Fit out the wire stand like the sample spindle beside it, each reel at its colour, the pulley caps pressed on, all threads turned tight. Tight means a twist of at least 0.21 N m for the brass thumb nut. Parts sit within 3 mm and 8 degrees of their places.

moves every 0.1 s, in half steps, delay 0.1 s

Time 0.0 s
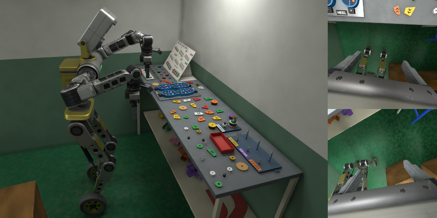C530 R470661514500600500513500401110e407624484 L479648614500600500513500401110e449605679

hold
B501500498
B504500493
B508500485
B513500477
B518499469
R501500498 B522499462
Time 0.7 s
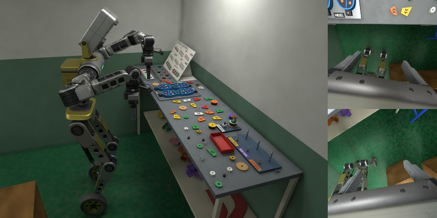C530 R469661511500600500509500400110e405624483 L482648610500600500509500400110e455605676

B525499455
R498500499 L501500498 B528499449
R498500499 B531498442
B535498437
B538498432
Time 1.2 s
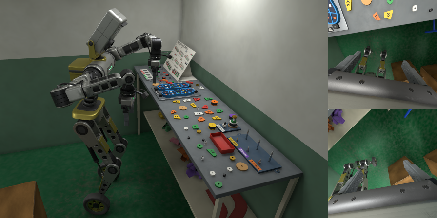C530 R464661497500600500492500400110e396624481 L494648593500600500492500400110e479605662

B540498428
B542497424
L499500498 B544496420
R498502499 B545496418
B546496416
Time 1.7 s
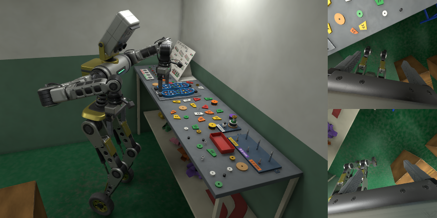C530 R452661478500600500465500406110e382624481 L507648562500600500465500406110e511605633

B547497415
B547497414
B547496415
B546496416
B545496418
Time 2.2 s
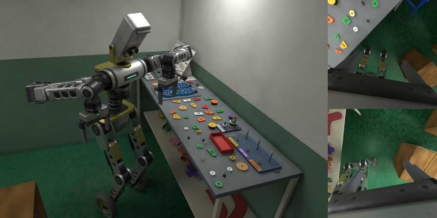C530 R432661461500600500438500422110e366624486 L511648524500600500438500422110e537605589

B544497420
B543497423
B540498427
B538498432
B535498437
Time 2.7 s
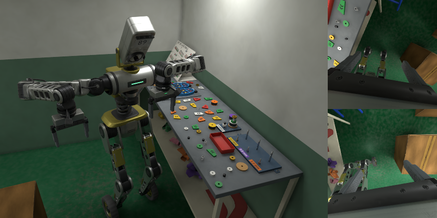C530 R410661451500600500418500443110e354624494 L503648488500600500418500443110e547605544

R500500500 B532498442
B529498447
B525499454
R500498500 B521499461
R502498501 L501500502 B517500469
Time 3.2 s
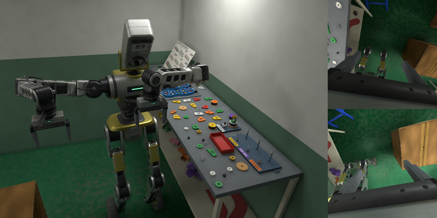C530 R393661448500600500408500462110e347624502 L492648465500600500408500462110e546605511

B514500476
L502500501 B509500483
R502500499 B505500491
R500500500 B500500497
B495500500
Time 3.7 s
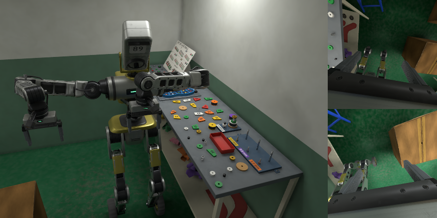C530 R386661448500600500405500469110e345625505 L486648457500600500405500469110e544605498

B489500501
B483500500
B477500500
B471500500
B466500500
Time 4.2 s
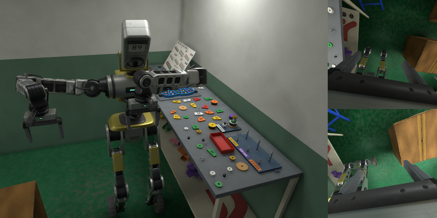C530 R384661455500600500405500469110e343625511 L484648464500600500405500469110e542605505

B461500499
B456500499
B451500500
B447500500
B443500500
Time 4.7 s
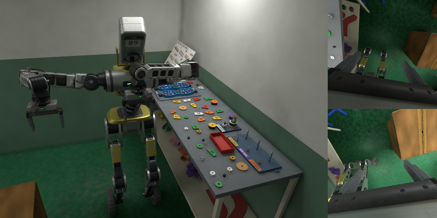C530 R377661475500600500405500469110e336625532 L477648484500600500405500469110e536605525

B439500500
B435500500
B432500499
B430500499
B429500499
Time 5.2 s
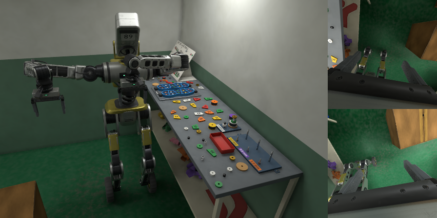C530 R367661507500600500405500470110e326625563 L467648516500600500405500470110e525605557

B427500500
B425500500
B424500500
B425500499
B425500499
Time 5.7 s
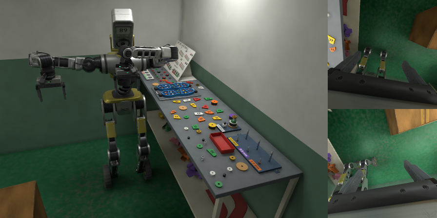C530 R355661545500600500405500470110e314625601 L455648554500600500405500470110e513605594

B426500500
B427500500
B428500500
B430500499
B433500499
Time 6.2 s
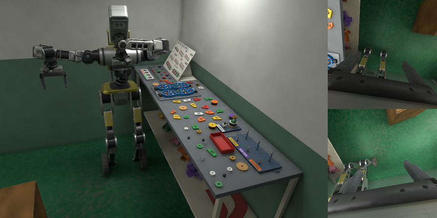C530 R343661582500600500405500470110e302625639 L443648591500600500405500470110e501605631

B436500500
B439500500
B443500500
B447500499
B452500500
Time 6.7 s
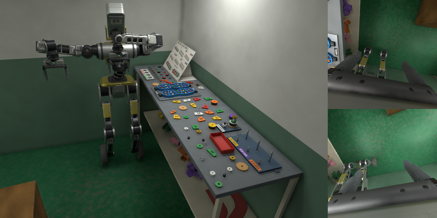C530 R332661615500600500405500470110e291625671 L432648623500600500405500470110e491605663

B456500500
B461500500
B466500500
B472500500
B478500500
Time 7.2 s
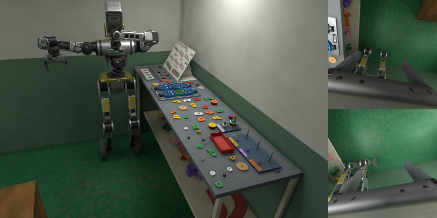C530 R325661637500600500405500470110e285625693 L425648645500600500405500470110e484605685

B484500499
B489500500
hold
hold
hold
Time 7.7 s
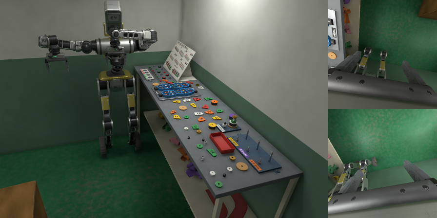C530 R323661644500600500405500470110e282625700 L423648653500600500405500470110e482605693

hold
hold
hold
hold
L510508509500492500460
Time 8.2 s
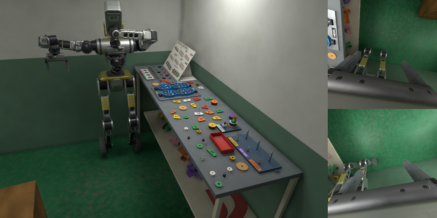C530 R323661644500600500405500470110e282625700 L423648652500600500405500470110e482605692

L521516519498482499500
L528520525498472499500
L530520526498466499500
L529522528498464499500
L529522528498462499500
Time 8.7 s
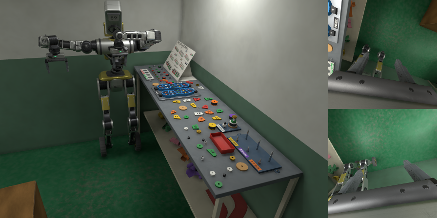C530 R323661644500600500405500470110e282625700 L429652658501600499413500450070e489605695

L529522528499462498500
L529522528499462498500
L529524528499462498500
L532522526499460498500e528492525
L532522526499462498500
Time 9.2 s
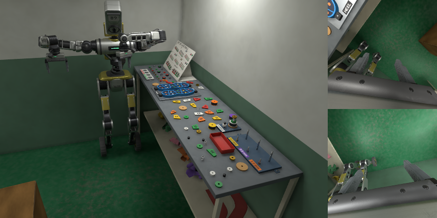C530 R323661644500600500405500470110e282625700 L437659665503600497436500423070e498605701

L531522528499462498500
L531522528499462498500
L531522528499462498500
L529522528499462498500
L529522528499462498500
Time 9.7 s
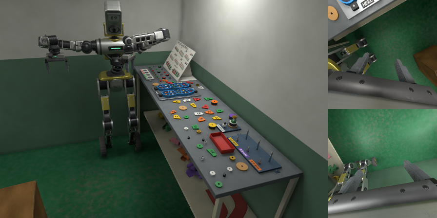C530 R323661644500600500405500470110e282625700 L445665672506600498467500406070e505605707

L531522528501462498500
L531522528501462498500
L531522528501460496500
L529522530501460496500e520496525
L529522530501462496500
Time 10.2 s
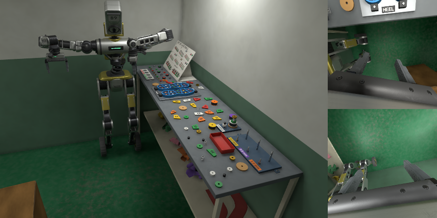C530 R323661644500600500405500470110e282625700 L454671680509600500503500400070e511606713

L529522530501462498500
L531524528501462498500
L531524528501462496500
L531522530501462496500
L527520527501466498500
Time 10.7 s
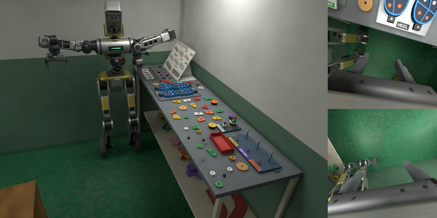C530 R323661644500600500405500470110e282625700 L462677688511599505537500407070e516607719

L518512516501478498500
hold
hold
L498500499
L501502502500498500500
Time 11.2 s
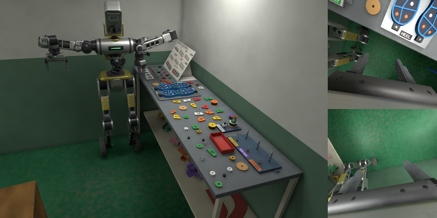C530 R323661644500600500405500470110e282625700 L465679691512599506550500413070e519609723

L513510512500484500500
L524518524502470499500
L529522530502462499500e518508531
L529522530501462498500
L529522530501462498500
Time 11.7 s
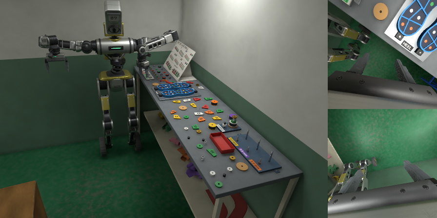C530 R323661644500600500405500470110e282625700 L469683696510599510567500426070e522611727

L529522530503462497500
L529524530503462497500
L529522530502462499500
L529522530502462499500
L529522530502462499500
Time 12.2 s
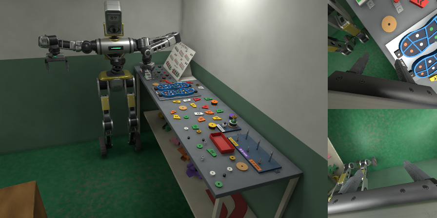C530 R323661644500600500405500470110e282625700 L477689703508599515589500454070e528616737

L529522528504462499500
L529522528504462499500e515538548
L527522529502462499500e513546552
L527522529502462499500e512546558
L529522530502462499500
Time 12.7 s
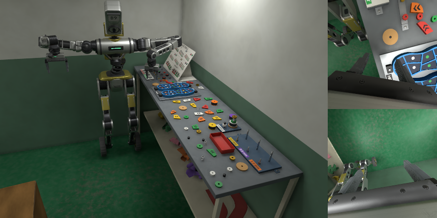C530 R323661644500600500405500470110e282625700 L485695711502598520599500488070e532626750

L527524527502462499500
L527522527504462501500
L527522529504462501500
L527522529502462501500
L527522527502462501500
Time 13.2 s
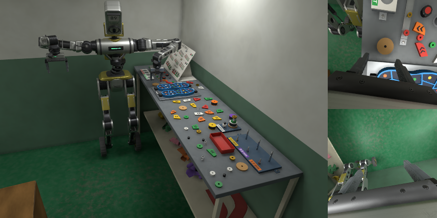C530 R323661644500600500405500470110e282625700 L492701719494597522597500524070e532635766

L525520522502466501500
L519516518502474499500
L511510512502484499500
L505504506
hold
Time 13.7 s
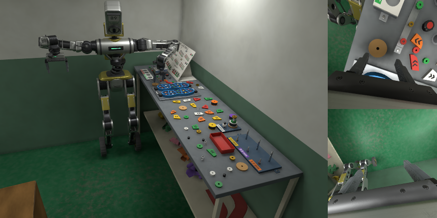C530 R323661644500600500405500470110e282625700 L497705724489597522589500546070e529641778

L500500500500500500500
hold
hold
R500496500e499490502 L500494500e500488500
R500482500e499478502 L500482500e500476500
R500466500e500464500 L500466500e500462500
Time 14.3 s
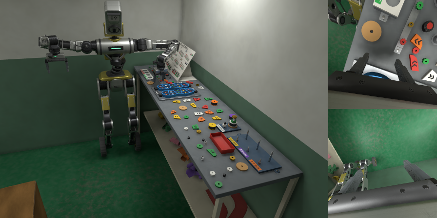C530 R323661644500600500405500470110e282625700 L497704724489597522589500546070e529640778

R500456500e500456500 L500458500e500456500
R500456500e500454500 L500456500e500454500
R500466500e500464500 L500466500e500464500
R500482500e500482500 L500482500e502482501
Re500496500 Le500496500
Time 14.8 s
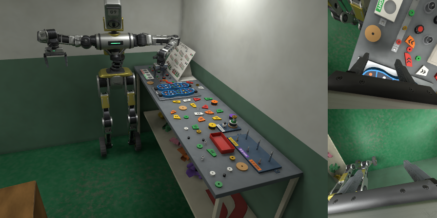C530 R323651644500600500405500470110e282614700 L497694724489597521589500546070e529630778

R500500500
hold
hold
L483510509503504503500
L462522522507508504500
L442532533513514506500
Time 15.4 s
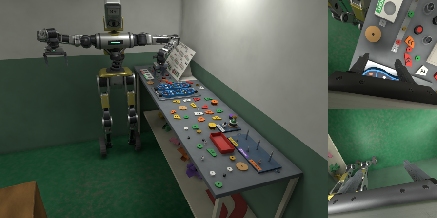C530 R323650644500600500405500470110e282614700 L496695725488597522589500545070e530629778

L432536538517518507500
Re500498500 L436534537517518507500e513498435
L451528531515516507500e508506446
L469518518509510505500e505508464
L488506507
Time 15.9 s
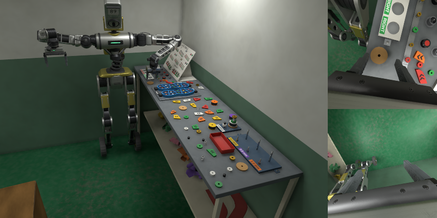C530 R323650644500600500405500470110e282613700 L480703734488592537595500532070e533628764

hold
L500500500
hold
hold
L500516500
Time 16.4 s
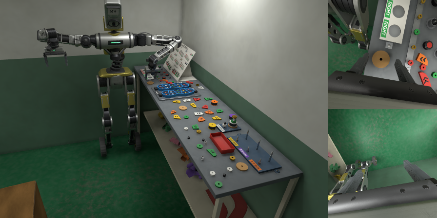C530 R323650644500600500405500470110e282613700 L479704734488591538595500530070e533628762

L500534500
L501540498
L499536498
L500526500e497514489
L500514500
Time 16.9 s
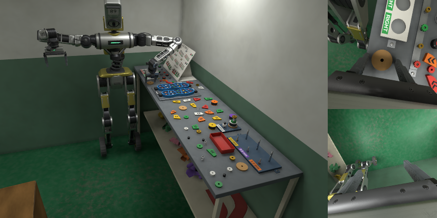C530 R323650644500600500405500470110e282613700 L479712734488591539595500530070e533630758

L500504500500500500500
hold
L500500500
hold
L500500500500500500460
L500500500500500500460
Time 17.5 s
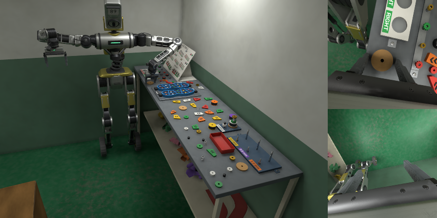C530 R323650644500600500405500470110e282614700 L479713734488591539595500530070e533631757

L500500500500500500460
L500500500500500500490
L502496501500500500490
L507476498500504500490
L518454495500510500500
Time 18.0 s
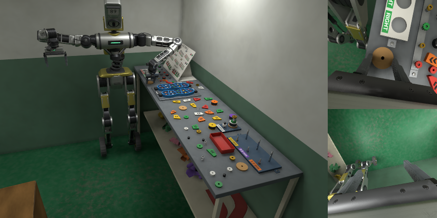C530 R323650644500600500405500470110e282614700 L479713734488591539595500530053e533631757

L541440487500518500500
L564436482500522500500
L585444476502526501500
L594454472502526499500
L599464469501526498500
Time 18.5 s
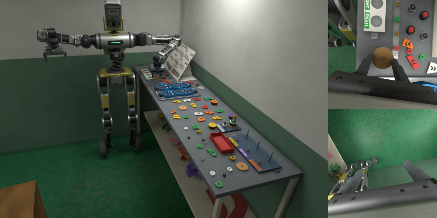C530 R323650644500600500405500470110e282614700 L494698730494591540599501512053e532628767

L604472469500526500500
L605476469500526500500
L604480467501528498500
L604484467501528498500
L604486467501526498500
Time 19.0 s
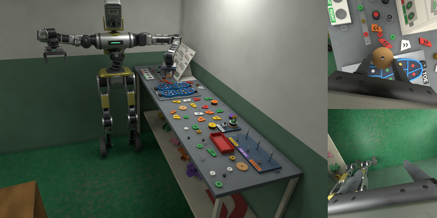C530 R323650644500600500405500470110e282614700 L521691721504591541599501488053e532627769

L606488467499526498500
L607492465499528498500
L607494465500528500500
L607494465500526500500e503488461
Re501500498 L605496465499526498500e502486459
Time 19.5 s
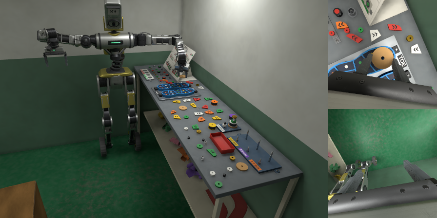C530 R323650644500600500405500470110e282614700 L549688712513591539594501465053e533626763

L602498466499528498500
L591500469499524498500
L573500474499518498500
L544500484501512498500
L519502493
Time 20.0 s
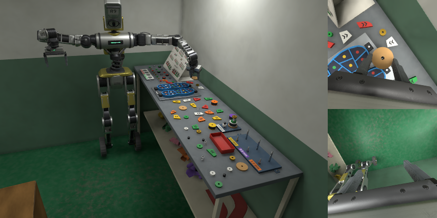C530 R323650644500600500405500470110e282614700 L572687705521591535585501448053e533624752

L505502497
hold
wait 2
L497502497
L494504494498500499500
hold
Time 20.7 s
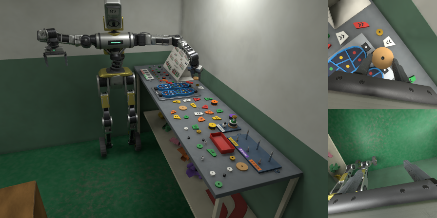C530 R323650644500600500405500470110e282614700 L573687704522591535585500447053e533624750

hold
L500500500
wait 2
B503500500
B508500500
B515500500
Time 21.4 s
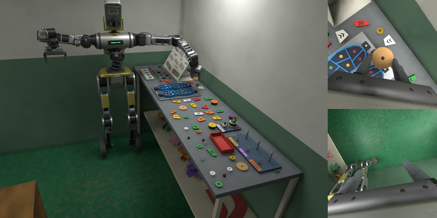C530 R323650644500600500405500470110e282614700 L573688704522591534585500447053e533624750

B521500500
B526500500
B531500500
B537500500
B542500500
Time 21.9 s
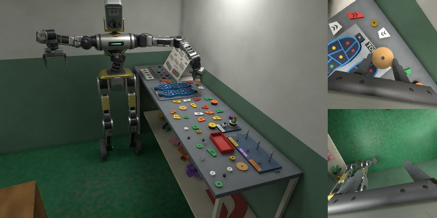C530 R327650633500600500405500470110e286614689 L576688692522591534585500447053e536624739

B547500500
B551500500
B555500500
B559500500
B563500500
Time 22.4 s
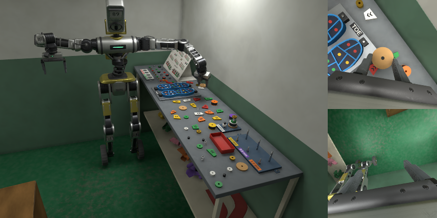C530 R334650608500600500405500470110e294614665 L584688668522591534585500447053e544624714

B566500500
B568500500
B571500500
B573500500
B574500500
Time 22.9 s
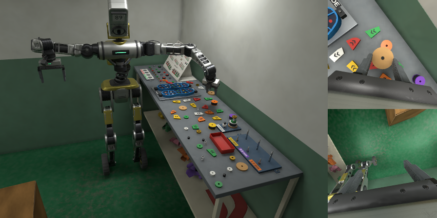C530 R345650574500600500405500470110e304614631 L595688634522591534585500447053e555624680

B575500500
R500500500 B575500500
B575500500
B575500500
B574500500
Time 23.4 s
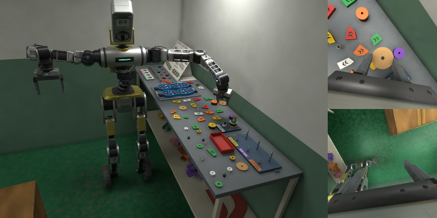C530 R357650536500600500405500470110e316614592 L607688596522591534585500447053e567624642

B572500500
B570500500
B568500500
B565500500
B562500500
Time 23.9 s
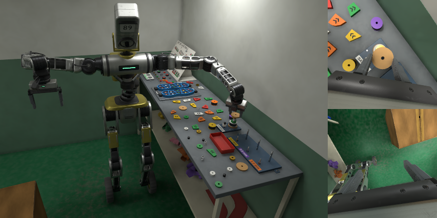C530 R369650499500600500405500470110e328614556 L618688559522591534585500447053e578624606

B558500500
B554500499
B550500499
B545500500
B540500501
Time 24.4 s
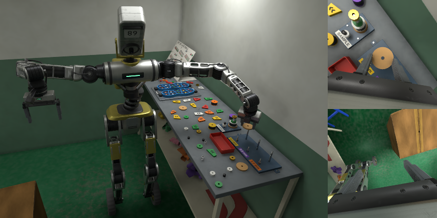C530 R378650470500600500405500470110e337614527 L627688530522591534584500446053e588624576

B535500500
B530500500
B524500500
B519500500
B513500500
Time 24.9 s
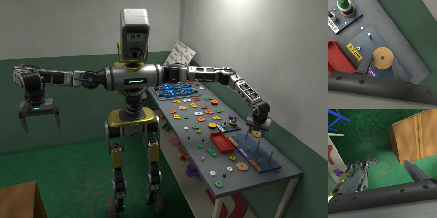C530 R383650453500600500405500470110e342614510 L633688513522591534584500446053e593624559

B507500500
hold
hold
hold
hold
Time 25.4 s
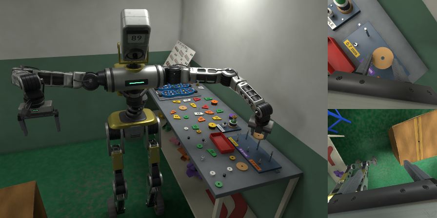C530 R384650450500600500405500470110e343614506 L634688510522591534584500446053e594624556

hold
L513500504
L524502505500498500500
L522508504
L512514502
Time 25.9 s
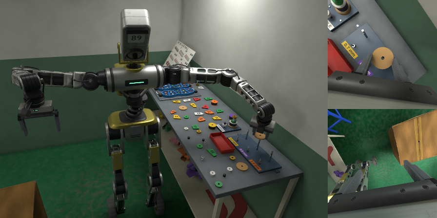C530 R384650450500600500405500470110e343614506 L637688510521591534585500447053e594624555

L506514502
L502510501
hold
hold
hold
L498504499
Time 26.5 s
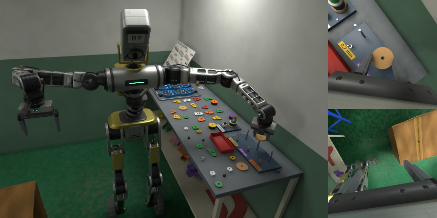C530 R384650450500600500405500470110e343614506 L638691511521591534585500447053e594625554

L498508499
L500512500
L500516500
L500518500
L500522500
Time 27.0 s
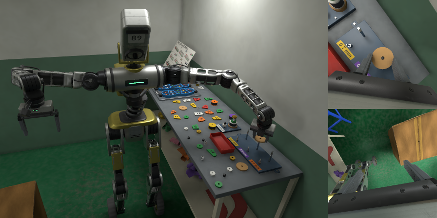C530 R384650450500600500405500470110e343614506 L638694511521591534585500447053e594626554

L500538500
L500554500
L500564500
L501586502
L502556501
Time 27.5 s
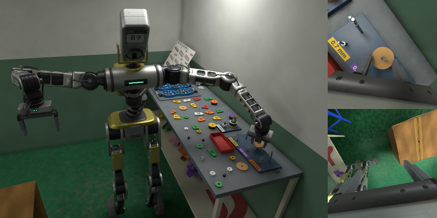C530 R384650450500600500405500470110e343614506 L638705510522591534585500447053e593629551

L501524502
hold
L502506501
hold
hold
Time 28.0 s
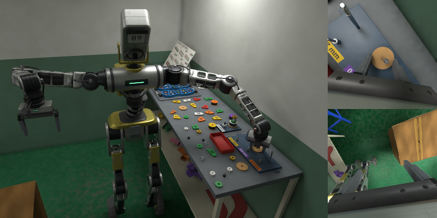C530 R384650450500600500405500470110e343614506 L638711510521591534585500447053e593632549

L502500501500500500517
hold
L500500500
hold
L498496499
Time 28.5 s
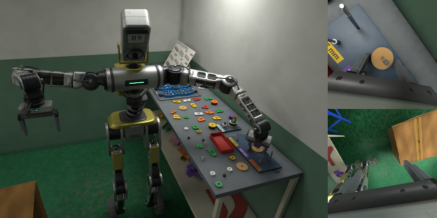C530 R384650450500600500405500470110e343614506 L638711511521591534585500447070e593632549

L499482498498506501500
L497468495495514503500
L493456489493524504500
L487454481491530508500
L479458473491534510500
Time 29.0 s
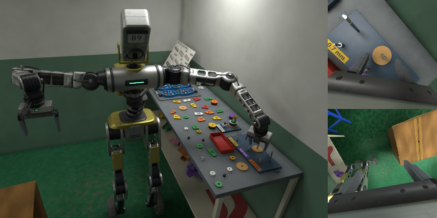C530 R384650450500600500405500470110e343614506 L637704509523593528577500437070e594629554

L471466464491534510500
L466478460491534510500
L463488457492534512500
L461498457492534512500
L460504454492534512500
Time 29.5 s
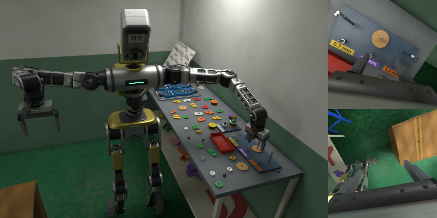C530 R384650450500600500405500470110e343614506 L628697499520597513554500416070e594627558

L459508456494534513500
L459512456496534513500e500496479
L459516456496534513500
L460516459496534513500
L460518461496534513500
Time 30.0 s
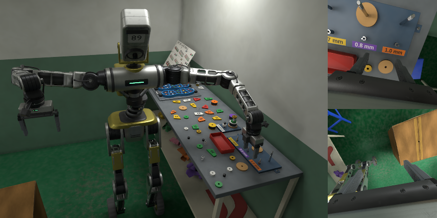C530 R384650450500600500405500470110e343614506 L617700487511599503525500403070e594627554

L462520461498534512500
L467518465498530512500
L473516473499524510500
L483510487500514506500
L494504494
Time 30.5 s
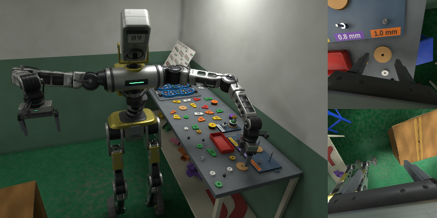C530 R384650450500600500405500470110e343614506 L609705478501600500498500400070e593629546

hold
hold
hold
L500518500
L499536502
L499544502
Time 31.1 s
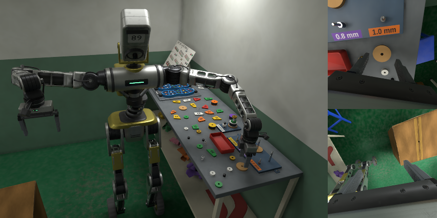C530 R384650450500600500405500470110e343614506 L608706478500600500498500400070e592630545

L502538501
L500524500
L500514500
L500504500498502499500
hold
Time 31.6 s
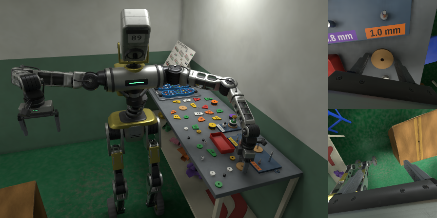C530 R384650450500600500405500470110e343614506 L608714478500600500498500400070e592633543

L500500500500500500500
hold
L500500500
L500500500500500500460
L500500500500500500460
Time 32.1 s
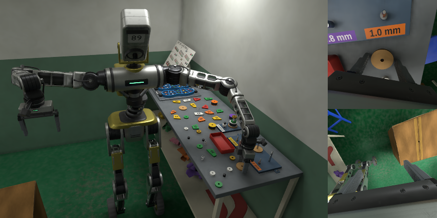C530 R384650450500600500405500470110e343614506 L608714478500600500497500400070e592633543

L500500500500500500460
L500500500500500500490
L500496500500500500490
L503474505500502500490
L505450512500506500500
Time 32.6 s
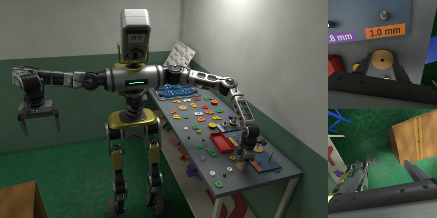C530 R384650450500600500405500470110e343614506 L608714478500600500497500400056e592633543

L514436538500510500500
L525434564500514500500
L535442586500516500500
L537452597501516502500
L540462604502516501500
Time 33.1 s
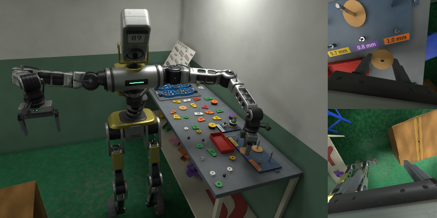C530 R384650450500600500405500470110e343614506 L614698493501600499485500401056e594627559

L541468605500518500500
L541476606500518500500
L541480606502518501500
L540484602502516501500
L536488595500514500500e476508560
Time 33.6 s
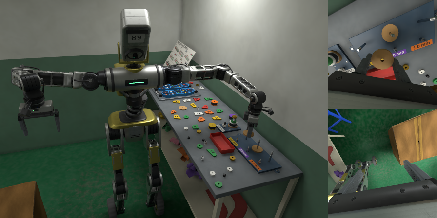C530 R384650450500600500405500470110e343614506 L625690521500600500470500405056e591627583

L527498571500510500500e481510540
L518506543500508500500
L509510519
L502510507
hold
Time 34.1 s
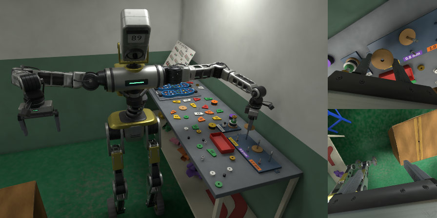C530 R384650450500600500405500470110e343614506 L630691535500600499463499407056e587628593

L501502498
hold
hold
L498504499
L498508499
L498512499
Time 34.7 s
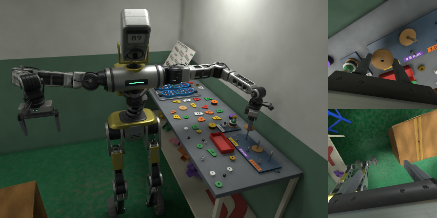C530 R384650450500600500405500470110e343614506 L630692535500600500463499407056e588628592

L500514500
L500518500
L500524500
L500538500
L500554500
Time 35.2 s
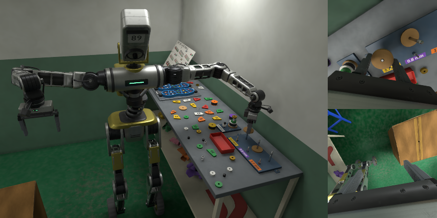C530 R384650450500600500405500470110e343614506 L630697535500600499463499407056e588628592

L500560500
L500558500
L500544500
L500526500
L500510500
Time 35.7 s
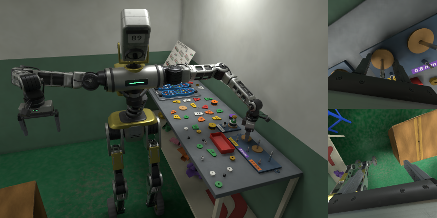C530 R384650450500600500405500470110e343614506 L630711535500600500463499407056e589628588

hold
hold
L500502500502500501512
hold
L500502500500500500500
hold
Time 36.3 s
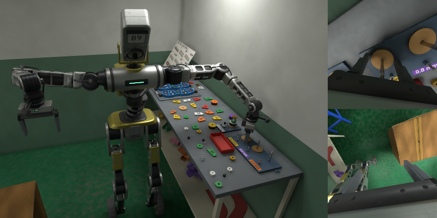C530 R384650450500600500405500470110e343614506 L630712535500600500463500407068e590628587

L500486500500496500500
L500466500500490500500
L501446504500482500500
L498436512500472500500
L498432520500464500500e484506533
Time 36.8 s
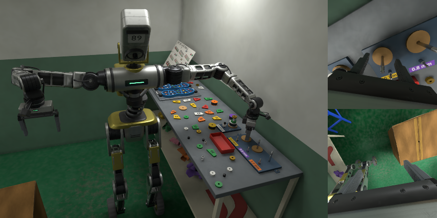C530 R384650450500600500405500470110e343614506 L630705535500600500470500405068e589627589

L497434530500462500500e483508537
L496442541500462500500e480508540
L495450551500462500500
L495458559500462500500
L495468565500462500500
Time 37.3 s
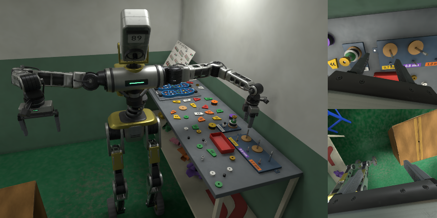C530 R384650450500600500405500470110e343614506 L629689544500600500504500400068e584629600

L496478570502462501500
L495484572502462501500e469506539
L495492572500462500500e468510538
L495500572500462500500e463510539
L494506574499462502500
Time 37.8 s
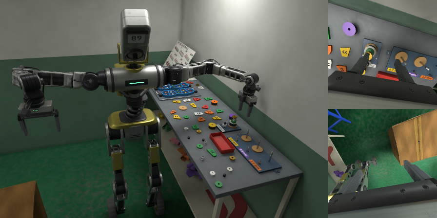C530 R384650450500600500405500470110e343614506 L628683562500600500538500408068e575630611

L493510573499462502500
L494516574500462500500
L496522570500462500500
L494528567500462500500e468514524
L495534565500462500500
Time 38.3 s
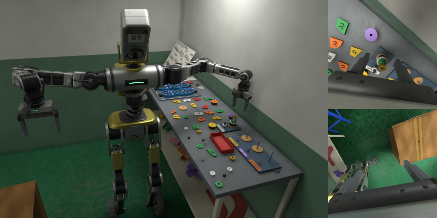C530 R384650450500600500405500470110e343614506 L627686582500600500568500427068e565631620

L495542557500462500500
L496552549502462501500
L498554535502466501500
L499550516500472500500e494524500
L501536504501480498500e496522499
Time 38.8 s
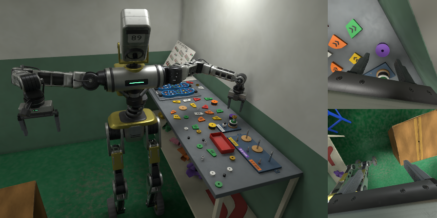C530 R384650450500600500405500470110e343614506 L625698596499600500589501454068e560634624

L500520500501490498500e498510499
L500506500500496500500
hold
hold
L502520501500500500492
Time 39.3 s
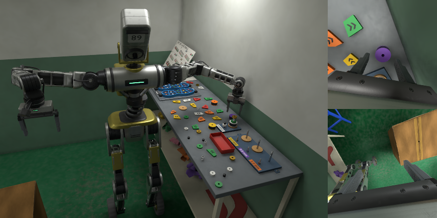C530 R384650450500600500405500470110e343614506 L625703596500600500593500463068e560637624

L504538501
L504546501
L502544501
L500530500
L500514500
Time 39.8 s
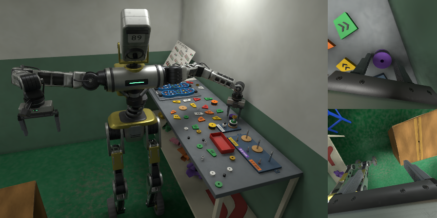C530 R384650450500600500405500470110e343614506 L626712597500600500593500463060e561639622

L500504500
hold
L500500500
hold
L500500500500500500460
L500500500500500500460
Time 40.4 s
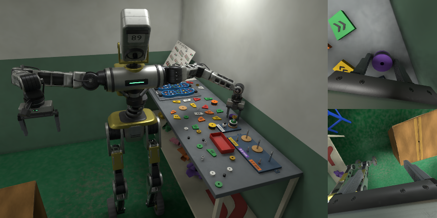C530 R384650450500600500405500470110e343614506 L626714597500600500593500463060e561640622

L500500500500500500460
L500500500500500500490
L500496500500500500490
L501474498500500500490e497498503
L501448490500498500500e496488505
L502428471500496500500e504480501
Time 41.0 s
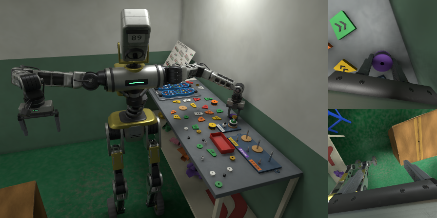C530 R384650450500600500405500470110e343614506 L626712596500600500593500463046e561640622

L506418452500496500500e514478494
L510424432500496500500
L513436416500494500500
L514450404500494500500
L514462400500494500500e551494455
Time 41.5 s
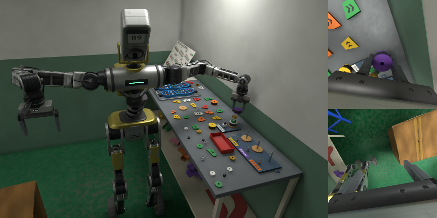C530 R384650450500600500405500470110e343614506 L628693582500600500594500467046e566634619

L513474395500496500500e554496447
L515482394500496500500e553494441
L515488394500494500500
L515492394498494499500
L514496391498494499500
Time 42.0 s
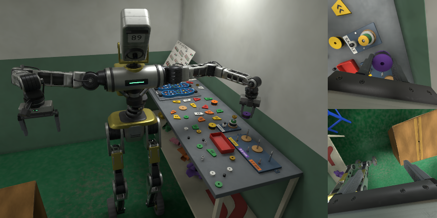C530 R384650450500600500405500470110e343614506 L632686555500600501596500472046e580631605

L514500391500494500500
L515504394500496500500
L515508396498496499500
L514510400498494499500
L513512410
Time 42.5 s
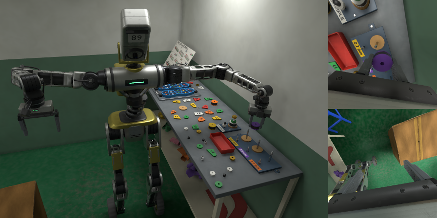C530 R384650450500600500405500470110e343614506 L636687526500600500597500477046e591626583

L510514434501496498500
L506516460
L503512484
L501508496
L500504500
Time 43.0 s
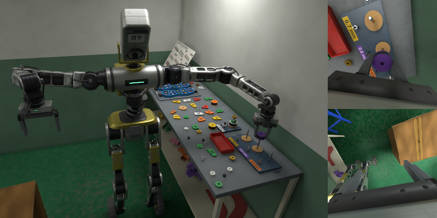C530 R384650450500600500405500470110e343614506 L638690511500600500598500480046e594626567

hold
hold
L501504502
L503508503
L501512502
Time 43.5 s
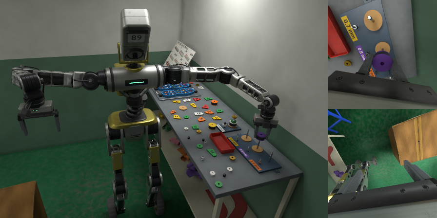C530 R384650450500600500405500470110e343614506 L638691511500600500598500480046e594626567

L500514500
L500518500
L500522500
L500534500
L501546498
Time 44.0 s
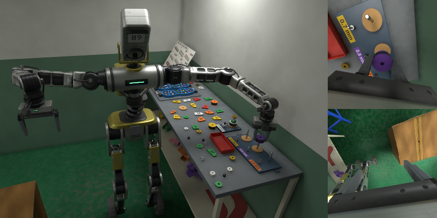C530 R384650450500600500405500470110e343614506 L638696511500600500598500480046e594627567

L500552500
L500550500
L500538500
L500524500
hold
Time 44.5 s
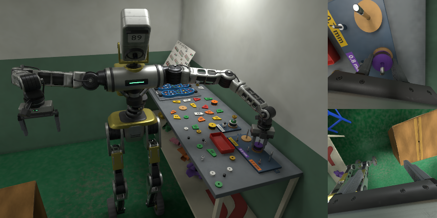C530 R384650450500600500405500470110e343614506 L638708511500600500598500480046e594629563

hold
L500500500
hold
L500500500500500500512
hold
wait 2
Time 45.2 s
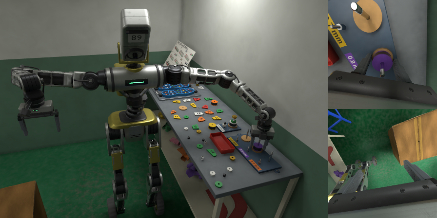C530 R384650450500600500405500470110e343614506 L638709511500600500598500480058e594630563

L500496500
L500472500
L500444500
L494422500
L482418503502500501500
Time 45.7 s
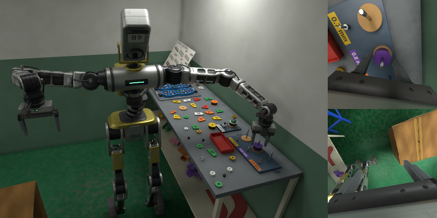C530 R384650450500600500405500470110e343614506 L638701511500600500598500480058e594628565

L459430504
L434450505502500501500
L408474508502500501500
L391494509504500501500
L384510509504500501500
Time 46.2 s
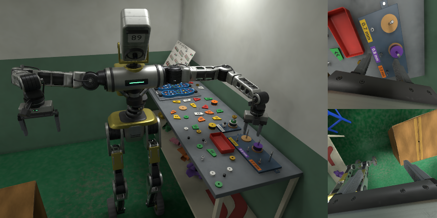C530 R384650450500600500405500470110e343614506 L622687513501600501598500479058e593626576

L385518507
L385526507502500501500e494508521
L384530509504500501500e497508511
L386534509504500501500e500504500
L389536508e503500490
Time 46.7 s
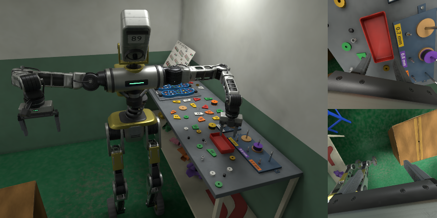C530 R384650450500600500405500470110e343615506 L591693515501600504598499479058e591627584

L389540508502500501500
L391540507504500501500
L404536506
L423530506e511500457
L453520504
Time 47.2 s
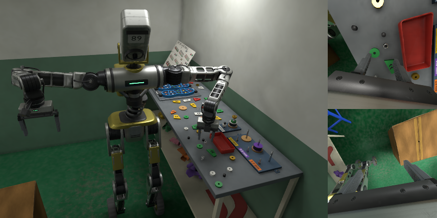C530 R384650450500600500405500470110e343614506 L564703517502600506598500479058e593628577

L481508501
L496504501
hold
hold
hold
L500516500502500501488
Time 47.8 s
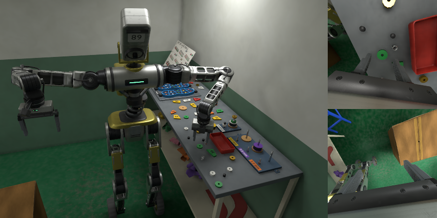C530 R384650450500600500405500470110e343613506 L560705517501600506598500479058e593628573

L500534500
L500542500
L502538499
L500526500
L500512500
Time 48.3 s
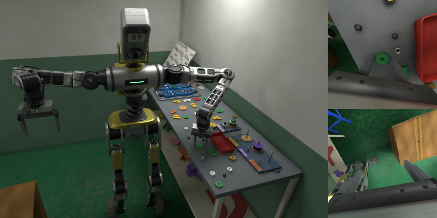C530 R384650450500600500405500470110e343613506 L560713517501600507598501479046e594629570

L500504500
hold
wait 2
L500500500500500500460
L500500500500500500460
L500500500500500500460
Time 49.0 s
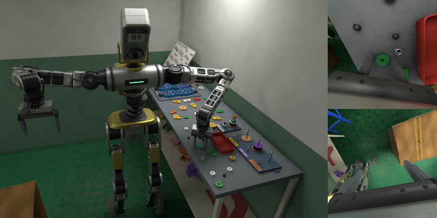C530 R384650450500600500405500470110e343613506 L560714517501600507598500479042e594630569

L500500500500500500490
L504486499500498500490
L509462498498498499490
L526442497498496499500
L551432497500496500500
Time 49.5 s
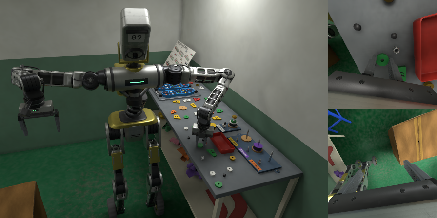C530 R384650450500600500405500470110e343613506 L561711517501600507598500480030e593629571

L575436495502494501500
L590446494502494501500
L598456492501494498500
L602464493501494498500
L604472494501494498500
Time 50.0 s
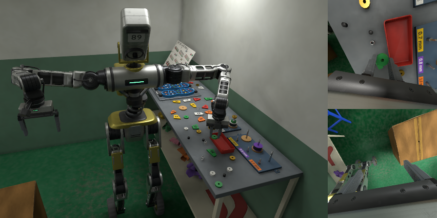C530 R384650450500600500405500470110e343613506 L580695515501600507599500485030e592626581

L607480493500494500500
L607484491500494500500
L607486491501494498500
L607490493499494498500
L607494493499494498500
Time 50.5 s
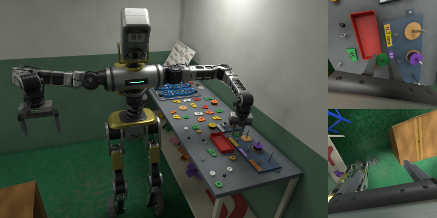C530 R384650450500600500405500470110e343613507 L609689513500600507600501491030e592626579

L605498492501494498500
L601502491501494498500e509496444
Re500500500 L581506493e505496449
L554510495501498498500
L528512498501498498500
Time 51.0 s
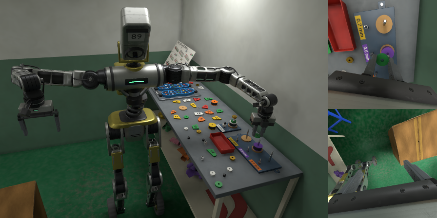C530 R384650450500600500405500470110e343613507 L635689512499600507600501496030e594625567

L511510499
hold
L501504498
hold
hold
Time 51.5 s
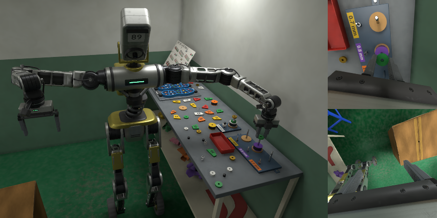C530 R384650450500600500405500470110e343613506 L638691511500600507600500497030e594626564

hold
L498504501
L498508501
L499512502
L500514500
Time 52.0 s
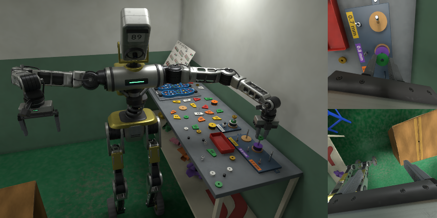C530 R384650450500600500405500470110e343613506 L638692511500600507600500497030e594626564

L501518498
L500522500
L500532500
L500540500
L500536500
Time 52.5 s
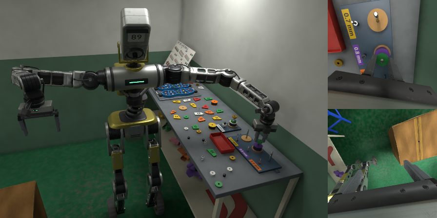C530 R384650450500600500405500470110e343613506 L638699511500600507600500497030e594628563

L500524500
L500512500
hold
hold
L500502500500500500513
hold
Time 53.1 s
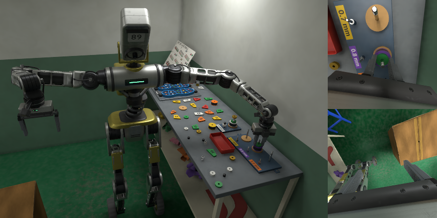C530 R384650450500600500405500470110e343613506 L638703511500600507600500497030e594629561

hold
L500500500
L500484500
L500458500
L492436498498498499500
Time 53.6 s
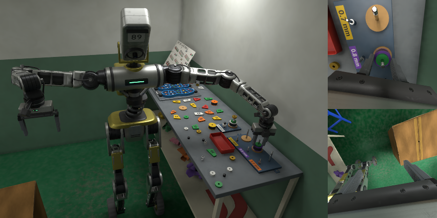C530 R384650450500600500405500470110e343613506 L638702511500600507600500497043e594629562

L476430495498496499500
L452438487498496499500
L423452479498494499500
L403470475499494502500
L394488472498494501500
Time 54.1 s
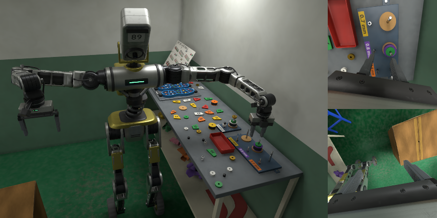C530 R384650450500600500405500470110e343613506 L628687509501600505600499500043e594626569

L390502471498494501500
L388512470498494501500
L388520470498494501500
L390526471498494501500
Re499500502 L392528469498494501500e503498470
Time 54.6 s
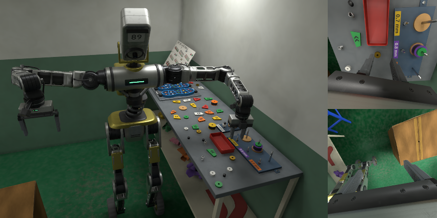C530 R384650450500600500405500470110e343613506 L599687501501600503600499506043e594626571

L394532470498494501500e504498459
L396536471498492501500e504502453
L397544475498492501500
L407546476498494501500
L425546479498496501500
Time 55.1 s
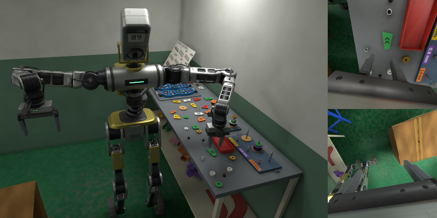C530 R384650450500600500405500470110e343614506 L571696494501600501599499512043e594627560

L452538487
L478522496500498500500
L494508498
hold
hold
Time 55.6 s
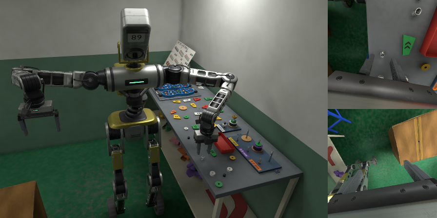C530 R384650450500600500405500470110e343614506 L560704491500600500599500514043e593630551

hold
L502518501499500502483
L504536501
L502542501500500500500
L500536500
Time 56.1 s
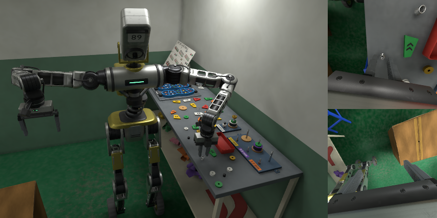C530 R384650450500600500405500470110e343614506 L560709491500600500599500514026e593631551

L500526500
L500514500
hold
hold
L500500500
hold
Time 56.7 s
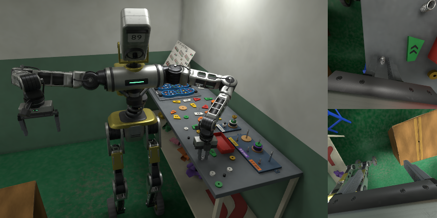C530 R384650450500600500405500470110e343614506 L560714491500600500599500514026e593633550

L500500500500500500473
hold
hold
hold
L502496501
L508474502
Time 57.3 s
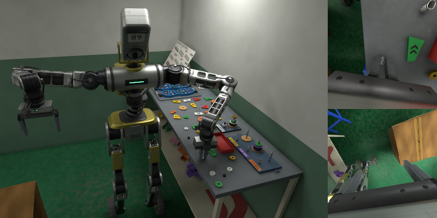C530 R384650450500600500405500470110e343614506 L560714491500600500599500514014e593633550

L517450505
L541434510
L564432517
L583440521
L593452524
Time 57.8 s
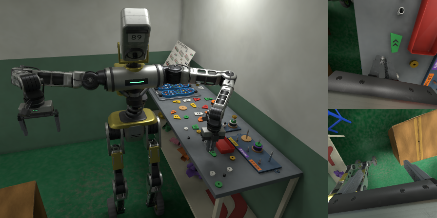C530 R384650450500600500405500470110e343614506 L570699494500600500599500514014e594629558

L601462526
L605470527
L605476527
L605480527
L606486528
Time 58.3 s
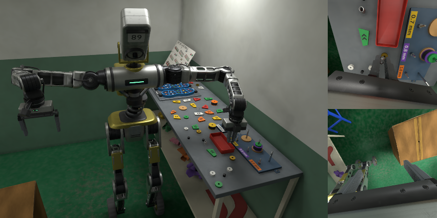C530 R384650450500600500405500470110e343614506 L597691501499600500599501514014e594626571

L606488528
L608492529
L606496528
L601500526
L591502523e503496476
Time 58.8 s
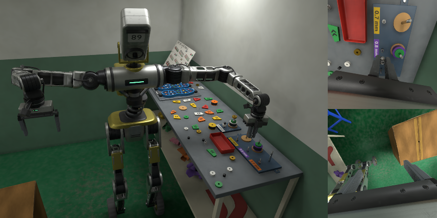C530 R384650450500600500405500470110e343614506 L626688508499600500599501514014e593626573

L566506516e503496478
L541510508e503498482
L518512503e503502490
L504508499e501500498
hold
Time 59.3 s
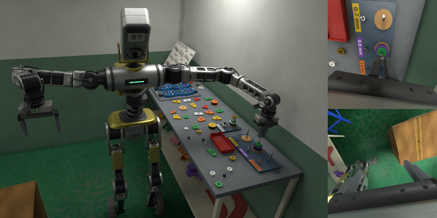C530 R384650450500600500405500470110e343613506 L639690511500600500599500514014e594626567

L500502500
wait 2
L499504498500500500507
L497508497
L496514499
L498516499
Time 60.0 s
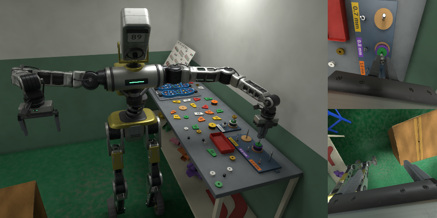C530 R384650450500600500405500470110e343613506 L638691511500600500599500514014e594626567

L499518502
L500520500
L500526500
L500528500
L500524500
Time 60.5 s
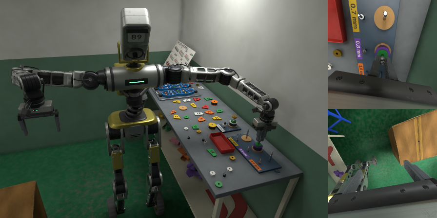C530 R384650450500600500405500470110e343613506 L638697511500600500599500514014e594627566

L500520500
hold
hold
hold
L500500500500500500540
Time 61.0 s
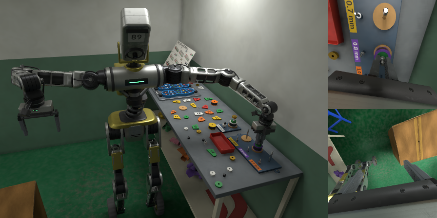C530 R384650450500600500405500470110e343613506 L638701511500600500599500514014e594628565

L500500500500500500540
L500500500500500500540
L500500500500500500515
hold
hold
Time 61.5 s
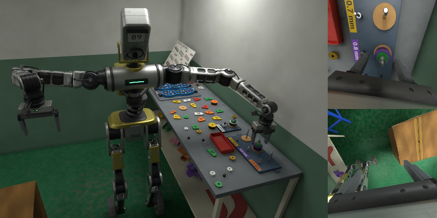C530 R384650450500600500405500470110e343613506 L638701511500600500599500514069e594628565

L498488501
L491464502500504500500
L475448507500508500500
L452446513500510500500
L428460518500512500500
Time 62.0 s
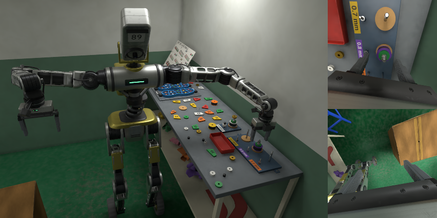C530 R384650450500600500405500470110e343613506 L636695512500600500599500511069e594627569

L408478522500514500500
L396496525500516500500
L392508526499516502500
L392518526501516502500e483504549
Re500498500 L392526526501516502500e485508542
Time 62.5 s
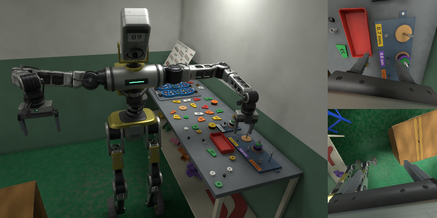C530 R384650450500600500405500470110e343613506 L612690517501600499600499498069e590625586

L394532524499516502500
L395534523499516502500
L403534525502514501500
L419530519502512501500
L443522514499508502500
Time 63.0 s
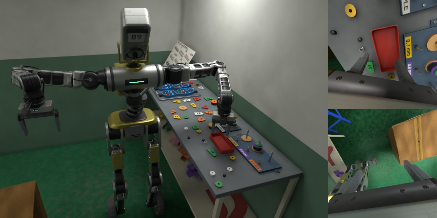C530 R384650450500600500405500470110e343613507 L584697524501600500599499484069e587626594

L471512506499504502500
L491504503
hold
hold
hold
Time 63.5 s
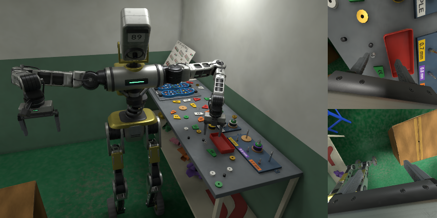C530 R384650450500600500405500470110e343613507 L576700526500600500598500480069e586625595

B497500500
B491500500
B482500500
B472500500
B462500500
B454500501
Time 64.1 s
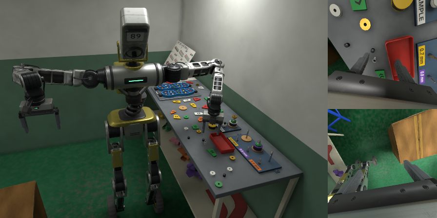C530 R382650456500600500405500470110e341613513 L575700532500600500598500480069e584626601

B447500501
B441500501
L500500500 B436500500
B432500500
B430500500
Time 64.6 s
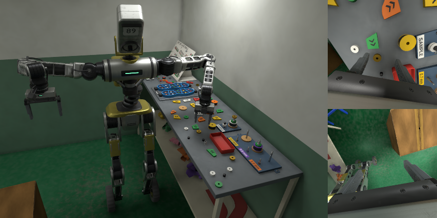C530 R374650484500600500405500470110e333613540 L566700560500600500598500480069e576626629

B429500501
B430500501
B433500501
B437500501
B441500500
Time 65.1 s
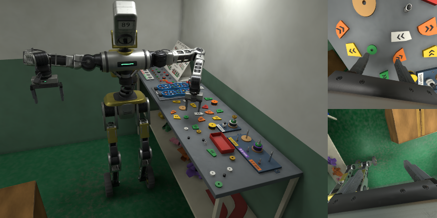C530 R362650519500600500405500470110e321613576 L555700596500600500598500481069e564626665

B447500500
B454500500
B463500501
B472500501
B481500500
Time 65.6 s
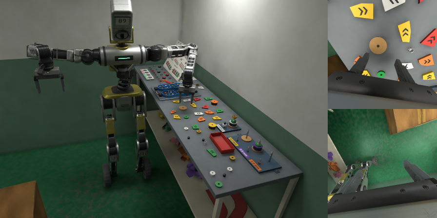C530 R354650545500600500405500470110e313613601 L546700622500600500598500481069e556626691

B491500500
hold
hold
hold
hold
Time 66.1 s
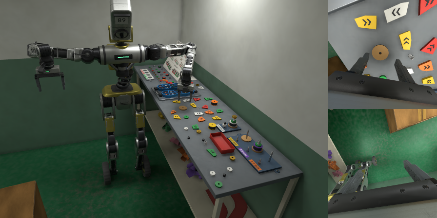C530 R353650549500600500405500469110e312613606 L545700627500600500598500481069e554626696

hold
hold
L497526497
L491552495
L490562497
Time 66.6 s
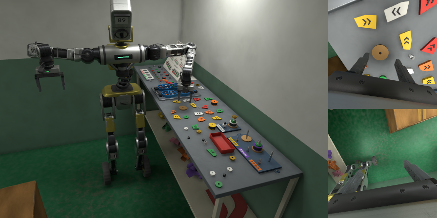C530 R353650549500600500405500469110e312613606 L545702626500600500598500481069e555626695

L495558496
L497538497
L498518499
hold
hold
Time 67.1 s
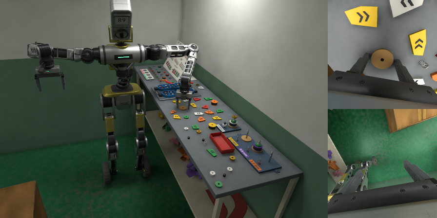C530 R353650549500600500405500469110e312613606 L543714626500600500598500481069e558626688

L500500500
hold
L500500500500500500460
L500500500500500500460
L500500500500500500460
L500500500500500500490
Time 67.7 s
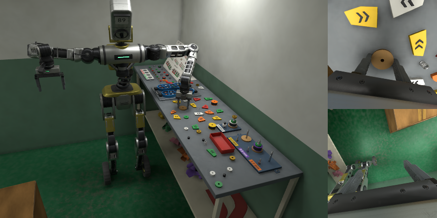C530 R353650549500600500405500469110e312613606 L543714626500600500598500481056e558626688

L500496500500500500490
L504476499500500500490
L511454497
L536440490
L563438484
L586444478
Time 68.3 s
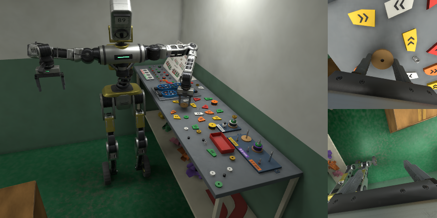C530 R353650549500600500405500469110e312613606 L547706625500600500598500481056e556625692

L597454475
L602462473500502500500
L605468471
L607474472
L607478472
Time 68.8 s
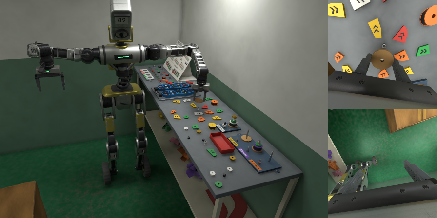C530 R353650549500600500405500469110e312613606 L572694618499600500598501480056e558625688

L607480472
L606482474
L595486477
Re499500502 L577492480e508494438
L548496487
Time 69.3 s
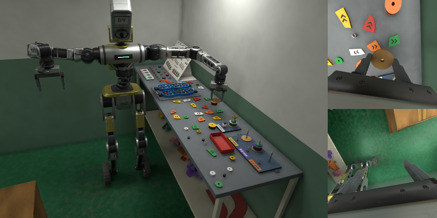C530 R353650549500600500405500469110e312613606 L599689611499600500598501480056e562626672

L525496495
hold
hold
hold
B502500500
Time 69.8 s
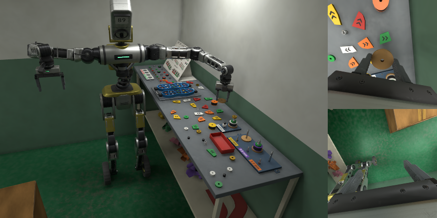C530 R353650549500600500405500469110e312613606 L606688609500600500598500480056e562625666

B508500500
B516500500
B525500500
B533500501
B541500501
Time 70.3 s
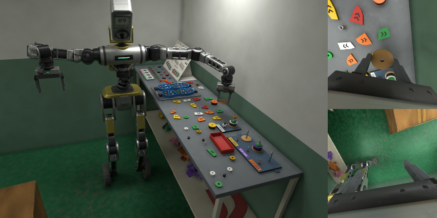C530 R355650544500600500405500469110e314613600 L608688604500600500598500480056e564625661

B548500501
B554500500
B559500500
B563500501
B567500501
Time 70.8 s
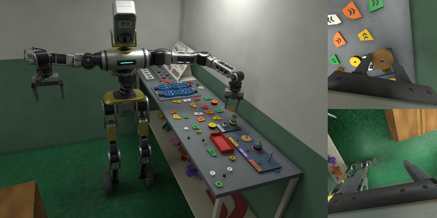C530 R363650519500600500405500469110e322613575 L616688579500600500598500480056e572625636

B570500501
B572500501
B572500501
B571500501
B569500501
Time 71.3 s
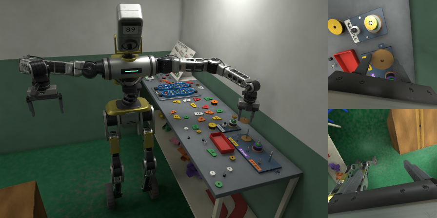C530 R375650483500600500405500469110e334613539 L628688544500600500598500481056e584625601

L500500500 B567500501
B564500500
B559500500
B553500501
B547500501
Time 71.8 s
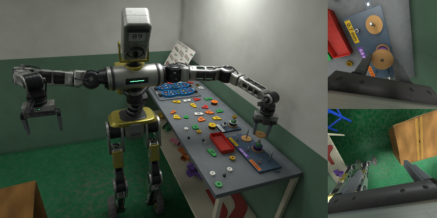C530 R387650449500600500405500469110e345613505 L639688511500600500598500481056e595625568

B541500501
B533500500
B525500500
B516500500
B508500500
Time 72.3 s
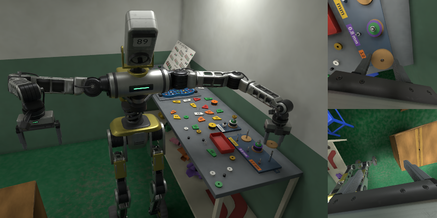C530 R393650430500600500405500468110e351613486 L645688492500600500598500481056e601625549

hold
hold
hold
hold
L502508488
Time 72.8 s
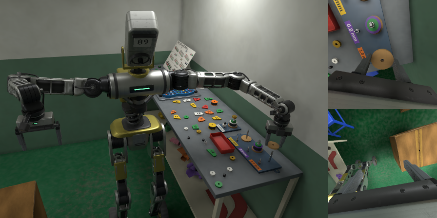C530 R394650428500600500405500468110e352613484 L646688491500600500598500481056e602625547

L501516477500502500500
L501516482
L500510494
hold
L500502500
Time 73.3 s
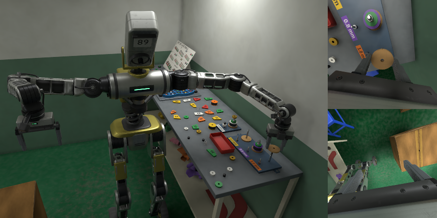C530 R394650428500600500405500468110e352613484 L646691487500600500598500480056e602626543

hold
hold
L501504502
L501508502
L499512502
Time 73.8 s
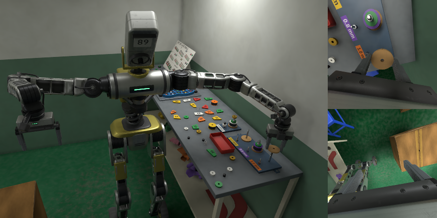C530 R394650428500600500405500468110e352613484 L646692487500600500598500480056e602626543

L499514502
L500518500
L500524500
L500540500
L500554500
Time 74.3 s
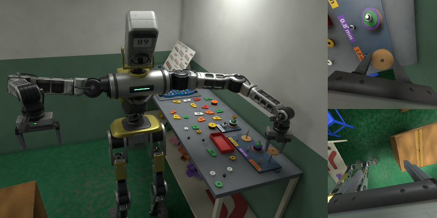C530 R394650428500600500405500468110e352613484 L646696488500600500598500480056e602627543

L500560500
L500558500
L500544500
L500526500
L500510500
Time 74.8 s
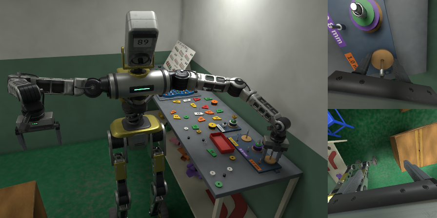C530 R394650428500600500405500468110e352613484 L646710488500600500598500480056e602631539

hold
hold
L500502500500500500512
hold
hold
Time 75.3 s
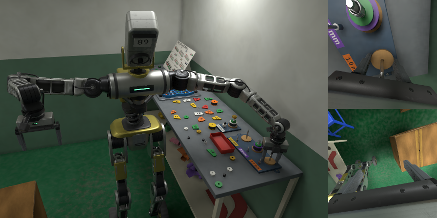C530 R394650428500600500405500468110e352613484 L646711488500600500598500480068e602632539

hold
L500484500
L500456500500502500500
L492428498
L481412494500504500500
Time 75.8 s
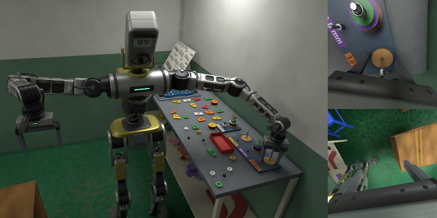C530 R394650428500600500405500468110e352613484 L646708488500600500598500480068e602630540

L460416488500506500500
L435432480500506500500
L412454473500506500500
L399476469502506501500
L390496469502506501500
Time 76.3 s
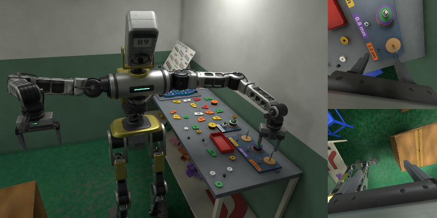C530 R394650428500600500405500468110e352613484 L633689484501600499597499475068e602626549

L389510466499506502500
L391520467499506502500e502498486
L391526467499506502500e504498474
L391530467499506502500e505500464
L393536468500506500500
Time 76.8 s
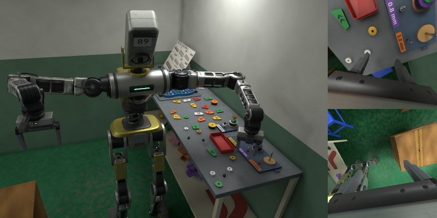C530 R394650428500600500405500468110e352613484 L604691475501600500595499470068e602625546

L397538469500506500500
L396542471501506502500
L404540471499506502500
L418536475500506500500
L442526485
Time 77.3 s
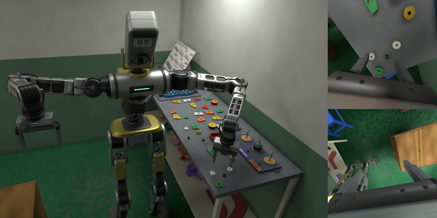C530 R394650428500600500405500468110e352613484 L576701467501600500593500465068e601628532

L471514493
L490504497
hold
hold
hold
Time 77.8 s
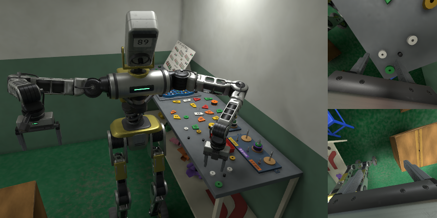C530 R394650428500600500405500468110e352613484 L568705465501600500593500463068e600630526

L502500501500500500470
hold
hold
hold
L500510500
L500526500499500502500
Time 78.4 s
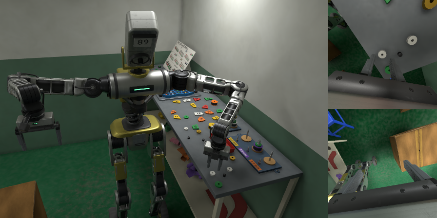C530 R394650428500600500405500468110e352613484 L568705465501600500593500463038e600630526

L500538500
L500540500e497510491
L500532500e497502489
L500520500e498502493
L500508500
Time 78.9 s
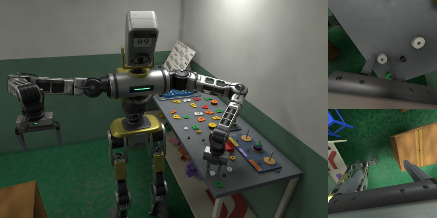C530 R394650428500600500405500468110e352613484 L569713465500600500593500463038e599632524

hold
hold
L501500498500500500462
hold
L500500500
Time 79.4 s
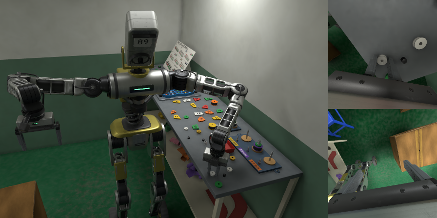C530 R394650428500600500405500468110e352613484 L569714464500600500593500463024e599633524

hold
L499496502500502500500
L505474504500504500500
L514450508500508500500
L532436524500514500500
L550436540500518500500
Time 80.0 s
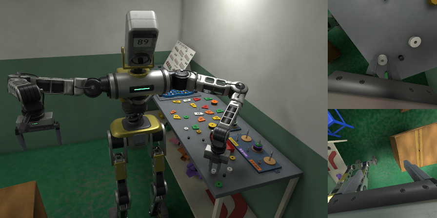C530 R394650428500600500405500468110e352613484 L570709465500600500592500460024e600631527

L568448552500520500500
L578462561500522500500
L585474565500522500500
L587484566501522498500
L589492567502522499500
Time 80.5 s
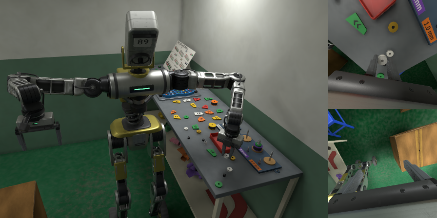C530 R394650428500600500405500468110e352613484 L588696479500600499583500444024e602626549

L589498567502522501500
L589502567500522500500
L589506567501522498500
L583510563501520498500
L573514556500518500500e487504529
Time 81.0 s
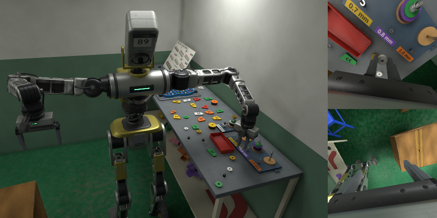C530 R394650428500600500405500468110e352613484 L611696497500600500570500429024e598625566

L552516541500514500500e490504518
L532516524500510500500e496502507
L515512511e498500499
L505510504e499500498
L501504498501500498500e499500498
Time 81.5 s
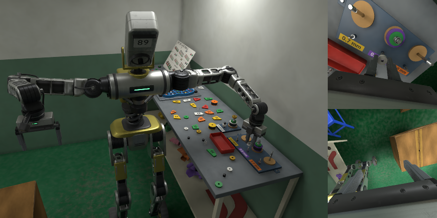C530 R394650428500600500405500468110e352614484 L624700507499600500562500421024e596626571

Le501500498
hold
hold
L498506499
L498510499
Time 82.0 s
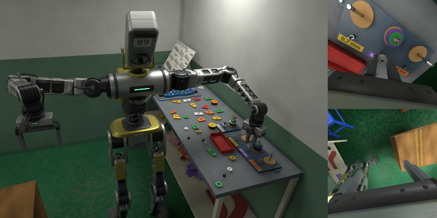C530 R394650428500600500405500468110e352613484 L624700506500600500562500421024e596626570

L498514499
L500514500
L500518500
L500520500
L500522500
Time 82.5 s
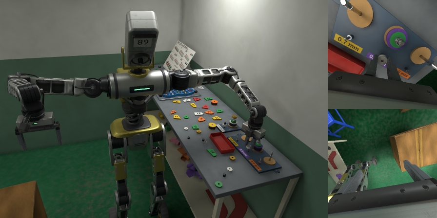C530 R394650428500600500405500468110e352613484 L624705506500600500562500421024e597626569

L500522500
L500514500
L500504500
hold
hold
L500502500500500500536
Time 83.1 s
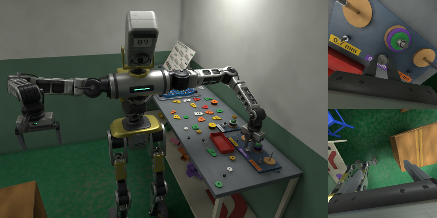C530 R394650428500600500405500468110e352613484 L624708506500600500562500421024e597626568

hold
hold
hold
L498488501500504500500
L494468505500510500500
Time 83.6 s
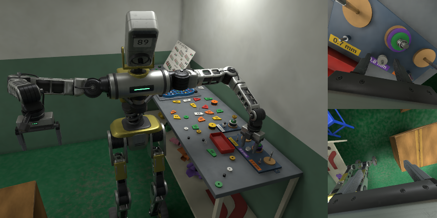C530 R394650428500600500405500468110e352613484 L624708506500600500562500421060e597626568

L483456516500518500500
L465456531500524500500
L449466543500530500500e469500560
L440480553500534500500e465502567
L435494556501536502500e461498566
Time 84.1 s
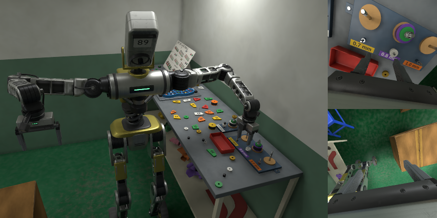C530 R394650428500600500405500468110e352614484 L615698514501600500544499410060e593625578

L435506557501536502500e459494561
L438512552500532500500e459494552
L449514545500526500500e462494543
L464510531500518500500
L483506516
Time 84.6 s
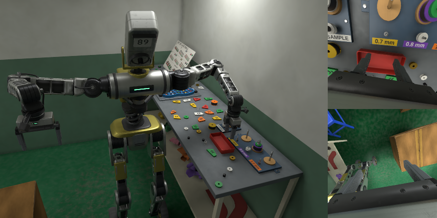C530 R394650428500600500405500468110e352613484 L600700527500600500517500401060e582624593

L494502505502504501500
hold
L500500500499500502500
hold
hold
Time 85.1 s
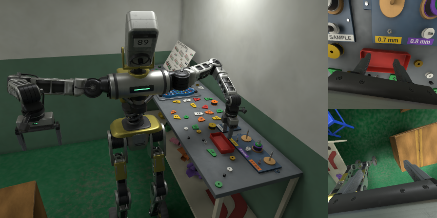C530 R394650428500600500405500468110e352614484 L598700528500600500514500401060e580624595

B496500500
B485500500
B470500500
B456500499
B446500499
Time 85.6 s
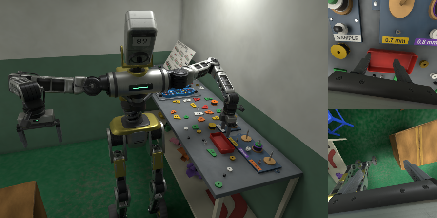C530 R391650435500600500405500468110e350614489 L596701536499600500514500401060e578624600

B442500499
B445500500
B453500500
B465500500
B480500499
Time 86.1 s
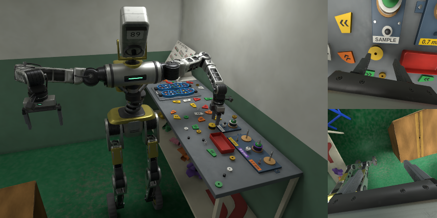C530 R382650463500600500405500469110e341614516 L587700563500600500514500401060e569624627

hold
hold
hold
hold
hold
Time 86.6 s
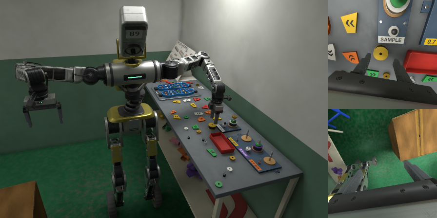C530 R381650465500600500405500469110e339614521 L586700565499600500514500401060e568624631

hold
hold
L499518502
L498536506
L498542506501498498500
L499540504
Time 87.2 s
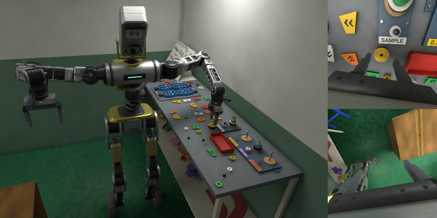C530 R381650465500600500405500469110e339614521 L586704566499600500514500401060e569623631

L499538502
L499536502
L500526500e508510494
L500514500e501510496
Le500504500
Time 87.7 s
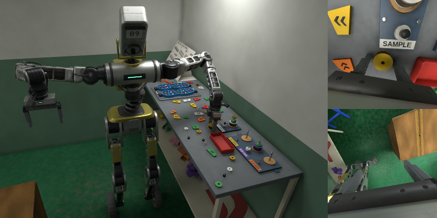C530 R381650465500600500405500469110e339614521 L585714566500600500515500401060e571624628

L500500500
hold
hold
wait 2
L500500500500500500460
L500500500500500500460
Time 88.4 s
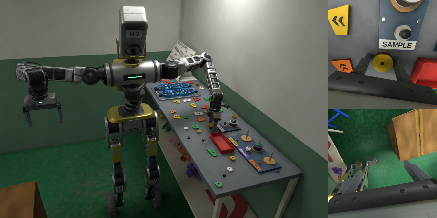C530 R381650465500600500405500469110e339614521 L586714566500600500515500401060e571625628

L500500500500500500460
L500500500500500500490
L502486499500502500490
L506462495500508500490
L518438489500514500500
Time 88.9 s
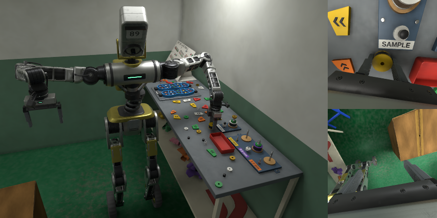C530 R381650465500600500405500469110e339614521 L586712566500600500514500401047e571624628

L537424476500520500500
L555426462500524500500
L569438450500524500500e535512460
L578452442502524501500
L583462439500526500500
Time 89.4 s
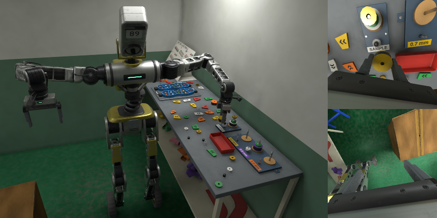C530 R381650465500600500405500469110e339614521 L599694557500600500494500400047e574624625

L585472440500526500500
L588480439500524500500
L588488439501524498500
L582496443501524498500
L568504456499520498500
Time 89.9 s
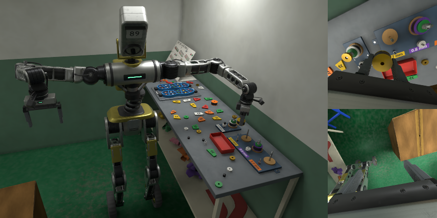C530 R381650465500600500405500469110e339614521 L622688540499600500471500404047e585625605

L547510470499512498500
L526512485501506498500
L510510495
L502508501
L499504502
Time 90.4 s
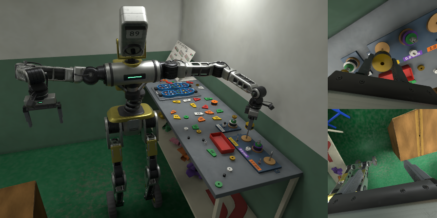C530 R381650465500600500405500469110e339614521 L630691535500600500463500407047e588626592

hold
hold
L500504500
L500508500
L500512500
L500514500
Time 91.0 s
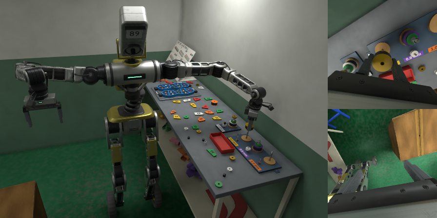C530 R381650465500600500405500469110e339614521 L630692535500600500463500407047e588626592

L500518500
L500522500
L500534500
L500546500
L500550500
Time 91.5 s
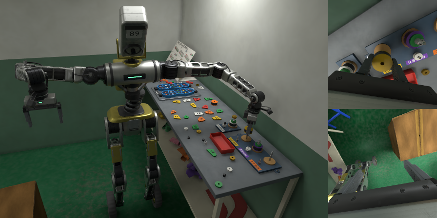C530 R381650465500600500405500469110e339614521 L630699535500600500463500407047e588627591

L500548500
L500538500
L498524499
L500510500
L500502500
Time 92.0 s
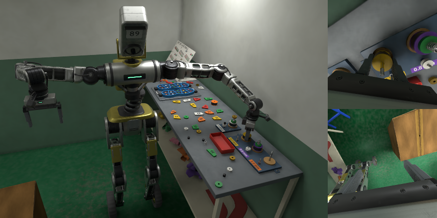C530 R381650465500600500405500469110e339614521 L630709535500600500463500407047e589629588

L500500500
hold
L500500500500500500511
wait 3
L500496500
L500476500500502500500
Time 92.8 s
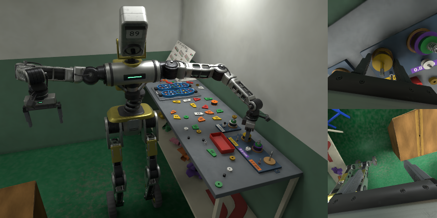C530 R381650465500600500405500469110e339614521 L630709535500600500463500407058e589629588

L498456499
L489448501500504500500
L475450499500508500500
L449462497500510500500
L422476495500512500500
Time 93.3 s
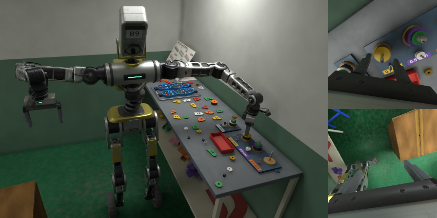C530 R381650465500600500405500469110e339614521 L628699535500600500460500408058e588627593

L405490496499514502500
L399500495499516502500
L397508494500516500500
L397514496500514500500
L397520496499514502500
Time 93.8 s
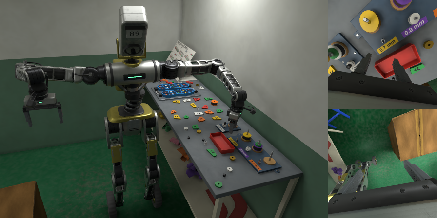C530 R381650465500600500405500469110e339614521 L604697533500600500448500414058e586625602

L397522494499516502500
L399524495501516502500
L401524495502514501500
L415522497500512500500
L434518499499510502500
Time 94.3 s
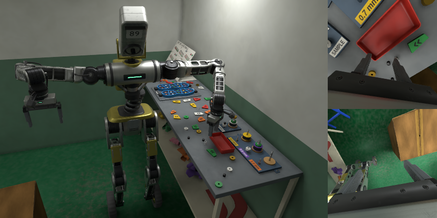C530 R381650465500600500405500469110e339614521 L577702532500600500437500422058e586626600

L461512499499506502500
L482506499
L494502498500502500500
hold
hold
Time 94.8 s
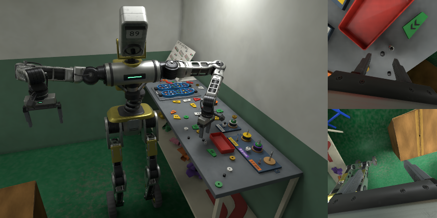C530 R381650465500600500405500469110e339614521 L567705532500600500433500425058e587627597

hold
hold
hold
L502498499
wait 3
L500500500500500500468
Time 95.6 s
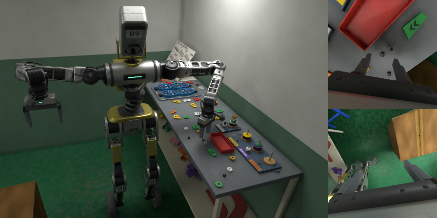C530 R381650465500600500405500469110e339614521 L567705532500600500433500426058e587627597

hold
hold
hold
L500510500
L500526500
L500538500
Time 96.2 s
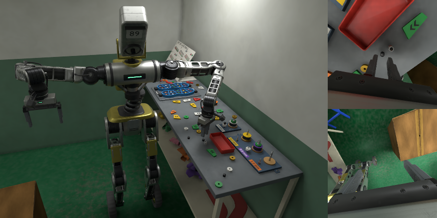C530 R381650465500600500405500469110e339614521 L567705532500600500433500426026e587627597

L500540500
L500532500
L500518500
L500508500
hold
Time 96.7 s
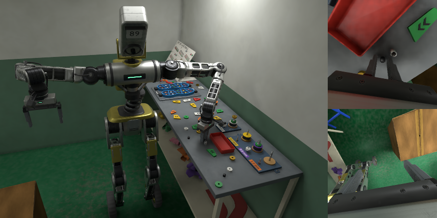C530 R381650465500600500405500469110e339614521 L567714532500600500433500426026e588629594

hold
hold
L500500500500500500474
hold
hold
hold
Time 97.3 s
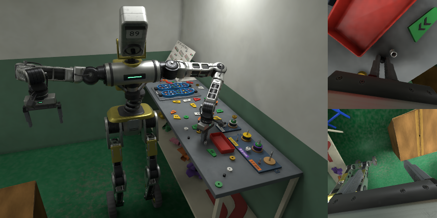C530 R381650465500600500405500469110e339614521 L567714532500600500433500426013e588629594

L500486500
L500462500500498500500
L507444496500492500500
L522438490500488500500
L544442480500484500500
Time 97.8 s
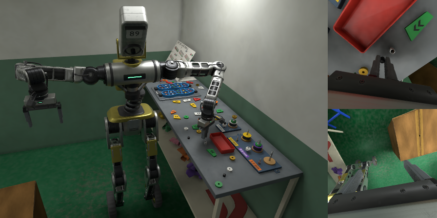C530 R381650465500600500405500469110e339614521 L568707531500600500435500424013e587628596

L568448470500480500500
L585460461500478500500
L595470456500478500500
L599480455500476500500
L599488455501476498500
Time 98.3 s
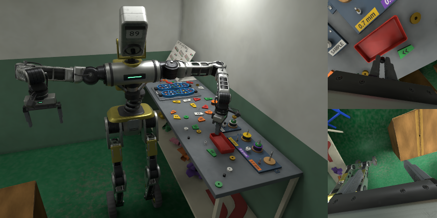C530 R381650465500600500405500469110e339614521 L586695523499600500450500414013e588627594

L599494457501478498500
L599500455499478498500
L597508456499478498500e503506434
L592516457501478498500
L577522465501482498500
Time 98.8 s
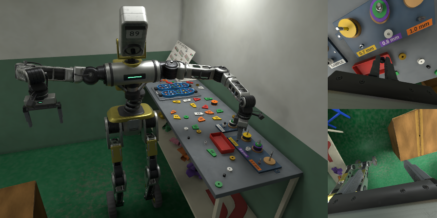C530 R381650465500600500405500469110e339614521 L612694511499600500469500405013e589630579

L550532480501486498500
L526530491499492498500
L509520497
hold
L500504500
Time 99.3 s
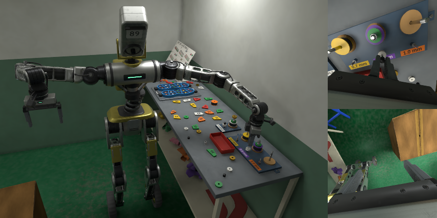C530 R381650465500600500405500469110e339614521 L624700506500600500479500402013e588632568

hold
hold
hold
L500504500
L498508499
L498512499
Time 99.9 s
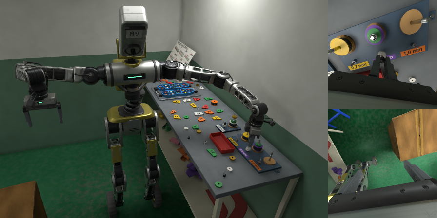C530 R381650465500600500405500469110e339614521 L624701506500600500479500402013e588633568

L500514500
L500516500
L500516500
L500518500
L500520500
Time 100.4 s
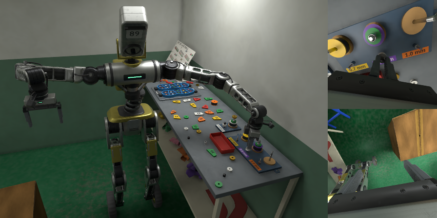C530 R381650465500600500405500469110e339614521 L624704506500600500479500402013e588634567

L500528500
L500534500
L500536500502500501500
L500530500
L500514500
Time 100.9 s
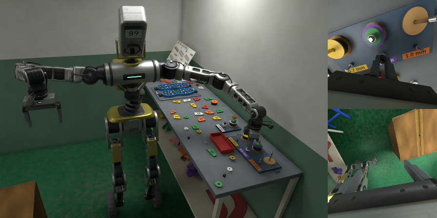C530 R380650466500600500405500469110e339614521 L624706506500600499480499402014e588635566

L500502500
L500500500
hold
hold
L500496500
L500494500
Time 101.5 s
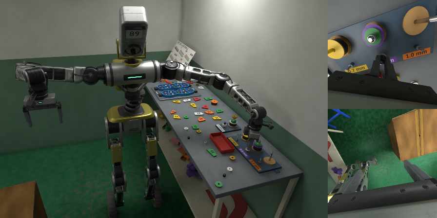C530 R381650466500600500405500469110e339614521 L624706506500600500480500402013e588635567

hold
hold
hold
L500484500
L500472500
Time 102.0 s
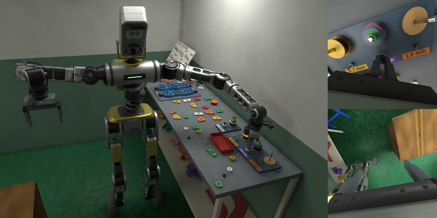C530 R381650465500600500405500469110e339614521 L624705506500600500480500402013e588634567

L500474500
L500488500
L500496500
hold
hold
hold
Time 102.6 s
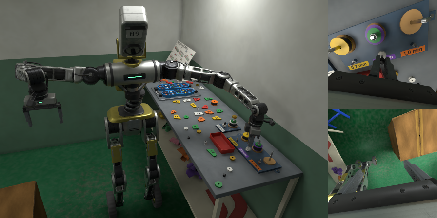C530 R381650465500600500405500469110e339614521 L624700506500600500480500402013e588633568

L500504500
L500508500
L500514500
L500516500
L499516502
L500514500
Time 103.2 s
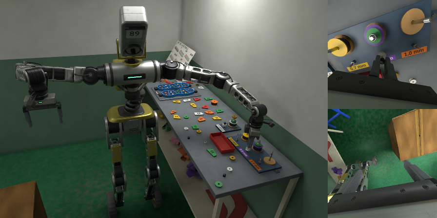C530 R381650465500600500405500469110e339614521 L624703506500600500480500402013e588634567

L500508500
hold
hold
L500500500500500500513
hold
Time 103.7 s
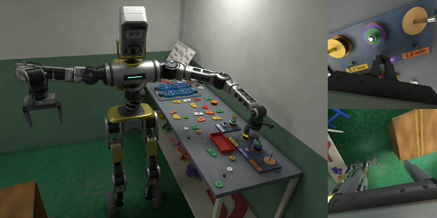C530 R381650465500600500405500469110e339614521 L624704506500600500480500402013e588634567

hold
hold
L500498500
L500488500
L500476500
L500478500
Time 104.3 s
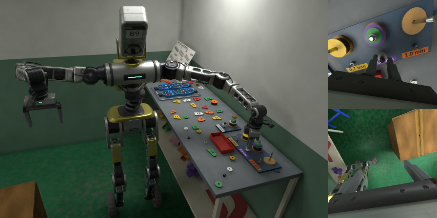C530 R381650465500600500405500469110e339614521 L624703506500600500480500402026e588634567

L500486500
hold
hold
hold
L500500500500500500474
hold
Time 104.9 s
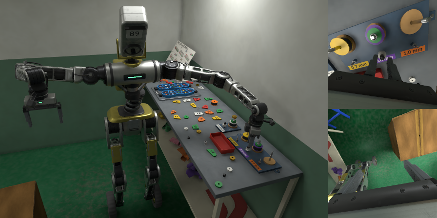C530 R381650465500600500405500469110e339614521 L624700506500600500480500402026e588633568

hold
hold
L500504500
L500510500
L500516500
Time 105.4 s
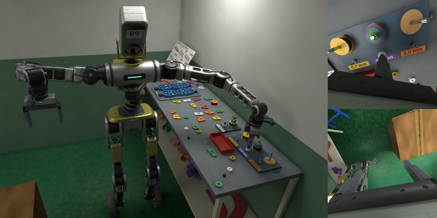C530 R381650465500600500405500469110e339614521 L624700506500600500480500402000e588633568

L500518500
L500520500
L500528500
L499532502
L499532502
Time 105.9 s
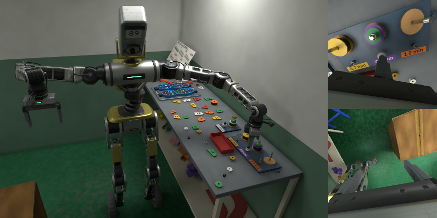C530 R380650466500600500405500469110e339614521 L624702506500600499480499402000e588634567

L499520502
L498500501
L498490501
hold
L500492500
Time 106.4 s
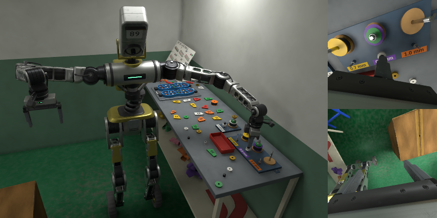C530 R381650465500600500405500469110e339614521 L623702506500600500480500402000e588633568

hold
hold
hold
L500500500500500500526
hold
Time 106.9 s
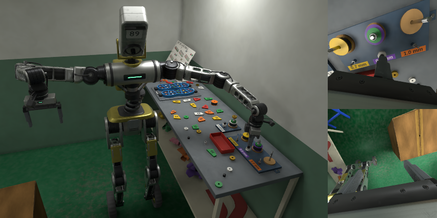C530 R381650465500600500405500469110e339614521 L623701506500600500480500402000e588633568

hold
hold
hold
L500508500
L500516500
L500518500
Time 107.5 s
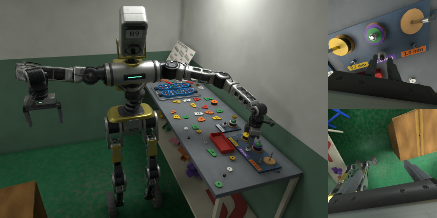C530 R381650465500600500405500469110e339614521 L623702506500600500480500402026e588633568

L500514500
hold
hold
hold
L500500500500500500474
hold
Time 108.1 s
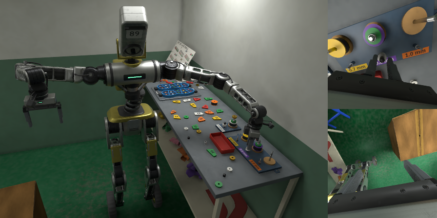C530 R381650465500600500405500469110e339614521 L623704506500600500480500402026e588634567

hold
hold
L500498500
L500496500
L500494500
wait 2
L500494500500500500525
hold
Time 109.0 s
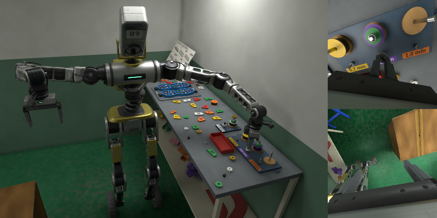C530 R381650465500600500405500469110e339614521 L624704506500600500480500402013e588634567

hold
hold
L493492502500498500500
L482472505500496500500
L459460511500494500500
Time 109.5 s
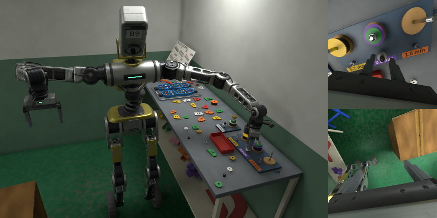C530 R381650465500600500405500469110e339614521 L623703506500600500480500402038e588634568

L429462520500490500500
L406476528500486500500
L395486529500484500500
L391498530502484501500
L388504531501484502500
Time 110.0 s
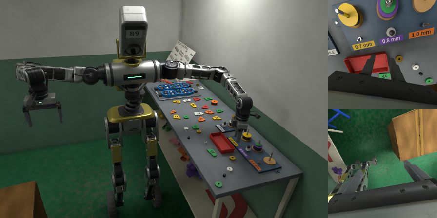C530 R381650466500600500405500469110e339614521 L604695511501600499490500401038e589630582

L388510531501484502500
L388512531499484502500
L388516531499484502500
L391516530501484502500
L400516528501486502500
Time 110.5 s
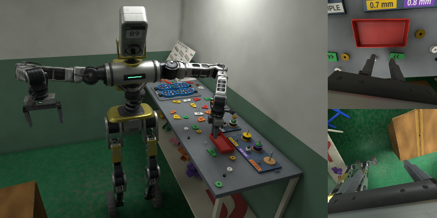C530 R381650465500600500405500469110e339614521 L575697520501600500505500400038e589629589

L413516524500488500500
L438512517500490500500
L469506507e503498490
L489502503
L498500499
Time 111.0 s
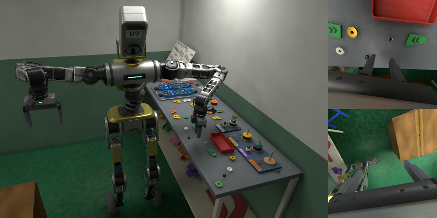C530 R381650465500600500405500469110e339614521 L555700525501600500514500401038e589630587

hold
hold
hold
B497500500
B485500500
B469500501
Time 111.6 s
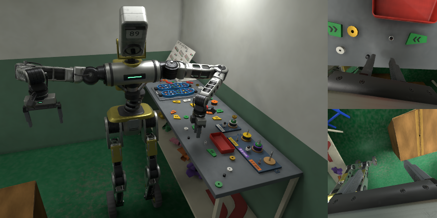C530 R381650466500600500405500469110e339614522 L555701526500600500514500401038e589630587

B455500501
B446500501
B444500500
B449500501
B459500501
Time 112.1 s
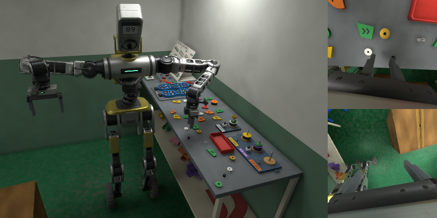C530 R373650490500600500405500469110e332614543 L547700550500600500514500401038e582630609

B474500501
B490500500
hold
hold
hold
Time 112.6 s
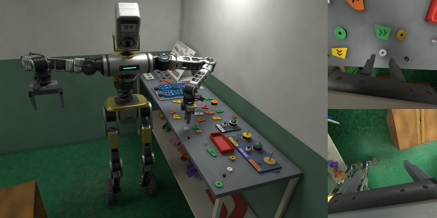C530 R370650499500600500405500468110e328614555 L544700559500600500515500401038e578630621

hold
hold
hold
L500526500
L498552499
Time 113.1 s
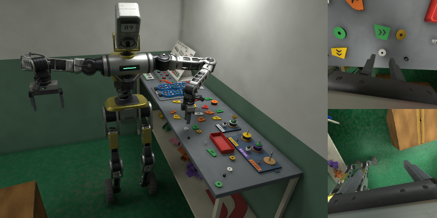C530 R370650499500600500405500468110e328614554 L544701559500600500515500401038e578630621

L498564499
L498558499
L498538499
L500518500
hold
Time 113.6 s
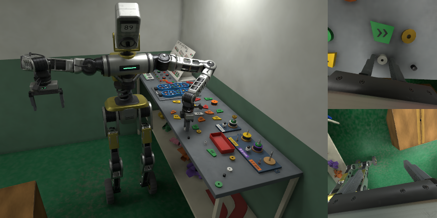C530 R370650499500600500405500468110e328614554 L544714559500600500515500401038e578634617

hold
hold
L500500500500500500462
hold
hold
hold
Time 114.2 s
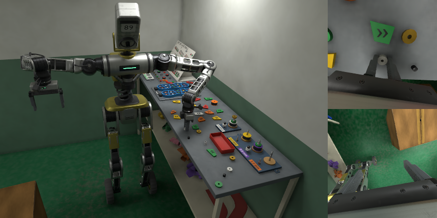C530 R370650499500600500405500468110e328614554 L544714559500600500515500401025e578634617

L504486499
L509460498500498500500
L526440495499496502500
L552436493500494500500
L579442488500492500500
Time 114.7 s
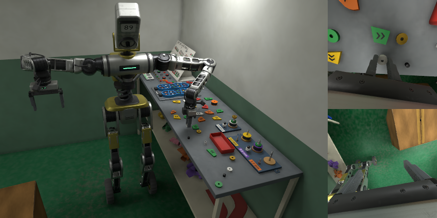C530 R370650499500600500405500468110e328614554 L548705558500600500516500401025e578632620

L596456485500492500500
L607472484500492500500
L610484483500492500500
L612492484500494500500
L612496484501494498500
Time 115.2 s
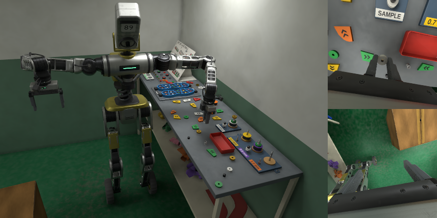C530 R370650499500600500405500468110e328614554 L575697554499600500524500403025e577628626

L612502484501492498500
L612508482501492498500
L603512483499492498500
L588512487499494498500e504502459
L561508491501496498500
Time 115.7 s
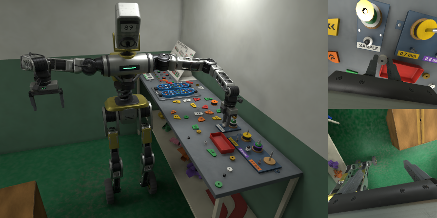C530 R370650499500600500405500468110e328614555 L603698550499600500530500405025e578630618

L533502493
L511504497
hold
L500500500
hold
hold
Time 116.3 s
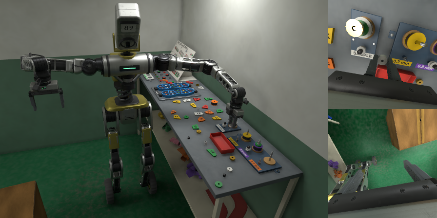C530 R370650499500600500405500468110e328615554 L609699549500600500531500405025e578630612

L505500485
L509500469
L513500458
L515500458498500499500
L509500471
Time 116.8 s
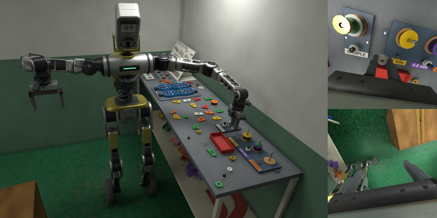C530 R370650499500600500405500468110e328615554 L612699542500600500531500405025e578631606

L505500485
hold
hold
hold
B505500500
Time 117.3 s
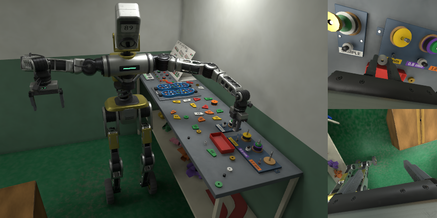C530 R370650499500600500405500468110e328615554 L612699539500600499531499405025e577632602

B515500500
B526500499
B528500499
B518500500
hold
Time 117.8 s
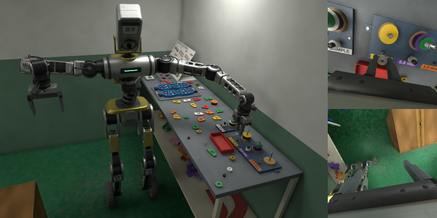C530 R373650489500600500405500469110e331614546 L616699529500600500531500405025e580632593

hold
hold
hold
hold
hold
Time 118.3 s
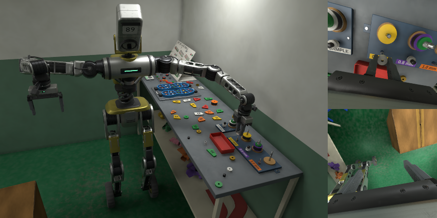C530 R373650489500600500405500468110e332615545 L616699530500600499531499405025e580632592

hold
hold
L500504500
L500506500
L500508500
L500508500
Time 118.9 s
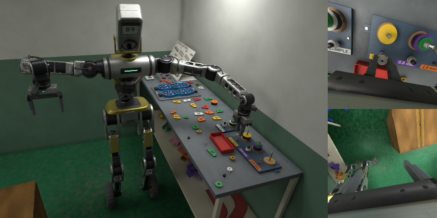C530 R373650489500600500405500468110e332615545 L616700530500600499531499405025e580632592

hold
hold
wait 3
L499500502
hold
hold
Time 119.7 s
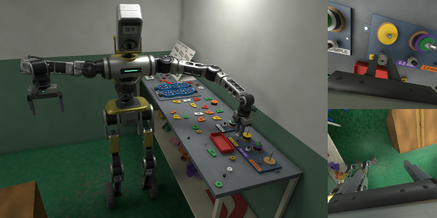C530 R373650489500600500405500468110e332615545 L615701530500600499531499405025e580633592

L500500500502500501500
hold
L500500500
L500504500
L500510500
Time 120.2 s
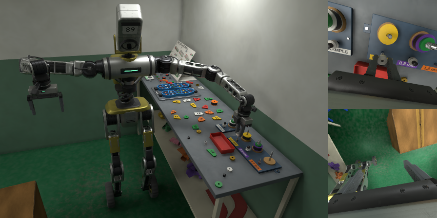C530 R373650489500600500405500468110e332615545 L616701530500600500531500405025e580633591

L500514500
L500516500
L500518500
L500520500
L500522500
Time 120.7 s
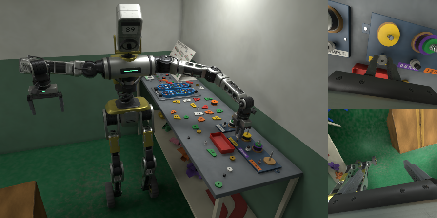C530 R373650489500600500405500468110e332615545 L616705530500600500531500405025e580634591

L500522500
L500514500
hold
hold
L500502500500500500517
hold
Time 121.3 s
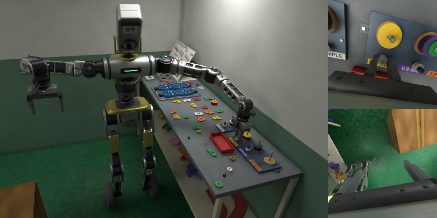C530 R373650489500600500405500468110e332614545 L616708530500600500531500405025e580635590

hold
hold
L498486501500496500500
L493464502500488500500
L479446508500480500500
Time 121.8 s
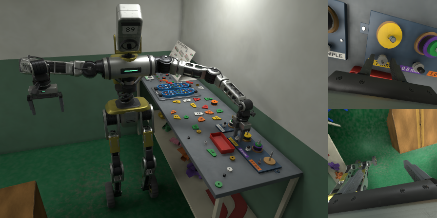C530 R373650489500600500405500468110e332615545 L615707530500600500532500405042e580635590

L457444518500472500500
L436454526500466500500
L419472532500462500500
L410490535501462502500
L407506539501462502500
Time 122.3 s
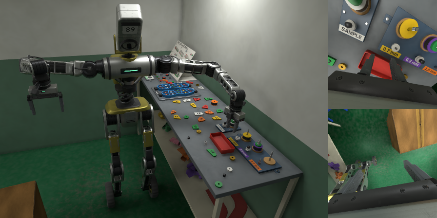C530 R373650489500600500405500468110e332615545 L602696535501600500556500417042e581630604

L407516539499460502500
L409522537500460500500
L410524535499460502500
L410528535501460502500
L419530534501464502500
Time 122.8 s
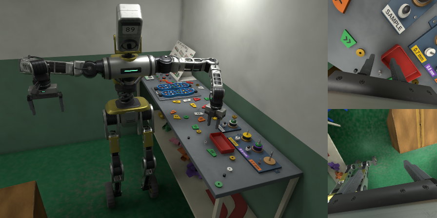C530 R373650489500600500405500468110e332615545 L578699545500600500581500442042e580629616

L431528529500470500500
L452518519500478500500
L476510510499488502500
L493504504
hold
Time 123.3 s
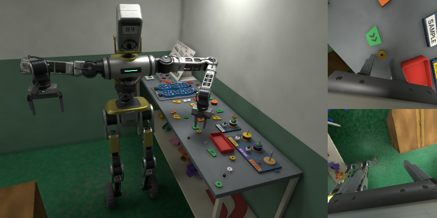C530 R373650489500600500405500468110e332615545 L563705552500600500593500463042e580629619

hold
L501500498
hold
L501510498
L501528498501500498500
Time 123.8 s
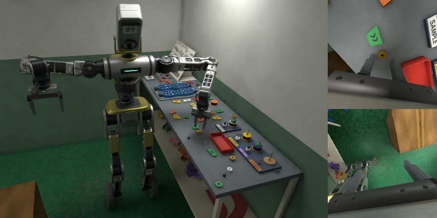C530 R373650489500600500405500468110e332615545 L563705552499600500593501463042e580629619

L501540498
L501540498
L500530500
L500518500
L500508500
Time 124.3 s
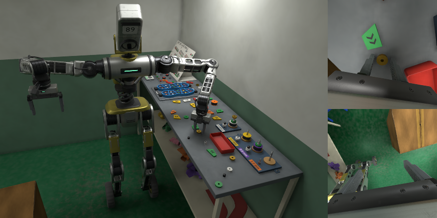C530 R373650489500600500405500468110e332615545 L563714551500600500593500463042e580631615

hold
hold
hold
L500500500500500500460
L500500500500500500460
L500500500500500500470
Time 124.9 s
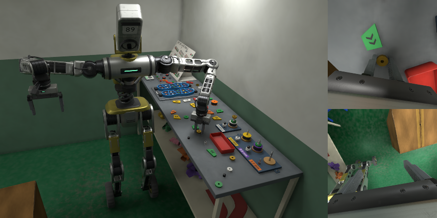C530 R373650489500600500405500468110e332615545 L563715551500600500593500463029e580631615

hold
L502486501500498500500
L506464500500496500500
L523446499500490500500
L549438498500484500500
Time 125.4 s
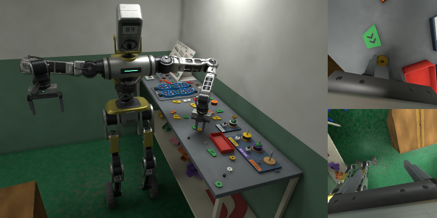C530 R373650489500600500405500468110e332615545 L564710551500600500594500465029e580630616

L575442495500480500500
L591452496500476500500
L602460495500476500500
L608468495500476500500
L608474495500476500500
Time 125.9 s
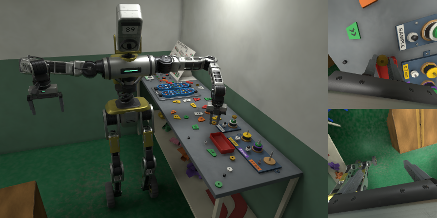C530 R373650489500600500405500468110e332615545 L586696550499600500599501484029e579627621

L608478495501476498500
L610480496501476498500
L610484496501476498500e508502459
L602488495501478498500e508498452
L587490495501482498500
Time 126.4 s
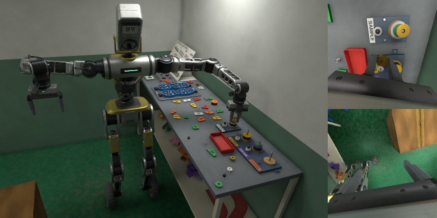C530 R373650489500600500405500469110e332614545 L615691549499600500600501507029e581628613

L561494498501488498500
L532498499501494498500
hold
L502498499
hold
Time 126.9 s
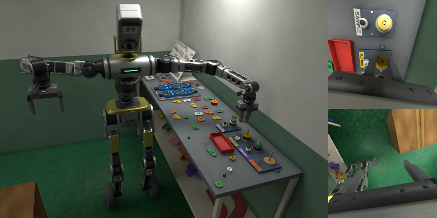C530 R373650489500600500405500468110e332615545 L626690549500600500599500514029e581628605

L500500500
hold
B504500500
B514500500
B530500500
B544500500
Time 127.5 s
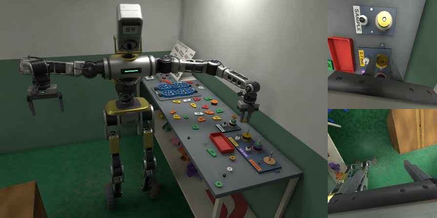C530 R374650486500600500405500468110e332615543 L627690546500600500599500514029e582628603

B554500500
B558500501
B556500501
B549500500
B538500500
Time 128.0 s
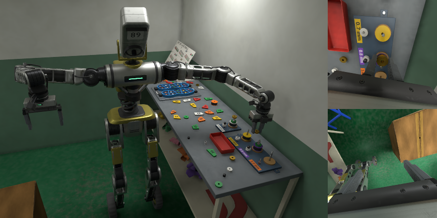C530 R384650458500600500405500468110e341615517 L636690518500600501599500514029e591628577

B524500500
hold
hold
hold
hold
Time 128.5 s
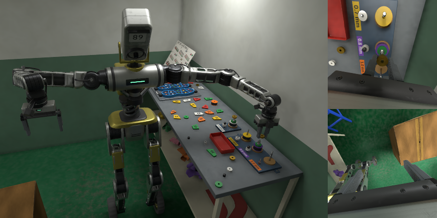C530 R386650451500600500405500468110e345615506 L639690511500600500599500514029e594628566

hold
hold
hold
L498502501
L497506503
L498508506
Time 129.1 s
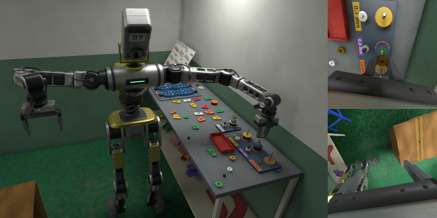C530 R386650451500600500405500468110e345615506 L638690510500600500599500514029e594628567

L499506504498500499500
L500504500
hold
hold
hold
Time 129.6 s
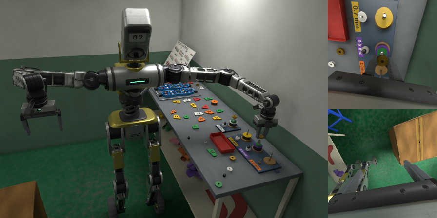C530 R386650451500600500405500468110e345615506 L638692511500600500599500514029e594629568

L498502499
L498508499
L500512500
L500514500
L500516500
L500518500500508500500
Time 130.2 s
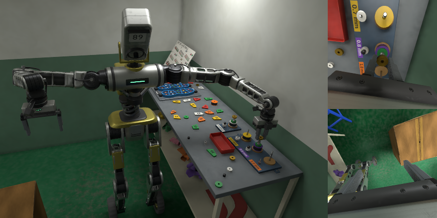C530 R386650451500600500405500468110e345615506 L638694511500600500599500514029e594629568

L500512500500546500500
L500506500500588500500
L500506500500610500500
L500506500501616498500
L500506500501616498500
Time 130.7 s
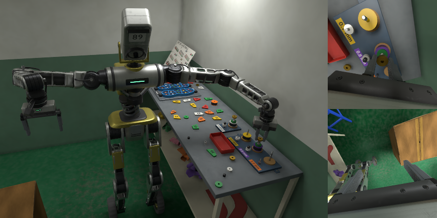C530 R386650451500600500405500468110e345615506 L638695511500600499593500463029e594630567

L500506500501616498500
L500504500501616498500
L500504500500616500500
L500504500500616500500
L500504500501616498500
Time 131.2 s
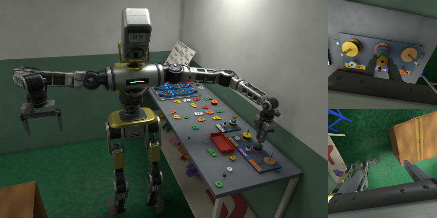C530 R386650451500600500405500468110e345615506 L638696511500600500514500401029e594630568

L500504500501616498500
L500504500500608500500e503494497
L500504500500568500500
L500504500500526500500
L500504500500506500500
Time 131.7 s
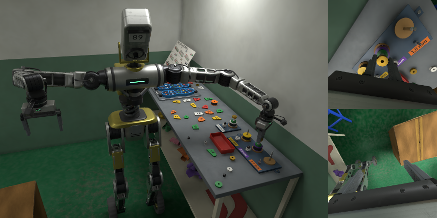C530 R386650451500600500405500468110e345615506 L638696511500600499431499428029e594630568

hold
L500504500500500500510
L500504500500496500500
L500502500500484500500
L500500500500446500500
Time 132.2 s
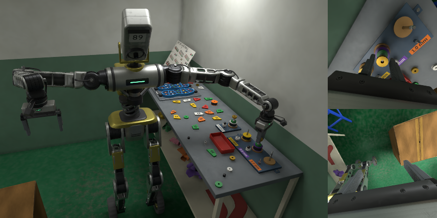C530 R386650451500600500405500468110e345615506 L638696511500600499430499428039e594630568

L500500500500410500500
L500500500500390500500
L500500500500386500500
L500500500499386502500
L500500500499386502500
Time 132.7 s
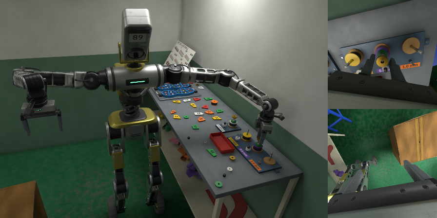C530 R386650451500600500405500468110e345615506 L638696511501600500500500400039e594630568

L500500500500386500500
L500500500500386500500
L500500500500386500500
L500500500499386502500
L500500500500386500500e500494500
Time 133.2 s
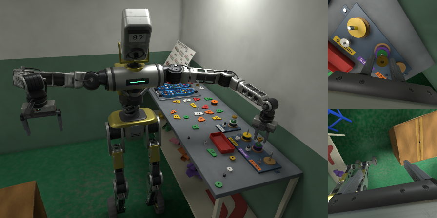C530 R386650451500600500405500468110e345615506 L638696511500600500586500450039e594630567

L500500500500386500500
L500500500500386500500
L500500500499384502500
L500500500500386500500
L500500500500386500500
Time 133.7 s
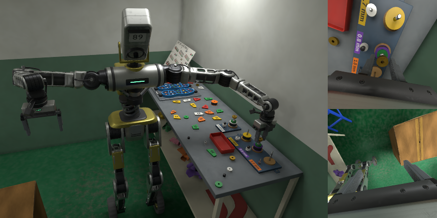C530 R386650451500600500405500468110e345615506 L638696511500600500587500550039e594630567

L500500500500386500500
L500500500500386500500
L500500500500386500500
L500500500500386500500
L499500502500386500500
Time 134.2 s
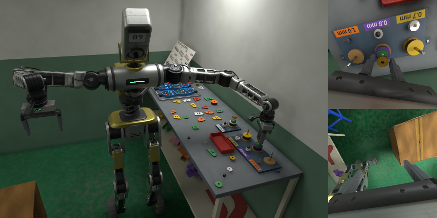C530 R386650451500600500405500468110e345615506 L638696511500600500501500600039e594630567

L500500500500386500500e502492499
L500500500499386502500
L501498498498386501500
L500500500500384500500
L500500500500384500500
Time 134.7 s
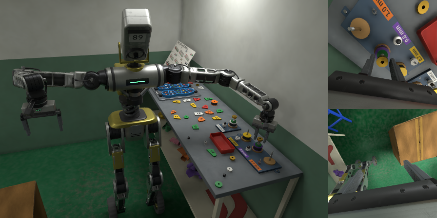C530 R386650451500600500405500468110e345615506 L638696511500600499414500551039e594629567

L500500500500386500500
L500500500499394502500
L500500500499432502500
hold
L500500500500496500500
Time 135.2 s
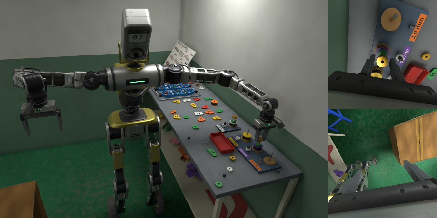C530 R386650451500600500405500468110e345615506 L638696511500600499407500463039e594630568

hold
hold
L500500500500506500461
L500500500500518500500
L500500500500554500500
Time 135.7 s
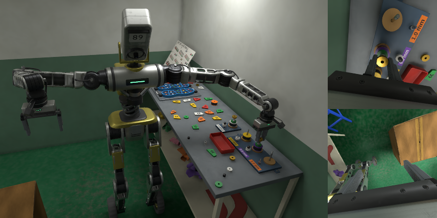C530 R386650451500600500405500468110e345615506 L638696511500600499407500464027e594630568

L500500500501592498500
L500500500501610498500
L500500500500614500500
L500500500501614498500
L500500500501614498500
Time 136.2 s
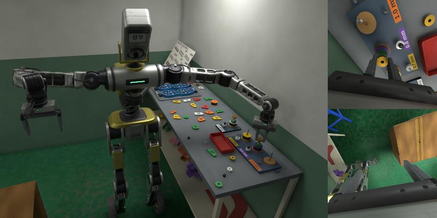C530 R386650451500600500405500468110e345615506 L638696511500600499412500547027e594630567

L500500500501614498500e499496502
L500500500501614498500
L500500500501616498500
L500500500500616500500
L500500500500614500500
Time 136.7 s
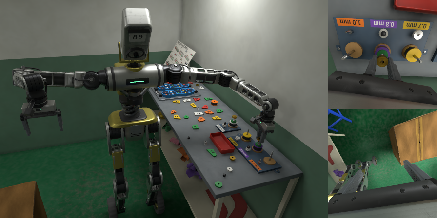C530 R386650451500600500405500468110e345615506 L638696511500600500497500600027e594630567

L500500500498614499500
L500500500498614499500
L500500500501614498500
L500500500500614500500e499492502
L500500500498614499500
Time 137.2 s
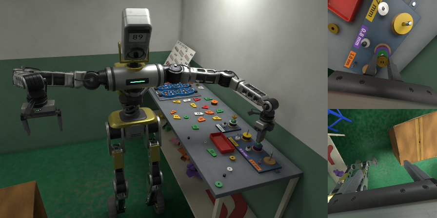C530 R386650451500600500405500468110e345615506 L638696511500600500585500553027e594631567

L500500500500614500500
L500500500500616500500
L500500500500616500500
L500500500500614500500
L500500500498614499500
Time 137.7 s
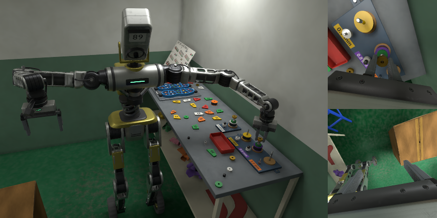C530 R386650451500600500405500468110e345615506 L638696511500600500588500453027e594630567

L500498500500614500500
L500498500501614498500
L498498499499614498500
L498498499500614500500
L498498499500614500500
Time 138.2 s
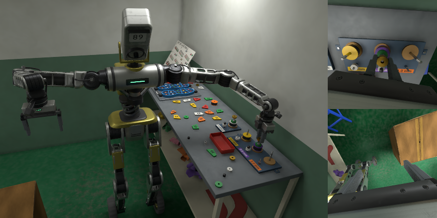C530 R387650451500600500405500468110e345615506 L638696511500600500504500400027e594630568

L498498499500616500500
L500498500500608500500e499494502
L500498500500568500500
L500498500500526500500
hold
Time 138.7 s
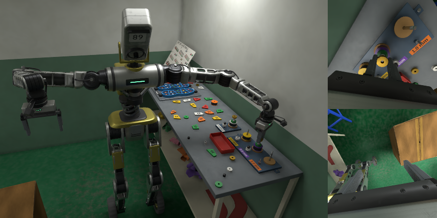C530 R386650451500600500405500468110e345615506 L638696511500600500429500429027e594630567

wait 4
L499496502
hold
hold
L500496500500494500512
L500496500500480500500
L498498499500444500500
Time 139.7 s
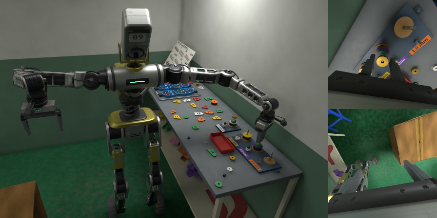C530 R386650451500600500405500468110e345615506 L638696511500600500431500427039e594630567

L498502499500408500500
L499502502500390500500
L499500502500388500500
L500500500500386500500
L501500498500386500500
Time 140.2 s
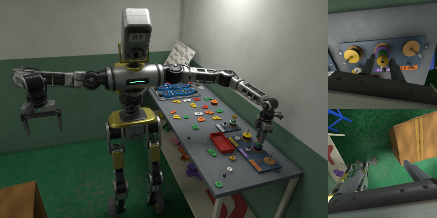C530 R386650451500600500405500468110e345615506 L638696511500600500511500401039e594630568

L500500500499386502500
L500500500499386502500
L500500500500386500500e499494502
L500500500500386500500
L500500500500386500500
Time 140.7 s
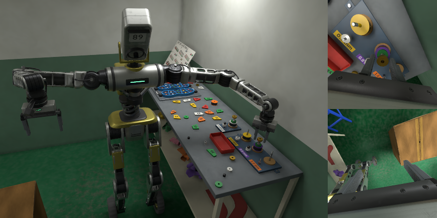C530 R386650451500600500405500468110e345615506 L638696511500600500591500459039e594630567

L500500500500386500500
L500500500500386500500
L500500500500386500500
L500500500500384500500
L500500500500386500500
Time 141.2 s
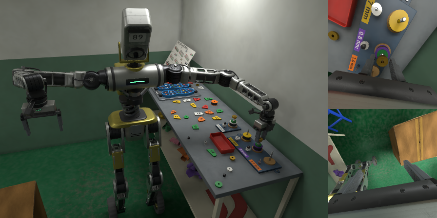C530 R386650451500600500405500468110e345615506 L638696511500600500581500559039e594630567

L500500500500386500500
L500500500500386500500
L500500500500386500500e499496502
L500500500500386500500
L500500500500386500500
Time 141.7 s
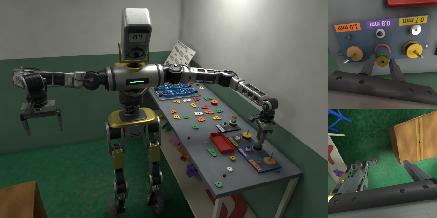C530 R386650451500600500405500468110e345615506 L638696511500600500490500599039e594630567

L500500500499386502500
L500500500498386501500
L500500500500386500500
L500500500500386500500
L500500500500386500500e502494499
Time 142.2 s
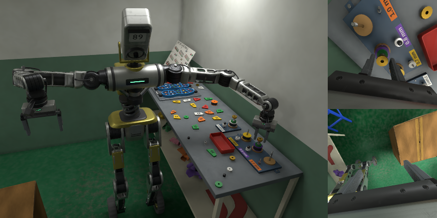C530 R386650451500600500405500468110e345615506 L638696511500600500409500541039e594630568

L500500500499384502500
L500498500499392502500
L500500500500432500500
hold
L500500500500496500500
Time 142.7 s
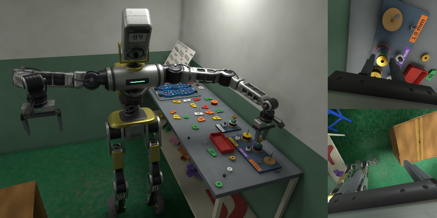C530 R386650451500600500405500468110e345615506 L638696511500600500408500461039e594630568

hold
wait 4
L500502500
hold
hold
hold
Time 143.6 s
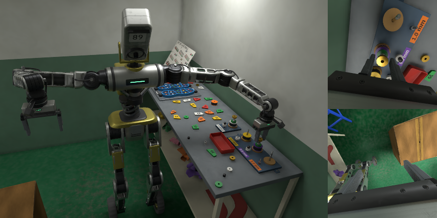C530 R386650451500600500405500468110e345615506 L638696511500600500408500460039e594630568

L500500500500506500461
L500500500500518500500
L500500500500556500500
L500500500500592500500
L500500500500610500500
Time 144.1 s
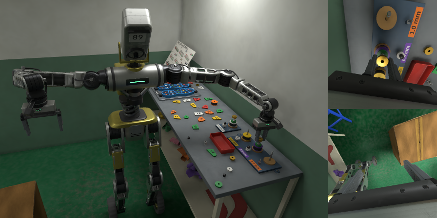C530 R386650451500600500405500468110e345615506 L638696511500600499401500488029e594630568

L498500499500614500500
L498500499501614498500
L498500499501614498500
L498500499500614500500
L498500499500616500500
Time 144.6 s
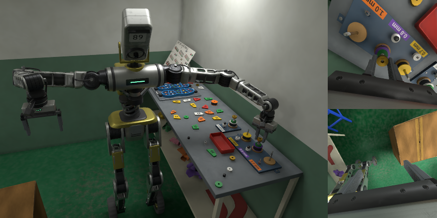C530 R387650451500600500405500468110e345615506 L638696511500600500439500579029e594630568

L498500499500616500500e500494500
L498500499500614500500
L498500499500614500500
L498500499500614500500
L498500499498614499500
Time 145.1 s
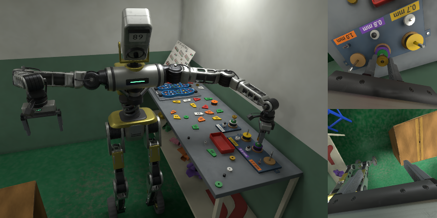C530 R386650451500600500405500468110e345615506 L638696511500600500538500593029e594630567

L498498499498614499500
L498498501501616498500
L498498501500616500500
L499498502500614500500
L499498502501614498500
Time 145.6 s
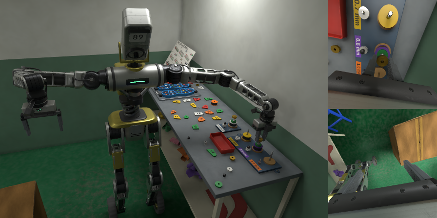C530 R386650451500600500405500468110e345615506 L638696511500600500599500514029e594630567

L500498500501614498500
L500498500500614500500e500494500
L500498500501614498500
L500498500501614498500
L500498500500614500500
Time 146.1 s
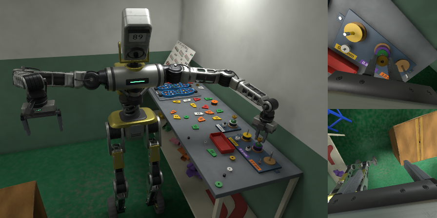C530 R386650451500600500405500468110e344615506 L638696511500600500562500421029e594630567

L500498500500616500500
L500498500500616500500
L500498500500614500500
L500498500500614500500
L500498500500606500500
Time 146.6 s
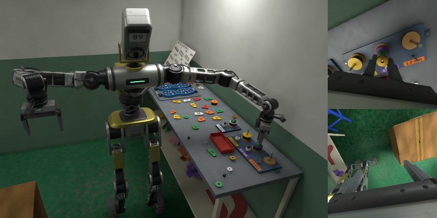C530 R386650451500600500405500468110e345615506 L638696511500600500463500407029e594630567

L500498500498568499500
L500498500498526499500
hold
L500498500500500500500
hold
L500498500500498500510
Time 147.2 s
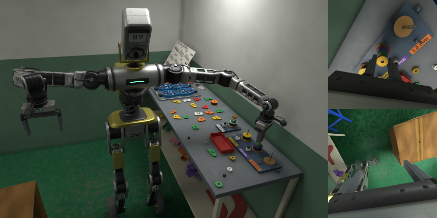C530 R386650451500600500405500468110e345615506 L638696511500600500429500430029e594630568

L500498500500494500500
L500498500500484500500
L500500500500446500500
L500500500500408500500
L500500500500390500500e503494497
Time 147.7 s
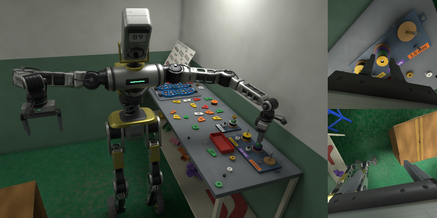C530 R386650451500600500405500468110e345615506 L638696511500600500451500413039e594630568

L500500500499386502500
L500500500499386502500
L498502499500386500500
L500500500500386500500
L500500500500386500500
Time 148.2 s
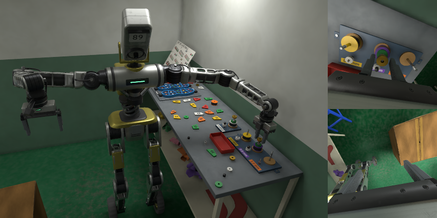C530 R386650451500600500405500468110e345615506 L638696511500600500550500413039e594630567

L499500502500386500500
L500500500500386500500
L500500500500386500500
L500500500500386500500
L500500500498386499500
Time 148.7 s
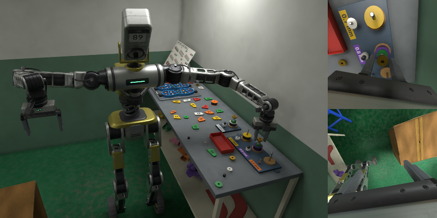C530 R386650451500600500405500468110e345615506 L638696511500600500600500500039e594630567

L500500500498386499500e501492502
L500500500499386502500
L500500500499386502500
L500500500500386500500
L500500500500386500500
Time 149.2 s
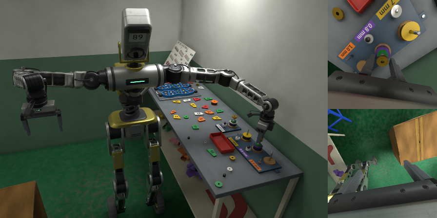C530 R386650451500600500405500468110e345615506 L638696511500600500551500586039e594630567

L500500500500386500500
L500500500499384502500
L500500500499386502500
L500500500500386500500
L500500500500386500500
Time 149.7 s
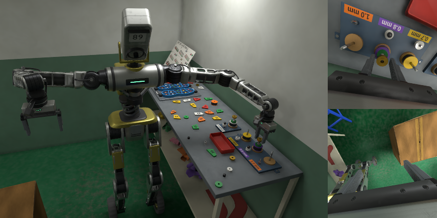C530 R386650451500600500405500468110e345615506 L638696511500600499451500587039e594630567

L500500500500386500500
L500500500499386502500
L500500500499386502500e503494497
Re499496504 L500500500500386500500
L500498500500392500500
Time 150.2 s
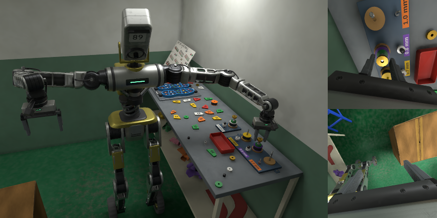C530 R386650451500600500405500468110e345615506 L638696511500600499400500501039e594630568

L500500500500432500500
L500500500500474500500
hold
L500500500
L500500500500502500461
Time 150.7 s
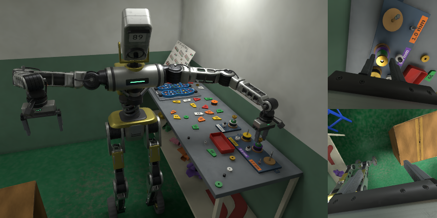C530 R386650451500600500405500468110e345615506 L638696511501600500408500461039e594629568

L500500500500506500500
L500500500500518500500
L500500500500556500500
L500500500500592500500
L500500500500610500500
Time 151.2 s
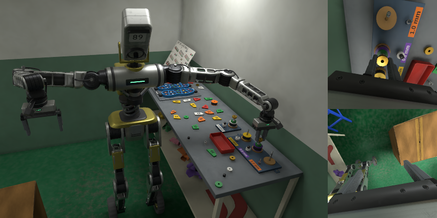C530 R386650451500600500405500468110e345615506 L638696511500600499401500488027e594629568

L498500499500614500500
L498500499500614500500
L498500499501614498500
L498500499501616498500
L498500499501616498500
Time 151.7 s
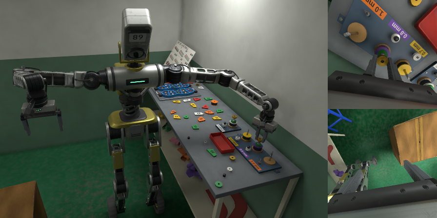C530 R386650451500600500405500468110e345615506 L638696511500600499439500579027e594630568

L498500499500614500500
L498500499500614500500
L498500499501614498500
L498500499501616498500e502494499
L498500499500616500500
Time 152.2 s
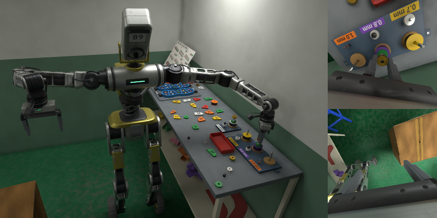C530 R386650451500600500405500468110e345615506 L638696511500600500538500592027e594630567

L500500500500614500500
L500500500500614500500
L500500500500614500500
L500500500501614498500
L500500500501614498500
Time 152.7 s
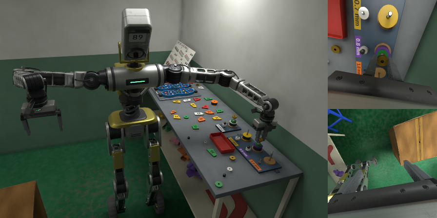C530 R386650451500600500405500468110e345615506 L638696511500600500599500513027e594630567

L500500500501614498500
L500500500501614498500
L500500500501616498500
L500500500501616498500
L500498500499614498500
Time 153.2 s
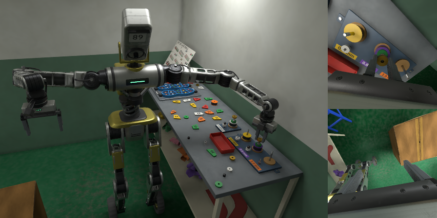C530 R386650451500600500405500468110e345615506 L638696511500600500561500421027e594630567

L500498500498614499500e501492502
L500498500500614500500
L500498500500614500500
L500498500498614499500
L500498500498608499500
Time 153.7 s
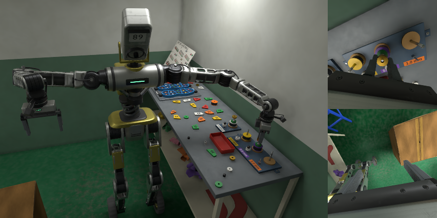C530 R386650451500600500405500468110e345615506 L638696511500600500462500407027e594630567

L500498500500568500500
L500498500500526500500
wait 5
L500496500
hold
hold
L500496500498496499512
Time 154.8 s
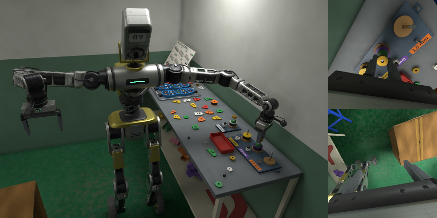C530 R386650451500600500405500468110e345615506 L638696511500600500428500430027e594630567

L500496500500484500500
L500496500500448500500
L498500499500410500500
L499502502500390500500
L499502502500386500500
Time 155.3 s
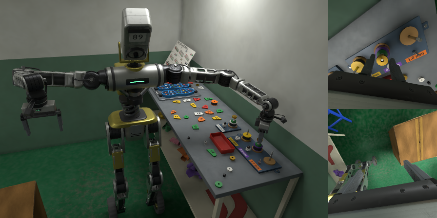C530 R386650451500600500405500468110e345615506 L638696511500600499467500406039e594630568

L500502500500386500500
L500500500499386502500
L500500500499386502500
L500500500500386500500e503494497
L500500500500386500500
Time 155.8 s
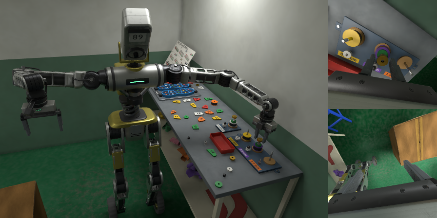C530 R386650451500600500405500468110e345615506 L638696511500600500565500424039e594630568

L500498500500386500500
L500500500500386500500
L500502500500386500500
L500500500500386500500
L500500500500386500500
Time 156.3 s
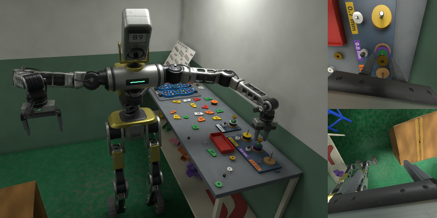C530 R386650451500600500405500468110e345615506 L638696511500600500598500518039e594630567

L500500500498386499500
L500500500498386499500
L500500500499386502500
L500500500499386502500
L500500500500386500500e503494497
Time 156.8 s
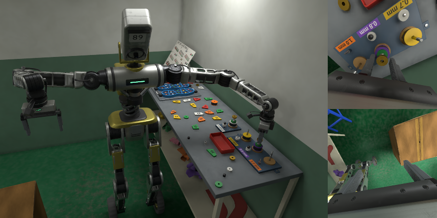C530 R386650451500600500405500468110e345615506 L638696511500600500534501594039e594630568

L500500500500386500500
L498498499500386500500
L500500500499386502500
L500500500499386502500
L500500500500386500500
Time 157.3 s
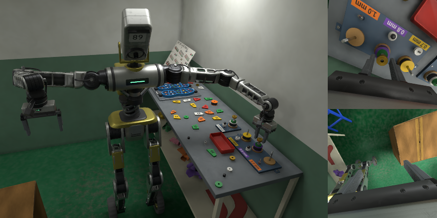C530 R386650451500600500405500468110e345615506 L638696511500600499436500576039e594630568

L500500500500386500500
L500500500500392500500
L500500500499432502500
L500500500499474502500
L500500500500496500500
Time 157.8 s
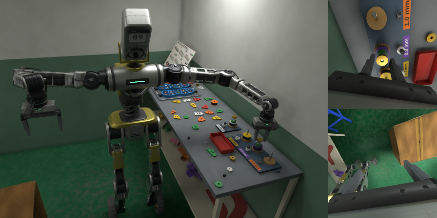C530 R386650451500600500405500468110e345615506 L638696511500600499400500505039e594630568

hold
hold
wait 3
L500502500
hold
hold
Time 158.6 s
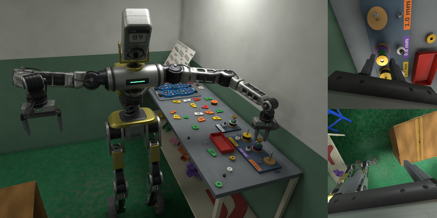C530 R386650451500600500405500468110e345615506 L638696511500600499400500504039e594630568

hold
L500500500500504500461
L500500500500514500500
L500500500500550500500
L500500500500588500500
L500500500500608500500
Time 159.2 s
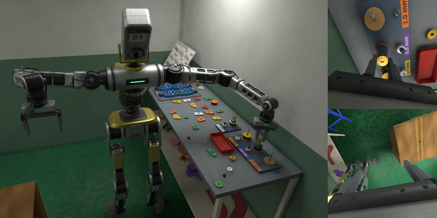C530 R386650451500600500405500468110e345615506 L638696511500600499402500521027e594630568

L500500500501610498500e503494497
L500500500501610498500
L500500500500612500500
L500500500500612500500
L500500500500610500500
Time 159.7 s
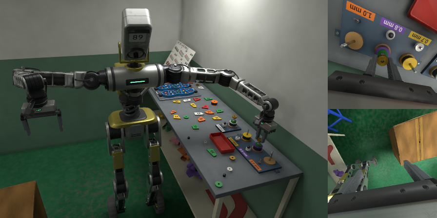C530 R386650451500600500405500468110e345615506 L638696511500600500464500593027e594630567

L500500500501610498500
L500500500501612498500
L500500500501612498500
L500500500500612500500
L500500500500610500500
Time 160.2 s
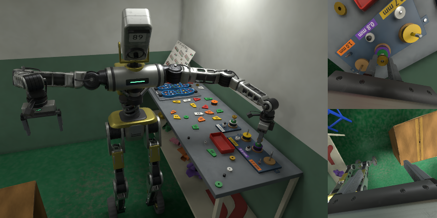C530 R386650451500600500405500468110e345615506 L638696511500600500561500580027e594630567

L500498500501610498500
L500498500501612498500
L500498500501612498500e502492501
L500498500501610498500
L500498500500610500500
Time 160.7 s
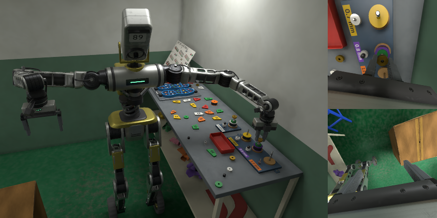C530 R386650451500600500405500468110e345615506 L638696511500600500600500490027e594630567

L500498500498612499500
L500498500498612499500
L500498500500610500500
L500498500499610498500
L500498500499612498500
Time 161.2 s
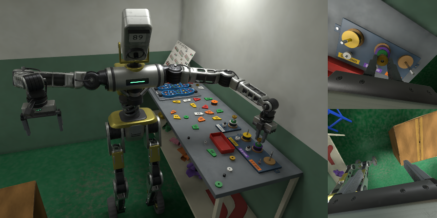C530 R386650451500600500405500468110e345615506 L638696511500600500545500411027e594630567

L500498500500604500500
L500498500500566500500
L500498500500526500500
hold
L500498500500504500500
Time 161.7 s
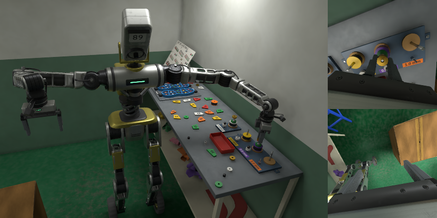C530 R386650451500600500405500468110e345615506 L638696511500600500478500402027e594630568

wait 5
L500496500
hold
hold
L500496500500522500500
L500496500500538500500
L500496500500530500500
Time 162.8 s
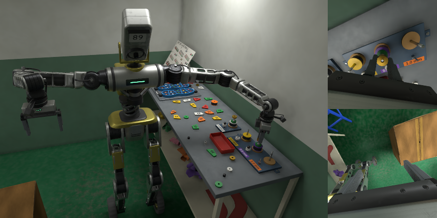C530 R386650451500600500405500468110e345615506 L638696511500600500469500405027e594630567

hold
hold
L500496500498504499519
hold
L499500502500504500500
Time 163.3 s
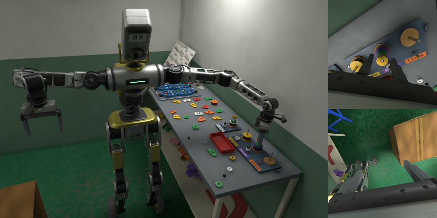C530 R386650451500600500405500468110e345615506 L638696511500600499461499408046e594630568

hold
L498498499
L496476501
L493454502
L478444504500498500500
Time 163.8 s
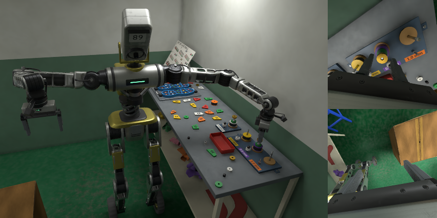C530 R386650451500600500405500468110e345615506 L638692511500600499460499409046e594630568

L458448506
L433464509
L412482513
L400502514502498501500
L395514514
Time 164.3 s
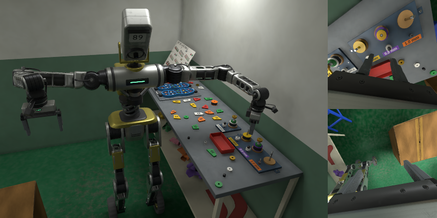C530 R386650451500600500405500468110e345615506 L622683513501600499460500408046e593627579

L395524514
L395530514499498502500
L397536515
L400538514
L400540514
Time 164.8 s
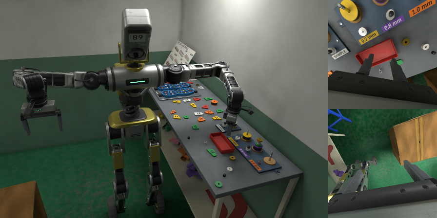C530 R386650451500600500405500468110e345615506 L594690517501600500462500408046e591625588

L404542513499498502500
L417538511
L433532509
L459520504
L480508502
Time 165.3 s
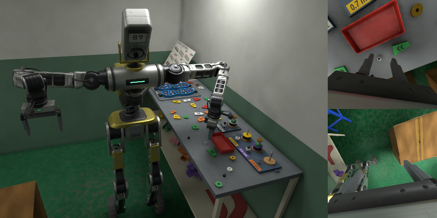C530 R386650451500600500405500468110e345615506 L572700520500600500463500407046e591626588

hold
hold
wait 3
L502502499
hold
L500502500
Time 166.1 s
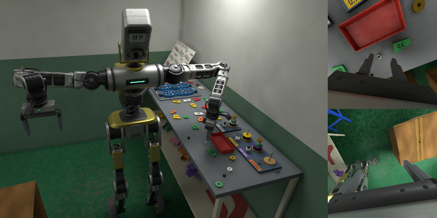C530 R386650451500600500405500468110e345615506 L572700520500600500463500407046e591626587

hold
hold
B497500500
B489500500
B477500500
B465500500
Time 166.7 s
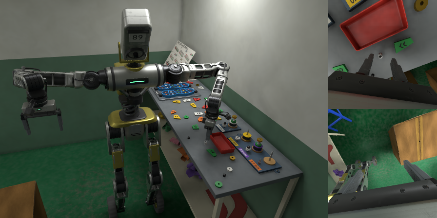C530 R386650453500600500405500468110e344615507 L571701523500600500463500407046e590626589

B455500500
B447500500
B441500500
B436500499
B433500499
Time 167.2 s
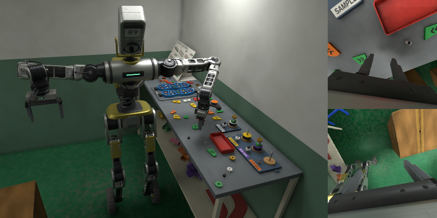C530 R377650479500600500405500468110e336616531 L562700548500600500463500407046e583626612

B433500500
B436500500
B441500500
B447500500
B455500500
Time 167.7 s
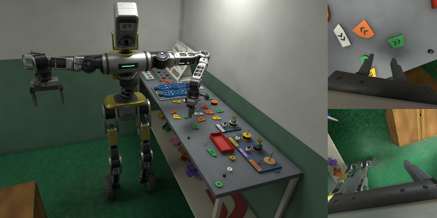C530 R366650511500600500405500468110e325615564 L551700581500600499462500407046e572626645

B464500500
B476500500
B488500500
hold
hold
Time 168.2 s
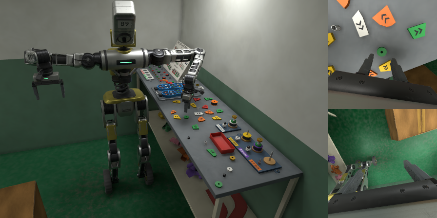C530 R361650525500600500405500468110e320615580 L547700594500600499462499407046e566626661

hold
hold
hold
hold
L499526502
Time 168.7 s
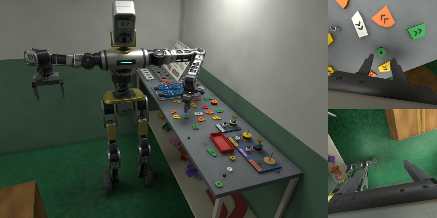C530 R362650524500600500405500468110e320615579 L547700593500600500462500407046e566626660

L501552504500498500500
L500564506
L499558504
L499538504
L500518500
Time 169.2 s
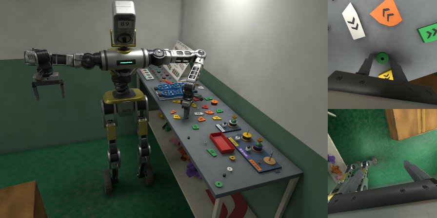C530 R362650524500600500405500468110e320615580 L547713595500600500463500407046e567628658

hold
hold
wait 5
L500500500502500501460
L500500500502500501460
L501500498500500500460
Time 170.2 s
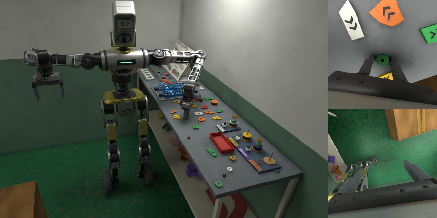C530 R362650524500600500405500468110e320615580 L547714595500600500463500407031e567629657

L501500498500500500490
L504486499500500500490
L509458498500500500490
L528436496
L554426493
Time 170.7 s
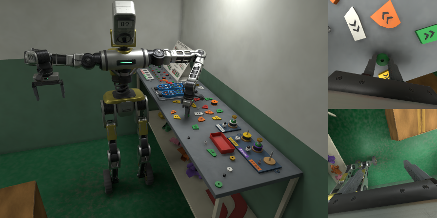C530 R362650524500600500405500468110e320615580 L548709594500600500463500407031e567628658

L581430489
L596442485
L605456484
L609466485
L612474484
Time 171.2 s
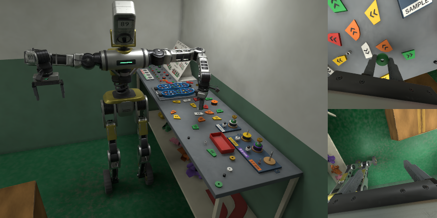C530 R362650524500600500405500468110e320615580 L572693591499600500463500407031e566625662

L614480482
L614486482
L613490484
L607494484
L594496485
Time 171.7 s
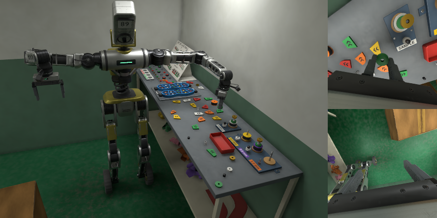C530 R362650524500600500405500468110e320615580 L602689586499600500463500407031e569628652

L568498489e507502450
L535500494
L513500498
hold
hold
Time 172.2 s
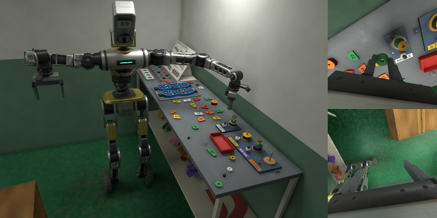C530 R362650524500600500405500468110e320616579 L614688585500600500463500407031e570629641

L500500500
hold
B504500500
B514500500
B527500500
B541500501
B552500501
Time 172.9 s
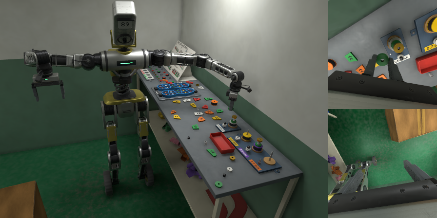C530 R363650520500600500405500468110e322616574 L615688580500600500463500407031e571629636

B559500501
B562500501
B561500501
B556500501
B548500501
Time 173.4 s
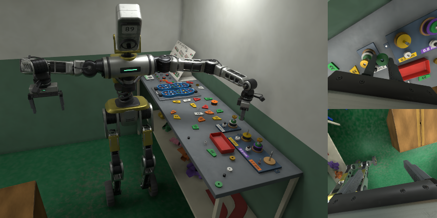C530 R374650490500600500405500468110e332616545 L625688551500600500464500407031e581629608

B537500500
B524500500
hold
hold
hold
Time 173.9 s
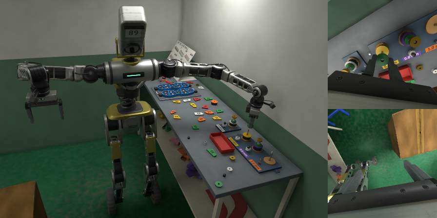C530 R379650473500600501405500468110e337616528 L631689534500600501464500407031e587629591

hold
hold
hold
hold
L497508497
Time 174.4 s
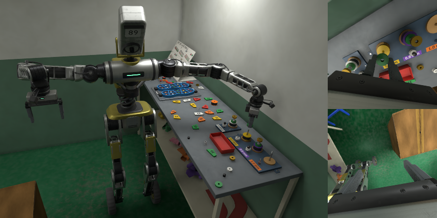C530 R379650474500600500405500468110e337616529 L631688535500600500464500407031e586629592

L495518494500502500500
L497516497
L500510500
L500504500
hold
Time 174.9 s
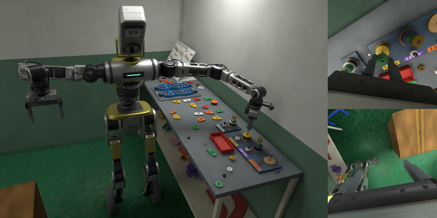C530 R379650474500600500405500468110e337616529 L630691535500600500463500407031e586630591

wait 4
L499500502
hold
L499500502
hold
hold
L500504500
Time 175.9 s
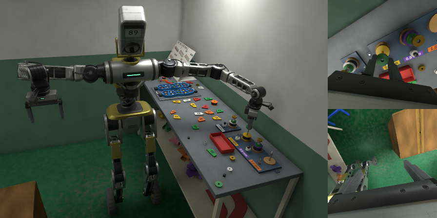C530 R379650474500600500405500468110e337616529 L630691535500600500463500407031e586630592

L501508498
L501514498
L500516500
L500518500
L500522500
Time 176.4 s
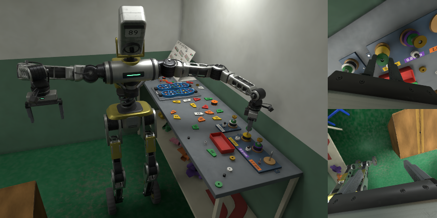C530 R379650474500600500405500468110e337616529 L630694535500600500463500407031e586631591

L500532500
L500540500
L500536500
L500524500
L500510500
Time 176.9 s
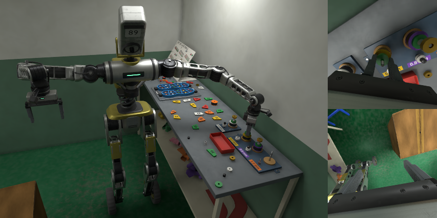C530 R379650474500600500405500468110e337616529 L630702535500600500463500407031e586633590

hold
hold
L500500500500500500513
hold
hold
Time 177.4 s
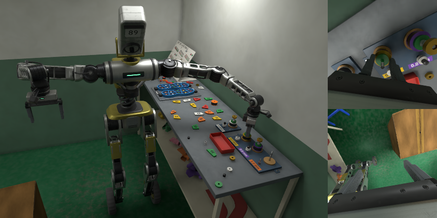C530 R379650474500600500405500468110e337616529 L630704535500600500463500407044e586633590

hold
L496488501500498500500
L489468501500496500500
L473452500500492500500
L448450499500488500500
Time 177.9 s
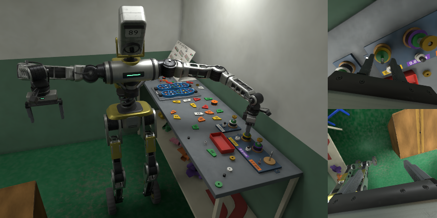C530 R379650474500600500405500468110e337616529 L629699535500600500465500406044e586632591

L423460500500486500500
L406476501500484500500
L397490502500482500500
L393502503499482502500
L391508502499482502500
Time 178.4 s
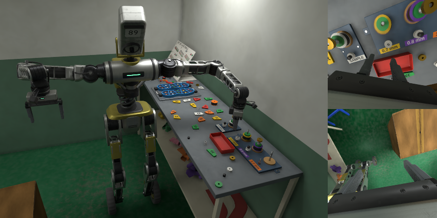C530 R379650474500600500405500468110e337616529 L606692535501600500479500402044e585628603

L393514501499482502500
L394518499499482502500
L393522501501482502500
L395524502499482502500
L395526502499482502500
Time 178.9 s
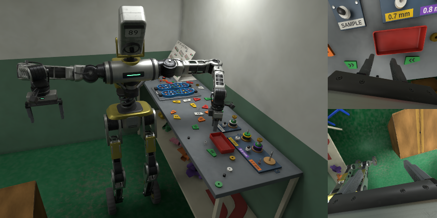C530 R379650474500600500405500468110e337616529 L578696536501600500495500400044e584627606

L395526502500482500500
L398528500500482500500
L406528501499482502500
L420524501501486502500e505518456
L445518502500490500500e501510461
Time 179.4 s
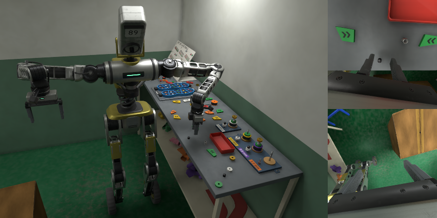C530 R379650474500600500405500468110e337616529 L551703536500600500511500401044e586632599

L473508500500494500500e500506479
L489504501
hold
hold
hold
L502518499500500500482
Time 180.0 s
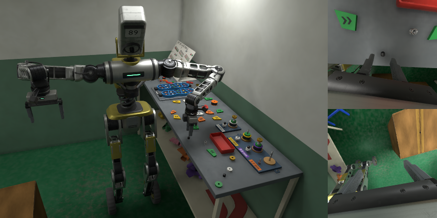C530 R379650474500600500405500468110e337616529 L546705536500600500514500401044e586634594

L502536499
L501540498
L501534498
L500522500
L500512500
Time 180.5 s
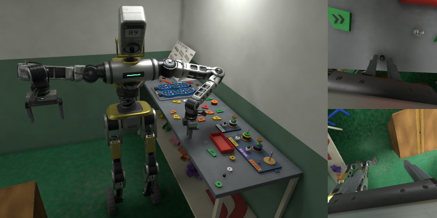C530 R379650474500600500405500468110e337616529 L546713536500600500514500401026e586636592

hold
L500502500
hold
hold
L500500500500500500474
hold
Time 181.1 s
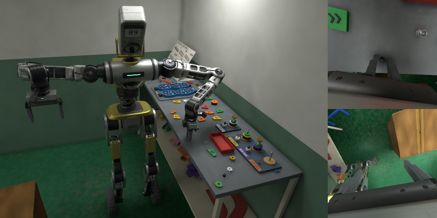C530 R379650474500600500405500468110e337616529 L546714536500600500514500401026e586637592

hold
hold
L502494501
L506474500
L515450498500498500500
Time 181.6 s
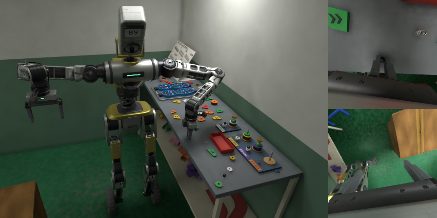C530 R379650474500600500405500468110e337616529 L546713536500600500514500401013e586637592

L541438496500494500500
L566436495500492500500
L588448493500494500500
L599462490500494500500
L607474491500492500500
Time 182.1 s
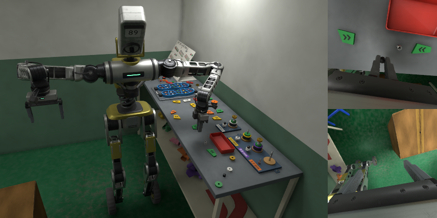C530 R379650474500600500405500468110e337616529 L562698534500600500519500402013e586630600

L610482489500492500500
L612492490500494500500
L612498490501494498500
L611504492501492498500
L609506491501492498500
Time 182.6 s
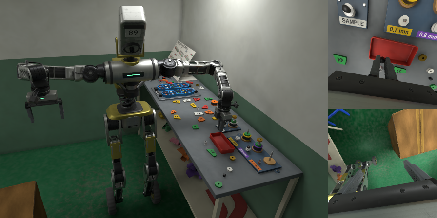C530 R379650474500600500405500468110e337616529 L591695532500600500526500403013e585628603

L605510492500494500500
L595514491499494498500
L569516494499496498500
L541516496501498498500
L518514497
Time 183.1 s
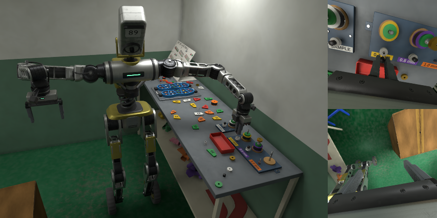C530 R379650474500600500405500468110e337616529 L615698530499600500531500405013e586631596

L505512497
hold
hold
hold
L499504502
L499508504
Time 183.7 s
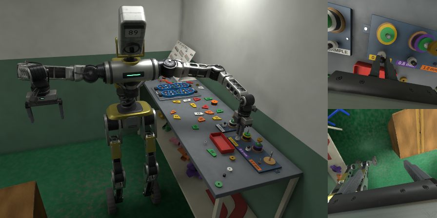C530 R379650474500600500405500468110e337616529 L616700530500600500531500405013e586632594

L498512501e499496502
L498514499e501496498
L501514498
L500514500
hold
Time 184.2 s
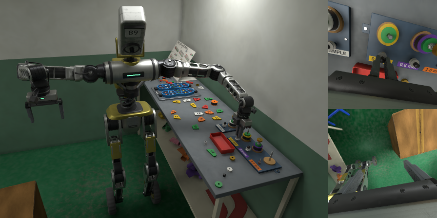C530 R379650474500600500405500468110e337616528 L616703530500600500531500405013e586632594

L500504500
hold
hold
L500500500500500500513
hold
hold
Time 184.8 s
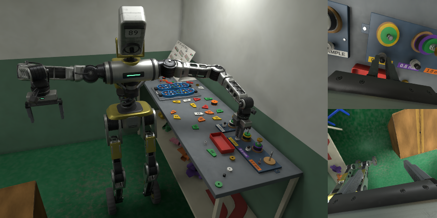C530 R379650474500600500405500468110e337616528 L616705530500600500531500405026e586632593

hold
L500498500
L500488500
L500476500
L500478500
L500488500
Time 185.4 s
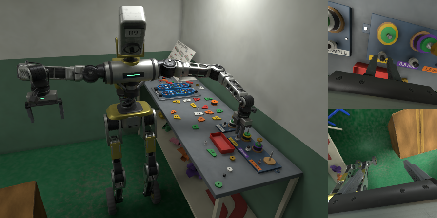C530 R379650474500600500405500468110e337616528 L616701530500600500531500405026e586632594

L500496500
hold
hold
hold
L500500500500500500474
hold
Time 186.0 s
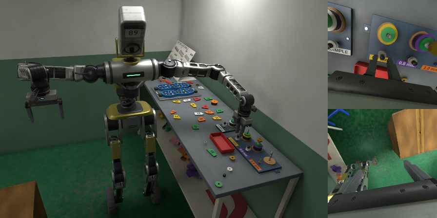C530 R379650474500600500405500468110e337616528 L616700530500600500531500405026e586631594

hold
hold
L500504500
L500510500
L500516500
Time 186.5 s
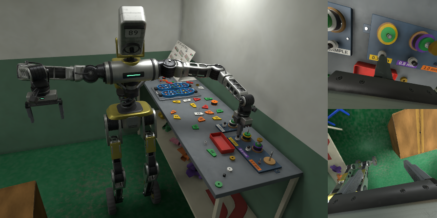C530 R379650474500600500405500468110e337616528 L616701530500600500531500405000e586631594

L500518500
L500522500
L500530500
L500532500
L500532500
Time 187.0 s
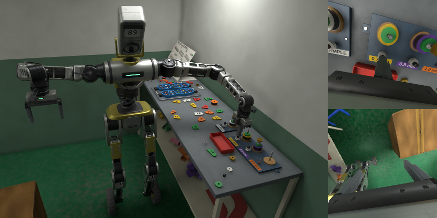C530 R378650474500600500405500468110e337616528 L616702530501600499531499405000e586632594

L500520500
L500500500
L500492500
L500490500
hold
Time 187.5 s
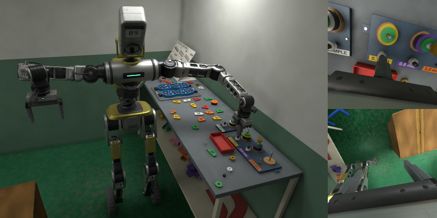C530 R379650474500600500405500468110e337617528 L616702530500600500531500405000e586632594

hold
hold
L500500500500500500526
hold
hold
hold
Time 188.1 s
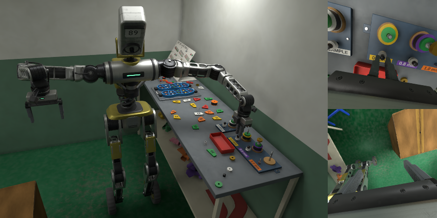C530 R379650474500600500405500468110e337616528 L616701530500600500531500405026e586632594

L500504500
L500512500
L500516500
L500516500
L500512500
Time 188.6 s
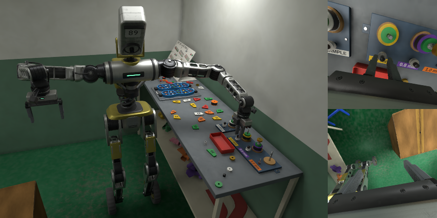C530 R379650474500600500405500468110e337616528 L616703530500600500531500405026e586632594

hold
hold
hold
L500500500500500500474
hold
hold
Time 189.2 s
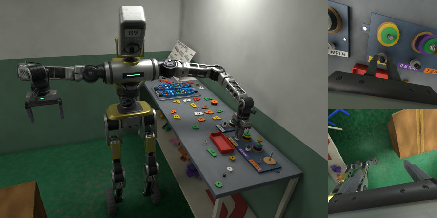C530 R379650474500600500405500468110e337616528 L616704530500600500531500405013e586632594

hold
L500498500
L500496500
L500494500
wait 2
L500494500498500499514
hold
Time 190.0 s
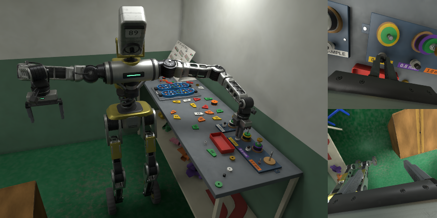C530 R379650474500600500405500468110e337616528 L616704530500600500531500405013e586632594

hold
hold
L496492501
L490474499
L474464496500504500500
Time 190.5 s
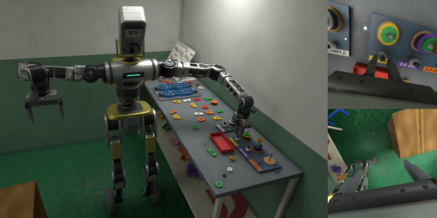C530 R379650474500600500405500468110e337616528 L615702530500600500531500405027e586632594

L452468494500506500500
L430478491500508500500
L412494488500508500500
L404508486502510501500
L402516487501510502500
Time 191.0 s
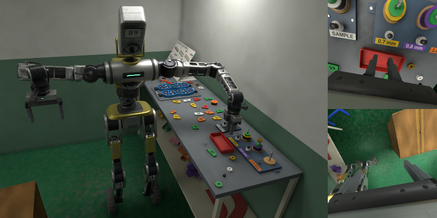C530 R379650474500600500405500468110e337616528 L598697528501600499525499403027e586630598

L403522487499510502500
L405526488500510500500
L414526487500508500500
L426524488499508502500e501508475
L448518493e501502477
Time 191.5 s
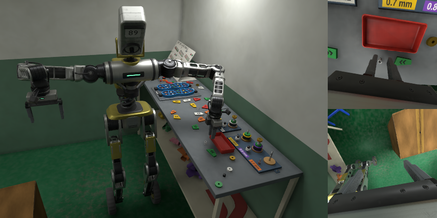C530 R379650474500600500405500468110e337616528 L574703524500600500517500401027e586633595

L474508496500502500500
hold
hold
L500500500
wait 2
L500518500
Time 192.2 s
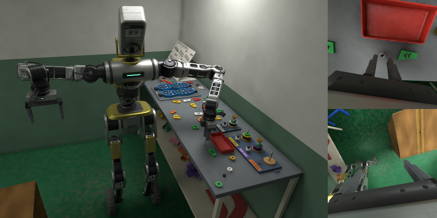C530 R379650474500600500405500468110e337616528 L569704523500600500515500401027e586633592

L499536502
L499542502
L500538500
L498526499
L500514500
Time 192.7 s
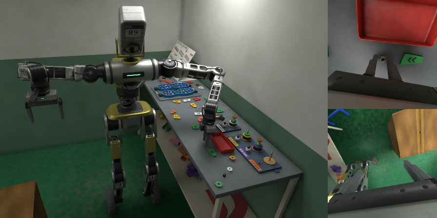C530 R379650474500600500405500468110e337616528 L569712524500600500515500401027e586635590

hold
hold
hold
L500500500500500500473
hold
hold
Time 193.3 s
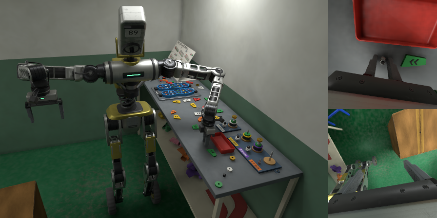C530 R379650474500600500405500468110e337616528 L569714524500600500515500401027e586636590

hold
L502486501500504500500
L506464500500506500500
L522442503500510500500
L541430508500516500500
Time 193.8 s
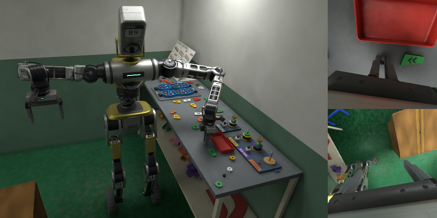C530 R379650474500600500405500468110e337616528 L569711524500600500513500401014e586635591

L563430513500520500500
L579440516500522500500
L591454517502522501500
L597464517502522501500
L599472518500522500500
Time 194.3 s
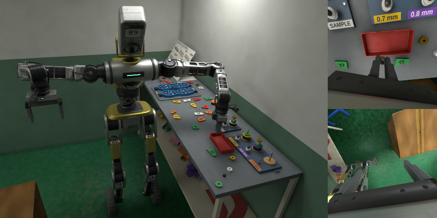C530 R379650474500600500405500468110e337616528 L586694527500600500495500400014e586629599

L599478518501522498500
L601484518501522498500
L601490518501522498500
L599494518498522499500
L593498518498520499500
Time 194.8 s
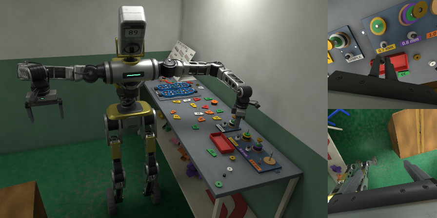C530 R379650474500600500405500468110e337616528 L613689532499600500475500403014e586629598

L575504514501516498500
L550510509501512496500
L527512502501508498500
L510510501
L500508500
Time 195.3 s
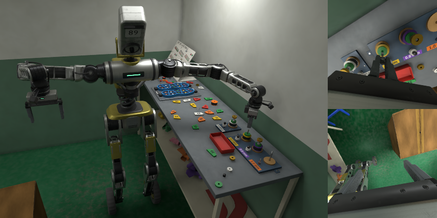C530 R379650474500600500405500468110e337616528 L630690535500600500463500407014e586630592

hold
hold
hold
L501504498500500500507
L501508496
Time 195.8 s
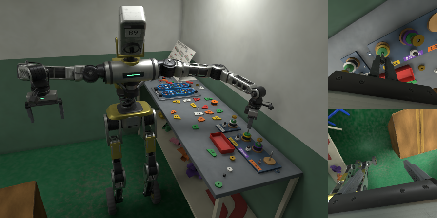C530 R379650474500600500405500468110e337616528 L630691535500600500463500407014e586631592

L501512498
L502514501
L502518501
L500520500
L498524499
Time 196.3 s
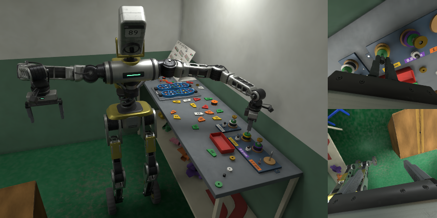C530 R379650474500600500405500468110e337616528 L630695535500600500463500407014e586632591

L500528500
L500526500
L500520500
L500510500e501494498
hold
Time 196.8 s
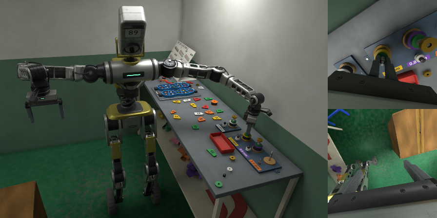C530 R379650474500600500405500468110e337616528 L630701535500600500463500407014e586633590

hold
hold
L500500500500500500540
L500500500500500500540
L500500500500500500528
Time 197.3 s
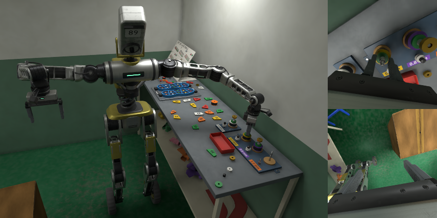C530 R379650474500600500405500468110e337616528 L630701535500600500463500407047e586632590

hold
hold
hold
L499486504500498500500
L497464510500494500500
L496444528500488500500
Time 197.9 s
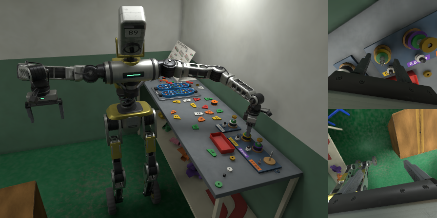C530 R379650474500600500405500468110e337616528 L630700535500600500463500407059e586632591

L490438553500482500500
L485444577500478500500
L482458593500476500500
L480472601500476500500
L479484604500478500500
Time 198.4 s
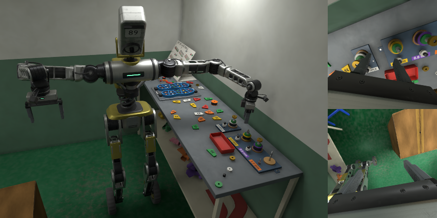C530 R379650474500600500405500468110e337616528 L627686550500600500479500402059e584626608

L478492606499478502500
L480498609501476502500
L480506609501476502500e452484575
L478512606500478500500e447486572
L479518604500478500500e444490567
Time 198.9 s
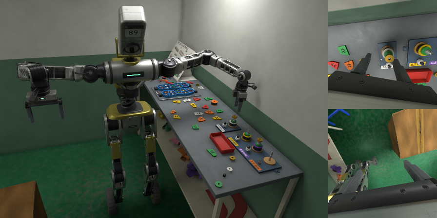C530 R379650474500600500405500468110e337616528 L622684579500600500501500400059e573620631

L479522604502476501500
L482530601500476500500
L483540597500476500500
L485548583500478500500
L488552559500482500500e480510517
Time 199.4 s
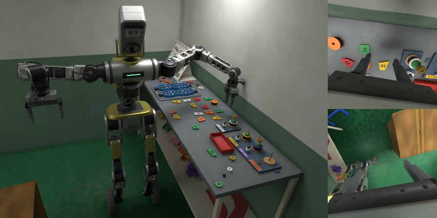C530 R379650474500600500405500468110e337616529 L616691606500600500522500402059e559617646

L494544534500488500500e491512508
L498524514e499510502
L499508504
hold
hold
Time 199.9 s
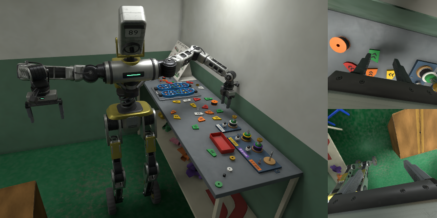C530 R379650474500600500405500468110e337616528 L615700615500600500531500405059e556619648

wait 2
B498500500
B490500500
L500500500 B476500499
B461500499
B450500498
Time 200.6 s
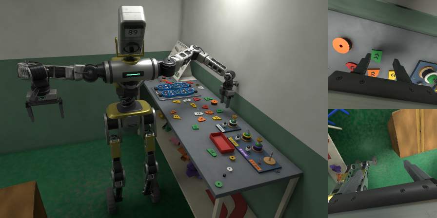C530 R378650477500600501405500468110e336616533 L614700618500600500531500405059e555619652

B446500498
B448500498
B457500499
B471500499
B488500500
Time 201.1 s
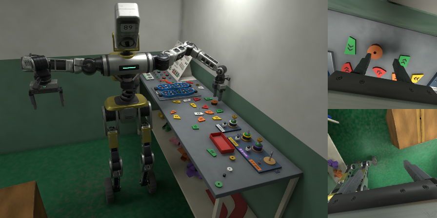C530 R368650504500600500405500469110e327616558 L605700643500600500530500405059e547619676

hold
hold
hold
hold
hold
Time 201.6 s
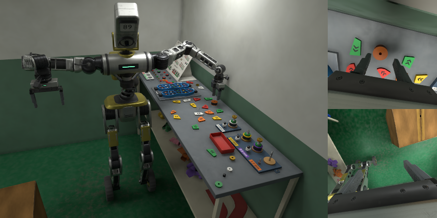C530 R368650506500600500405500469110e326616561 L604700645500600500530500405059e546619679

hold
L499518504
L498536506500498500500
L498542506
L499542504
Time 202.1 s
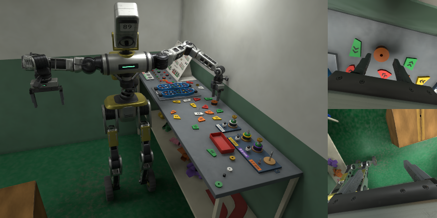C530 R368650506500600500405500469110e326616561 L604704646500600500531500405059e547620679

L499540502
L500536500
L500524500
L500512500
hold
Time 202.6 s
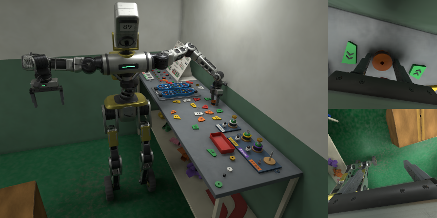C530 R368650506500600500405500469110e326616561 L604714647500600500531500405059e549622677

L500502500
hold
hold
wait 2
L501500498
hold
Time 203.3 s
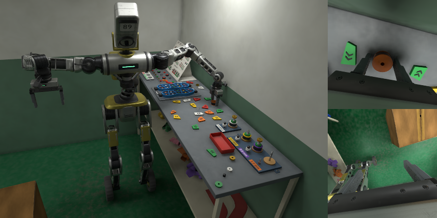C530 R368650506500600500405500469110e326616561 L604714647500600500531500405059e549622677

L501500498
hold
hold
L500500500500500500460
L500500500500500500460
L500500500500500500460
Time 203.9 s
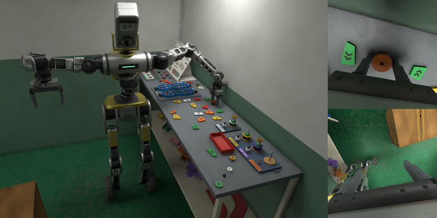C530 R368650506500600500405500469110e326616561 L604714646500600500531500405046e550622677

L500500500500500500490
L501496498500498500490e494504505
L502476494502492501490
L502452486502486501500
L507438464500478500500
L512434441500470500500
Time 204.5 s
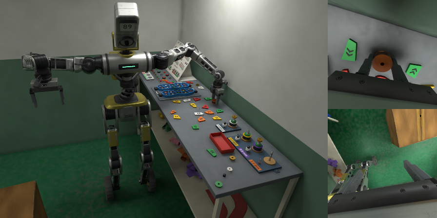C530 R368650506500600500405500469110e326616561 L604709645500600501536501407046e549621677

L516440419499466502500e529494473
L517452409499466502500e535504467
L519462403500466500500e542510458
L519470401500464500500
L520476399500464500500
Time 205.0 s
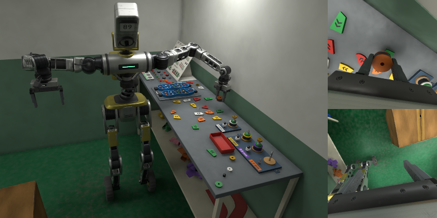C530 R368650506500600500405500469110e326616561 L608695624500600501562501421046e556620670

L520480399500466500500
L521482398498466499500
L521486398498464499500
L521490398501464498500
L521492396501464498500
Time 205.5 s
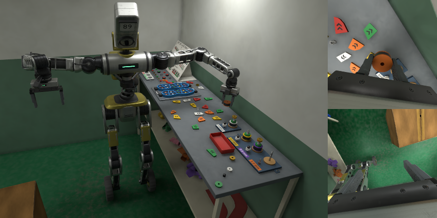C530 R368650506500600500405500469110e326616561 L614690597499600500584501446046e569623652

L521492396500466500500
L519494401500466500500
L517496415498470499500
L515498431499476498500
L508498459
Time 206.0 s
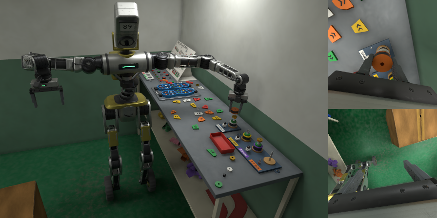C530 R368650506500600500405500469110e326616561 L619688571499600500597501474046e575628628

L503500482500496500500
L501500498500498500500
L500500500
hold
hold
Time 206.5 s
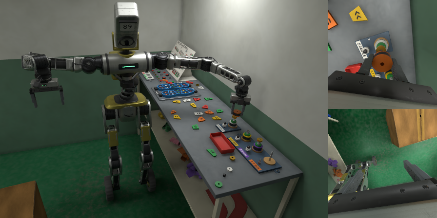C530 R368650506500600500405500469110e326616561 L620688565500600500598500480046e576629622

B501500500
B506500500
B516500500
B528500500
B539500500
B549500501
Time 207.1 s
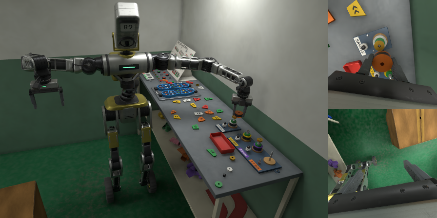C530 R369650501500600500405500469110e328616556 L622688560500600500598500480046e578629617

B556500501
B562500501
B566500500
B568500500
B567500500
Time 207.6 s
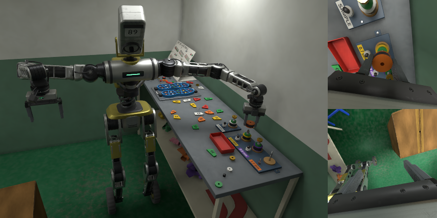C530 R379650472500600500405500468110e337616527 L632688531500600500598500480046e587629588

B564500501
B559500501
B552500501
B544500500
B534500500
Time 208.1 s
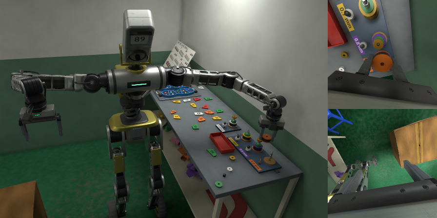C530 R390650440500600500405500468110e348616495 L642688500500600500598501481046e598629557

B524500500
B512500500
hold
hold
hold
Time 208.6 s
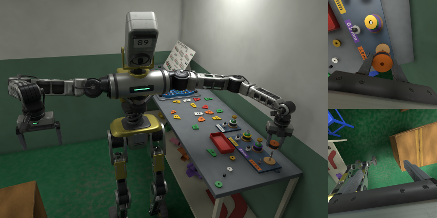C530 R394650429500600500405500468110e352616484 L646688490500600500598501481046e601629546

hold
hold
hold
L501500498
L501508490
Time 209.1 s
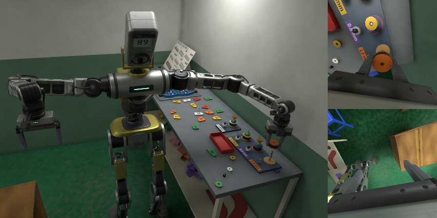C530 R393650430500600500405500468110e352616485 L646688490500600500598500481046e601629547

L503516482500502500500
L502516486
L502510494
hold
L500500500
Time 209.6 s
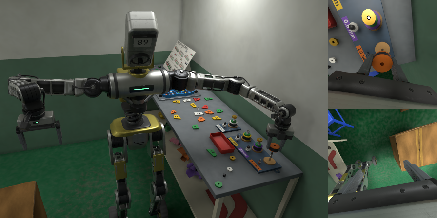C530 R394650430500600500405500468110e352616485 L646691487500600500598500480046e601630543

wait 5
L499500502
hold
hold
hold
L500502500
L500508500
L500512500
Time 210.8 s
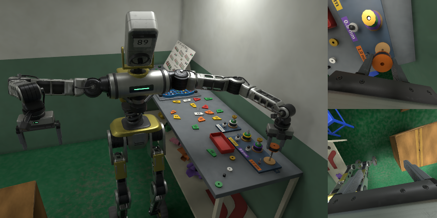C530 R393650430500600500405500468110e352616485 L646691488500600500598500480046e601630544

L500516500
L500518500
L500522500
L501534498
L498546499
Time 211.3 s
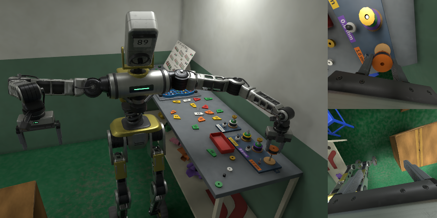C530 R394650430500600500405500468110e352616485 L646696488500600500598500480046e601632543

L500550500
L500550500
L500538500
L500524500
L500510500
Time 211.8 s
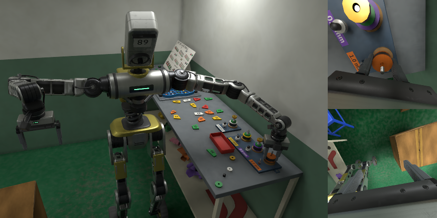C530 R394650430500600500405500468110e352616485 L646708487499600500598501480046e601636540

hold
hold
L500500500500500500511
hold
hold
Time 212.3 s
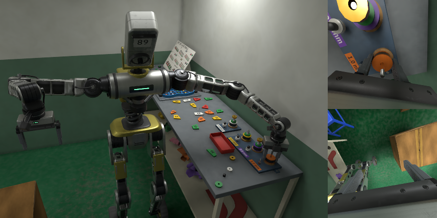C530 R393650430500600500405500468110e352616485 L646709487500600500598500480058e601636540

hold
L500496500
L500474500
L500448500499502498500
L492422498499504498500
L482412497500506500500
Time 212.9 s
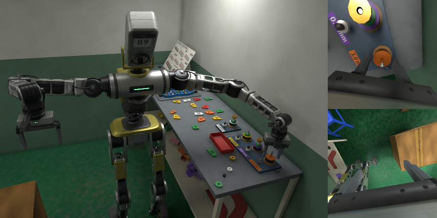C530 R394650430500600500405500468110e352616485 L646702487501600500598499479057e601634542

L465422491500506500500
L448442486502506501500
L427466480502506501500
L411490475499506502500
L402512472499506502500
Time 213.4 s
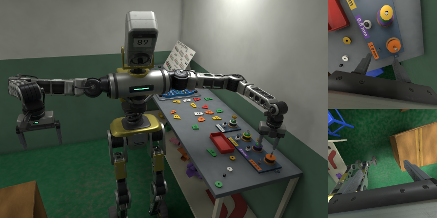C530 R393650430500600500405500468110e352616485 L632686484501600500596499473057e601629548

L402526472499508502500
L404538473500508500500
L406546473500506500500
L408550474499506502500
L413552476499508502500e500512471
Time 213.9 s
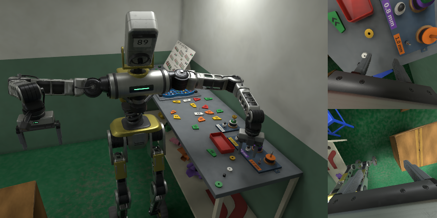C530 R393650430500600500405500468110e352616485 L607695477501600500595499467057e601631549

L425548479e500510473
L441538482500506500500
L465524491
L485510495
hold
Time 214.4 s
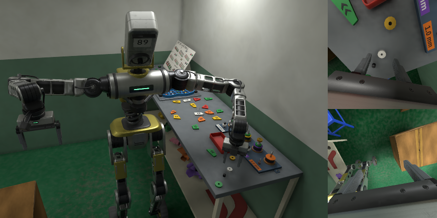C530 R393650430500600500405500468110e352616485 L591705472501600500593499463057e601634542

L500500500
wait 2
L500518500500500500480
L502536501
L502544501
L500538500499500502500
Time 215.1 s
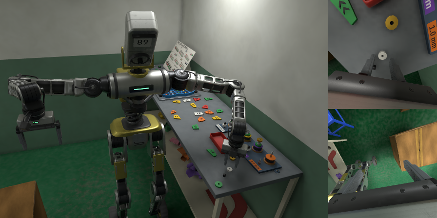C530 R393650430500600500405500468110e352616485 L591708472500600500593499463037e601635542

L498524499
L500512500
L500504500
L500502500
hold
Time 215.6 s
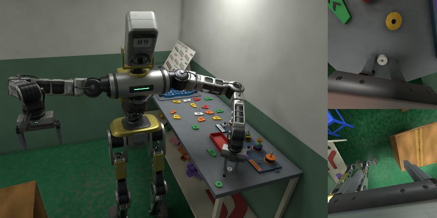C530 R393650430500600500405500468110e352616485 L591714472500600500593500463037e600637541

hold
L500500500500500500463
hold
hold
hold
L504488501500502500500
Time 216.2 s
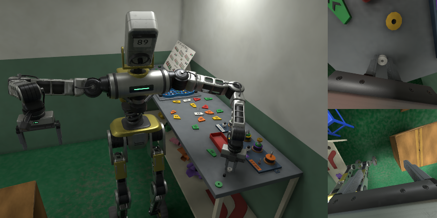C530 R393650430500600500405500468110e352616485 L591715472500600500593500463024e600637541

L510468503500508500500
L525450506500516500500
L548444513501524498500
L571450520501528498500
L585460522500530500500
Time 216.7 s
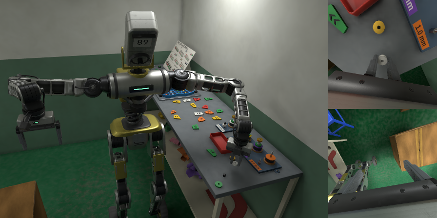C530 R393650430500600500405500468110e352616485 L599704474500600499587499451024e601634544

L593470524502532501500
L595480525502532501500
L593490524500530500500
L587496522501528498500
L569502519501524498500
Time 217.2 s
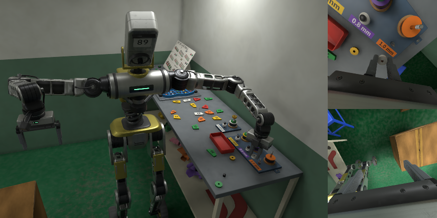C530 R394650430500600500405500468110e352616485 L623698481499600500570500429024e601631548

L545508511501518498500
L524512505
L508512502
L502508501
hold
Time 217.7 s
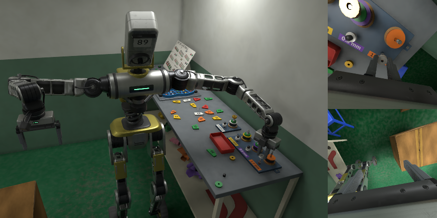C530 R393650430500600500405500468110e352616485 L632700483500600500562500422024e601632547

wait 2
L499504498
L497508497
L496512499
L498514499
L500518500
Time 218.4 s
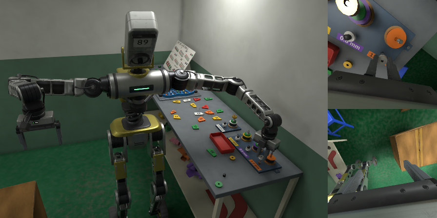C530 R393650430500600500405500468110e352616485 L631702482500600500562500422024e601633546

L500520500
L500524500
L500522500
L500514500
hold
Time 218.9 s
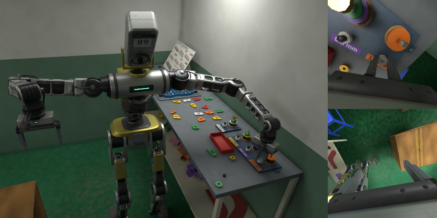C530 R393650430500600500405500468110e352616485 L631707482500600500562500422024e601634545

hold
L500500500500502500512
hold
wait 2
L498496499
L493478496
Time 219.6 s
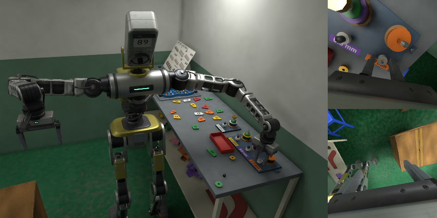C530 R393650430500600500405500468110e352616485 L631708482500600500562500421036e601634545

L480458492
L454452480
L428458470e501484502
L411470463
L401482460499500502500
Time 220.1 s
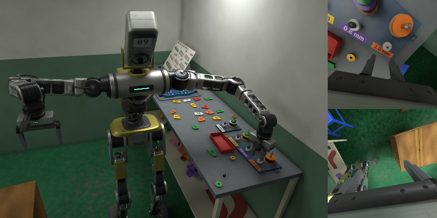C530 R393650430500600500405500468110e352616485 L622699479501600500562500421036e601632546

L398496459
L398506457
L400516457
L405522461
L420530467
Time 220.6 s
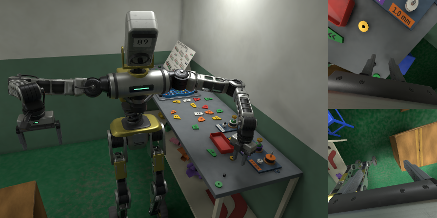C530 R393650430500600500405500468110e352615485 L595698467500600500562500421036e601634539

L440534476e494512465
L469526486
L489514495
hold
hold
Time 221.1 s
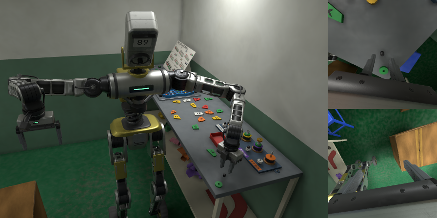C530 R393650430500600500405500468110e352616485 L582705462500600500562500421036e599637531

hold
L502518501500500500490
L502536501
L500540500
L500534500
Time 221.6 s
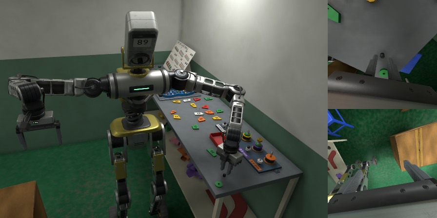C530 R393650430500600500405500468110e352616485 L582709462500600500562500421026e599638531

L500524500
L500514500
hold
hold
hold
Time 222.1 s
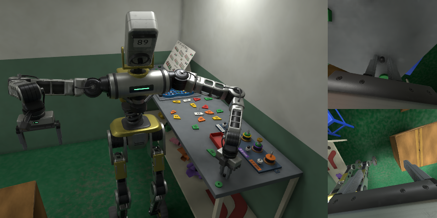C530 R393650430500600500405500468110e352616485 L582714462500600500562500421026e599640530

L500500500500500500474
hold
hold
hold
L503488503
L511466505
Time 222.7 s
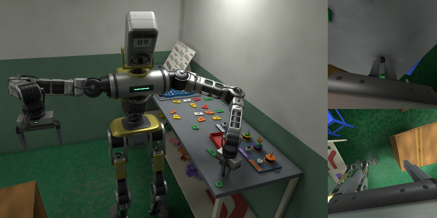C530 R393650430500600500405500468110e352616485 L582714462500600500562500421013e599640530

L528450511
L550442521
L570444530
L581454535
L588466535
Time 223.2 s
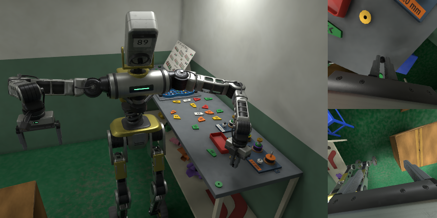C530 R393650430500600500405500468110e352616485 L595701467500600500562500421013e600635537

L591474538
L593480539
L595486539
L591494538
L583504536
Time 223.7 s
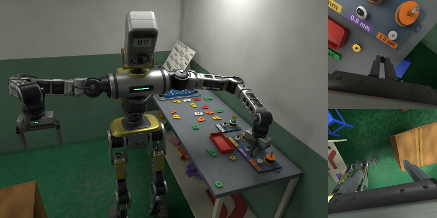C530 R393650430500600500405500468110e352616485 L619695477499600500562500421013e601631546

L567516529
L543524517
L519524506
L506518502
hold
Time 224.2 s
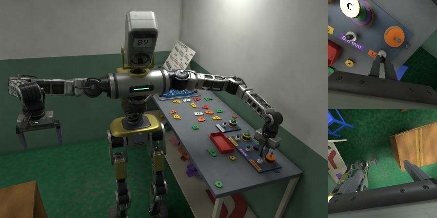C530 R394650430500600500405500468110e352616485 L632699483500600500562500421013e601632547

L500502500
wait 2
L499504498
L499508498
L501514498
L500516500
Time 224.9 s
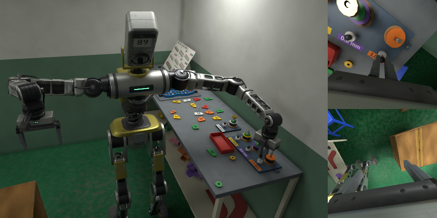C530 R393650430500600500405500468110e352616485 L631701482500600500562500421013e601633546

L500516500
L500512500
L500508500
hold
hold
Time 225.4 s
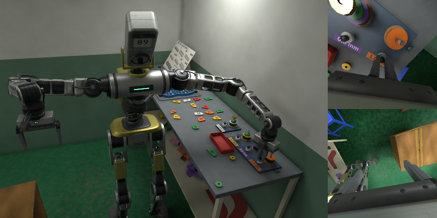C530 R393650430500600500405500468110e352616485 L631704482500600500562500421013e601633546

L500500500500500500513
hold
hold
hold
L500498500
L500488500
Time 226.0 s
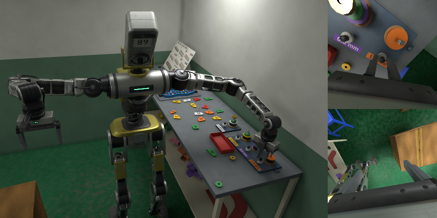C530 R393650430500600500405500468110e352616485 L631704482500600500562500421026e601633546

L500478500
L500480500
L500488500
L500494500
hold
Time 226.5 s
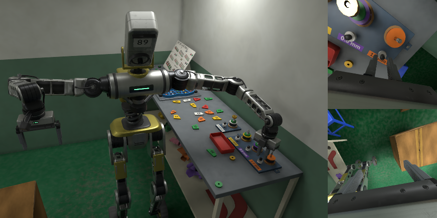C530 R393650430500600500405500468110e352616485 L631701482500600500562500421026e601633546

hold
hold
L500500500500500500474
hold
hold
hold
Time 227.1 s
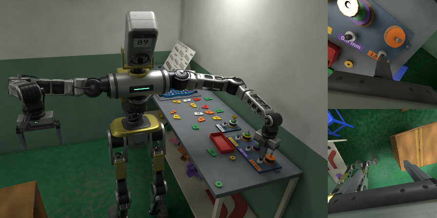C530 R393650430500600500405500468110e352616485 L631700482500600500562500421000e601632547

L500504500
L500510500
L500516500
L500520500
L500522500
L500530500500500500500
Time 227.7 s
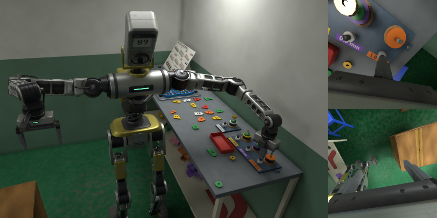C530 R393650430500600500405500468110e352616485 L631702482500600500562500421000e601633546

L500532500
L500532500
L500520500
L500500500
L500492500
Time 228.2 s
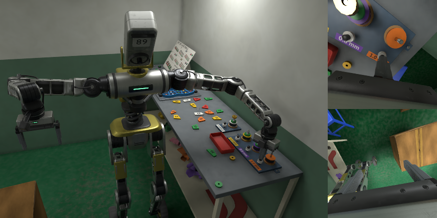C530 R393650430500600500405500468110e352616485 L631702482501600499562499422000e601633546

L500490500
hold
hold
hold
hold
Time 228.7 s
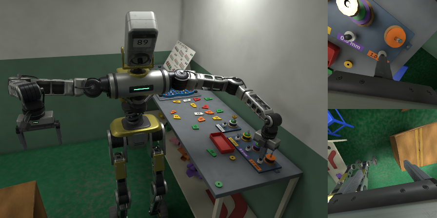C530 R393650430500600500405500468110e352616485 L631701482500600500562500421000e601633547

L500500500500500500526
hold
hold
L500500500
hold
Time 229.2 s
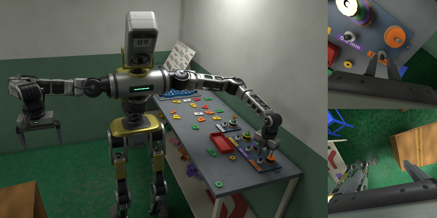C530 R393650430500600500405500468110e352616485 L631701482500600500562500421026e601633547

L500508500e501494498
L500516500
L501516498
L500514500
L500508500
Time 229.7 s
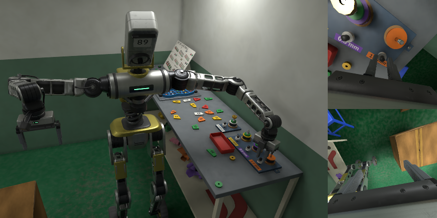C530 R394650430500600500405500468110e352616485 L631704482500600500562500421026e601632546

hold
hold
L500500500500500500474
hold
hold
hold
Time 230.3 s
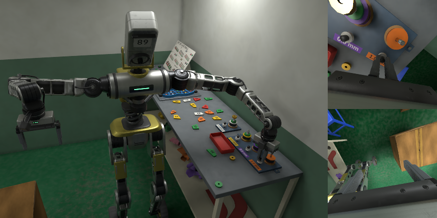C530 R393650430500600500405500468110e352616485 L631704482500600500562500421013e601633546

hold
L500498500
L500494500
hold
hold
L500494500500500500533
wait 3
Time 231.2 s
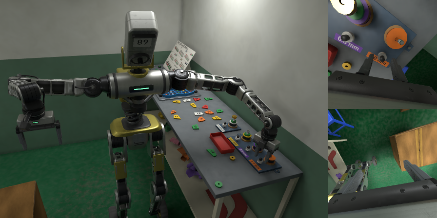C530 R393650430500600500405500468110e352616485 L631704482500600500562500421046e601632546

L498498499
L489480495500496500500
L477462487500490500500
L450458470500484500500
L426464455500480500500
L408476445500478500500
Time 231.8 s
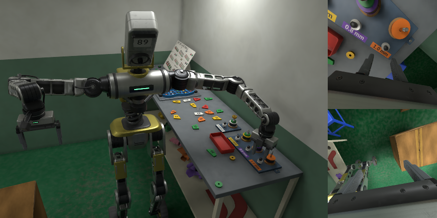C530 R394650430500600500405500468110e352616485 L624696478500600500568500427046e601631546

L403490441500478500500
L401502441500476500500
L403506441500476500500
L402512443499476502500
L402518443499476502500e489508434
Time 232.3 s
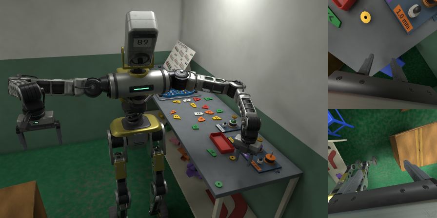C530 R393650430500600500405500468110e352616485 L598695463501600500582499443046e601633536

L402524443499476502500e484514430
L408528445500478500500e479520431
L423534456500480500500
L445536467500484500500
L470526481499490502500
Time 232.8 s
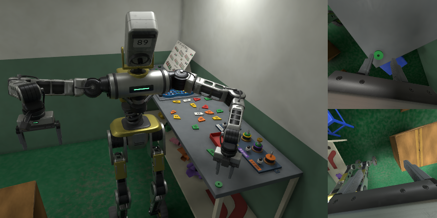C530 R393650430500600500405500468110e352616484 L575702449501600500592499460046e596638519

L489514495
hold
L502500501
hold
hold
L500518500
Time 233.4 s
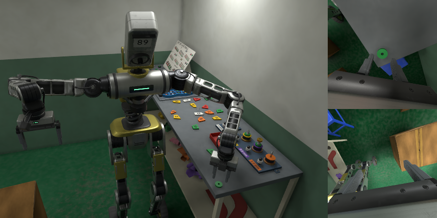C530 R393650430500600500405500468110e352616484 L573705447500600500593500463046e594640516

L499536502
L501542502
L502536501501500498500
L500526500
L498514499
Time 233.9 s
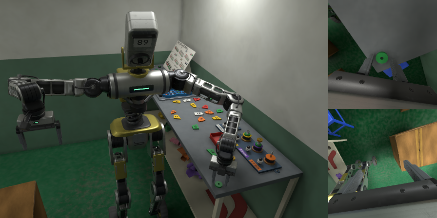C530 R394650430500600500405500468110e352616484 L573713448500600500593500463046e593643515

L500504500
hold
hold
hold
L500500500500500500460
L500500500500500500460
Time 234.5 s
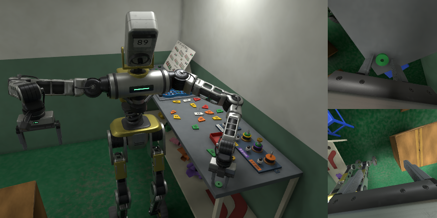C530 R393650430500600500405500468110e352616484 L573715448500600500593500463045e593643515

L500500500500500500469
hold
L504486501
L511460505500498500500
L527438514500496500500
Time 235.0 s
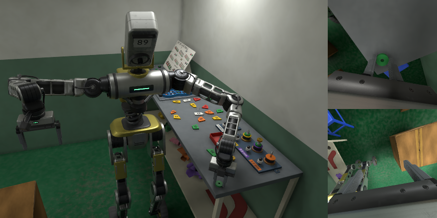C530 R394650430500600500405500468110e352616484 L573712448501600500593500463031e593643515

L550430528500494500500
L572436539500494500500
L584446546499494502500
L591458551500494500500
L595466552502494501500
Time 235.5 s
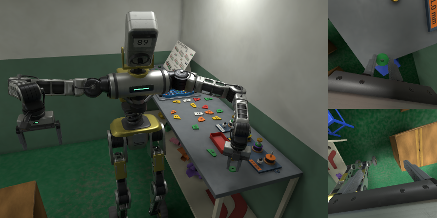C530 R394650430500600500405500468110e352616484 L590696457500600499595500468031e599636527

L597474552502494501500
L599480553500494500500
L598484555501494498500
L599488553501494498500
L599490553500494500500
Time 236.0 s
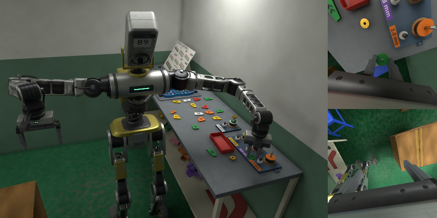C530 R394650430500600500405500468110e352616484 L616690471500600500596500473031e601632541

L599494553500494500500
L597496552501494498500
L591500551501494498500
L575504542500494500500
L551510526e501494490
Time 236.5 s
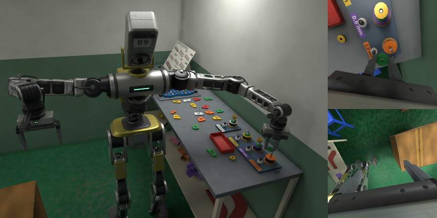C530 R394650430500600500405500468110e352616484 L641689485500600500598500479031e601631545

L528512513501498498500e500496492
L509508505
L501508502
hold
hold
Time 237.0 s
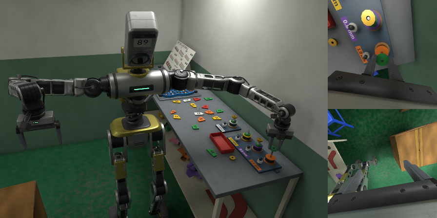C530 R393650430500600500405500468110e352616484 L646691488500600500598500480031e601630544

hold
L499502498
L497508497
L498512499
L498516499
L500518500
L500522500
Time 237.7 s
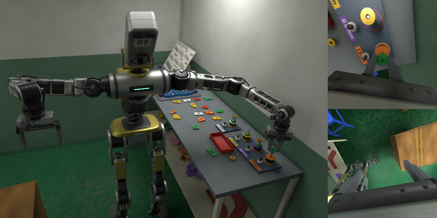C530 R393650430500600500405500468110e352616484 L646694487500600500598500480031e601631543

L500532500
L500542500
L500536500
L500524500
L500510500
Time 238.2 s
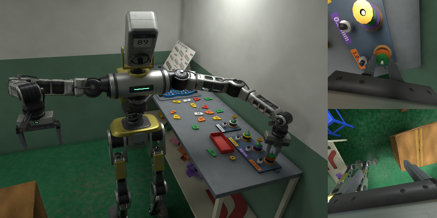C530 R394650430500600500405500468110e352616484 L646702487500600500598500480031e601633542

hold
hold
L500500500500500500513
hold
hold
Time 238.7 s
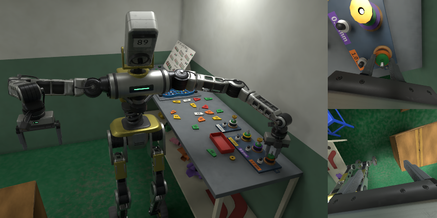C530 R393650430500600500405500468110e352616484 L646704487500600500598500480044e601634542

hold
L499488504
L499466510500496500500
L496446528500490500500
L490440553500486500500
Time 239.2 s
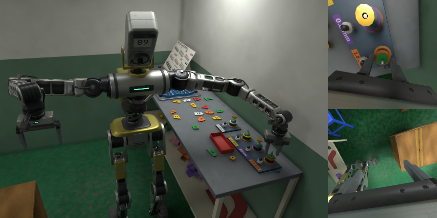C530 R394650430500600500405500468110e352616484 L646699489500600500598500482044e601633544

L487446578500484500500
L484458593499484502500
L484472602499484502500
L483482604500482500500
L481488605500482500500
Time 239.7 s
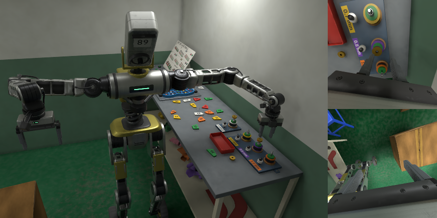C530 R393650430500600500405500468110e352616484 L642687511501600500600499497044e598625566

L480494607500482500500e460478584
L483498606499482502500
L483500606501482502500
L483502606502484501500
L483504606500484500500e448482560
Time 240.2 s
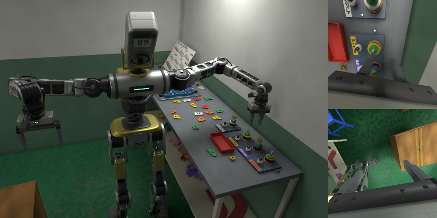C530 R394650430500600500405500468110e352616484 L637686540500600500599500514044e587619587

L483508606500482500500e448490555
L483510606500482500500e450492548
L483510597500484500500e452494542
L485508583500486500500
L491506558500490500500
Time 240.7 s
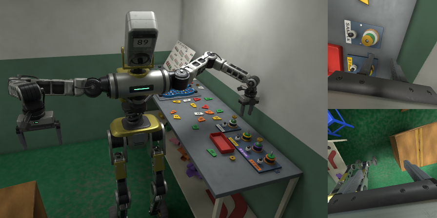C530 R393650430500600500405500468110e352616484 L633688567501600500596500529044e573615601

L495504530
L500502508
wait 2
L500500500
hold
B498500500
B493500500
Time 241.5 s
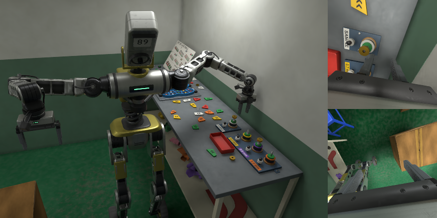C530 R393650430500600500405500468110e352616485 L632689573501600500595500531044e569615604

B487500500
B479500500
B472500500
B466500500
B460500500
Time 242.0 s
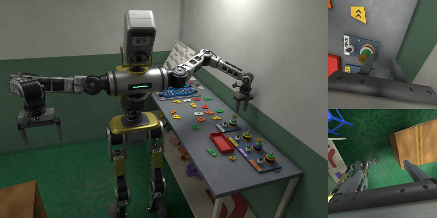C530 R391650437500600500405500468110e349616492 L629689580501600500595500531044e567615612

B454500500
B448500500
B443500501
B439500501
B435500500
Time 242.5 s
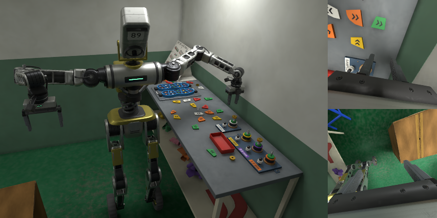C530 R383650461500600500405500468110e341616516 L621689605501600500595500531044e559615636

B432500500
B430500500
B428500500
B426500500
B426500500
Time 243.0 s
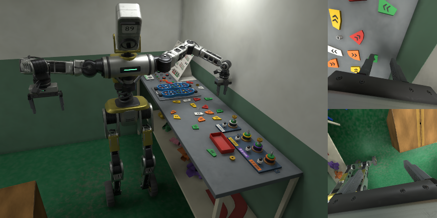C530 R371650496500600500405500468110e329616551 L609689639501600500595500532044e547615671

B426500501
B427500501
B429500500
B432500500
B434500500
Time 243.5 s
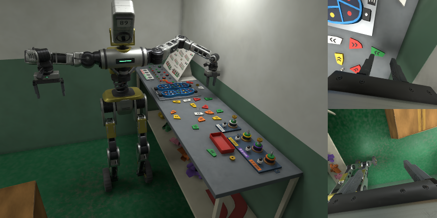C530 R359650533500600500405500468110e317616588 L597689677501600500595500532044e534615708

B438500500
B442500500
B447500500
B452500500
B458500500
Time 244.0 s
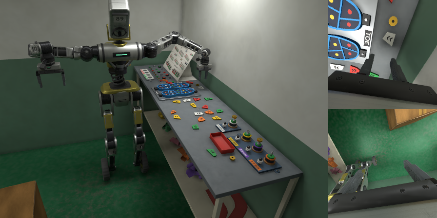C530 R348650564500600500405500468110e306616619 L586689708501600500595500532044e524615739

B464500501
B470500501
B477500500
B484500500
B491500500
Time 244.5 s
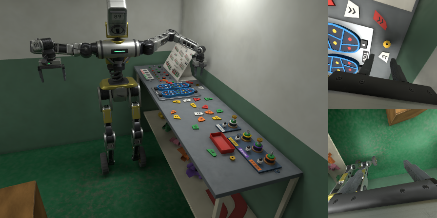C530 R343650581500600500405500468110e300616636 L580689725501600499595500532044e518615756

hold
hold
hold
hold
hold
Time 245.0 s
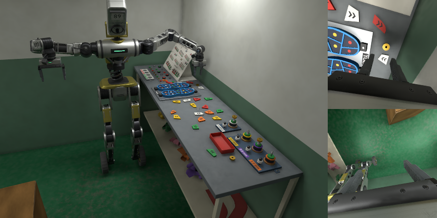C530 R342650583500600500405500468110e300616638 L580689727501600500595500532044e517615758

L503526505
L505554510
L509570513
L509570513
L505546510500498500500
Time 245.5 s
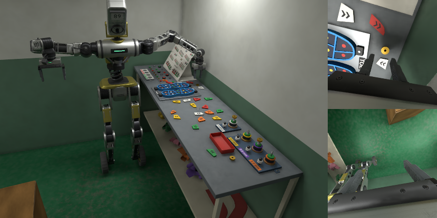C530 R342650583500600500405500468110e300616638 L580699729500600500595500532044e519617757

L503520505
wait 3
L500500500
hold
L501502498
hold
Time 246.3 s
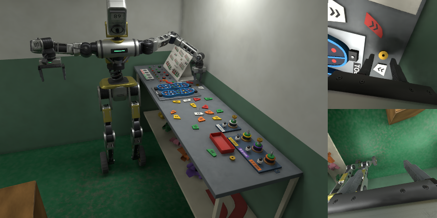C530 R342650583500600500405500468110e300616638 L581705730500600500595500533044e521619756

hold
hold
L504518501e507514496
L506536502501502502500e514518490
L506542502e516520488
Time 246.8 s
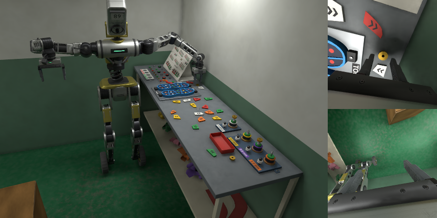C530 R342650583500600500405500468110e300616638 L582708730500600500595500533044e522620756

L502534501
L500522500
L500512500
hold
hold
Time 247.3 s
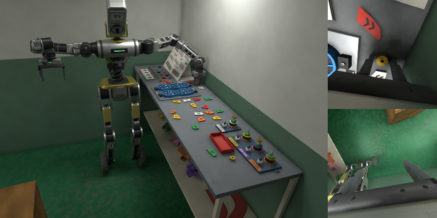C530 R342650583500600500405500468110e300616638 L582714730499600500595501532044e525623754

L500500500
hold
L500500500500500500460
L500500500500500500460
L500500500500500500461
hold
L500496500500498500500
L500476494501496498500
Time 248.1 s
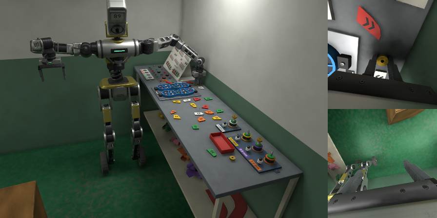C530 R342650583500600500405500468110e300616638 L582714730499600500595501532029e525623753

L501452484501494498500
L506436460500488500500
L509432436499484502500e512488489
L513442414500484500500
L514452406500484500500
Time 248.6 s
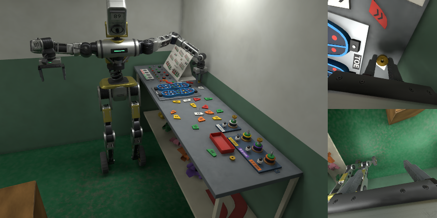C530 R342650583500600500405500468110e300616638 L583702722500600500592500540029e525619753

L514464400500482500500
L515470396500482500500
L515476394500482500500e543514446
L515480396500482500500e543520442
L515484394500482500500e543520434
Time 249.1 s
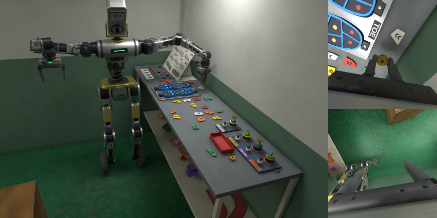C530 R342650583500600500405500468110e300616638 L587692695500600501584500554029e535620742

L515486394500484500500e540518429
L515490394498484499500
L516490392498482499500
L515494394500482500500
L515496396501484498500
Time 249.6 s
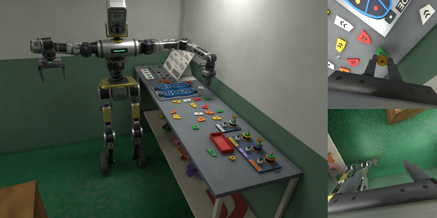C530 R342650583500600500405500468110e300616638 L591689667499600500574500567029e545625722

L513496408501486498500
L509498428500488500500
L507498456498492499500
L503500482
L501500496
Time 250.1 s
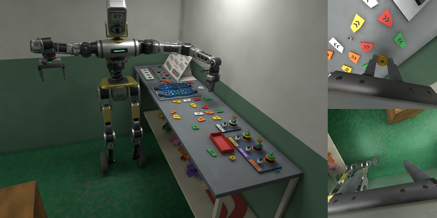C530 R342650583500600500405500468110e300616638 L594688646500600500566500575029e549629702

hold
hold
B501500500
B505500500
B512500500
B521500500
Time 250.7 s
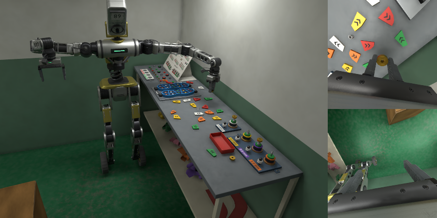C530 R342650583500600500405500468110e300616637 L595688645500600500566500575029e549629701

B530500500
B539500501
B546500501
B553500500
B558500500
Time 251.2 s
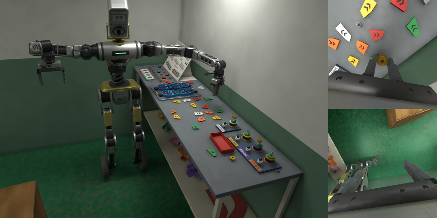C530 R348650566500600500405500468110e305616621 L600688629500600500566500576029e555629685

B563500501
B567500501
B570500501
B571500500
B571500501
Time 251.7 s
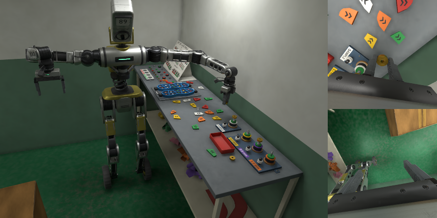C530 R359650534500600500405500467110e317616589 L611688597500600500565500576029e566629653

B570500501
B568500501
B566500500
B562500500
B557500500
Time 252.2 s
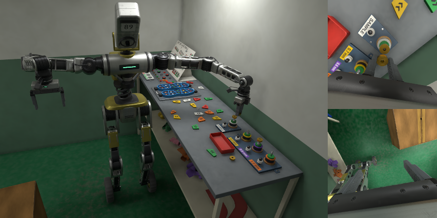C530 R371650499500600500406500467110e329616553 L624688562500600500565500576029e578629618

B550500501
B543500501
B536500501
B528500500
B519500500
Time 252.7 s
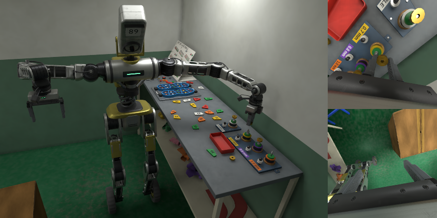C530 R380650474500600500406500467110e338616529 L632688538500600500565500576029e586629594

B510500500
hold
hold
hold
hold
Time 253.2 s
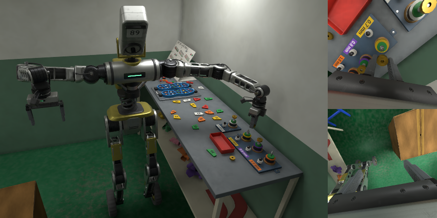C530 R382650469500600500406500467110e339616524 L634688533500600500565500576029e588629589

hold
L489500503
L479502508500502500500
L481508509
L490514505
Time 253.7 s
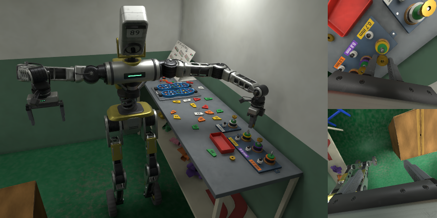C530 R382650469500600500406500467110e339616524 L632688534500600500566500576029e588628591

L496514501
L498510499
hold
hold
hold
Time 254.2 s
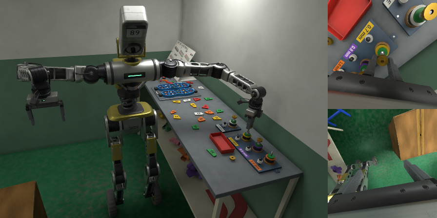C530 R382650469500600500406500467110e339616524 L630691535500600500566500575029e588629593

L500504500
L500510500
L500514500
L500514500
L500516500
L500516500500508500500
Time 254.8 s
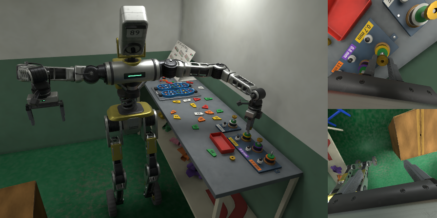C530 R382650469500600500406500467110e339616524 L630694535500600500566500575029e588629592

L500510500500546500500
L500506500500586500500
L500506500500608500500
L500506500500612500500
L500506500500612500500
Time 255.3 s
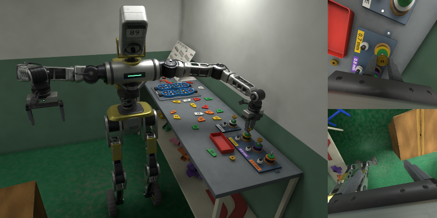C530 R382650469500600500406500467110e339616524 L630695535500600500594500533029e588630592

L502506501500612500500
L502506501500612500500
L502506501501612498500
L500506500501612498500
L502506501500612500500
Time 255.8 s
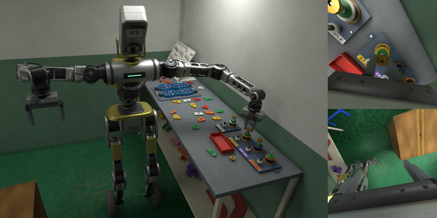C530 R382650469500600500406500467110e339616524 L630695535500600500578500437029e588630592

L502506501500612500500
L502506501500612500500
L502506501500612500500e499496502
L502506499500612500500
L502506499500612500500
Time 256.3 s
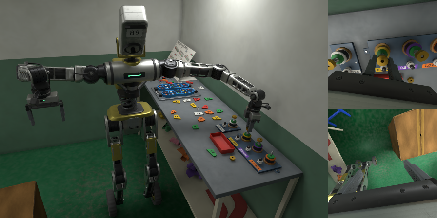C530 R382650469500600500406500467110e339615524 L630695535500600500488500401029e588630592

L502504499500604500500
L502504501500568500500
hold
hold
hold
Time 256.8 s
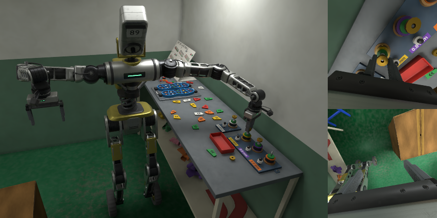C530 R382650469500600500406500467110e339615524 L630695535500600500427500432029e588630592

L501506498500494500510
L501506498500482500500
L502504501500446500500
L502498501498408499500
L500498500500390500500
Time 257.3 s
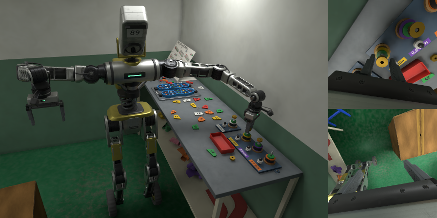C530 R382650469500600500406500467110e339615524 L630696535500600500441500420039e588630592

L500500500500386500500
L500500500500386500500
L500500500500386500500
L500500500500386500500e502492499
L500500500500386500500
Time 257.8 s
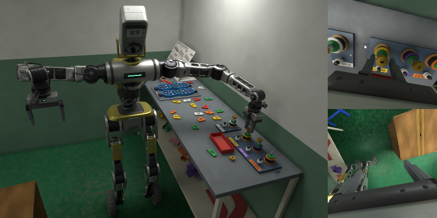C530 R382650469500600500406500467110e339615524 L630696535500600500538500408039e588631592

L500498500500386500500
L499500502500386500500
L500500500500386500500
L500502500500386500500
L500502500500386500500
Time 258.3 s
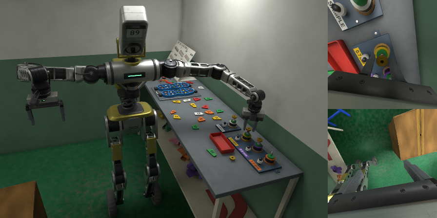C530 R382650469500600500406500467110e339616524 L630696535500600500599500487039e588630592

L500500500500386500500
L500498500500386500500
L500500500500386500500
L500500500500386500500
L500500500500384500500
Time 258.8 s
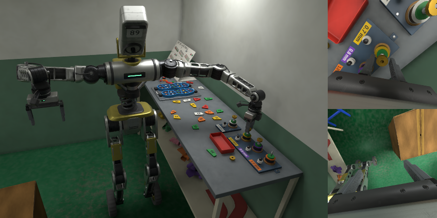C530 R382650469500600500406500467110e339616524 L630696535500600500561500579039e588630592

L500500500500384500500
L500500500500386500500
L500500500500386500500
L500500500500386500500e502492499
L500500500500386500500
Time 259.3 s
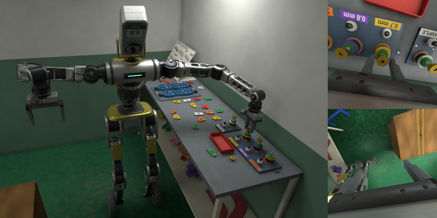C530 R382650469500600500406500467110e339616524 L630696535500600500462500593039e588631592

L501500498500386500500
L500502500500386500500
L500500500500386500500
L499500502500386500500
L500500500500394500500
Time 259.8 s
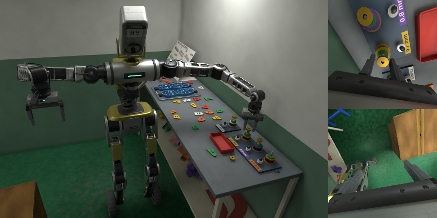C530 R382650469500600500406500467110e339616524 L631696535500600500401500514039e588630592

L500500500500432500500
L500500500500474500500
hold
hold
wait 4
L499500502
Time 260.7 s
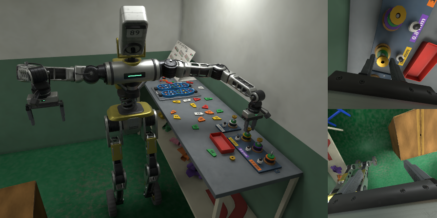C530 R382650469500600500406500467110e339616524 L630696535500600500407500464039e588630592

hold
hold
hold
L498500499500504500461
L498500499500516500500
L500500500500554500500
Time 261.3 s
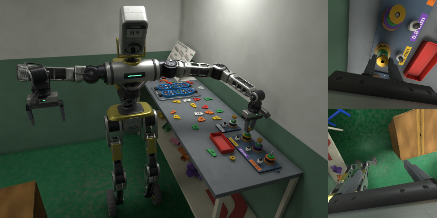C530 R382650469500600500406500467110e339616524 L630696535500600500406500466027e588630592

L500500500500590500500
L500498500500610500500
L500498500500614500500
L500498500500614500500
L500498500500614500500
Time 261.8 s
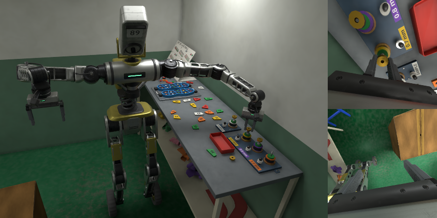C530 R382650469500600500406500467110e339616524 L630696535500600500413500549027e588630592

L500498500500614500500
L500498500500614500500
L500498500500614500500
L500498500500616500500e499492502
L499498502500616500500
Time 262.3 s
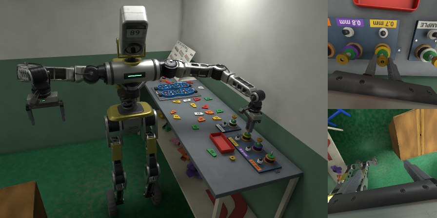C530 R382650469500600500406500467110e339616524 L630696535500600500499500600027e588631592

L499498502500614500500
L499498502501614498500
L499498502501614498500
L499498502500614500500
L499498502500614500500
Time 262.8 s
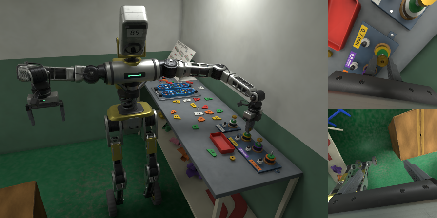C530 R382650469500600500406500467110e339616524 L630696535500600500586500551027e588630592

L499498502500614500500
L501498502500614500500
L501498502501614498500
L501498502501614498500
L501498502500614500500
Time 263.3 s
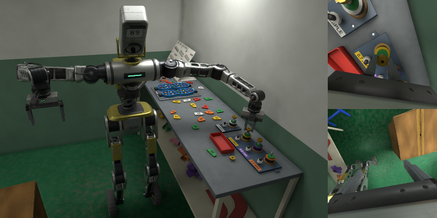C530 R382650469500600500406500467110e339616524 L630696535500600500587500451027e588630592

L501498502501614498500
L501498502501614498500
L501498502500616500500e502490501
L501498502500616500500
L502498501501614498500
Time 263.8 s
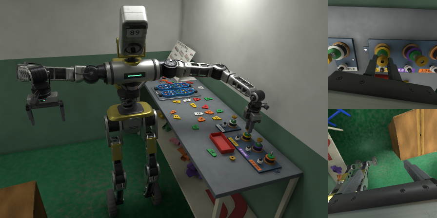C530 R382650469500600500406500467110e339616524 L630696535500600500501500400027e588630592

L502498501501614498500
L502496501500606500500
L502496501500568500500
hold
hold
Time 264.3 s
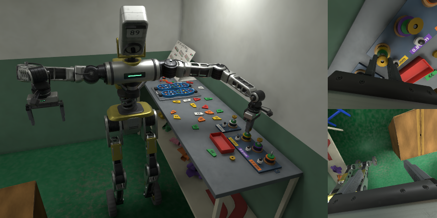C530 R382650469500600500406500467110e339616524 L630696535500600500428500431027e588630592

hold
L502496501500496500512
L502496501500484500500
L500498500500446500500
L500500500500408500500
L500502500500390500500
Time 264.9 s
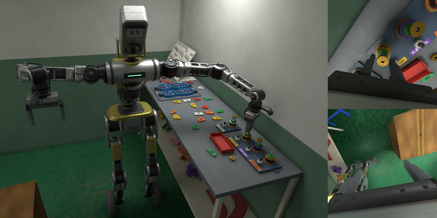C530 R382650469500600500406500467110e339616524 L630696535500600500441500420039e588630592

L500500500500386500500
L499500498500386500500
L498500499500386500500
L500500500500386500500
L500500500500386500500
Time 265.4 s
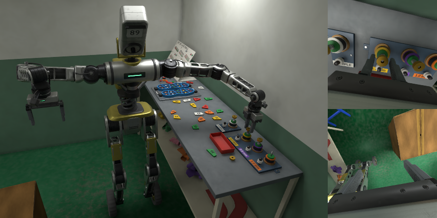C530 R382650469500600500406500467110e339616524 L630696535500600500538500407039e588630592

L500500500500386500500
L500500500500386500500
L500500500500386500500
L500500500500386500500
L500500500500386500500
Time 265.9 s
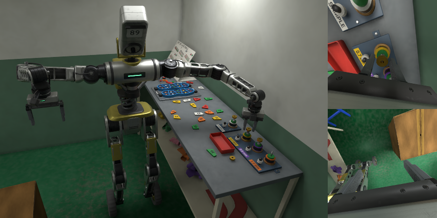C530 R382650469500600500406500467110e339616524 L630696535500600500599500486039e588630592

L500500500500384500500e502490501
L500500500500384500500
L501498498500386500500
L500502500500386500500
L500500500500386500500
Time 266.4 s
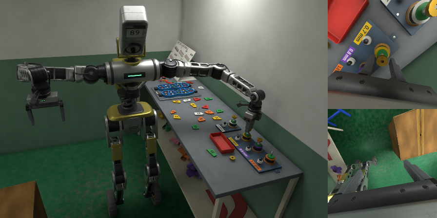C530 R382650469500600500406500467110e339616524 L630696535500600500561500579039e588629592

L500500500500386500500
L500500500500386500500
L500500500500386500500
L500500500500386500500
L500500500500386500500
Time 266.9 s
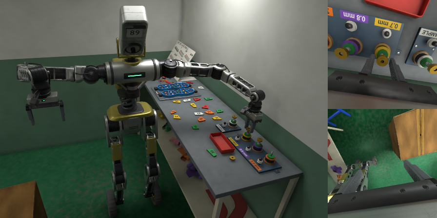C530 R382650469500600500406500467110e339616524 L630696535500600500462500593039e588630592

L500500500500386500500
L500500500500386500500
L500500500499386502500
L500500500499386502500
L500500500500394500500
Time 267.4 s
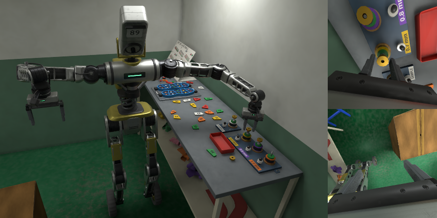C530 R382650469500600500406500467110e339616524 L630696535500600500401500514039e588630592

L500500500500432500500
L500500500500474500500
hold
hold
L500500500500506500461
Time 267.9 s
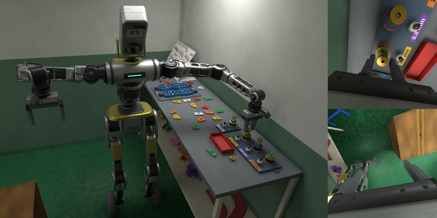C530 R382650469500600500406500467110e339616524 L630696535500600500407500463039e588630592

L500500500500516500500
L500500500500552500500
L500500500500590500500
L500500500500610500500
L500500500500614500500e499494502
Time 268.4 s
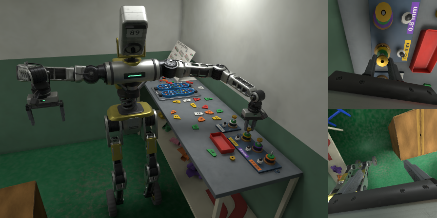C530 R382650469500600500406500467110e339616524 L630696535500600500400500499029e588631592

L500500500500616500500
L500500500500616500500
L500500500500614500500
L500500500500614500500
L500500500500614500500
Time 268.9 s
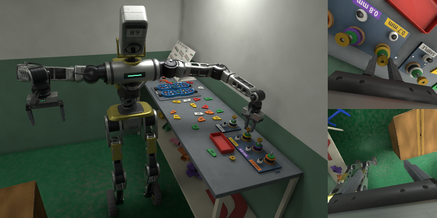C530 R382650469500600500406500467110e339616524 L630696535500600500449500586029e588630592

L500500500498614499500
L499500502498614499500
L499498502500614500500
L499498502500614500500
L500498500500616500500
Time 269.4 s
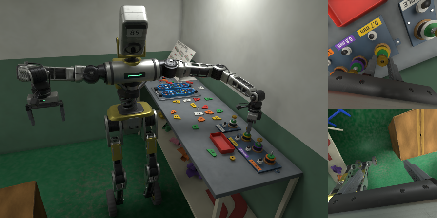C530 R382650469500600500406500467110e339616524 L630696535500600500549500587029e588630592

L499498502500616500500
L499498502500614500500e502494501
L499498502500614500500
L499498502500614500500
L501498502500614500500
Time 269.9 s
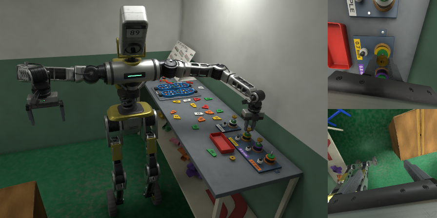C530 R382650469500600500406500467110e339616523 L630696535500600500600500501029e588630592

L501498502500614500500
L501498502500614500500
L501498502500614500500
L501498502500614500500
L502498501501614498500
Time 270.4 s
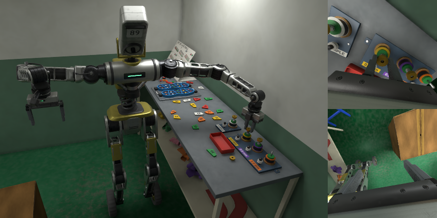C530 R382650469500600500406500467110e339616523 L630696535500600500551500414029e588630592

L502498501501614498500
L502498501500614500500
L502498501500614500500e499494502
L502498501500608500500
L502498501500568500500
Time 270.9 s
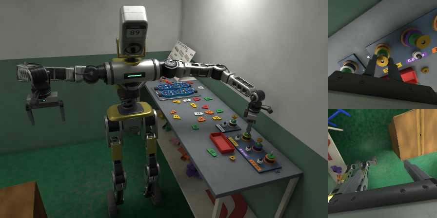C530 R382650469500600500406500467110e339616524 L630696535500600500452500412029e588630592

L502498501500526500500
hold
hold
L502498501500492500510
L502498501500478500500
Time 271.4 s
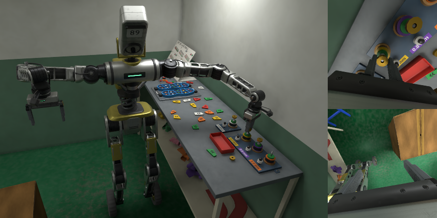C530 R382650469500600500406500467110e339616524 L630696535500600500427500432029e588630592

L500498500500442500500
L498500499500408500500
L498500499500390500500
L500500500500386500500
L500500500500386500500
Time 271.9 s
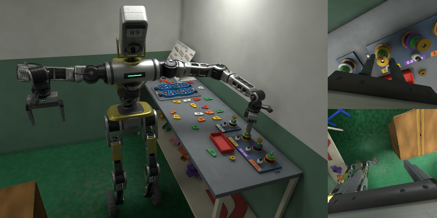C530 R382650469500600500406500467110e339616524 L630696535500600500478500402039e588630592

L500500500500386500500
L500500500500386500500
L500500500500386500500
L500500500500386500500
L500500500500386500500e502490501
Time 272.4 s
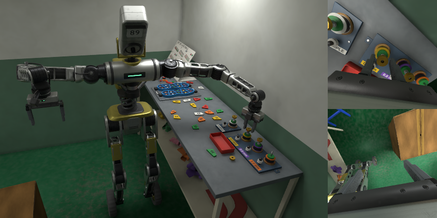C530 R382650469500600500406500467110e339616524 L630696535500600500574501432039e588631592

L500500500500386500500
L500498500498384499500
L500500500500386500500
L500500500500386500500
L500500500500386500500
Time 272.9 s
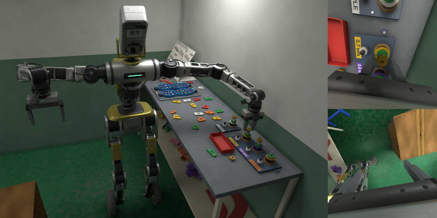C530 R382650469500600500406500467110e339616523 L630696535500600500595500530039e588629592

L500500500500386500500
L500500500500386500500
L500500500500386500500
L500500500500386500500
L500500500500386500500
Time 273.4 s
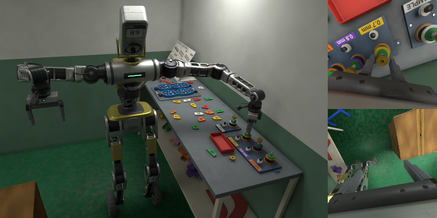C530 R382650469500600500406500467110e339616523 L630696535500600500522500598039e588630592

L500500500500386500500
L500500500499386502500
L498500499499386502500
L500500500500386500500
L500500500500386500500
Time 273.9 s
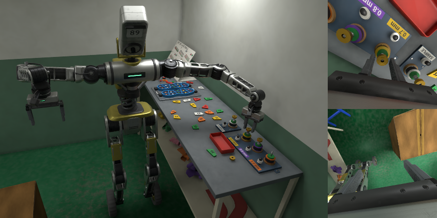C530 R382650469500600500406500467110e339616523 L630696535500600500427500568039e588630592

L500500500500392500500
L500500500500432500500
L500500500500474500500
hold
hold
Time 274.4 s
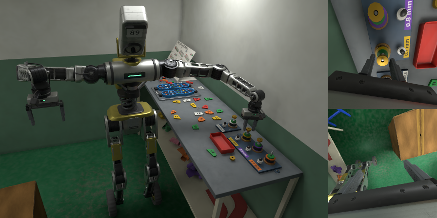C530 R382650469500600500406500467110e339616523 L630696535500600500400500502039e588630592

L500500500500508500461
L500500500500522500500
L500500500500558500500e502492499
L500500500500594500500
L500500500500610500500
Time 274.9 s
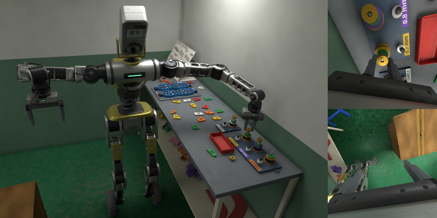C530 R382650469500600500406500467110e339616523 L630696535500600500403500522029e588630592

L500500500500614500500
L500500500500614500500
L500500500500614500500
L500500500500614500500
L500500500500614500500
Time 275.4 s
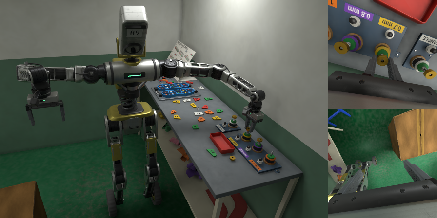C530 R382650469500600500406500467110e339616523 L630696535500600500469500595029e588630592

L499500502501616498500
L499500502501616498500
L499500502500614500500
L499500502500614500500
L499500502500614500500
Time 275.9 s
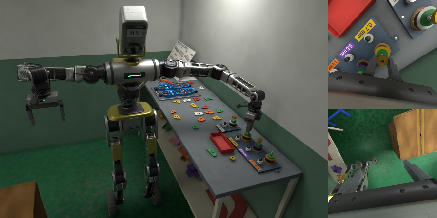C530 R382650469500600500406500467110e339616523 L630696535500600500567500574029e588630592

L499500502500614500500
L499500502500614500500
L501500502500614500500e499496502
L501500502501614498500
L501500502501614498500
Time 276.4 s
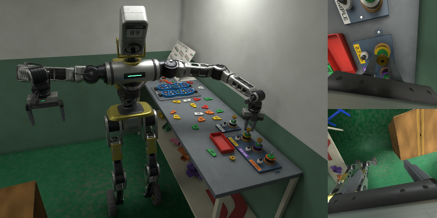C530 R382650469500600500406500467110e339616523 L630696535500600500598500480029e588630592

L501500502501614498500
L501500502501614498500
L501500502501614498500
L501498502501614498500
L501498502500614500500
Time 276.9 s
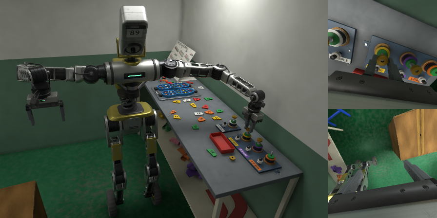C530 R382650469500600500406500467110e339616523 L630696535500600500532500405029e588630592

L502498501500616500500
L502498501500616500500e499494502
L502498501500606500500
L502498501500566500500
L502498501500526500500
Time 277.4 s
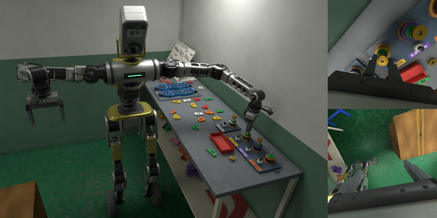C530 R382650469500600500406500467110e339616523 L630696535500600500435500424029e588630592

hold
hold
L502498501498494499510
L502498501498484499500
L500498500500448500500
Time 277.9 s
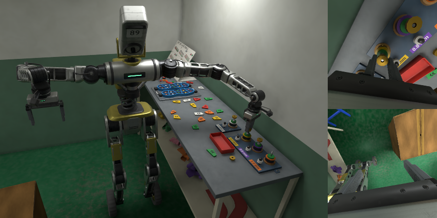C530 R382650469500600500406500467110e339616523 L630696535500600500427500431037e588630592

L499500498500410500500
L499502498500390500500
L500502500500386500500
L500500500500386500500
L500498500500386500500
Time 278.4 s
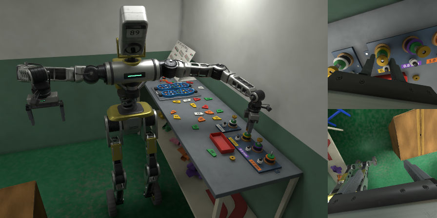C530 R382650469500600500406500467110e339616523 L630696535500600500496500400039e588630592

L500500500499386502500
L500500500500386500500
L500500500500386500500e499496502
L500500500500386500500
L500500500498384499500
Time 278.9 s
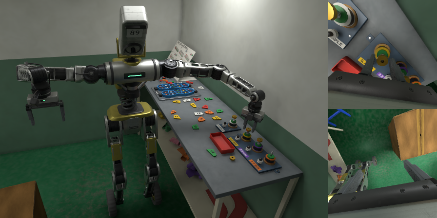C530 R382650469500600500406500467110e339616523 L630696535500600501584500446039e588630592

L500500500500386500500
L500500500500386500500
L500500500500386500500
L500500500500386500500
L500500500500386500500
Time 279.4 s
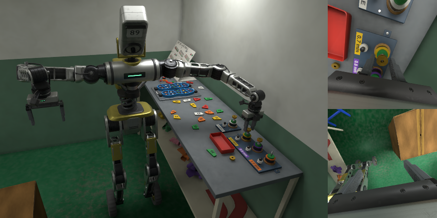C530 R382650469500600500406500467110e339616524 L630696535500600500589500546039e588630592

L500500500500386500500e502494499
L500500500500386500500
L500498500500386500500
L500500500500386500500
L500502500500386500500
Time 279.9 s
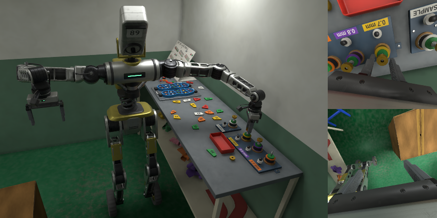C530 R382650469500600500406500467110e339616523 L630696535500600500505500600039e588630592

L500500500500386500500
L500500500500386500500
L500500500500386500500
L500500500500386500500
L500500500500386500500
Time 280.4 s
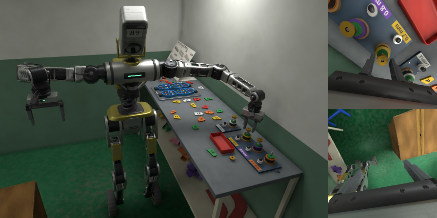C530 R382650469500600500406500467110e339616523 L630696535500600500416500555039e588630592

L500500500500386500500
L500500500500392500500
L500500500500432500500
L500500500500474500500
hold
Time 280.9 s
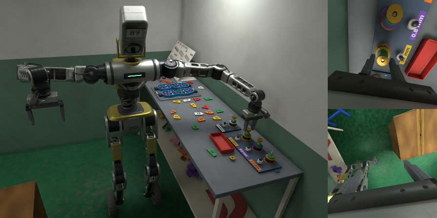C530 R382650469500600500406500467110e339616523 L630696535500600500406500467039e588631592

hold
L500500500500506500461
L500500500500516500500
L502500501498552499500
L500500500500590500500e502492499
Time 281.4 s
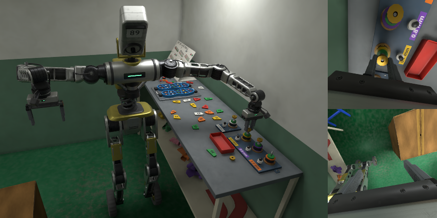C530 R382650469500600500406500467110e339616523 L630696535500600500405500470027e588631592

L500500500500608500500
L500500500500612500500
L500500500500614500500
L500500500500614500500
L500500500500612500500
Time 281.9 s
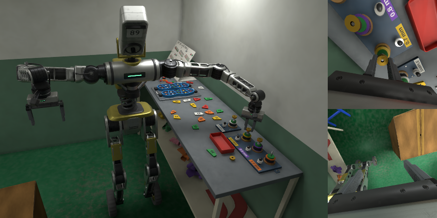C530 R382650469500600500406500467110e339616523 L630696535500600500419500559027e588630592

L500500500500612500500
L500500500500614500500
L500500500500614500500
L499500502500614500500
L499500502500614500500
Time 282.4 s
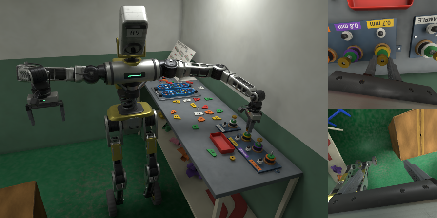C530 R382650469500600500406500467110e339616523 L630696535500600500509500600027e588630592

L499500502500612500500
L499500502500612500500
L499500502500614500500
L499500502500614500500
L499498502500614500500e502492501
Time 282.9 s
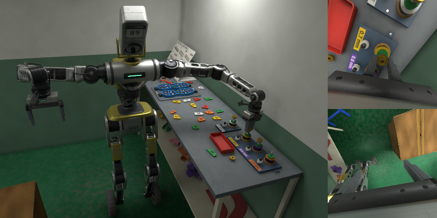C530 R382650469500600500406500467110e339616523 L630696535500600500590500543027e588631592

L499498502500614500500
L501498502500612500500
L501498502500612500500
L501498502500614500500
L501498502500606500500
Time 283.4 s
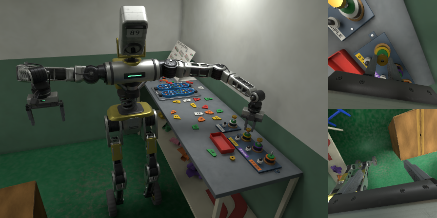C530 R382650469500600500406500467110e339616523 L630696535500600500583500445027e588630592

L501498502500566500500
L501498502500526500500
hold
hold
L501498502500502500513
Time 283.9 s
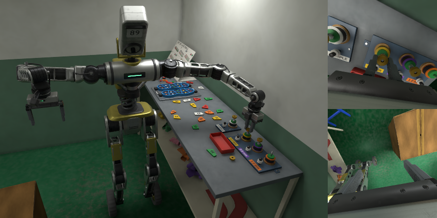C530 R382650469500600500406500467110e339616523 L630696535500600500547500412027e588630592

hold
hold
hold
L501496498
L498474501500492500500
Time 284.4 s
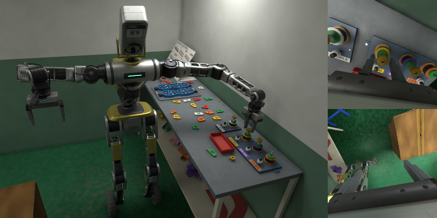C530 R382650469500600500406500467110e339616523 L630696535500600500546500411040e588630592

L494450505500482500500
L483434516500472500500
L469432528500466500500
L453448544500462500500
L440472555500460500500
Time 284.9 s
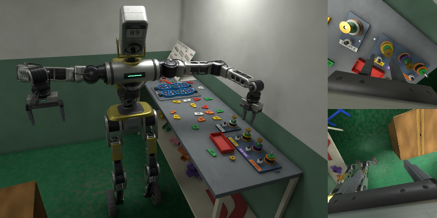C530 R382650469500600500406500467110e339616523 L625682539500600500564500423040e587627598

L433498561500460500500
L431516563500460500500
L431530563499460502500e467488574
L434538559499460502500
L436542558499460502500
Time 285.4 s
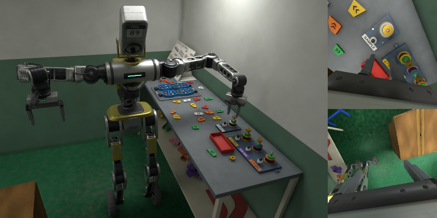C530 R382650469500600500406500467110e339616523 L608684555501600500588499452040e580622620

L436546558501460502500
L437548556499460502500
L440548553500460500500
L451544546500466500500e469492534
Re499494504 L460538536499472502500
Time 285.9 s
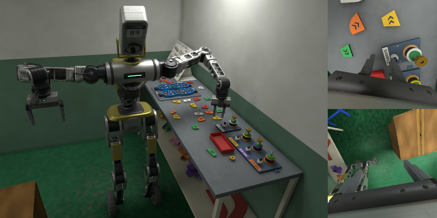C530 R382650469500600500406500467110e339616523 L591696570500600500599500486040e570617634

L475524522499482502500
hold
L499502502
L500500500
hold
hold
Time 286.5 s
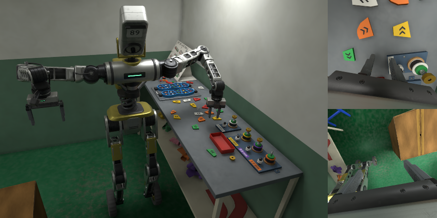C530 R382650469500600500406500467110e339616524 L587701574500600500600500497040e567616637

B499500500
B492500500
B480500499
B466500498
B454500497
B445500497
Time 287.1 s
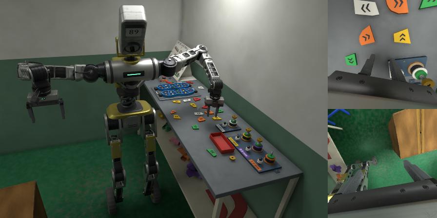C530 R379650476500600500406500467110e337616531 L585701581500600500600500496040e564616644

B439500496
B438500496
B440500497
B446501497
B455501497
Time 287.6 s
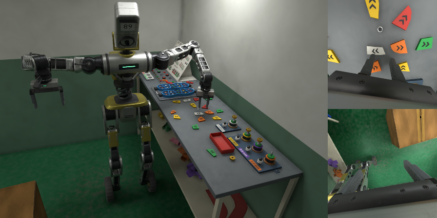C530 R367650507500600500405500468110e326616562 L574700609500600500600500495040e555616672

B467500498
B481500499
hold
hold
hold
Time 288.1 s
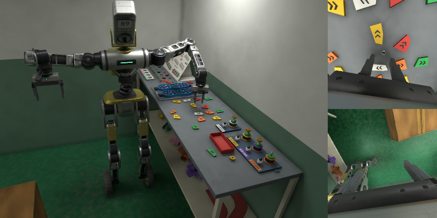C530 R362650523500600500405500469110e321616578 L570700623500600499600500494040e551616686

hold
hold
hold
hold
L501516502500498500487
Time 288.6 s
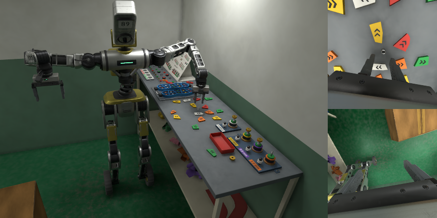C530 R362650522500600500405500469110e321616577 L570701622500600500600500494040e551616685

L504534507500496500500
L504542507500496500500
L503542505500496500500
L501540502
L502534501
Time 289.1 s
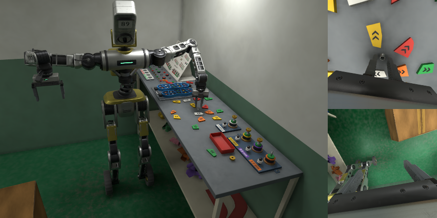C530 R362650522500600500405500469110e321616577 L571710624500600500600500497027e553617683

L500524500
L500512500
L500504500
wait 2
L500500500
hold
L501500498
hold
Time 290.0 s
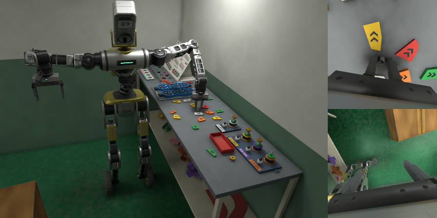C530 R362650522500600500405500469110e321616577 L571714624500600500600500497027e555617681

hold
hold
L500500500500500500473
hold
hold
hold
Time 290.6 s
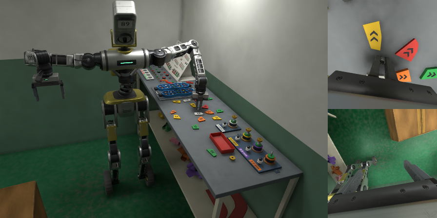C530 R362650522500600500405500469110e321616577 L571714624500600500600500497014e555617681

L501488498
L503466497500502500500
L515446486e490502514
L533438468500504500500
L552442451500508500500
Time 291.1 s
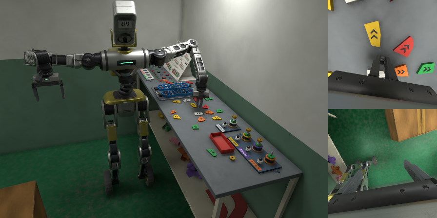C530 R362650522500600500405500469110e321616577 L572708622500600500600500497014e554617682

L564450440502508501500
L571458432501508498500
L574464428501508498500
L576470429500508500500
L576476427500508500500
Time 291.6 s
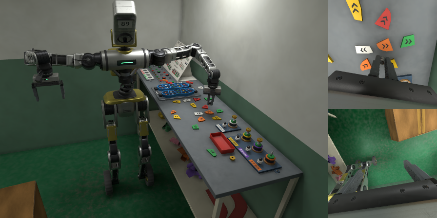C530 R362650522500600500405500469110e321615577 L589695606500600500599500489014e562621671

L576480427501508498500
L576480427501508498500
L573484432499508498500
L564488442499506498500
L545492461501504498500
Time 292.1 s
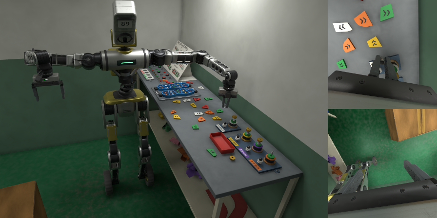C530 R362650522500600500405500469110e321615577 L609689587499600500598501482014e570627648

L523496480
L510498495
L504500499
hold
hold
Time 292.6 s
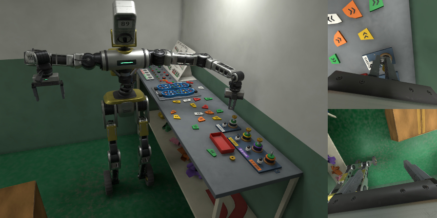C530 R362650522500600500405500469110e321615577 L615688581500600500598500480014e571629639

hold
B503500500
B509500500
B519500500
B529500500
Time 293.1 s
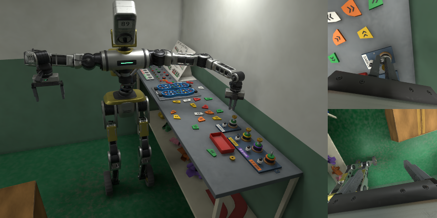C530 R363650520500600500405500469110e321615576 L616688579500600500598500480014e572629637

B538500500
B546500501
B554500501
B560500500
B564500500
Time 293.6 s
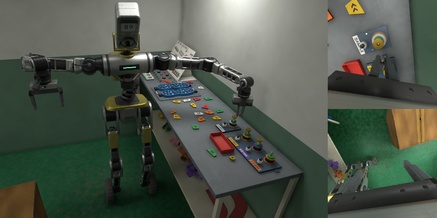C530 R371650497500600500405500469110e328615556 L623688557500600500598500481014e578629617

B567500500
B569500501
B570500501
B569500501
B566500500
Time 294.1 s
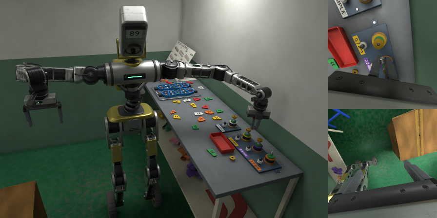C530 R382650462500600500405500469110e339615521 L634688523500600500598500481014e589629583

B562500500
B557500500
B550500500
B543500500
B534500501
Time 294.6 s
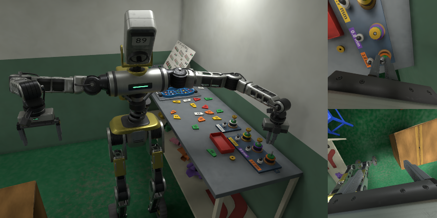C530 R392650433500600500405500469110e349615491 L644688493500600501598500481014e599629553

B525500501
B515500500
hold
hold
L499500504 B500500500
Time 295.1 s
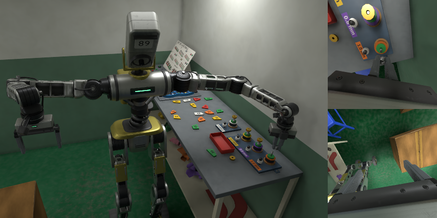C530 R395650424500600500405500469110e353615479 L647688485500600501598500481014e603629542

L495508511
L493516517500502500500
L495514515
L498508508
hold
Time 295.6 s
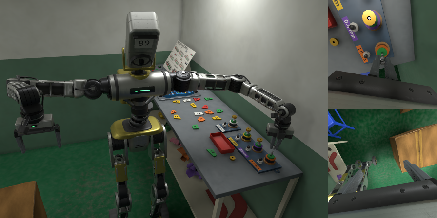C530 R395650424500600500405500469110e353615479 L646690488500600500598500480014e603628545

hold
L500500500
hold
L500502500500500500507
L501506498
L501510498
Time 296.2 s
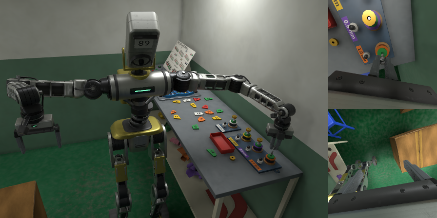C530 R395650424500600500405500469110e353615479 L646691488500600500598500480014e603629545

L501512498
L500514500
L500518500
L500522500
L500526500
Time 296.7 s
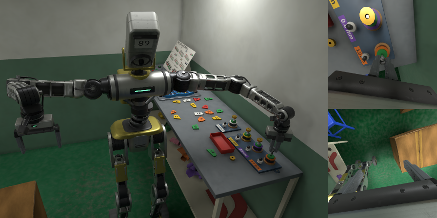C530 R395650424500600500405500469110e353615479 L646695487500600500598500480014e603629544

L500528500
L500524500
L501518498
L500510500
L500504500
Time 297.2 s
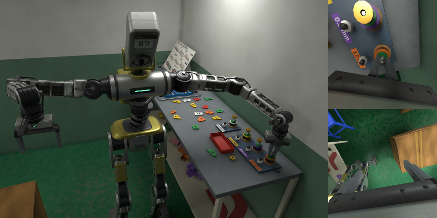C530 R395650424500600500405500469110e353615479 L646701487500600500598500480014e603631543

hold
hold
L500500500500500500528
hold
hold
hold
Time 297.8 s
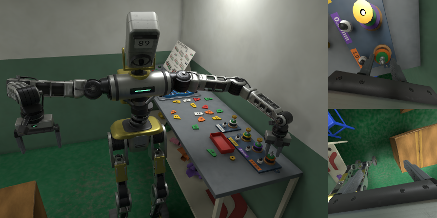C530 R395650424500600500405500469110e353615479 L646701487500600500598500480042e603631543

L500488500
L500466500
L496450501500498500500
L487448502500496500500
L467462505500496500500
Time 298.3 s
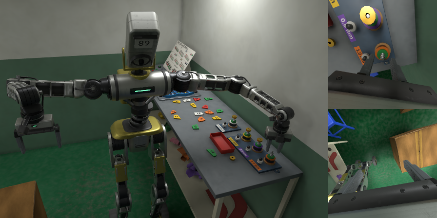C530 R395650424500600500405500469110e353615479 L645694487500600500598500481042e603629544

L446478507500494500500
L426498509499492502500
L413514511499492502500
L407528511500492500500
L405536511500492500500
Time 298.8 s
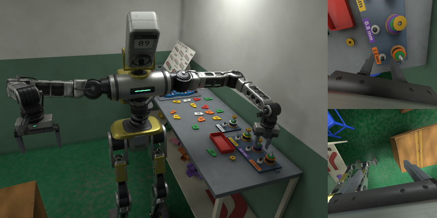C530 R395650424500600500405500469110e353615479 L628692490500600500599500487042e601626555

L407540510499490502500
L409544510499490502500
L417542511499492502500
L431536508499494502500
L453526504499494502500
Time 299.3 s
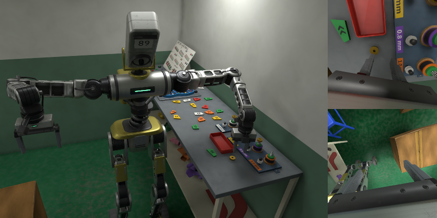C530 R395650424500600500405500469110e353615479 L605702492500600499600500495042e600625561

L474514503
L489506501
hold
hold
hold
L502518501
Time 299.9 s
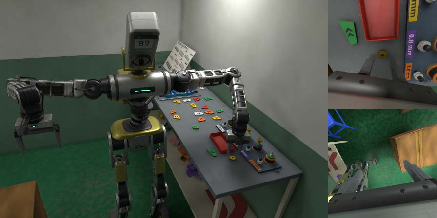C530 R395650424500600500405500469110e353615479 L599705493500600499600500497042e600625561

L502536501501500498500
L502542501
L500534500
L500524500
L500512500
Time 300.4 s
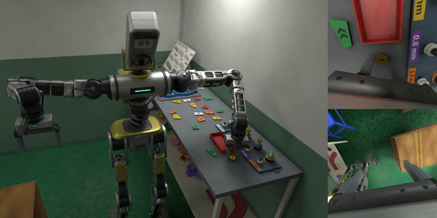C530 R395650424500600500405500469110e353615479 L600713493500600500600500497042e600627558

hold
L500502500
hold
hold
L500500500500500500460
L500500500500500500460
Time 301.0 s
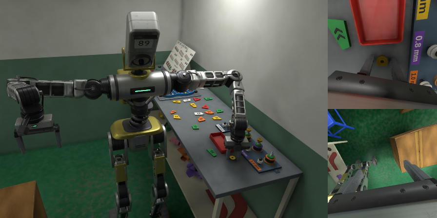C530 R395650424500600500405500469110e353615479 L600715493500600500600500497042e601627558

L500500500500500500466
hold
L502494501
L509474498
L520450498
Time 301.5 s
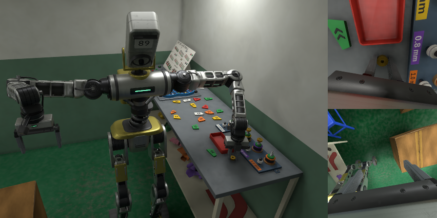C530 R395650424500600500405500469110e353615479 L600714493500600500600500497028e601627558

L545436495502500501500
L571432492
L591438490
L597448490
L602458487
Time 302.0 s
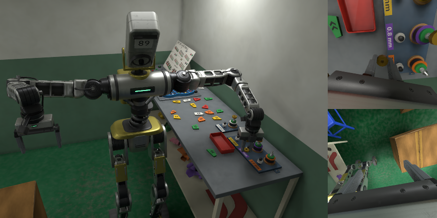C530 R395650424500600500405500469110e353615479 L617697491500600500600500497028e600625560

L604466488
L602472489
L593480490
L569492492e507506456
Re500500500 L544504494e505500468
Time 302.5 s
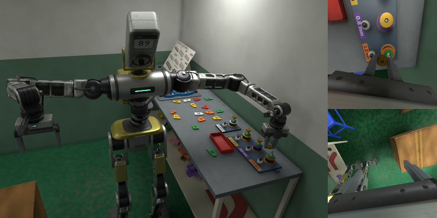C530 R395650424500600500405500469110e353615479 L642690488499600500600501497028e602628549

L520508496
L507508498
hold
hold
hold
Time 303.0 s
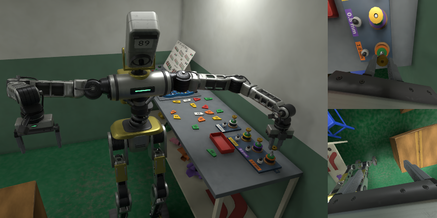C530 R395650424500600500405500469110e353615479 L646691487500600500600500497028e603629545

L498504499
L498510499
L498514499
L500516500
L499516502
L500516500500508500500
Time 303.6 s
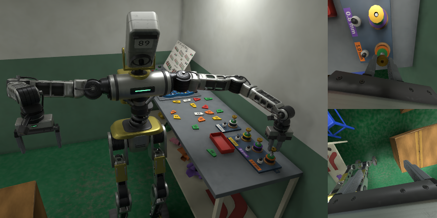C530 R395650424500600500405500469110e353615479 L646694487500600500600500497028e603629544

L500510500500544500500
L500506500500582500500
L498506499500602500500
L498506499500608500500
L498506499500610500500
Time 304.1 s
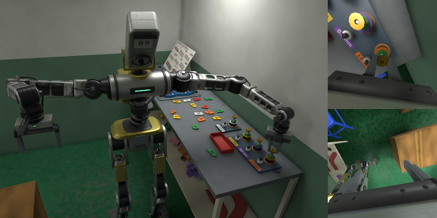C530 R395650424500600500405500469110e353615479 L646695488500600500587500451027e603630544

L498506499500610500500
L498506499500608500500
L498506499502608501500
L498506501502608501500
L498506501502608501500
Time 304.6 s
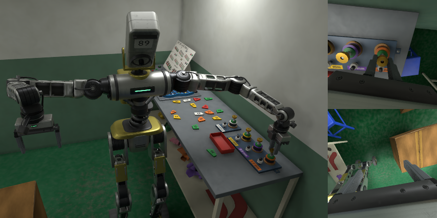C530 R395650424500600500405500469110e353615479 L646696487500600500508500400027e603630544

L498506501502608501500
L498504501502602501500
L498504501502566501500
hold
hold
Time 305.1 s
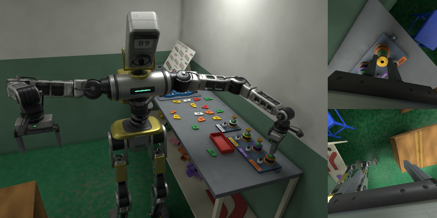C530 R395650424500600500405500469110e353615479 L646696487500600500430500429027e603630544

hold
L497506503502496501512
L497506503500484500500
L497506503502448501500
L500500500500410500500
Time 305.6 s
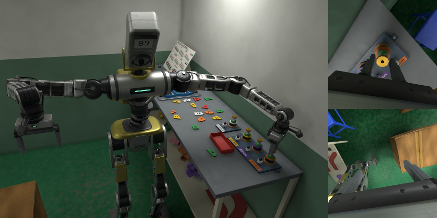C530 R395650424500600500405500469110e353615479 L646696488500600500436500423039e603630544

L501498498500390500500e503492497
L500498500500386500500
L500498500500386500500
L499502502500386500500
L502500501500386500500
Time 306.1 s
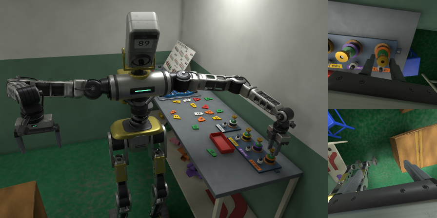C530 R395650424500600500405500469110e353616479 L646696488500600500529500404039e603630544

L502500501500386500500
L500500500500386500500
L498500499500386500500
L500500500500386500500
L500500500500386500500
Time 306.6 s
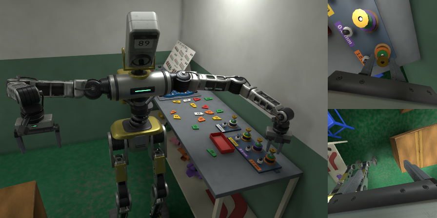C530 R395650424500600500405500469110e353616479 L646696488500600500597500477039e603630544

L500500500500386500500
L500500500500386500500
L500500500500384500500
L501500498500384500500
L501500498500386500500
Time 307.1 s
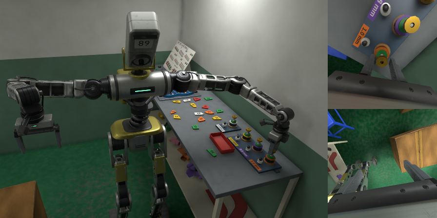C530 R395650424500600500405500469110e353616479 L646696488500600500568500573039e603630544

L500500500500386500500
L500500500500386500500e499494504
L500500500500386500500
L500500500500386500500
L500500500500386500500
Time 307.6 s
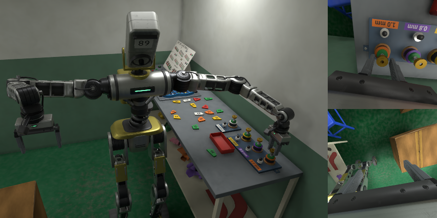C530 R395650424500600500405500469110e353615479 L646696487500600500471500596039e603630544

L500500500500386500500
L500500500500386500500
L499500502500386500500
L500500500500386500500
L500500500500386500500
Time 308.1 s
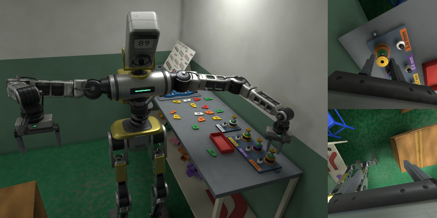C530 R395650424500600500405500469110e353615479 L646696488500600500403500523039e603630544

L500500500500394500500
L500500500500432500500
L500500500500474500500
hold
hold
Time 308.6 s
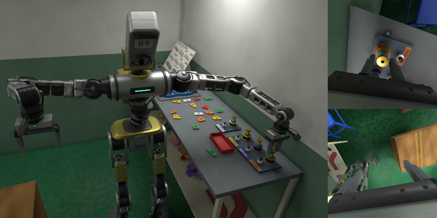C530 R395650424500600500405500469110e353615479 L646696487500600500407500462039e603630544

L500500500500506500461
L500500500500518500500
L500500500500554500500
L500500500500590500500e502494499
L500500500500610500500
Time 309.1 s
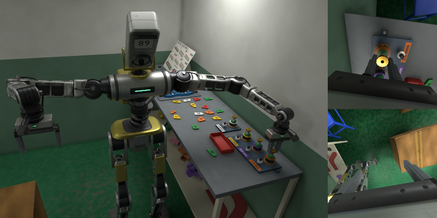C530 R395650424500600500405500469110e353615479 L646696487500600500401500489029e603630544

L500500500500614500500
L500500500500614500500
L500500500500614500500
L500500500500614500500
L498500499500616500500
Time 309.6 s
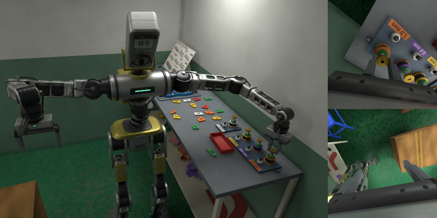C530 R395650424500600500405500469110e353616479 L646696487500600500440500580029e603630544

L498500499500616500500
L498500501500614500500
L498500501501614498500
L499500502501614498500
L499500502500614500500
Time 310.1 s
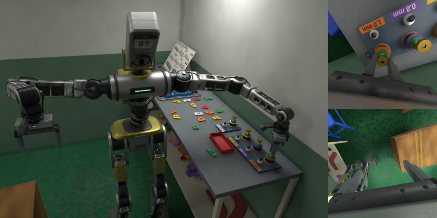C530 R395650424500600500405500469110e353616479 L646696487500600500539500592029e603630544

L499500502502614501500
L499500502502614501500e501494498
L499500502500614500500
L499500502500614500500
L499500502501616498500
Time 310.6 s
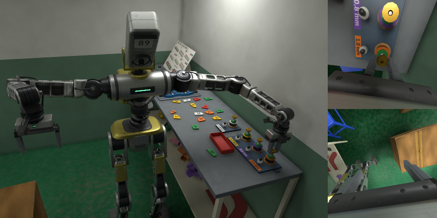C530 R395650424500600500405500469110e353615479 L646696487500600499599500513029e603630544

L499500502501616498500
L499500502502614499500
L499498502501614498500
L499498502500614500500
L499498502500614500500
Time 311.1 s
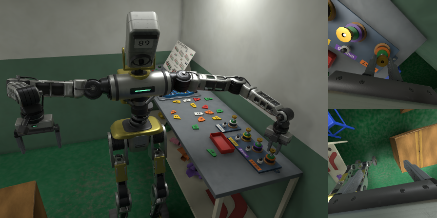C530 R395650424500600500405500469110e353615479 L646696487500600500560500420029e603630544

L499498502500614500500
L499498502500614500500
L500498500500614500500
L500498500500614500500
L500498500500608500500
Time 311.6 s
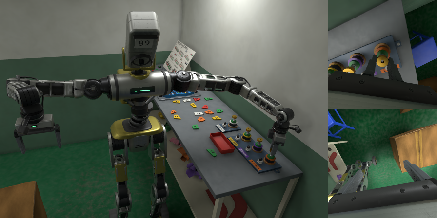C530 R395650424500600500405500469110e353615479 L646696487500600500462500408029e603630544

L500498500500568500500
L500498500500526500500
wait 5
L499496502
hold
hold
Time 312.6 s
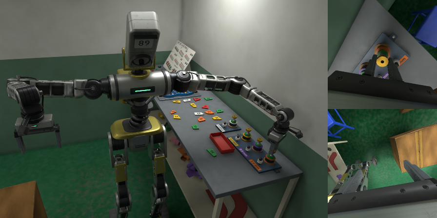C530 R395650424500600500405500469110e353615479 L646696487500600500428500431029e603631544

L499496502500494500510
L500496500500482500500
L500498500500446500500e502492499
L500500500500408500500
L500500500500390500500
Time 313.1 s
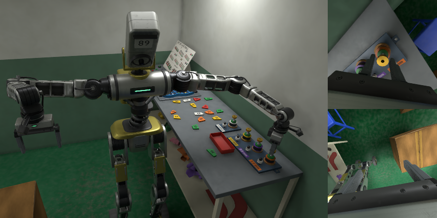C530 R395650424500600500405500469110e353615479 L646696488500600500450500414039e603630544

L500500500500386500500
L500500500500386500500
L500502500500386500500
L498502499500386500500
L500500500500386500500
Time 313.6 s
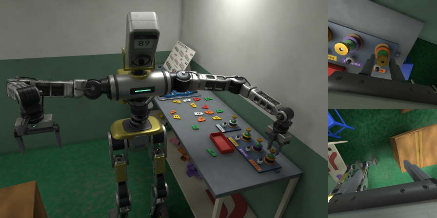C530 R395650424500600500405500469110e353616479 L646696488500600500549500413039e603630544

L500500500500386500500
L500500500500386500500
L500500500500386500500
L500500500498386499500
L500500500498386499500
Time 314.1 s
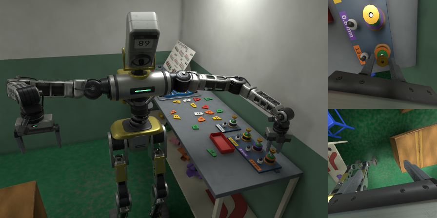C530 R395650424500600500405500469110e353616479 L646696488500600501600500499039e603630544

L500500500500386500500
L500500500500386500500e503494497
L500500500500386500500
L500498500500386500500
L499500502500384500500
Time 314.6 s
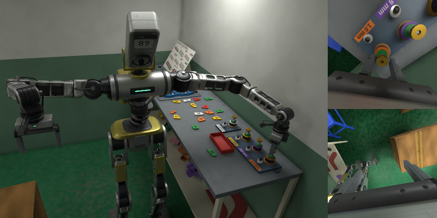C530 R395650424500600500405500469110e353616479 L646696488500600500552500586039e603630544

L500500500500386500500
L500500500500386500500
L500500500500386500500
L500500500500386500500
L500500500500386500500
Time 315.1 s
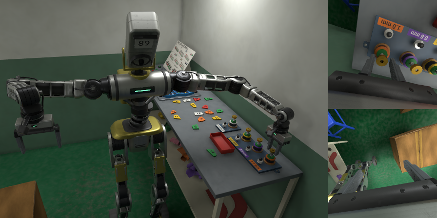C530 R395650424500600500405500469110e353616479 L646696488500600500452500588039e603630544

L500500500500386500500
L500500500500386500500
L500500500500386500500
L500500500500386500500
L500500500500392500500
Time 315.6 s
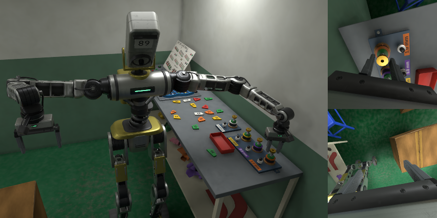C530 R395650424500600500405500469110e353616479 L646696488500600500400500502039e603630544

L500500500500432500500
L500500500500474500500
hold
hold
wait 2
L500502500
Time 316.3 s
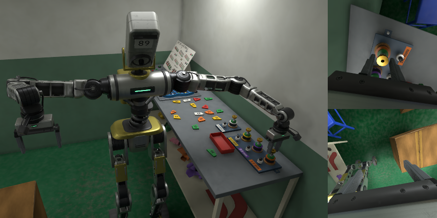C530 R395650424500600500405500469110e353616479 L646696488500600501408500462039e603630544

hold
hold
hold
L500500500500506500461
L500500500500516500500e502492499
L500500500498554499500
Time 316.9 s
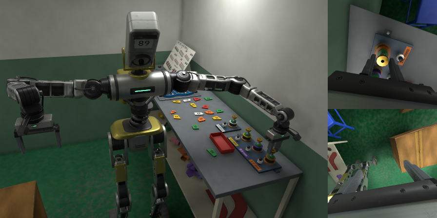C530 R395650424500600500405500469110e353616479 L646696488500600501407500463027e603631544

L500500500500592500500
L500500500500610500500
L500500500500614500500
L498500499500614500500
L498500499500614500500
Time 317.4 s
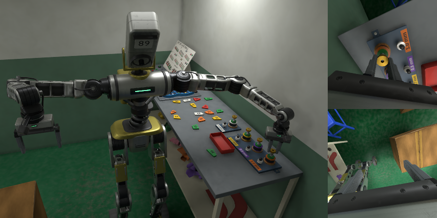C530 R395650424500600500405500469110e353616479 L646696488500600500408500539027e603630544

L498500499500614500500
L498500501500614500500
L498500501500614500500
L498500501500616500500
L498500501500616500500
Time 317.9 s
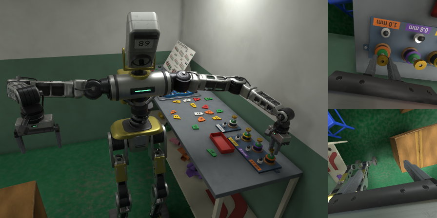C530 R395650424500600500405500469110e353616479 L646696487500600500487500599027e603630544

L497500503500614500500
L497500503500614500500
L497500503500614500500
L497500503500614500500e501492502
L497500503500614500500
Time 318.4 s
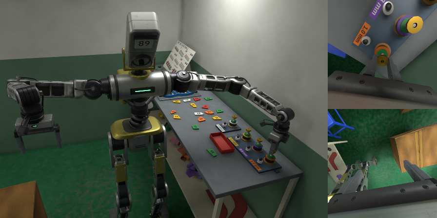C530 R395650424500600500405500469110e353616479 L646696487500600500579500561027e603631544

L498498506500614500500
L498498506501614498500
L498498506501614498500
L501498504502614499500
L501498504502614499500
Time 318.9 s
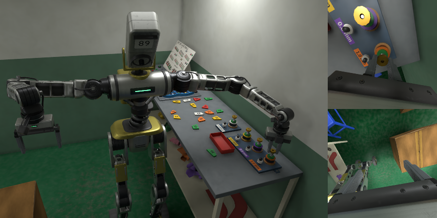C530 R395650424500600500405500469110e353616479 L646696487500600499592500462027e603630544

L501498504501614498500
L501498504500614500500
L501498504500614500500
L501498502501614498500
L501498502501614498500
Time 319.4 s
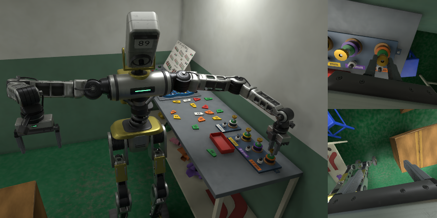C530 R395650424500600500405500469110e353616479 L646696487500600500513500401027e603630544

L501498502501614498500
L501498502500608500500
L502498501500568500500
L502498501501526498500
hold
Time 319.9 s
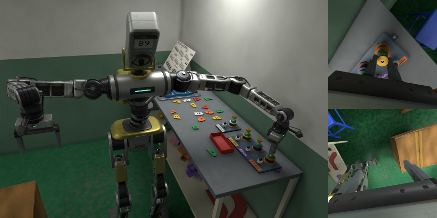C530 R395650424500600500405500469110e353616479 L646696488500600500430500429027e603630544

hold
L502498501500494500512
L502498501500482500500
L500498500501446498500
L498500499501408498500e501492502
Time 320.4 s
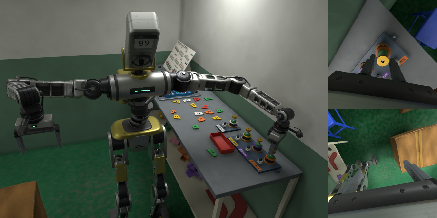C530 R395650424500600500405500469110e353616479 L646696488500600500432500426039e603630544

L500500500500390500500
L500500500499386502500
L500502500500386500500
L500500500500386500500
L500500500500386500500
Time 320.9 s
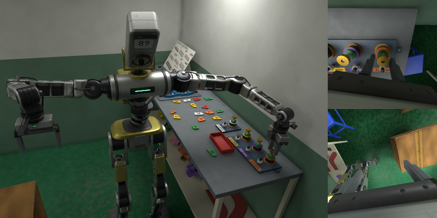C530 R395650424500600500405500469110e353616479 L646696488500600500520500402039e603630544

L500500500500386500500
L500500500500386500500
L498500499500386500500
L498500499500386500500
L500500500498386499500
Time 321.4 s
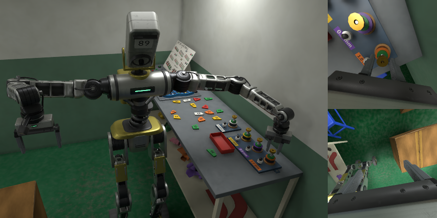C530 R395650424500600500405500469110e353616479 L646696488500600500595500468039e603630544

L500500500498386499500
L500500500500386500500
L500500500500386500500
L500500500500386500500
L500500500500386500500e502492499
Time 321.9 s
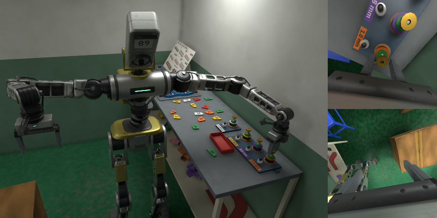C530 R395650424500600500405500469110e353616479 L646696488500600500575500566039e603630545

L500500500500384500500
L502498501500384500500
L501500502500386500500
L500500500500386500500
L500500500500386500500
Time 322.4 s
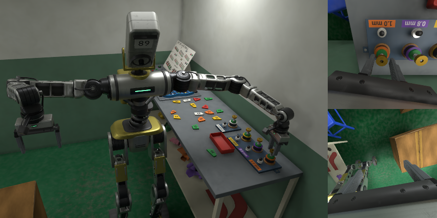C530 R395650424500600500405500469110e353616479 L646696488500600500480500598039e603630544

L500500500500386500500
L500500500500386500500
L498500499500386500500
L498500499500386500500
L500500500500386500500
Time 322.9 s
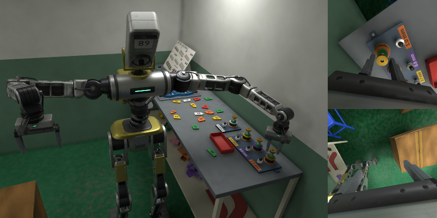C530 R395650424500600500405500469110e353616479 L646696488500600500405500532039e603630544

L500500500500394500500
L500500500498432499500
L500500500498474499500
hold
hold
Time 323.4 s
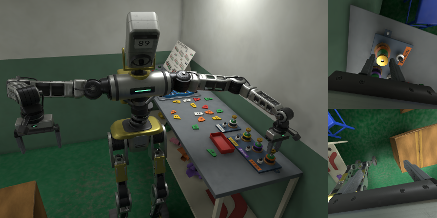C530 R395650424500600500405500469110e353616479 L646696488501600500408500462039e603630545

L500500500500508500461
L500500500500520500500
L500500500500556500500
L500500500502592501500
L500500500502610501500
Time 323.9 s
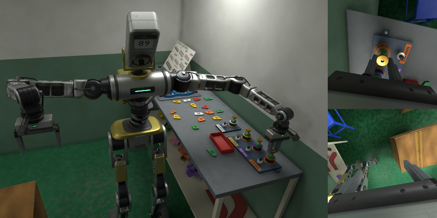C530 R395650424500600500405500469110e353616479 L646696488500600500402500480029e603630545

L500500500500614500500
L498500499500614500500e502494499
L498500499500614500500
L498500499500614500500
L498500499500616500500
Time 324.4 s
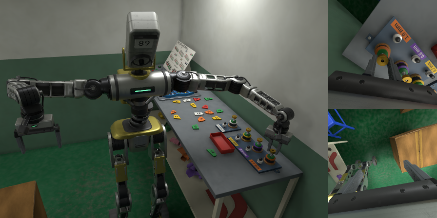C530 R395650424500600500405500469110e353616479 L646696488500600500432500573029e603630544

L496500501500616500500
L496500501500614500500
L496500501500614500500
L495500503502614501500
L497500503502616501500
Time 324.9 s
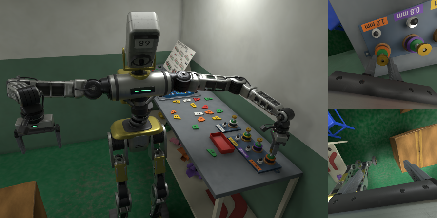C530 R395650424500600500405500469110e353616479 L646696487500600500529500596029e603630544

L497500503502616501500
L496500505502614501500
L496500505502614499500
L498500506502614499500
L498500506502614501500e502492499
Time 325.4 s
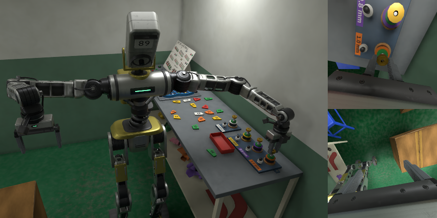C530 R395650424500600500405500469110e353616479 L646696487500600499598500522029e603630544

L498498506502614501500
L500498506502614499500
L501498504501614498500
L501498504501614498500
L501498504501614498500
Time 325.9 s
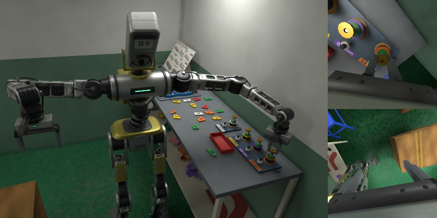C530 R395650424500600500405500469110e353616479 L646696487500600500568500427029e603630544

L501498504501614498500
L503498503501614498500
L503498503500614500500
L501498502500614500500
L501498502501608498500
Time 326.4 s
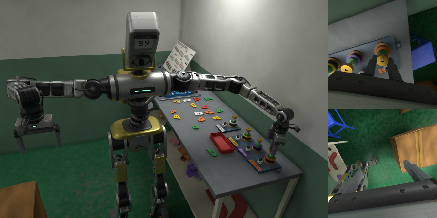C530 R395650424500600500405500469110e353616479 L646696487500600500471500404029e603630544

L502498501501568498500
L502498501500526500500
hold
hold
L502498501501496498510
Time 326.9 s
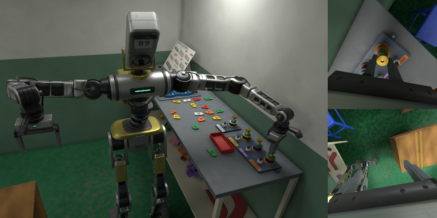C530 R395650424500600500405500469110e353616479 L646696488500600500427500431029e603630544

L502498501501484498500
L502498501500446500500
L498500499499410502500
L498500499500390500500
L498500499500386500500
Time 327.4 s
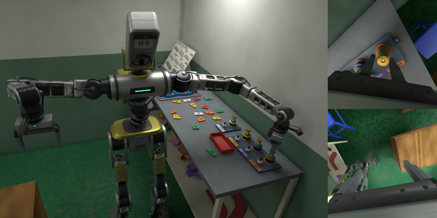C530 R395650424500600500405500469110e353616479 L646696488500600500456500410039e603630544

L500500500500386500500
L500500500500388500500
L501500498500388500500e500494500
L501500498500386500500
L500500500498386499500
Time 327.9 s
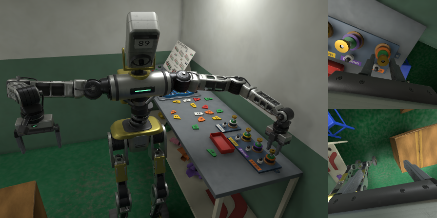C530 R395650424500600500405500469110e353616479 L646696488500600501555501416039e603630544

L499502502500386500500
L500500500500386500500
L500500500500386500500
L500500500500388500500
L500500500500386500500
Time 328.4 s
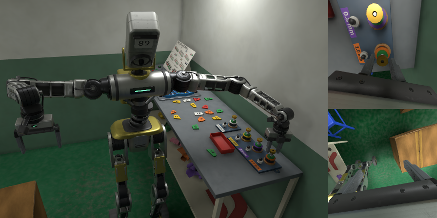C530 R395650424500600500405500469110e353616479 L646696488500600500600500506039e603630544

L500500500500386500500
L500500500500386500500
L500500500500386500500
L500500500500386500500
L500500500500388500500e502490501
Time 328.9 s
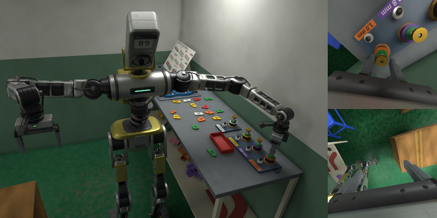C530 R395650424500600500405500469110e353616479 L646696488500600500546500589039e603630544

L500500500500388500500
L500498500500386500500
L500500500500386500500
L500500500500386500500
L500500500500386500500
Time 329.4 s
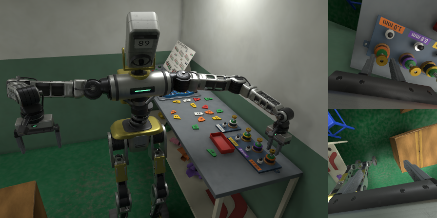C530 R395650424500600500405500469110e353616479 L646696488500600500447500585039e603629544

L500500500500386500500
L500500500500388500500
L500500500500388500500
L500500500500394500500
L500500500500432500500
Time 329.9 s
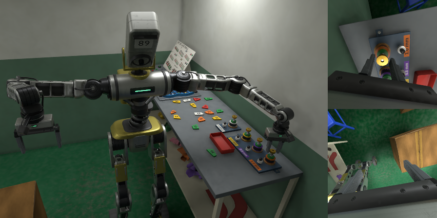C530 R395650424500600500405500469110e353616479 L646696488500600500400500497039e603630544

L500500500500474500500
hold
hold
L500500500500508500461
L500500500500520500500
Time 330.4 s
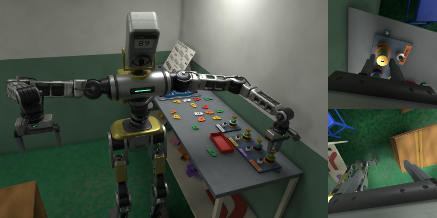C530 R395650424500600500405500469110e353616479 L646696488500600500406500467039e603630544

L500500500500556500500
L500500500500592500500
L500500500500610500500
L500500500500614500500
L498500499500614500500
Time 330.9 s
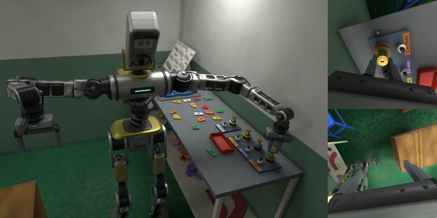C530 R395650424500600500405500469110e353616479 L646696488500600500403500526027e603630544

L498500499500614500500
L498500501500614500500
L498500501500614500500
L498500501500616500500
L498500501500616500500e502494499
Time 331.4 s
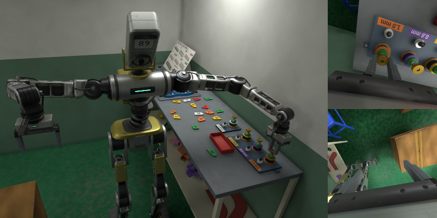C530 R395650424500600500405500469110e353616479 L646696487500600500473500596027e603630544

L498500501500614500500
L497500503501614498500
L497500503501614498500
L497500503502614501500
L497500503502614501500
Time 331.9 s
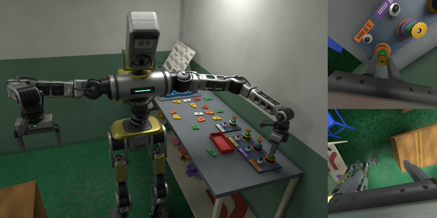C530 R395650424500600500405500469110e353616479 L646696487500600499570500571027e603630544

L499500504502614501500
L499500504502616499500
L499498504502616499500
L499498504502614499500
L499498504501614498500
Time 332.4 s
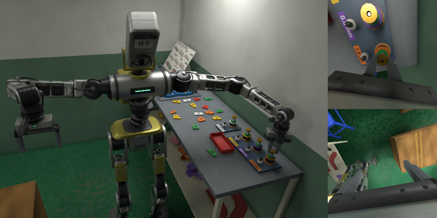C530 R395650424500600500405500469110e353616479 L646696487500600500597500475027e603630544

L501498504501614498500
L501498504501614498500
L501498504501614498500
L501498502501606498500e502494501
L501498502500568500500
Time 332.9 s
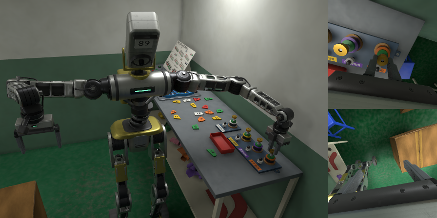C530 R395650424500600500405500469110e353616479 L646696487500600500527500404027e603631544

L501498502500528500500
hold
hold
L501498502501504498540
L501498502501502498540
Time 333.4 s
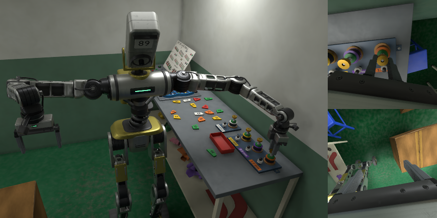C530 R395650424500600500405500469110e353616479 L646696487500600500498500400027e603630544

L501498502500502500540
L500500500500502500537
hold
hold
L498498499
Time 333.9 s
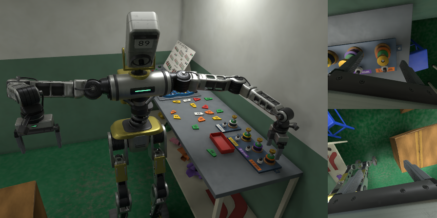C530 R395650424500600500405500469110e353616479 L646696488500600500497500400100e603630545

L489484497
L477464493
L466444488
L457432485
L453428484
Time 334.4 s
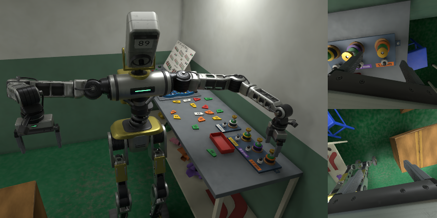C530 R395650424500600500405500469110e353616479 L642689486500600500497500400100e603628547

L453426484
L460436488
L469450491
L481470494
L489486495
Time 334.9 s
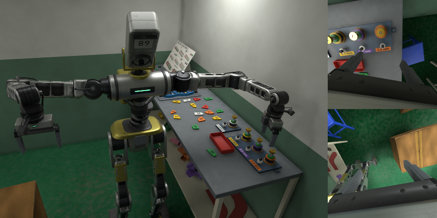C530 R395650424500600500405500469110e353616479 L631672483501600500497500400100e603626549

hold
hold
hold
L500500500
hold
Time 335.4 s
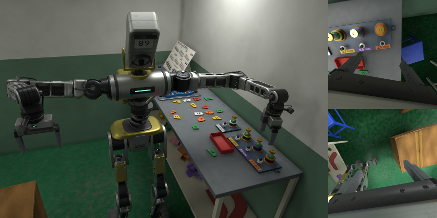C530 R395650424500600500405500469110e353616479 L629670482500600500497500400100e603626548

hold
hold
hold
hold
hold
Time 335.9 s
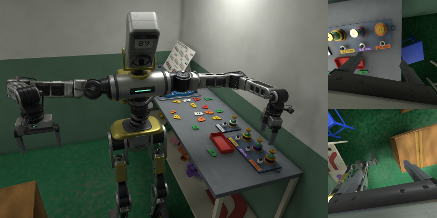C530 R395650424500600500405500469110e353616479 L629670482500600500497500400100e603626548

done
